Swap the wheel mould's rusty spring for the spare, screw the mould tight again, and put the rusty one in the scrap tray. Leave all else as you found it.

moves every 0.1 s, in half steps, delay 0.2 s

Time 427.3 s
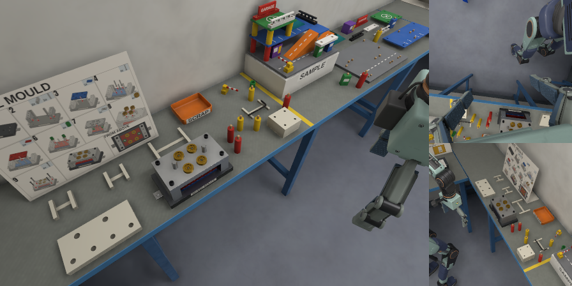C551 R560588296500600500448500415138e525484223

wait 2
B501497498
B502493496
B502489494
B503487493
B503484491
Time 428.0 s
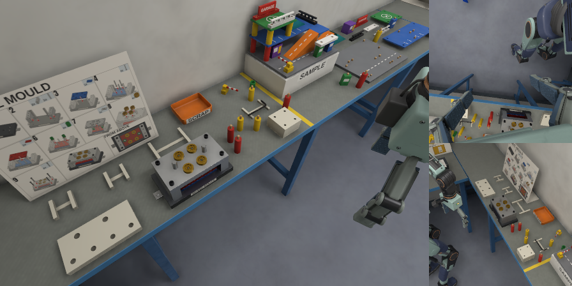C551 R562588298500600500447500415138e526484225

B504481489
B505478487
B505475485
B506473484
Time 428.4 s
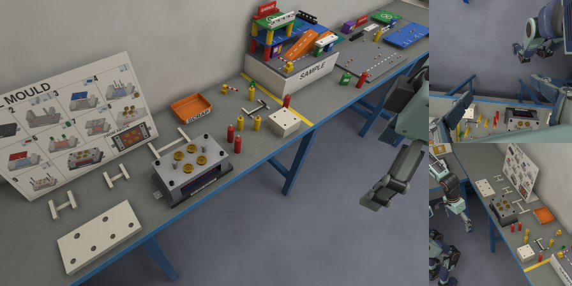C551 R568588305500600500444500417138e530484233

B506470483
B507468482
B507467481
B507466480
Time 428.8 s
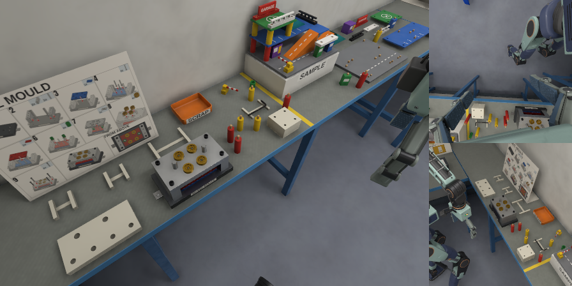C551 R578588315500600500440500420138e536484246

B507463479
B508462479
B508462478
B508462478
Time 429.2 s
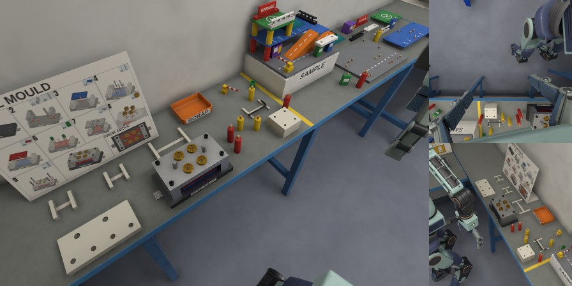C551 R591588327500600500435500424138e545484261

B508462478
B508462478
B508462478
B507462478
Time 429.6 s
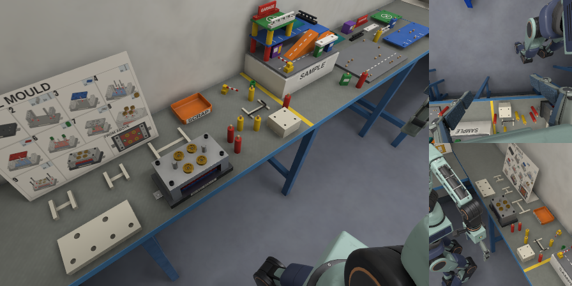C551 R606588339500600500430500429138e555484276

B507462478
B507464479
B508466480
B507468482
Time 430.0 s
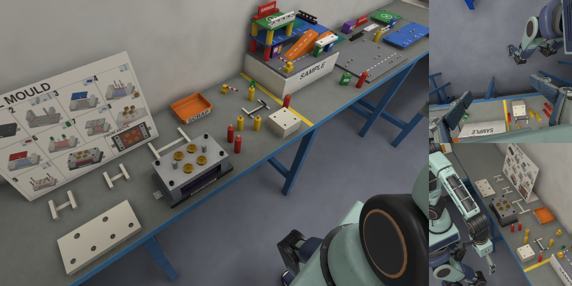C551 R621589350500600500425500434138e566484290

B506470483
B506471484
B506474485
B505476486
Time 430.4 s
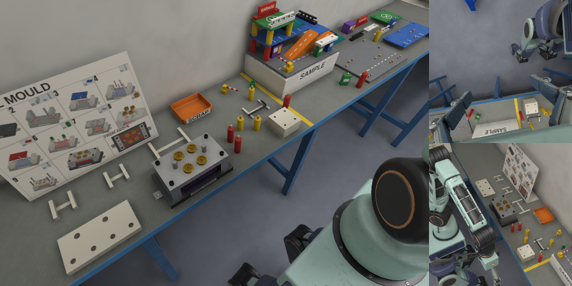C551 R634589358500600500422500438138e576484301

B504479488
B504482489
B503485491
B503489494
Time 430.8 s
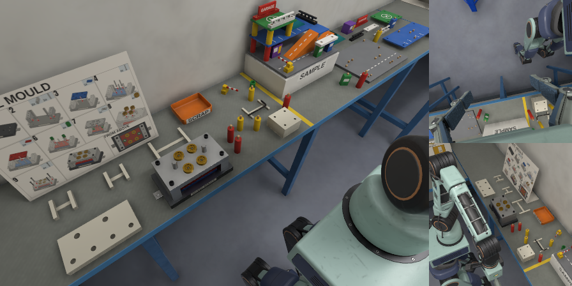C551 R643589363500600500419500441138e583484308

B502492496
B501495497
hold
hold
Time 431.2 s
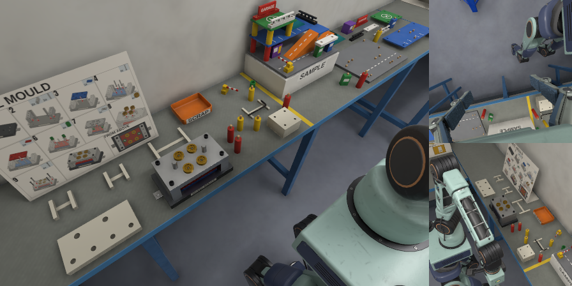C551 R646588365500600500419500442138e586484311

hold
hold
hold
R485506507501502488460
R466512513502506477460
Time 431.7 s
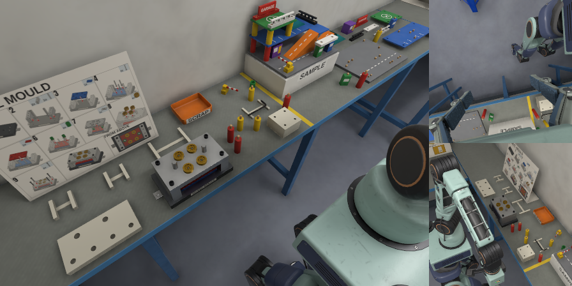C551 R647588365500600500419500442138e586484311

R439522523504504464460
R419530533504498454460
R405534543502488457460
R396538548501476464460
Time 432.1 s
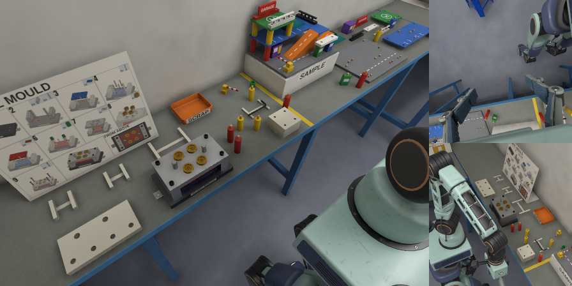C551 R637592368521598502419518444108e582483300

R394542547499462474460
R398540545497452488460
R405540543498444499460
R410538539498440506472
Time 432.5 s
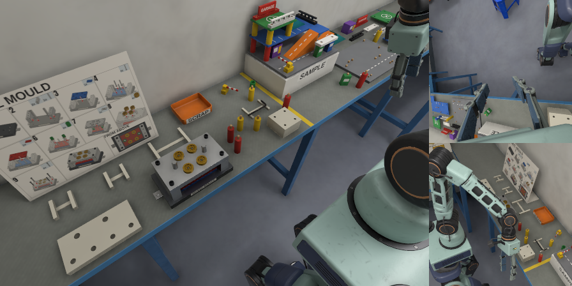C551 R615601379543590509440536428049e578483306

R420532536500438510500
R425530535502440514500
R429530533503442520500
R432530532505442521500
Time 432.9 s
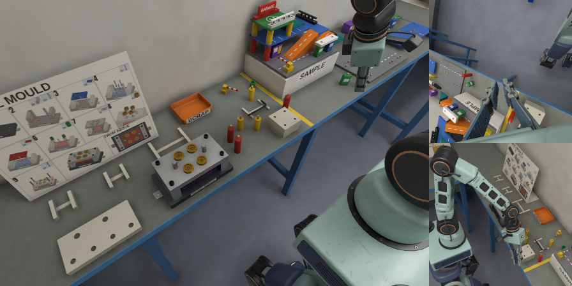C551 R596609388533591526477534409014e576483308

R443524531507448517500
R454518526507458515500
R461516524505464514500
R462518525506466512500
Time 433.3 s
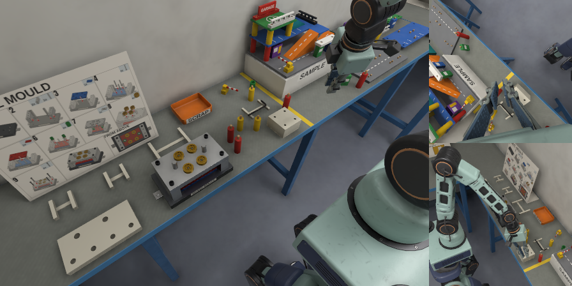C551 R581615395508593537511536407014e576484312

R460518525506468512500
R458518524506468512500
R449520530509464511500
R431528541511462513500
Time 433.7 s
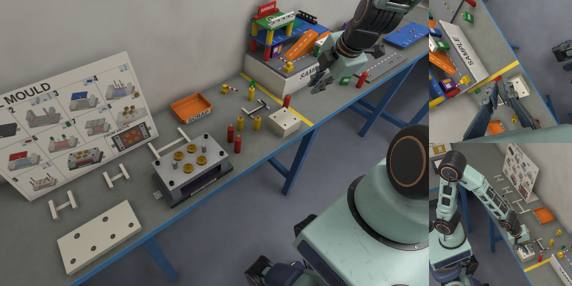C551 R572619400490591540531541414014e584486320

R413538548511466513500
R408552549507480507500
R421566541
R448586527
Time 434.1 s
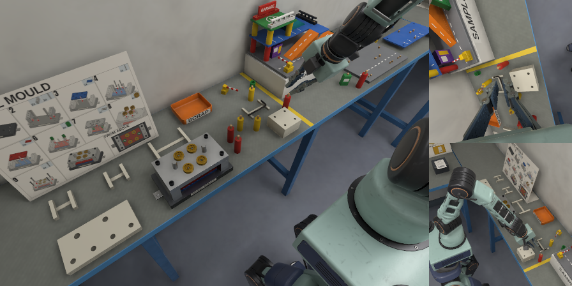C551 R556627408473587541548549427014e596495337

R479588512
R496570505
R502548501
R504524501
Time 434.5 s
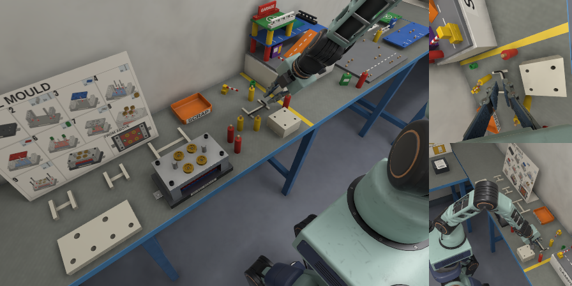C551 R546644413472587541549550428014e597509355

R503510500
R500504500
hold
R502500501
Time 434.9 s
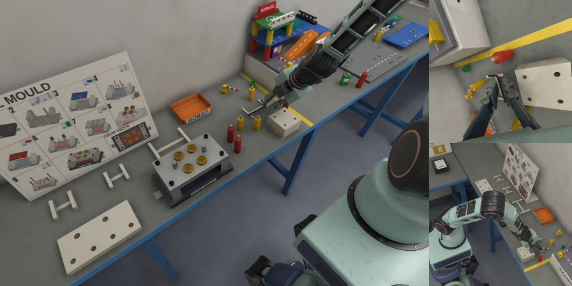C551 R546649413472587542548550428014e598512358

hold
R499504504
R492512511
R488520516500498500500
R488524516
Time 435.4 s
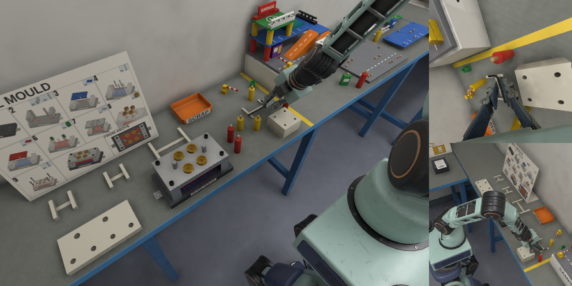C551 R546650414472587542548550428014e598513359

R492520511
R495514506
hold
hold
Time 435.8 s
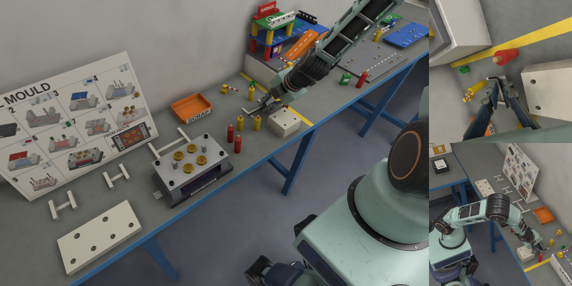C551 R544655417472587541549550429014e597517363

R498500499500500500485
hold
hold
hold
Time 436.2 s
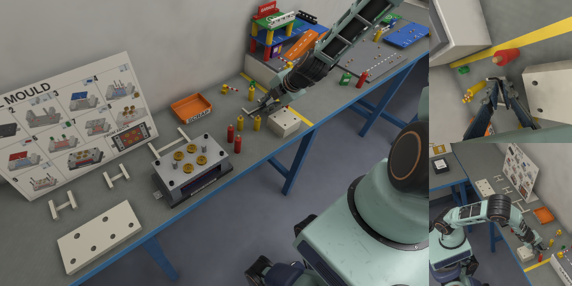C551 R544655417472587541549550429008e596517363

hold
hold
R500486500
R500470500
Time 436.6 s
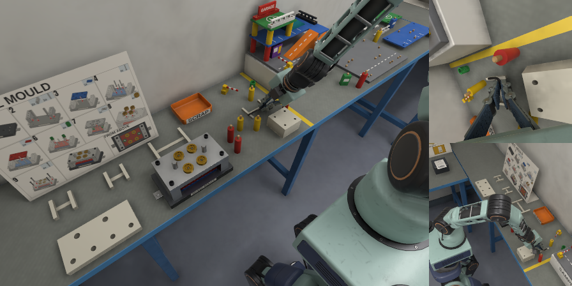C551 R544655417472587541549550429005e596517363

R502444501499502502500
R502424501493506503500
R502414501481522506500
R497416500471538509500
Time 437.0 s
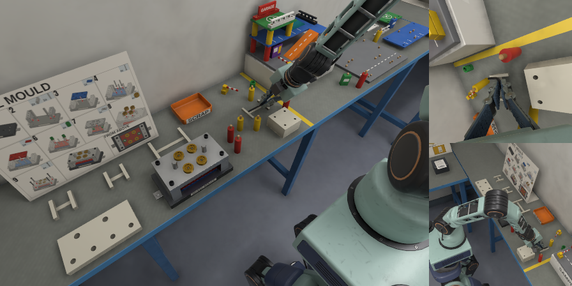C551 R544646417472587541547550427005e593507355

R488420499465542507500e388448434
R482432494463536503500
R476450482461534499500
R459468465455536497500
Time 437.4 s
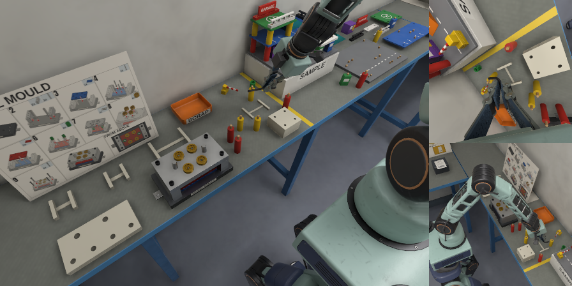C551 R542628417475593528524534409005e572496341

R447484454450538494500
R442496451447538494500
R442500451447536494500
R443502449446536496500
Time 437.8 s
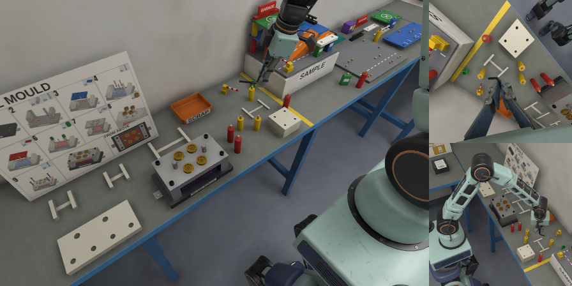C551 R533621409481598501497501400005e559498342

R443502449448538497500
R445502450451540499500
R445500446452542502500
R447502444454544506500
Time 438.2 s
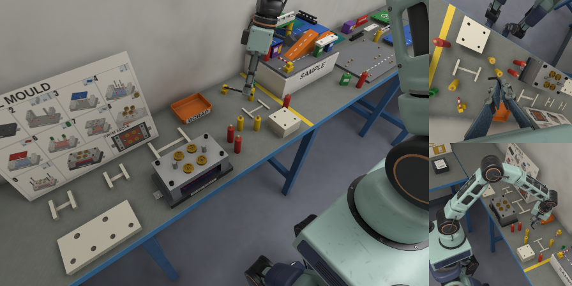C551 R520621398479593469469464412005e552507351

R447502444457546511500
R446502441459548515500
R448502443467546518500
R451504445475540521500
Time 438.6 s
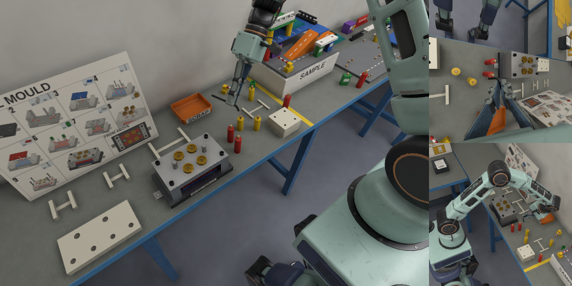C551 R508622386460577450447436444005e553512356

R457508450483530517500
R466518461493514510500e496502499
R478520476
R491516489500500500500
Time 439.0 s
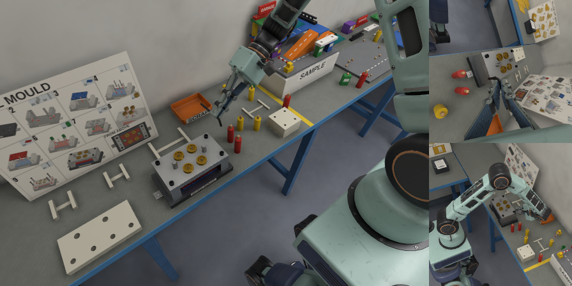C551 R498623375438561451446421471005e556511357

R500508497
hold
hold
hold
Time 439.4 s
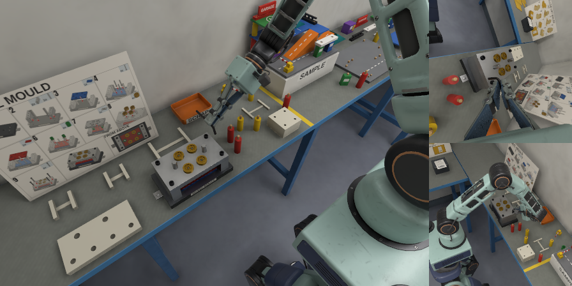C551 R496626372437561451446421471005e555512357

R483502503
R468506504
R468508504
R478506504
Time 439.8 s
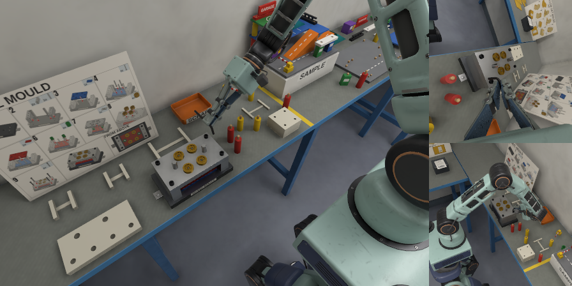C551 R492627373438561451446421471005e553514358

R490508500
R497512500
R499508504
R499502509
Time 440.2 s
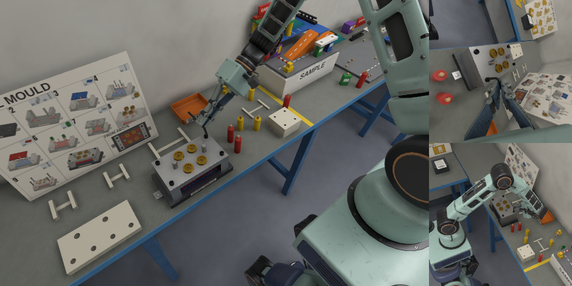C551 R489629373438561451446421471005e552515359

R498502503502500501500
R498502499501500506500
R505504496499500519500
R510504500497502528500
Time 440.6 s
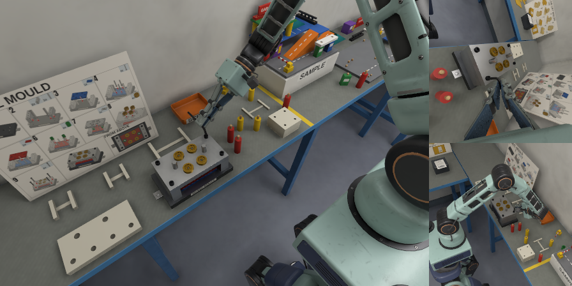C551 R489629374437560451447420470005e552516360

R509504501499502522500
R504504501499498509500
R497504500500482500500
R494502501501468498500
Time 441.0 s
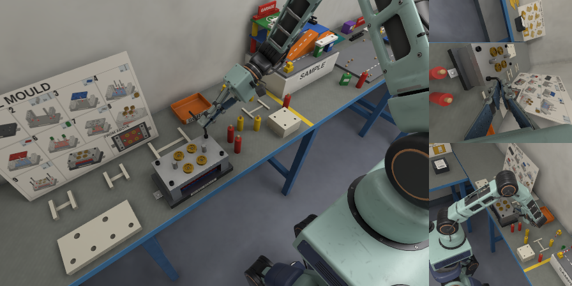C551 R490630374428549451460413472005e557521365

R493502500500464500500
R494502498502466501500
R494502498502464501500
R494502498502464501500
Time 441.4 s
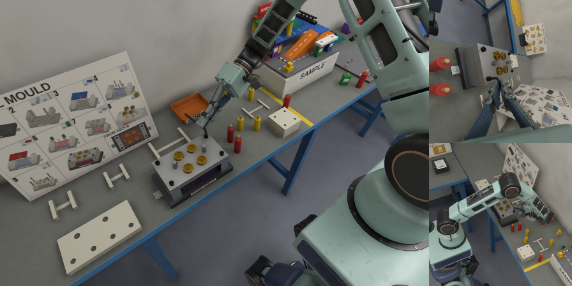C551 R489630374444550434468413462005e551528368

R494502498502464501500
R494502498502468501500
R496502499502480501500
R500502500502494501500
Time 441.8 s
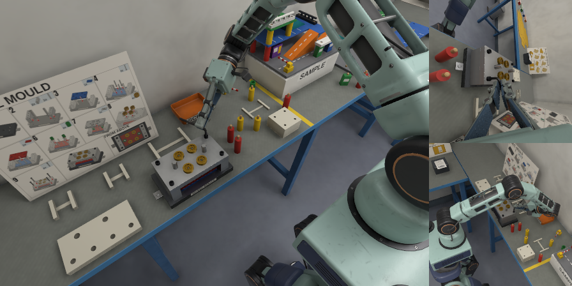C551 R487630373465550421479413455005e543538370

R500500500
hold
R499502502500500500510
R499502502500500500509
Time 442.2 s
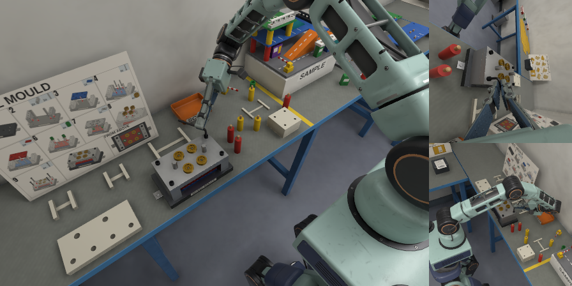C551 R487630373467550420481414454005e543538370

hold
R500498500
hold
R504492508510500497500
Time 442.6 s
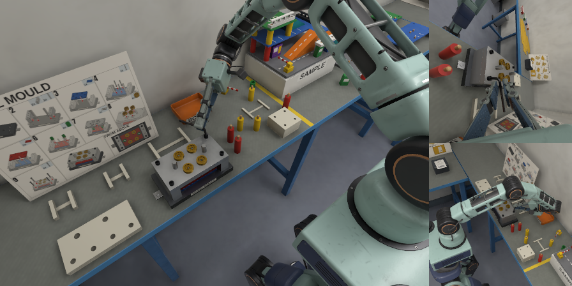C551 R487630373467550420481413454015e542539370

R507488515520500492485
R509486511538500485500
R510490510552500479500e479398420
R513494507558498478500e475398405
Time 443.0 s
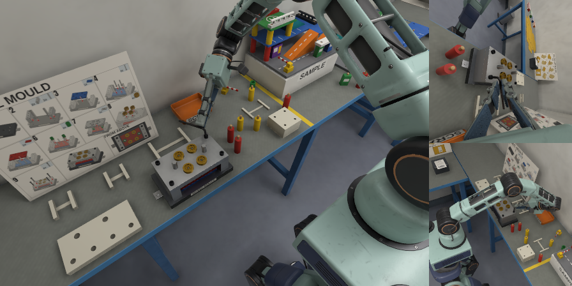C551 R488628375470564429476423441000e542529364

R512500504559498476500e480408402
R513502502558500475500e484422399
R513502502556500477500e482436398
R512502501550498479500
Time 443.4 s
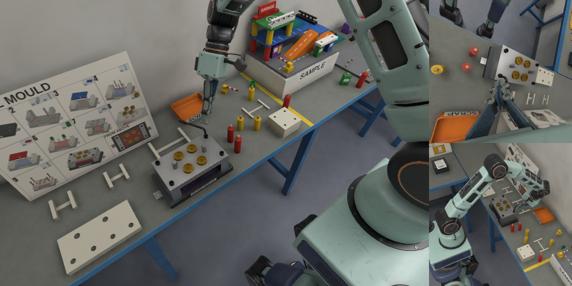C551 R491628376484592464465460415000e537509343

R509502501543498482500
R507504500532500486500
R504502501524500490500
hold
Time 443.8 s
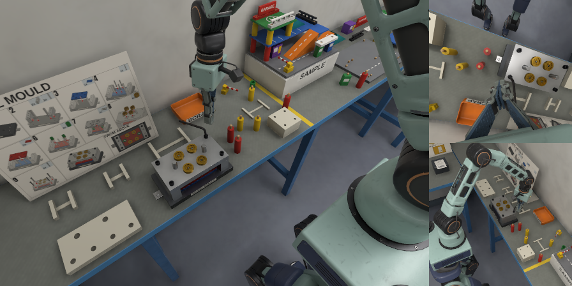C551 R493628376497600494462494408000e534501327

R500500500504500498500
hold
hold
hold
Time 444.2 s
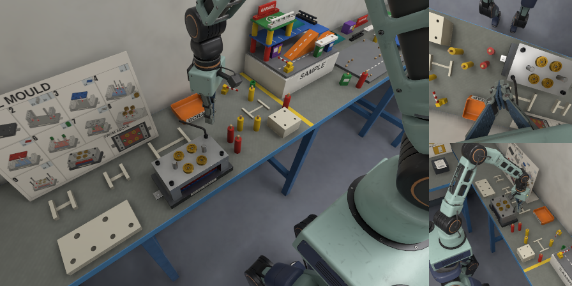C551 R493628377499600500462500407000e533500324

hold
R464502491500504500500
R431502480500510500500
R437502450500512497500
R474500427500512500500
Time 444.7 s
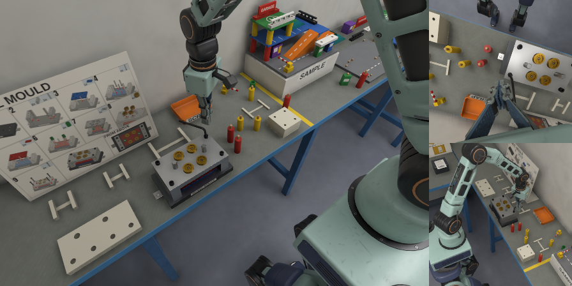C551 R486628375499600500459500409000e529502323

R519498425502510501500
R557498445500512500500
R573500491497512500500
R573500533497512500500
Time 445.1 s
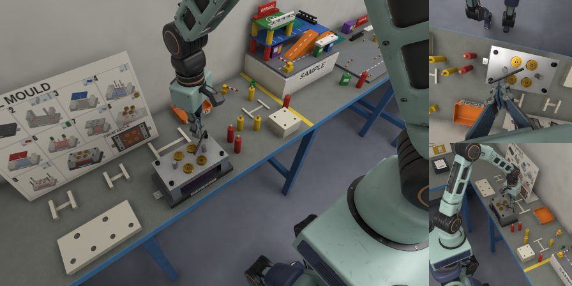C551 R488628361500600501451501413000e532498315

R542500565498512499500
R501500577500510500500
R457500563501510498500
R428500532501512498500
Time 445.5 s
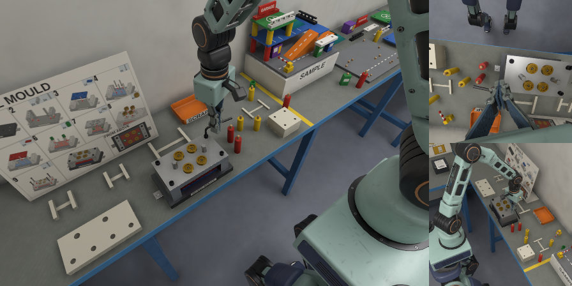C551 R497628372499600500444499417000e535498321

R423500487500512500500
R443500446500510500500e474506464
R484498427502510501500
R525498427502512501500
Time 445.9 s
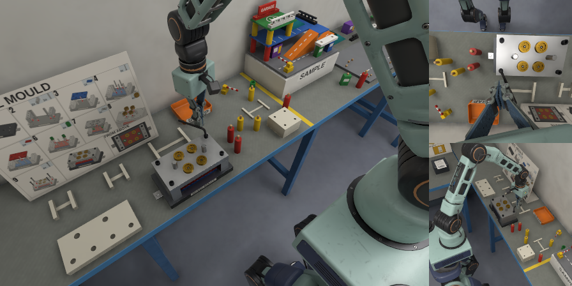C551 R483628371500600499437500423000e526503319

R562498458502512501500
R580500491500512500500
R565500537498512499500
R537500569498512499500
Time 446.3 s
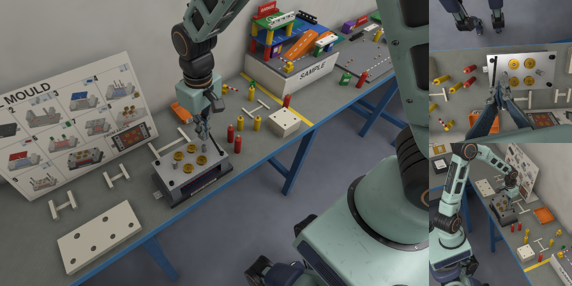C551 R493628361499600501430500429000e534496313

R491500575498510499500
R453500562498510499500
R426500523500512500500
R425502481502512501500
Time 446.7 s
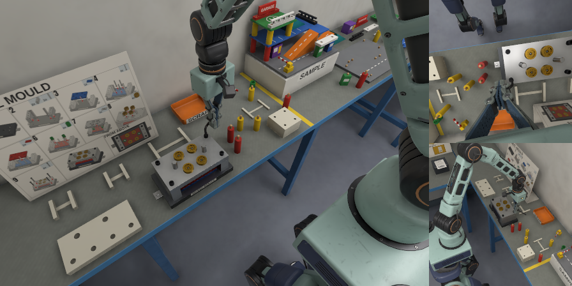C551 R493628375500600499424500435000e530501321

R453500442503510500500
R487498422502512501500
R532498432502512501500
R568498458500512500500e537468473
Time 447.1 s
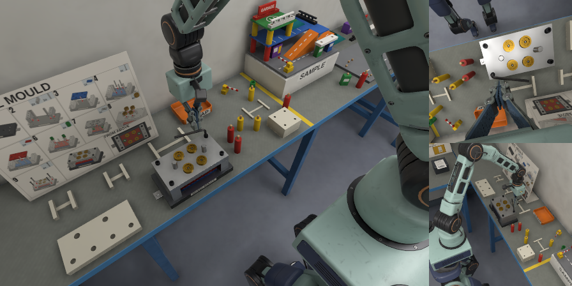C551 R483628364500600500418500443000e527501315

R575498505497512500500e532478496
R563500543497510500500
R527502572498510499500
R485500578501512498500
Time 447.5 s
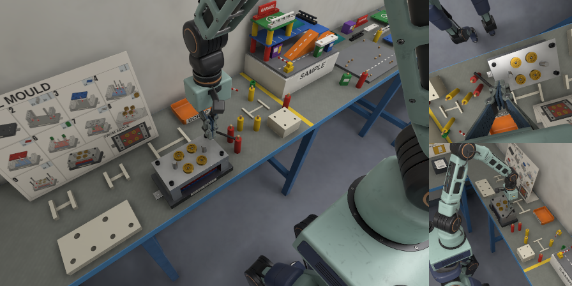C551 R497628365499600500414499449000e533497313

R445500552501512498500
R424500517500512500500
R429500471500510500500
R454500437502510501500
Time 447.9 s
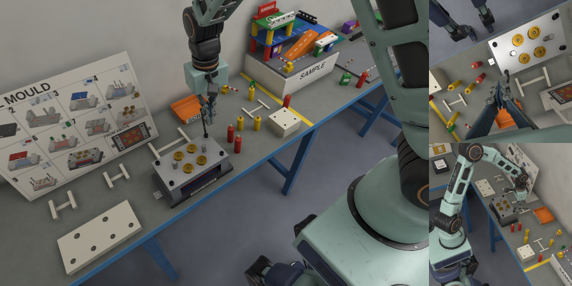C551 R488628376500600499410500457000e526503319

R498498424502512501500
R539498432500512500500
R569498469500512500500
R577498509500512500500
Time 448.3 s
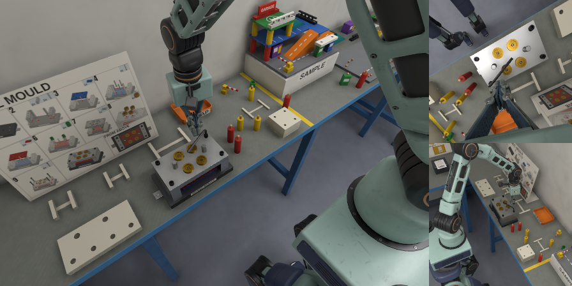C551 R486628361500600500406500465000e527500310

R556500548498510499500
R525500575498510499500
R491502570498510499500
R468500551500508500500
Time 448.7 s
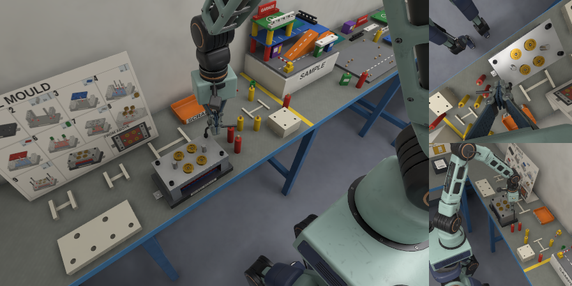C551 R498627369500600500404500473000e532498315

R465500529500506500500
R475498511
R492486501503502500500e494498488
R500474493502500501523e507488480
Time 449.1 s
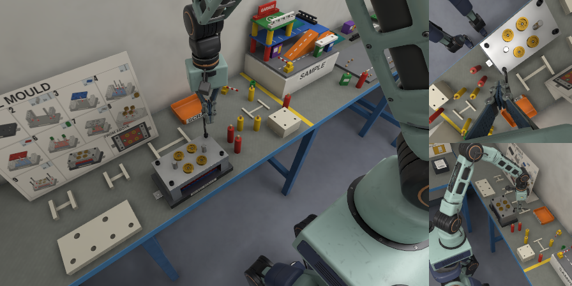C551 R492627377500600499403500477000e527503319

R496476475e512484477
R489486465500500500500e510488475
R487494471
R492500487
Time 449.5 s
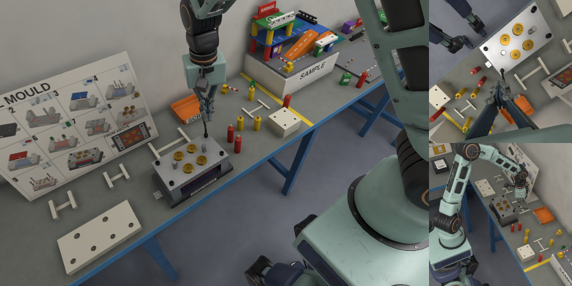C551 R491623373500600500403500478000e528500314

hold
hold
hold
hold
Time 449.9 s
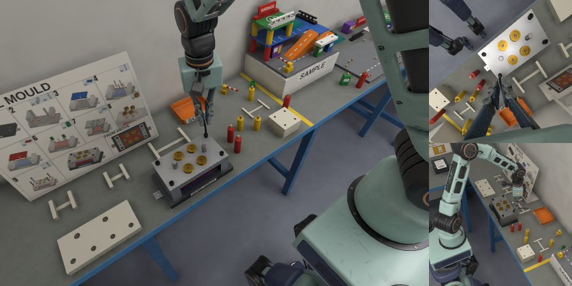C551 R490623371500600500403500478021e528500313

hold
hold
R500514500496504499495
R498526499492506497500
R498528499492506497500
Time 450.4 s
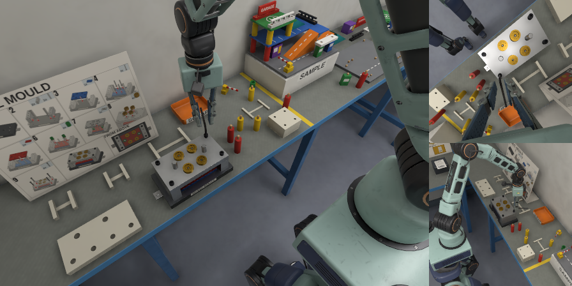C551 R490624371500600498402500479022e528500314

R500524497493506500500
R500514500
hold
R500500500500500500500
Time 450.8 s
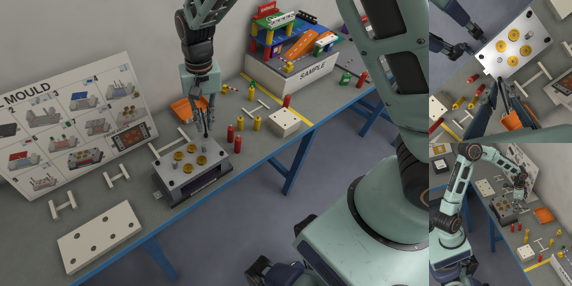C551 R489629371501600493402500482018e524504317

R500500500498500499482
hold
R500500500
hold
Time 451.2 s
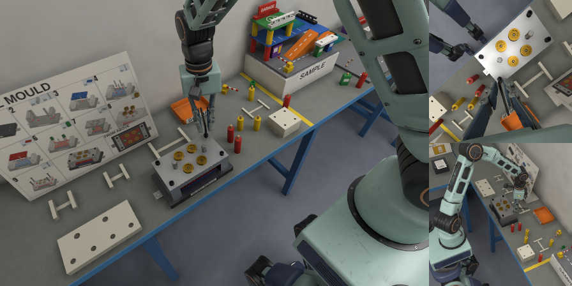C551 R489629371501600493402500482011e524504318

hold
hold
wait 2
R502498497508500503500
R502496494515500503500
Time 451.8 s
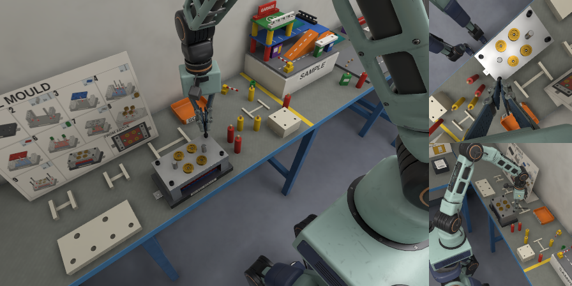C551 R489629371501600493402500482005e524504318

R501488496
R500482497
R492474494497494498500
R480468483496488499500
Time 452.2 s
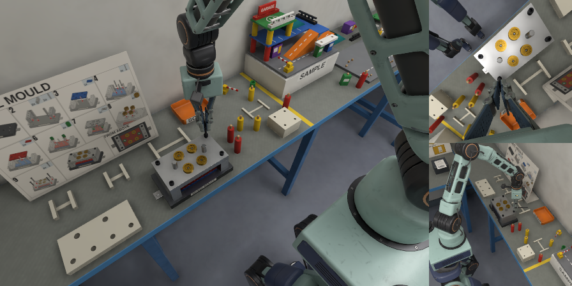C551 R489627370500600500402500482005e527501313

R455478460494482498500
R432492441492476497500
R417500428491470496500
R413500425488470496500
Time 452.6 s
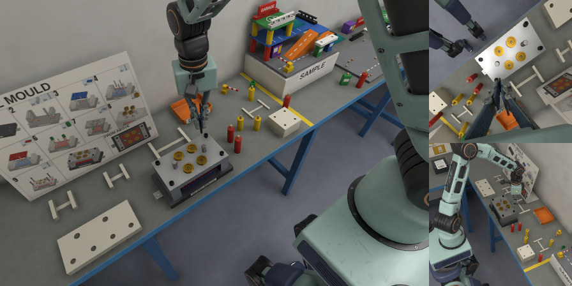C551 R483622364501600496404500472005e525501311

R421502428490472497500
R426504435490474497500e461530486
R446512451492480497500
R468520472496486499500
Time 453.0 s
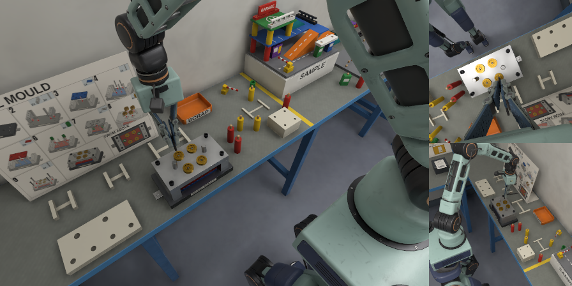C551 R464622348506599489413500451005e517508308

R487516488497492500500
R497508498
hold
hold
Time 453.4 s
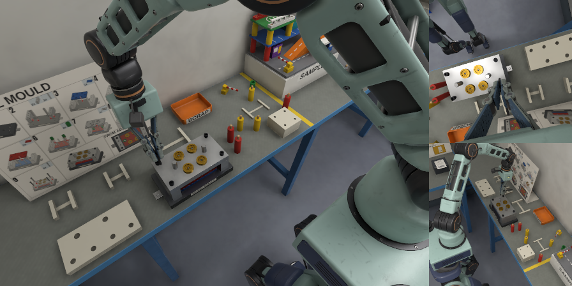C551 R458625343509599487418500443005e513511308

hold
R490506510
R480512520
R478512521
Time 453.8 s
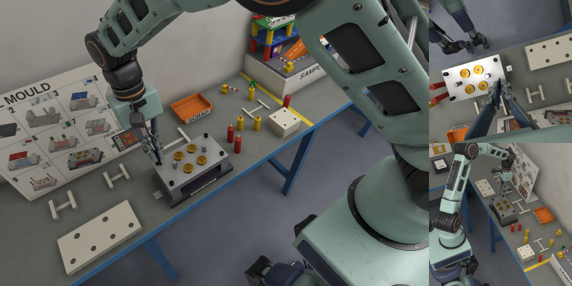C551 R458626343509599487417500444005e512512309

R485508514
R493510507
R499512502
R502508504
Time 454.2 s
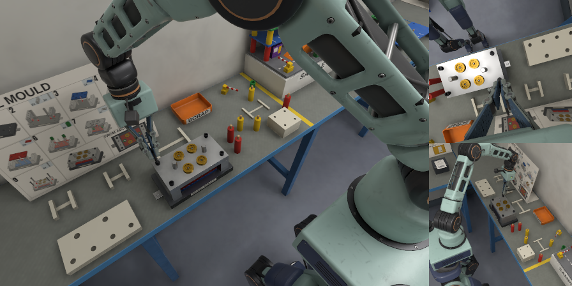C551 R454628347509599487417500444005e509516311

R507502507
R504504505502500501500
R499502502505500504500
R501502496517500510500
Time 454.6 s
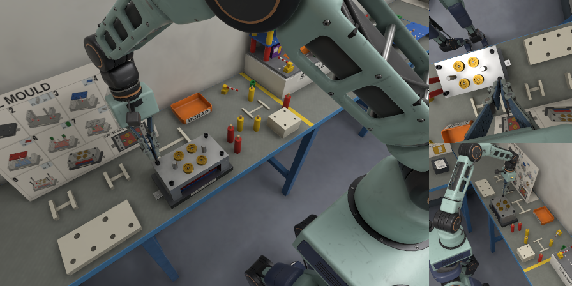C551 R454629347508599487417499444005e510516312

R505498494525500516500
R504500495516500512500
R501504498503498502500
R498504499498484499500
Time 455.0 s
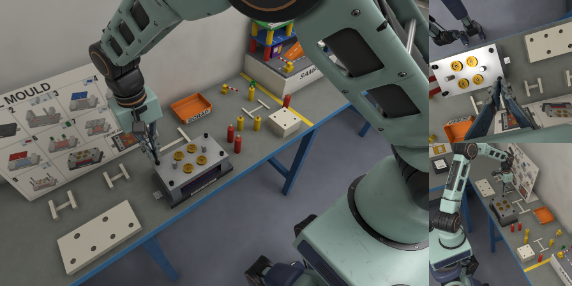C551 R455630346500600500417500444005e514510305

R498502499500470500500
R500502497500464500500
R500502497500462500500
R500502497498460499500
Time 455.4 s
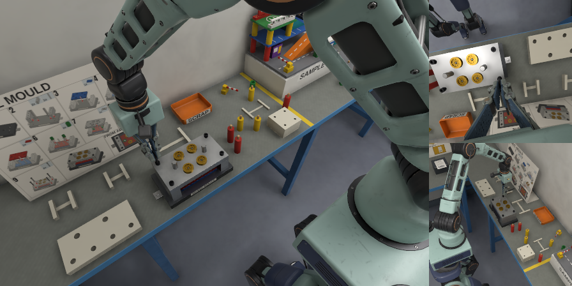C551 R455630346499600500427500432005e514509306

R500502497498462499500
R500502497500462500500
R500502497500464500500
R501502498500478500500
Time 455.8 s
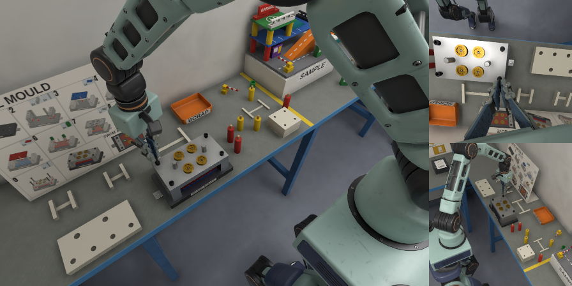C551 R454630346500600500449500414005e515509309

hold
hold
R500502500498502499510
R500502500498502499509
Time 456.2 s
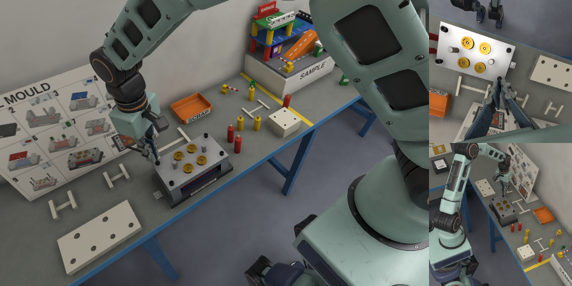C551 R454630345499600500462500408005e516509309

R500502500500500500500
hold
R504498498
R525494493
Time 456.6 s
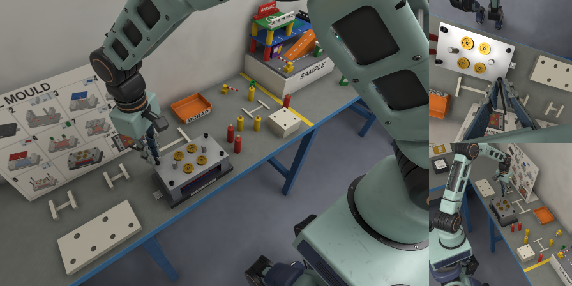C551 R454630345500600500462500408015e516509310

R543490492500500500485
R535488516
R512494545501502498500
R474500553501506498500e477528515
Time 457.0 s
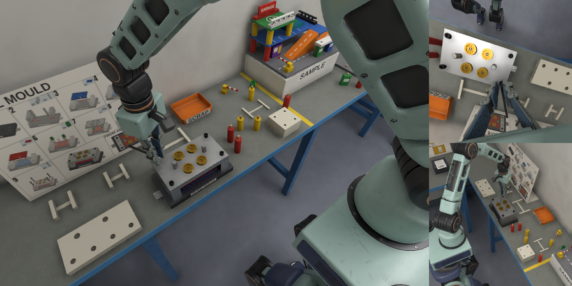C551 R460629344499600499462499408005e520505309

R440502526498508499500e460542508
R432500481500510500500
R450500447502512501500
R489500426502512501500
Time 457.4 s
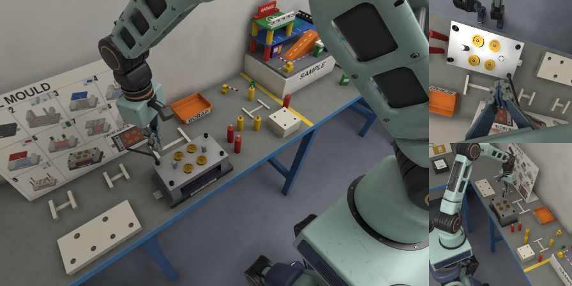C551 R453629352500600499457500410000e514512311

R527500428500510500500
R562498458500510500500
R577498496500512500500
R563498536498512499500
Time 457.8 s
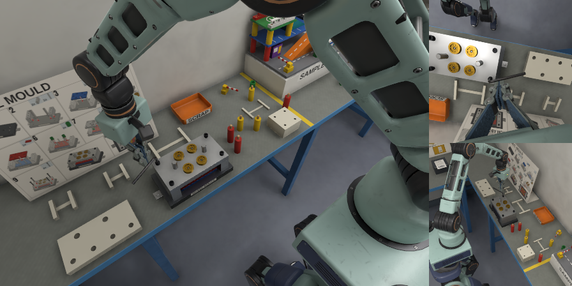C551 R453629337500600500450500413000e517507303

R536500566498510499500
R495502575498510499500
R456500564500512500500
R431500527501510498500
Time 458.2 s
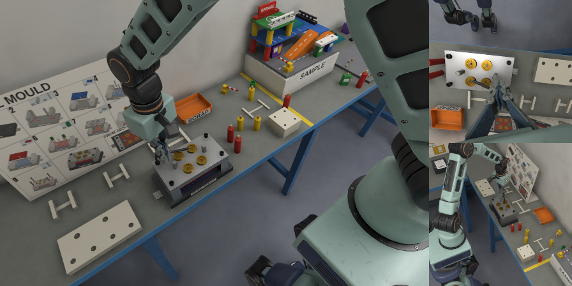C551 R464628346500600500443500418000e520505309

R425500488501510498500
R446500449502510501500
R477500426500512503500e495496452
R522498429500512503500
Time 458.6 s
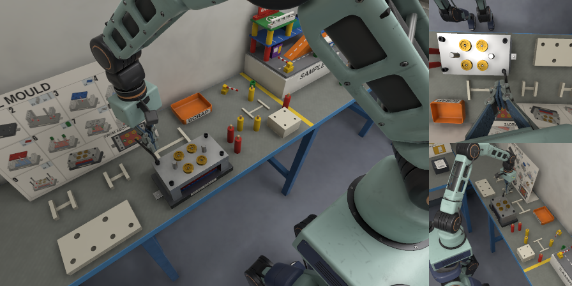C551 R450628350501600500436500423000e512512308

R556498449502510501500
R575498488500510500500
R571498529498512499500
R542500562498512499500
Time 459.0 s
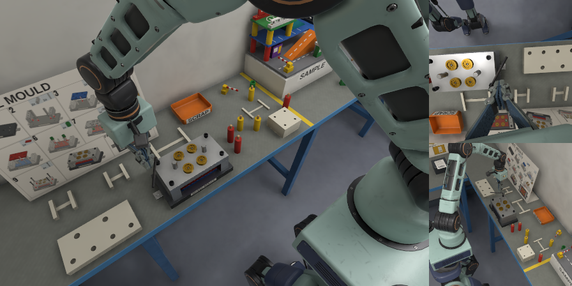C551 R456628336499600501430500428000e518505300

R504500577498510499500
R462502564498510499500
R433500538501510498500
R426500493501510498500
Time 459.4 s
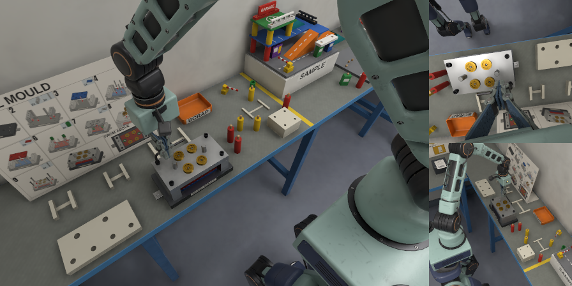C551 R462628350500600499424499435000e517507308

R440500454502512501500
R474500430502512501500
R512498425502510501500
R550498447500510503500
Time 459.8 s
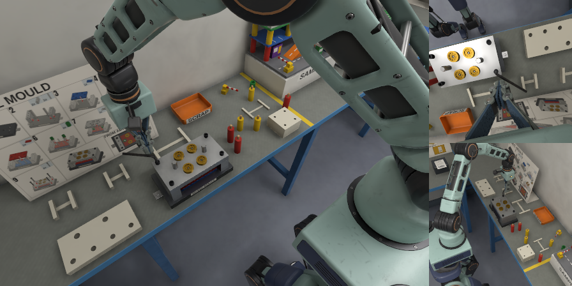C551 R448628346500600500419500442000e511512304

R574498479499510502500
R572498523498512499500
R549500558498512499500e510492520
R509502573498510499500
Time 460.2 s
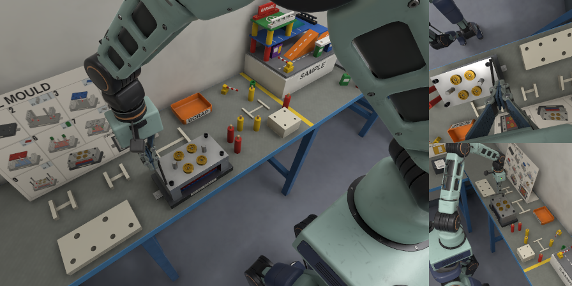C551 R460628337499600500415499448000e519504300

R471500571501510498500
R438500542501510498500
R424500502500510500500
R435500460500512500500
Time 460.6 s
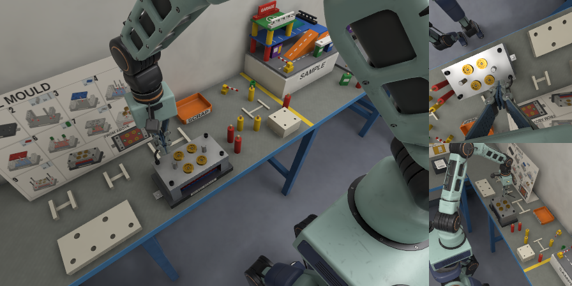C551 R460628352500600500410500456000e514510306

R463500431502512501500
R507500426502510501500
R548498441502510501500
R572498475499510502500
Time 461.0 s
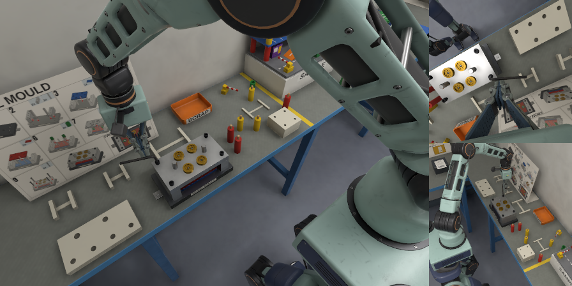C551 R448628342500600500407500463000e512512300

R574498514500510500500
R551500552498512499500
R521500574498512499500
R489500566498510499500
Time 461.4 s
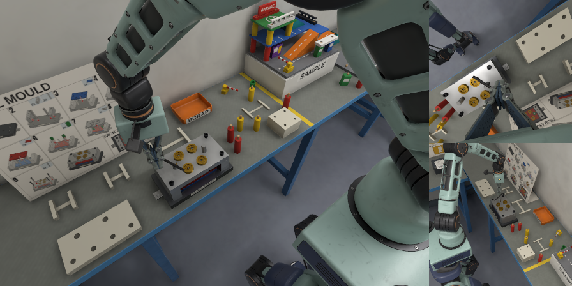C551 R463627340499600501404500471000e519504299

R468500548501506498500
R466500527501504498500
R476500512500504500500e483518500
R490488500
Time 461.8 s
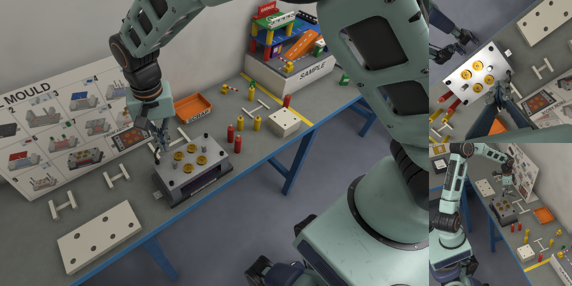C551 R460627353500600500403500477000e514509305

R499474492502500501523
R495474476
R487484463
R487496471
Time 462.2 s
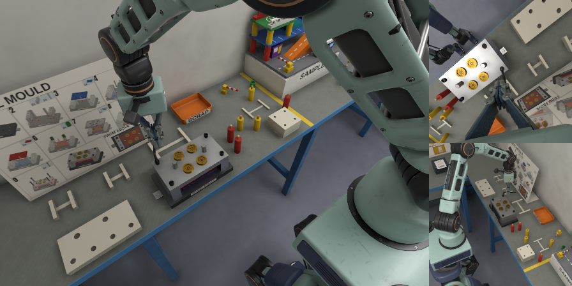C551 R458624352500600500402500479004e515508303

R494500488
R498502499
hold
hold
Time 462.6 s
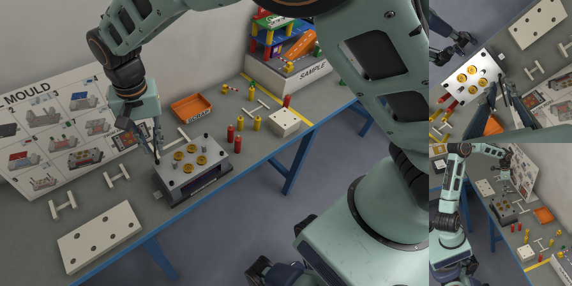C551 R456623347500600500402500478023e515508301

hold
R500512500496502499495
R501524498491504499500
R501528498491504499500
R500524500493504500500
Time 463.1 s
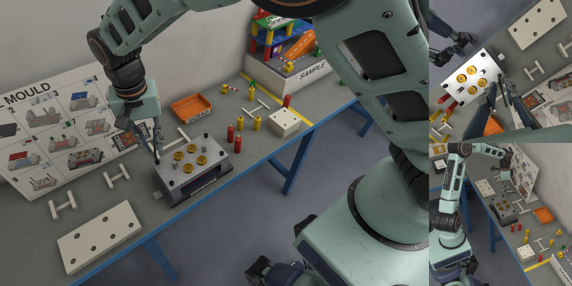C551 R456625347500600498402500479023e514510303

R500514500496504499500
R500506500
hold
R500500500500500500482
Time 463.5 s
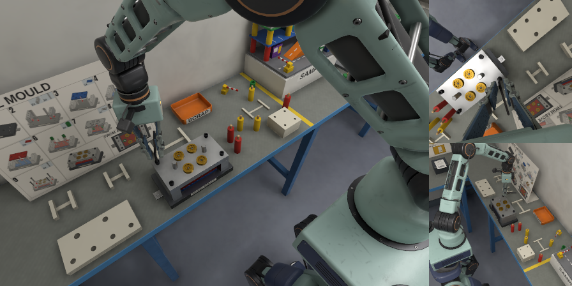C551 R456629347501600493402500482018e512512305

hold
hold
hold
hold
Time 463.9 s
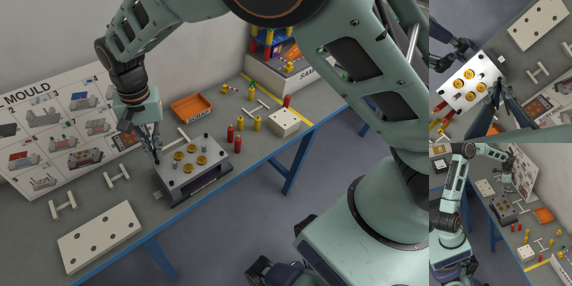C551 R456629347501600493402500482005e512512305

hold
R500498497506500502500
R501496496513500502500
R501488496510500503500
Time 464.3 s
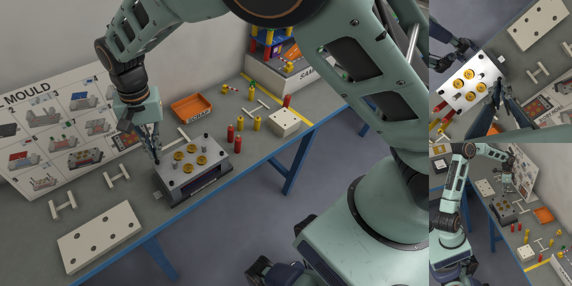C551 R456629347501600494402500482005e512511304

R501482498504498501500
R501478498497492500500
R505478494494484498500
R514486481491474496500
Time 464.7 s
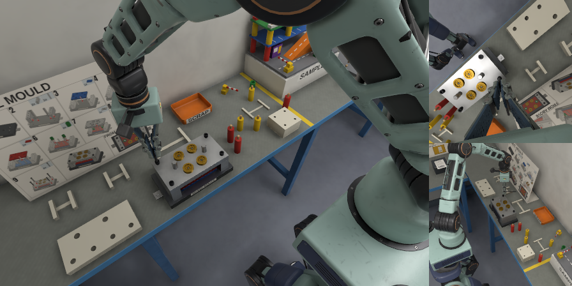C551 R456626346500600500402500481005e515509301

R522496466486466495500
R526504460486464495500
R526510460487466493500
R521508468490474493500
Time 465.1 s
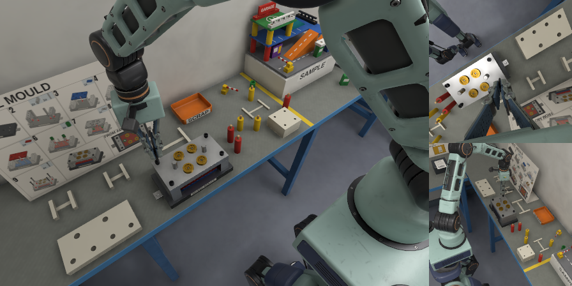C551 R460624340504600491410500457005e517506303

R514506481494482495500
R508504489497488498500
R504502495
R500500497
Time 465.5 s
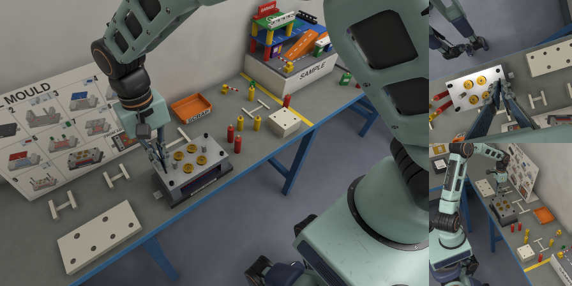C551 R463626335509599487417500444005e517506304

hold
R500500500
hold
R501500498
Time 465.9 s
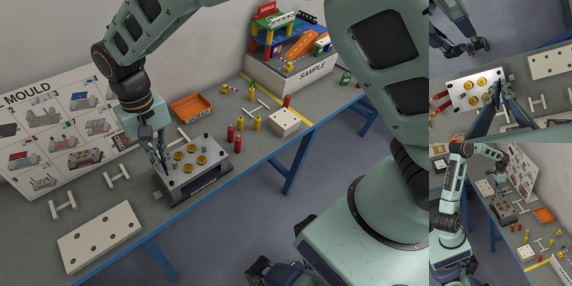C551 R463626334509599487417500444005e517506304

R505506489
R510510480
R510510480
R508510486
R503512492
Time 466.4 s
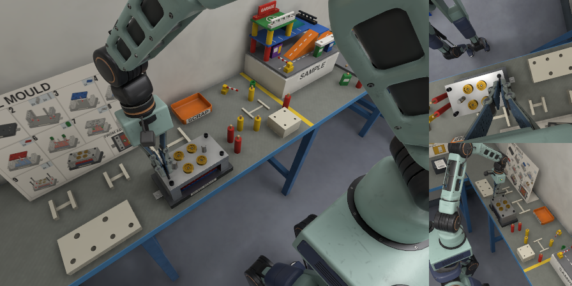C551 R465627331509599488417500444005e518506302

R501512498
R505508504
R507504507
R502502504
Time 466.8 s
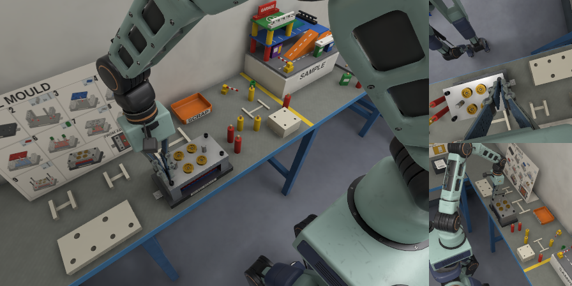C551 R466629330509599487417500444005e518506302

R498502503505500504500
R500502497516500512500e517482466
R506500492525500516500
R504500495517500510500
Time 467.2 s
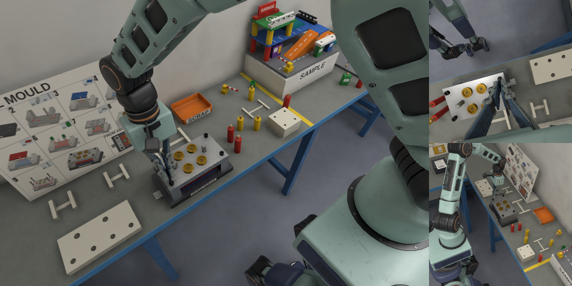C551 R466630330505600492417500444005e520504300

R501504498503496502500
R498504499498484499500
R500500497498470499500
R500502497500464500500
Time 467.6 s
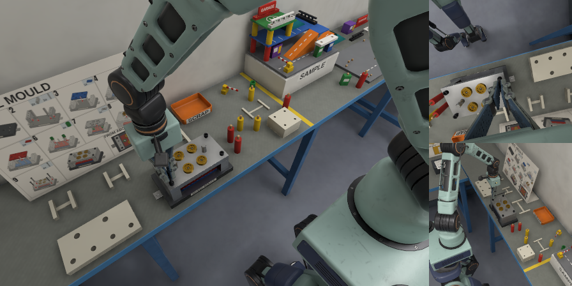C551 R466630330500600500420500439005e522502296

R500502497500462500500
R500502497498462499500
R500502497498462499500
R500502497498462499500
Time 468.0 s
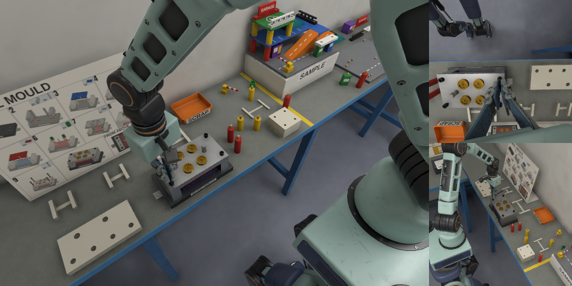C551 R466630329500600500440500420005e523501298

R500502497500464500500
R501502498500478500500
R501502498
hold
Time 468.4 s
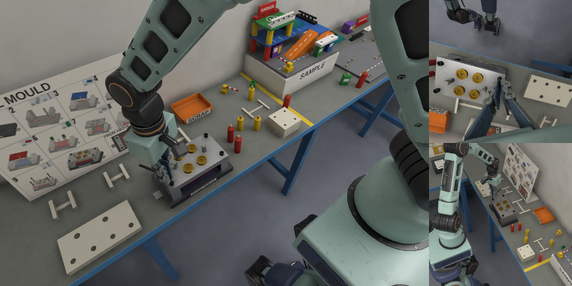C551 R466630329500600500461500408005e524501300

hold
R501502498500500500510
R501502498500500500509
hold
hold
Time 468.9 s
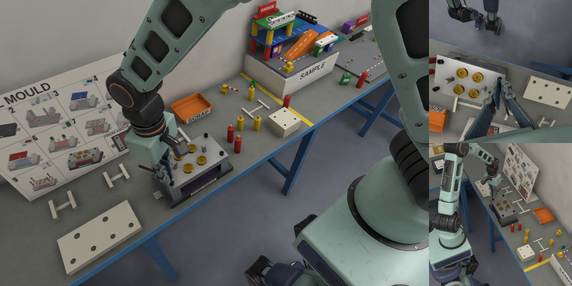C551 R466630329500600500461500408014e524501300

R512496497
R535492489
R540490502500500500485
R526492536
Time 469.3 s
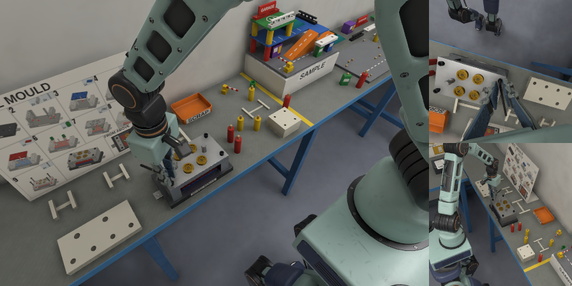C551 R469630327500600500461500408015e526499300

R493496551498502499500
R452500539498508499500
R433502504501510498500
R438502463503510500500
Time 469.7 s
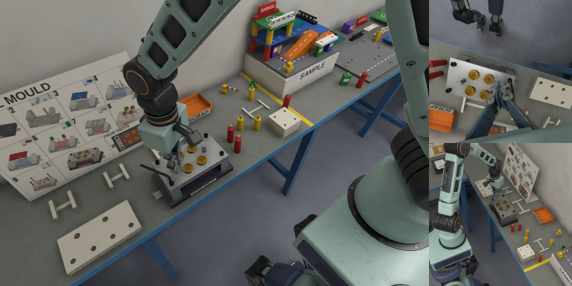C551 R468629335500600499459499409000e525500304

R468498435502512501500
R508498424499512502500e514486456
R547498442499510502500
R572498475500510500500
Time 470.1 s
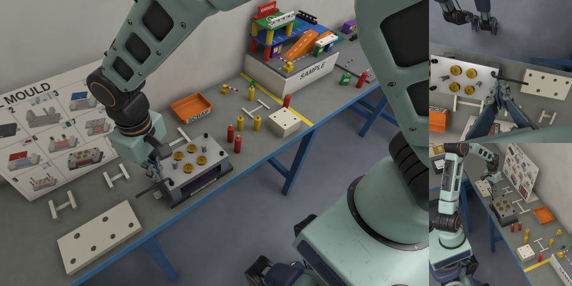C551 R461629324500600500451500413000e522502297

R573500515500510500500
R553500553500510500500
R516500573498512499500
R473500572498512499500
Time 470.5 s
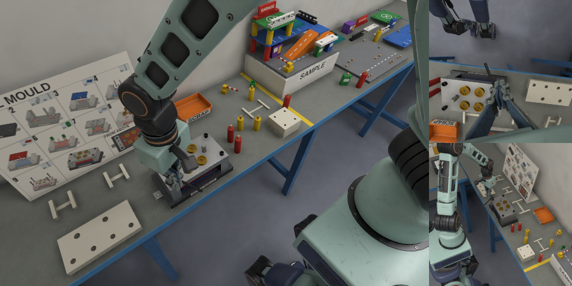C551 R475629326499600500445500417000e530496297

R443500545501510498500
R425500508503510500500
R433500466502512501500
R459500434500512500500
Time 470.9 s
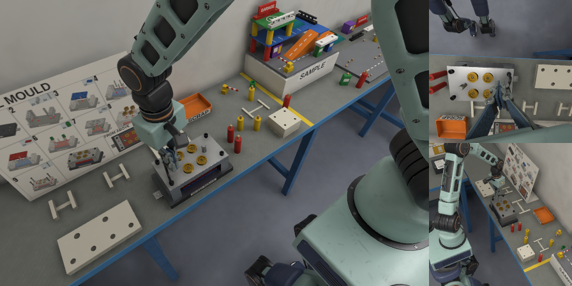C551 R465628335500600500438500422000e522502301

R499498426500510500500
R541500436502510501500
R568498468500510503500
R576498511499510502500
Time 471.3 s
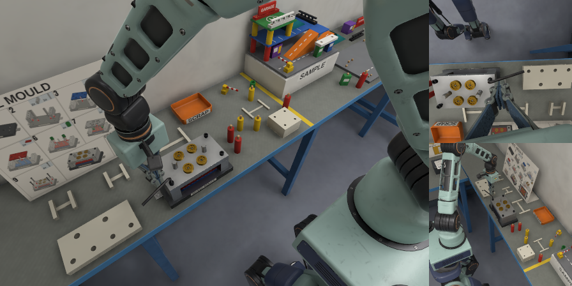C551 R464628321500600500431500427000e524501294

R556500548498512499500
R523500574500512497500e495504524
R483500572500510497500e472518522
R444500553500510500500e456532517
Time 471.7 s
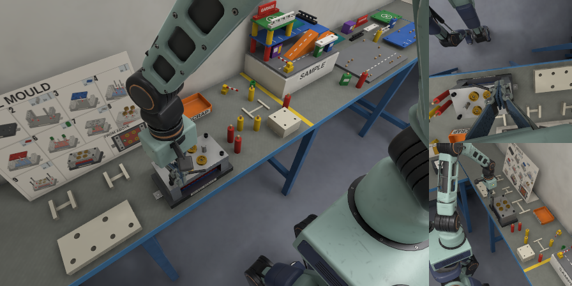C551 R475628329500600500425500433000e529497297

R427500516500512500500
R431500472500512500500
R454500440502510501500
R492500423502510501500
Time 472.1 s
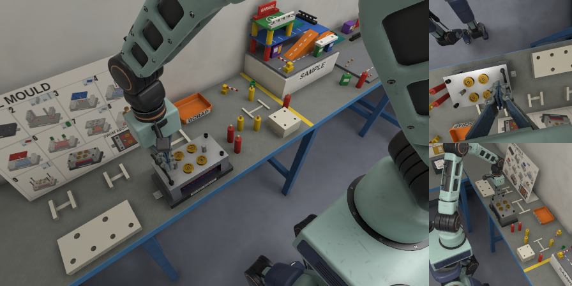C551 R462628334500600499420500440000e520503298

R535500434502510501500
R565498461500510500500
R574498504500512500500
R563498543500512500500
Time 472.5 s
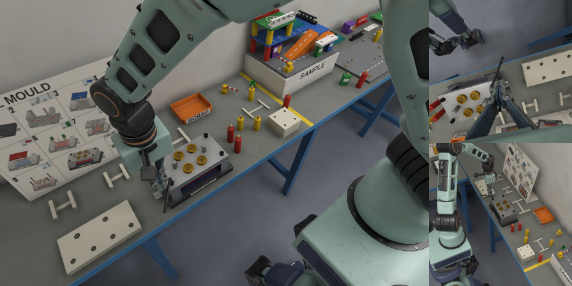C551 R467628320500600501416500446000e525499291

R531500567498510499500
R488500575498510499500
R452502559498512499500
R426500523500512500500
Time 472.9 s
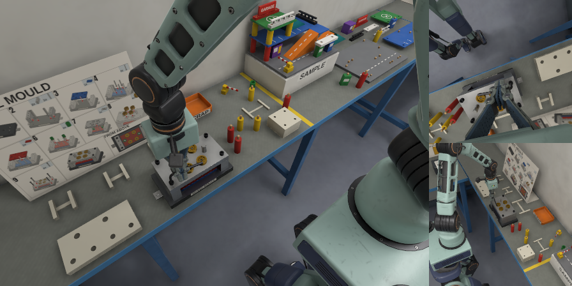C551 R474628332500600500411500454000e527498296

R429500478503510500500e459530478
R448500443503510500500e478518459
R485500425502510501500e504498456
R529498432500510503500e530478462
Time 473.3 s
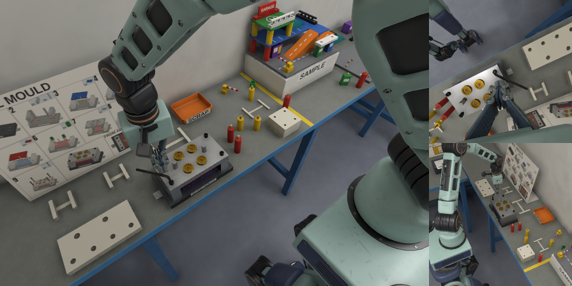C551 R460628330501600500408501461000e519504294

R560498454499512502500e544468477
R575498495500512500500
R566500535498510499500
R538500567498510499500
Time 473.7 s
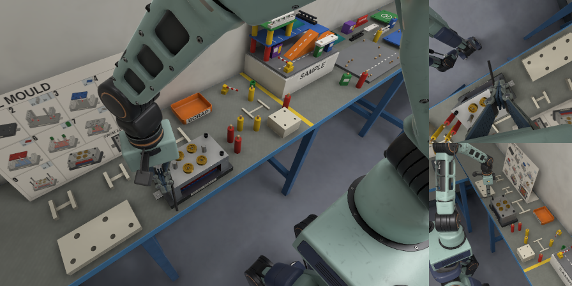C551 R470628321500600501405500469000e527498288

R505500575498510499500
R477500560500510500500
R467500535501506498500
R470500518501504498500
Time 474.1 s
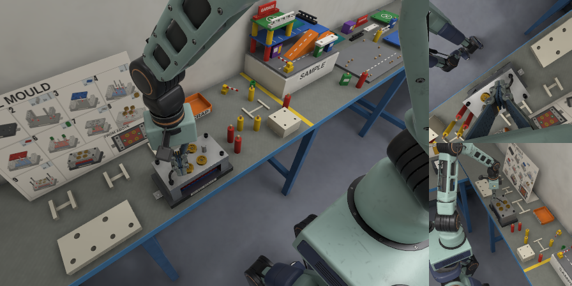C551 R473628334499600499403499476000e526499295

R481494506
R497480498
R499474484502500501523
R492478467
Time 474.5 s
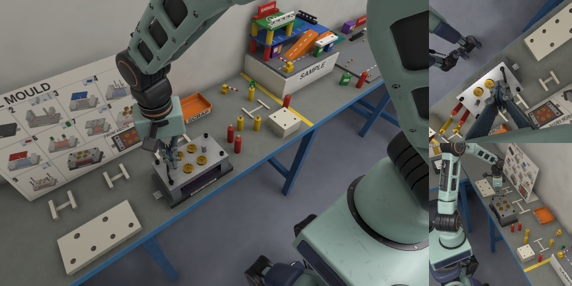C551 R469626337500600500402500478000e524501295

R487490466
R490500480
R495502494
hold
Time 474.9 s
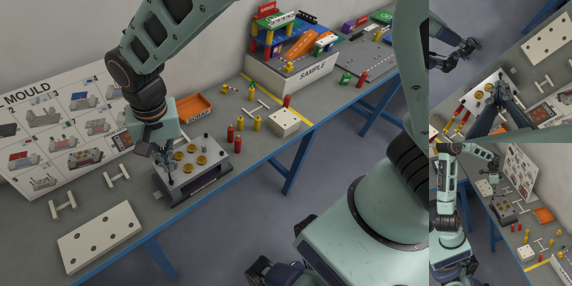C551 R467623331500600500402500478005e525499292

hold
hold
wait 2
R500514500496502499495
R500526500491504499500
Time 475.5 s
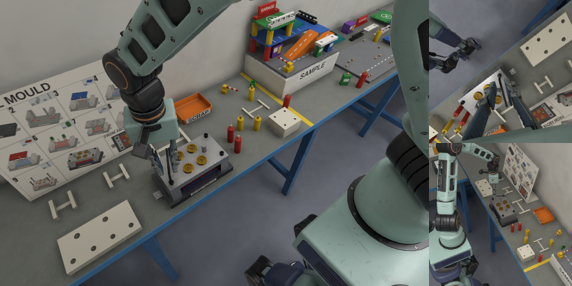C551 R467623331500600500402500478023e525500292

R500528500491504499500
R500522500493502500500
R500514500496502499500
R500506500
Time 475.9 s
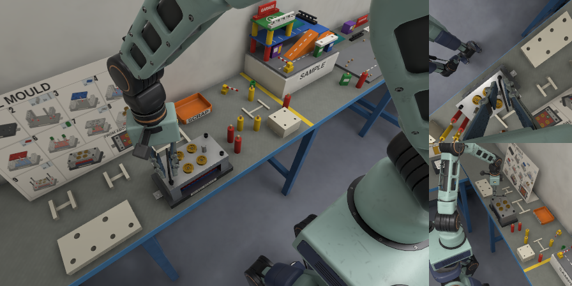C551 R467628331501600494402500480018e521502296

hold
R500500500500500500482
R500500500
hold
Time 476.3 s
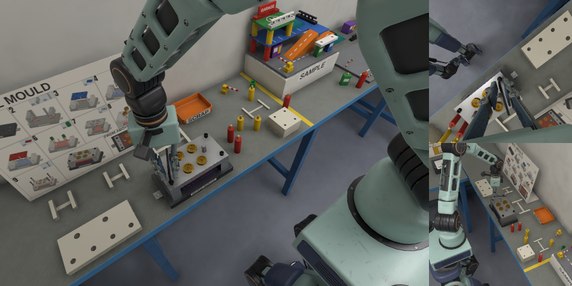C551 R467629331501600493402500481018e521503296

hold
hold
hold
hold
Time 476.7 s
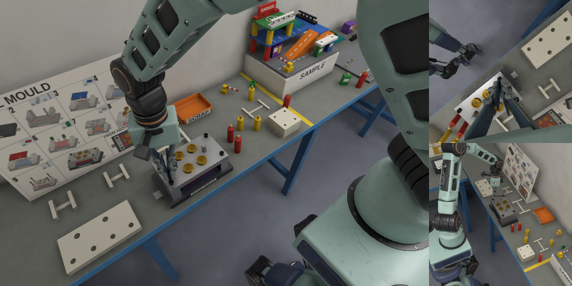C551 R467629331501600493402500481005e521503296

hold
R501498498507500500500
R501496496513500502500
R501488496510500503500
R501482498503498502500
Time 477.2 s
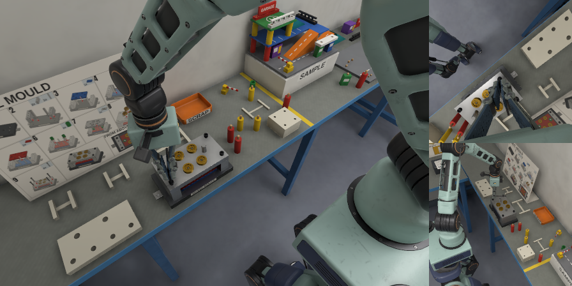C551 R467629330501600498402500481005e522502293

R502480501498488499500
R505478506497478498500
R515478516496466499500
R530484527494454498500e517486524
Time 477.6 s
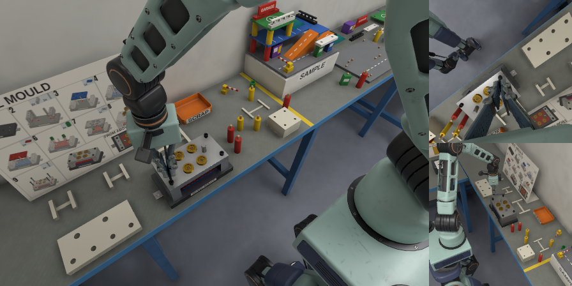C551 R468625330500600499404500473005e525500293

R540492534495448496500
R542498538495444496500
R544500539495442496500
R542500538495444494500
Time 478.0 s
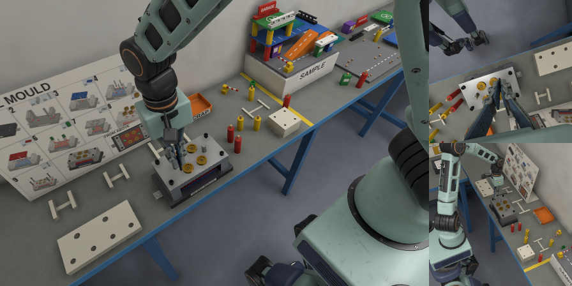C551 R476622337503600496421500438005e529497300

R542500538497444493500
R542500538497442493500
R544500539496442495500
R542500538497444493500
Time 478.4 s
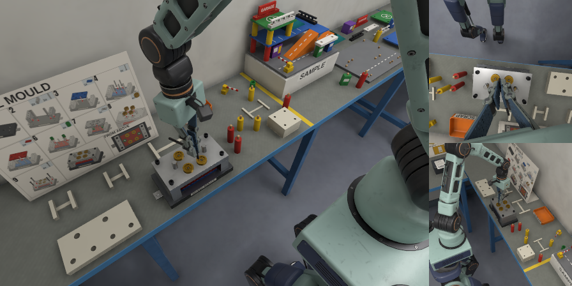C551 R485622346509599496455500411005e531496306

R540504534499446494500
R535508530499450494500
R523512519501462496500
R510516510501474498500
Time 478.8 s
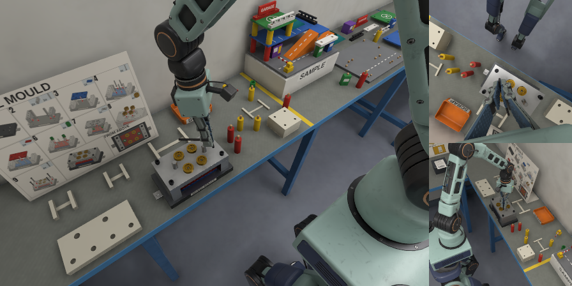C551 R494623353514599499494500400005e533496311

R503512502501484498500
R500506500
hold
R500500500500500500500
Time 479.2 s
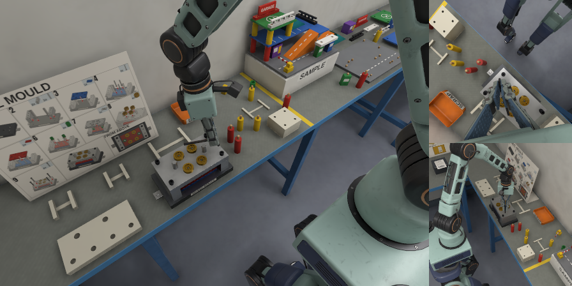C551 R495626354516599501507500400005e533496312

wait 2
R507506490
R513512482e501498488
R513512482
R509508487
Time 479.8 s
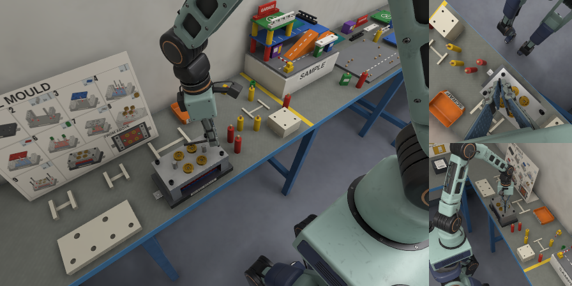C551 R496627353516599501507500400005e533496311

R506510495
R503512500
R499508504
R499502509
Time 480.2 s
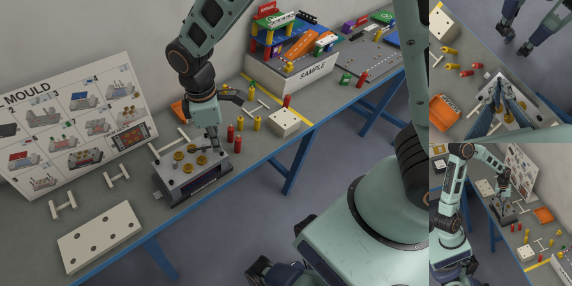C551 R498629351516599501507500400005e532496310

R498502503500500503500
R498502499500498507500
R501502498499498519500
R508500499497500528500
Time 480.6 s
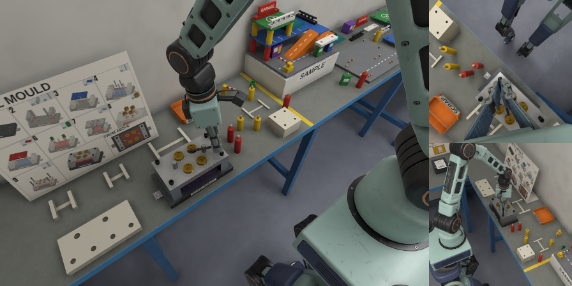C551 R498630351514599501507500400005e533496311

R507500500498500520500
R503504500499498504500
R501504498500484497500
R501502498498470499500
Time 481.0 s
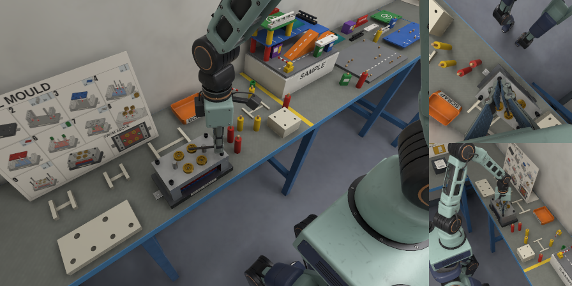C551 R499630351499600500508500400005e540493313

R502500497500464500500
R502500497500462500500
R502500497500462500500
R502502497500462500500
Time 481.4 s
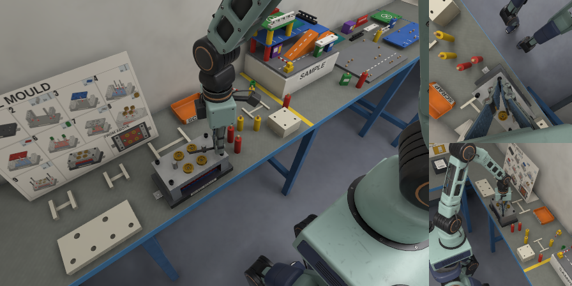C551 R499630351500600500529500404005e541493314

R502502497500462500500
R501502498500464497500
R503502500498480499500
R502502501500494500500
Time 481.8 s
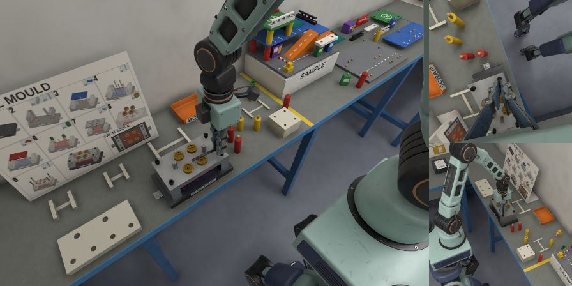C551 R500630350500600500556500417005e542492315

hold
hold
R502502501500500500510
R502502501500500500509
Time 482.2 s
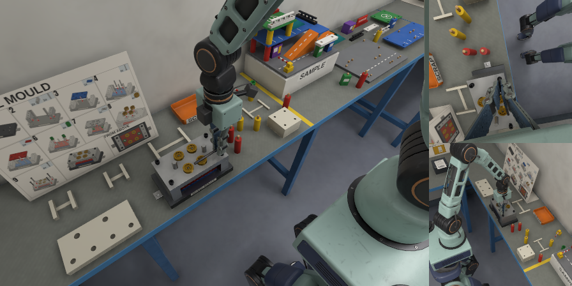C551 R500630350500600500561500421005e543492316

hold
hold
R502498504
R517494517
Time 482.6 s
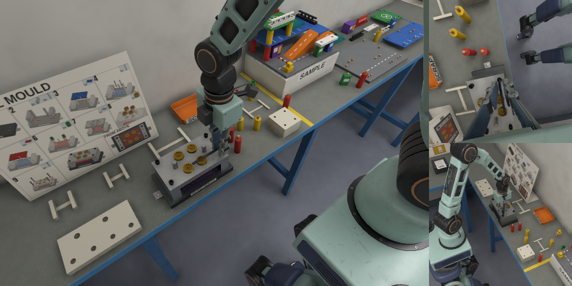C551 R500631350500600500561500421015e543492316

R527490532500502500485
R502490538
R467494533
R446500500500504500500e468514497
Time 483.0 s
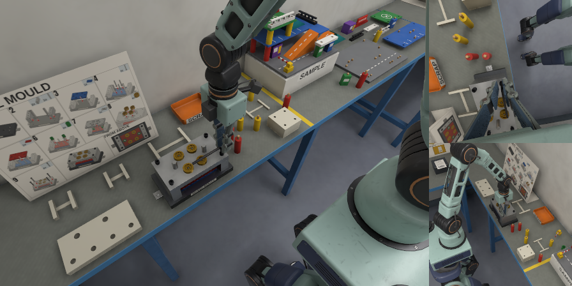C551 R504629355500600500560500420005e544492318

R448502460500508500500
R482500433502510501500
R522500429502512501500
R558498453500512500500
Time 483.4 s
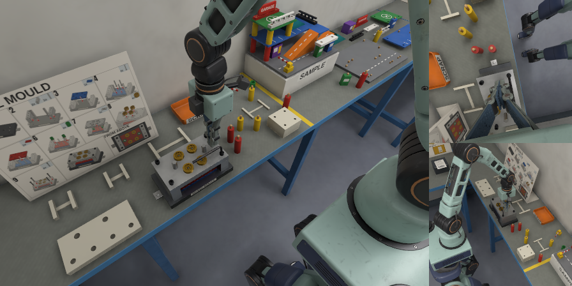C551 R493629352500600500557500418000e540493315

R575498488498510499500
R568500532498510499500
R545500564498512499500
R501500574500512500500
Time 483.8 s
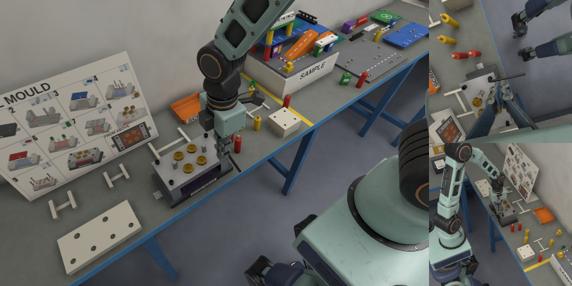C551 R506629345500600500550500413000e548489312

R460500565500510500500
R435500532501510498500
R426500493501510498500
R441500452502510501500
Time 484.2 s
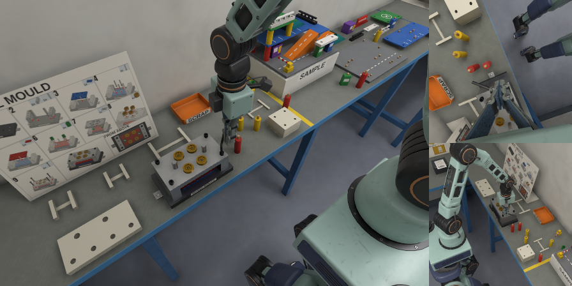C551 R504629359500600499542500409000e543493318

R473500428502512501500
R520498428500512500500
R554498443500510500500
R573500484499510502500
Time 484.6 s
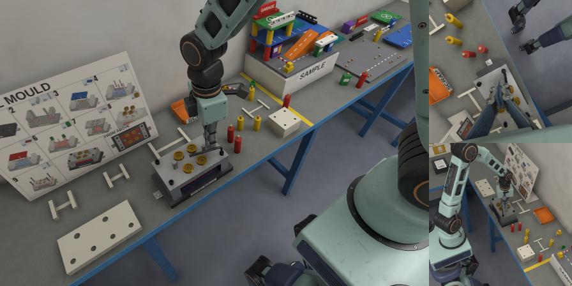C551 R494629349500600500535500406000e541492312

R572500523499512502500e532486501
R547500558498512499500
R508500575498510499500
R468502568500510497500
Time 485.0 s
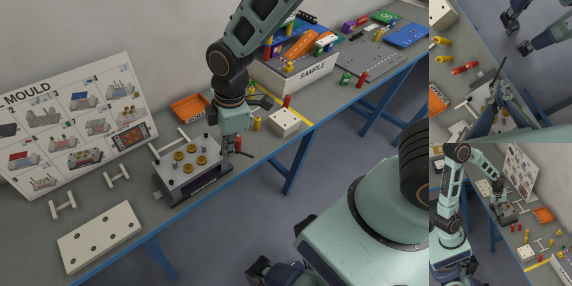C551 R508628348499600500526500404000e547489311

R437500543501510498500
R425500498503510500500
R433500459502512501500
R469498433502512501500
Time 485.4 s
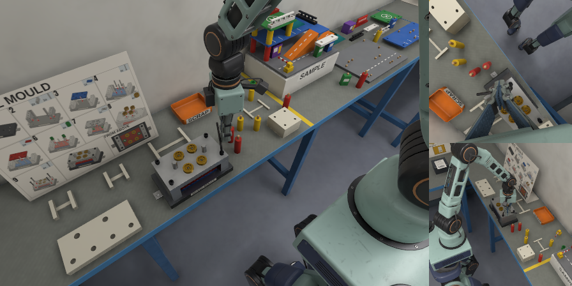C551 R500628360500600499519499402000e539494316

R509498425500510500500
R548498441499510502500
R572500473499512502500
R570500519500512500500
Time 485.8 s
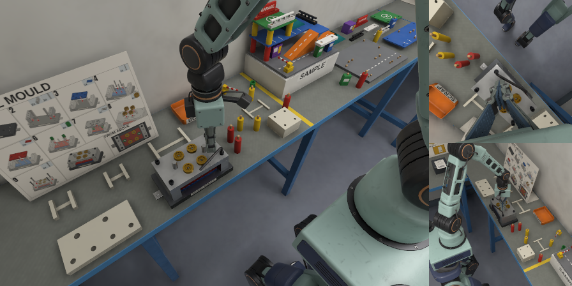C551 R496628346500600500511500401000e542491309

R555500554498510499500
R515500572498510499500
R476500574500512500500
R440500546501510498500e451526514
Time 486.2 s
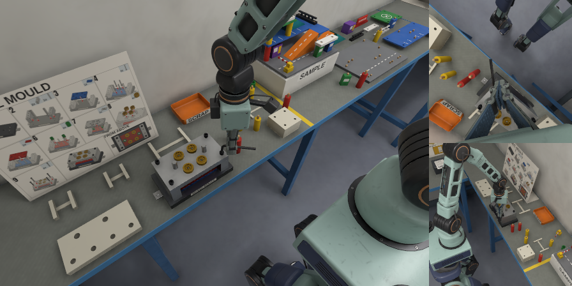C551 R509628351500600500502500400000e546490313

R425500508501510498500
R431500465503510500500
R460500436502512501500
R504498426502512501500
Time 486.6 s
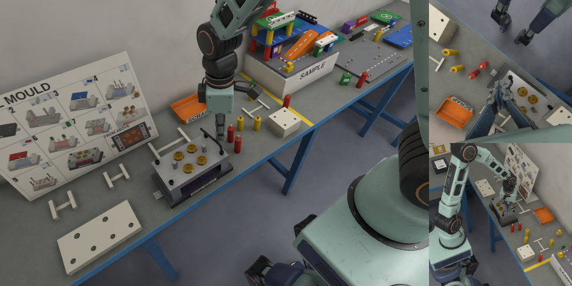C551 R497628358500600500494500400000e537494313

R540498435500510500500
R565498471499510502500
R576500508497512500500
R558500547498512499500
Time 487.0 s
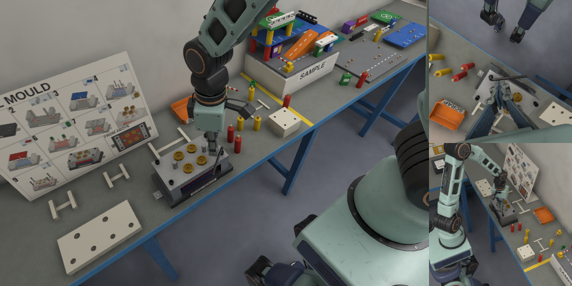C551 R499628344500600501486501401000e543490307

R525500572500510500500
R482500573501510498500
R447500556500510497500
R435500525501510498500
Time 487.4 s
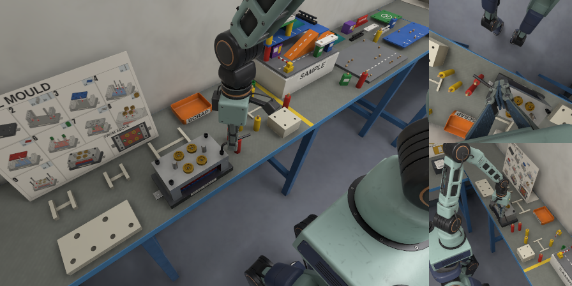C551 R509628355499600500477500403000e544491312

R442500498502508501500
R460500484502504501500
R477500484500502500500e488504486
R490500490e493502490
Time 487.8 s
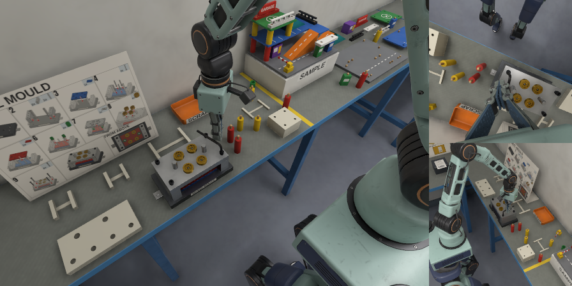C551 R496628359500600500471500404000e536495313

hold
hold
R504486501
R508474503499502502516
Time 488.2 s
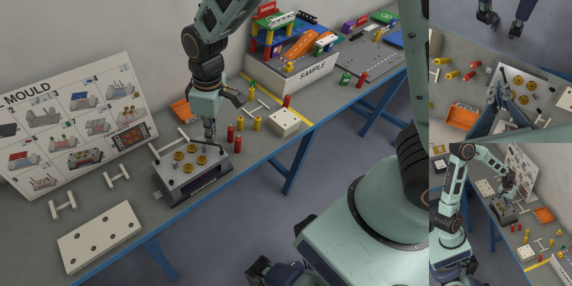C551 R494628357500600500470500405000e535495312

R506480505490502503500
R504494505478502504500
R503502507464502506500
R503502510451502509500
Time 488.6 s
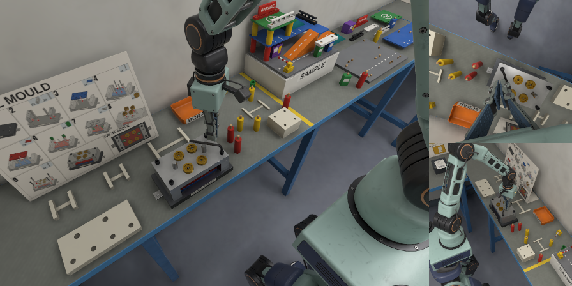C551 R495624358499600495469495405014e538494315

R503500510443502513500
R501502508441502514500
R503502507441502514500
R503504507442504515500
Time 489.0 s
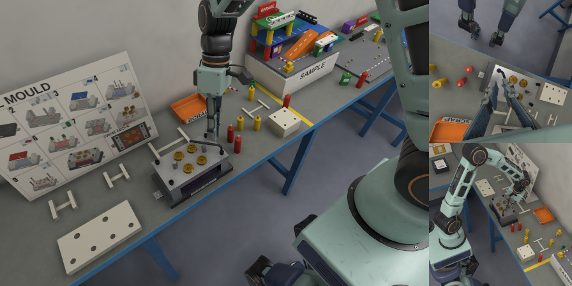C551 R496624359491591459470459414016e536504335

R503504507445504515500
R504504505449504515500
R503504502462504512500
R502504501474502508500
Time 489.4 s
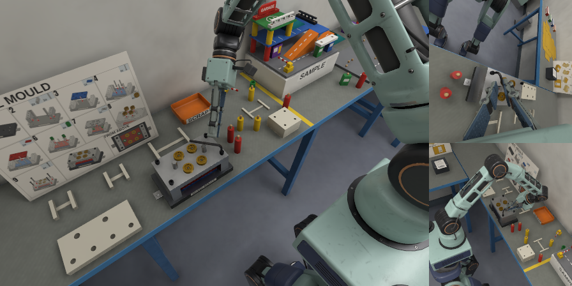C551 R497624361482565426475424439016e537521356

R500504500485500504500
R500502500493500503500
Re496504499
hold
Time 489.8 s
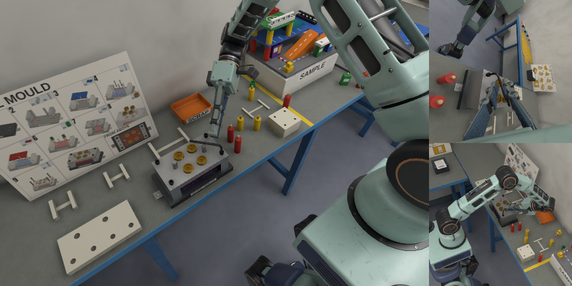C551 R497625362478550416479414454016e538529362

hold
hold
R500508490500498500500
R497516480498494499500
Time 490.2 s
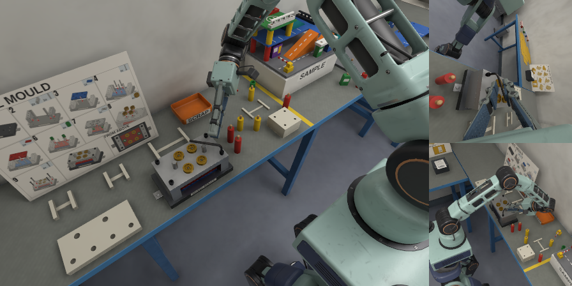C551 R497625361477550416480414454016e537529362

R494518478498492499500
R494514481500494500500
R498508486
hold
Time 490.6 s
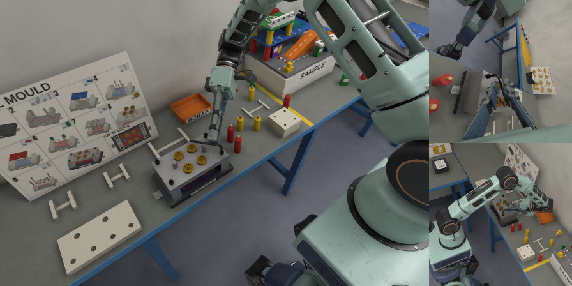C551 R496628358481549415481413454016e535531361

hold
R499500502500500500484
hold
hold
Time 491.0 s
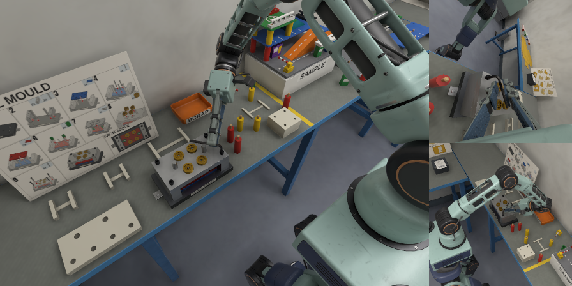C551 R496629357481550415482413453016e534531361

hold
hold
hold
hold
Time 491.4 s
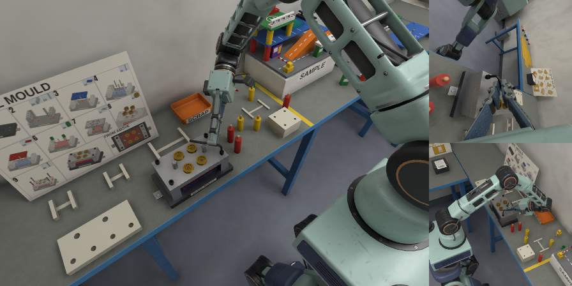C551 R496629357481549415482413454005e534531361

hold
R503498500503498507500
R506496499505498514500
R506488499503500510500
R503480502
R509474511500500500500
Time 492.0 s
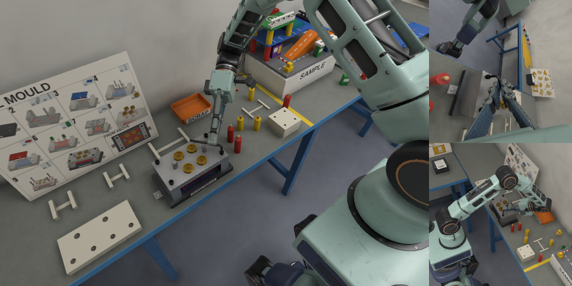C551 R496628356479550416487414451005e536528361

R517474524503498500500
R530480547520488497500
R540488564539478494500
R546494570549472494500
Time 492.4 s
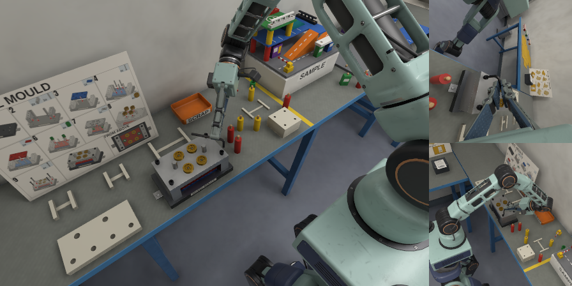C551 R500623360480553417488415449005e539524359

R551496573554470494500e495450452
R552498575554470497500
R552498575556470501500
R554500576556470504500
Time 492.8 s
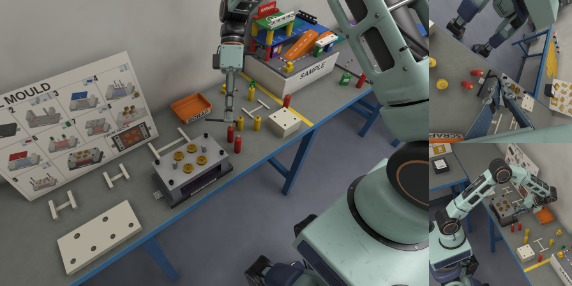C551 R510622376497580440498440420005e539514350

R557500575555470505500
R558502574555470510500
R558502574555470513500
R558502574554472514500
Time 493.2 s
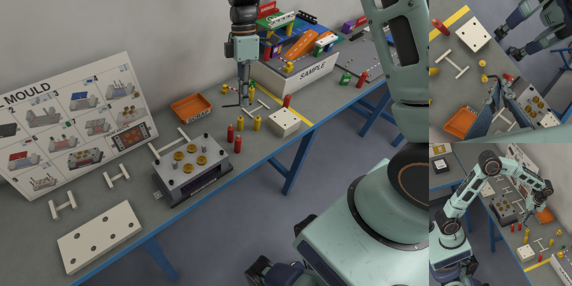C551 R522622392504597477519477405005e545502340

R556504573552472517500
R547510561543474519500
R539514548534480517500e553488506
R534518542531482515500e557496517
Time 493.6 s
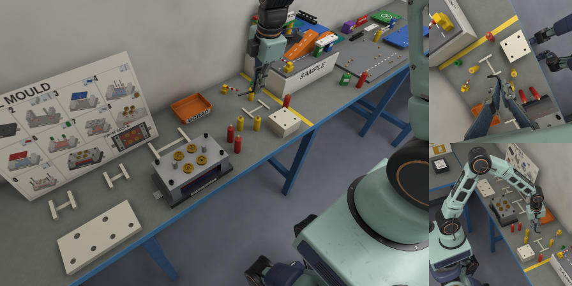C551 R535623408493599515539517410005e558495335

R528528530525486513500
R517540514519490511500
R509548504516490509500
R508548503516490509500
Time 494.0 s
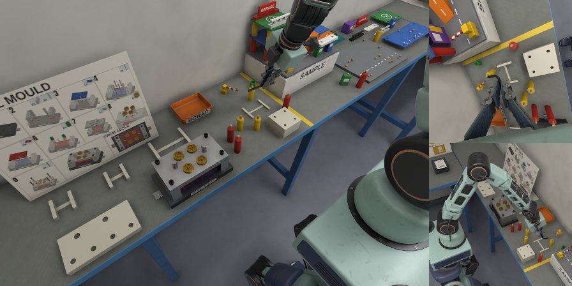C551 R541628416480592533547539421005e571496341

R505554504513492509500
R500576503507496507500
R497588500
R497574500
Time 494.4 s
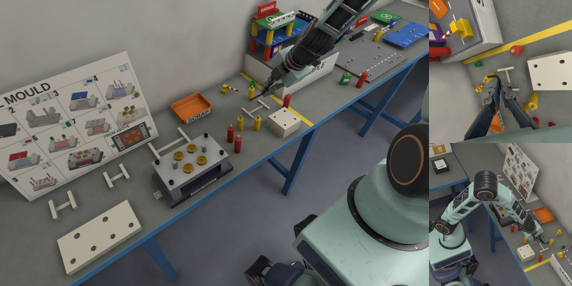C551 R543640416473587541549549428005e591506354

R500550497
R500526497
R500510500500500500510
R501504498500500500507
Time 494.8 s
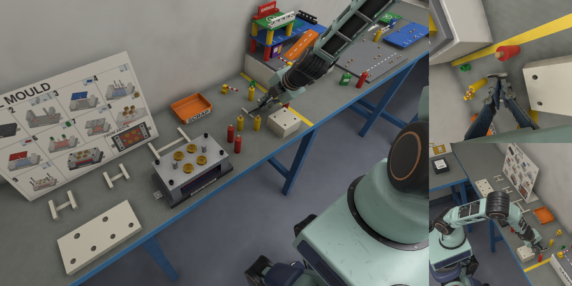C551 R543654416472587541549550428005e596517363

R501502498
hold
hold
hold
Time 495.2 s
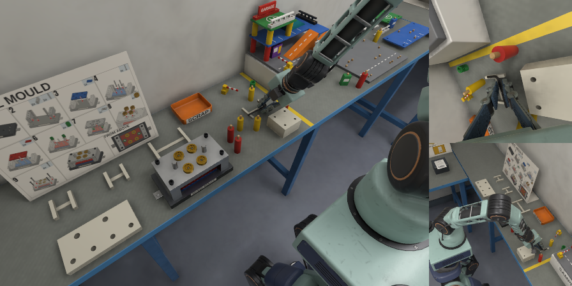C551 R543655416472586542549550429013e596517363

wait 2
R502494497
R504484495500500500509
R502468497
R501452498
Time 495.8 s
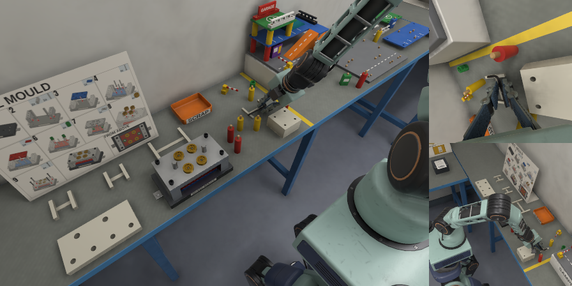C551 R543654416472587541549550429013e596515362

R500426500
R498410499498500499500
R494422491495506496500
R487446481494512495500
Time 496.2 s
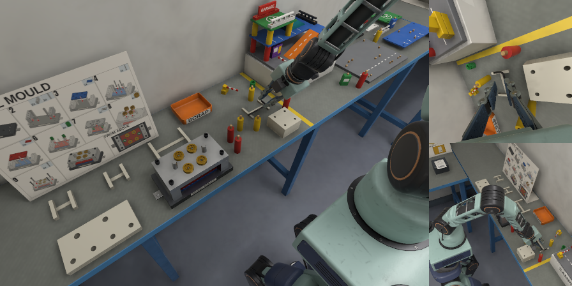C551 R543641416472587542549550429022e590503350

R484456478492516494500
R483458476491516496500
R478472469491516496500
R473490458489518495500e422488454
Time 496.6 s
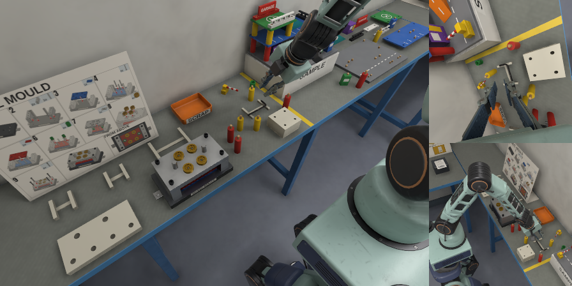C551 R540628411478589539543545422022e572493336

R468498452489520495500e428492456
R471502452490520493500e438496460
R462500440486524492500e441498455
R449500424480532493500e444500452
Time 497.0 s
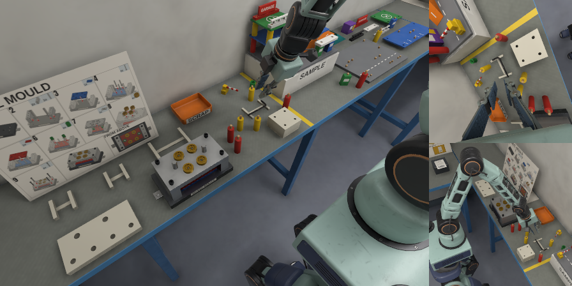C551 R534625402486593535533537413022e558490326

R443500412477538494500
R439502404476540495500
R433502398474542498500
R433502395473544500500
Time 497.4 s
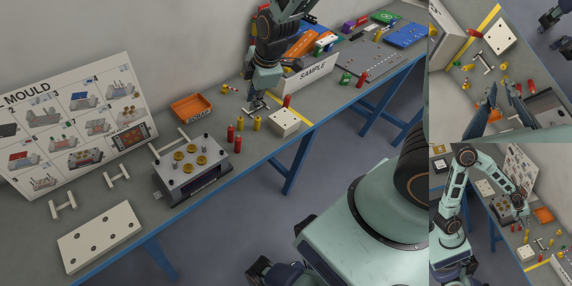C551 R523625385497597523512523403022e546491316

R433502398474540501500
R440504405479530502500
R450506419485520504500
R463508439
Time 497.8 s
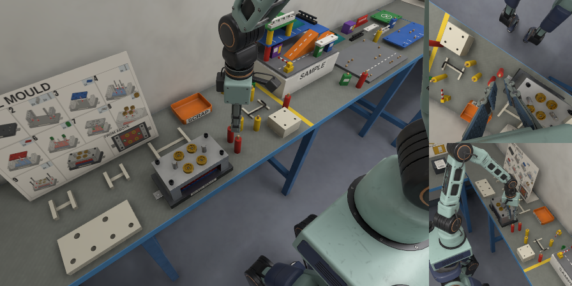C551 R509625363501600505482505402022e541491310

R478510462
R490508483499500502500
R497506498
hold
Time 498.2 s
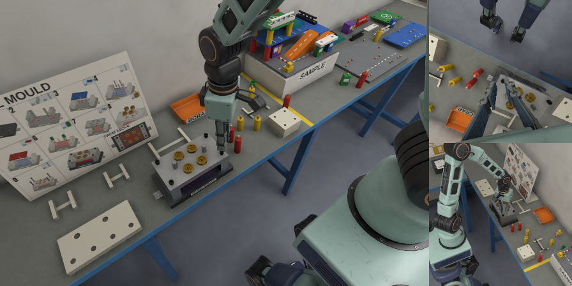C551 R502627352500600501475501403022e540492308

R500500500
hold
hold
R498522499500502500497
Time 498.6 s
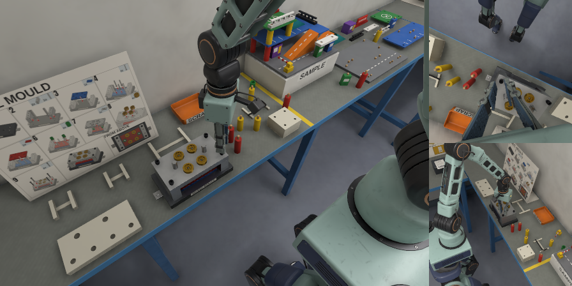C551 R502628352500600500475500403022e540492308

R498540499
R498532499
R500512500
hold
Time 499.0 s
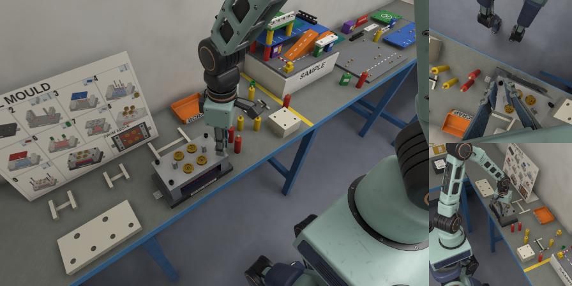C551 R501633351500600500474500403019e536494310

hold
R500500500500500500481
hold
hold
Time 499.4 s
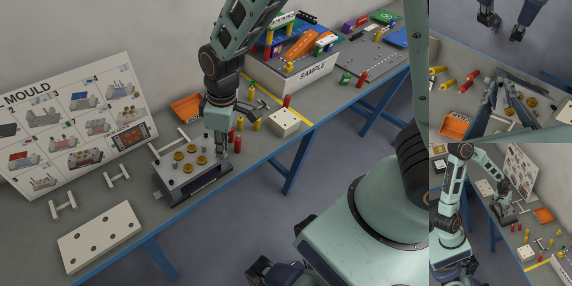C551 R501634352500600500474500403019e536494310

hold
hold
hold
R500500500500494500500
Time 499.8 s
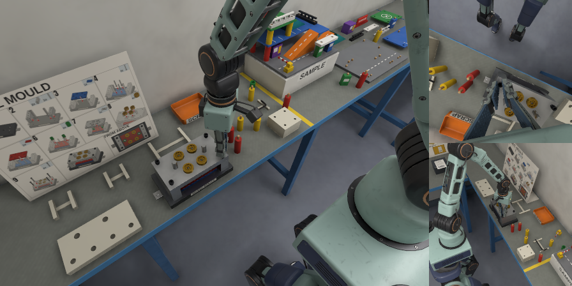C551 R501634351500600500474500403011e536494310

R500500500500458500500
R500500500500418500500e509498514
R500500500500400500500
R498500499500398500500
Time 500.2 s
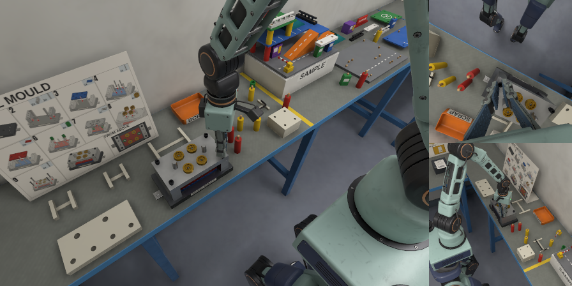C551 R501634351500600500497500400010e537494312

R500498500498398499500
R500498500497404500500
R498498499499440502500
hold
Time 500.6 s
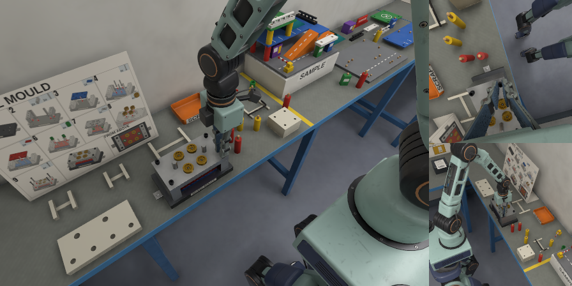C551 R501634352501600500567500426010e541493317

R500500500500498500500
R500500500500500500500
hold
R500490500
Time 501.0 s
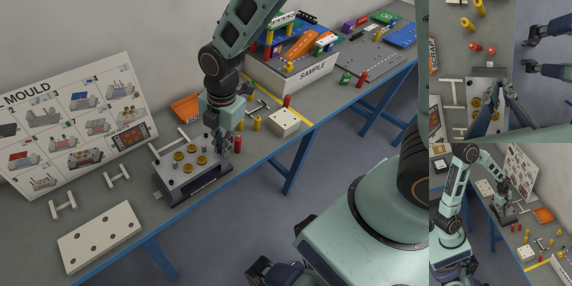C551 R501633352500600500579500439010e541493317

R500476500
R500456500
R500442500
R500434500
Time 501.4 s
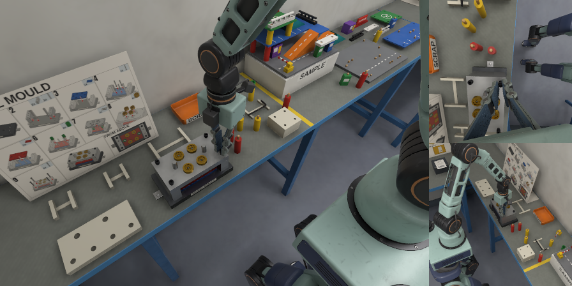C551 R501630351500600500579500439010e545491315

R503436502498502499500
R516444512498514499500
R536456526500526500500
R562474544500536500500
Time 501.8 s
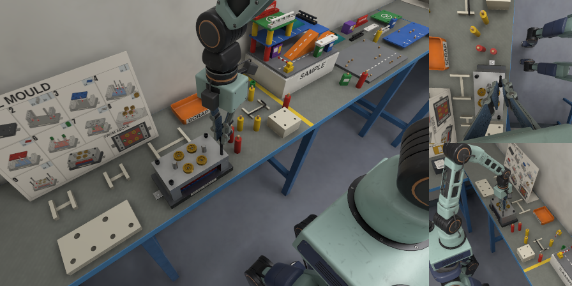C551 R502616352500600500578500438010e554487310

R581492556500542500500
R589502562500544497500
R589502562500544497500
R590502563501544498500
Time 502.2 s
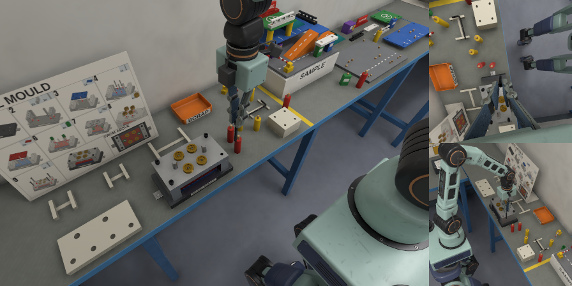C551 R517611362499600500557500418010e560485310

R592502564501544498500e505504514
R590502563501542498500
R586502562501542498500
R589502564501544498500
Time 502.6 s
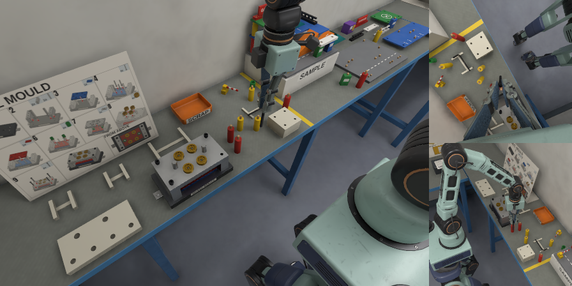C551 R537612375499600499527499404010e562486314

R588508563501544498500
R576526555501542498500
R561544542501536498500
R541546529501528498500
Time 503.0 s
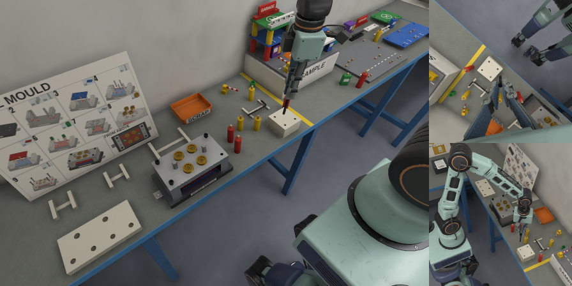C551 R556613389499600499494499400010e561489323

R524538515501520498500
R510524507503512500500
R503510502
hold
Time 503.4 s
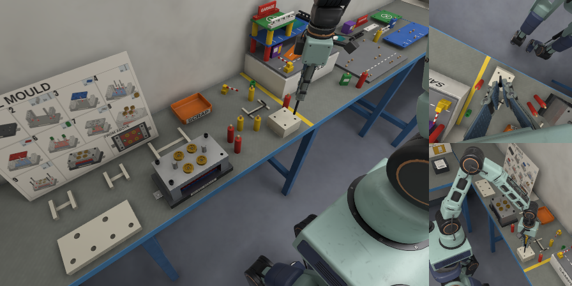C551 R564622394500600499475499403010e559492331

R500500500
hold
hold
R506510499
R510518500
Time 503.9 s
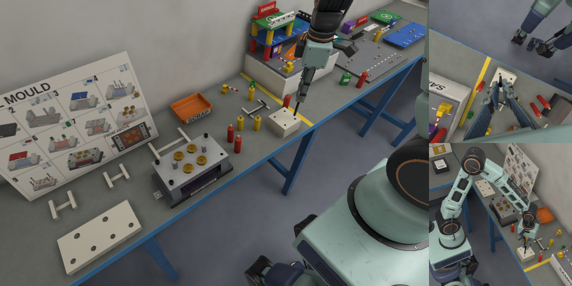C551 R564623394500600500474500403010e559492331

R507516500
R503510500
R500508500
R500510500
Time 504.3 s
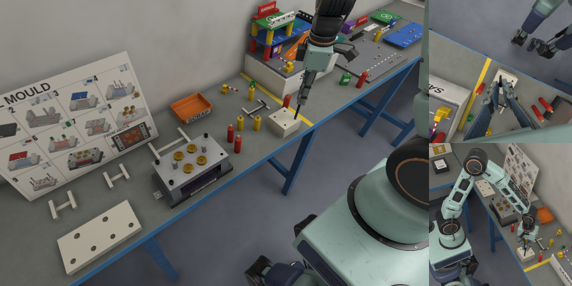C551 R566626394500600500474500403010e559493333

R500510500
R500508500
R500504500
R500502500
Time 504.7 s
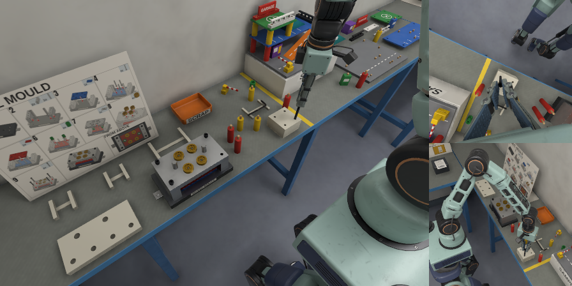C551 R566628394500600500474500403010e559494335

hold
hold
R500518500
R500534500e485516524
R500538500
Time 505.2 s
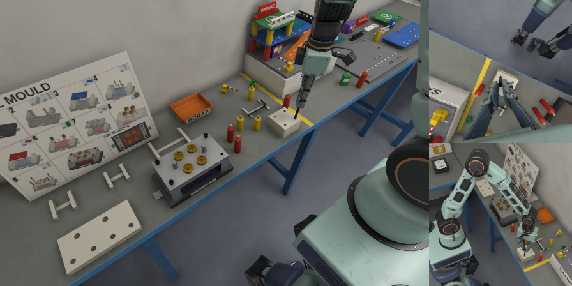C551 R566629394500600500474500403010e558495336

R500530500
R502522501
R500512500500500500510
R498506499500502500509
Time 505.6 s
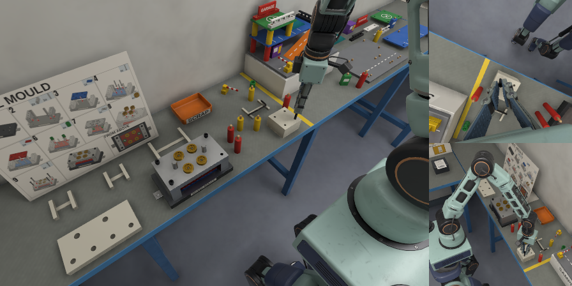C551 R566636394500600500474500403010e556498341

hold
hold
hold
hold
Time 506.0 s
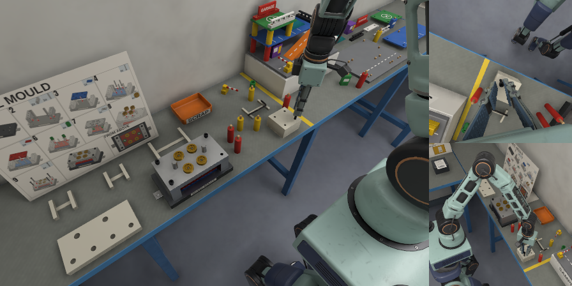C551 R566637394500600500474500404019e556498341

R500480500
R494456498500500500503
R468442489
R439444478500502500500
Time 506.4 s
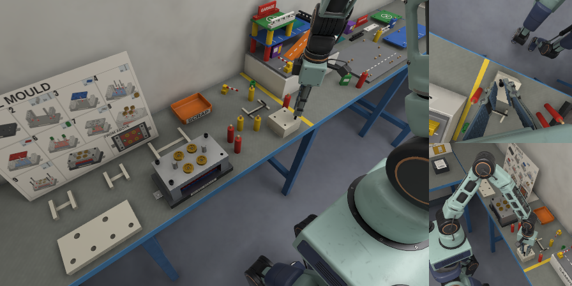C551 R565634394500600500474500404020e557496337

R407466468
R393490460498504499500
R383502457498504499500
R384502459500504500500
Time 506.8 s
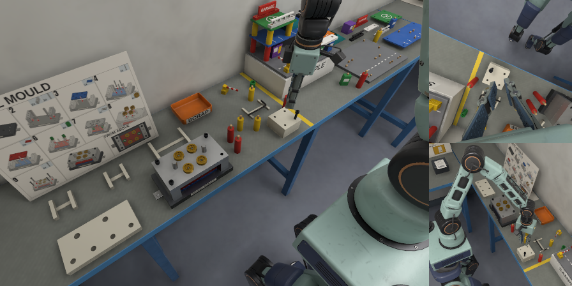C551 R550625389500600500472500404023e553492327

R386502457500504500500e457508471
R383502457499504502500e453510473
R384502459499504502500e455512477
R386502460499504502500e455516477
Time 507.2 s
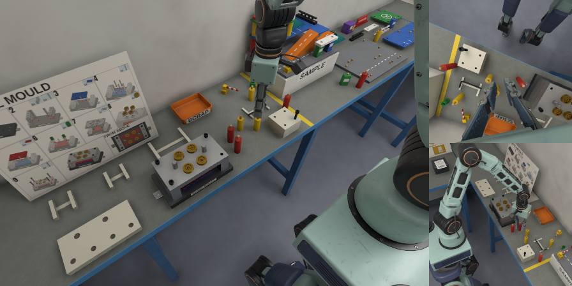C551 R524625380501600500469501405023e543494320

R389502459
R403504464499502502500
R427506475500502503500
R451510482
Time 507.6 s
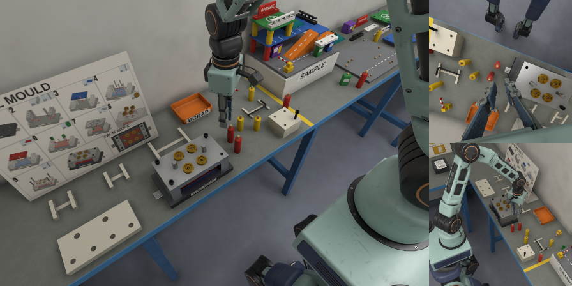C551 R499626371501600500467500406023e533498316

R474510491
R491506499
R500502500500500500500
hold
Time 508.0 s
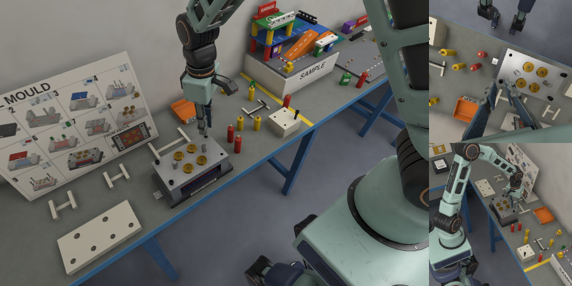C551 R490628368500600500466500406023e529500315

hold
R502500501
R502504501500500500497
R500522500
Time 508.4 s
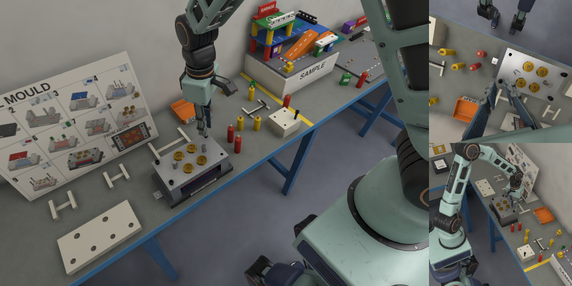C551 R490628368500600500466500406023e529500315

R500538500
R500530500
R500514500
hold
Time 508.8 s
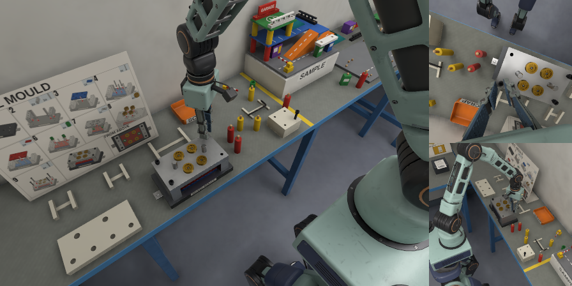C551 R490633368500600500466500406020e527502317

hold
R500500500500500500480
hold
hold
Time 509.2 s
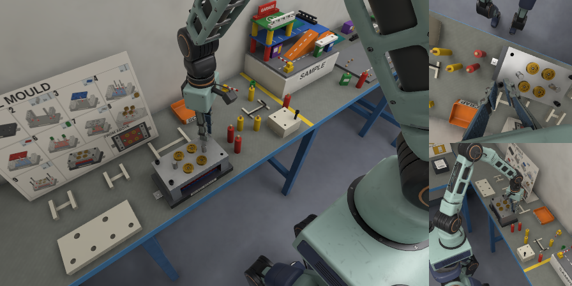C551 R490634368500600500466500406018e526502317

hold
R499498502500494500500
R499498502500466500500
R499498502499434502500
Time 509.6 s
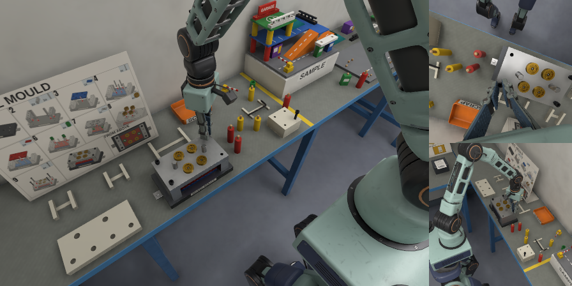C551 R490634368500600500468500405011e526502318

R499498502499420502500
R500498500500418500500
R500496500500418500500e515494513
R500496500499418502500
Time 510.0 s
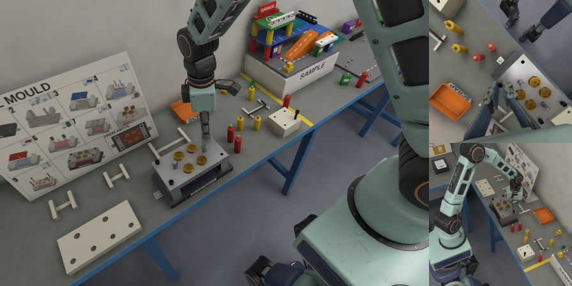C551 R490634368501600500523500403011e530501322

R498498499499418502500
R500500500500424500500
R501500498500452500500
hold
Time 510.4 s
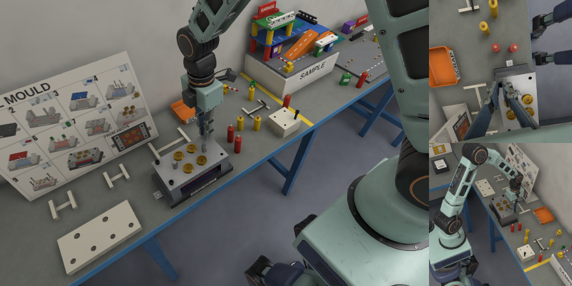C551 R490633368500600500575500433011e534500326

hold
hold
R500490500
R500476500
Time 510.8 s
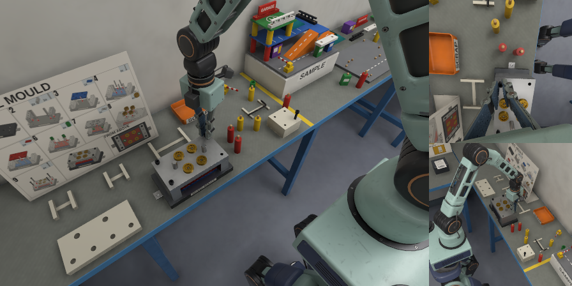C551 R490633368500600500579500439011e534500326

R499458502
R499442502
R500434500
R504436501500502500500
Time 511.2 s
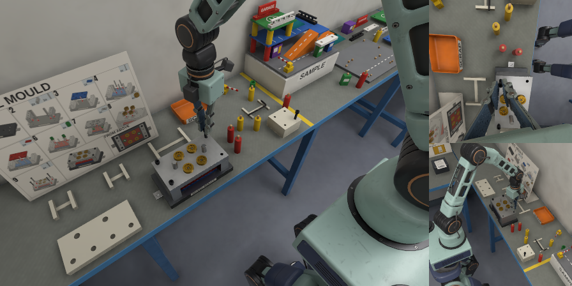C551 R490625368500600500579500439011e538497323

R517444510500514500500
R538456523498528499500
R565474537498538499500e526486492
R588492549500544500500
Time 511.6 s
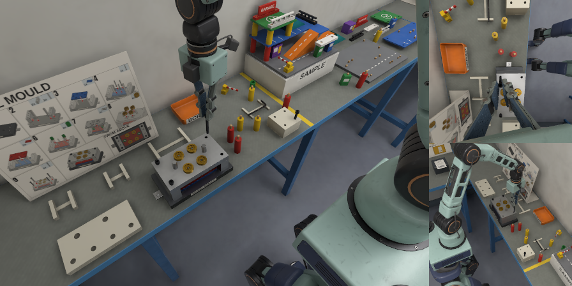C551 R494612370500600500572500431011e545492319

R596502552500546500500
R596502555501548498500
R596502555500548497500
R595502553500546497500
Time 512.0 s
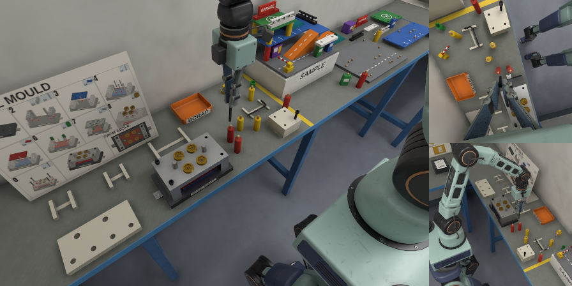C551 R515611381499600500544500410010e551490320

R599502554501546498500
R596502552501546498500
R593502552500546500500
R590506553500546500500
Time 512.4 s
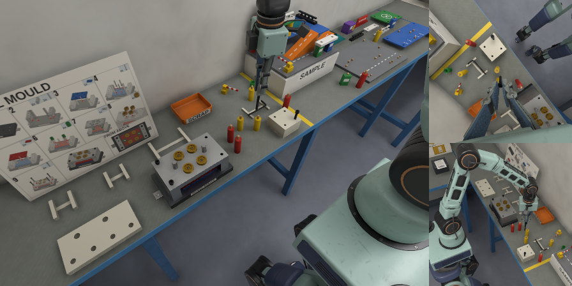C551 R536612393500600500509500400010e555491325

R584526548501544498500e496518536
R569544538501540498500e487524542
R542546523501530498500
R525538513501520498500
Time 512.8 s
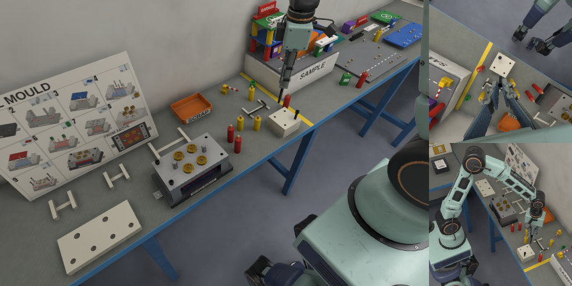C551 R554617403500600499476499403010e556494333

R511524505501512498500
R503510502
R500504500
hold
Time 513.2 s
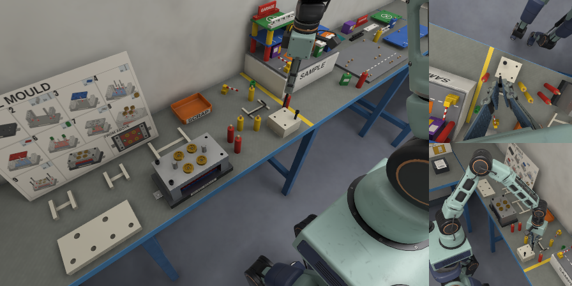C551 R558623405500600500466500406010e554497337

hold
hold
R505508496500502500500
R509516494
R508516496
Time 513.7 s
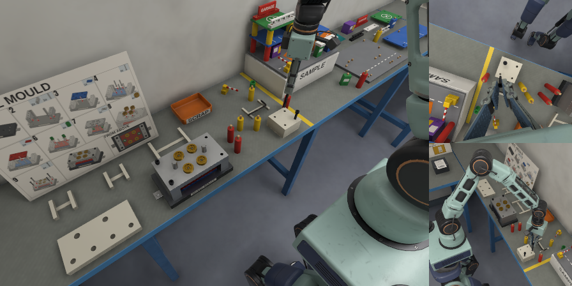C551 R558624404500600500466500406010e554497338

R503508500
R500506500
R500510500
R502510501
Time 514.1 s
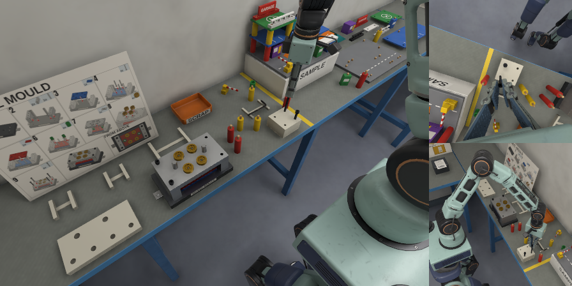C551 R559626404500600500466500406010e554498339

R502510501
hold
hold
hold
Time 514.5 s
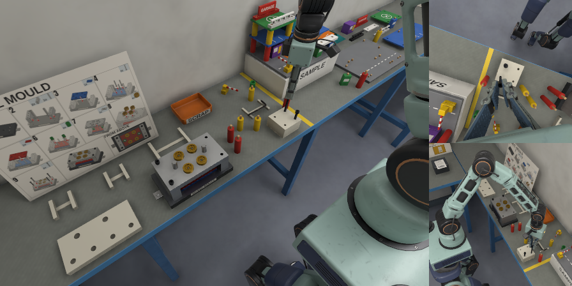C551 R559628404500600500466500406010e554499340

R500518500
R500536500
R499538502
R500530500
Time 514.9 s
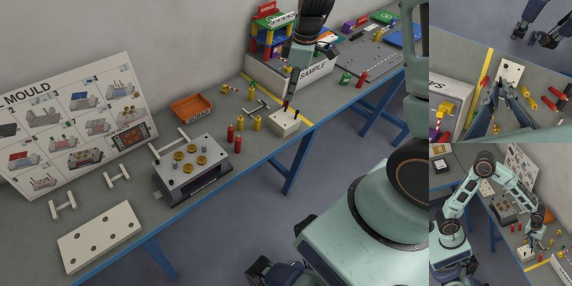C551 R559632404500600500466500406010e553500342

R500520500
R500514500502500501510
R498506499502500501509
hold
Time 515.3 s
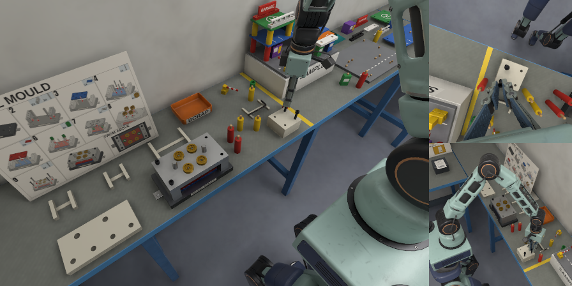C551 R559637404500600500466500406011e553502345

hold
hold
hold
R500478500
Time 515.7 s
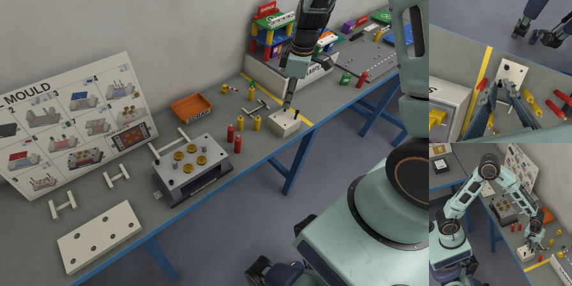C551 R559638404500600500466500406020e553502345

R497454498
R473442483500500500503
R445446467
R416464452
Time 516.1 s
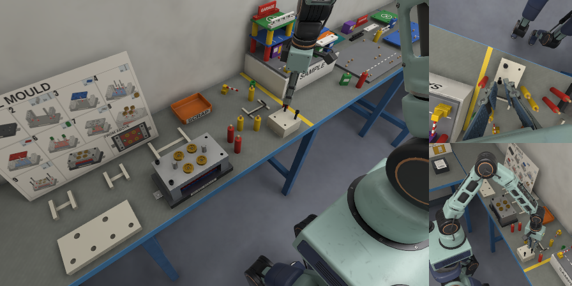C551 R557629402500600501466500406020e554498339

R402488441
R398502439e462496460
R396502440
R396502440
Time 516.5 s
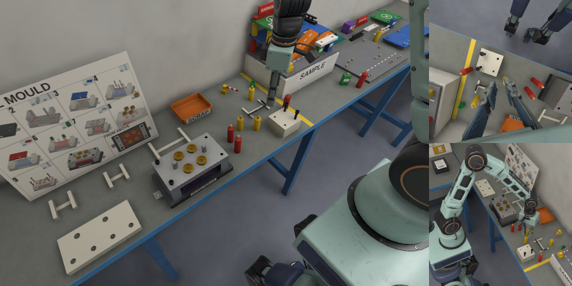C551 R536625391500600501466501406023e548494328

R397502441
R394502438499498502500
R395500437
R397500438
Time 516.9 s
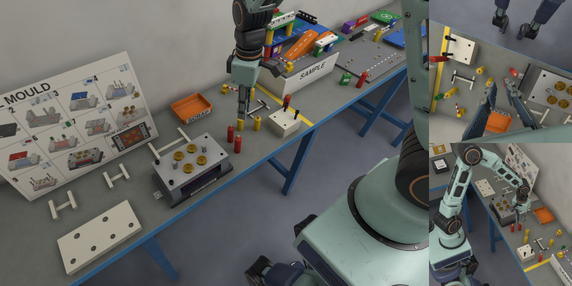C551 R513625378500600501466501406023e541495320

R397502438
R395502437e455518467
R397500441
R398502439
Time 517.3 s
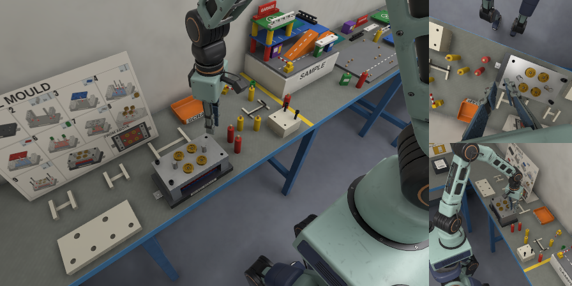C551 R490625364500600500466500406023e532497313

R400502440
R402502441
R408502446
R434506462
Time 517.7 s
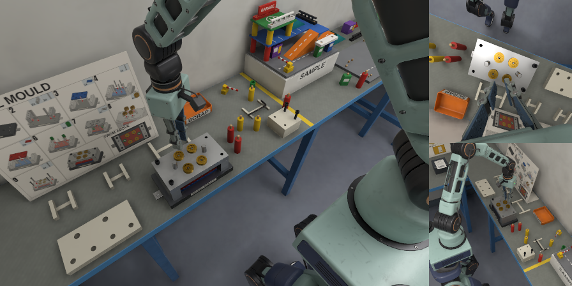C551 R467626351500600500466500406023e522503308

R455510473
R478510486
R492506497
hold
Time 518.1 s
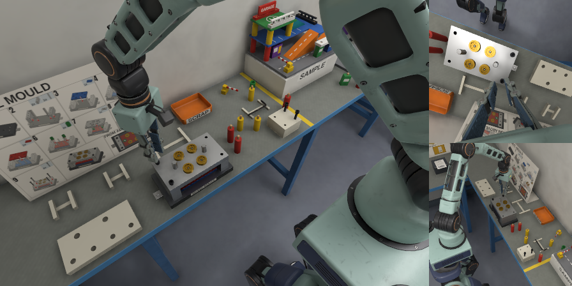C551 R456627345500600500466500406023e517507305

hold
hold
R501520498500500500497
R502538497
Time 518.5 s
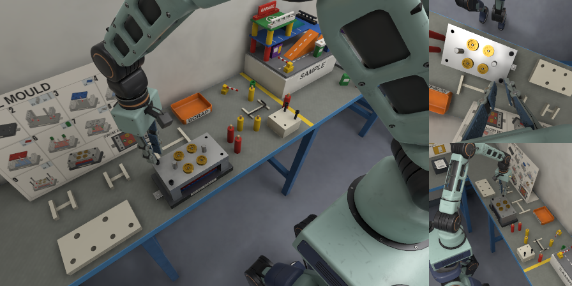C551 R456628345500600500466500406023e517507306

R501532498
R500514500
hold
hold
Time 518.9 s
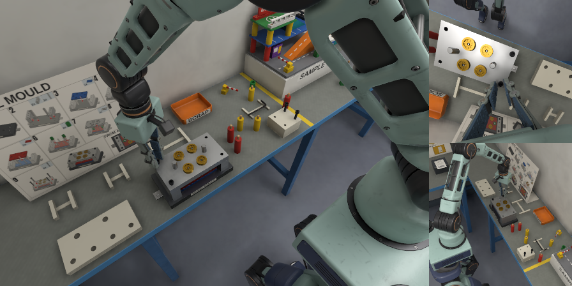C551 R456634345500600500466500406020e514510306

R500500500500500500480
hold
hold
hold
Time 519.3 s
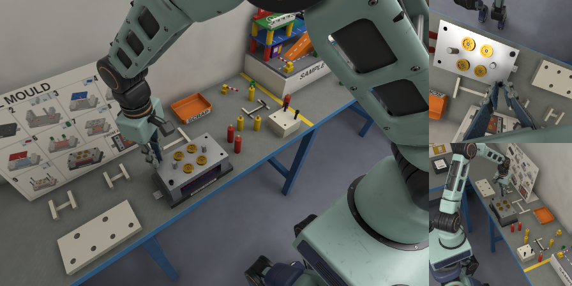C551 R456634344500600500466500406011e514510306

R500500500500492500500
R500500500500454500500e503498507
R500500500500412500500
R500500500500396500500
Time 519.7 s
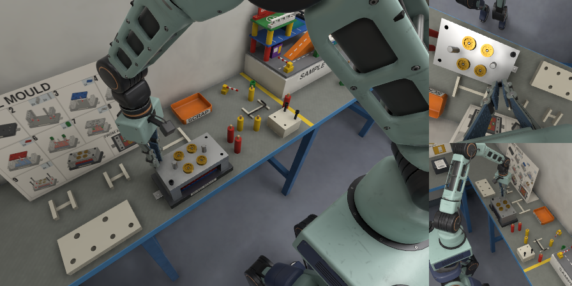C551 R456634344500600500481500402010e514510307

R500500500500392500500
R500498500498390499500
R500498500498396499500
R500498500499438502500
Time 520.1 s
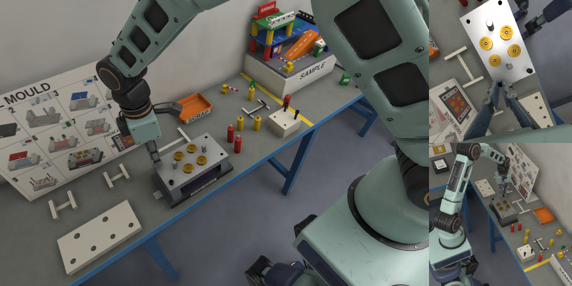C551 R456633344500600500559500420010e517509314

Re503498500
hold
hold
R500490500500500500500
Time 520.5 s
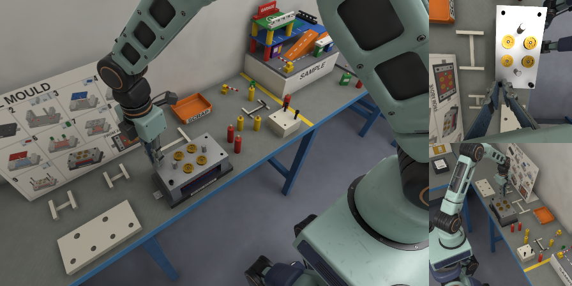C551 R456633344500600500579500439010e519508316

R500476500
R500458500
R500442500
R499434502
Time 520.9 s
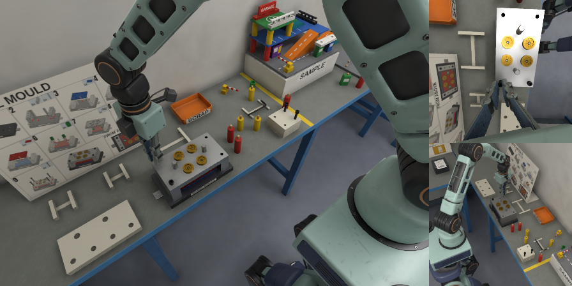C551 R456628344500600500579500439010e521506315

R502432501501502498500
R514434508501510498500
R529438518500522500500
R561460539498530499500
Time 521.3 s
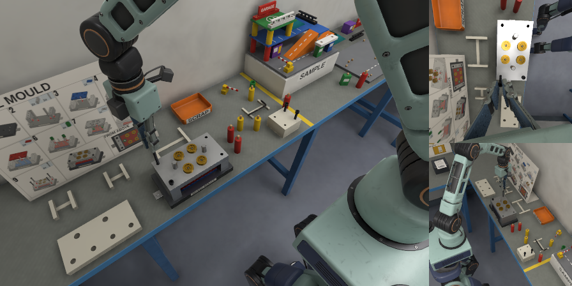C551 R457613345500600501577501436010e527500313

R589484554498534499500
R600498560498536499500
R602500561500536500500
R602502561501536498500
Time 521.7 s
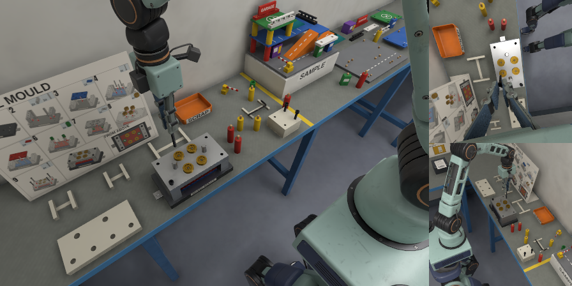C551 R475608355499600500559500419010e538494314

R602500561501536498500
R602500561500536497500
R600502560500536497500e526492504
R600502560501536498500e523494506
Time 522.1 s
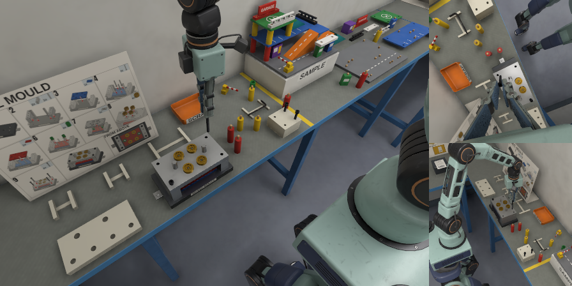C551 R498608369499600500534500406010e548490315

R602500561501534498500e523494512
R602500561500534500500e521498515
R602502561500536500500e518502520
R603504562501538498500
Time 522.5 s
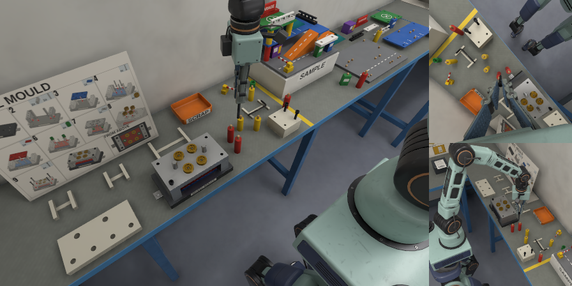C551 R520609382499600500507500400010e553489318

R600510560501536498500
R583534550501534498500
R561558539501530498500
R535558523501522498500
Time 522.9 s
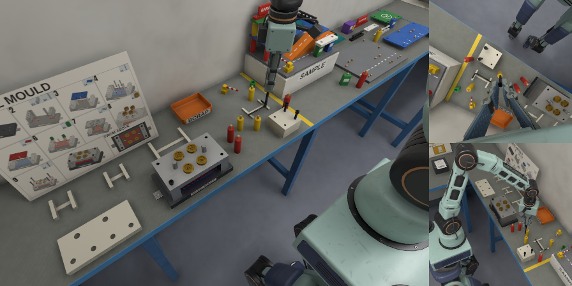C551 R542612394499600500480499402010e555491325

R519544511501516498500
R509526504501510498500
R503512502
R500504500
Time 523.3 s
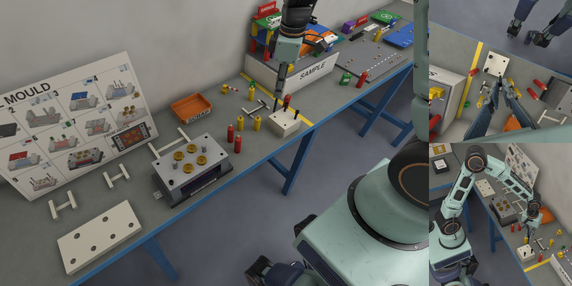C551 R547622398500600500467500406010e553495332

hold
hold
hold
R504508498
R508516496
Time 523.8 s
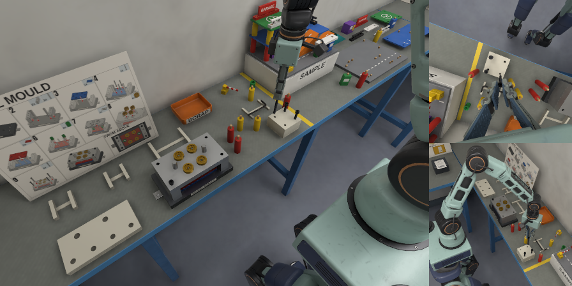C551 R547623398500600500467500406010e552495332

R507516497
R503510500
R502508501
R502508501
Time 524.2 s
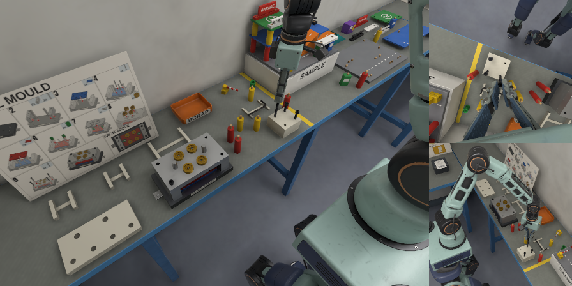C551 R549626397500600500467500406010e552496334

R500510500
R500508500
R500504500
R500502500
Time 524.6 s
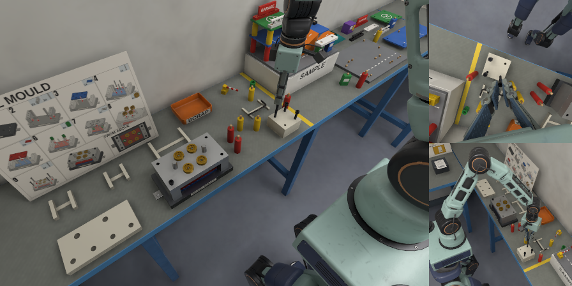C551 R549628397500600500467500406010e552496335

hold
hold
R500518500
R500534500
R499538502
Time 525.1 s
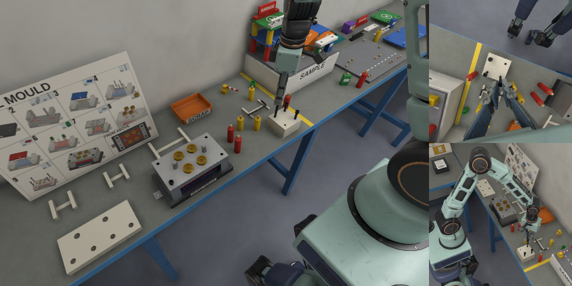C551 R549629397500600500467500406010e551497336

R500532500
R500522500
R500512500500502500510
R500504500500500500509
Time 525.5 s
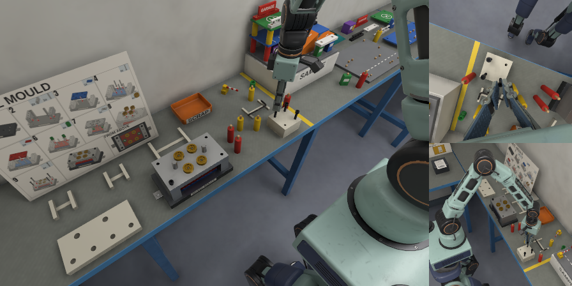C551 R549636397500600500467500406010e550500340

R500502500
hold
hold
hold
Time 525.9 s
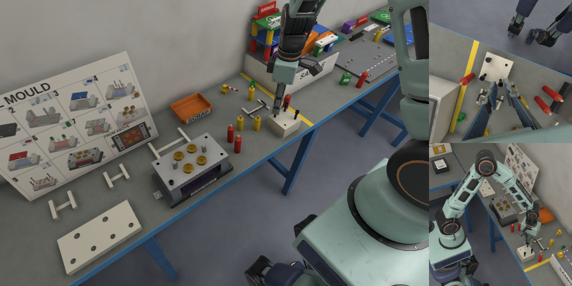C551 R549637397500600500467500406020e550501341

R500478500
R495454496
R475440477500500500503
R451444455
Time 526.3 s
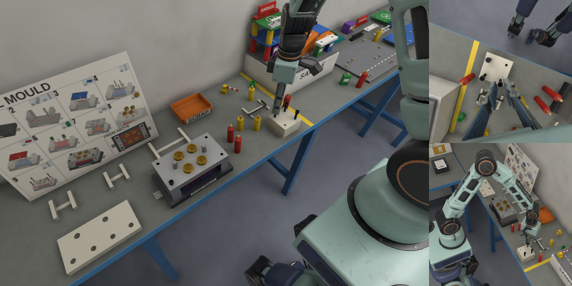C551 R549634397500600500467500406020e551498337

R425466436e487476436
R412490424e478484445
R410502420e478490452
R408502419e480492456
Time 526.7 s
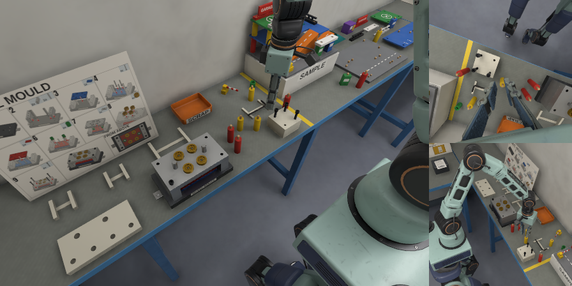C551 R536625387500600500467500406023e549493324

R410502420e479496460
R410502420e478498462
R409500422e477500464
R407500420e476504465
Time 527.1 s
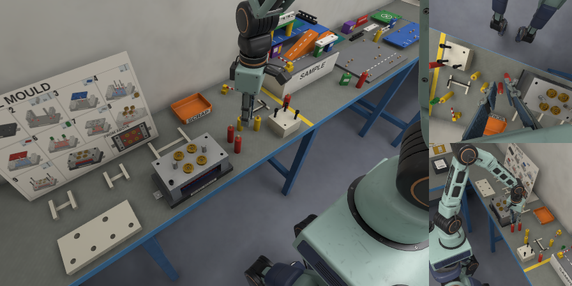C551 R515625369501600500467500406023e544492315

R410502420e473506466
R410502420
R410502420
R408502419
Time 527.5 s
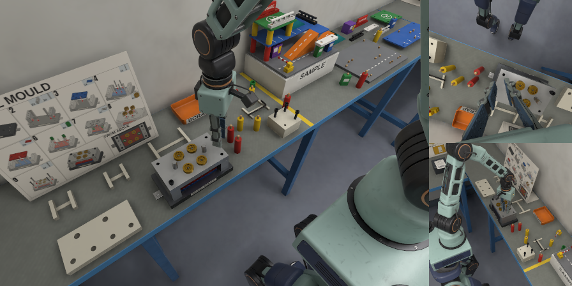C551 R495625351501600500467500406023e537493307

R413502425
R423502432499498502500
R440506447
R460508464
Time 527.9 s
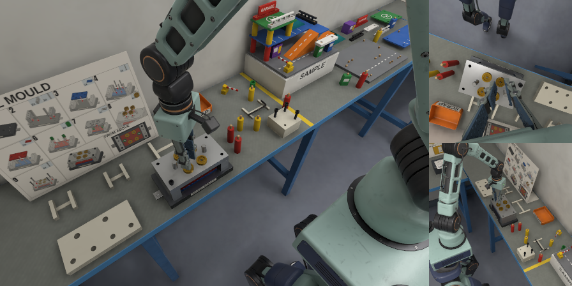C551 R473626333501600500467500406023e529497301

R480508483
R494508495
hold
hold
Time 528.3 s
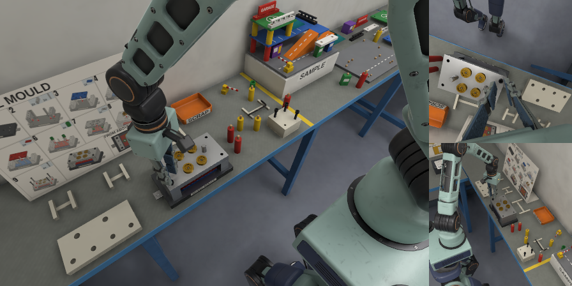C551 R468627328501600500467500405023e526499299

hold
R500520500500500500497
R500538500
R500532500
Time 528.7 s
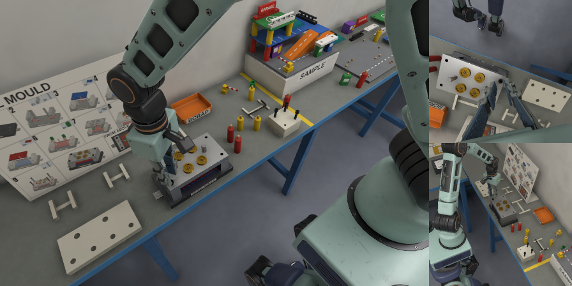C551 R467628328500600500467500405023e525500299

R502514501
hold
hold
hold
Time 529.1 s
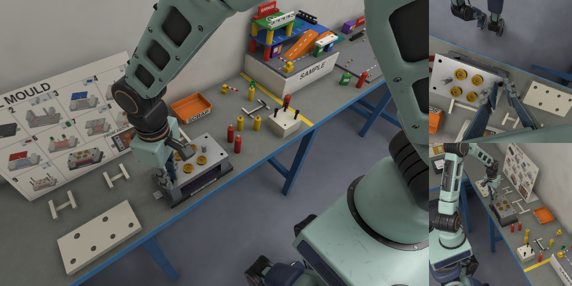C551 R468634328500600500467500405020e523502300

R500500500502500501480
hold
R501500498500500500500
hold
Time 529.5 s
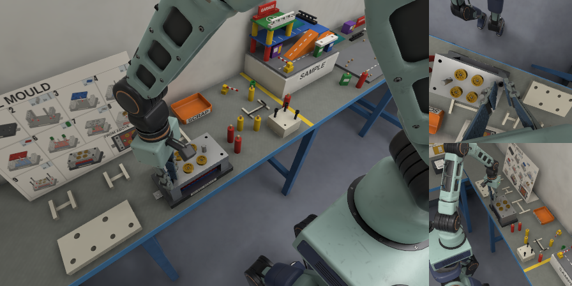C551 R468634328500600500467500405013e523501300

hold
hold
R502500501500476500500e499500502
R502498501500432500500
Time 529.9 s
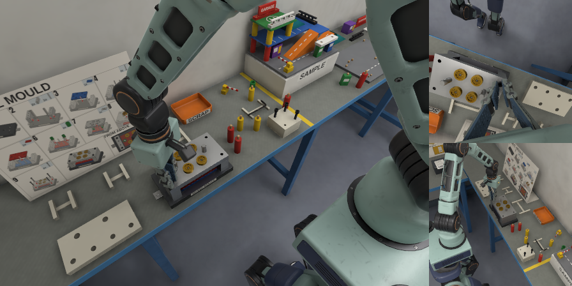C551 R467634328500600500467500405010e523501300

R500498500500400500500
R502498501500392500500
R502498501500390500500
R500498500500390500500
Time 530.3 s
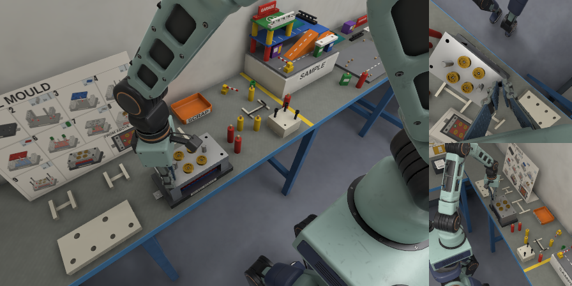C551 R468634328500600500521500402010e524501305

R500498500500416500500e506500519
R500498500500458500500
hold
hold
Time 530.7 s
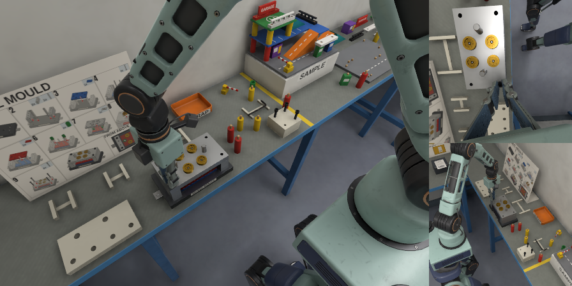C551 R468633328500600500579500438010e526500309

R500490500
R500476500
R500458500
R500442500
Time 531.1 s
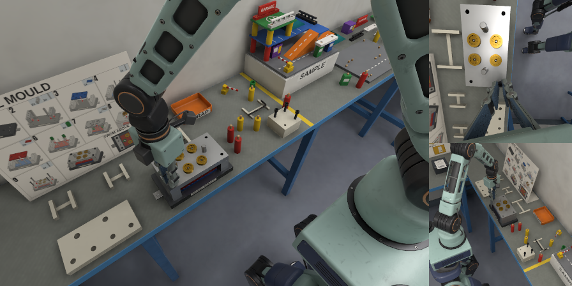C551 R468632328500600500579500439010e527499309

R500436500
R500434503498502499500
R510432510498512499500
R528438520500522500500
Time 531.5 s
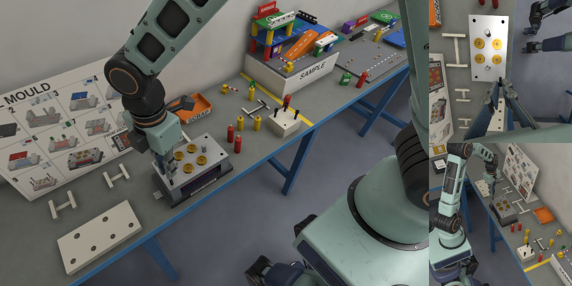C551 R468619328499600500579501439010e535494307

R558458539500530500500
R585484559500534497500
R597498570500536497500
R597502570500536500500
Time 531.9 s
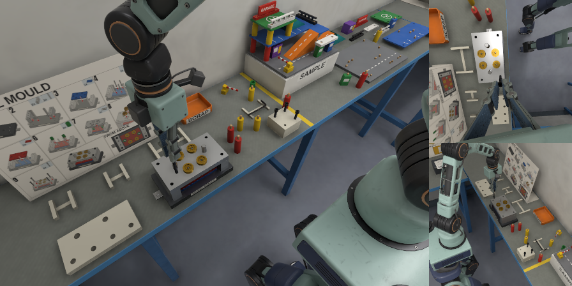C551 R477608334499600500567501426010e546489306

R596502569500536500500
R598502569500536497500
R597500570501536498500
R596500569501536498500
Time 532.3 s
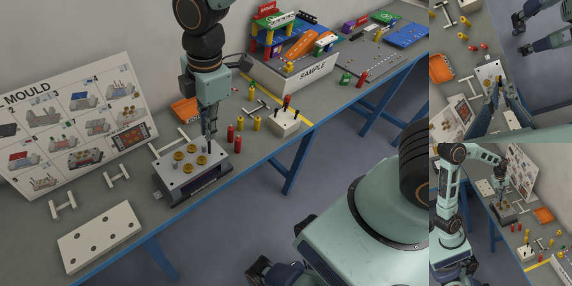C551 R499608350499600499544500410010e557486307

R597502567500536497500
R597502567500536497500
R596500569501534498500
R597500570501536498500
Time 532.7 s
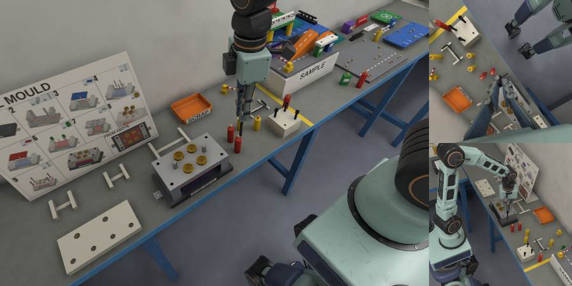C551 R520609364499600499518499402010e562485309

R597504570501536498500
R591510566502534497500e490508527
R577536553502534497500
R555558540501530498500
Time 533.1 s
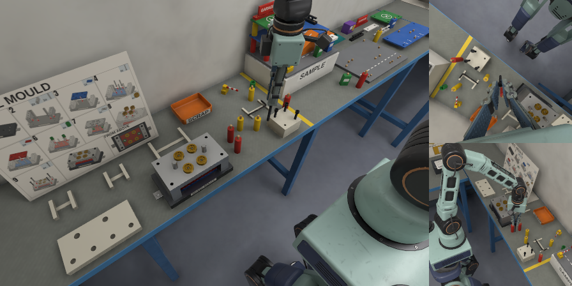C551 R542609379499600499490499400010e563486315

R537560527501524498500
R521546515501516498500
R508526506503508500500
R502512501502504501500
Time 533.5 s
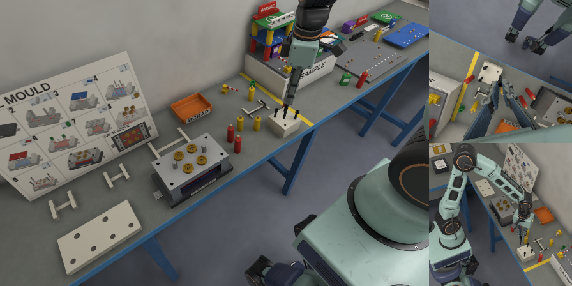C551 R554620387500600499470499405010e558490325

hold
hold
R500500500
hold
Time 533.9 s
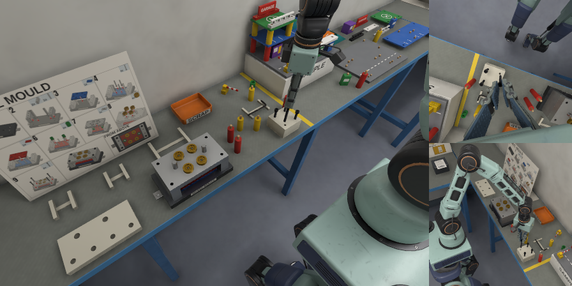C551 R554623388500600500467500405010e558491326

R500502500
R503508500
R508516499
R508516499
R503510500
R500508500
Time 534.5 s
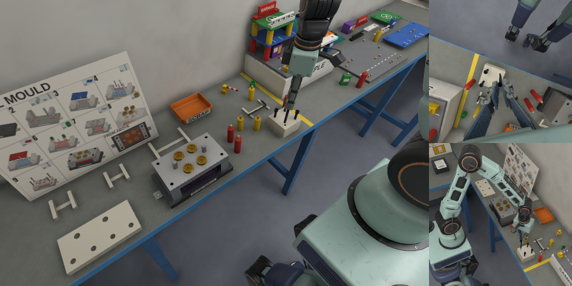C551 R555625387500600500467500406010e557491328

R500510500
R500510500
R500508500
hold
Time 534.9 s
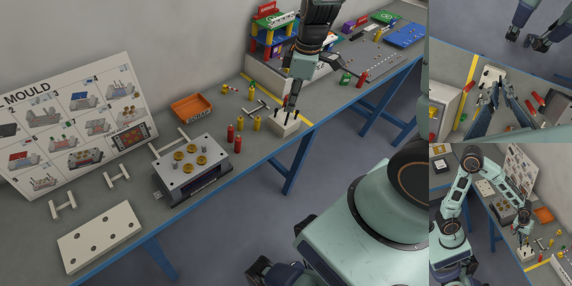C551 R556627387500600500467500405010e557492329

R500502500
hold
hold
R500518500
R500534500
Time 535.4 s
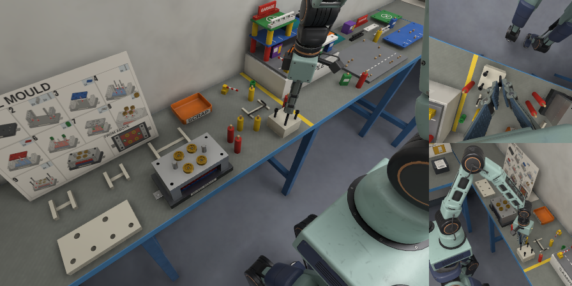C551 R555628387500600500467500405010e557492330

R500538500
R500530500
R500520500
R500512500500500500510
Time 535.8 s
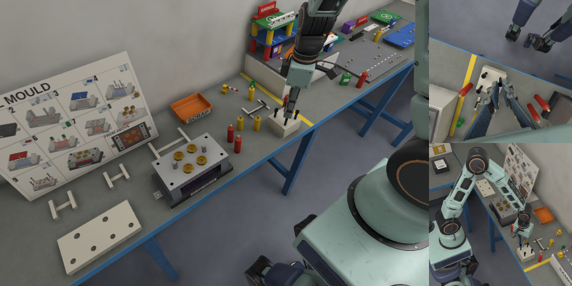C551 R555635387500600500467500405010e555496335

R500506500500500500509
hold
hold
hold
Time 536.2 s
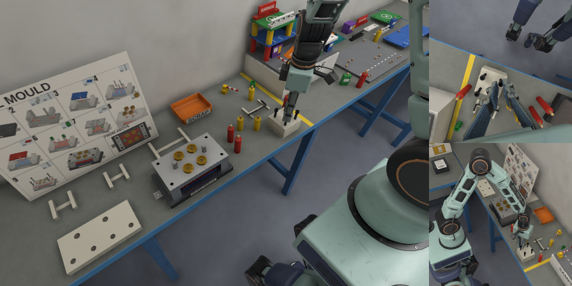C551 R555637387500600500467500406020e554496336

hold
R500478500
R494454498500498500540
R474436488500488500540
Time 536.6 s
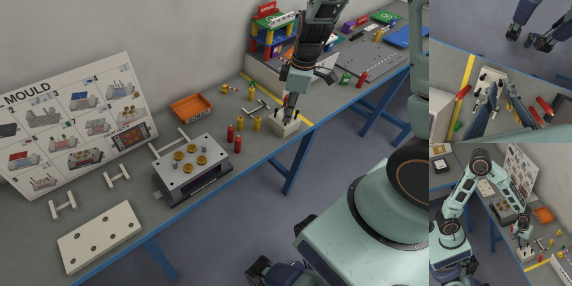C551 R556637387500600500467499406020e555496335

R450438474501478498540
R423462459501470498540
R403488447498466499540
R395502444497464500540
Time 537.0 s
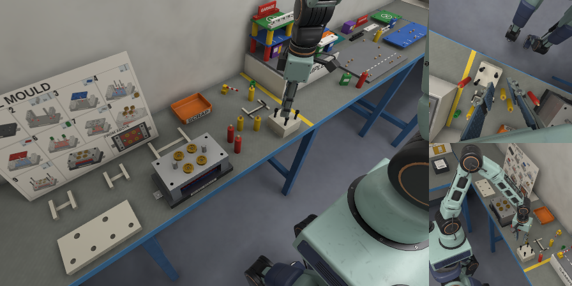C551 R545624382500600501482501402056e556490323

R392502444499464502540e470502476
R393500443500464500540
R392502442500462500527
R395502444499464502500
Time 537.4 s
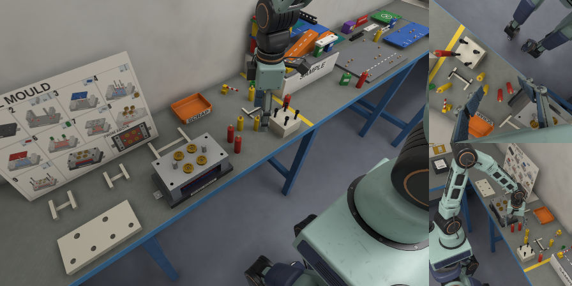C551 R524624372500600500506500400106e550490318

R395502444499464502500
R393502443499464502500
R393504443499464502500
R403510450499466502500
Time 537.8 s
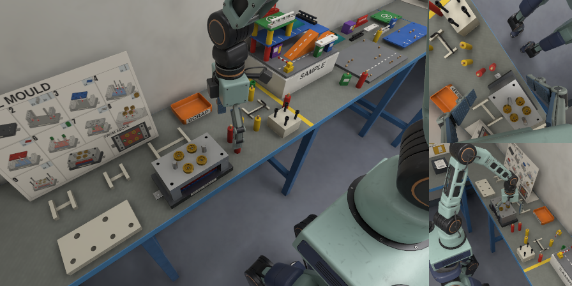C551 R501624359501600500534500406126e542492315

R414520455499468502500e450524494
R445534470499480502500
R476538485
R495528496
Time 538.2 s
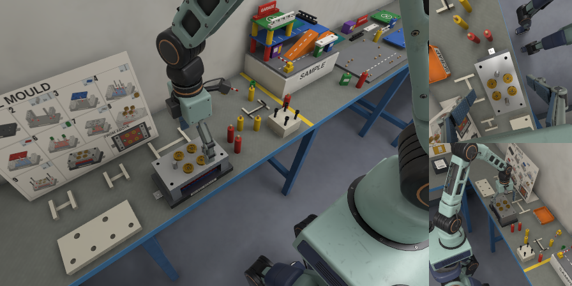C551 R480628349501600500555499417126e531498314

R500514500500500503500
hold
hold
hold
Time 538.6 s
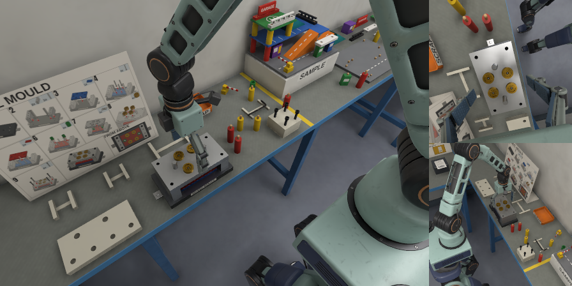C551 R479633348500600500556500417126e529499315

hold
R499516502500500500497
R499532502500500500497
R500538500500500500497
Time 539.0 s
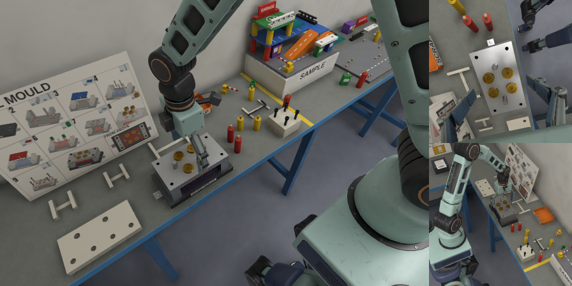C551 R479634348500600500556500417126e529500315

R500534500
R500524500
R498512499
R500504500
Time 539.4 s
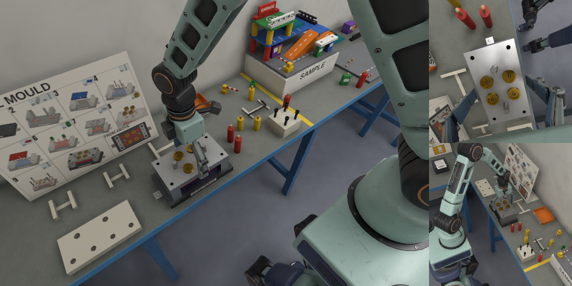C551 R479641348500600500556500417123e525503318

hold
hold
R500500500500500500460
R500500500500500500460
R500500500500500500460
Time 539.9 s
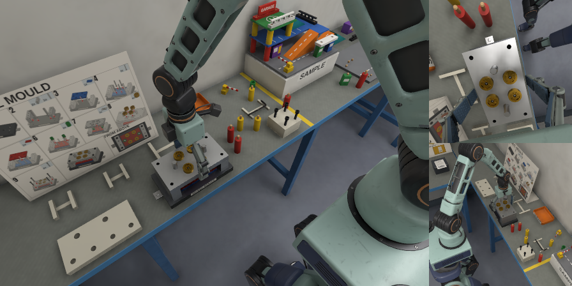C551 R479642348500600500556500417123e525504318

R500500500500500500460
R500500500500500500490
R500500500500500500490
R500500500500500500490
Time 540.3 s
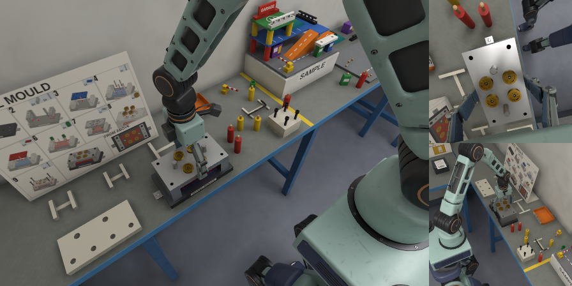C551 R479642348500600500556500417109e525504318

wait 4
R499494502
R499484502
R499462502
R498440499
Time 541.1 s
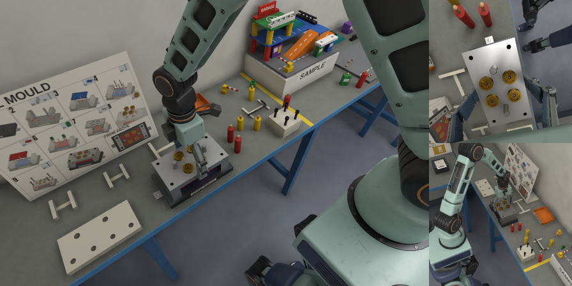C551 R479642348500600500557500417109e525503318

R498432499
R498442499
R487456491
R472468477
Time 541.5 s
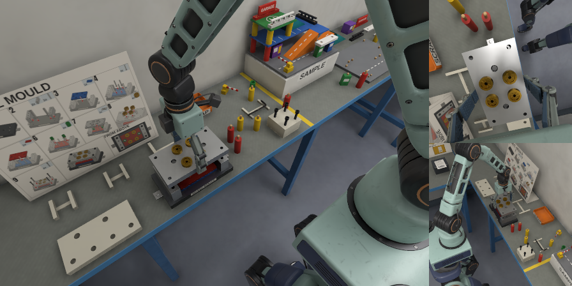C551 R479631348500600500556500417109e531498315

R448476460
R431486445
R421492435e461522469
R421494435
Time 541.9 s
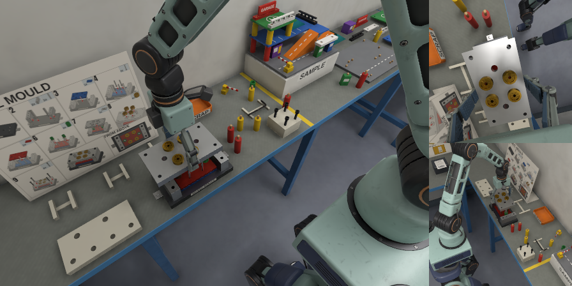C551 R470626342500600500556500417109e528499311

R422492437
R423492439
R421492438
R421492438
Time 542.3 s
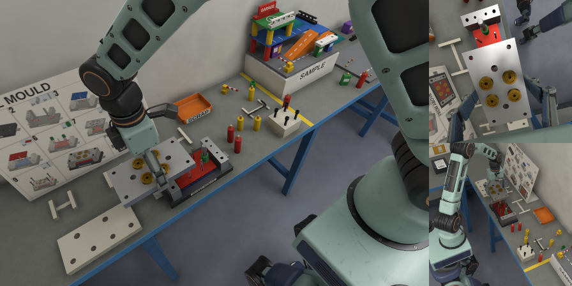C551 R453626328501600500556499417109e518506305

R423492439
R421492438
R423496439
R428504443e458554470
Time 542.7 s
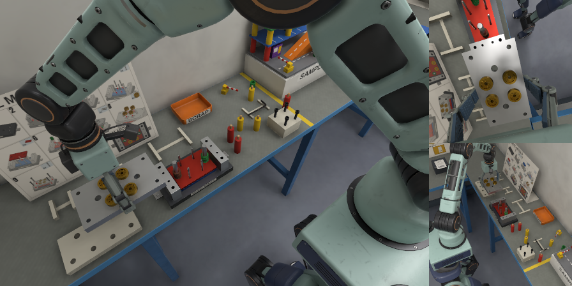C551 R435626315501600500556499417109e509515300

R447534457
R464566471
R485586489
R497584498
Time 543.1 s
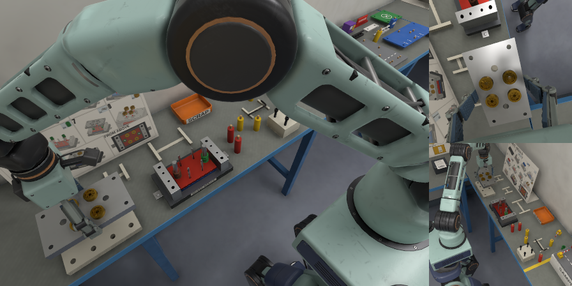C551 R421633304501600500556499417109e499528295

R503566502
R500544503
R500520503
R502504501
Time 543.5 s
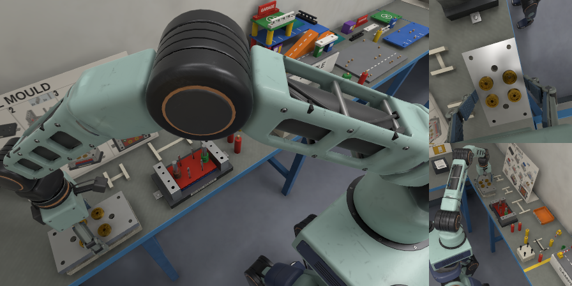C551 R420651303500600500556500417109e495537296

hold
hold
R503506500500500500514
hold
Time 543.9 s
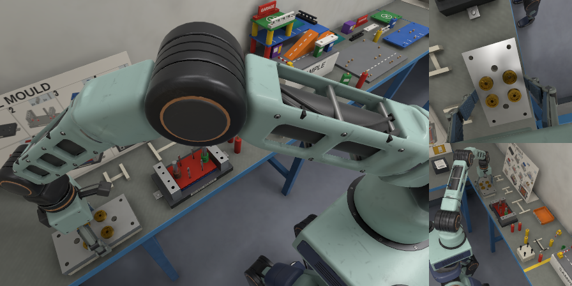C551 R420653303500600500556500417109e495538296

hold
hold
R500490500
R500468500
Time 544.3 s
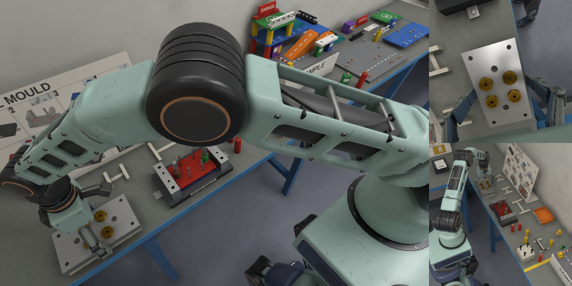C551 R420654303500600500556500417123e495538296

R500438500
R500410500
R508398506500500500460
R522398518500500500460
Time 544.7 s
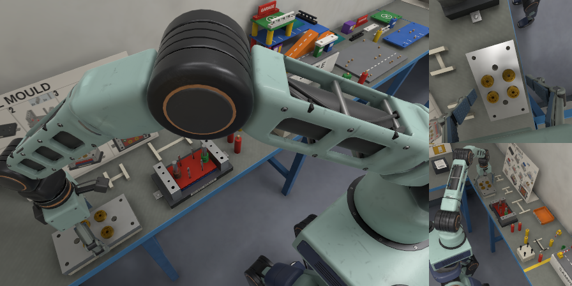C551 R420644303500600500557500417124e498531296

R546424538501500498460
R573462560500500497460e549434518
R589494572498500499460
R594504578500500500460
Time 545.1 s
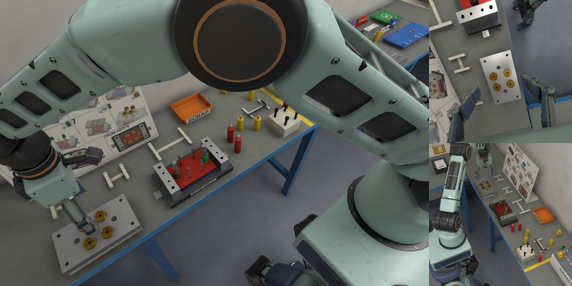C551 R428625309499600500557501418093e508516298

R595504576501500498462
R592504574
R591504573
R584502568
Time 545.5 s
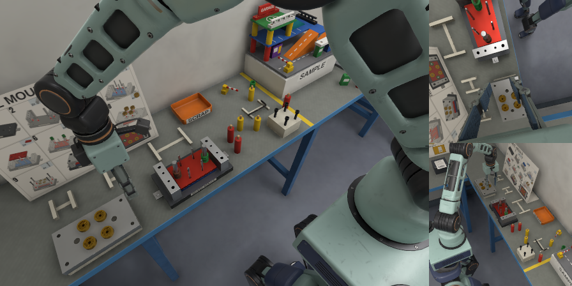C551 R448626325499600500557501418035e519505305

R572502557
R553502543
R531502525
R515502513
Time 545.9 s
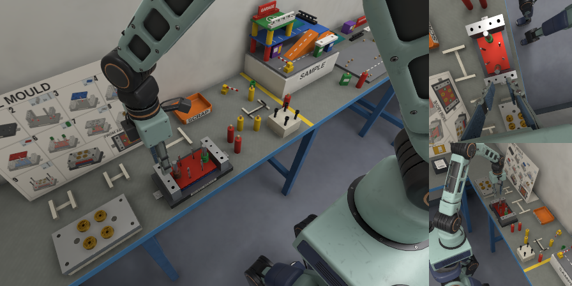C551 R466627339499600500557500418033e527500311

R506500505
R502500501
hold
hold
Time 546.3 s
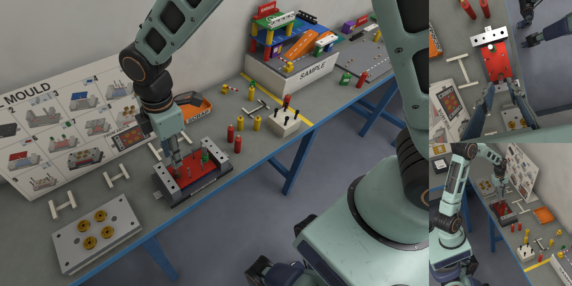C551 R469627341500600500557500418033e528499312

R500516500
R500534500e480514500
R498554499e469524505
R498566499e466530510
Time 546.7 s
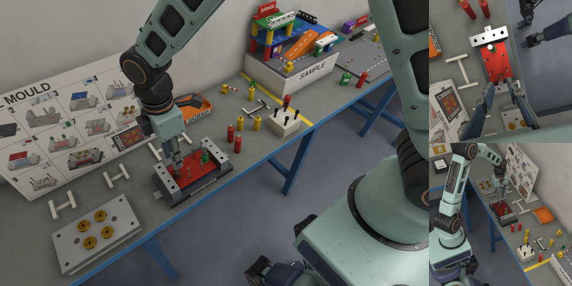C551 R469631341500600500557500418033e526501312

R500558500e470528511
R500540500
R500522500
R500510500
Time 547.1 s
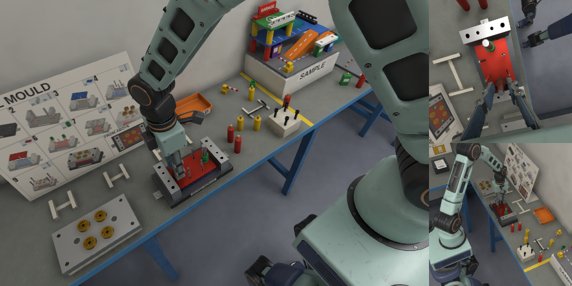C551 R469643341500600500557500418033e520507314

R500502500
hold
R500500500500500500466
hold
hold
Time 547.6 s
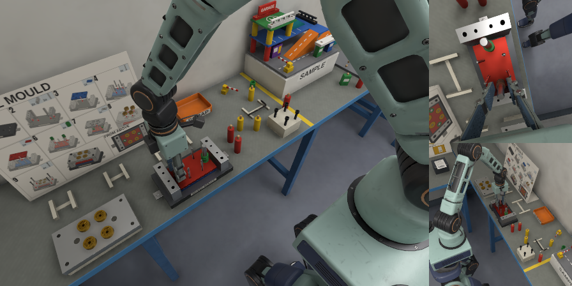C551 R469644341500600500557500418033e519507314

hold
hold
hold
hold
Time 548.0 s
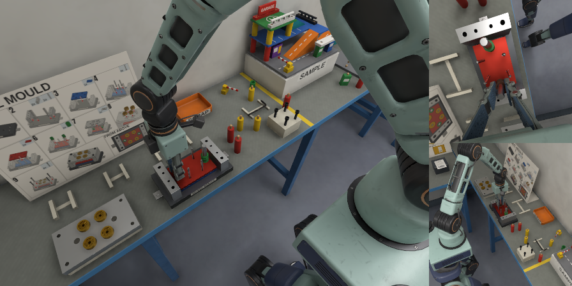C551 R469644341500600500557500418022e519507314

hold
R500486500
R500468500
R500448500
R500438500
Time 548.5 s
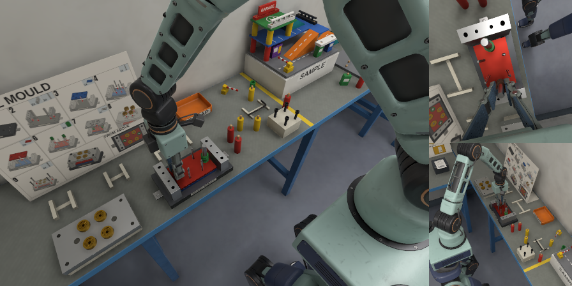C551 R469641341500600500557500418022e521506314

R500438500
R501444506
R503454527498504499500
R506464554497510500500
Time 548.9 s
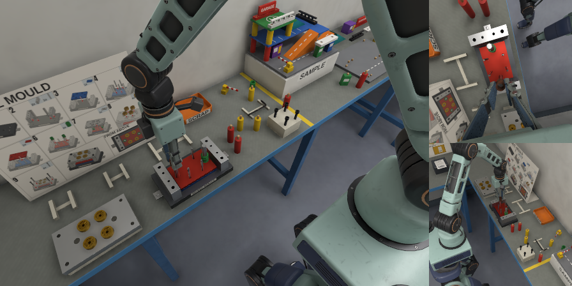C551 R469628342500600500557500418022e528500311

R509482576498530503500
R511498584499552504500
R511504587499562504500
R511506587499564504500e488516523
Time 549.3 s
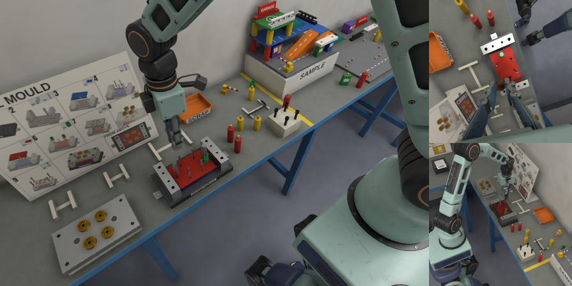C551 R471623356498600499537500407022e529500317

R511506587501562506500e486516522
R511504587501562506500e488516523
R512504585503562507500
R512504585504562505500
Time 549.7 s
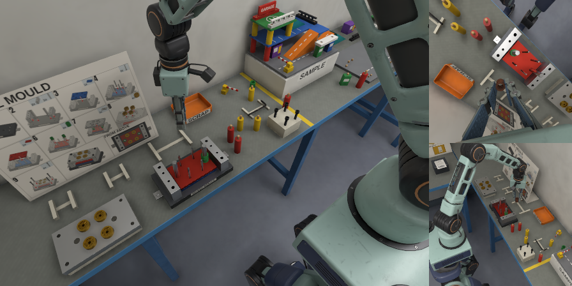C551 R474624375494600500489499401022e527504322

R511504584504562505500
R511504584504562505500
R511504587504562505500
R510506586504560505500
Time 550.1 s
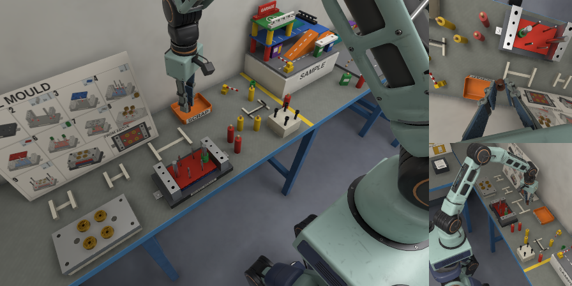C551 R477625394492600505444500417022e524509328

R509518580505546504500
R509532573506530502500
R506544549503516502500
R503546520502506501500
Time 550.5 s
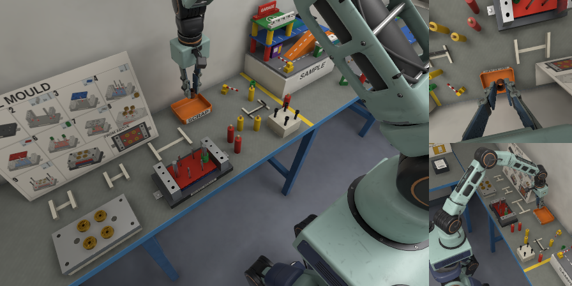C551 R479629412492599511419500442022e520518336

R500532503
R498514499
hold
hold
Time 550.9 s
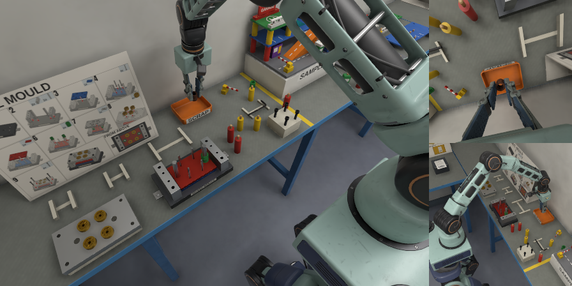C551 R479636415492599512417500444022e518522339

hold
R497516500
R493534503
R493554503
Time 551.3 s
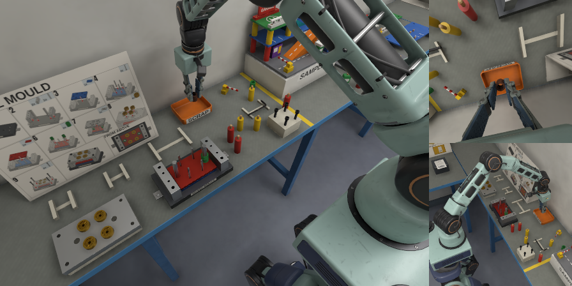C551 R479637414492599511417500444022e518523339

R495562504e482538512
R499556502
R497538500
R500520500
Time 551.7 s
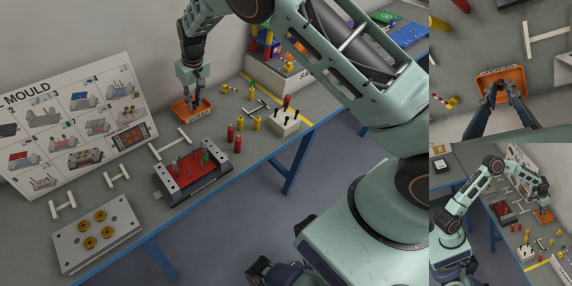C551 R478650415492599511417500444022e514530342

R500510500500500500511
hold
hold
hold
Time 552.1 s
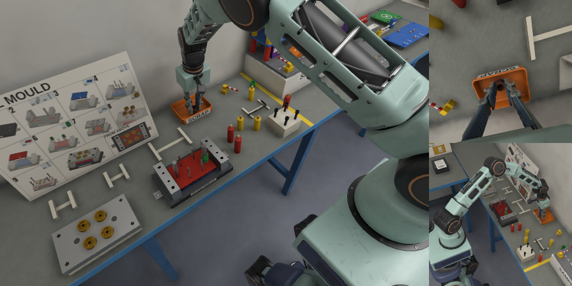C551 R478652415492599511417500444029e514532343

hold
hold
R500478500500500500503
R500450500
R500418500
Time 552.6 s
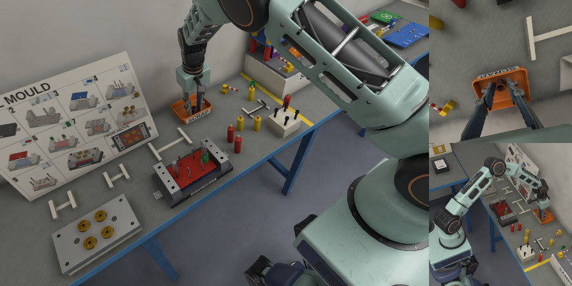C551 R478652415492599511417500444033e514531342

R506404505500504500500
R529414518500524500500
R553440533502546501500
R569472545503558500500
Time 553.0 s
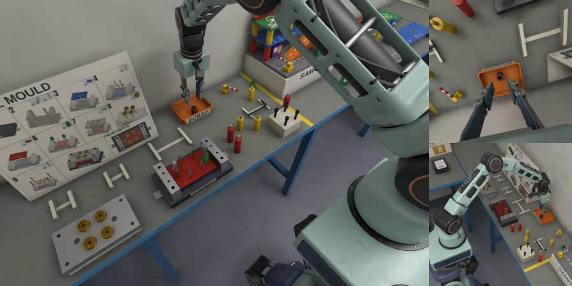C551 R479634416492599512415500447036e518521338

R575492549503562500500
R580502553503564500500
R580502553503562500500e494522518
R580502553503562500500
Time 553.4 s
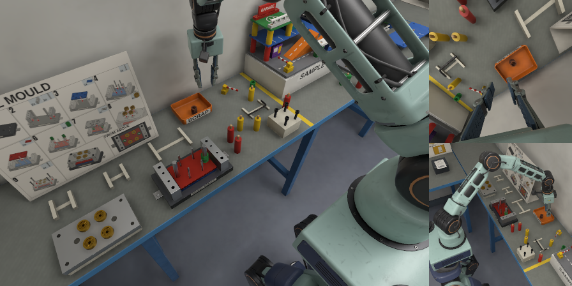C551 R494628425498599516401500488036e520521340

R579502552503562500500
R580502553504564498500
R580502553504564498500
R579506552502562497500
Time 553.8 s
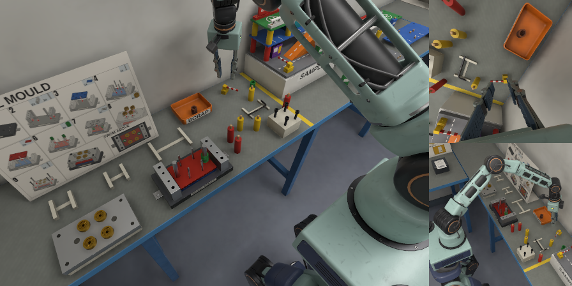C551 R512629437506598517407500536036e520527346

R579510552502560497500
R566532545503552500500
R553552536503540500500
R535556523501522498500
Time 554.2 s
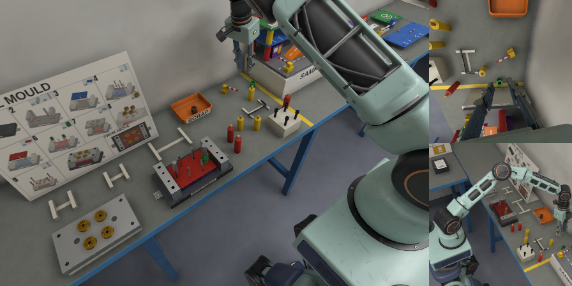C551 R529631448515598513433500574036e523537356

R516548512
R506530505
R503512502
hold
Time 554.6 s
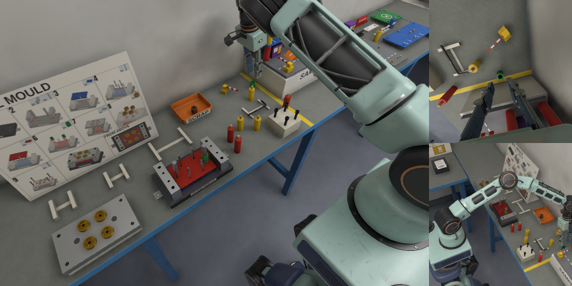C551 R536642452517598511444501583036e524545361

hold
hold
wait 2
R498520499500500500497e492514497
R497538498500500500497
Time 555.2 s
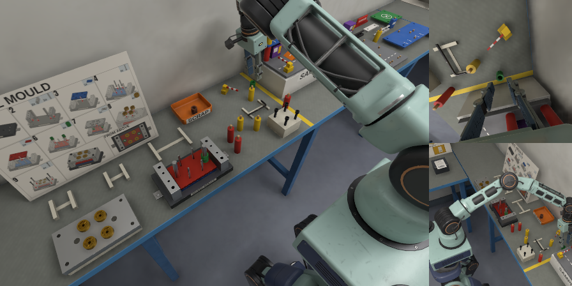C551 R536643452517598511444500583036e524545361

R497546498
R498540499
R500528500
R499514502
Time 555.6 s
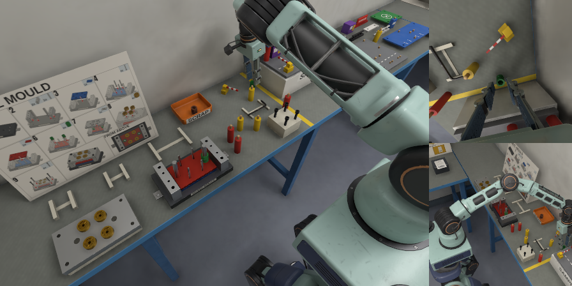C551 R536650452517598511444500583033e523551362

hold
hold
R501500498500500500467
hold
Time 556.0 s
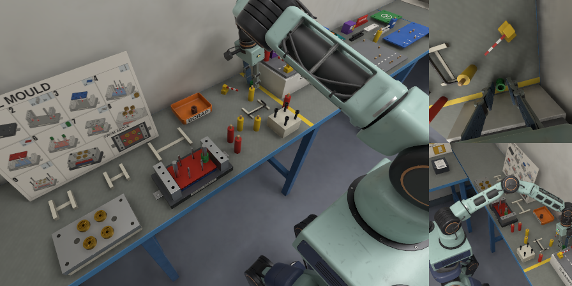C551 R535653452517598511444500583033e523552363

hold
hold
hold
hold
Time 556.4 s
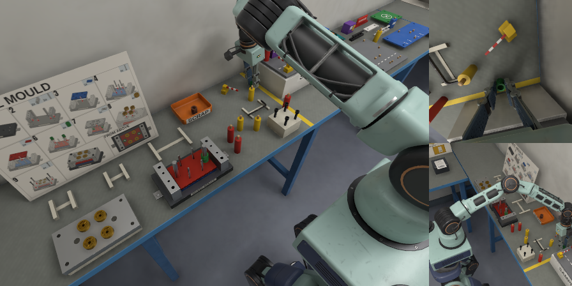C551 R536653452517598511444500583022e523551363

hold
hold
R500476500
R500450500
R498420499
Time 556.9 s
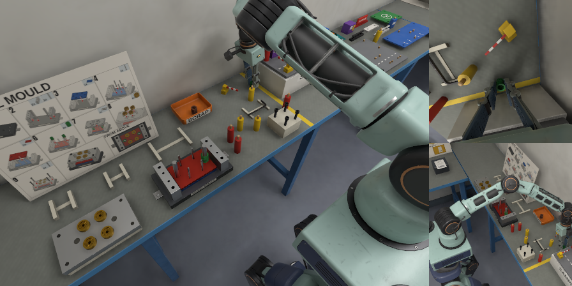C551 R536652452517598511444500583022e523550362

R498400499
R494388491
R488394479500496500500e494442464
R476426458500474500500
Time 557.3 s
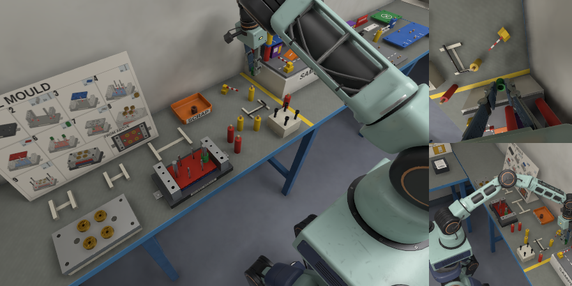C551 R535631451517598512444500583022e524539358

R468468442498450499500
R464492434500438497500
R462500430498438499500
R463500431498440499500
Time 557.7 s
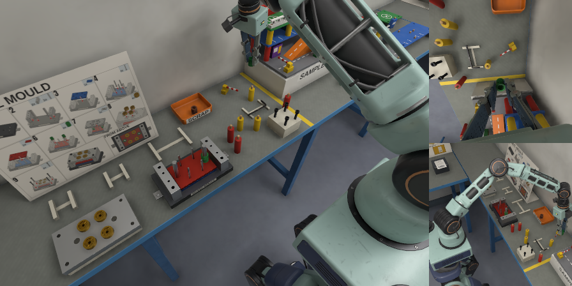C551 R528621440512598517420499560022e522523345

R464500434498438499500
R464500434497438500500
R462502433497438500500
R464502434500438500500
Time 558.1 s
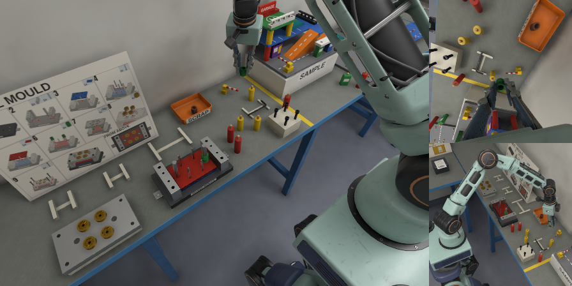C551 R520621425504598521401500517022e526511334

R464500434500438500500
R464500434497438500500e532468476
R464502434497438500500
R462502433498438499500
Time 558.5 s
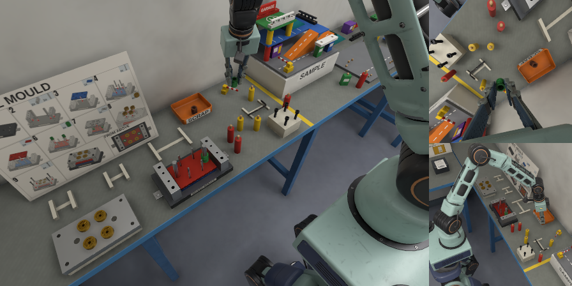C551 R512621411494598520405500470022e533502327

R464500434498438499500
R462500436497436500500
R462500436499438502500
R462500436499438502500
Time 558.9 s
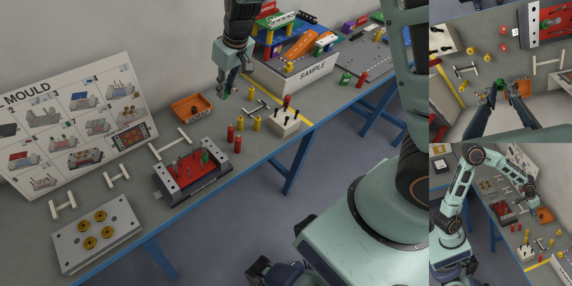C551 R503622396486598515429500429022e540497324

R462502436500438500500
R462502436498438499500
R461500435497438500500
R461500435497438500500
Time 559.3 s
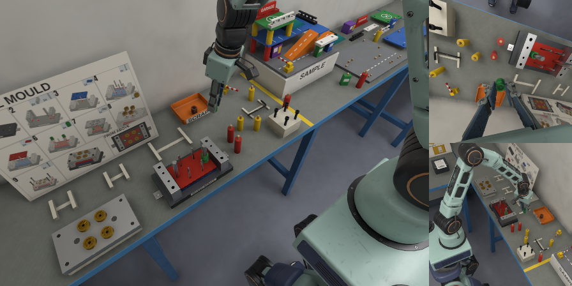C551 R495622382481598507469501405022e544494323

R462502436499438502500
R461502437500438500500e492502497
R460500436500436500500e488504496
R459500434499436502500e487506501
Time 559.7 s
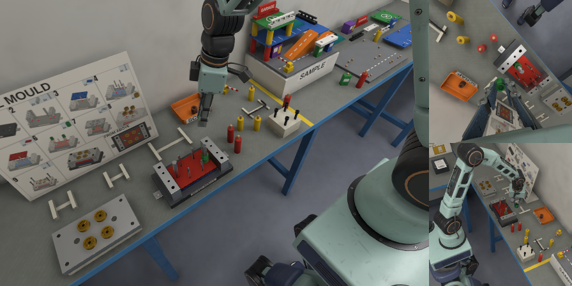C551 R486622368480598497516500401022e544494323

R461502435499442502500
R457502427500462500500
R453500422500482500500
R460500432
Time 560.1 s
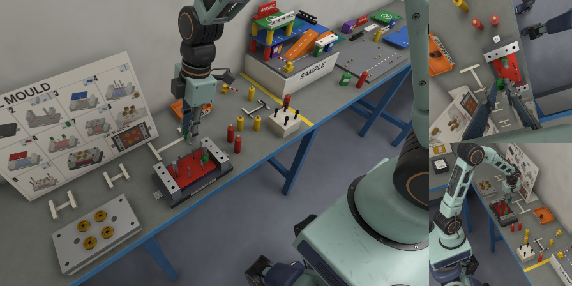C551 R477623353483598489554500416022e541495322

R472500453
R485500477
R493500490
hold
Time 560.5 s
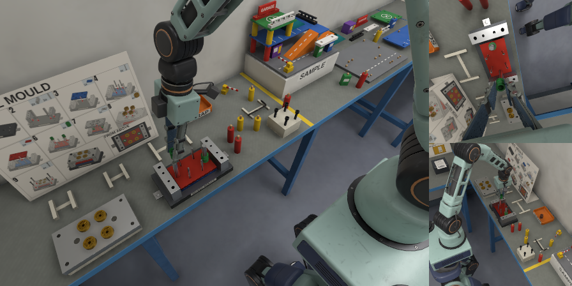C551 R470623342483598489556500417022e538495318

R500500500
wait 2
R501508498
R500514497
R498514499
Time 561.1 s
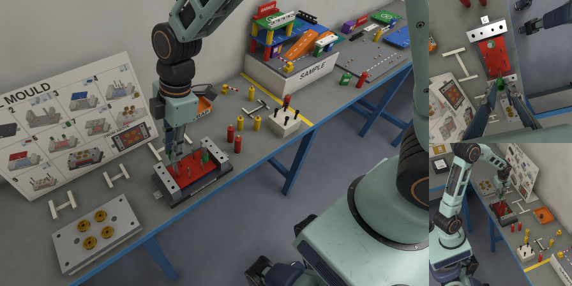C551 R470623342482598489556500417022e538495318

R500510500
R502508501
R500508500
R500510500
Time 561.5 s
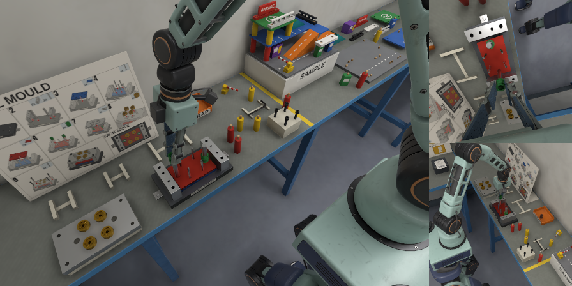C551 R470626342483598488556500417022e537496319

R500510500
hold
R500502500
hold
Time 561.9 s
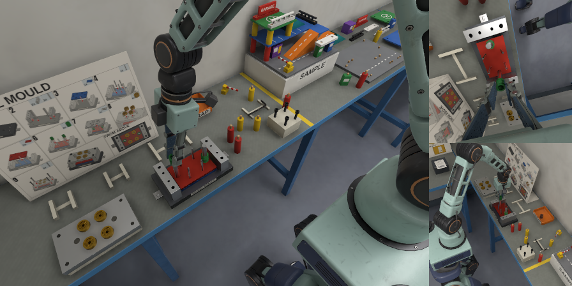C551 R470628342483598488556500417022e536497320

hold
R500514500
R500530500
R500546500
R500552500
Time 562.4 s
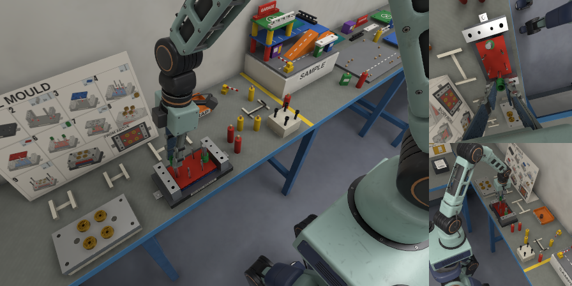C551 R470631342483598488556500417022e534498321

R501550498
R503540500
R502526501
R500514500
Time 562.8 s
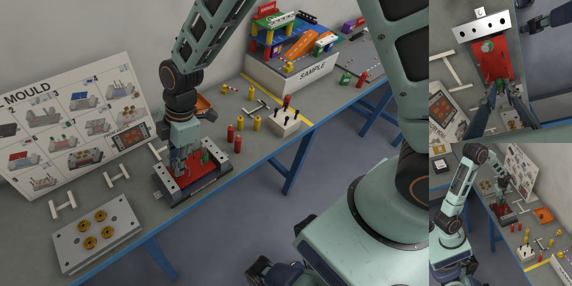C551 R470642342483598488556500417022e529503325

R500508500
R500504500
R500502500
hold
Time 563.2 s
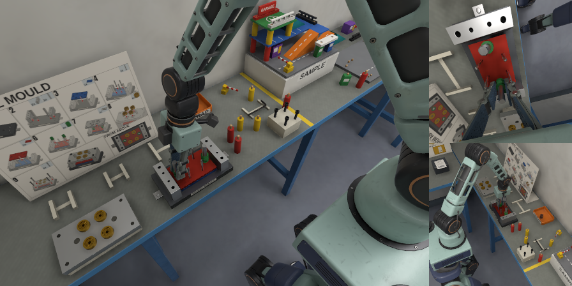C551 R470644342483598488556500417022e528505327

hold
R500500500500500500511
hold
hold
hold
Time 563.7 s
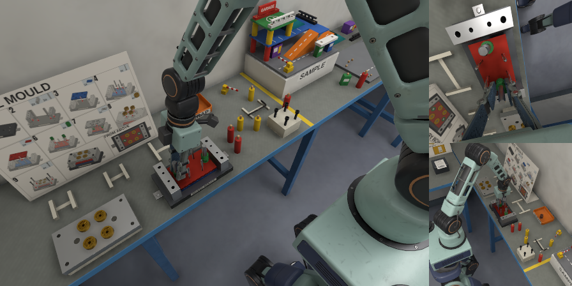C551 R470644342482598488556500417033e528505327

R500488500
R500466500
R500450500
R498446499
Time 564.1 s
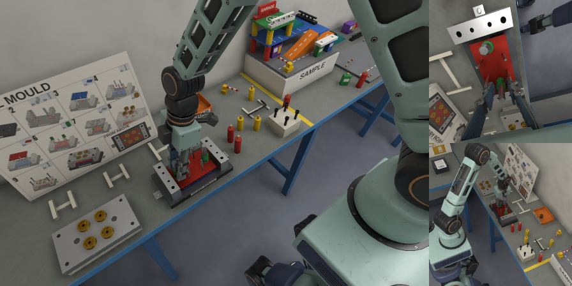C551 R470641342482598488556500417033e530503325

R487444491500500497540
R467438474502500494540e502482452
R442450453505500494540e481496447
R418474433506500492540e456514451
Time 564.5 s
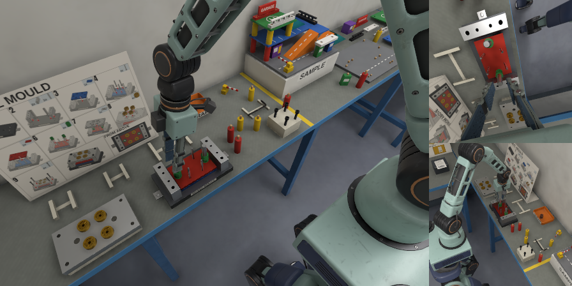C551 R467628339484598489556500417042e533498318

R408498426506500492540e438532456
R403504423506500492540e434540455
R406504425505500494540e436546456
R405502424505500494529
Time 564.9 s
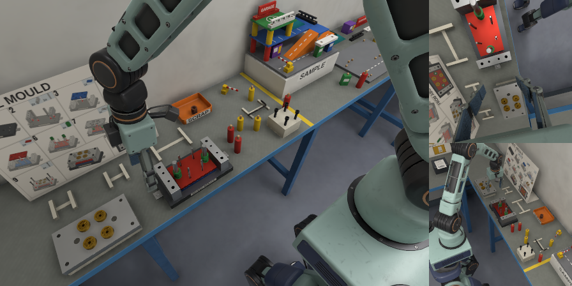C551 R447625324491599493556500417096e522503308

R406508425505500494500
R408516426506500495500
R424540441506498495500
R455574463504498495500
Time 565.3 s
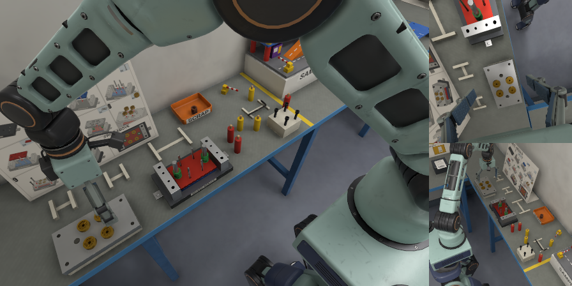C551 R426626308497600497556500417125e507518298

R482584487502500497500
R494568498
R499542502
R502520501
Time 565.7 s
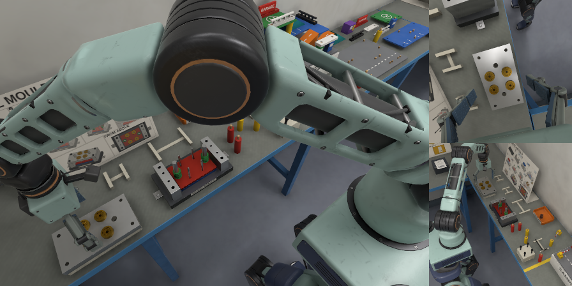C551 R420642303501600500556499417125e497532295

hold
hold
R500500500
hold
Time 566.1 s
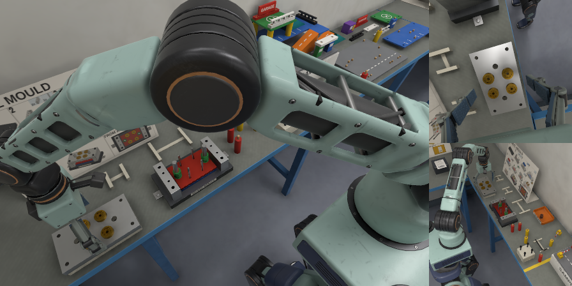C551 R420644303500600500556500417125e497533296

hold
R500516500
R497534500
R497540500
R497534500
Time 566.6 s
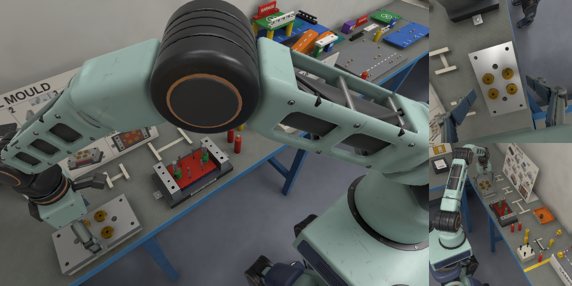C551 R420648303500600500556500417125e496535296

R500524500
R500512500
hold
hold
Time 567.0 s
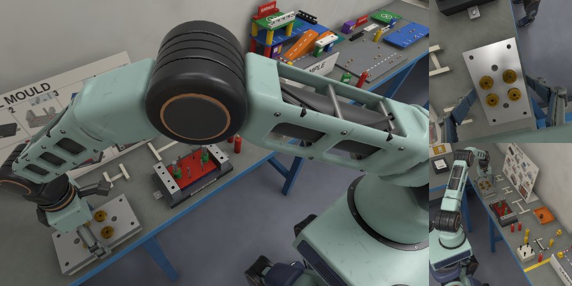C551 R420653303500600500556500417125e495538296

R500500500500500500460
R500500500500500500460
R500500500500500500460
R500500500500500500460
R500500500500500500460
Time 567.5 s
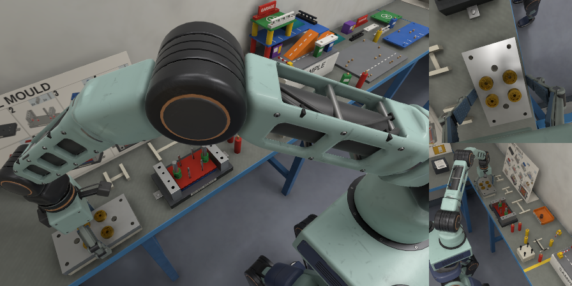C551 R420653303500600500556500417113e495538296

R500500500500500500490
R500500500500500500490
R500500500500500500490
hold
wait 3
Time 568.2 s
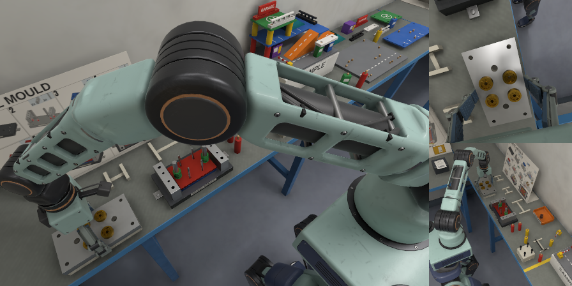C551 R420653303500600500556500417109e495538296

R500488500
R500474500
R497442500
R497412500e520456490
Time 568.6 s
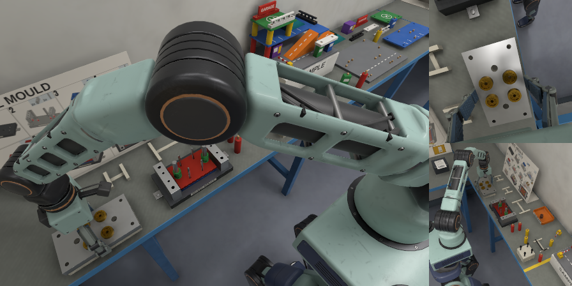C551 R420653303500600499556499417109e495537296

R504390505e529442491
R515392511e532440501
R538418533e539436514
R564450551e546432521
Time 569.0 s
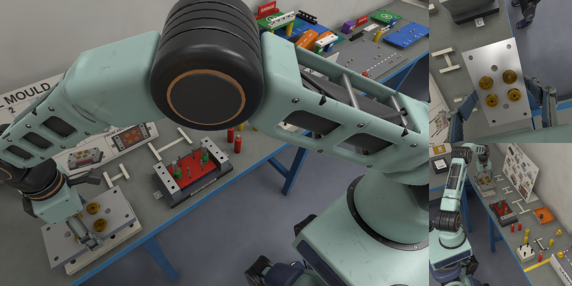C551 R421636304500600499557500418109e501526295

R580474563e547436527
R582484564
R582490564
R580490563
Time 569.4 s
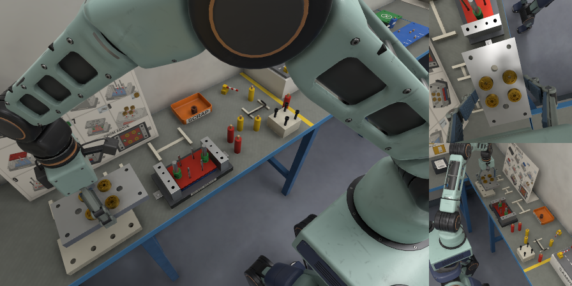C551 R435627315499600499557500417109e511512301

R583492562
R583492562
R582490564
R582490564
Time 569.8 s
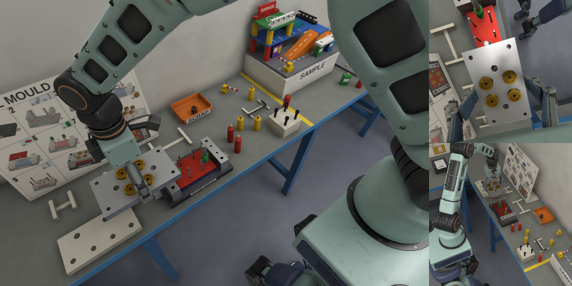C551 R453628328499600499557500418109e521504307

R582492561
R578494559
R564496548
R543496533
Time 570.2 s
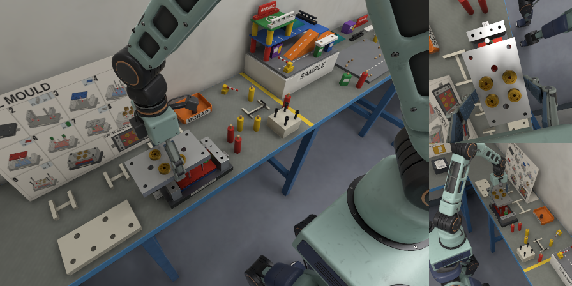C551 R471628342500600499557500418109e530498313

R521498515
R506498505
hold
hold
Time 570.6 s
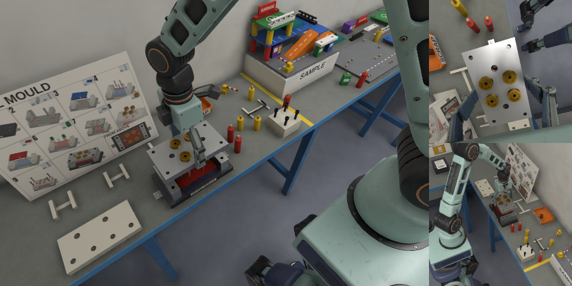C551 R479629348500600499556499417109e532498315

hold
hold
R501496498
R501500498
R501504498e491504496
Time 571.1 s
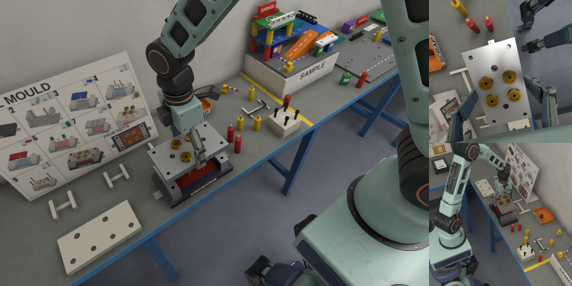C551 R479629348500600500556500417109e532498315

R501502498
R503502500
R503502500
hold
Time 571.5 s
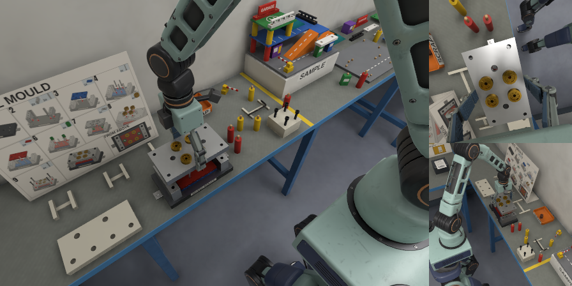C551 R479631348500600499556499417109e530499315

R500494500
hold
hold
R500502500
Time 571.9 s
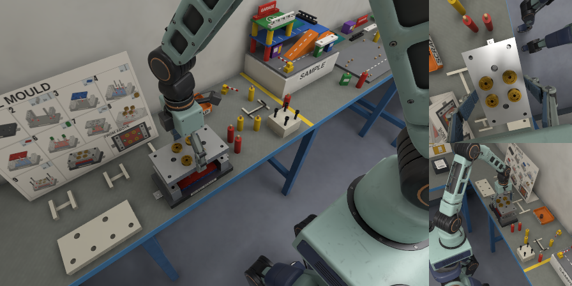C551 R479633348500600499556499417109e530499315

R501514498
R501520498
R501520498
R500514500
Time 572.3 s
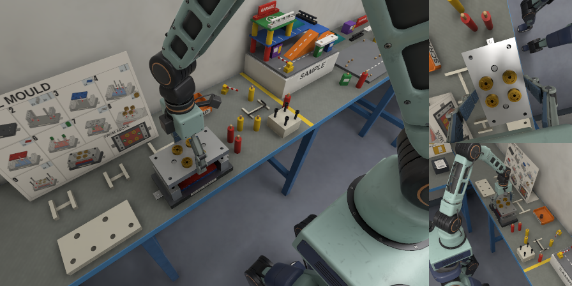C551 R479637348500600499556499417109e527501316

R502510501
R502504501
R501500498
R501498498
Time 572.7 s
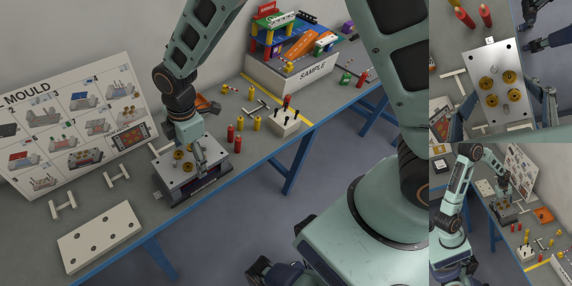C551 R479641348500600499556499417109e525503318

R501506498502500501514
hold
hold
hold
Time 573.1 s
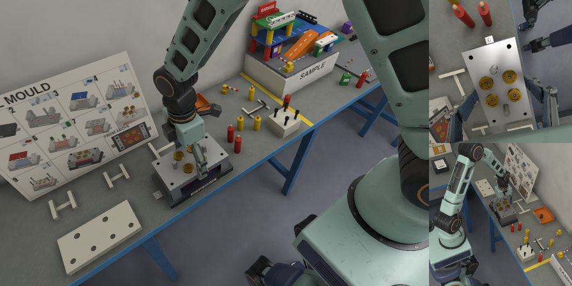C551 R479642348499600500556501417120e525503318

hold
hold
R500478500
R502452501498500499460
R514426508500498500460
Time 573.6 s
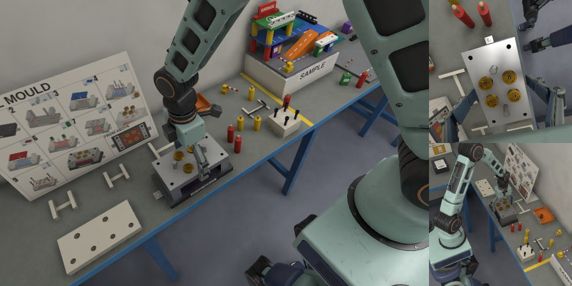C551 R479640348500600500556500417123e526503317

R532418518500496500460
R566442535500496500460
R594478551498496499460
R607496557498496499460
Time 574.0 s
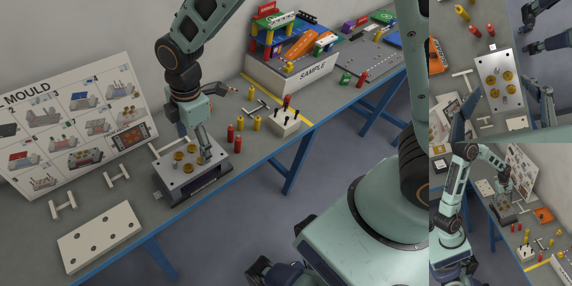C551 R487625352499600500558501419090e538494315

R608500558500496497460e542486513
R611502558501496498460e538490513
R608502556500496500500
R608502558501496498500
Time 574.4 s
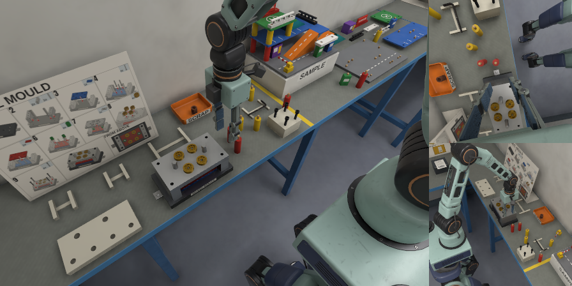C551 R511625364499600500561500421032e549491318

R608502558501496498500
R609502557500496497500
R605502556500496497500
R601504555501496498500
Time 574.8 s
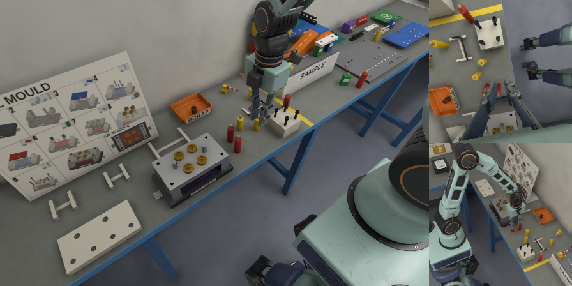C551 R535625377499600500563500423021e557490323

R591510548501496498500
R564520534
R534528517
R513522507
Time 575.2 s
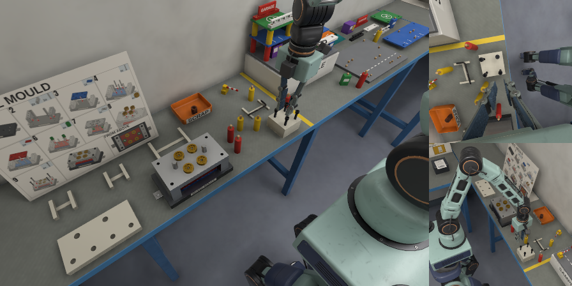C551 R554628387500600499565500424021e563491331

R503512502
hold
hold
hold
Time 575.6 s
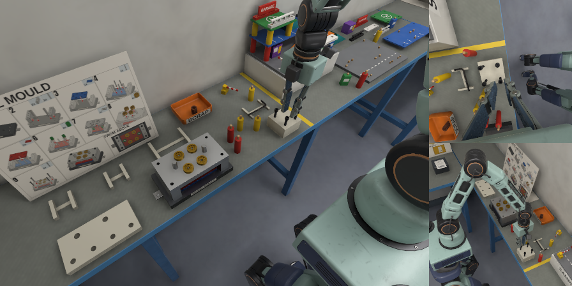C551 R556631388500600500565500424021e562493333

R498520499
R498538499
R498532499e488514521
R500514500e491506509
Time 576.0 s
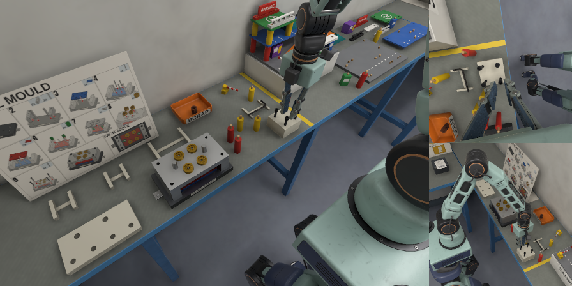C551 R556635387500600500565500424021e561494336

Re497502500
hold
hold
R500500500500500500479
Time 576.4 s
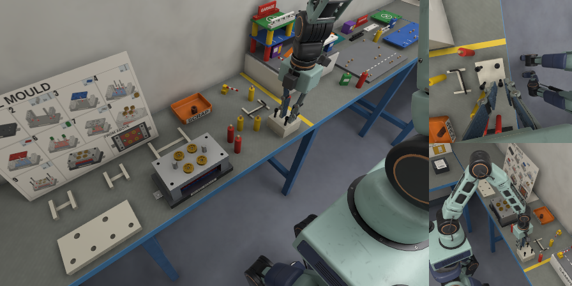C551 R556637387500600500565500424021e560495337

R500500500
hold
hold
hold
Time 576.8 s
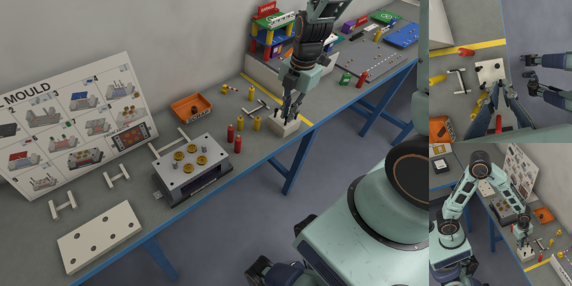C551 R556637387500600500565500424011e560495337

hold
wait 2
R500488500
R500474500
R500452500
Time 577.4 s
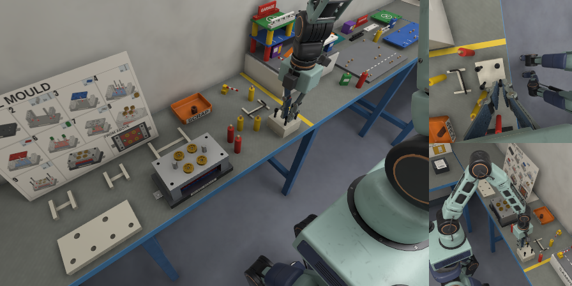C551 R556636387500600500565500424010e560495337

R500434500
R500420500
R495416496
R475416484499508502500
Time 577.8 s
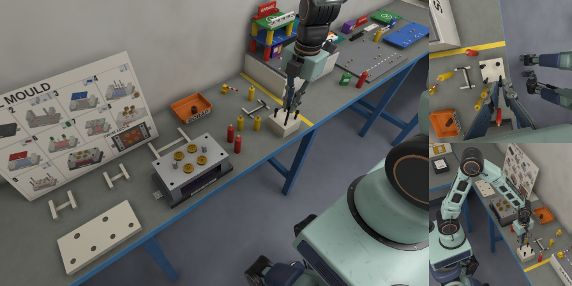C551 R556623387500600500565500424010e564490327

R449426468500516500500
R421454453498520499500
R401486439498522499500
R395502434497524500500
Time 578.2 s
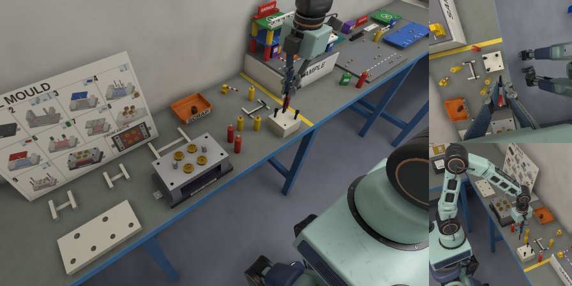C551 R545607381500600501557501418010e567485314

R392502432499524502500
R395502434499522502500
R393502433499522502500
R395502434499524502500
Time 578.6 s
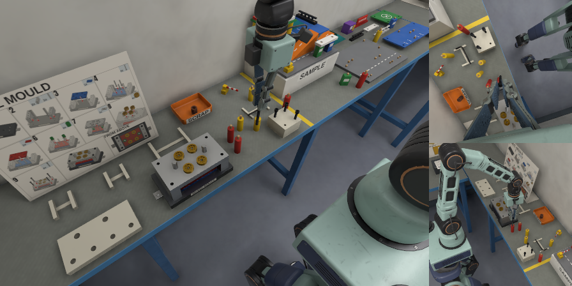C551 R522608367501600500542500409010e563485310

R395502434499524502500
R395502434499524502500
R393502433499524502500
R395502434499522502500e445514490
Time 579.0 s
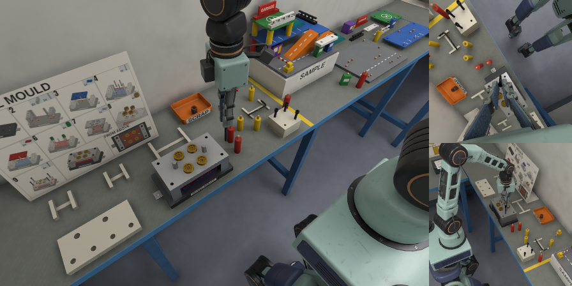C551 R498608352501600500525500403010e555487310

R396502435500522503500
R400504437500518503500
R413508447499510502500
R441520462499504502500
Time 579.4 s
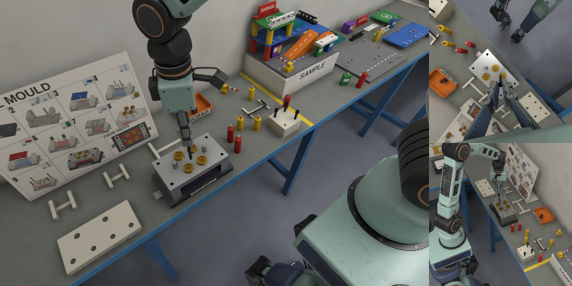C551 R475609338501600500510500400010e542491308

R470530481
R487522493
R497512500
R502504501
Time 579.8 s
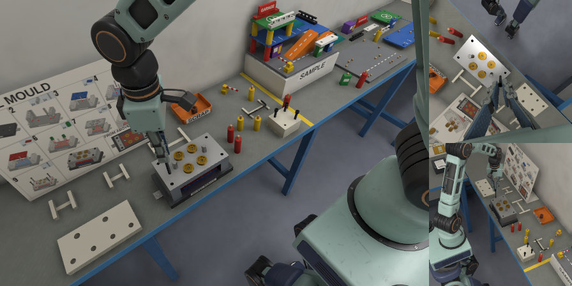C551 R466613333500600500508500400010e535495308

hold
hold
hold
R504506484
R509510470
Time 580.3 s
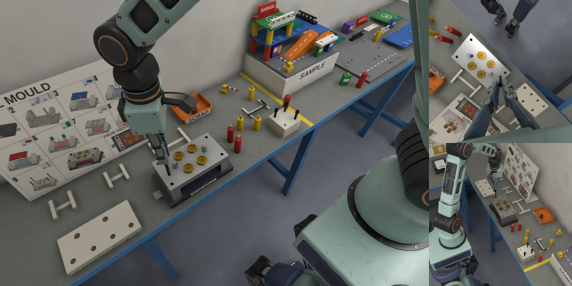C551 R466614333500600500508500400010e535495308

R507510473
R504510488
R501512498
R501512498
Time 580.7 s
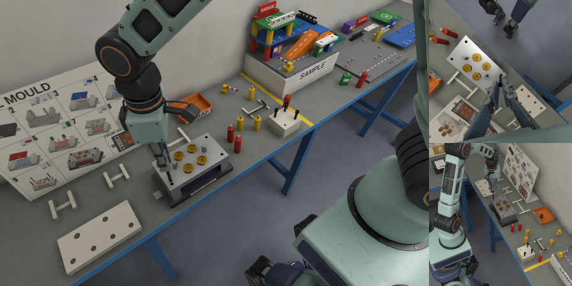C551 R468616328500600500508500400010e535494306

R501510498
R500508500
R500506500
R500502500
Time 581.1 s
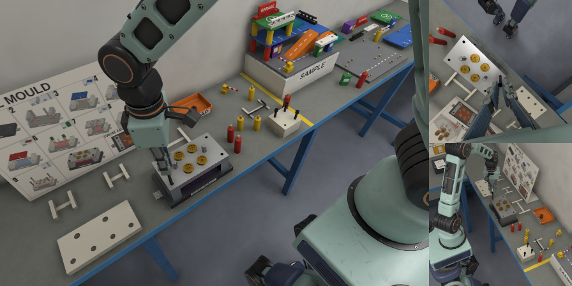C551 R468618328500600500508500400010e534495307

hold
hold
R500508500
R500518500
R500524500
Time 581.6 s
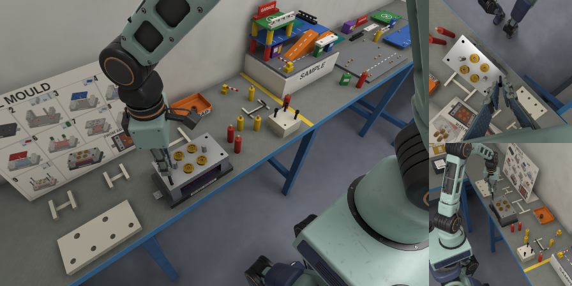C551 R468619328500600500508500400010e533495307

R500526500
R500536500
R499542502
R500542500
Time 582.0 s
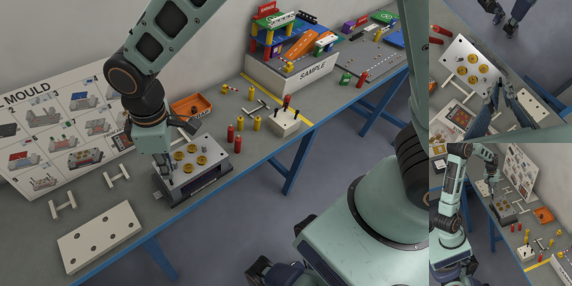C551 R468624328500600500508500400010e530497308

R500532500
R500522500
R500514500500508500500
R500506500500540500500
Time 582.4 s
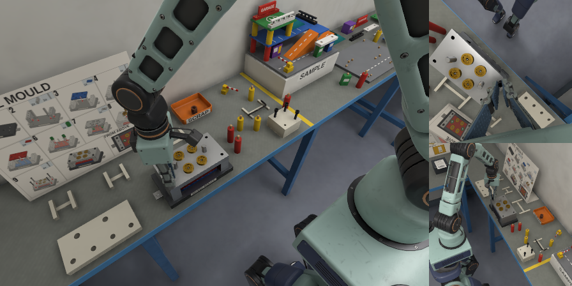C551 R468633328500600500508500400010e526500309

R500502500500574500500
R500502500500588500500
R500502500500592500500
R500502500501590498500
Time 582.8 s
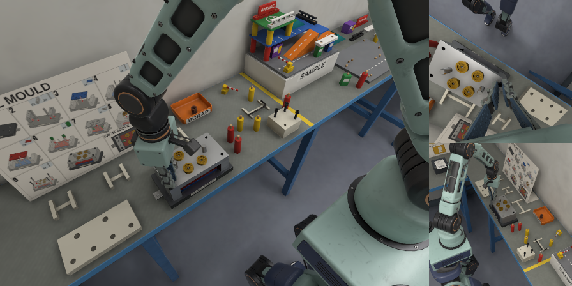C551 R468634328500600500470500404010e525501306

R500502500501586498500
R500502500500554500500
hold
hold
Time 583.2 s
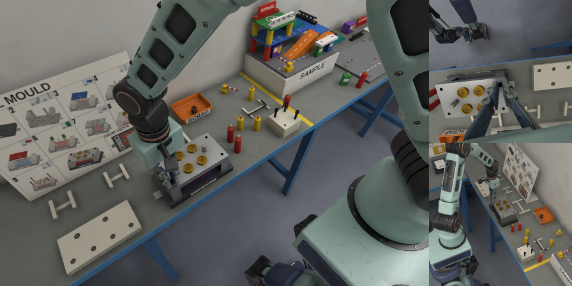C551 R468634328500600500419500441010e523501301

R499502502500500500510
R499502502500500500509
hold
hold
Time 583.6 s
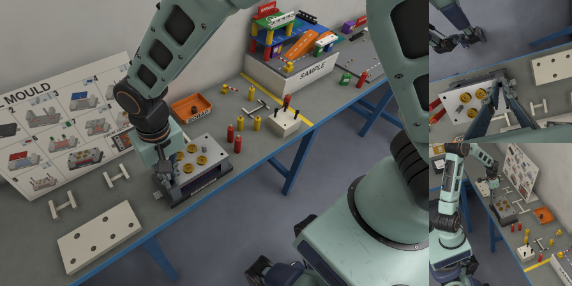C551 R468634328500600500417500444012e523501301

R503496500
R504478501
R509460509500498500500
R533456529500484500500
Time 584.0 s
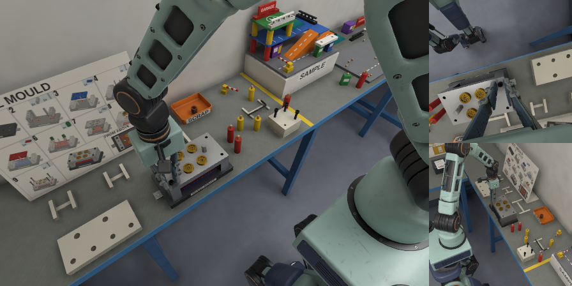C551 R468633328500600500417500444020e524501301

R562464554500468500503e548470520
R582480571500454500500
R589494579500446500500
R590502580500442500500
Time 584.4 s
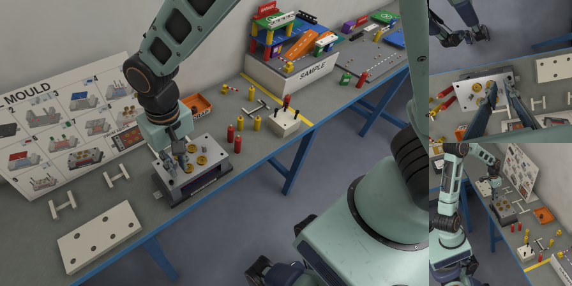C551 R477625336499600500428499431021e534494305

R592502581501440498500
R592502581501442498500
R590502580501442498500
R591502578501442498500
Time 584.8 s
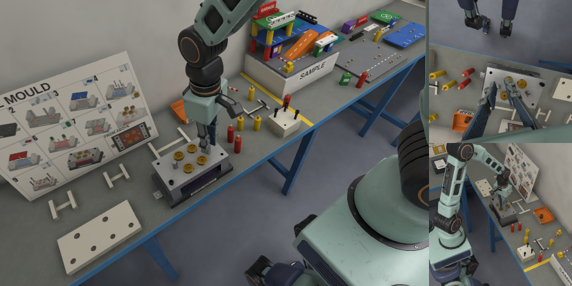C551 R498625354499600500464500407023e544491315

R591500578501442498500
R590500580500442500500
R589502582500440500500
R591502583501440498500
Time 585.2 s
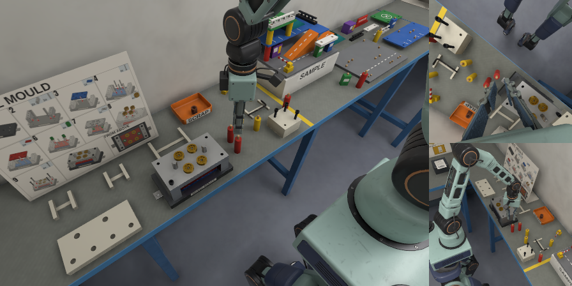C551 R518625371499600500508500400023e553491323

R592502581501440498500e528510540
R587504575501444498500
R577510568501452498500
R555522547501470498500
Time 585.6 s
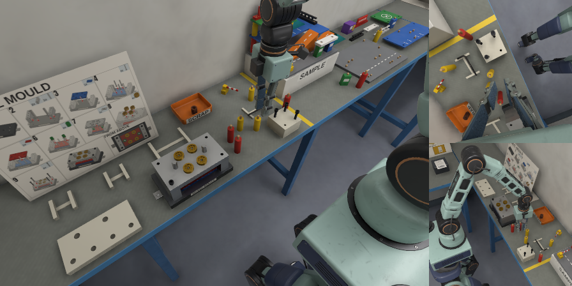C551 R539626389499600499550500413023e560493333

R527528524
R509522509
R502512501
hold
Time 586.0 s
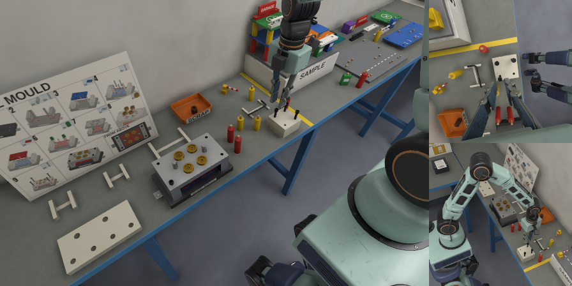C551 R549630397500600499565499424023e563496340

hold
hold
R500520500500500500497
R500538500
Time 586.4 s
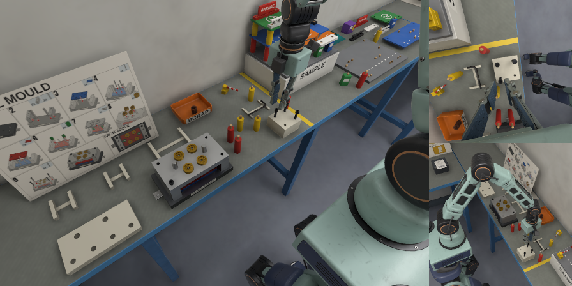C551 R549631397500600500565500424023e562496340

R500532500
R500514500
hold
hold
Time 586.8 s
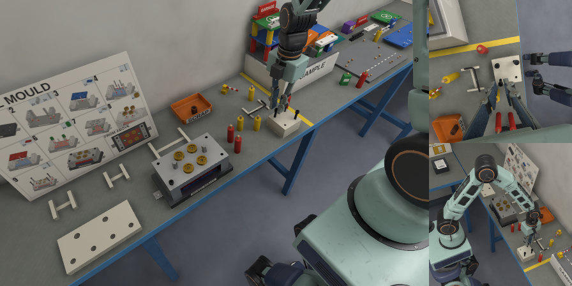C551 R549637398500600500565499424020e561499344

R500500500502500501480
hold
R500500500500500500500
hold
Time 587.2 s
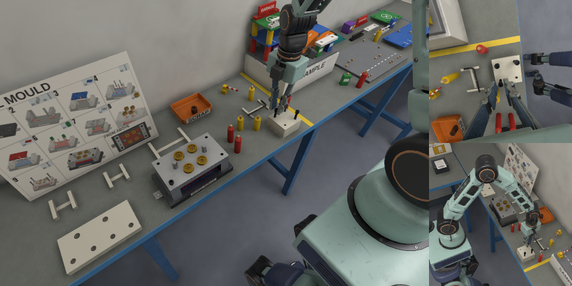C551 R549637397500600500565500424017e562499344

hold
hold
hold
hold
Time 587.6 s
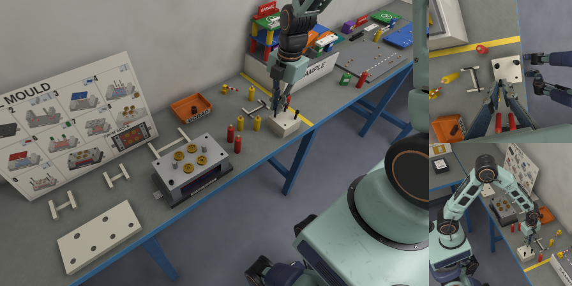C551 R549637397500600500565500424010e562499344

R500490500
R500474500
R500452500
R500434500
R500422500
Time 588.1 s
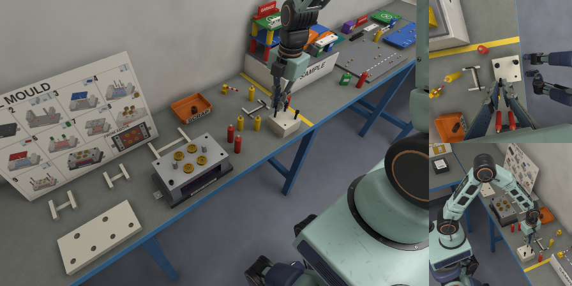C551 R549631397500600500565500424010e563496340

R497416498
R476414485498508499500
R450422467498516499500
R423456449500520500500
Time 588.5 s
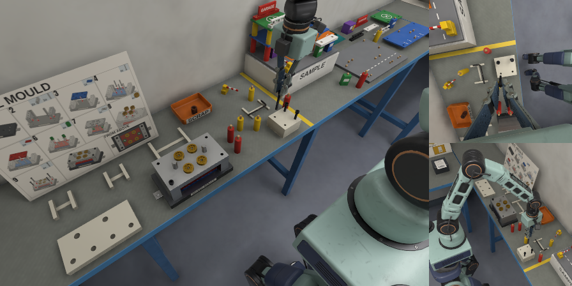C551 R547613396500600500563500422010e566490329

R404488438499522502500
R396502432497522500500
R396502432498522499500
R397500431500524500500
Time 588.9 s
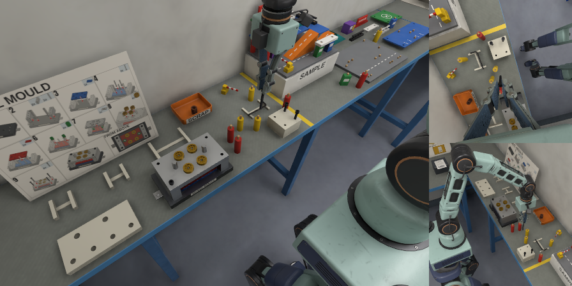C551 R527608383500600500549500413010e562488321

R397502431499522502500
R399502432499522502500
R397502431499522502500
R397500431499522502500
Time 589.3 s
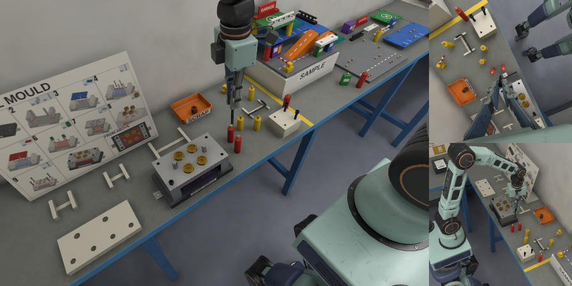C551 R504608368501600500534500406010e555488318

R397502431499524502500
R396502432500524503500e446516486
R397502431500522503500
R405504437500516500500
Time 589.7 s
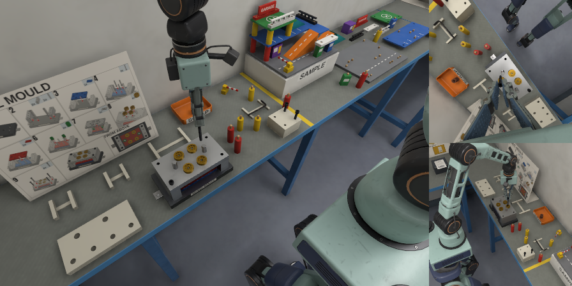C551 R481608354500600500516500401010e544491316

R415508444499510502500
R439520461499506502500
R466530478
R489524492
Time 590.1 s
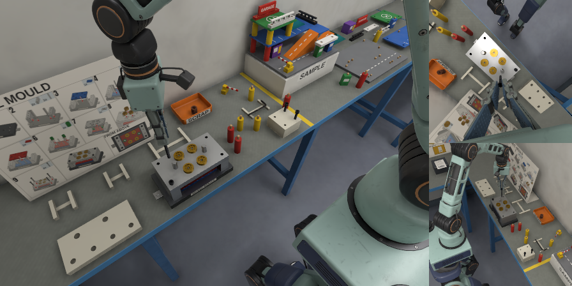C551 R463610342501600500507500400010e533497314

R498510499
R502502501
hold
hold
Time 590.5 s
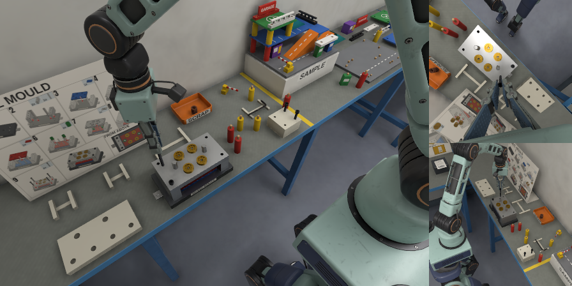C551 R461614341500600500507500400010e531498314

hold
R483506513
R471512523
R476514520
R487512511
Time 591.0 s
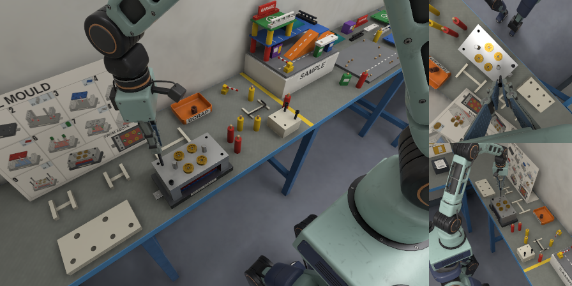C551 R459614342500600500507500400010e528500316

R496510502
R499510502
R500510500
R500508500
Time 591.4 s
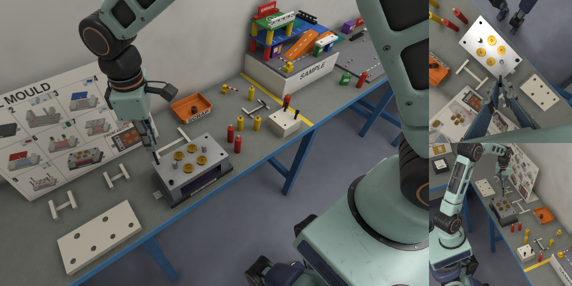C551 R456617345500600500507500400010e526502317

R500506500
hold
hold
hold
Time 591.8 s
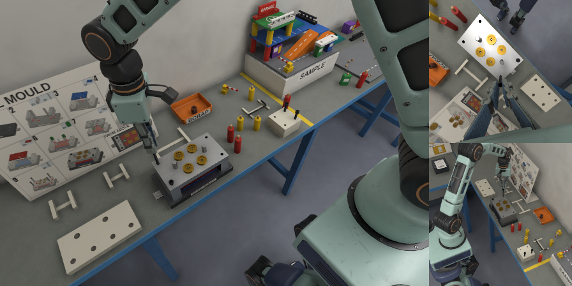C551 R456619345500600500507500400010e526503318

R500508500
R500518500
R501524498
R501526498
R500536500
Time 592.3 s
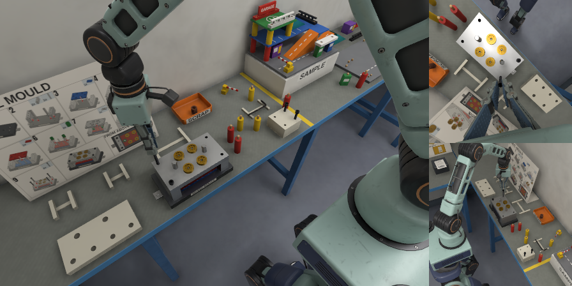C551 R456621345500600500507500400010e524504318

R500544500
R500542500
R500532500
R500522500
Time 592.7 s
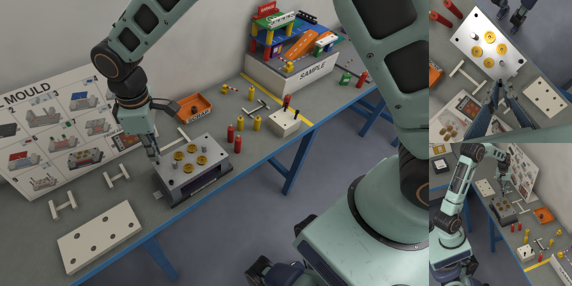C551 R456630345501600500507500400010e521507320

R500512500502506501500
R499504502502538501500
R499504502500574500500
R499504502500588500500
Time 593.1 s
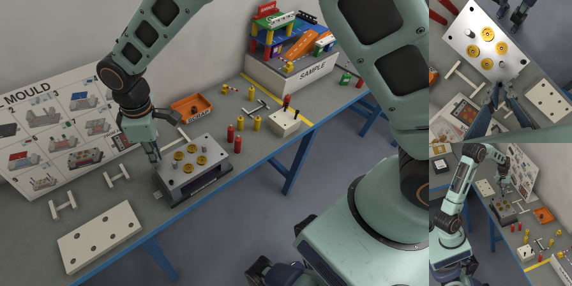C551 R456633344500600500501500400010e519508319

R499504502500594500500
R500504503500594500500
R500504503500588500500
R500504503500556500500
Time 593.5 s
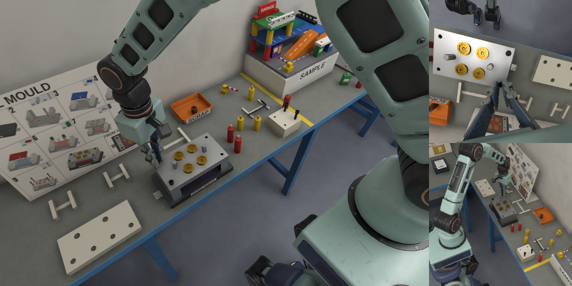C551 R456633344500600500440500420010e517509314

hold
hold
R500504503501502498510
R500504503501502498509
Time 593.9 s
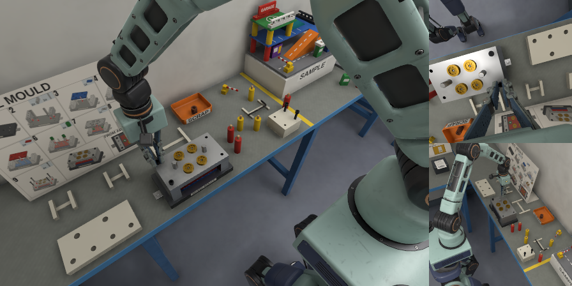C551 R456634344500600500418499443010e516509312

R499504502500500500500
hold
R500496500
R503478502
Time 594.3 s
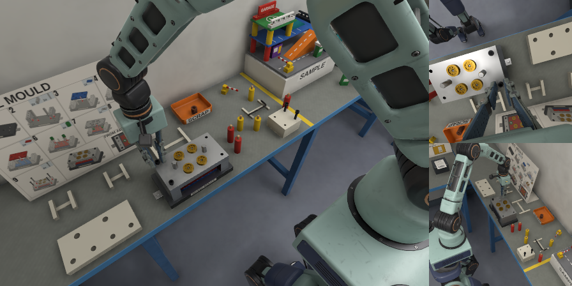C551 R456634345500600500417500444020e516509312

R511460505500498500500
R540454524500488500500
R570466543500476500503
R591480556500462500500e555464523
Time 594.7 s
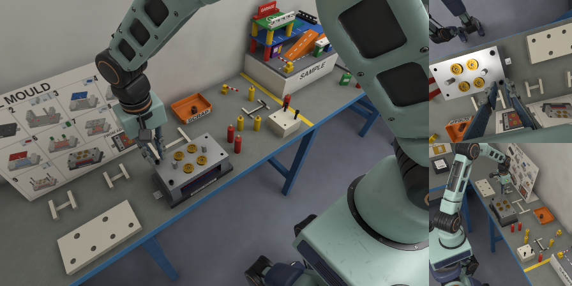C551 R458628346500600500418500442020e521505312

R601494558498452499500e553472529
R602500561498448499500
R602500561500448500500
R602500561500448500500
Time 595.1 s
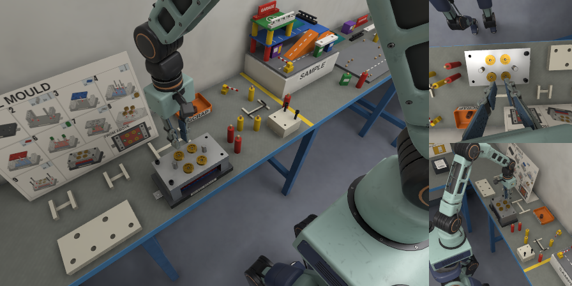C551 R479625358500600500440499420023e534498318

R602502561501448498500
R603502562501448498500
R603500562501448498500
R603502562500448497500
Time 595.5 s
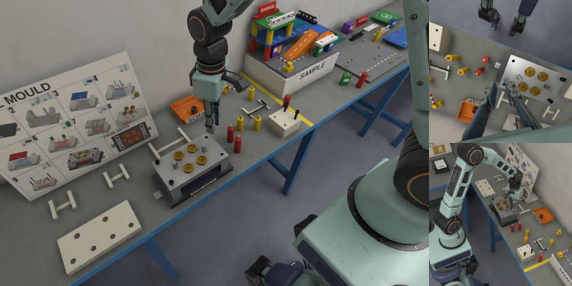C551 R501625371499600500475500403023e546494325

R603502562498448499500
R603502559500448500500
R606500562501446498500
R603500562501446498500
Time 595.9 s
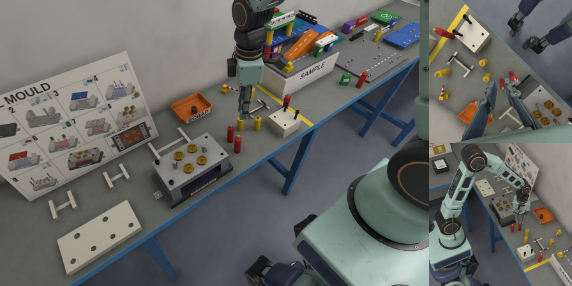C551 R524625384499600499514499401023e557493332

R600502563500448500500
R594506558500452500500
R587510553501458498500e532512531
R559520535503476500500e517514527
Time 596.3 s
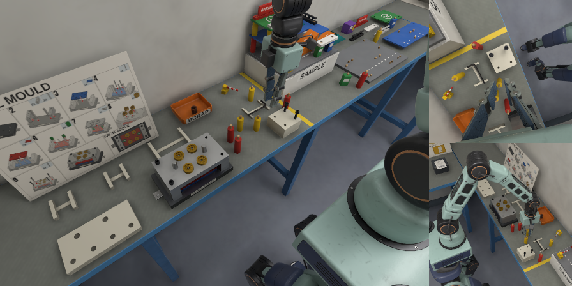C551 R547626398499600499552500414023e568495339

R532528518503492500500
R513522509501498498500
R503512502
hold
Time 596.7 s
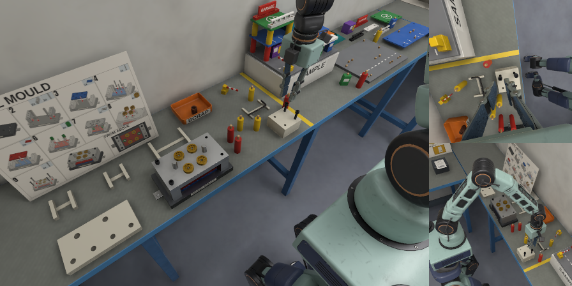C551 R559630404500600500564500423023e570498344

hold
hold
R500520500500500500497
R500538500
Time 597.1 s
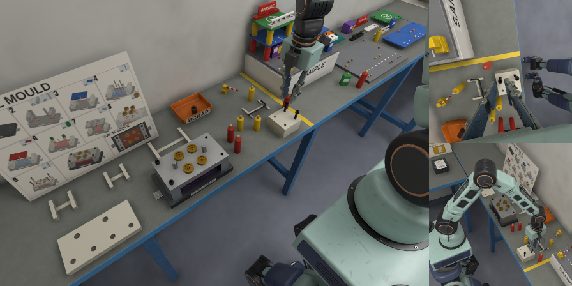C551 R559631404500600500564500423023e570498345

R498534499
R499514502
hold
R500500500
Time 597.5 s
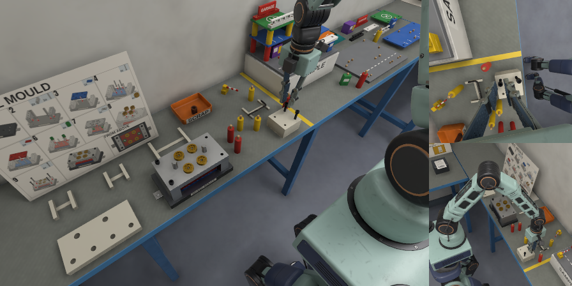C551 R559637404500600500564500423020e570501348

R500500500500500500480
hold
R500500500
hold
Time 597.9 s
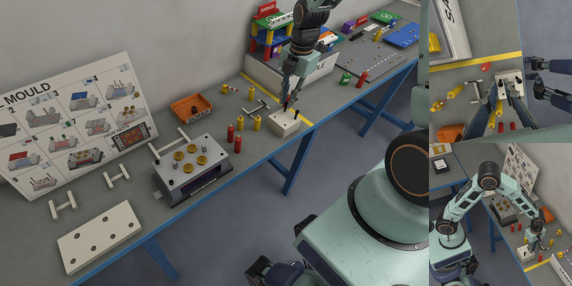C551 R559637404500600500564500424013e570501348

hold
hold
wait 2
R500490500
R500474500
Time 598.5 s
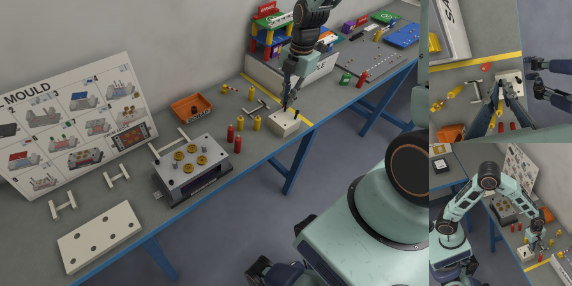C551 R559637404500600500564500424010e570501348

R500452500
R500434500
R500424500
R494418498500502500500
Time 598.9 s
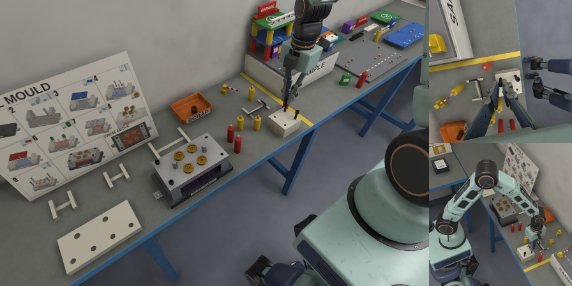C551 R559630404500600500564500423010e571497342

R470426481500514500500
R440442459498524499500
R417468445498528499500
R406492439500528500500
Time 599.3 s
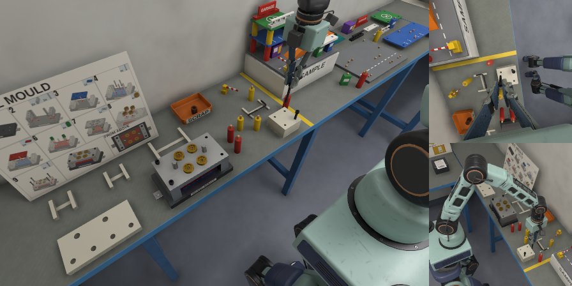C551 R554613401500600500559500419010e570490331

R402502437499528502500
R401502436499530502500
R404502435499530502500
R402500437499528502500
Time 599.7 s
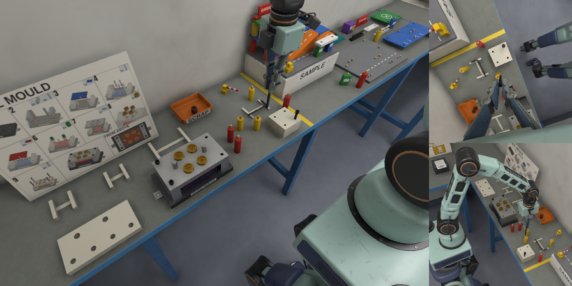C551 R533611388500600500540500408010e564489324

R401500436499528502500
R404502438499528502500
R406502439500524500500
R417504445500518500500
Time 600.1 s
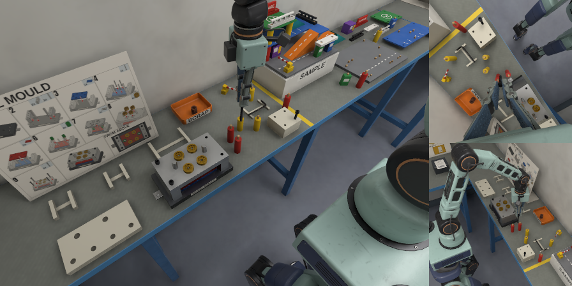C551 R511611374500600500519500402010e557489321

R437508457499512502500
R458512472
R479512488
R495508496
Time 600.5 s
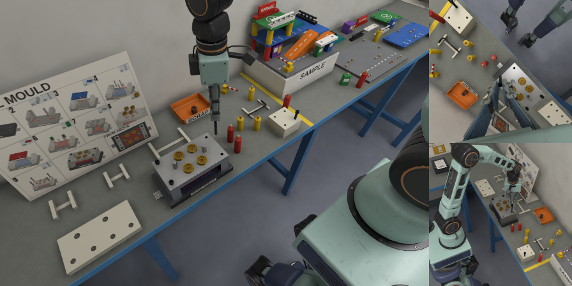C551 R495612364500600500507500400010e550491321

hold
R502500501
hold
hold
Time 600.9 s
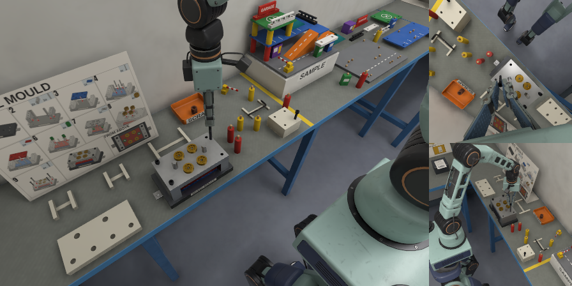C551 R494614363500600500507500400010e550491321

R487506518
R477512532
R480516528
R492512511
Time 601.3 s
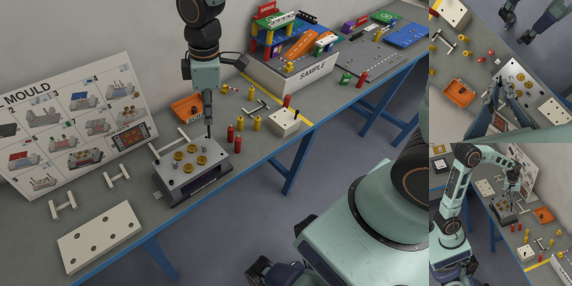C551 R491615367500600500507500400010e547493324

R498508503
R500510500
R500512500
R500510500
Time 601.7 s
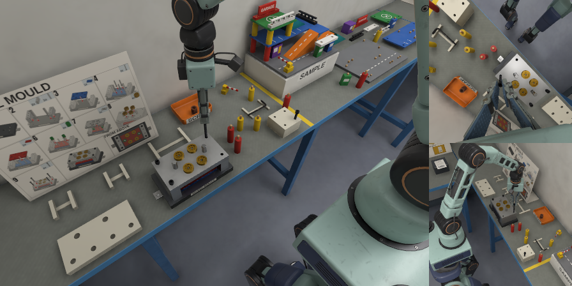C551 R490618368500600500507500400010e545494326

hold
hold
hold
R500508500
R500518500
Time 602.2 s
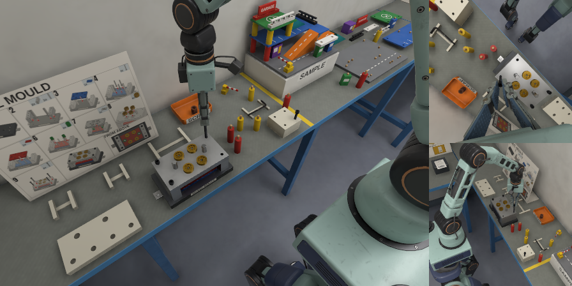C551 R490619368500600500507500400010e545495326

R500524500
R500526500
R500536500
R500542500
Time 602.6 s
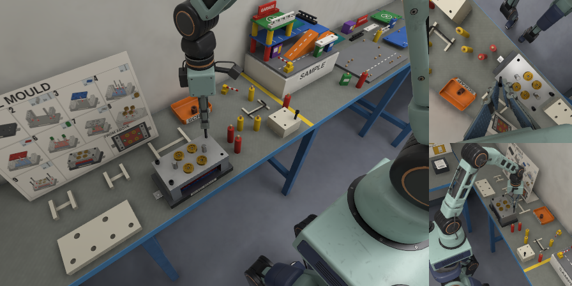C551 R490624368500600500507500400010e543497328

R500542500
R500534500
R500522500
R500512500500506500500
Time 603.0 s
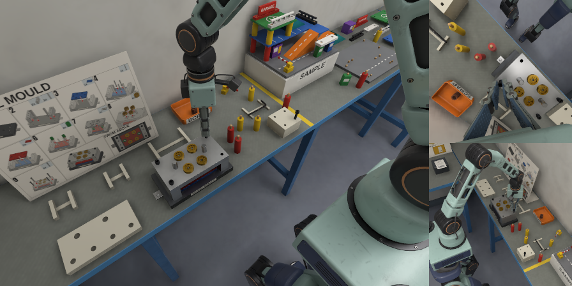C551 R490632368500600500507500400010e539500332

R500506500500538500500
R500504503500574500500
R500504503500588500500
R500504503501594498500
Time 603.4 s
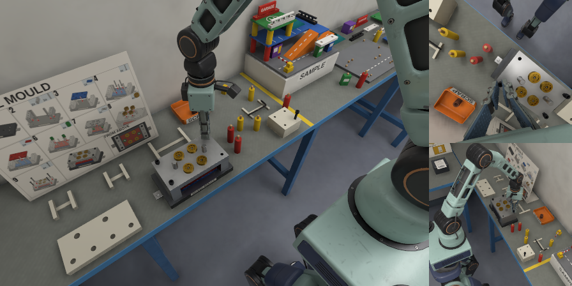C551 R490634368500600500480500402010e537500330

R500504503501592498500
R500504503500586500500e476504475
R500504503500556500500
hold
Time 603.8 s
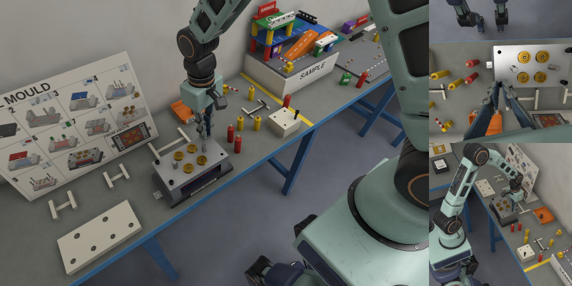C551 R490634368500600500423499437010e533501325

hold
hold
R500504503501500498510
R500504503501500498509
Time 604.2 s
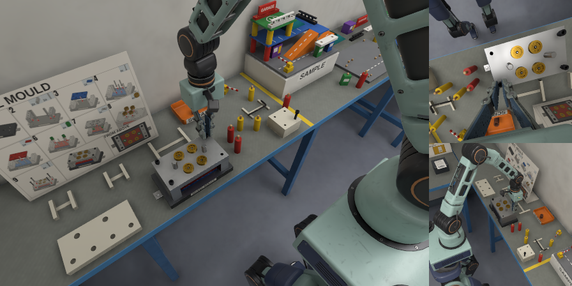C551 R490634368500600500418499443010e532501324

hold
hold
R500492500
R502472501
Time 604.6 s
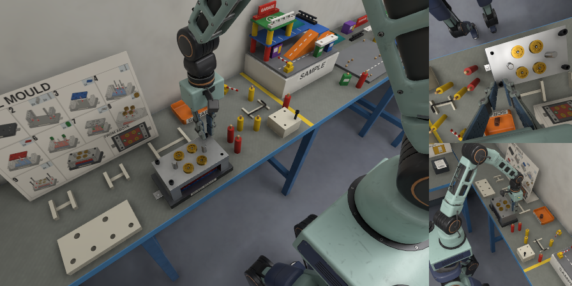C551 R490634368500600500418500443019e532501324

R520458507500490500500
R545460516500472500503
R568472525499456502500
R581488529499446502500
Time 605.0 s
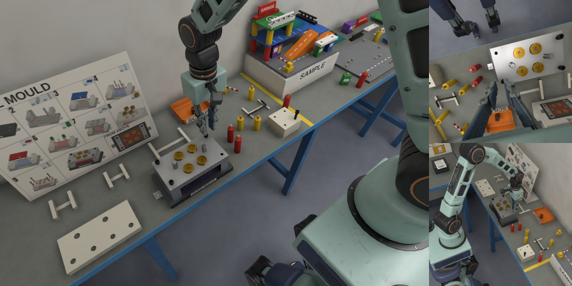C551 R495627370500600500423500436021e538497323

R584498531500442500500
R582500530500442500500
R584500531498440499500
R585500532501440498500
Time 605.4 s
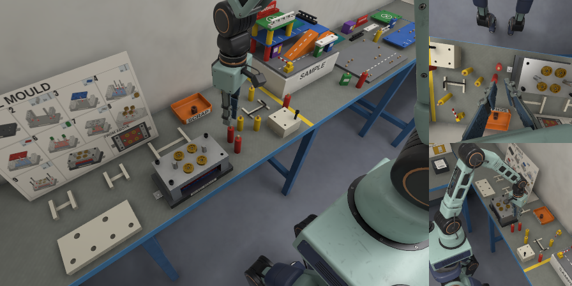C551 R513625376499600500457500410023e550493326

R585502529501442498500
R587502530500440500500
R587502530500440500500
R585502532500440500500
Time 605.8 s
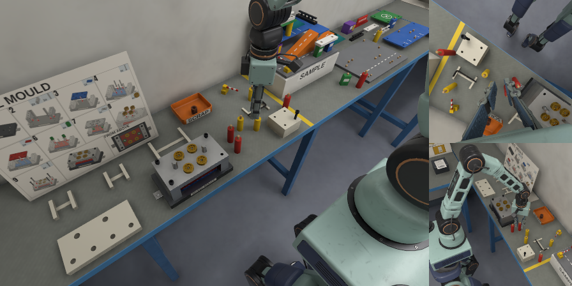C551 R532625383499600500501500400023e560491329

R585502532501440498500
R585502532501440498500
R585504529500440500500
R579506527500444500500
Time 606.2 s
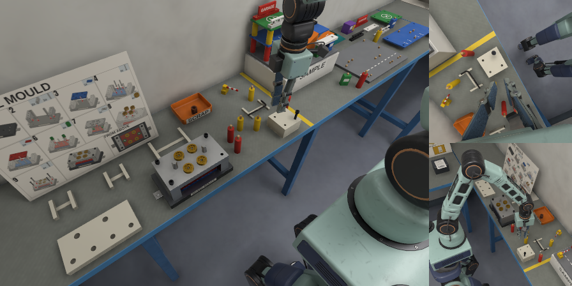C551 R551626389500600500545500411023e569491333

R561514522501458498500
R537524514501478498500
R519526508
R508518503500498500500
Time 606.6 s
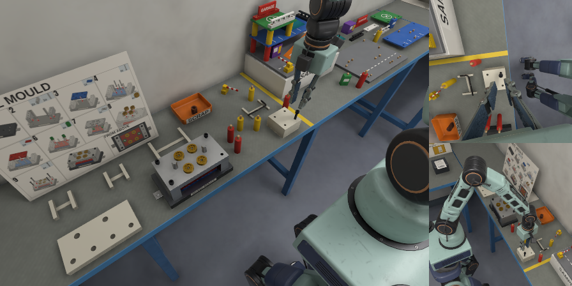C551 R564629394500600500570500428023e576493337

R502506501
hold
hold
R500512500501500498497
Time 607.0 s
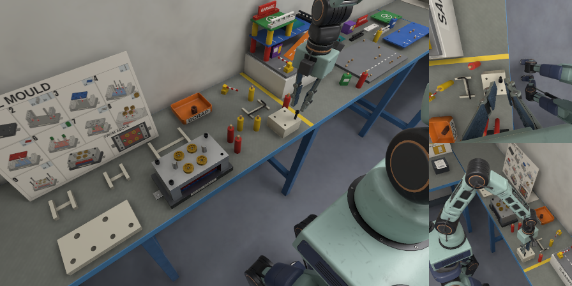C551 R565631394499600500571500429023e576494339

R500524500
R500528500
R502524501
R501516498
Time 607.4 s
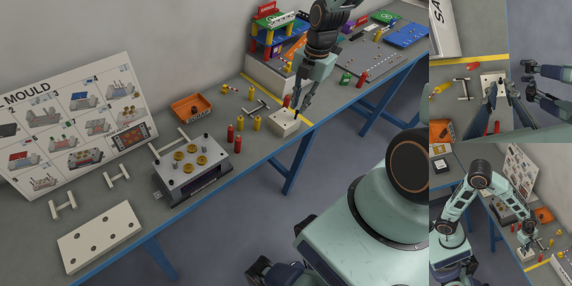C551 R565635394500600500571500429020e575496342

R500506500
R500502500
R500500500500500500480
hold
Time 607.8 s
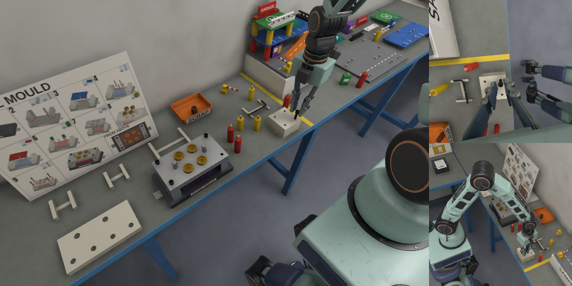C551 R566637394500600500571500429020e575497343

hold
hold
hold
hold
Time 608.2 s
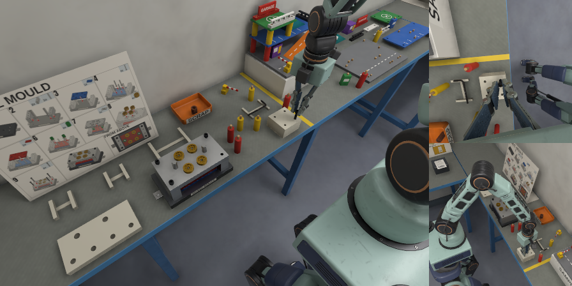C551 R566637394500600500571500429011e575497343

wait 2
R500490500
R500476500
R500452500
R500434500
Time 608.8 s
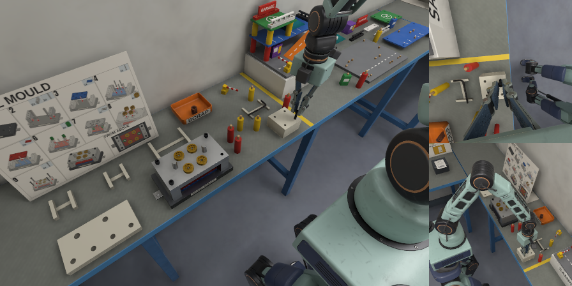C551 R566636394500600500571500429010e575495341

R500422500
R494422498
R469428485497504500500
R440442464497508500500
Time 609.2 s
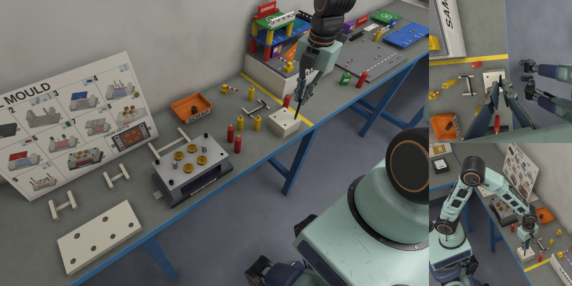C551 R565621394500600501571501429010e576489330

R416466449498508499500
R403490443500508500500
R401502443500508500500
R398504439499510502500
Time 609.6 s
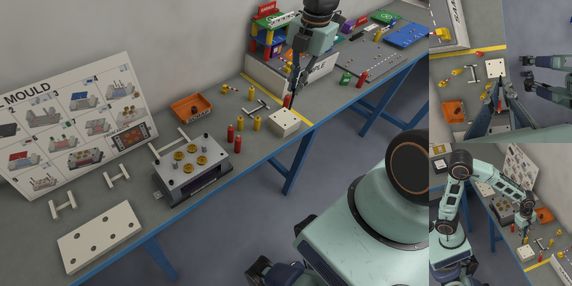C551 R551610386501600500567500426010e572486320

R397502438499510502500
R400502440499508502500
R397502441499508502500
R401502443499508502500
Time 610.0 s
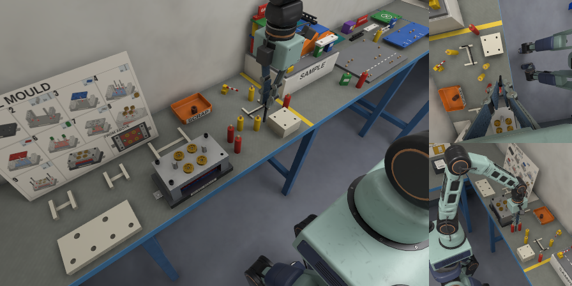C551 R528611373501600500561500421010e567486317

R405502444499506502500
R413502447499504502500
R435508463499504502500
R459514475
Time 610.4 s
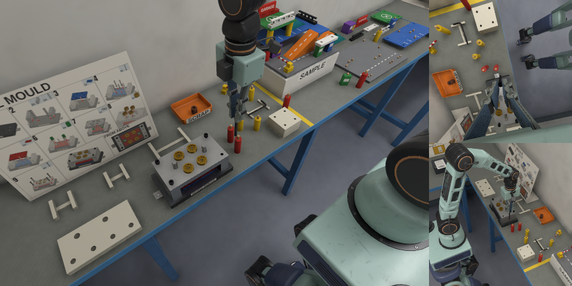C551 R507611361501600500557500418010e560487318

R479512488
R494506498
hold
hold
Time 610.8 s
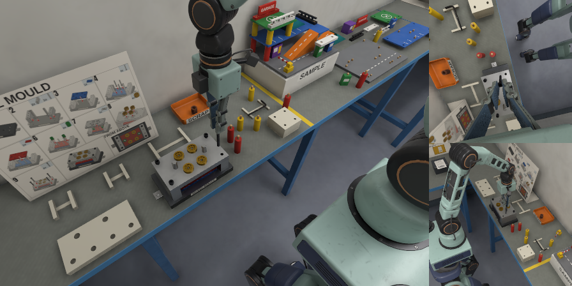C551 R499614356500600500556500417010e556489320

hold
R509506484
R518512471
R515512476
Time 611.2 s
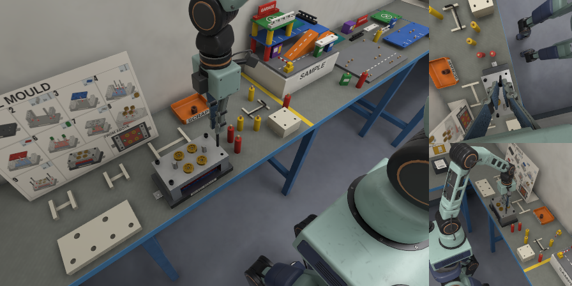C551 R499614356500600500556500417010e557488320

R507510487
R502510497
R500510500
R500510500
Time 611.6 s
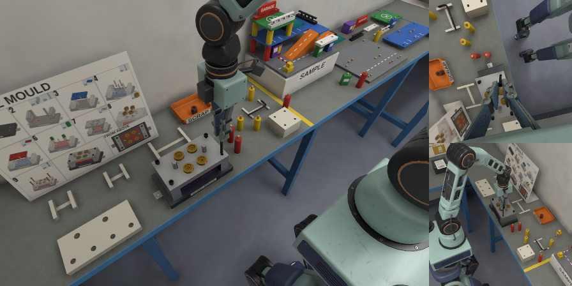C551 R501617351500600500556500417010e557488318

R500510500
hold
hold
hold
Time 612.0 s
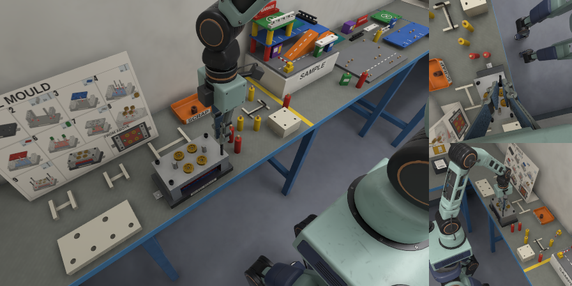C551 R501619351500600500556500417010e556489319

R500508500
R500518500
R500524500
R500526500
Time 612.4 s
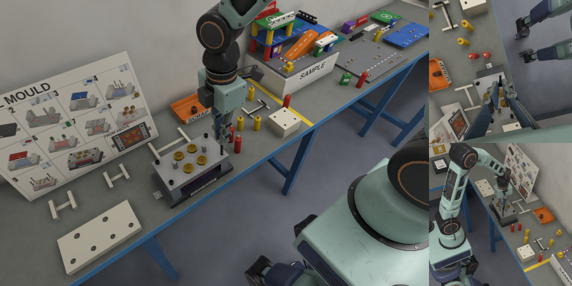C551 R501621352500600500556500417010e555489321

R500536500
R500544500
R500540500
R500532500
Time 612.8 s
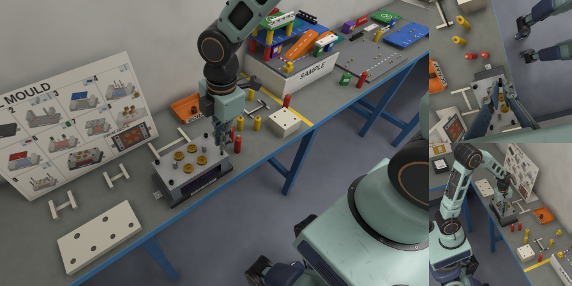C551 R501629352500600499556499417010e551492325

R500522500
R500512500502506501500
R500506500500538500500
R500502500500572500500
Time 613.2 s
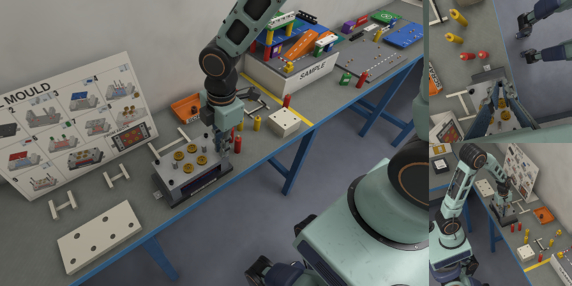C551 R501634352500600500555500416010e548494327

R500502500500588500500
R500502500500592500500
R500502500501594498500
R500502500500586497500
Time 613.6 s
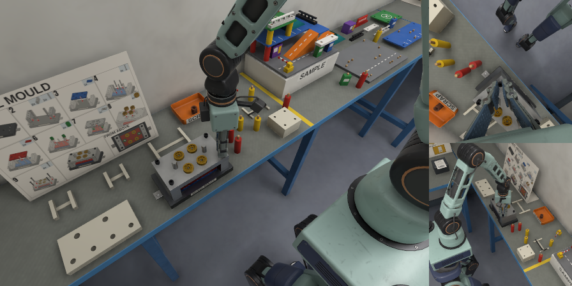C551 R501634352499600500497500400010e546493324

R500502500500552500500
hold
R500502500500504500500
hold
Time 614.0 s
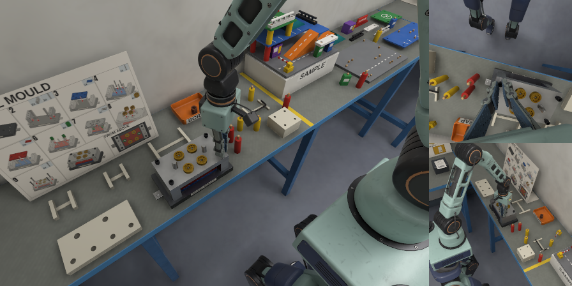C551 R501634352500600500457500410010e544493321

hold
R500502500500500500510
R500502500500500500509
hold
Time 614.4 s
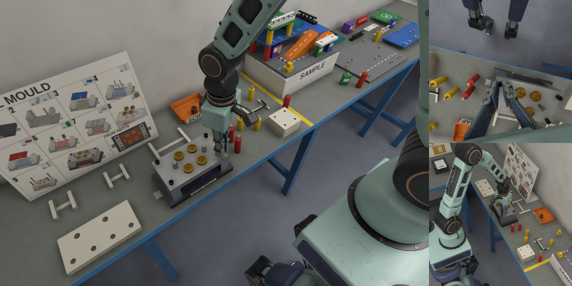C551 R501634352500600500456500410013e544493321

hold
R500496500500498500500
R503480502499490504500
R509462509499482512500
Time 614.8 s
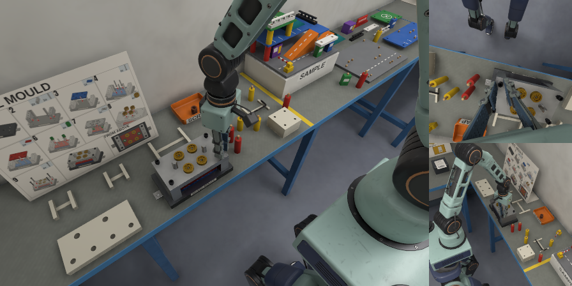C551 R501634352500600500457500410020e544493321

R527456534504472515500
R543464563509462514495
R558484584519458508500
R564498596526456504500
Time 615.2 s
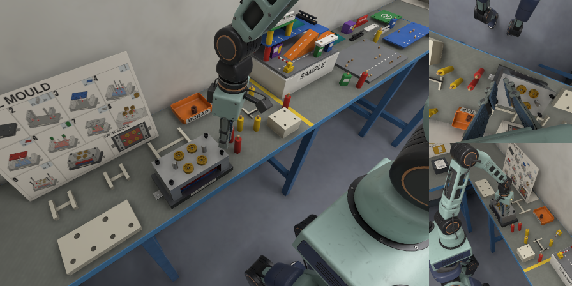C551 R507626359490599503476500403019e556489320

R564506596532454501500
R564508593535454496500
R567508595539454494500
R563508590538456495500
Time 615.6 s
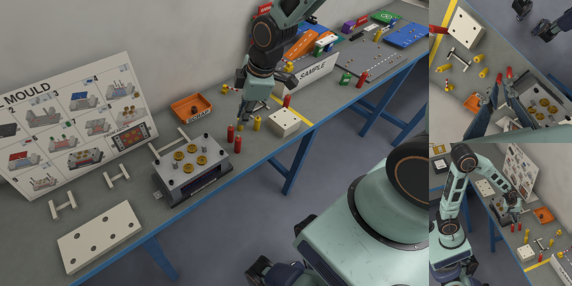C551 R521626380486597521510522403015e563488323

R557506581531460498500
R549506572526466499500
R547508571522470501500
R551522576516474502500
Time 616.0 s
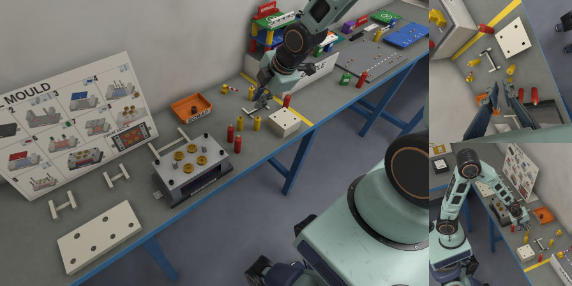C551 R534628397479590537538543418015e571490330

R553540577509482504500
R536566553505490504500e542554582
R518582526e496554574
R504572508e472544556
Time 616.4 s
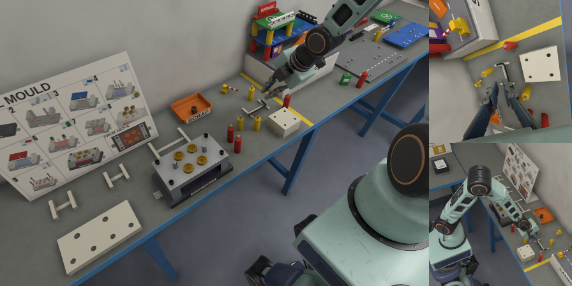C551 R545637412471587540549550428015e586499347

R500548500e473528535
R501526498e480514518
R501512498e490506507
Re494500501
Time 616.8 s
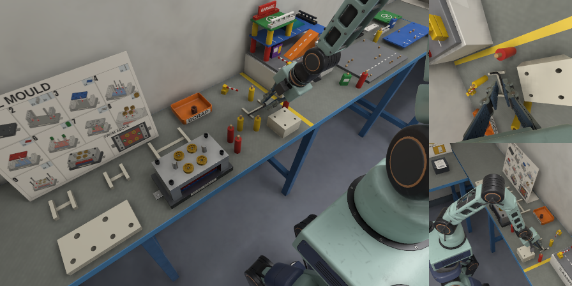C551 R545648413471587541549550429015e582507356

hold
hold
R493512507500502500497
R488522513
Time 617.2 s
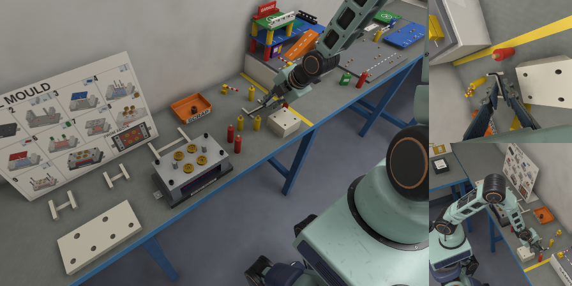C551 R545649413472587541549550429015e581507356

R487528515
R491524513
R495516506500502500500
R498506503
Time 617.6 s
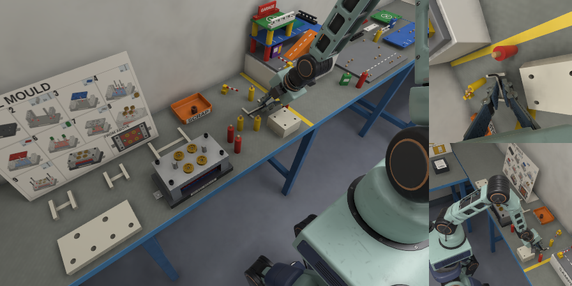C551 R543654416472587541548550428012e578511360

R499502502
hold
hold
R500500500500500500488
hold
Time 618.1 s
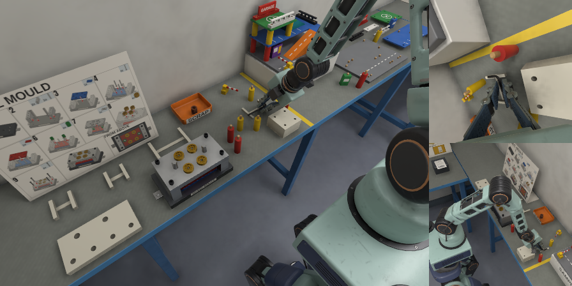C551 R543655417472587541548550428012e577512361

hold
hold
hold
hold
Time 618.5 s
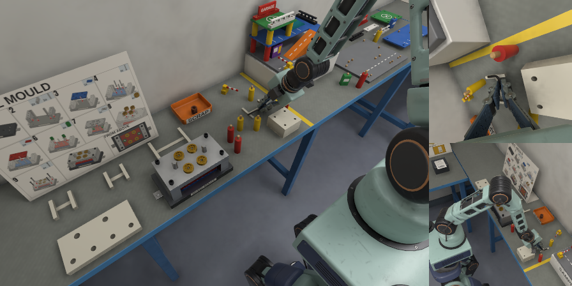C551 R543655417472587541548550428005e577512361

R500486500
R500468500
R498442499500502500500
R500422500498508499500
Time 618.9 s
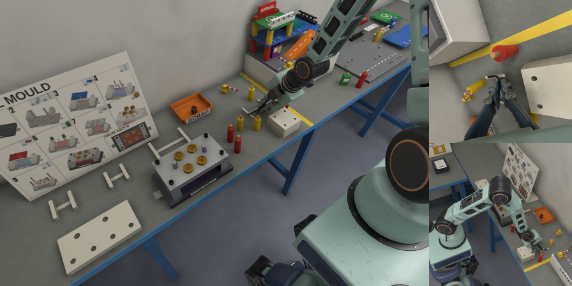C551 R543653417472587542548550428005e578510359

R499410502489528495500
R494406501479548492500
R481410492470554493500
R470422481464552496500
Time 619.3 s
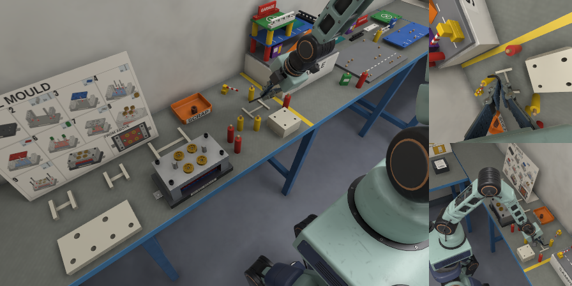C551 R543635417480589540537545419005e573497343

R457450467458548497500e457496484
R447478454454544499500
R440494449452544502500
R444500452450542504500
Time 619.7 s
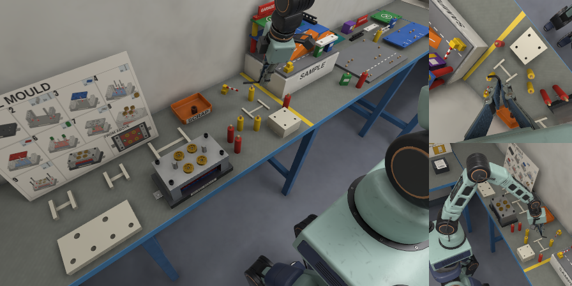C551 R535621411494598518503519402005e564495338

R446502451448540507500
R446502451449542510500
R449502451450542511500
R451502452452542512500
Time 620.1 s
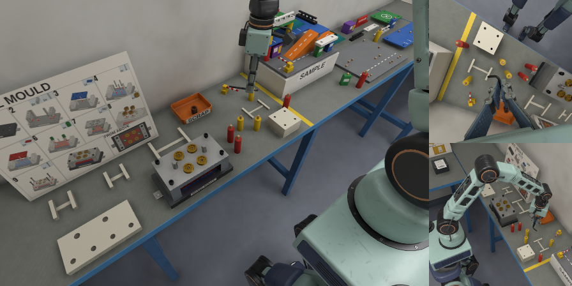C551 R523620400491598484472482406005e560502348

R451502452452542515500
R451504448454544519500
R451504448459546522500
R451504445462546525500
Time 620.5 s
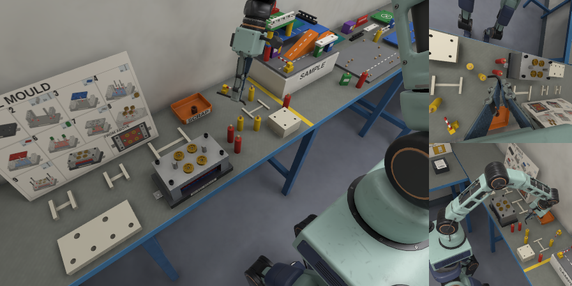C551 R512620390472586456450448431005e562509357

R454504444470542525500
R455506446476536522500
R461508455487520515500
R469514465
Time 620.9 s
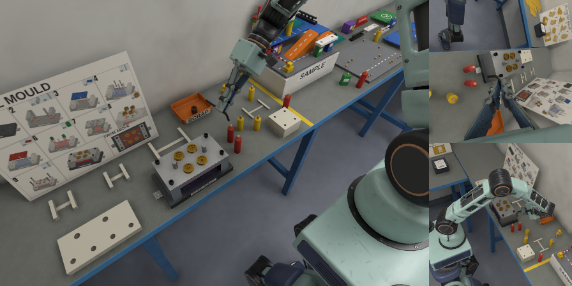C551 R501621378443565451444425465005e570511360

R481514482500502500500
R493510493
R503504500500500500500
hold
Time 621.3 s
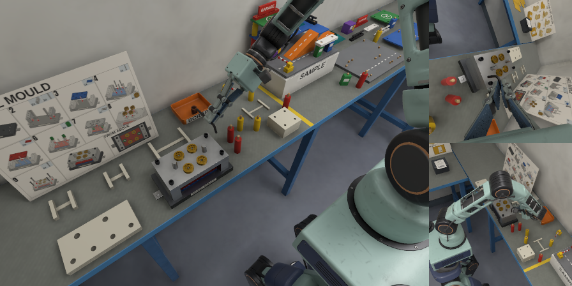C551 R495623372437561452446421471005e569512360

R500500500
hold
R496502502
R483508507
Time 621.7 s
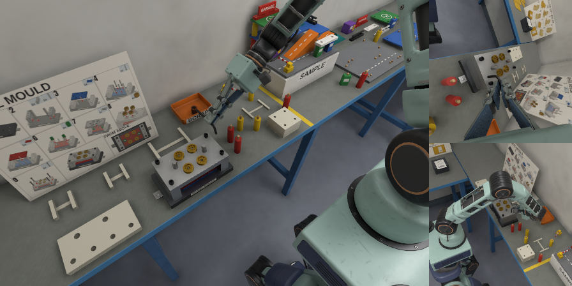C551 R495624372437561452446421471005e569512361

R467512511
R465512511
R474510508502500501500
R489510505
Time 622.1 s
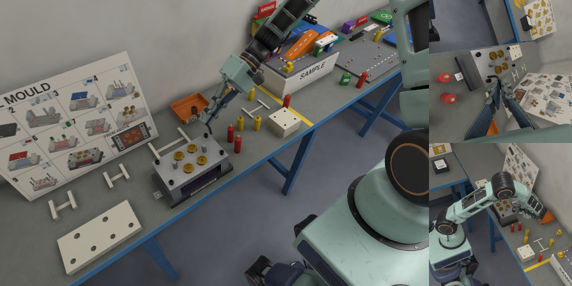C551 R490626374438561451446421471005e566515363

R498512503
R498508506
R499502509
R498502503
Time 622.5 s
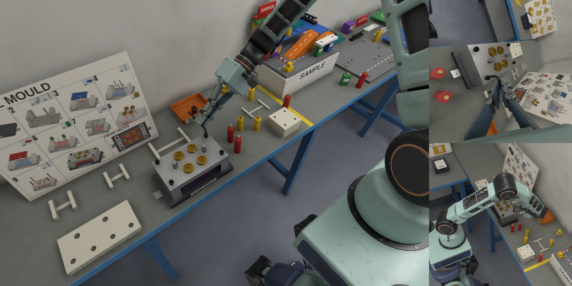C551 R488628375437561452446421471005e565517364

R498502499501500506500
R504504498499500519500
R510504500497500528500
R509502501498500520500
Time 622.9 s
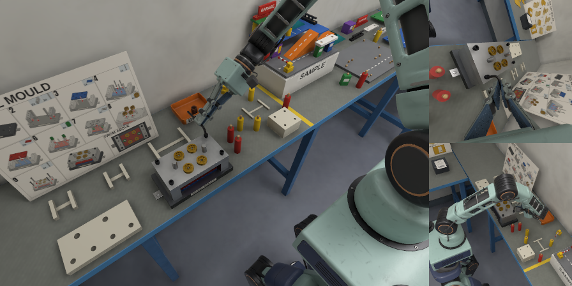C551 R488628375434557451451418470005e568519366

R504502501500500507500
hold
hold
R500502500500500500510
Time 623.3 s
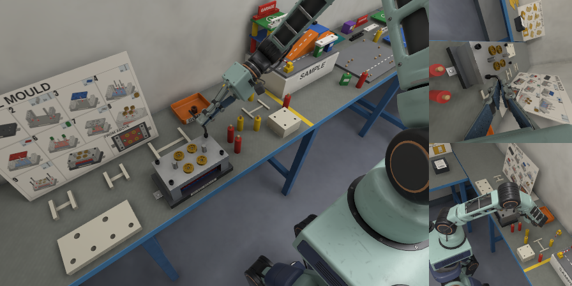C551 R489629375428550451459413471005e572523369

R500502500500500500509
hold
hold
R502498501501500498500
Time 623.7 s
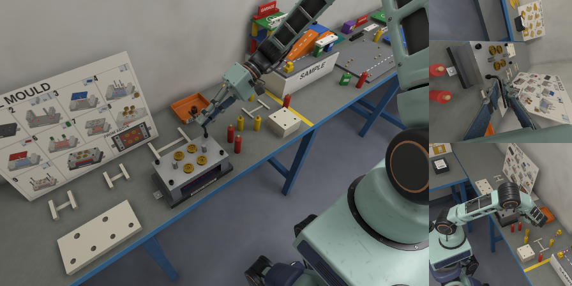C551 R489629375428550451459413471015e572523369

R509492504506500492500
R514488508513500482485
R516488504522498466500
R516492499530498455500
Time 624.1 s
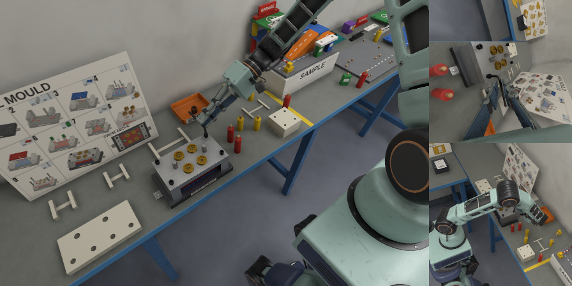C551 R491628376432557454453418467009e571518366

R514496495535500451500
R515500493537500448500
R515502493536498447500
R512502494535498449500
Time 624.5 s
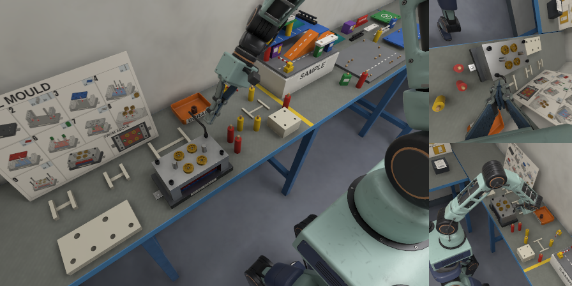C551 R495627375463589474427455449000e558502347

R511504495533500455500
R509504494528500461500
R506502495521500471500
R504502498515500479500
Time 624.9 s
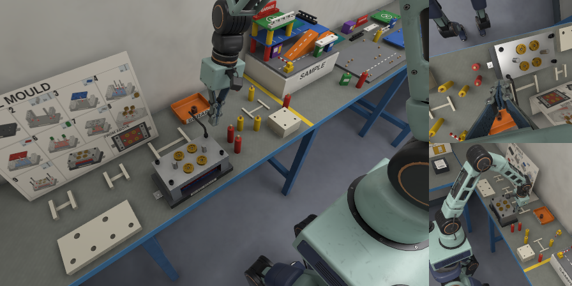C551 R497627374490599493418488443000e545497331

R503502500508500489500
hold
hold
hold
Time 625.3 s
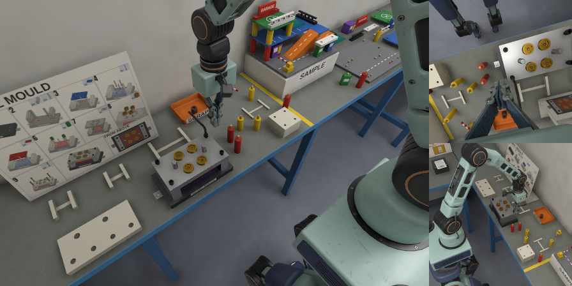C551 R497627373500600500418500443000e540497326

hold
hold
hold
R501502498
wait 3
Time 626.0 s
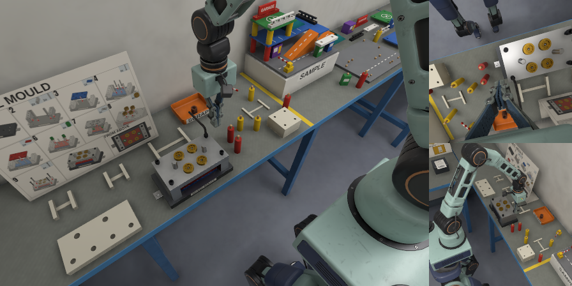C551 R498628373500600500418500443000e540497326

R501500461500494500500
R498500427500488500500
R470498432501486498500
R438500456500486500500
R424502499500488500500
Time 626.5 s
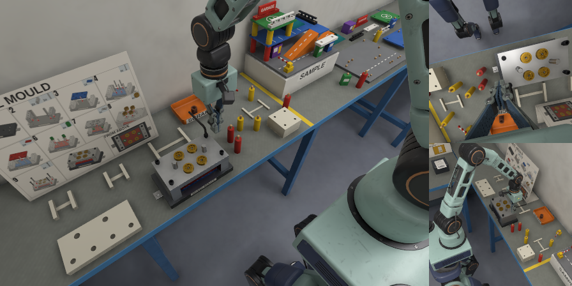C551 R497628363500600500421500438000e541495321

R434502536498488499500
R466502567497486500500
R507502576499486502500
R547498558500486503500
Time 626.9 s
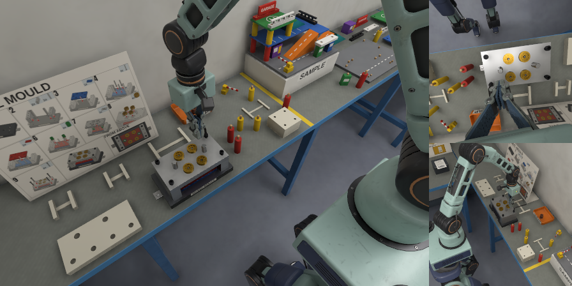C551 R482628366501600500428500431000e533501326

R572498527502488501500
R574500482502488501500
R556500447500486500500
R515500427501486498500
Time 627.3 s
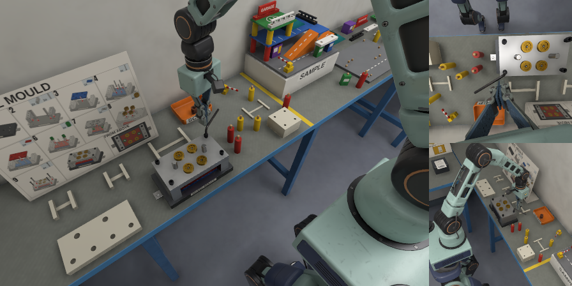C551 R493628375500600500435500424000e541498329

R473500428501488498500
R440500457498488499500
R424500492498486499500
R434502536500486500500
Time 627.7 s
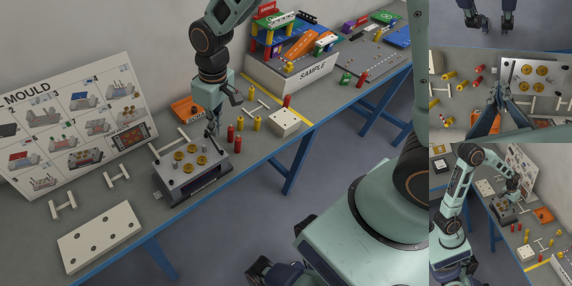C551 R494628361500600500443500418000e540496323

R459502564499486502500
R503502574499488502500
R543502563500488500500
R571500532502486501500
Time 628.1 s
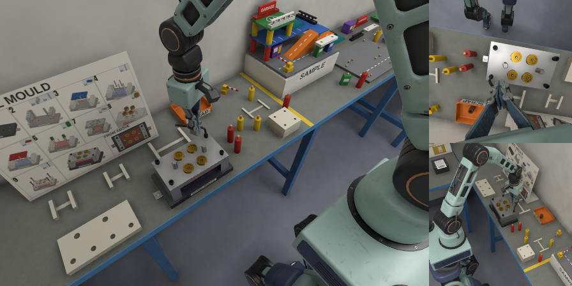C551 R482628370500600499452500412000e535502330

R575498488502486501500
R555498448502488501500
R522500425500488500500
R477500429498486499500
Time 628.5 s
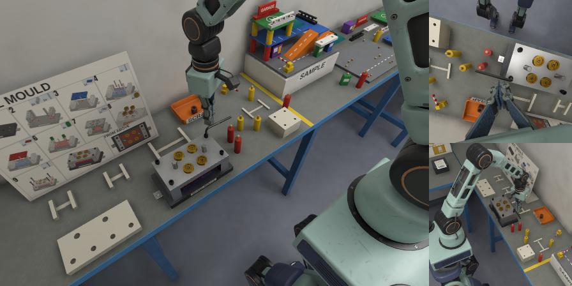C551 R497628373500600500461500408000e544496329

R443502449498486499500
R427502492500488497500
R431502531500488500500
R460502562499488502500
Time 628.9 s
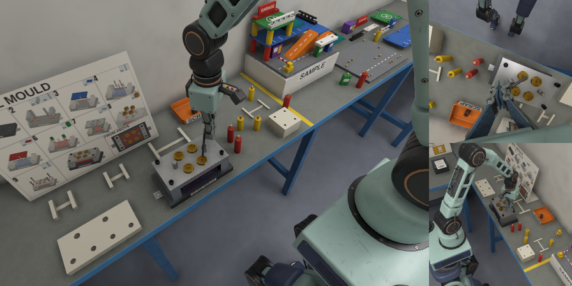C551 R490628360500600500471500404000e539497326

R499500576499486502500
R540500564499486502500e517502524
R569500535502488501500e533486506
R574500489502488501500
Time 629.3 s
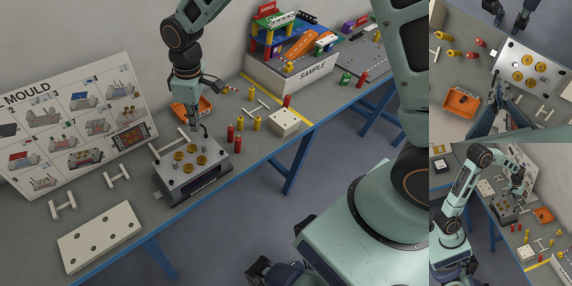C551 R484628373500600499480499402000e538502333

R562498451500486500500
R522500429501486498500
R481500427501486498500
R445502450500488500500
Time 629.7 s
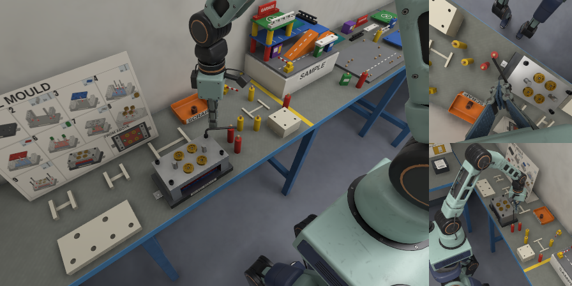C551 R498628369499600500490500400000e545496328

R426502486498488499500
R430502528498486499500
R454502560500486500500
R499500573499488502500
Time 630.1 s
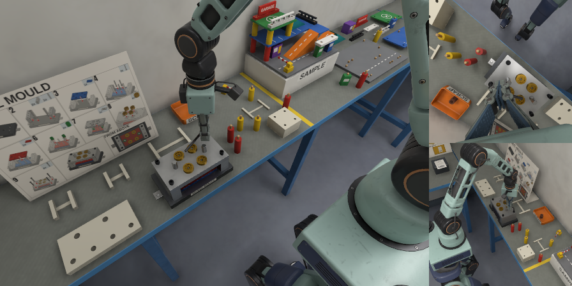C551 R486629362500600500500500400000e538499329

R537500569499488502500
R566500535500486503500
R576500493502486501500
R560498454502488501500
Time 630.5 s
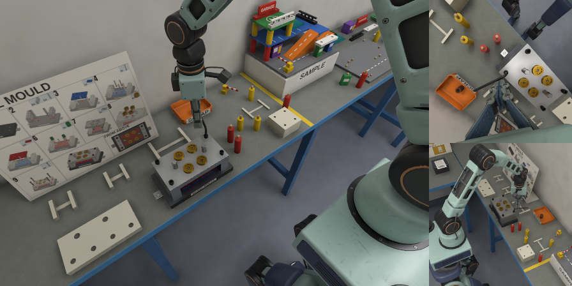C551 R488629376500600499510499401000e542501335

R527498428500488500500
R485500425500486497500
R449500444500486497500
R437502474498490499500
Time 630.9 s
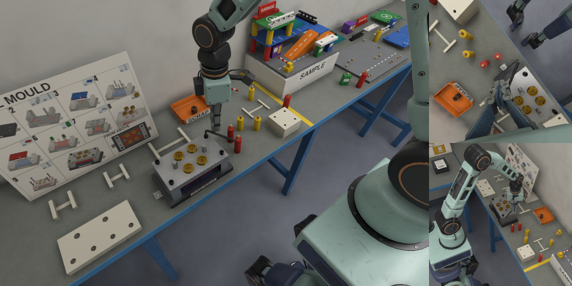C551 R497629365499600500520500402000e546495329

R440502501500492500500
R459500515500494500500
R477498515499496502500
R494488508499498502500
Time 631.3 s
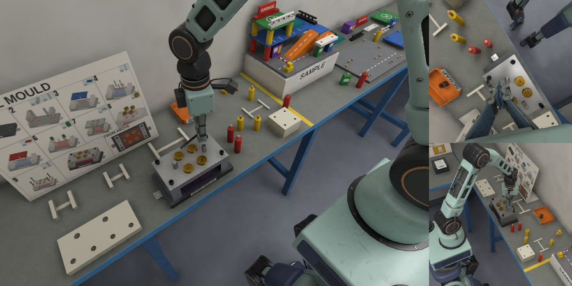C551 R485629361501600500528500404000e540499330

R506476505502498501523
R518476516500500500500
R525484530
R517494527
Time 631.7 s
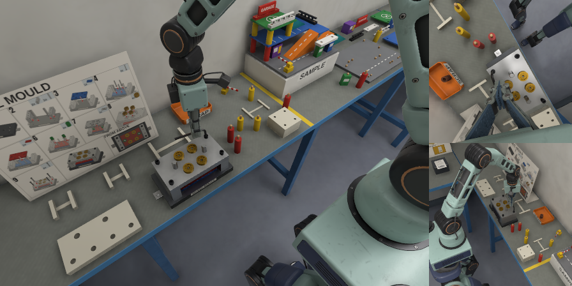C551 R484626363500600500530500404003e542498330

R506500512
R500502503
hold
hold
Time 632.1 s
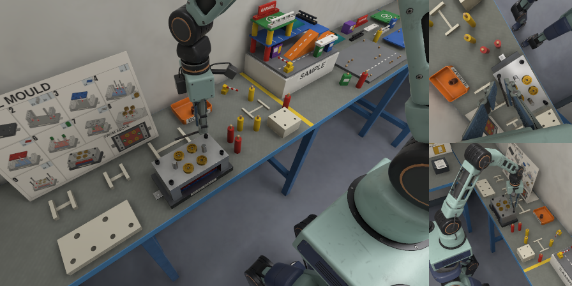C551 R487624367500600500529499404023e543498331

hold
hold
R500512500502498497495
R500524500503496492500
R498528499503496492500
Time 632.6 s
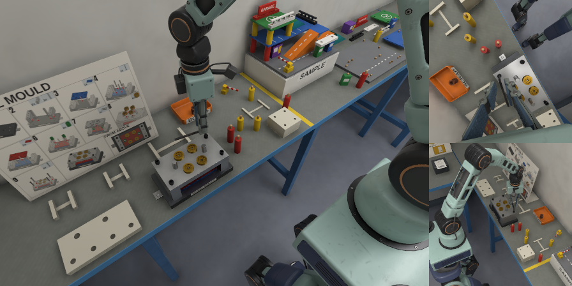C551 R488625367501600500529500404023e543498331

R498522499503498492500
R500512500
R500506500
hold
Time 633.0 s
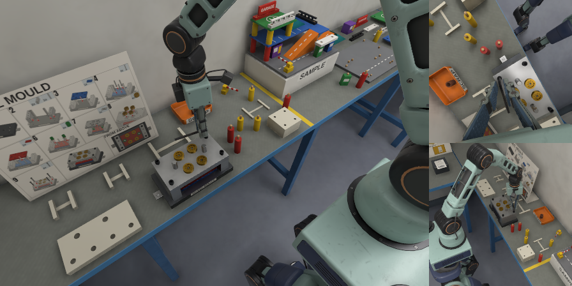C551 R487630367506600502531500405018e538501332

hold
R500500500500500500482
hold
hold
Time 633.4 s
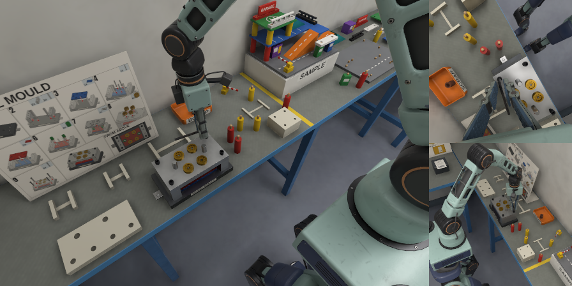C551 R487630367506600502531500405018e538501332

hold
hold
hold
hold
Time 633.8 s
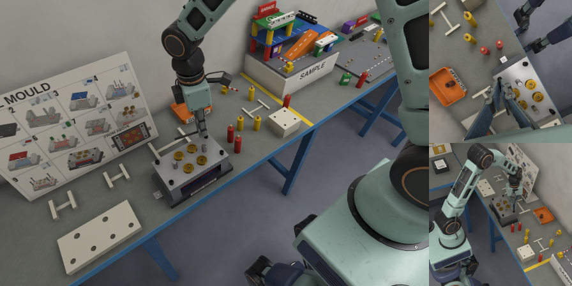C551 R487630367506600502531500405005e538501332

hold
R503498500497500508500
R504498501495502514500
R503498502496514509500
R500498503499526502500
R499500502501532498500
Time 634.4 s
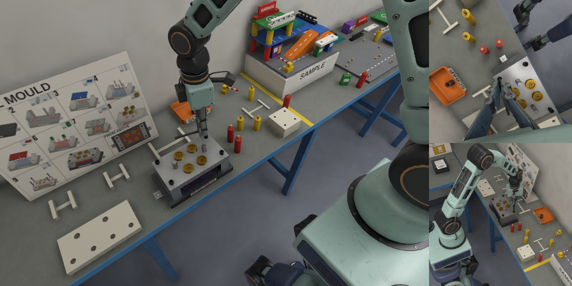C551 R488630367500600500529500404005e542500333

R500500503501532498500
R500500503500532500500
R500500503500534500500
R500500503500536500500
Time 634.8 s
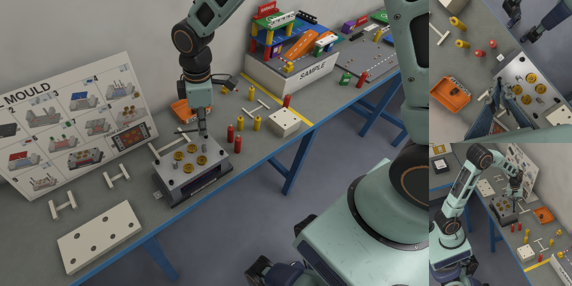C551 R488630368500600500506500400005e540500332

R500500503500534500500
R502500501500534500500
R502500501500534497500
R500500503500534497500
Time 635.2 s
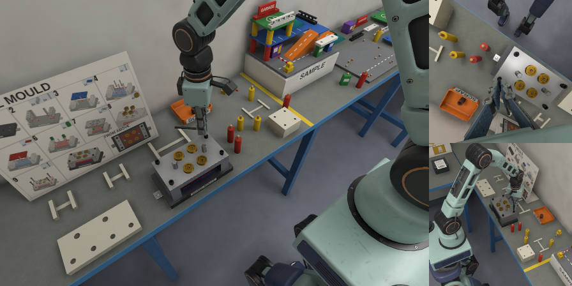C551 R488630368499600500481500402005e539499330

R502500501498536499500
R502500501500536500500
R502500501498534499500
R502500501498522499500
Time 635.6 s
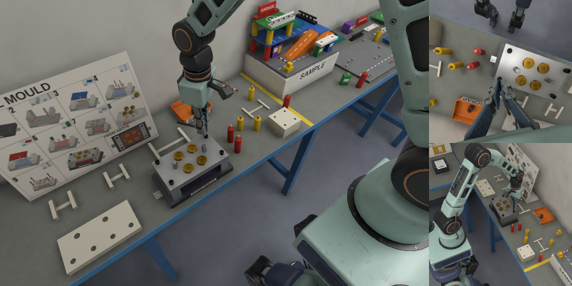C551 R488630369500600500458500409005e538500329

hold
hold
hold
hold
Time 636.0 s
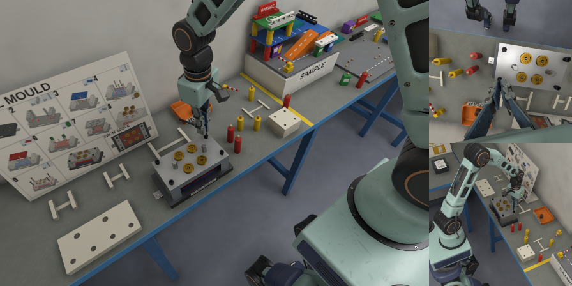C551 R488630369500600500448500415005e537500328

hold
R502498501
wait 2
R500498500500490500500
R500498500500476500500
R500490500498480499500
R500480500498494499500
R497468493498506499500
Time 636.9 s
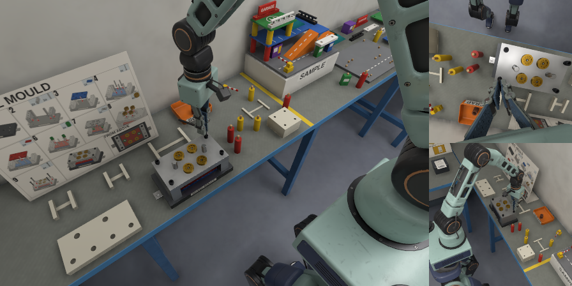C551 R488630369500600500457500410005e538499329

R488462482500514497500
R467474454497524493500
R447488427494532491500
R436498412493536490500
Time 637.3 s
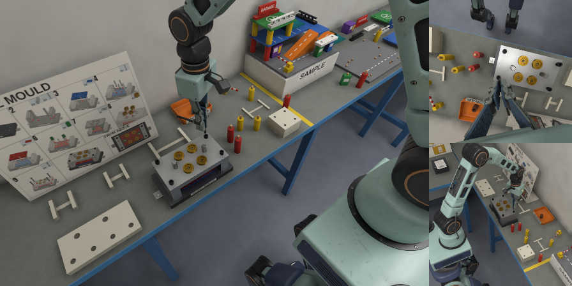C551 R486623366502600499451500413005e538498325

R433500405493538493500
R437502410493536493500
R443500419492532494500
R456506438492526497500
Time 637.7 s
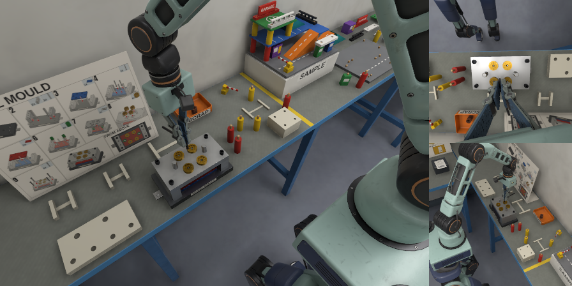C551 R472622347508599493429500429005e528501319

R474512461496518499500
R487512481497510500500
R496506495498504499500
R500502500500502500500
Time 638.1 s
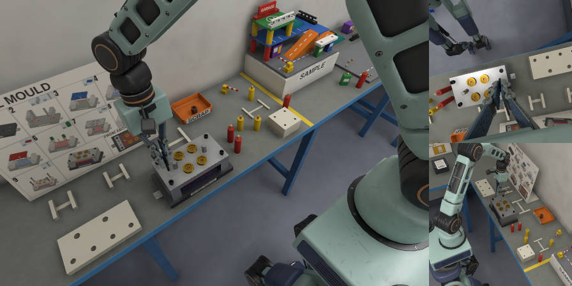C551 R464624335509599488418500442005e524504317

hold
R500500500
hold
hold
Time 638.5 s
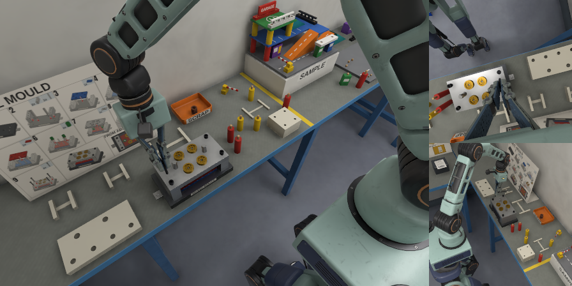C551 R463624335509599487417500444005e523504317

hold
R507506487
R511512478
R511510478
R508508486
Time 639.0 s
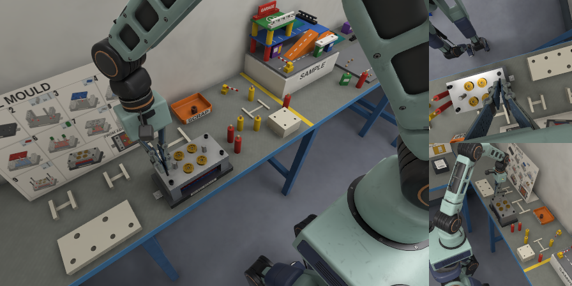C551 R465626332509599487417500444005e524504316

R503510492
R502512497
R503510502
R505504506
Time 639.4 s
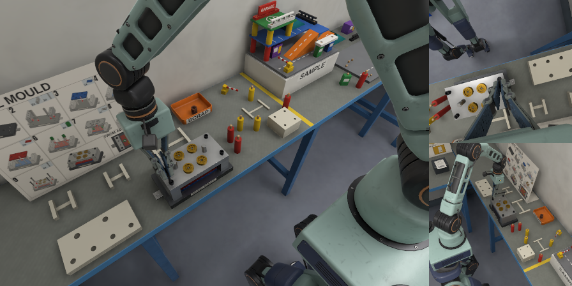C551 R466628330509599487417500444005e523504315

R504502505502500501500
R499502502505500504500
R500502497516500509500
R505500494524500515500
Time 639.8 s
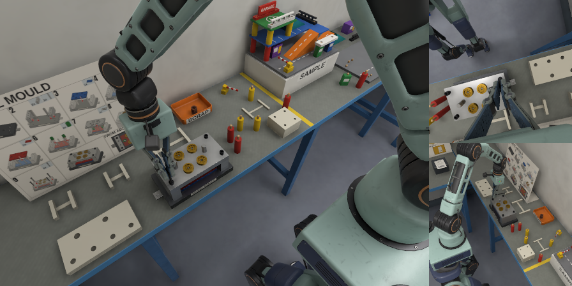C551 R466628331507599488417500444005e524503315

R505498494516500512500
R502502497
R500504500498500499500
hold
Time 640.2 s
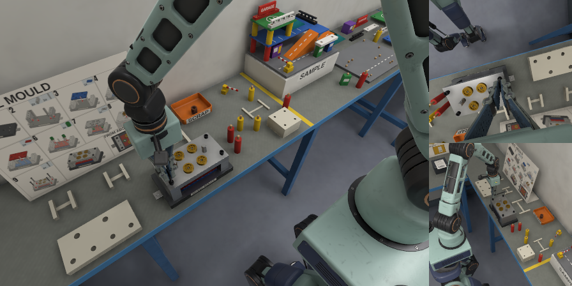C551 R467629330500600500417500444005e528499309

R501500498
hold
hold
hold
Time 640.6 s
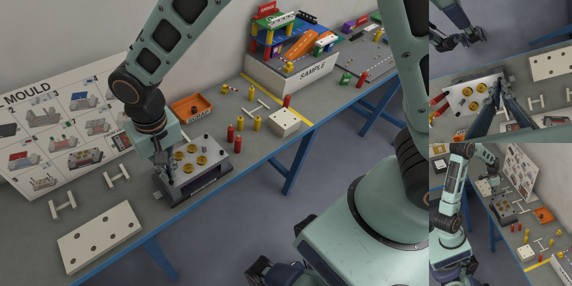C551 R467629330500600500417500444005e527499309

R501500498500500500510
R501500498500500500509
R500500500
hold
R505498489
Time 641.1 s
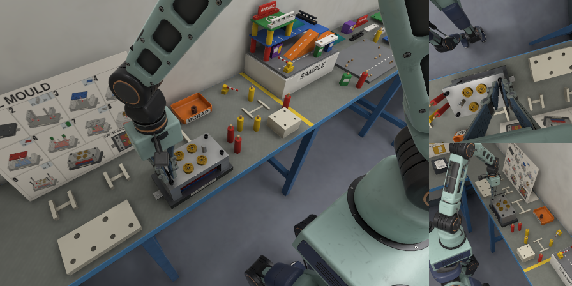C551 R467629329500600500417500444015e528499309

R519492470
R506490460500500500485
R472492467
R450498498498496499500
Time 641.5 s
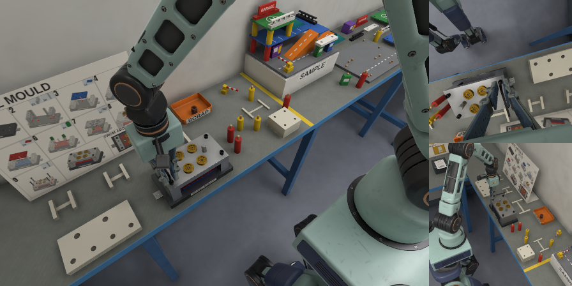C551 R469628325500600500417500444013e530497306

R451500536498490499500
R482502563500488500500
R521502567500486500500
R555500547500484500500
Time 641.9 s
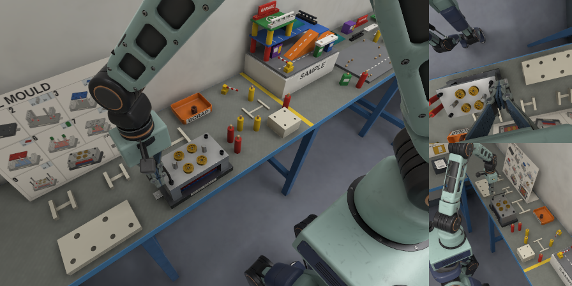C551 R460627328500600500420500440000e524502310

R575498512502486501500
R568500470502486501500
R541500436500486500500
R504500426498486499500
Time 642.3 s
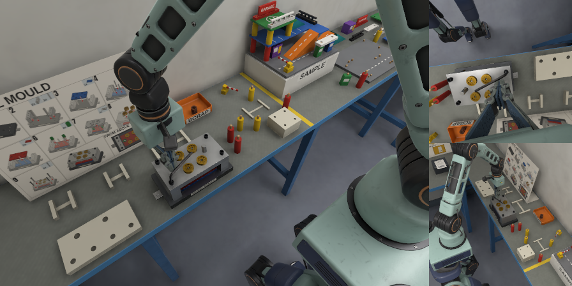C551 R474628333499600500428500430000e533496311

R464500434500486500500
R435502463501486498500
R424502502500486497500
R436502540498486499500
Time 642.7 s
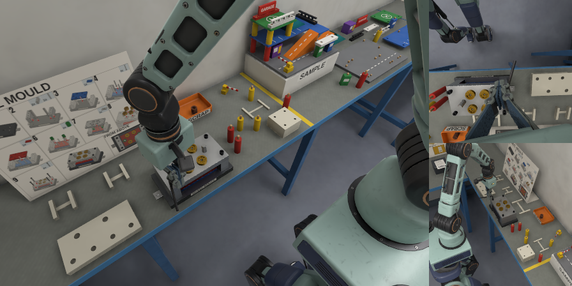C551 R470628321499600500435500424000e530497306

R470502569499486502500e481520530
R511500574499486502500
R549500558499486502500
R570500526500486503500
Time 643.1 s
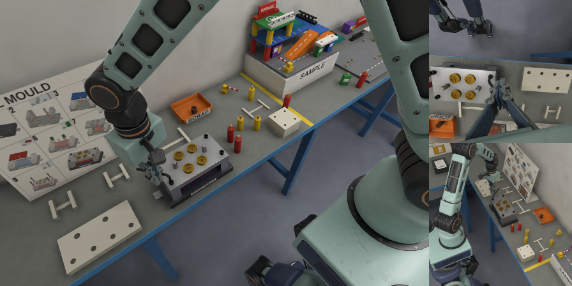C551 R460628331501600500444500417000e525502313

R574498482502484501500
R553498447501484498500
R517500426501486498500
R476502431500486500500
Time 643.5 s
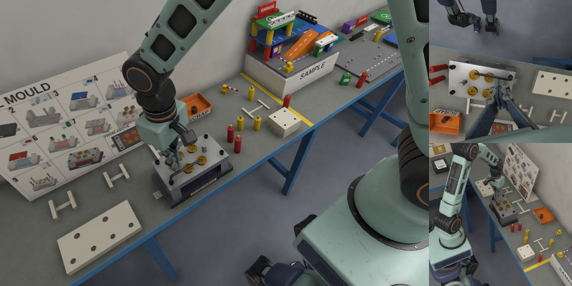C551 R474628332500600500454500411000e534496312

R442502451498486499500
R427502489498486499500
R431502531498486499500
R458500561500486500500
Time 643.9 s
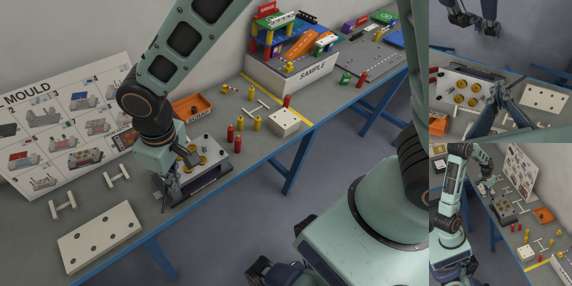C551 R467628320500600500463500407000e528499309

R498500578499486502500
R536500566500486503500
R569500535502486501500
R573500494502486501500
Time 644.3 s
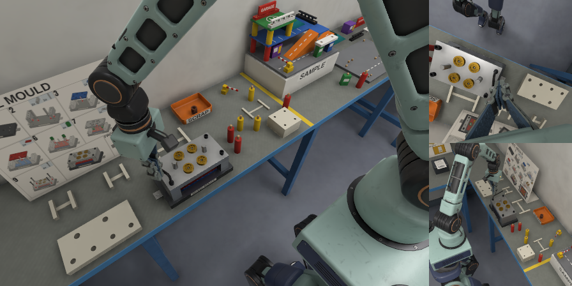C551 R462628334500600499474499404000e527501317

R563500454500486500500
R528500434500486500500
R488500425500484497500
R452500443500486497500
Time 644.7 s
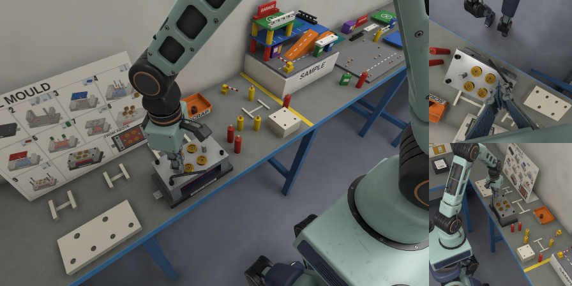C551 R475628330499600500484500401000e535495313

R428502477500486500500
R428502517500486500500
R450502555498486499500
R486500574499486502500
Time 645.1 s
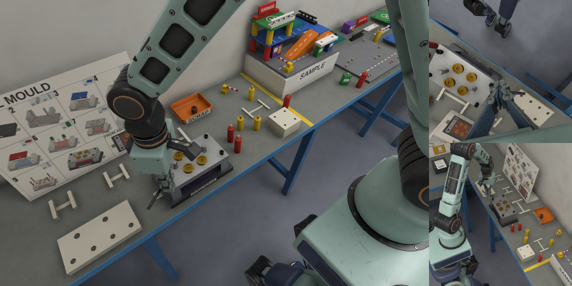C551 R464628321500600500496500400000e527500313

R526500573500486503500
R559500545500486500500
R574500507500486500500
R565500468502486501500
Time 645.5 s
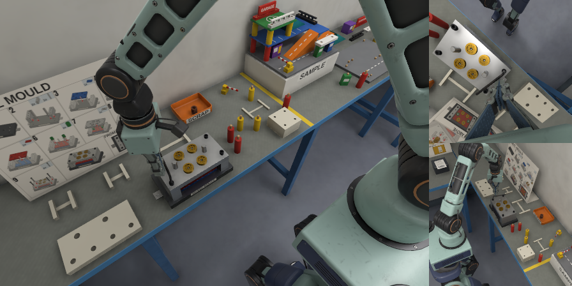C551 R464629335500600500506500400000e530501320

R541498436502486501500
R501500427501486498500
R460502436500486497500
R439502461498486499500
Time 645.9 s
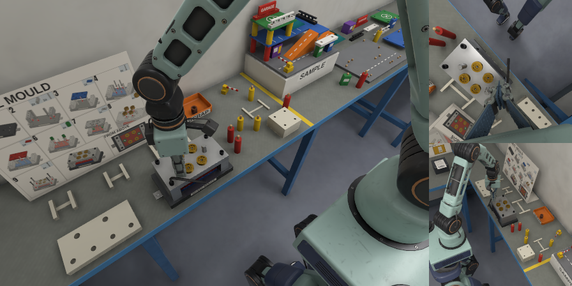C551 R476628326499600500517500401000e535496314

R437500492498488499500
R450500511500492500500
R470502518499496502500
R486494512499496502500
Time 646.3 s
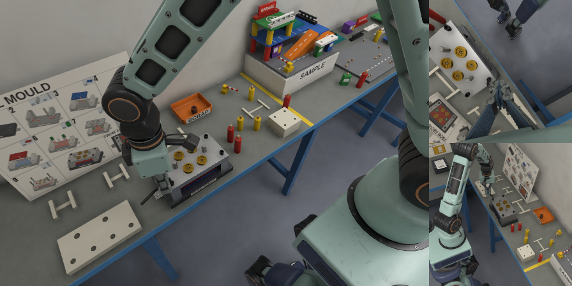C551 R463629321500600500526500404000e528501315

R499478504
R513474507502500501523
R525480523
R524490532
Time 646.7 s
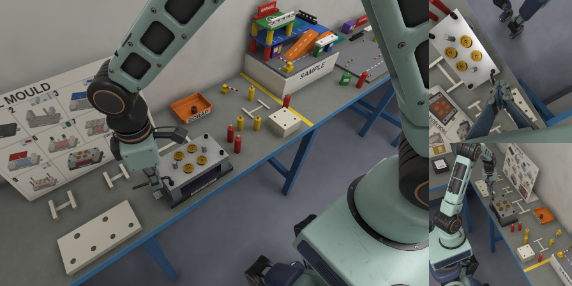C551 R461626323500600500529500404000e529500316

R512498521
hold
R500502500
hold
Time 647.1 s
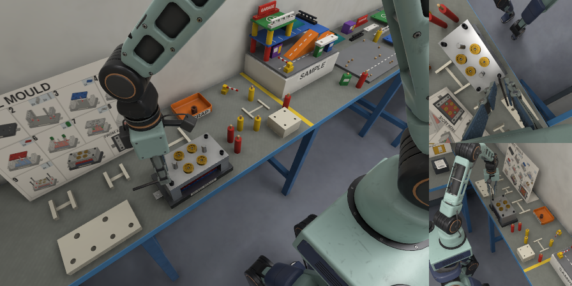C551 R465624327500600500528500404023e532498317

hold
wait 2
R500512500501498496495
R500524500501498491500
R500528500501498491500
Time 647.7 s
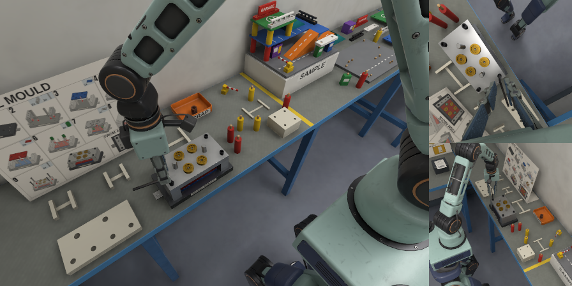C551 R465624327500600500529500404023e531499317

R500524500503498492500
R502514501
hold
hold
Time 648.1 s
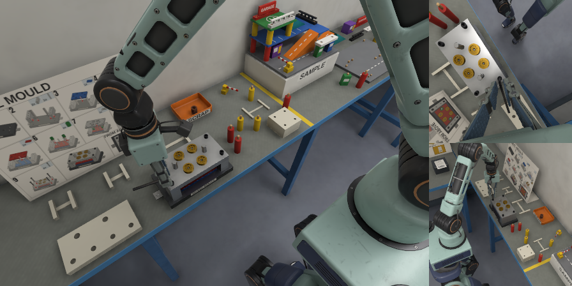C551 R465630327507600502530500405018e526503317

R500500500500498500482
hold
hold
hold
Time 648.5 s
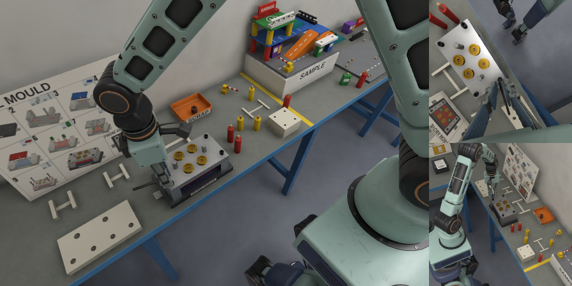C551 R465630327507600502531500405015e526503317

hold
hold
hold
hold
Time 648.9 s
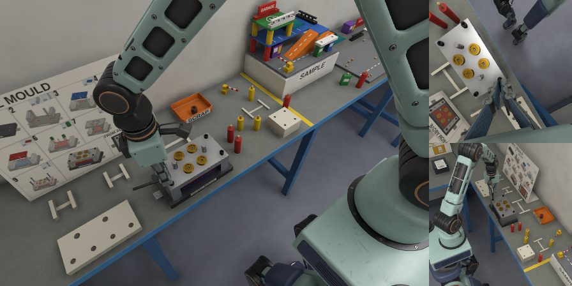C551 R465630327507600502531500405005e526503317

R503498500497500508500
R504496501495504514500
R503496502497514510500
R500498503499526502500
R499502502501532498500
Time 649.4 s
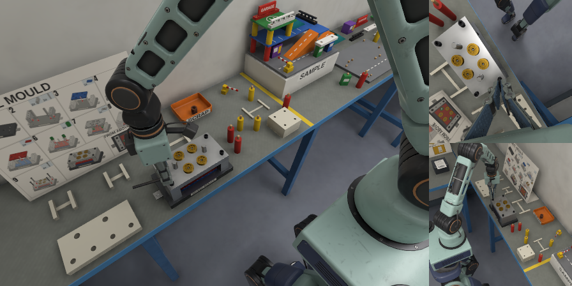C551 R466630328499600500526500403005e530500318

R499502502500534500500
R500502503500532500500
R500502503500532500500
R500502503500534500500
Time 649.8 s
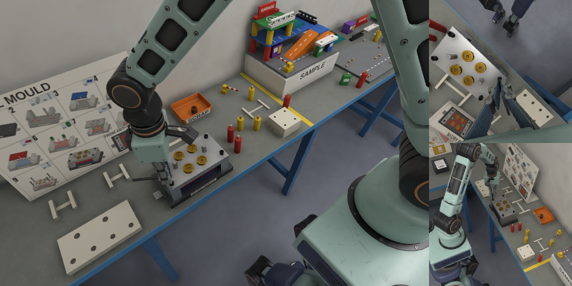C551 R466630328500600500502500400005e529500316

R500502503500534500500
R500502503500534500500
R500502503501534498500
R500502503501534498500
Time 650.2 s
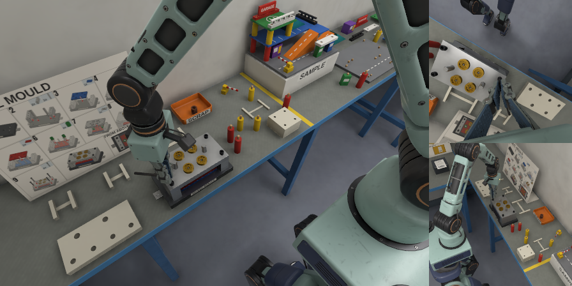C551 R466630329500600500478500403005e528500315

R500502503500536500500
R500502503500536500500
R500502503500534500500
R500502503498524499500
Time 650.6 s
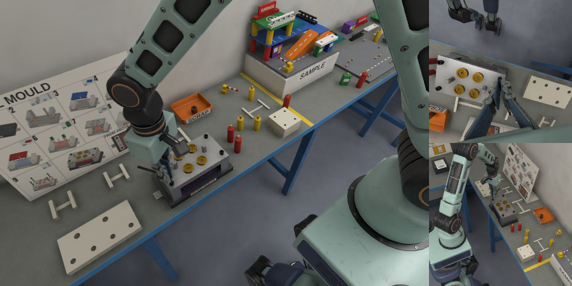C551 R466630329500600501455500411005e528500312

hold
hold
R500502500499488502500
R500500500499476502500
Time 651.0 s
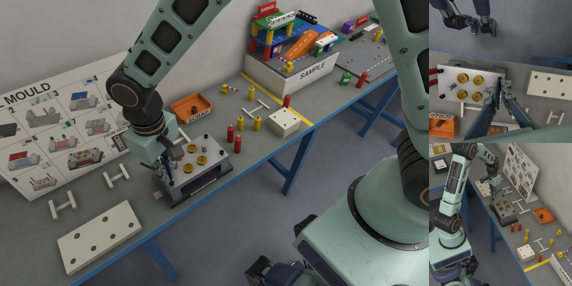C551 R466630329500600500448501415005e527500312

R500492500500480500500
R500484500500492500500
R500482500498510499500
R500486500500524497500
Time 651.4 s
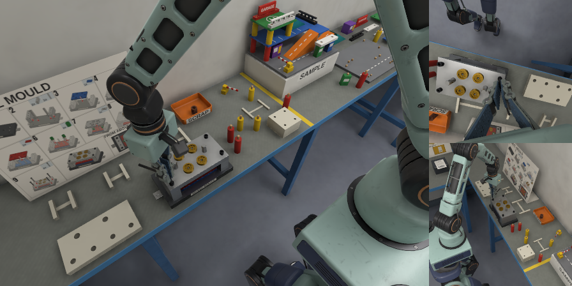C551 R466628329500600500458500409005e529499313

R498486503498538496500
R496482505498550496500
R495484511496558495500
R490488517495560496500
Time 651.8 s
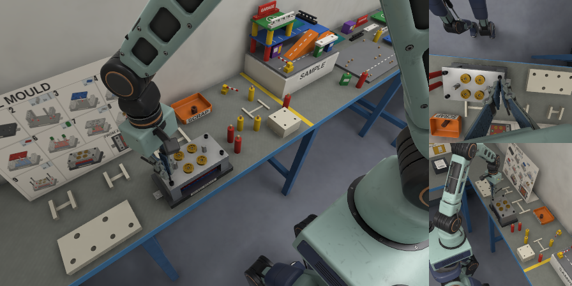C551 R466624330502600498435500424005e529499311

R489494522495562496500
R490500525495564496500
R491504523494562498500
R492504524496562499500
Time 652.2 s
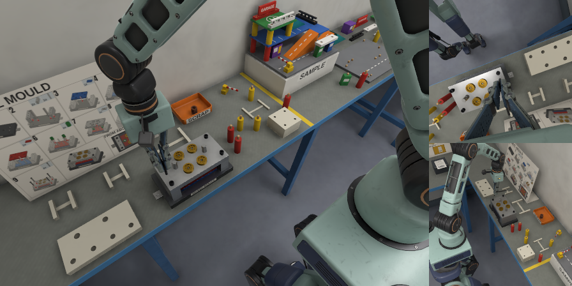C551 R464623334503600493407500463005e526501312

R491502526496560499500
R491504523494560501500
R492506521494558501500
R495504521496554502500
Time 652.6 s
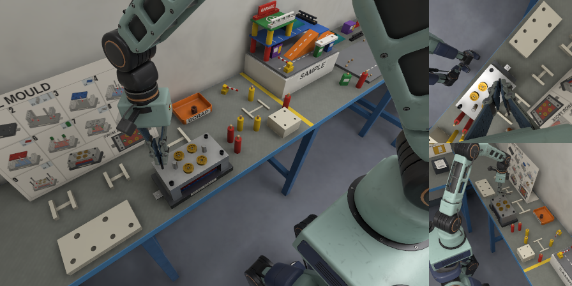C551 R462624339499599488400500509005e525502314

R496500516496540502500
R496500512497528500500
R498500506500516500500
R499500502500508500500
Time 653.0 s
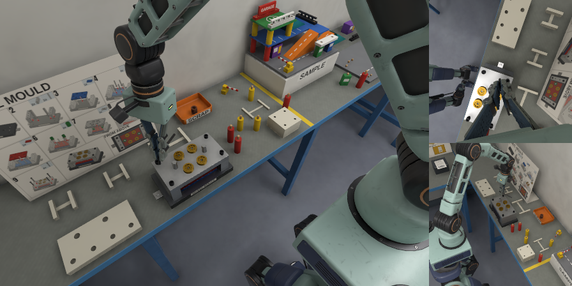C551 R461624343494599486408500540005e524503315

R500500500
hold
hold
hold
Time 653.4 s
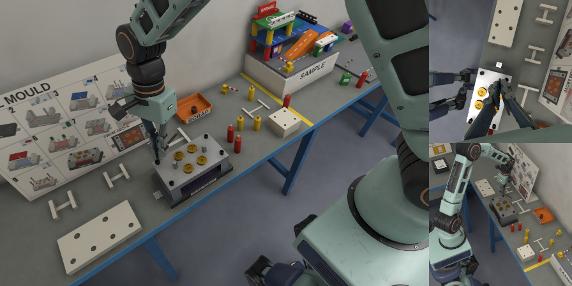C551 R461624343493599486410500543005e524503315

R490506510
R483512520
R482512522
R488508513
R494510505
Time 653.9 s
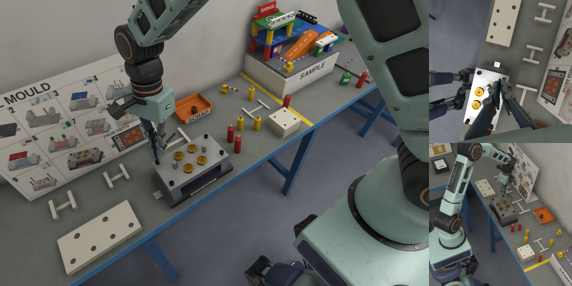C551 R458626346494599486410501543005e522506317

R499512502
R504508498
R510504497
R504502501503500500500
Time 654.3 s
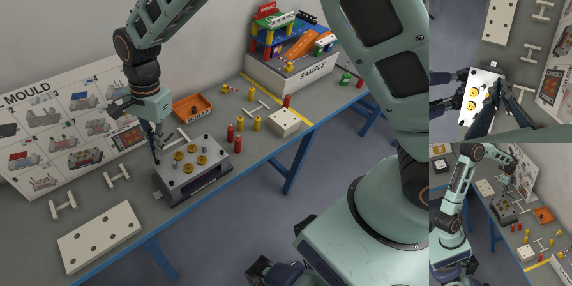C551 R457628347493599486410500543005e521507318

R500502503505500496500
R497502498517500490500
R496502492527500487500
R497504493520500492500
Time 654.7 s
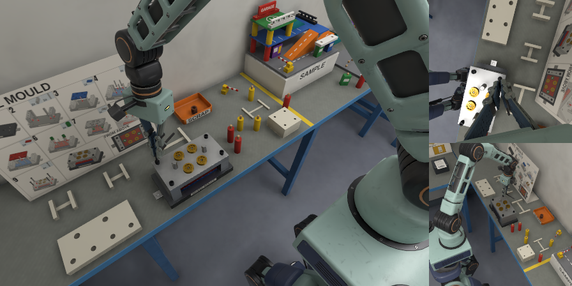C551 R458628347494599489410500543005e520507314

R500504497507500497500
hold
hold
hold
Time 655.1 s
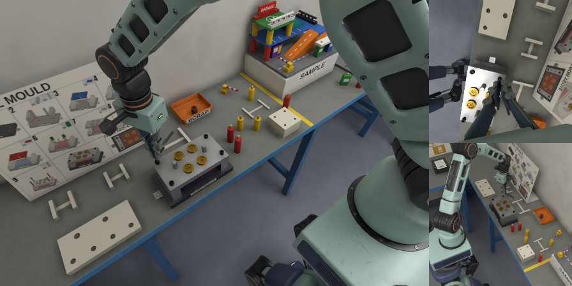C551 R457629346500600500410500543005e518507309

R500502500500500500510
R500502500500500500509
hold
hold
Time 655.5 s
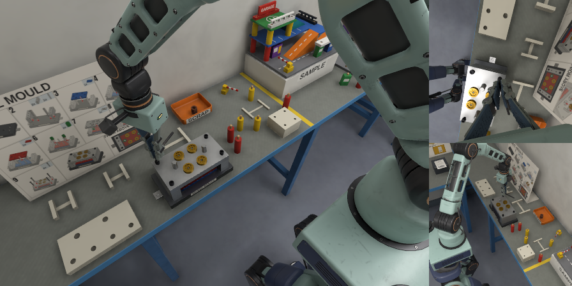C551 R457629346500600500410500543013e518507309

R494496488
R482492467
R467490474500500500485
R457492508
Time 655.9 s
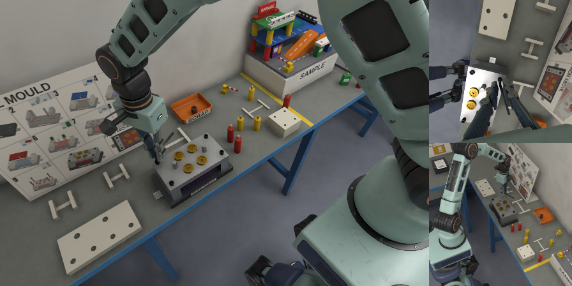C551 R456629344500600500410500543015e517507307

R474498543500498500500
R508500560500492500500
R544500549499486502500
R570500516499484502500
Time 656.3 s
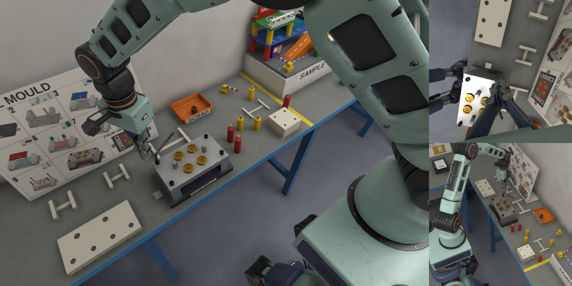C551 R450628348500600500409500542000e514511311

R568498475500486500500
R548498441501486498500
R508500427501486498500
R468502432501486498500
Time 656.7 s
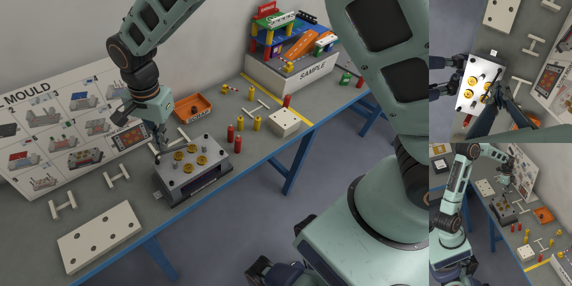C551 R463627348499600500405500532000e523503310

R439502458498486499500
R422502498498486499500
R435502539500486500500
R465502569500486500500
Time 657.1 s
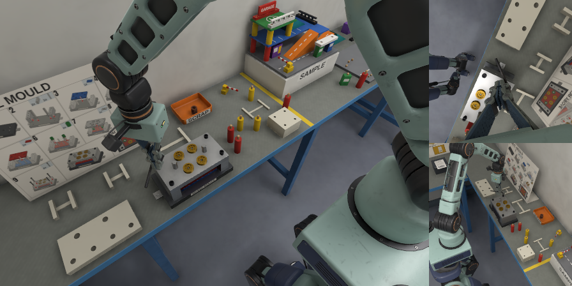C551 R455628337500600500402500521000e517507307

R508500575499486502500e497512538
R546500563499486502500e522486528
R569500528500484503500e538468513
R572498485502486501500
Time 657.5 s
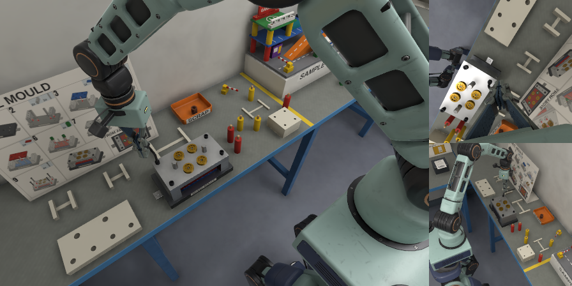C551 R451628350501600500401501511000e516510314

R553498450500486500500
R521500426500486500500
R482502430500486497500
R444502447500486497500
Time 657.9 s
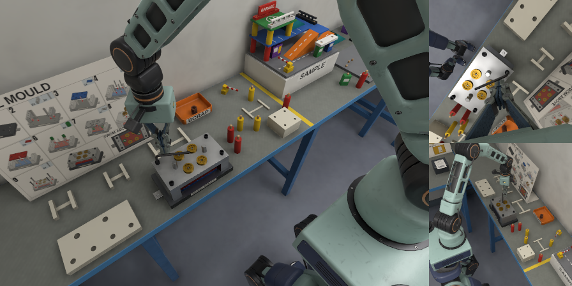C551 R464628345499600500400499499000e524502310

R428502487500486497500
R428500527500486500500
R454500560499486502500
R495502575499486502500
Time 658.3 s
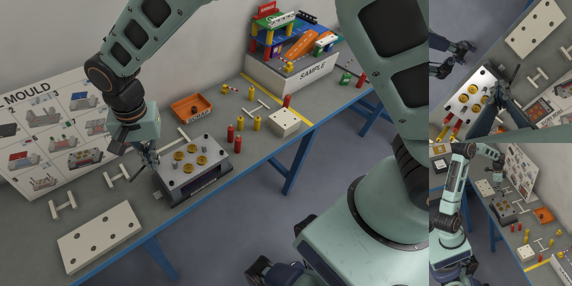C551 R452628338501600500401501488000e516509310

R534502566499486502500
R565500540499486502500
R575498502502486501500
R565498461502486501500
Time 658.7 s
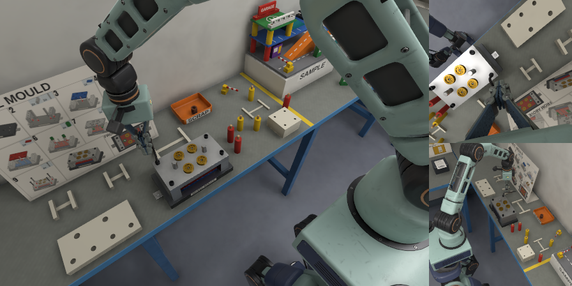C551 R453628352500600499403500478000e519509317

R532500432500486500500
R492500423500486497500
R454500440500484497500
R430502474501486498500
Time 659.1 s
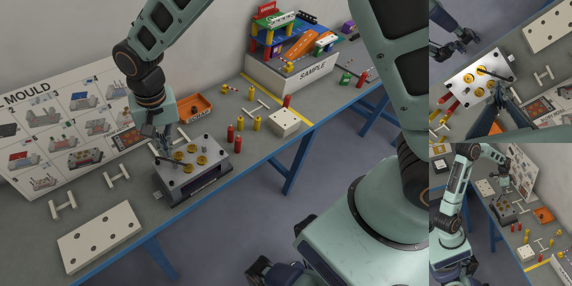C551 R464628342499600500405499467000e524502312

R426502513500486500500
R445502552500486500500
R481502570499486502500
R522502575499486502500
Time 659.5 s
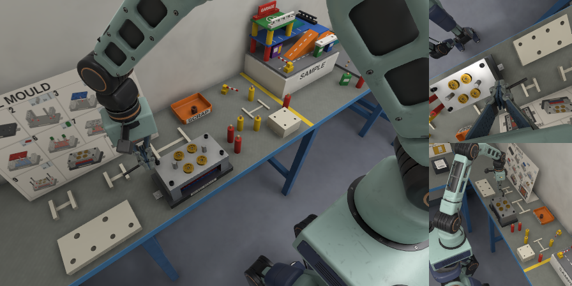C551 R450628340501600500410501457000e516510314

R555500550499486502500
R574498514502486501500
R570498472502484501500
R544498438500486500500
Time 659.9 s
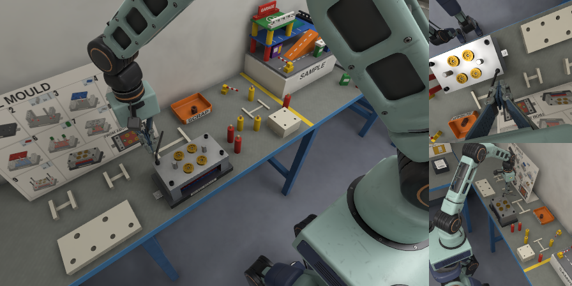C551 R456629352500600500415500448000e522507319

R505500427500486497500
R464502434500486497500
R436502462498486499500
R422502498500486500500
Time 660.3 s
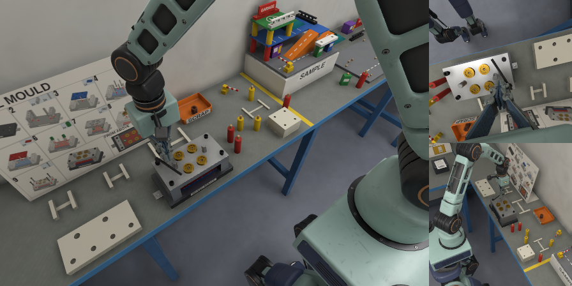C551 R463628340500600500421500438000e524503314

R437502533500488500500
R462502549499488502500
R487500549499492502500
R500500537500494500500
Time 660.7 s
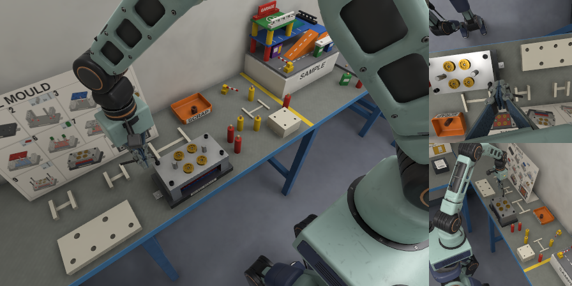C551 R448629341501600500428500431000e517511317

R504494515
R503480500
R513472492502500501523
R533478492
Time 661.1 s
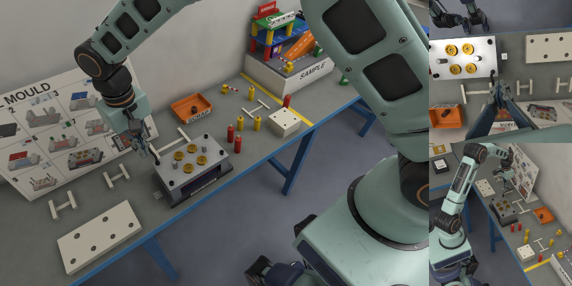C551 R448628348501600500431500428000e517511320

R538490495
R522498501
R506502502
hold
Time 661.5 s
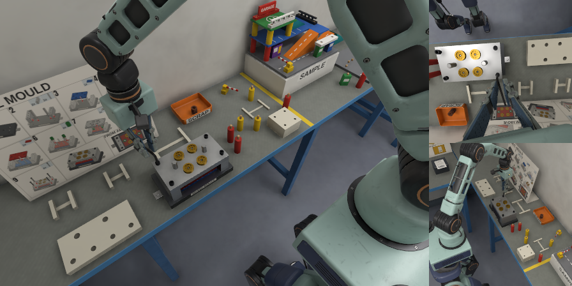C551 R454624346500600500431500428023e522506318

hold
hold
hold
R500514500497500498495
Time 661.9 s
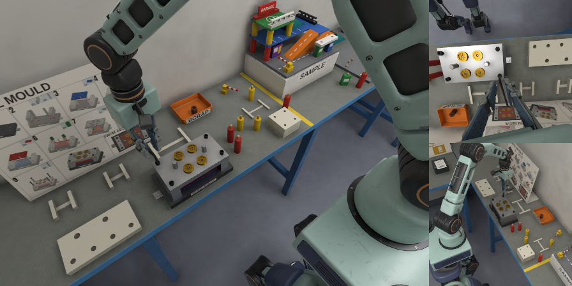C551 R454624346500600500431500428023e522506318

R500524500494500495500
R500528500493500493500
R500522500495500494500
R498514499
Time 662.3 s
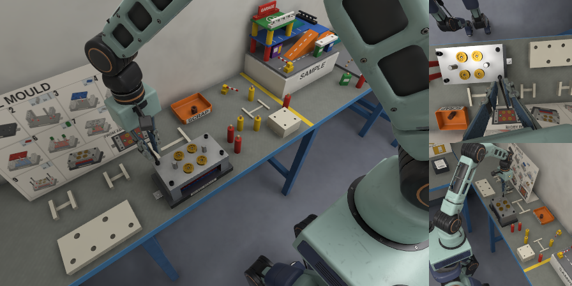C551 R454627347503600497431500428018e519510321

R500506500
hold
R500500500500500500482
hold
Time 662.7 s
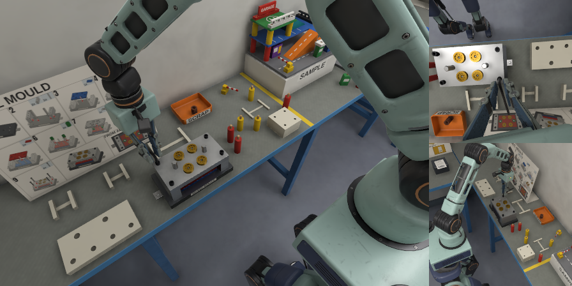C551 R454630346505600495431500428018e518511321

hold
hold
hold
hold
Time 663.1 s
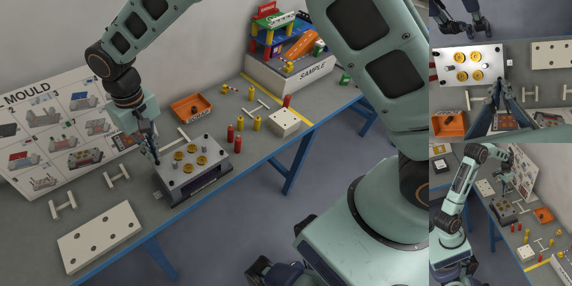C551 R454630346505600495431500428005e518511321

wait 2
R503500500504500505500
R504498498510504510500
R504498498507516507500
R503498500502530501500
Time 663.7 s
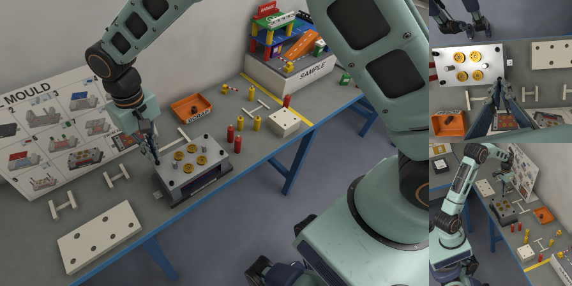C551 R455630346502600498430500428005e520509319

R502500501498536499500
R502500501500536500500
R502500501500538500500
R502500501501536498500
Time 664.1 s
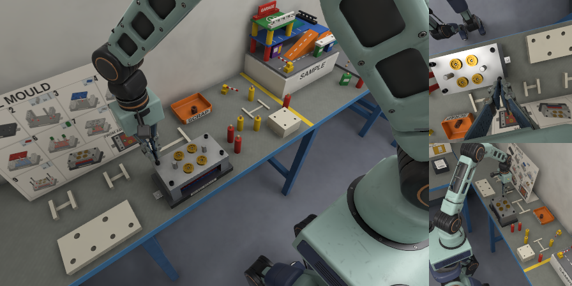C551 R455630346500600500416500445005e520508317

R503500500501536498500
R503500500500538500500
R503500500500538500500
R502500501500538500500
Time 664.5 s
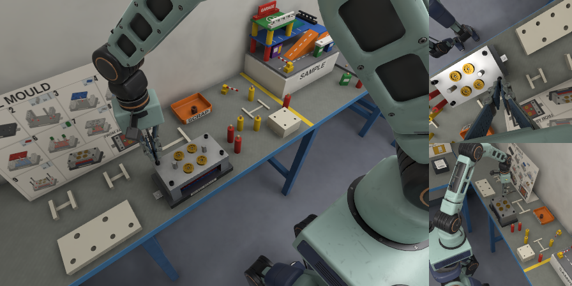C551 R456630346500600500404500471005e519508315

R502500501500538500500
R502500501499536502500
R502500501499524502500
hold
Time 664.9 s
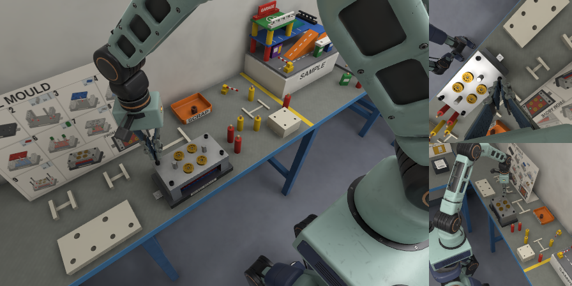C551 R456630347500600500400500497005e518508313

R500500500500506500500
hold
hold
R500500500499488502500
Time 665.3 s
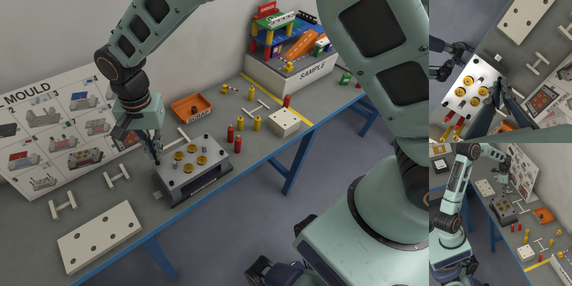C551 R456630347501600500400501504005e518508312

R497498500499474502500
R497492500500480500500
R500482500500492500500
R506468502497498500500
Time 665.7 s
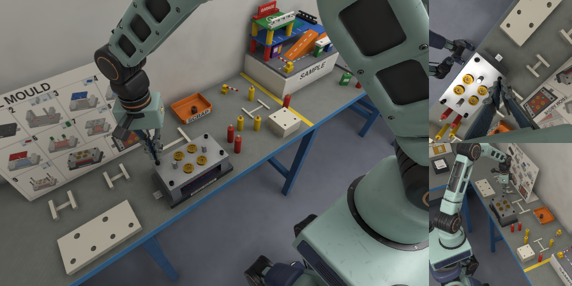C551 R456630347500600500400500492005e518508313

R521462505496500499500
R554470514493502500500
R588486524491502499500
R607496530488500499500
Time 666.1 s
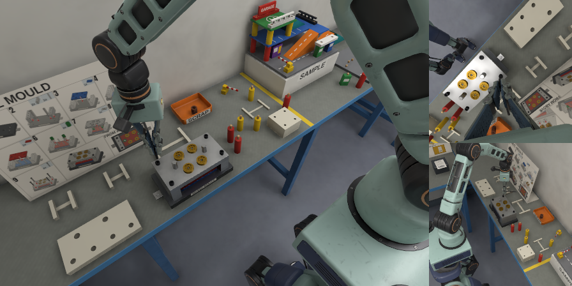C551 R459623347500600498400500491005e524503314

R611500531487500498500
R605500529490502497500
R599500527490502497500
R575506519492500497500
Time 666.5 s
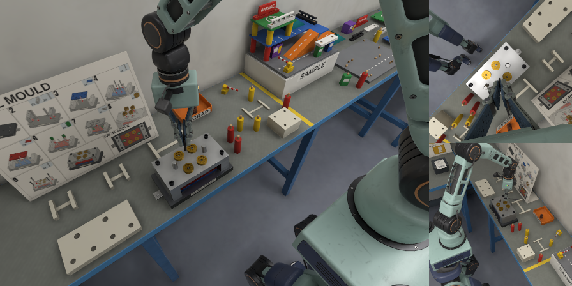C551 R483622354500599490400499492005e537496319

R545512513495500496500
R520510507
R506506502498500499500
R503504500
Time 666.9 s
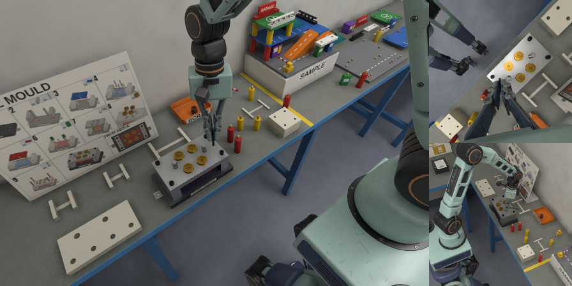C551 R497624357501599485400500493005e541495322

R500502500
hold
hold
R510506493
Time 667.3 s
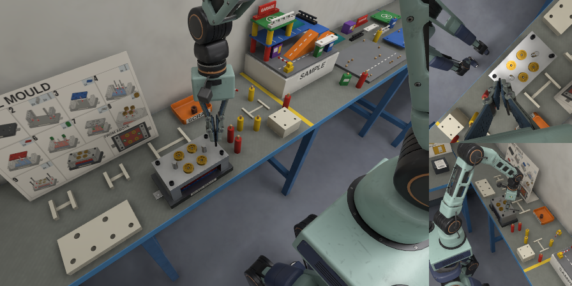C551 R497624357501599484400500493005e541495322

R518512486
R517512487
R512508494
R507510497
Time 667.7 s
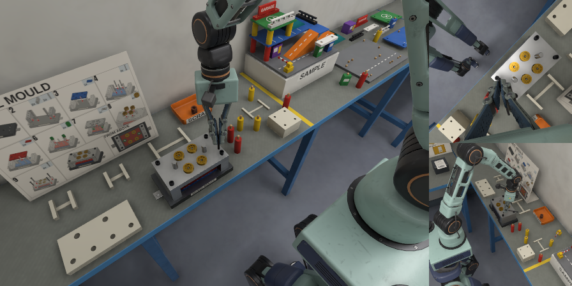C551 R500627355501599484400500493005e542495322

R503512500
R506510499
R509502501
R505502504503500500500
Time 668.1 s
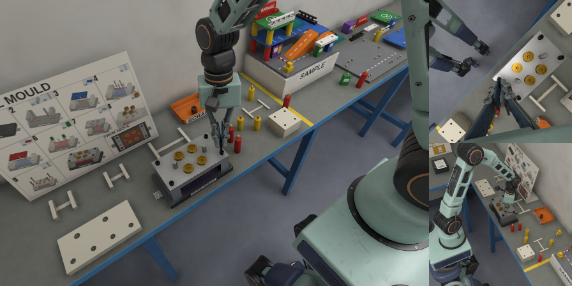C551 R501628355501599484400500492005e541495322

R499502502507500500500
R500502497520500500500
R501500491529500501500
R500500493520500502500
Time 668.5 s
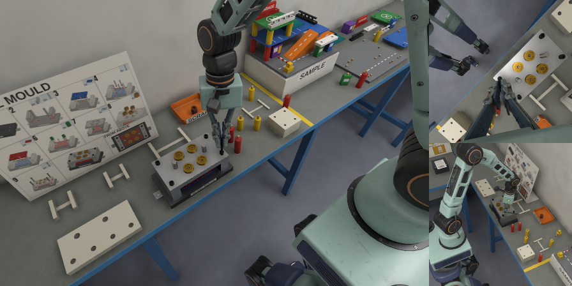C551 R501629355501600491400500493005e542494319

R500504497
hold
hold
hold
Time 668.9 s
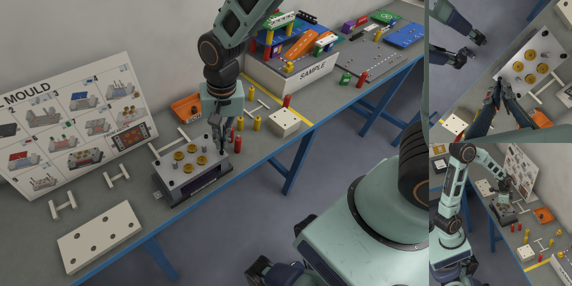C551 R501629354500600500400500493005e543492315

hold
R501502498500500500510
R501502498500500500509
hold
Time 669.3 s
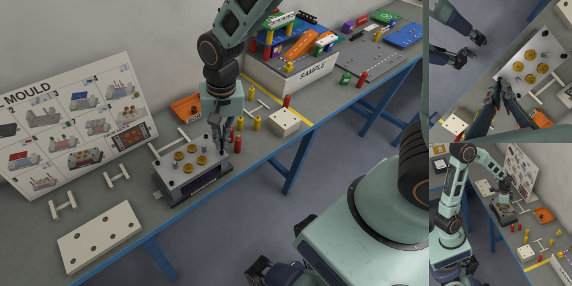C551 R501629354500600500400500493007e543492315

hold
R498498496
R500494476
R496490458500500500485
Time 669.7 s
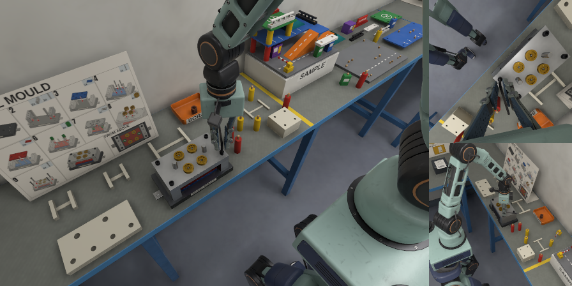C551 R501629353500600500400500493015e543492315

R474490471
R454494502500498500500
R459500540500492500500
R492502563498488499500
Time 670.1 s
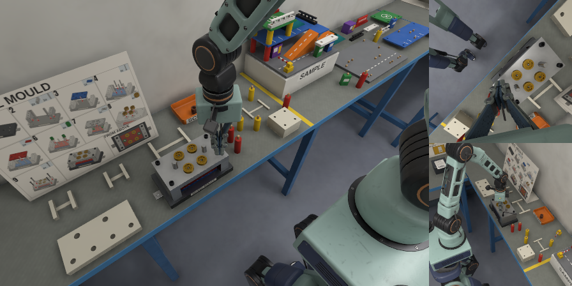C551 R496627349500600500400500492000e542492312

R533500561499486502500
R566500535500486503500
R575500492502486501500
R563500454500486500500
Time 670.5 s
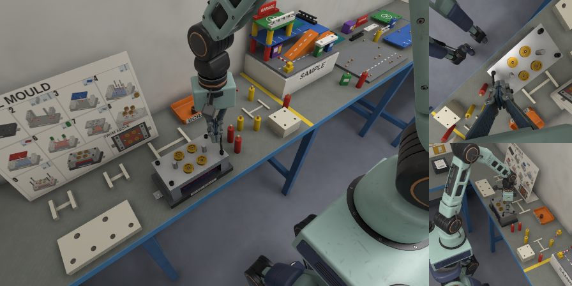C551 R501628359500600500402500483000e543493318

R526500430501486498500
R487500426501486498500
R449502448500486500500
R428502477498484499500
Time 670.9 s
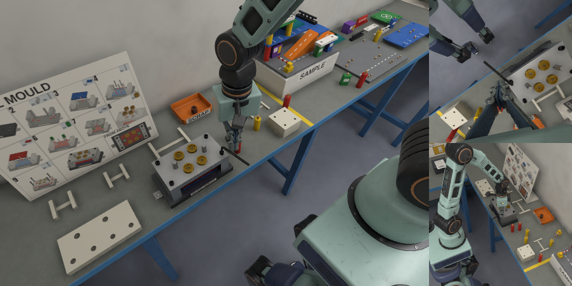C551 R508628347500600500404500472000e549489312

R430500521498484499500
R447500556500486500500
R489502573499486502500
R528502570499486502500
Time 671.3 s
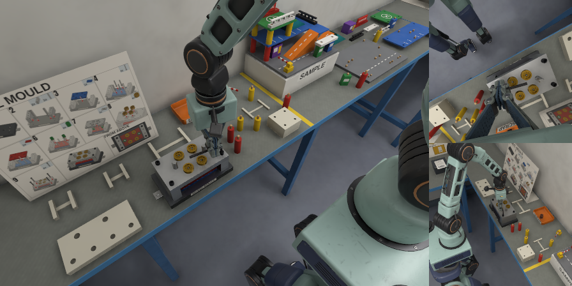C551 R493628352501600500408501460000e541493315

R558500542500486503500
R576500508502486501500
R565498465500486500500
R540498435501486498500
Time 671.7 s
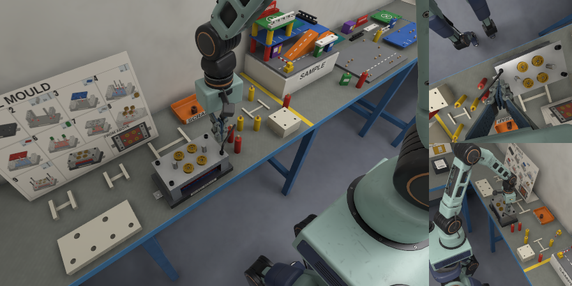C551 R505628359500600500413499451000e546492319

R498500427501486498500
R460500436500486500500
R432502471498486499500
R424502507498486499500
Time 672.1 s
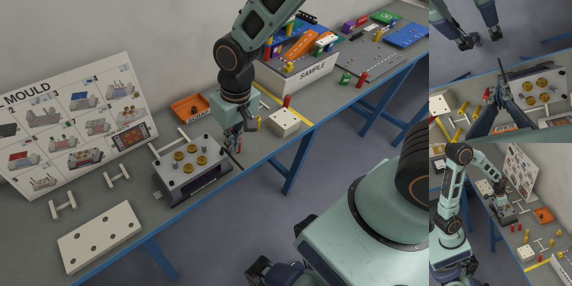C551 R505628345499600500418500442000e550489313

R442502547498486499500
R473502572500486500500
R517500572500486503500
R552500555500486503500
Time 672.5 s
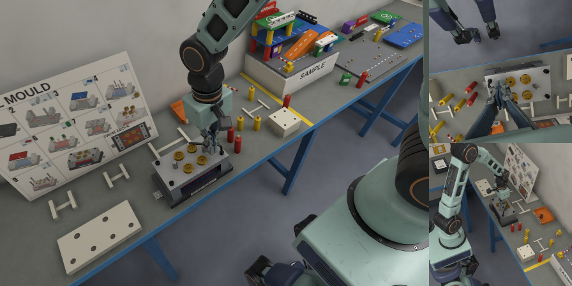C551 R494628353501600500425501434000e542494319

R573500518502486501500
R572500478500486500500
R547500442500486500500
R513500428501486498500
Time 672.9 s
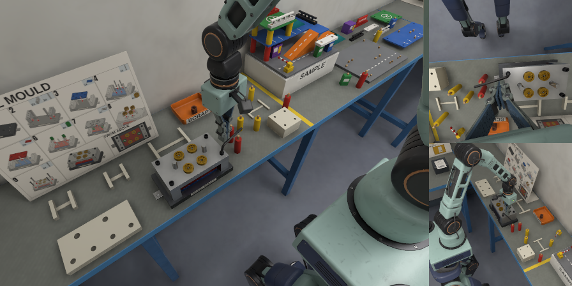C551 R507628357500600500433499426000e549491320

R470500432501484498500
R438500456498486499500
R426502496498486499500
R433502535498486499500
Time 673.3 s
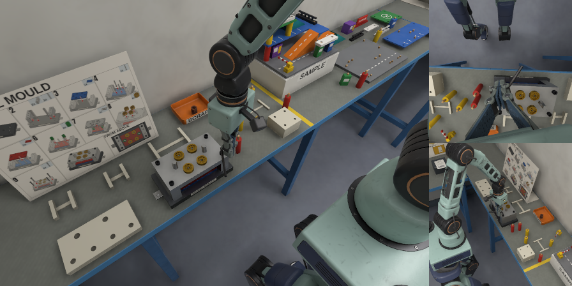C551 R502628344500600500441500419000e549490315

R463500565499486502500e472520532
R501500577499486502500
R542500558500486503500
R570502533502486501500
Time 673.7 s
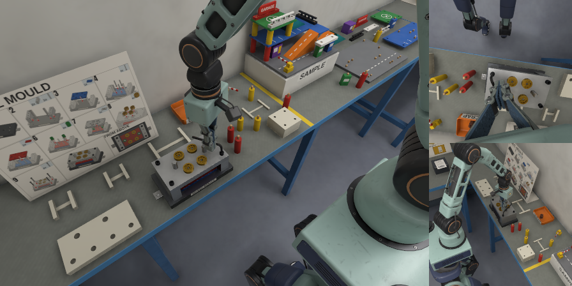C551 R494628355500600499450500413000e543494321

R574500489502486501500
R560498452500486500500
R524500429501484498500
R483500428501486498500
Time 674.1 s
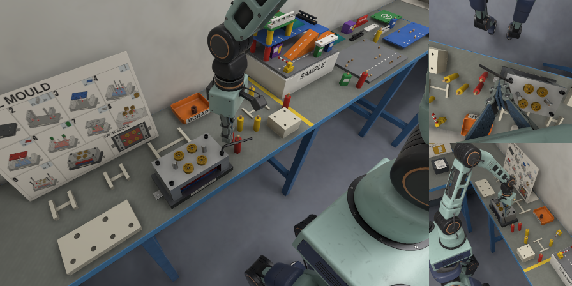C551 R509629354499600500460499408000e551490319

R447502447498486499500
R426502479498486499500
R433502511498488499500
R451500531500490500500
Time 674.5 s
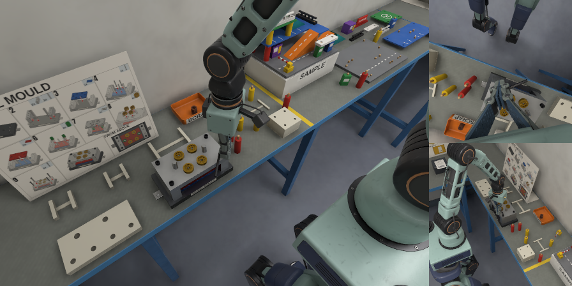C551 R500629344500600500471500404000e547491316

R474500533499492502500
R488500526
hold
R499500504
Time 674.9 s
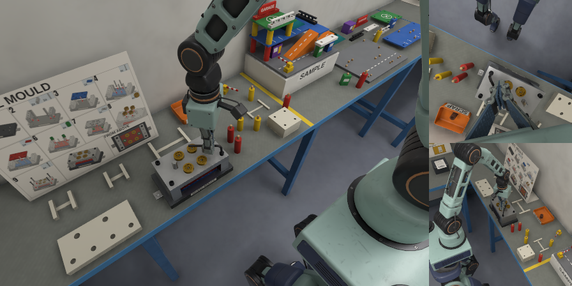C551 R493629350500600499476499403000e543494321

hold
R500500500
hold
hold
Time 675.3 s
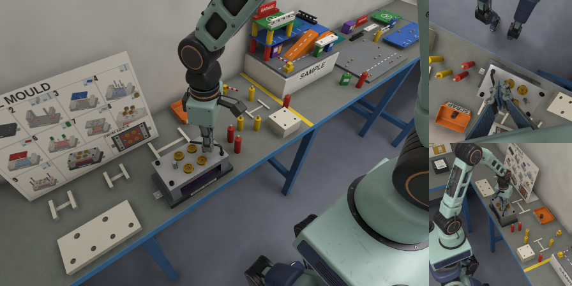C551 R493629351500600500476500403000e543494321

hold
R498500499
hold
hold
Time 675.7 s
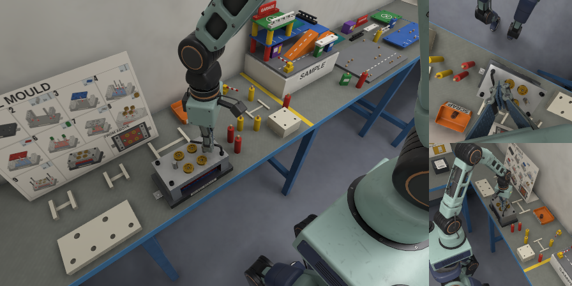C551 R492629350500600500476500403000e543494321

hold
R502486497
R506474495498500499516
R506480499490500500500
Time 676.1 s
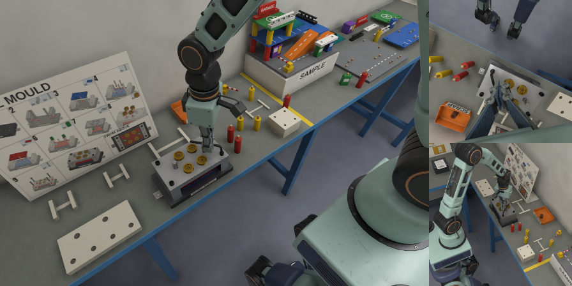C551 R492628350500600500476500403000e544493320

R504496508479500502500
R504502518462502505500
R506500519451502506500
R505500524444502509500
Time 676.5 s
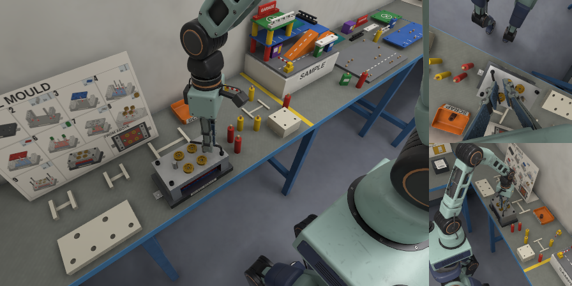C551 R494625351498599484476484404016e546495327

R505500524441504509500
R505502524441504509500
R506504522440504511500
R508506520445502512500
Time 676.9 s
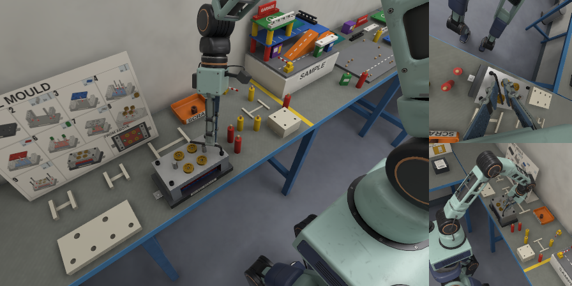C551 R495625356491583445477444420016e548508350

R507506517450502511500
R503506512460502508500
R503504507472502505500
R502502504485502504500
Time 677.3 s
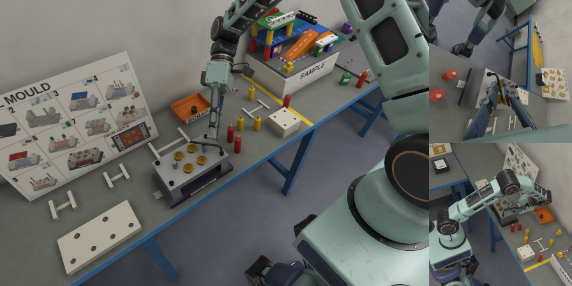C551 R496626361484556419481417447016e550529368

hold
R500502500
R498502499498500499500
hold
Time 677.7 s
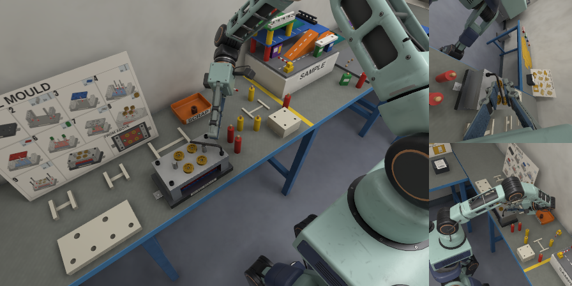C551 R497626361483550415483414453016e551533371

hold
hold
R500510493502504501500
R501518486500506500500
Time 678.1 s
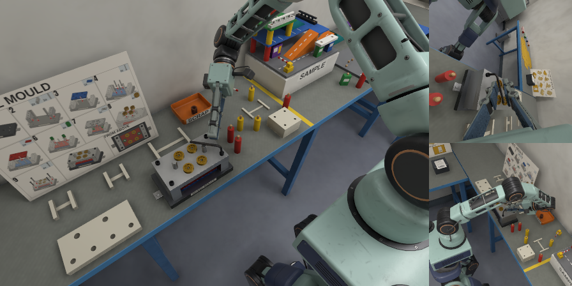C551 R496626361483549415482413453016e551533371

R501516481500508500500
R498514482
R498508489500504500500
hold
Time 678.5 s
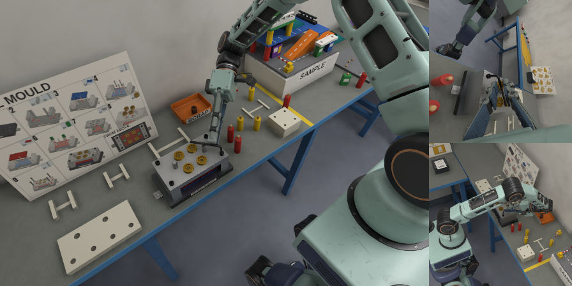C551 R496630357479550416480413454016e552532371

hold
R500500500
R500500500501500498484
hold
hold
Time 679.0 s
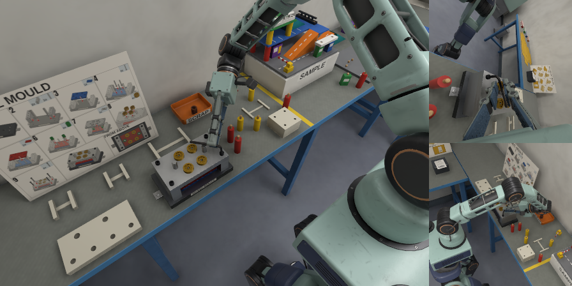C551 R496630357478550416480413454016e552532371

hold
hold
hold
hold
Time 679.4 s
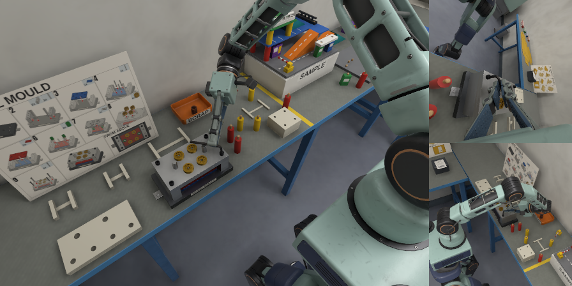C551 R496630357478550416479414454005e552532371

hold
R503498500501500508500
R506496499504502515500
R506496502505514511500
R506498505500528503500
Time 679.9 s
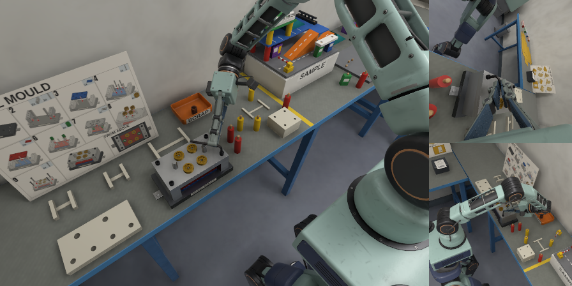C551 R497630357475550417484413453005e555531371

R506500505500534500500
R506500505500534500500
R506500505500532497500
R506500505500532497500
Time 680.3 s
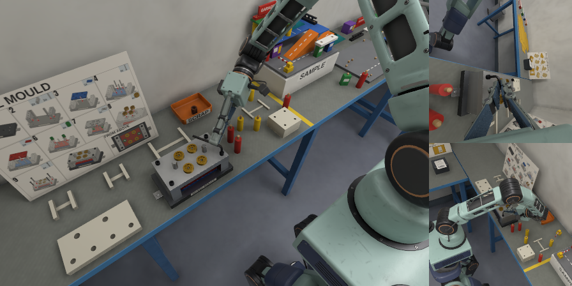C551 R498630358454550426475413457005e564525369

R508498503498532499500
R508498503498532499500
R508498503498534499500
R508498503498534499500
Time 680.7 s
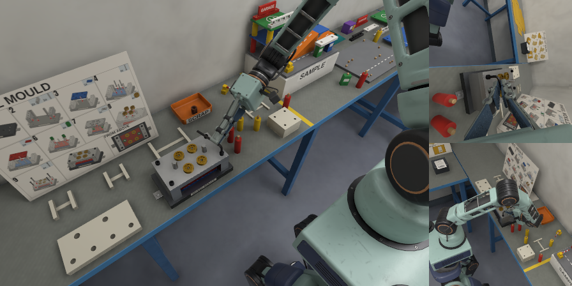C551 R500630358438550440465413465005e573519367

R509498501498534499500e529480484
R509498501497532498500
R506498502497520498500
hold
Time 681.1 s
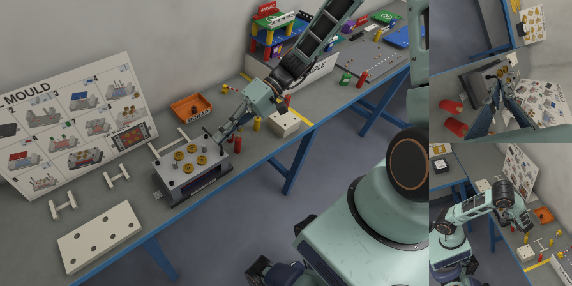C551 R501630358424550458457414474006e580515363

hold
R499498502496486499500
R494498501496474499500
R496490499498480499500
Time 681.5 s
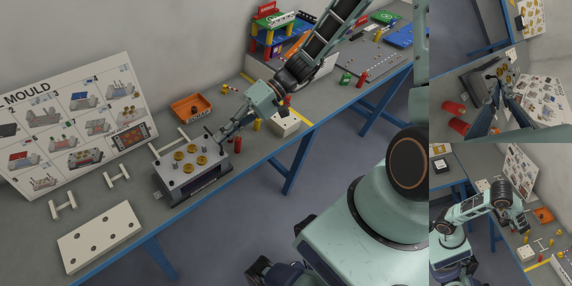C551 R501630359425550456458413473006e579515364

R500482500
R509472509502498501500
R515466521502494501500
R527476542516482502500
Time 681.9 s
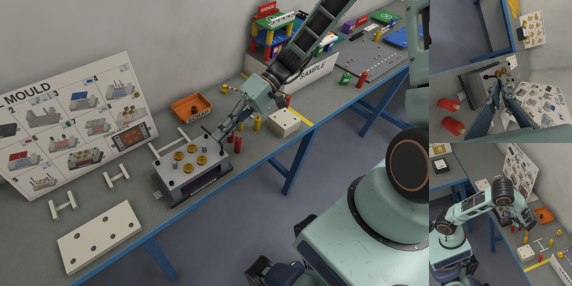C551 R501626359430550449460414470005e577514363

R537488559533468502500
R540494568542460496500
R541498569547460490500
R542500568551462485500
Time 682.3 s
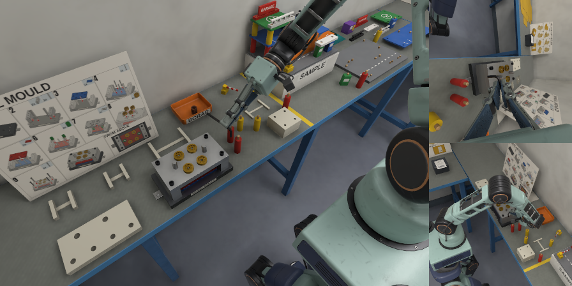C551 R509622371441562448468423445005e576510359

R540500564552466483500
R539500563551468480500
R540500561552466479500
R541500559552466479500
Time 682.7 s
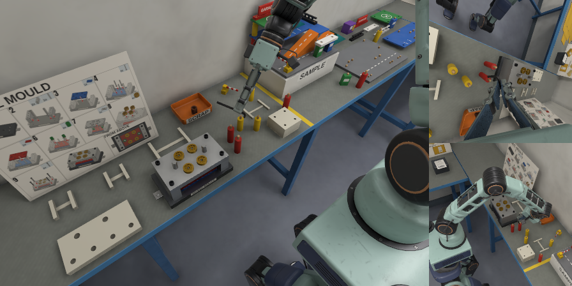C551 R518622385463585463479453414005e571504352

R541500559551466480500
R541502559550466482500
R543502560552462483500
R543502560551460487500
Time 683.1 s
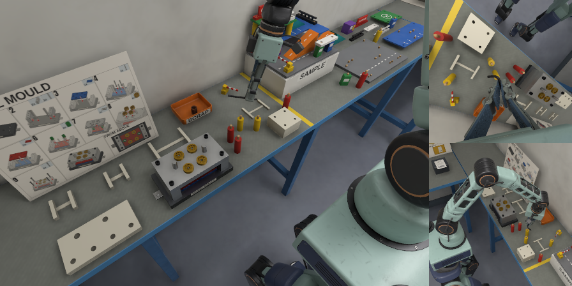C551 R528622398484598491499491400005e567497343

R546506560550460492500
R547518558548458498500
R543532553545456506500
R533560536540458509500
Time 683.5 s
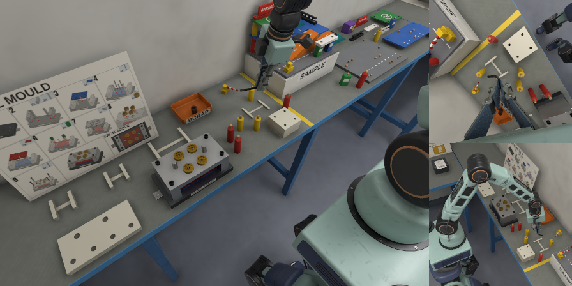C551 R538624411488596524529526408005e570494338

R520582517535464513500
R506598505522478511500
R501600498
R498586496
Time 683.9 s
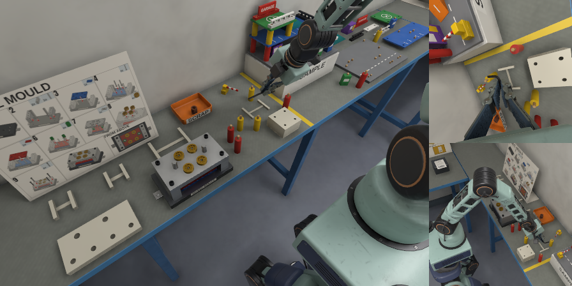C551 R543640417473587541548550428005e584503351

R500560497
R502536497
R501518498500500500510
R501506498500500500507
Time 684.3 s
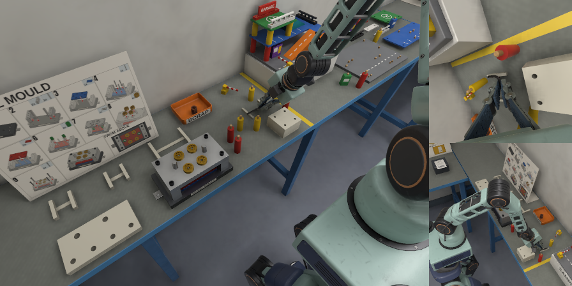C551 R543654417472587542548550428005e582512361

hold
hold
hold
hold
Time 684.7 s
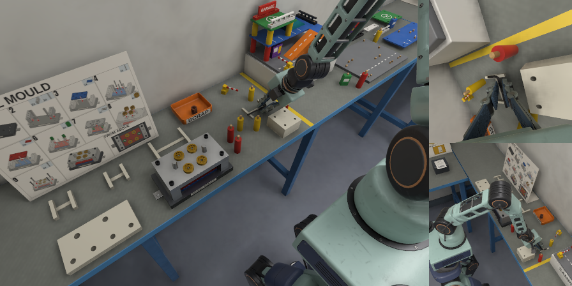C551 R543655416472586542548550428013e582513362

R502492497
R503484492
R505474489
R504464484498500499500
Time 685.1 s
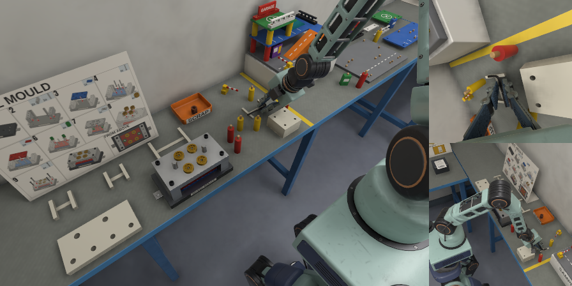C551 R543653416472586542548550428013e583511360

R500444480492500494500
R492428477484500488540
R484416478473500483540
R479412478466500478540e449454434
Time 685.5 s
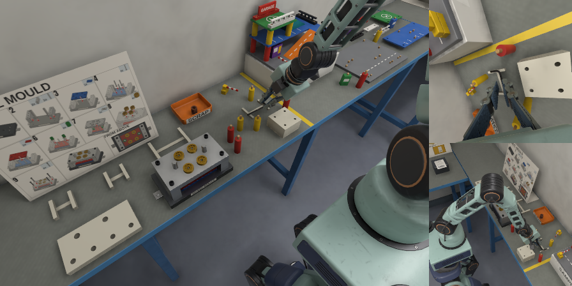C551 R543641411476590537550544425014e580501350

R476410478465498477540
R475412477465498477540
R483428483471500479539
R487446488479500485500
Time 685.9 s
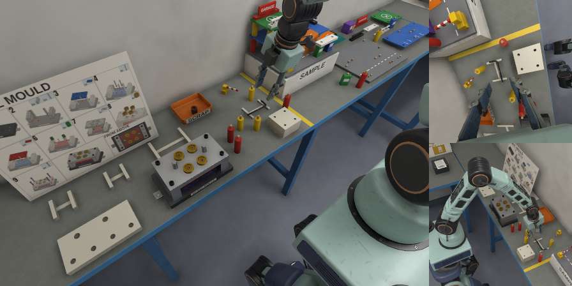C551 R538622406491599513555515418065e571494338

R491466491485500489500
R494480495490500493500
hold
R500498500
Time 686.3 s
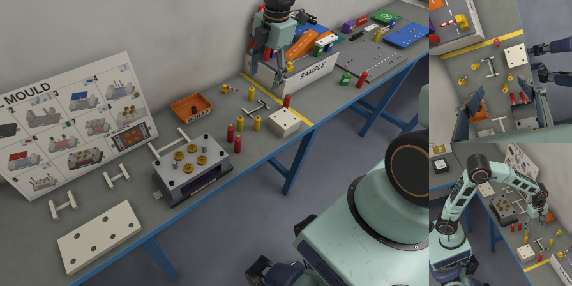C551 R536613404500600501555501417090e568494338

hold
R500500500
hold
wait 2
R499502502
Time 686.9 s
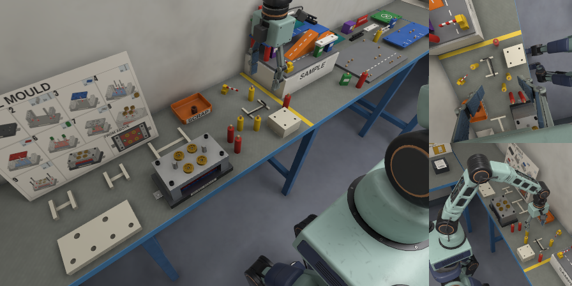C551 R536613404500600500556500417090e568494338

hold
hold
hold
hold
hold
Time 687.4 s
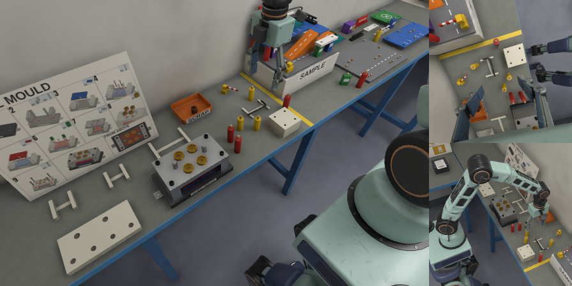C551 R536613404500600500556500417090e568495339

hold
hold
hold
hold
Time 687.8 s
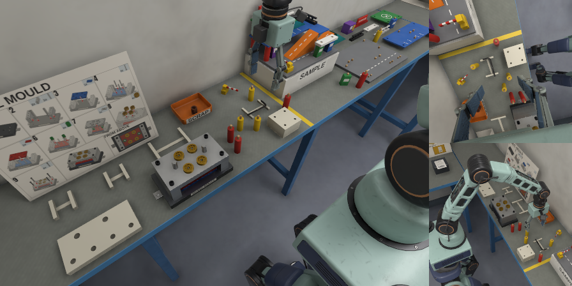C551 R536613404500600500556500417090e568495339

hold
hold
hold
hold
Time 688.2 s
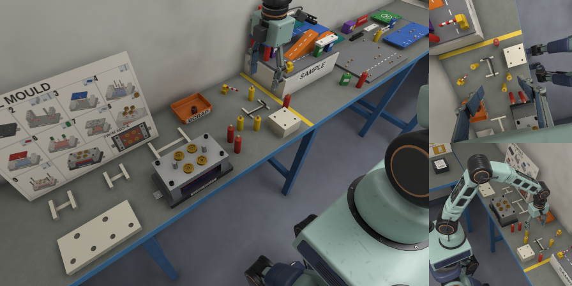C551 R536613404500600500556500417090e568495339

done
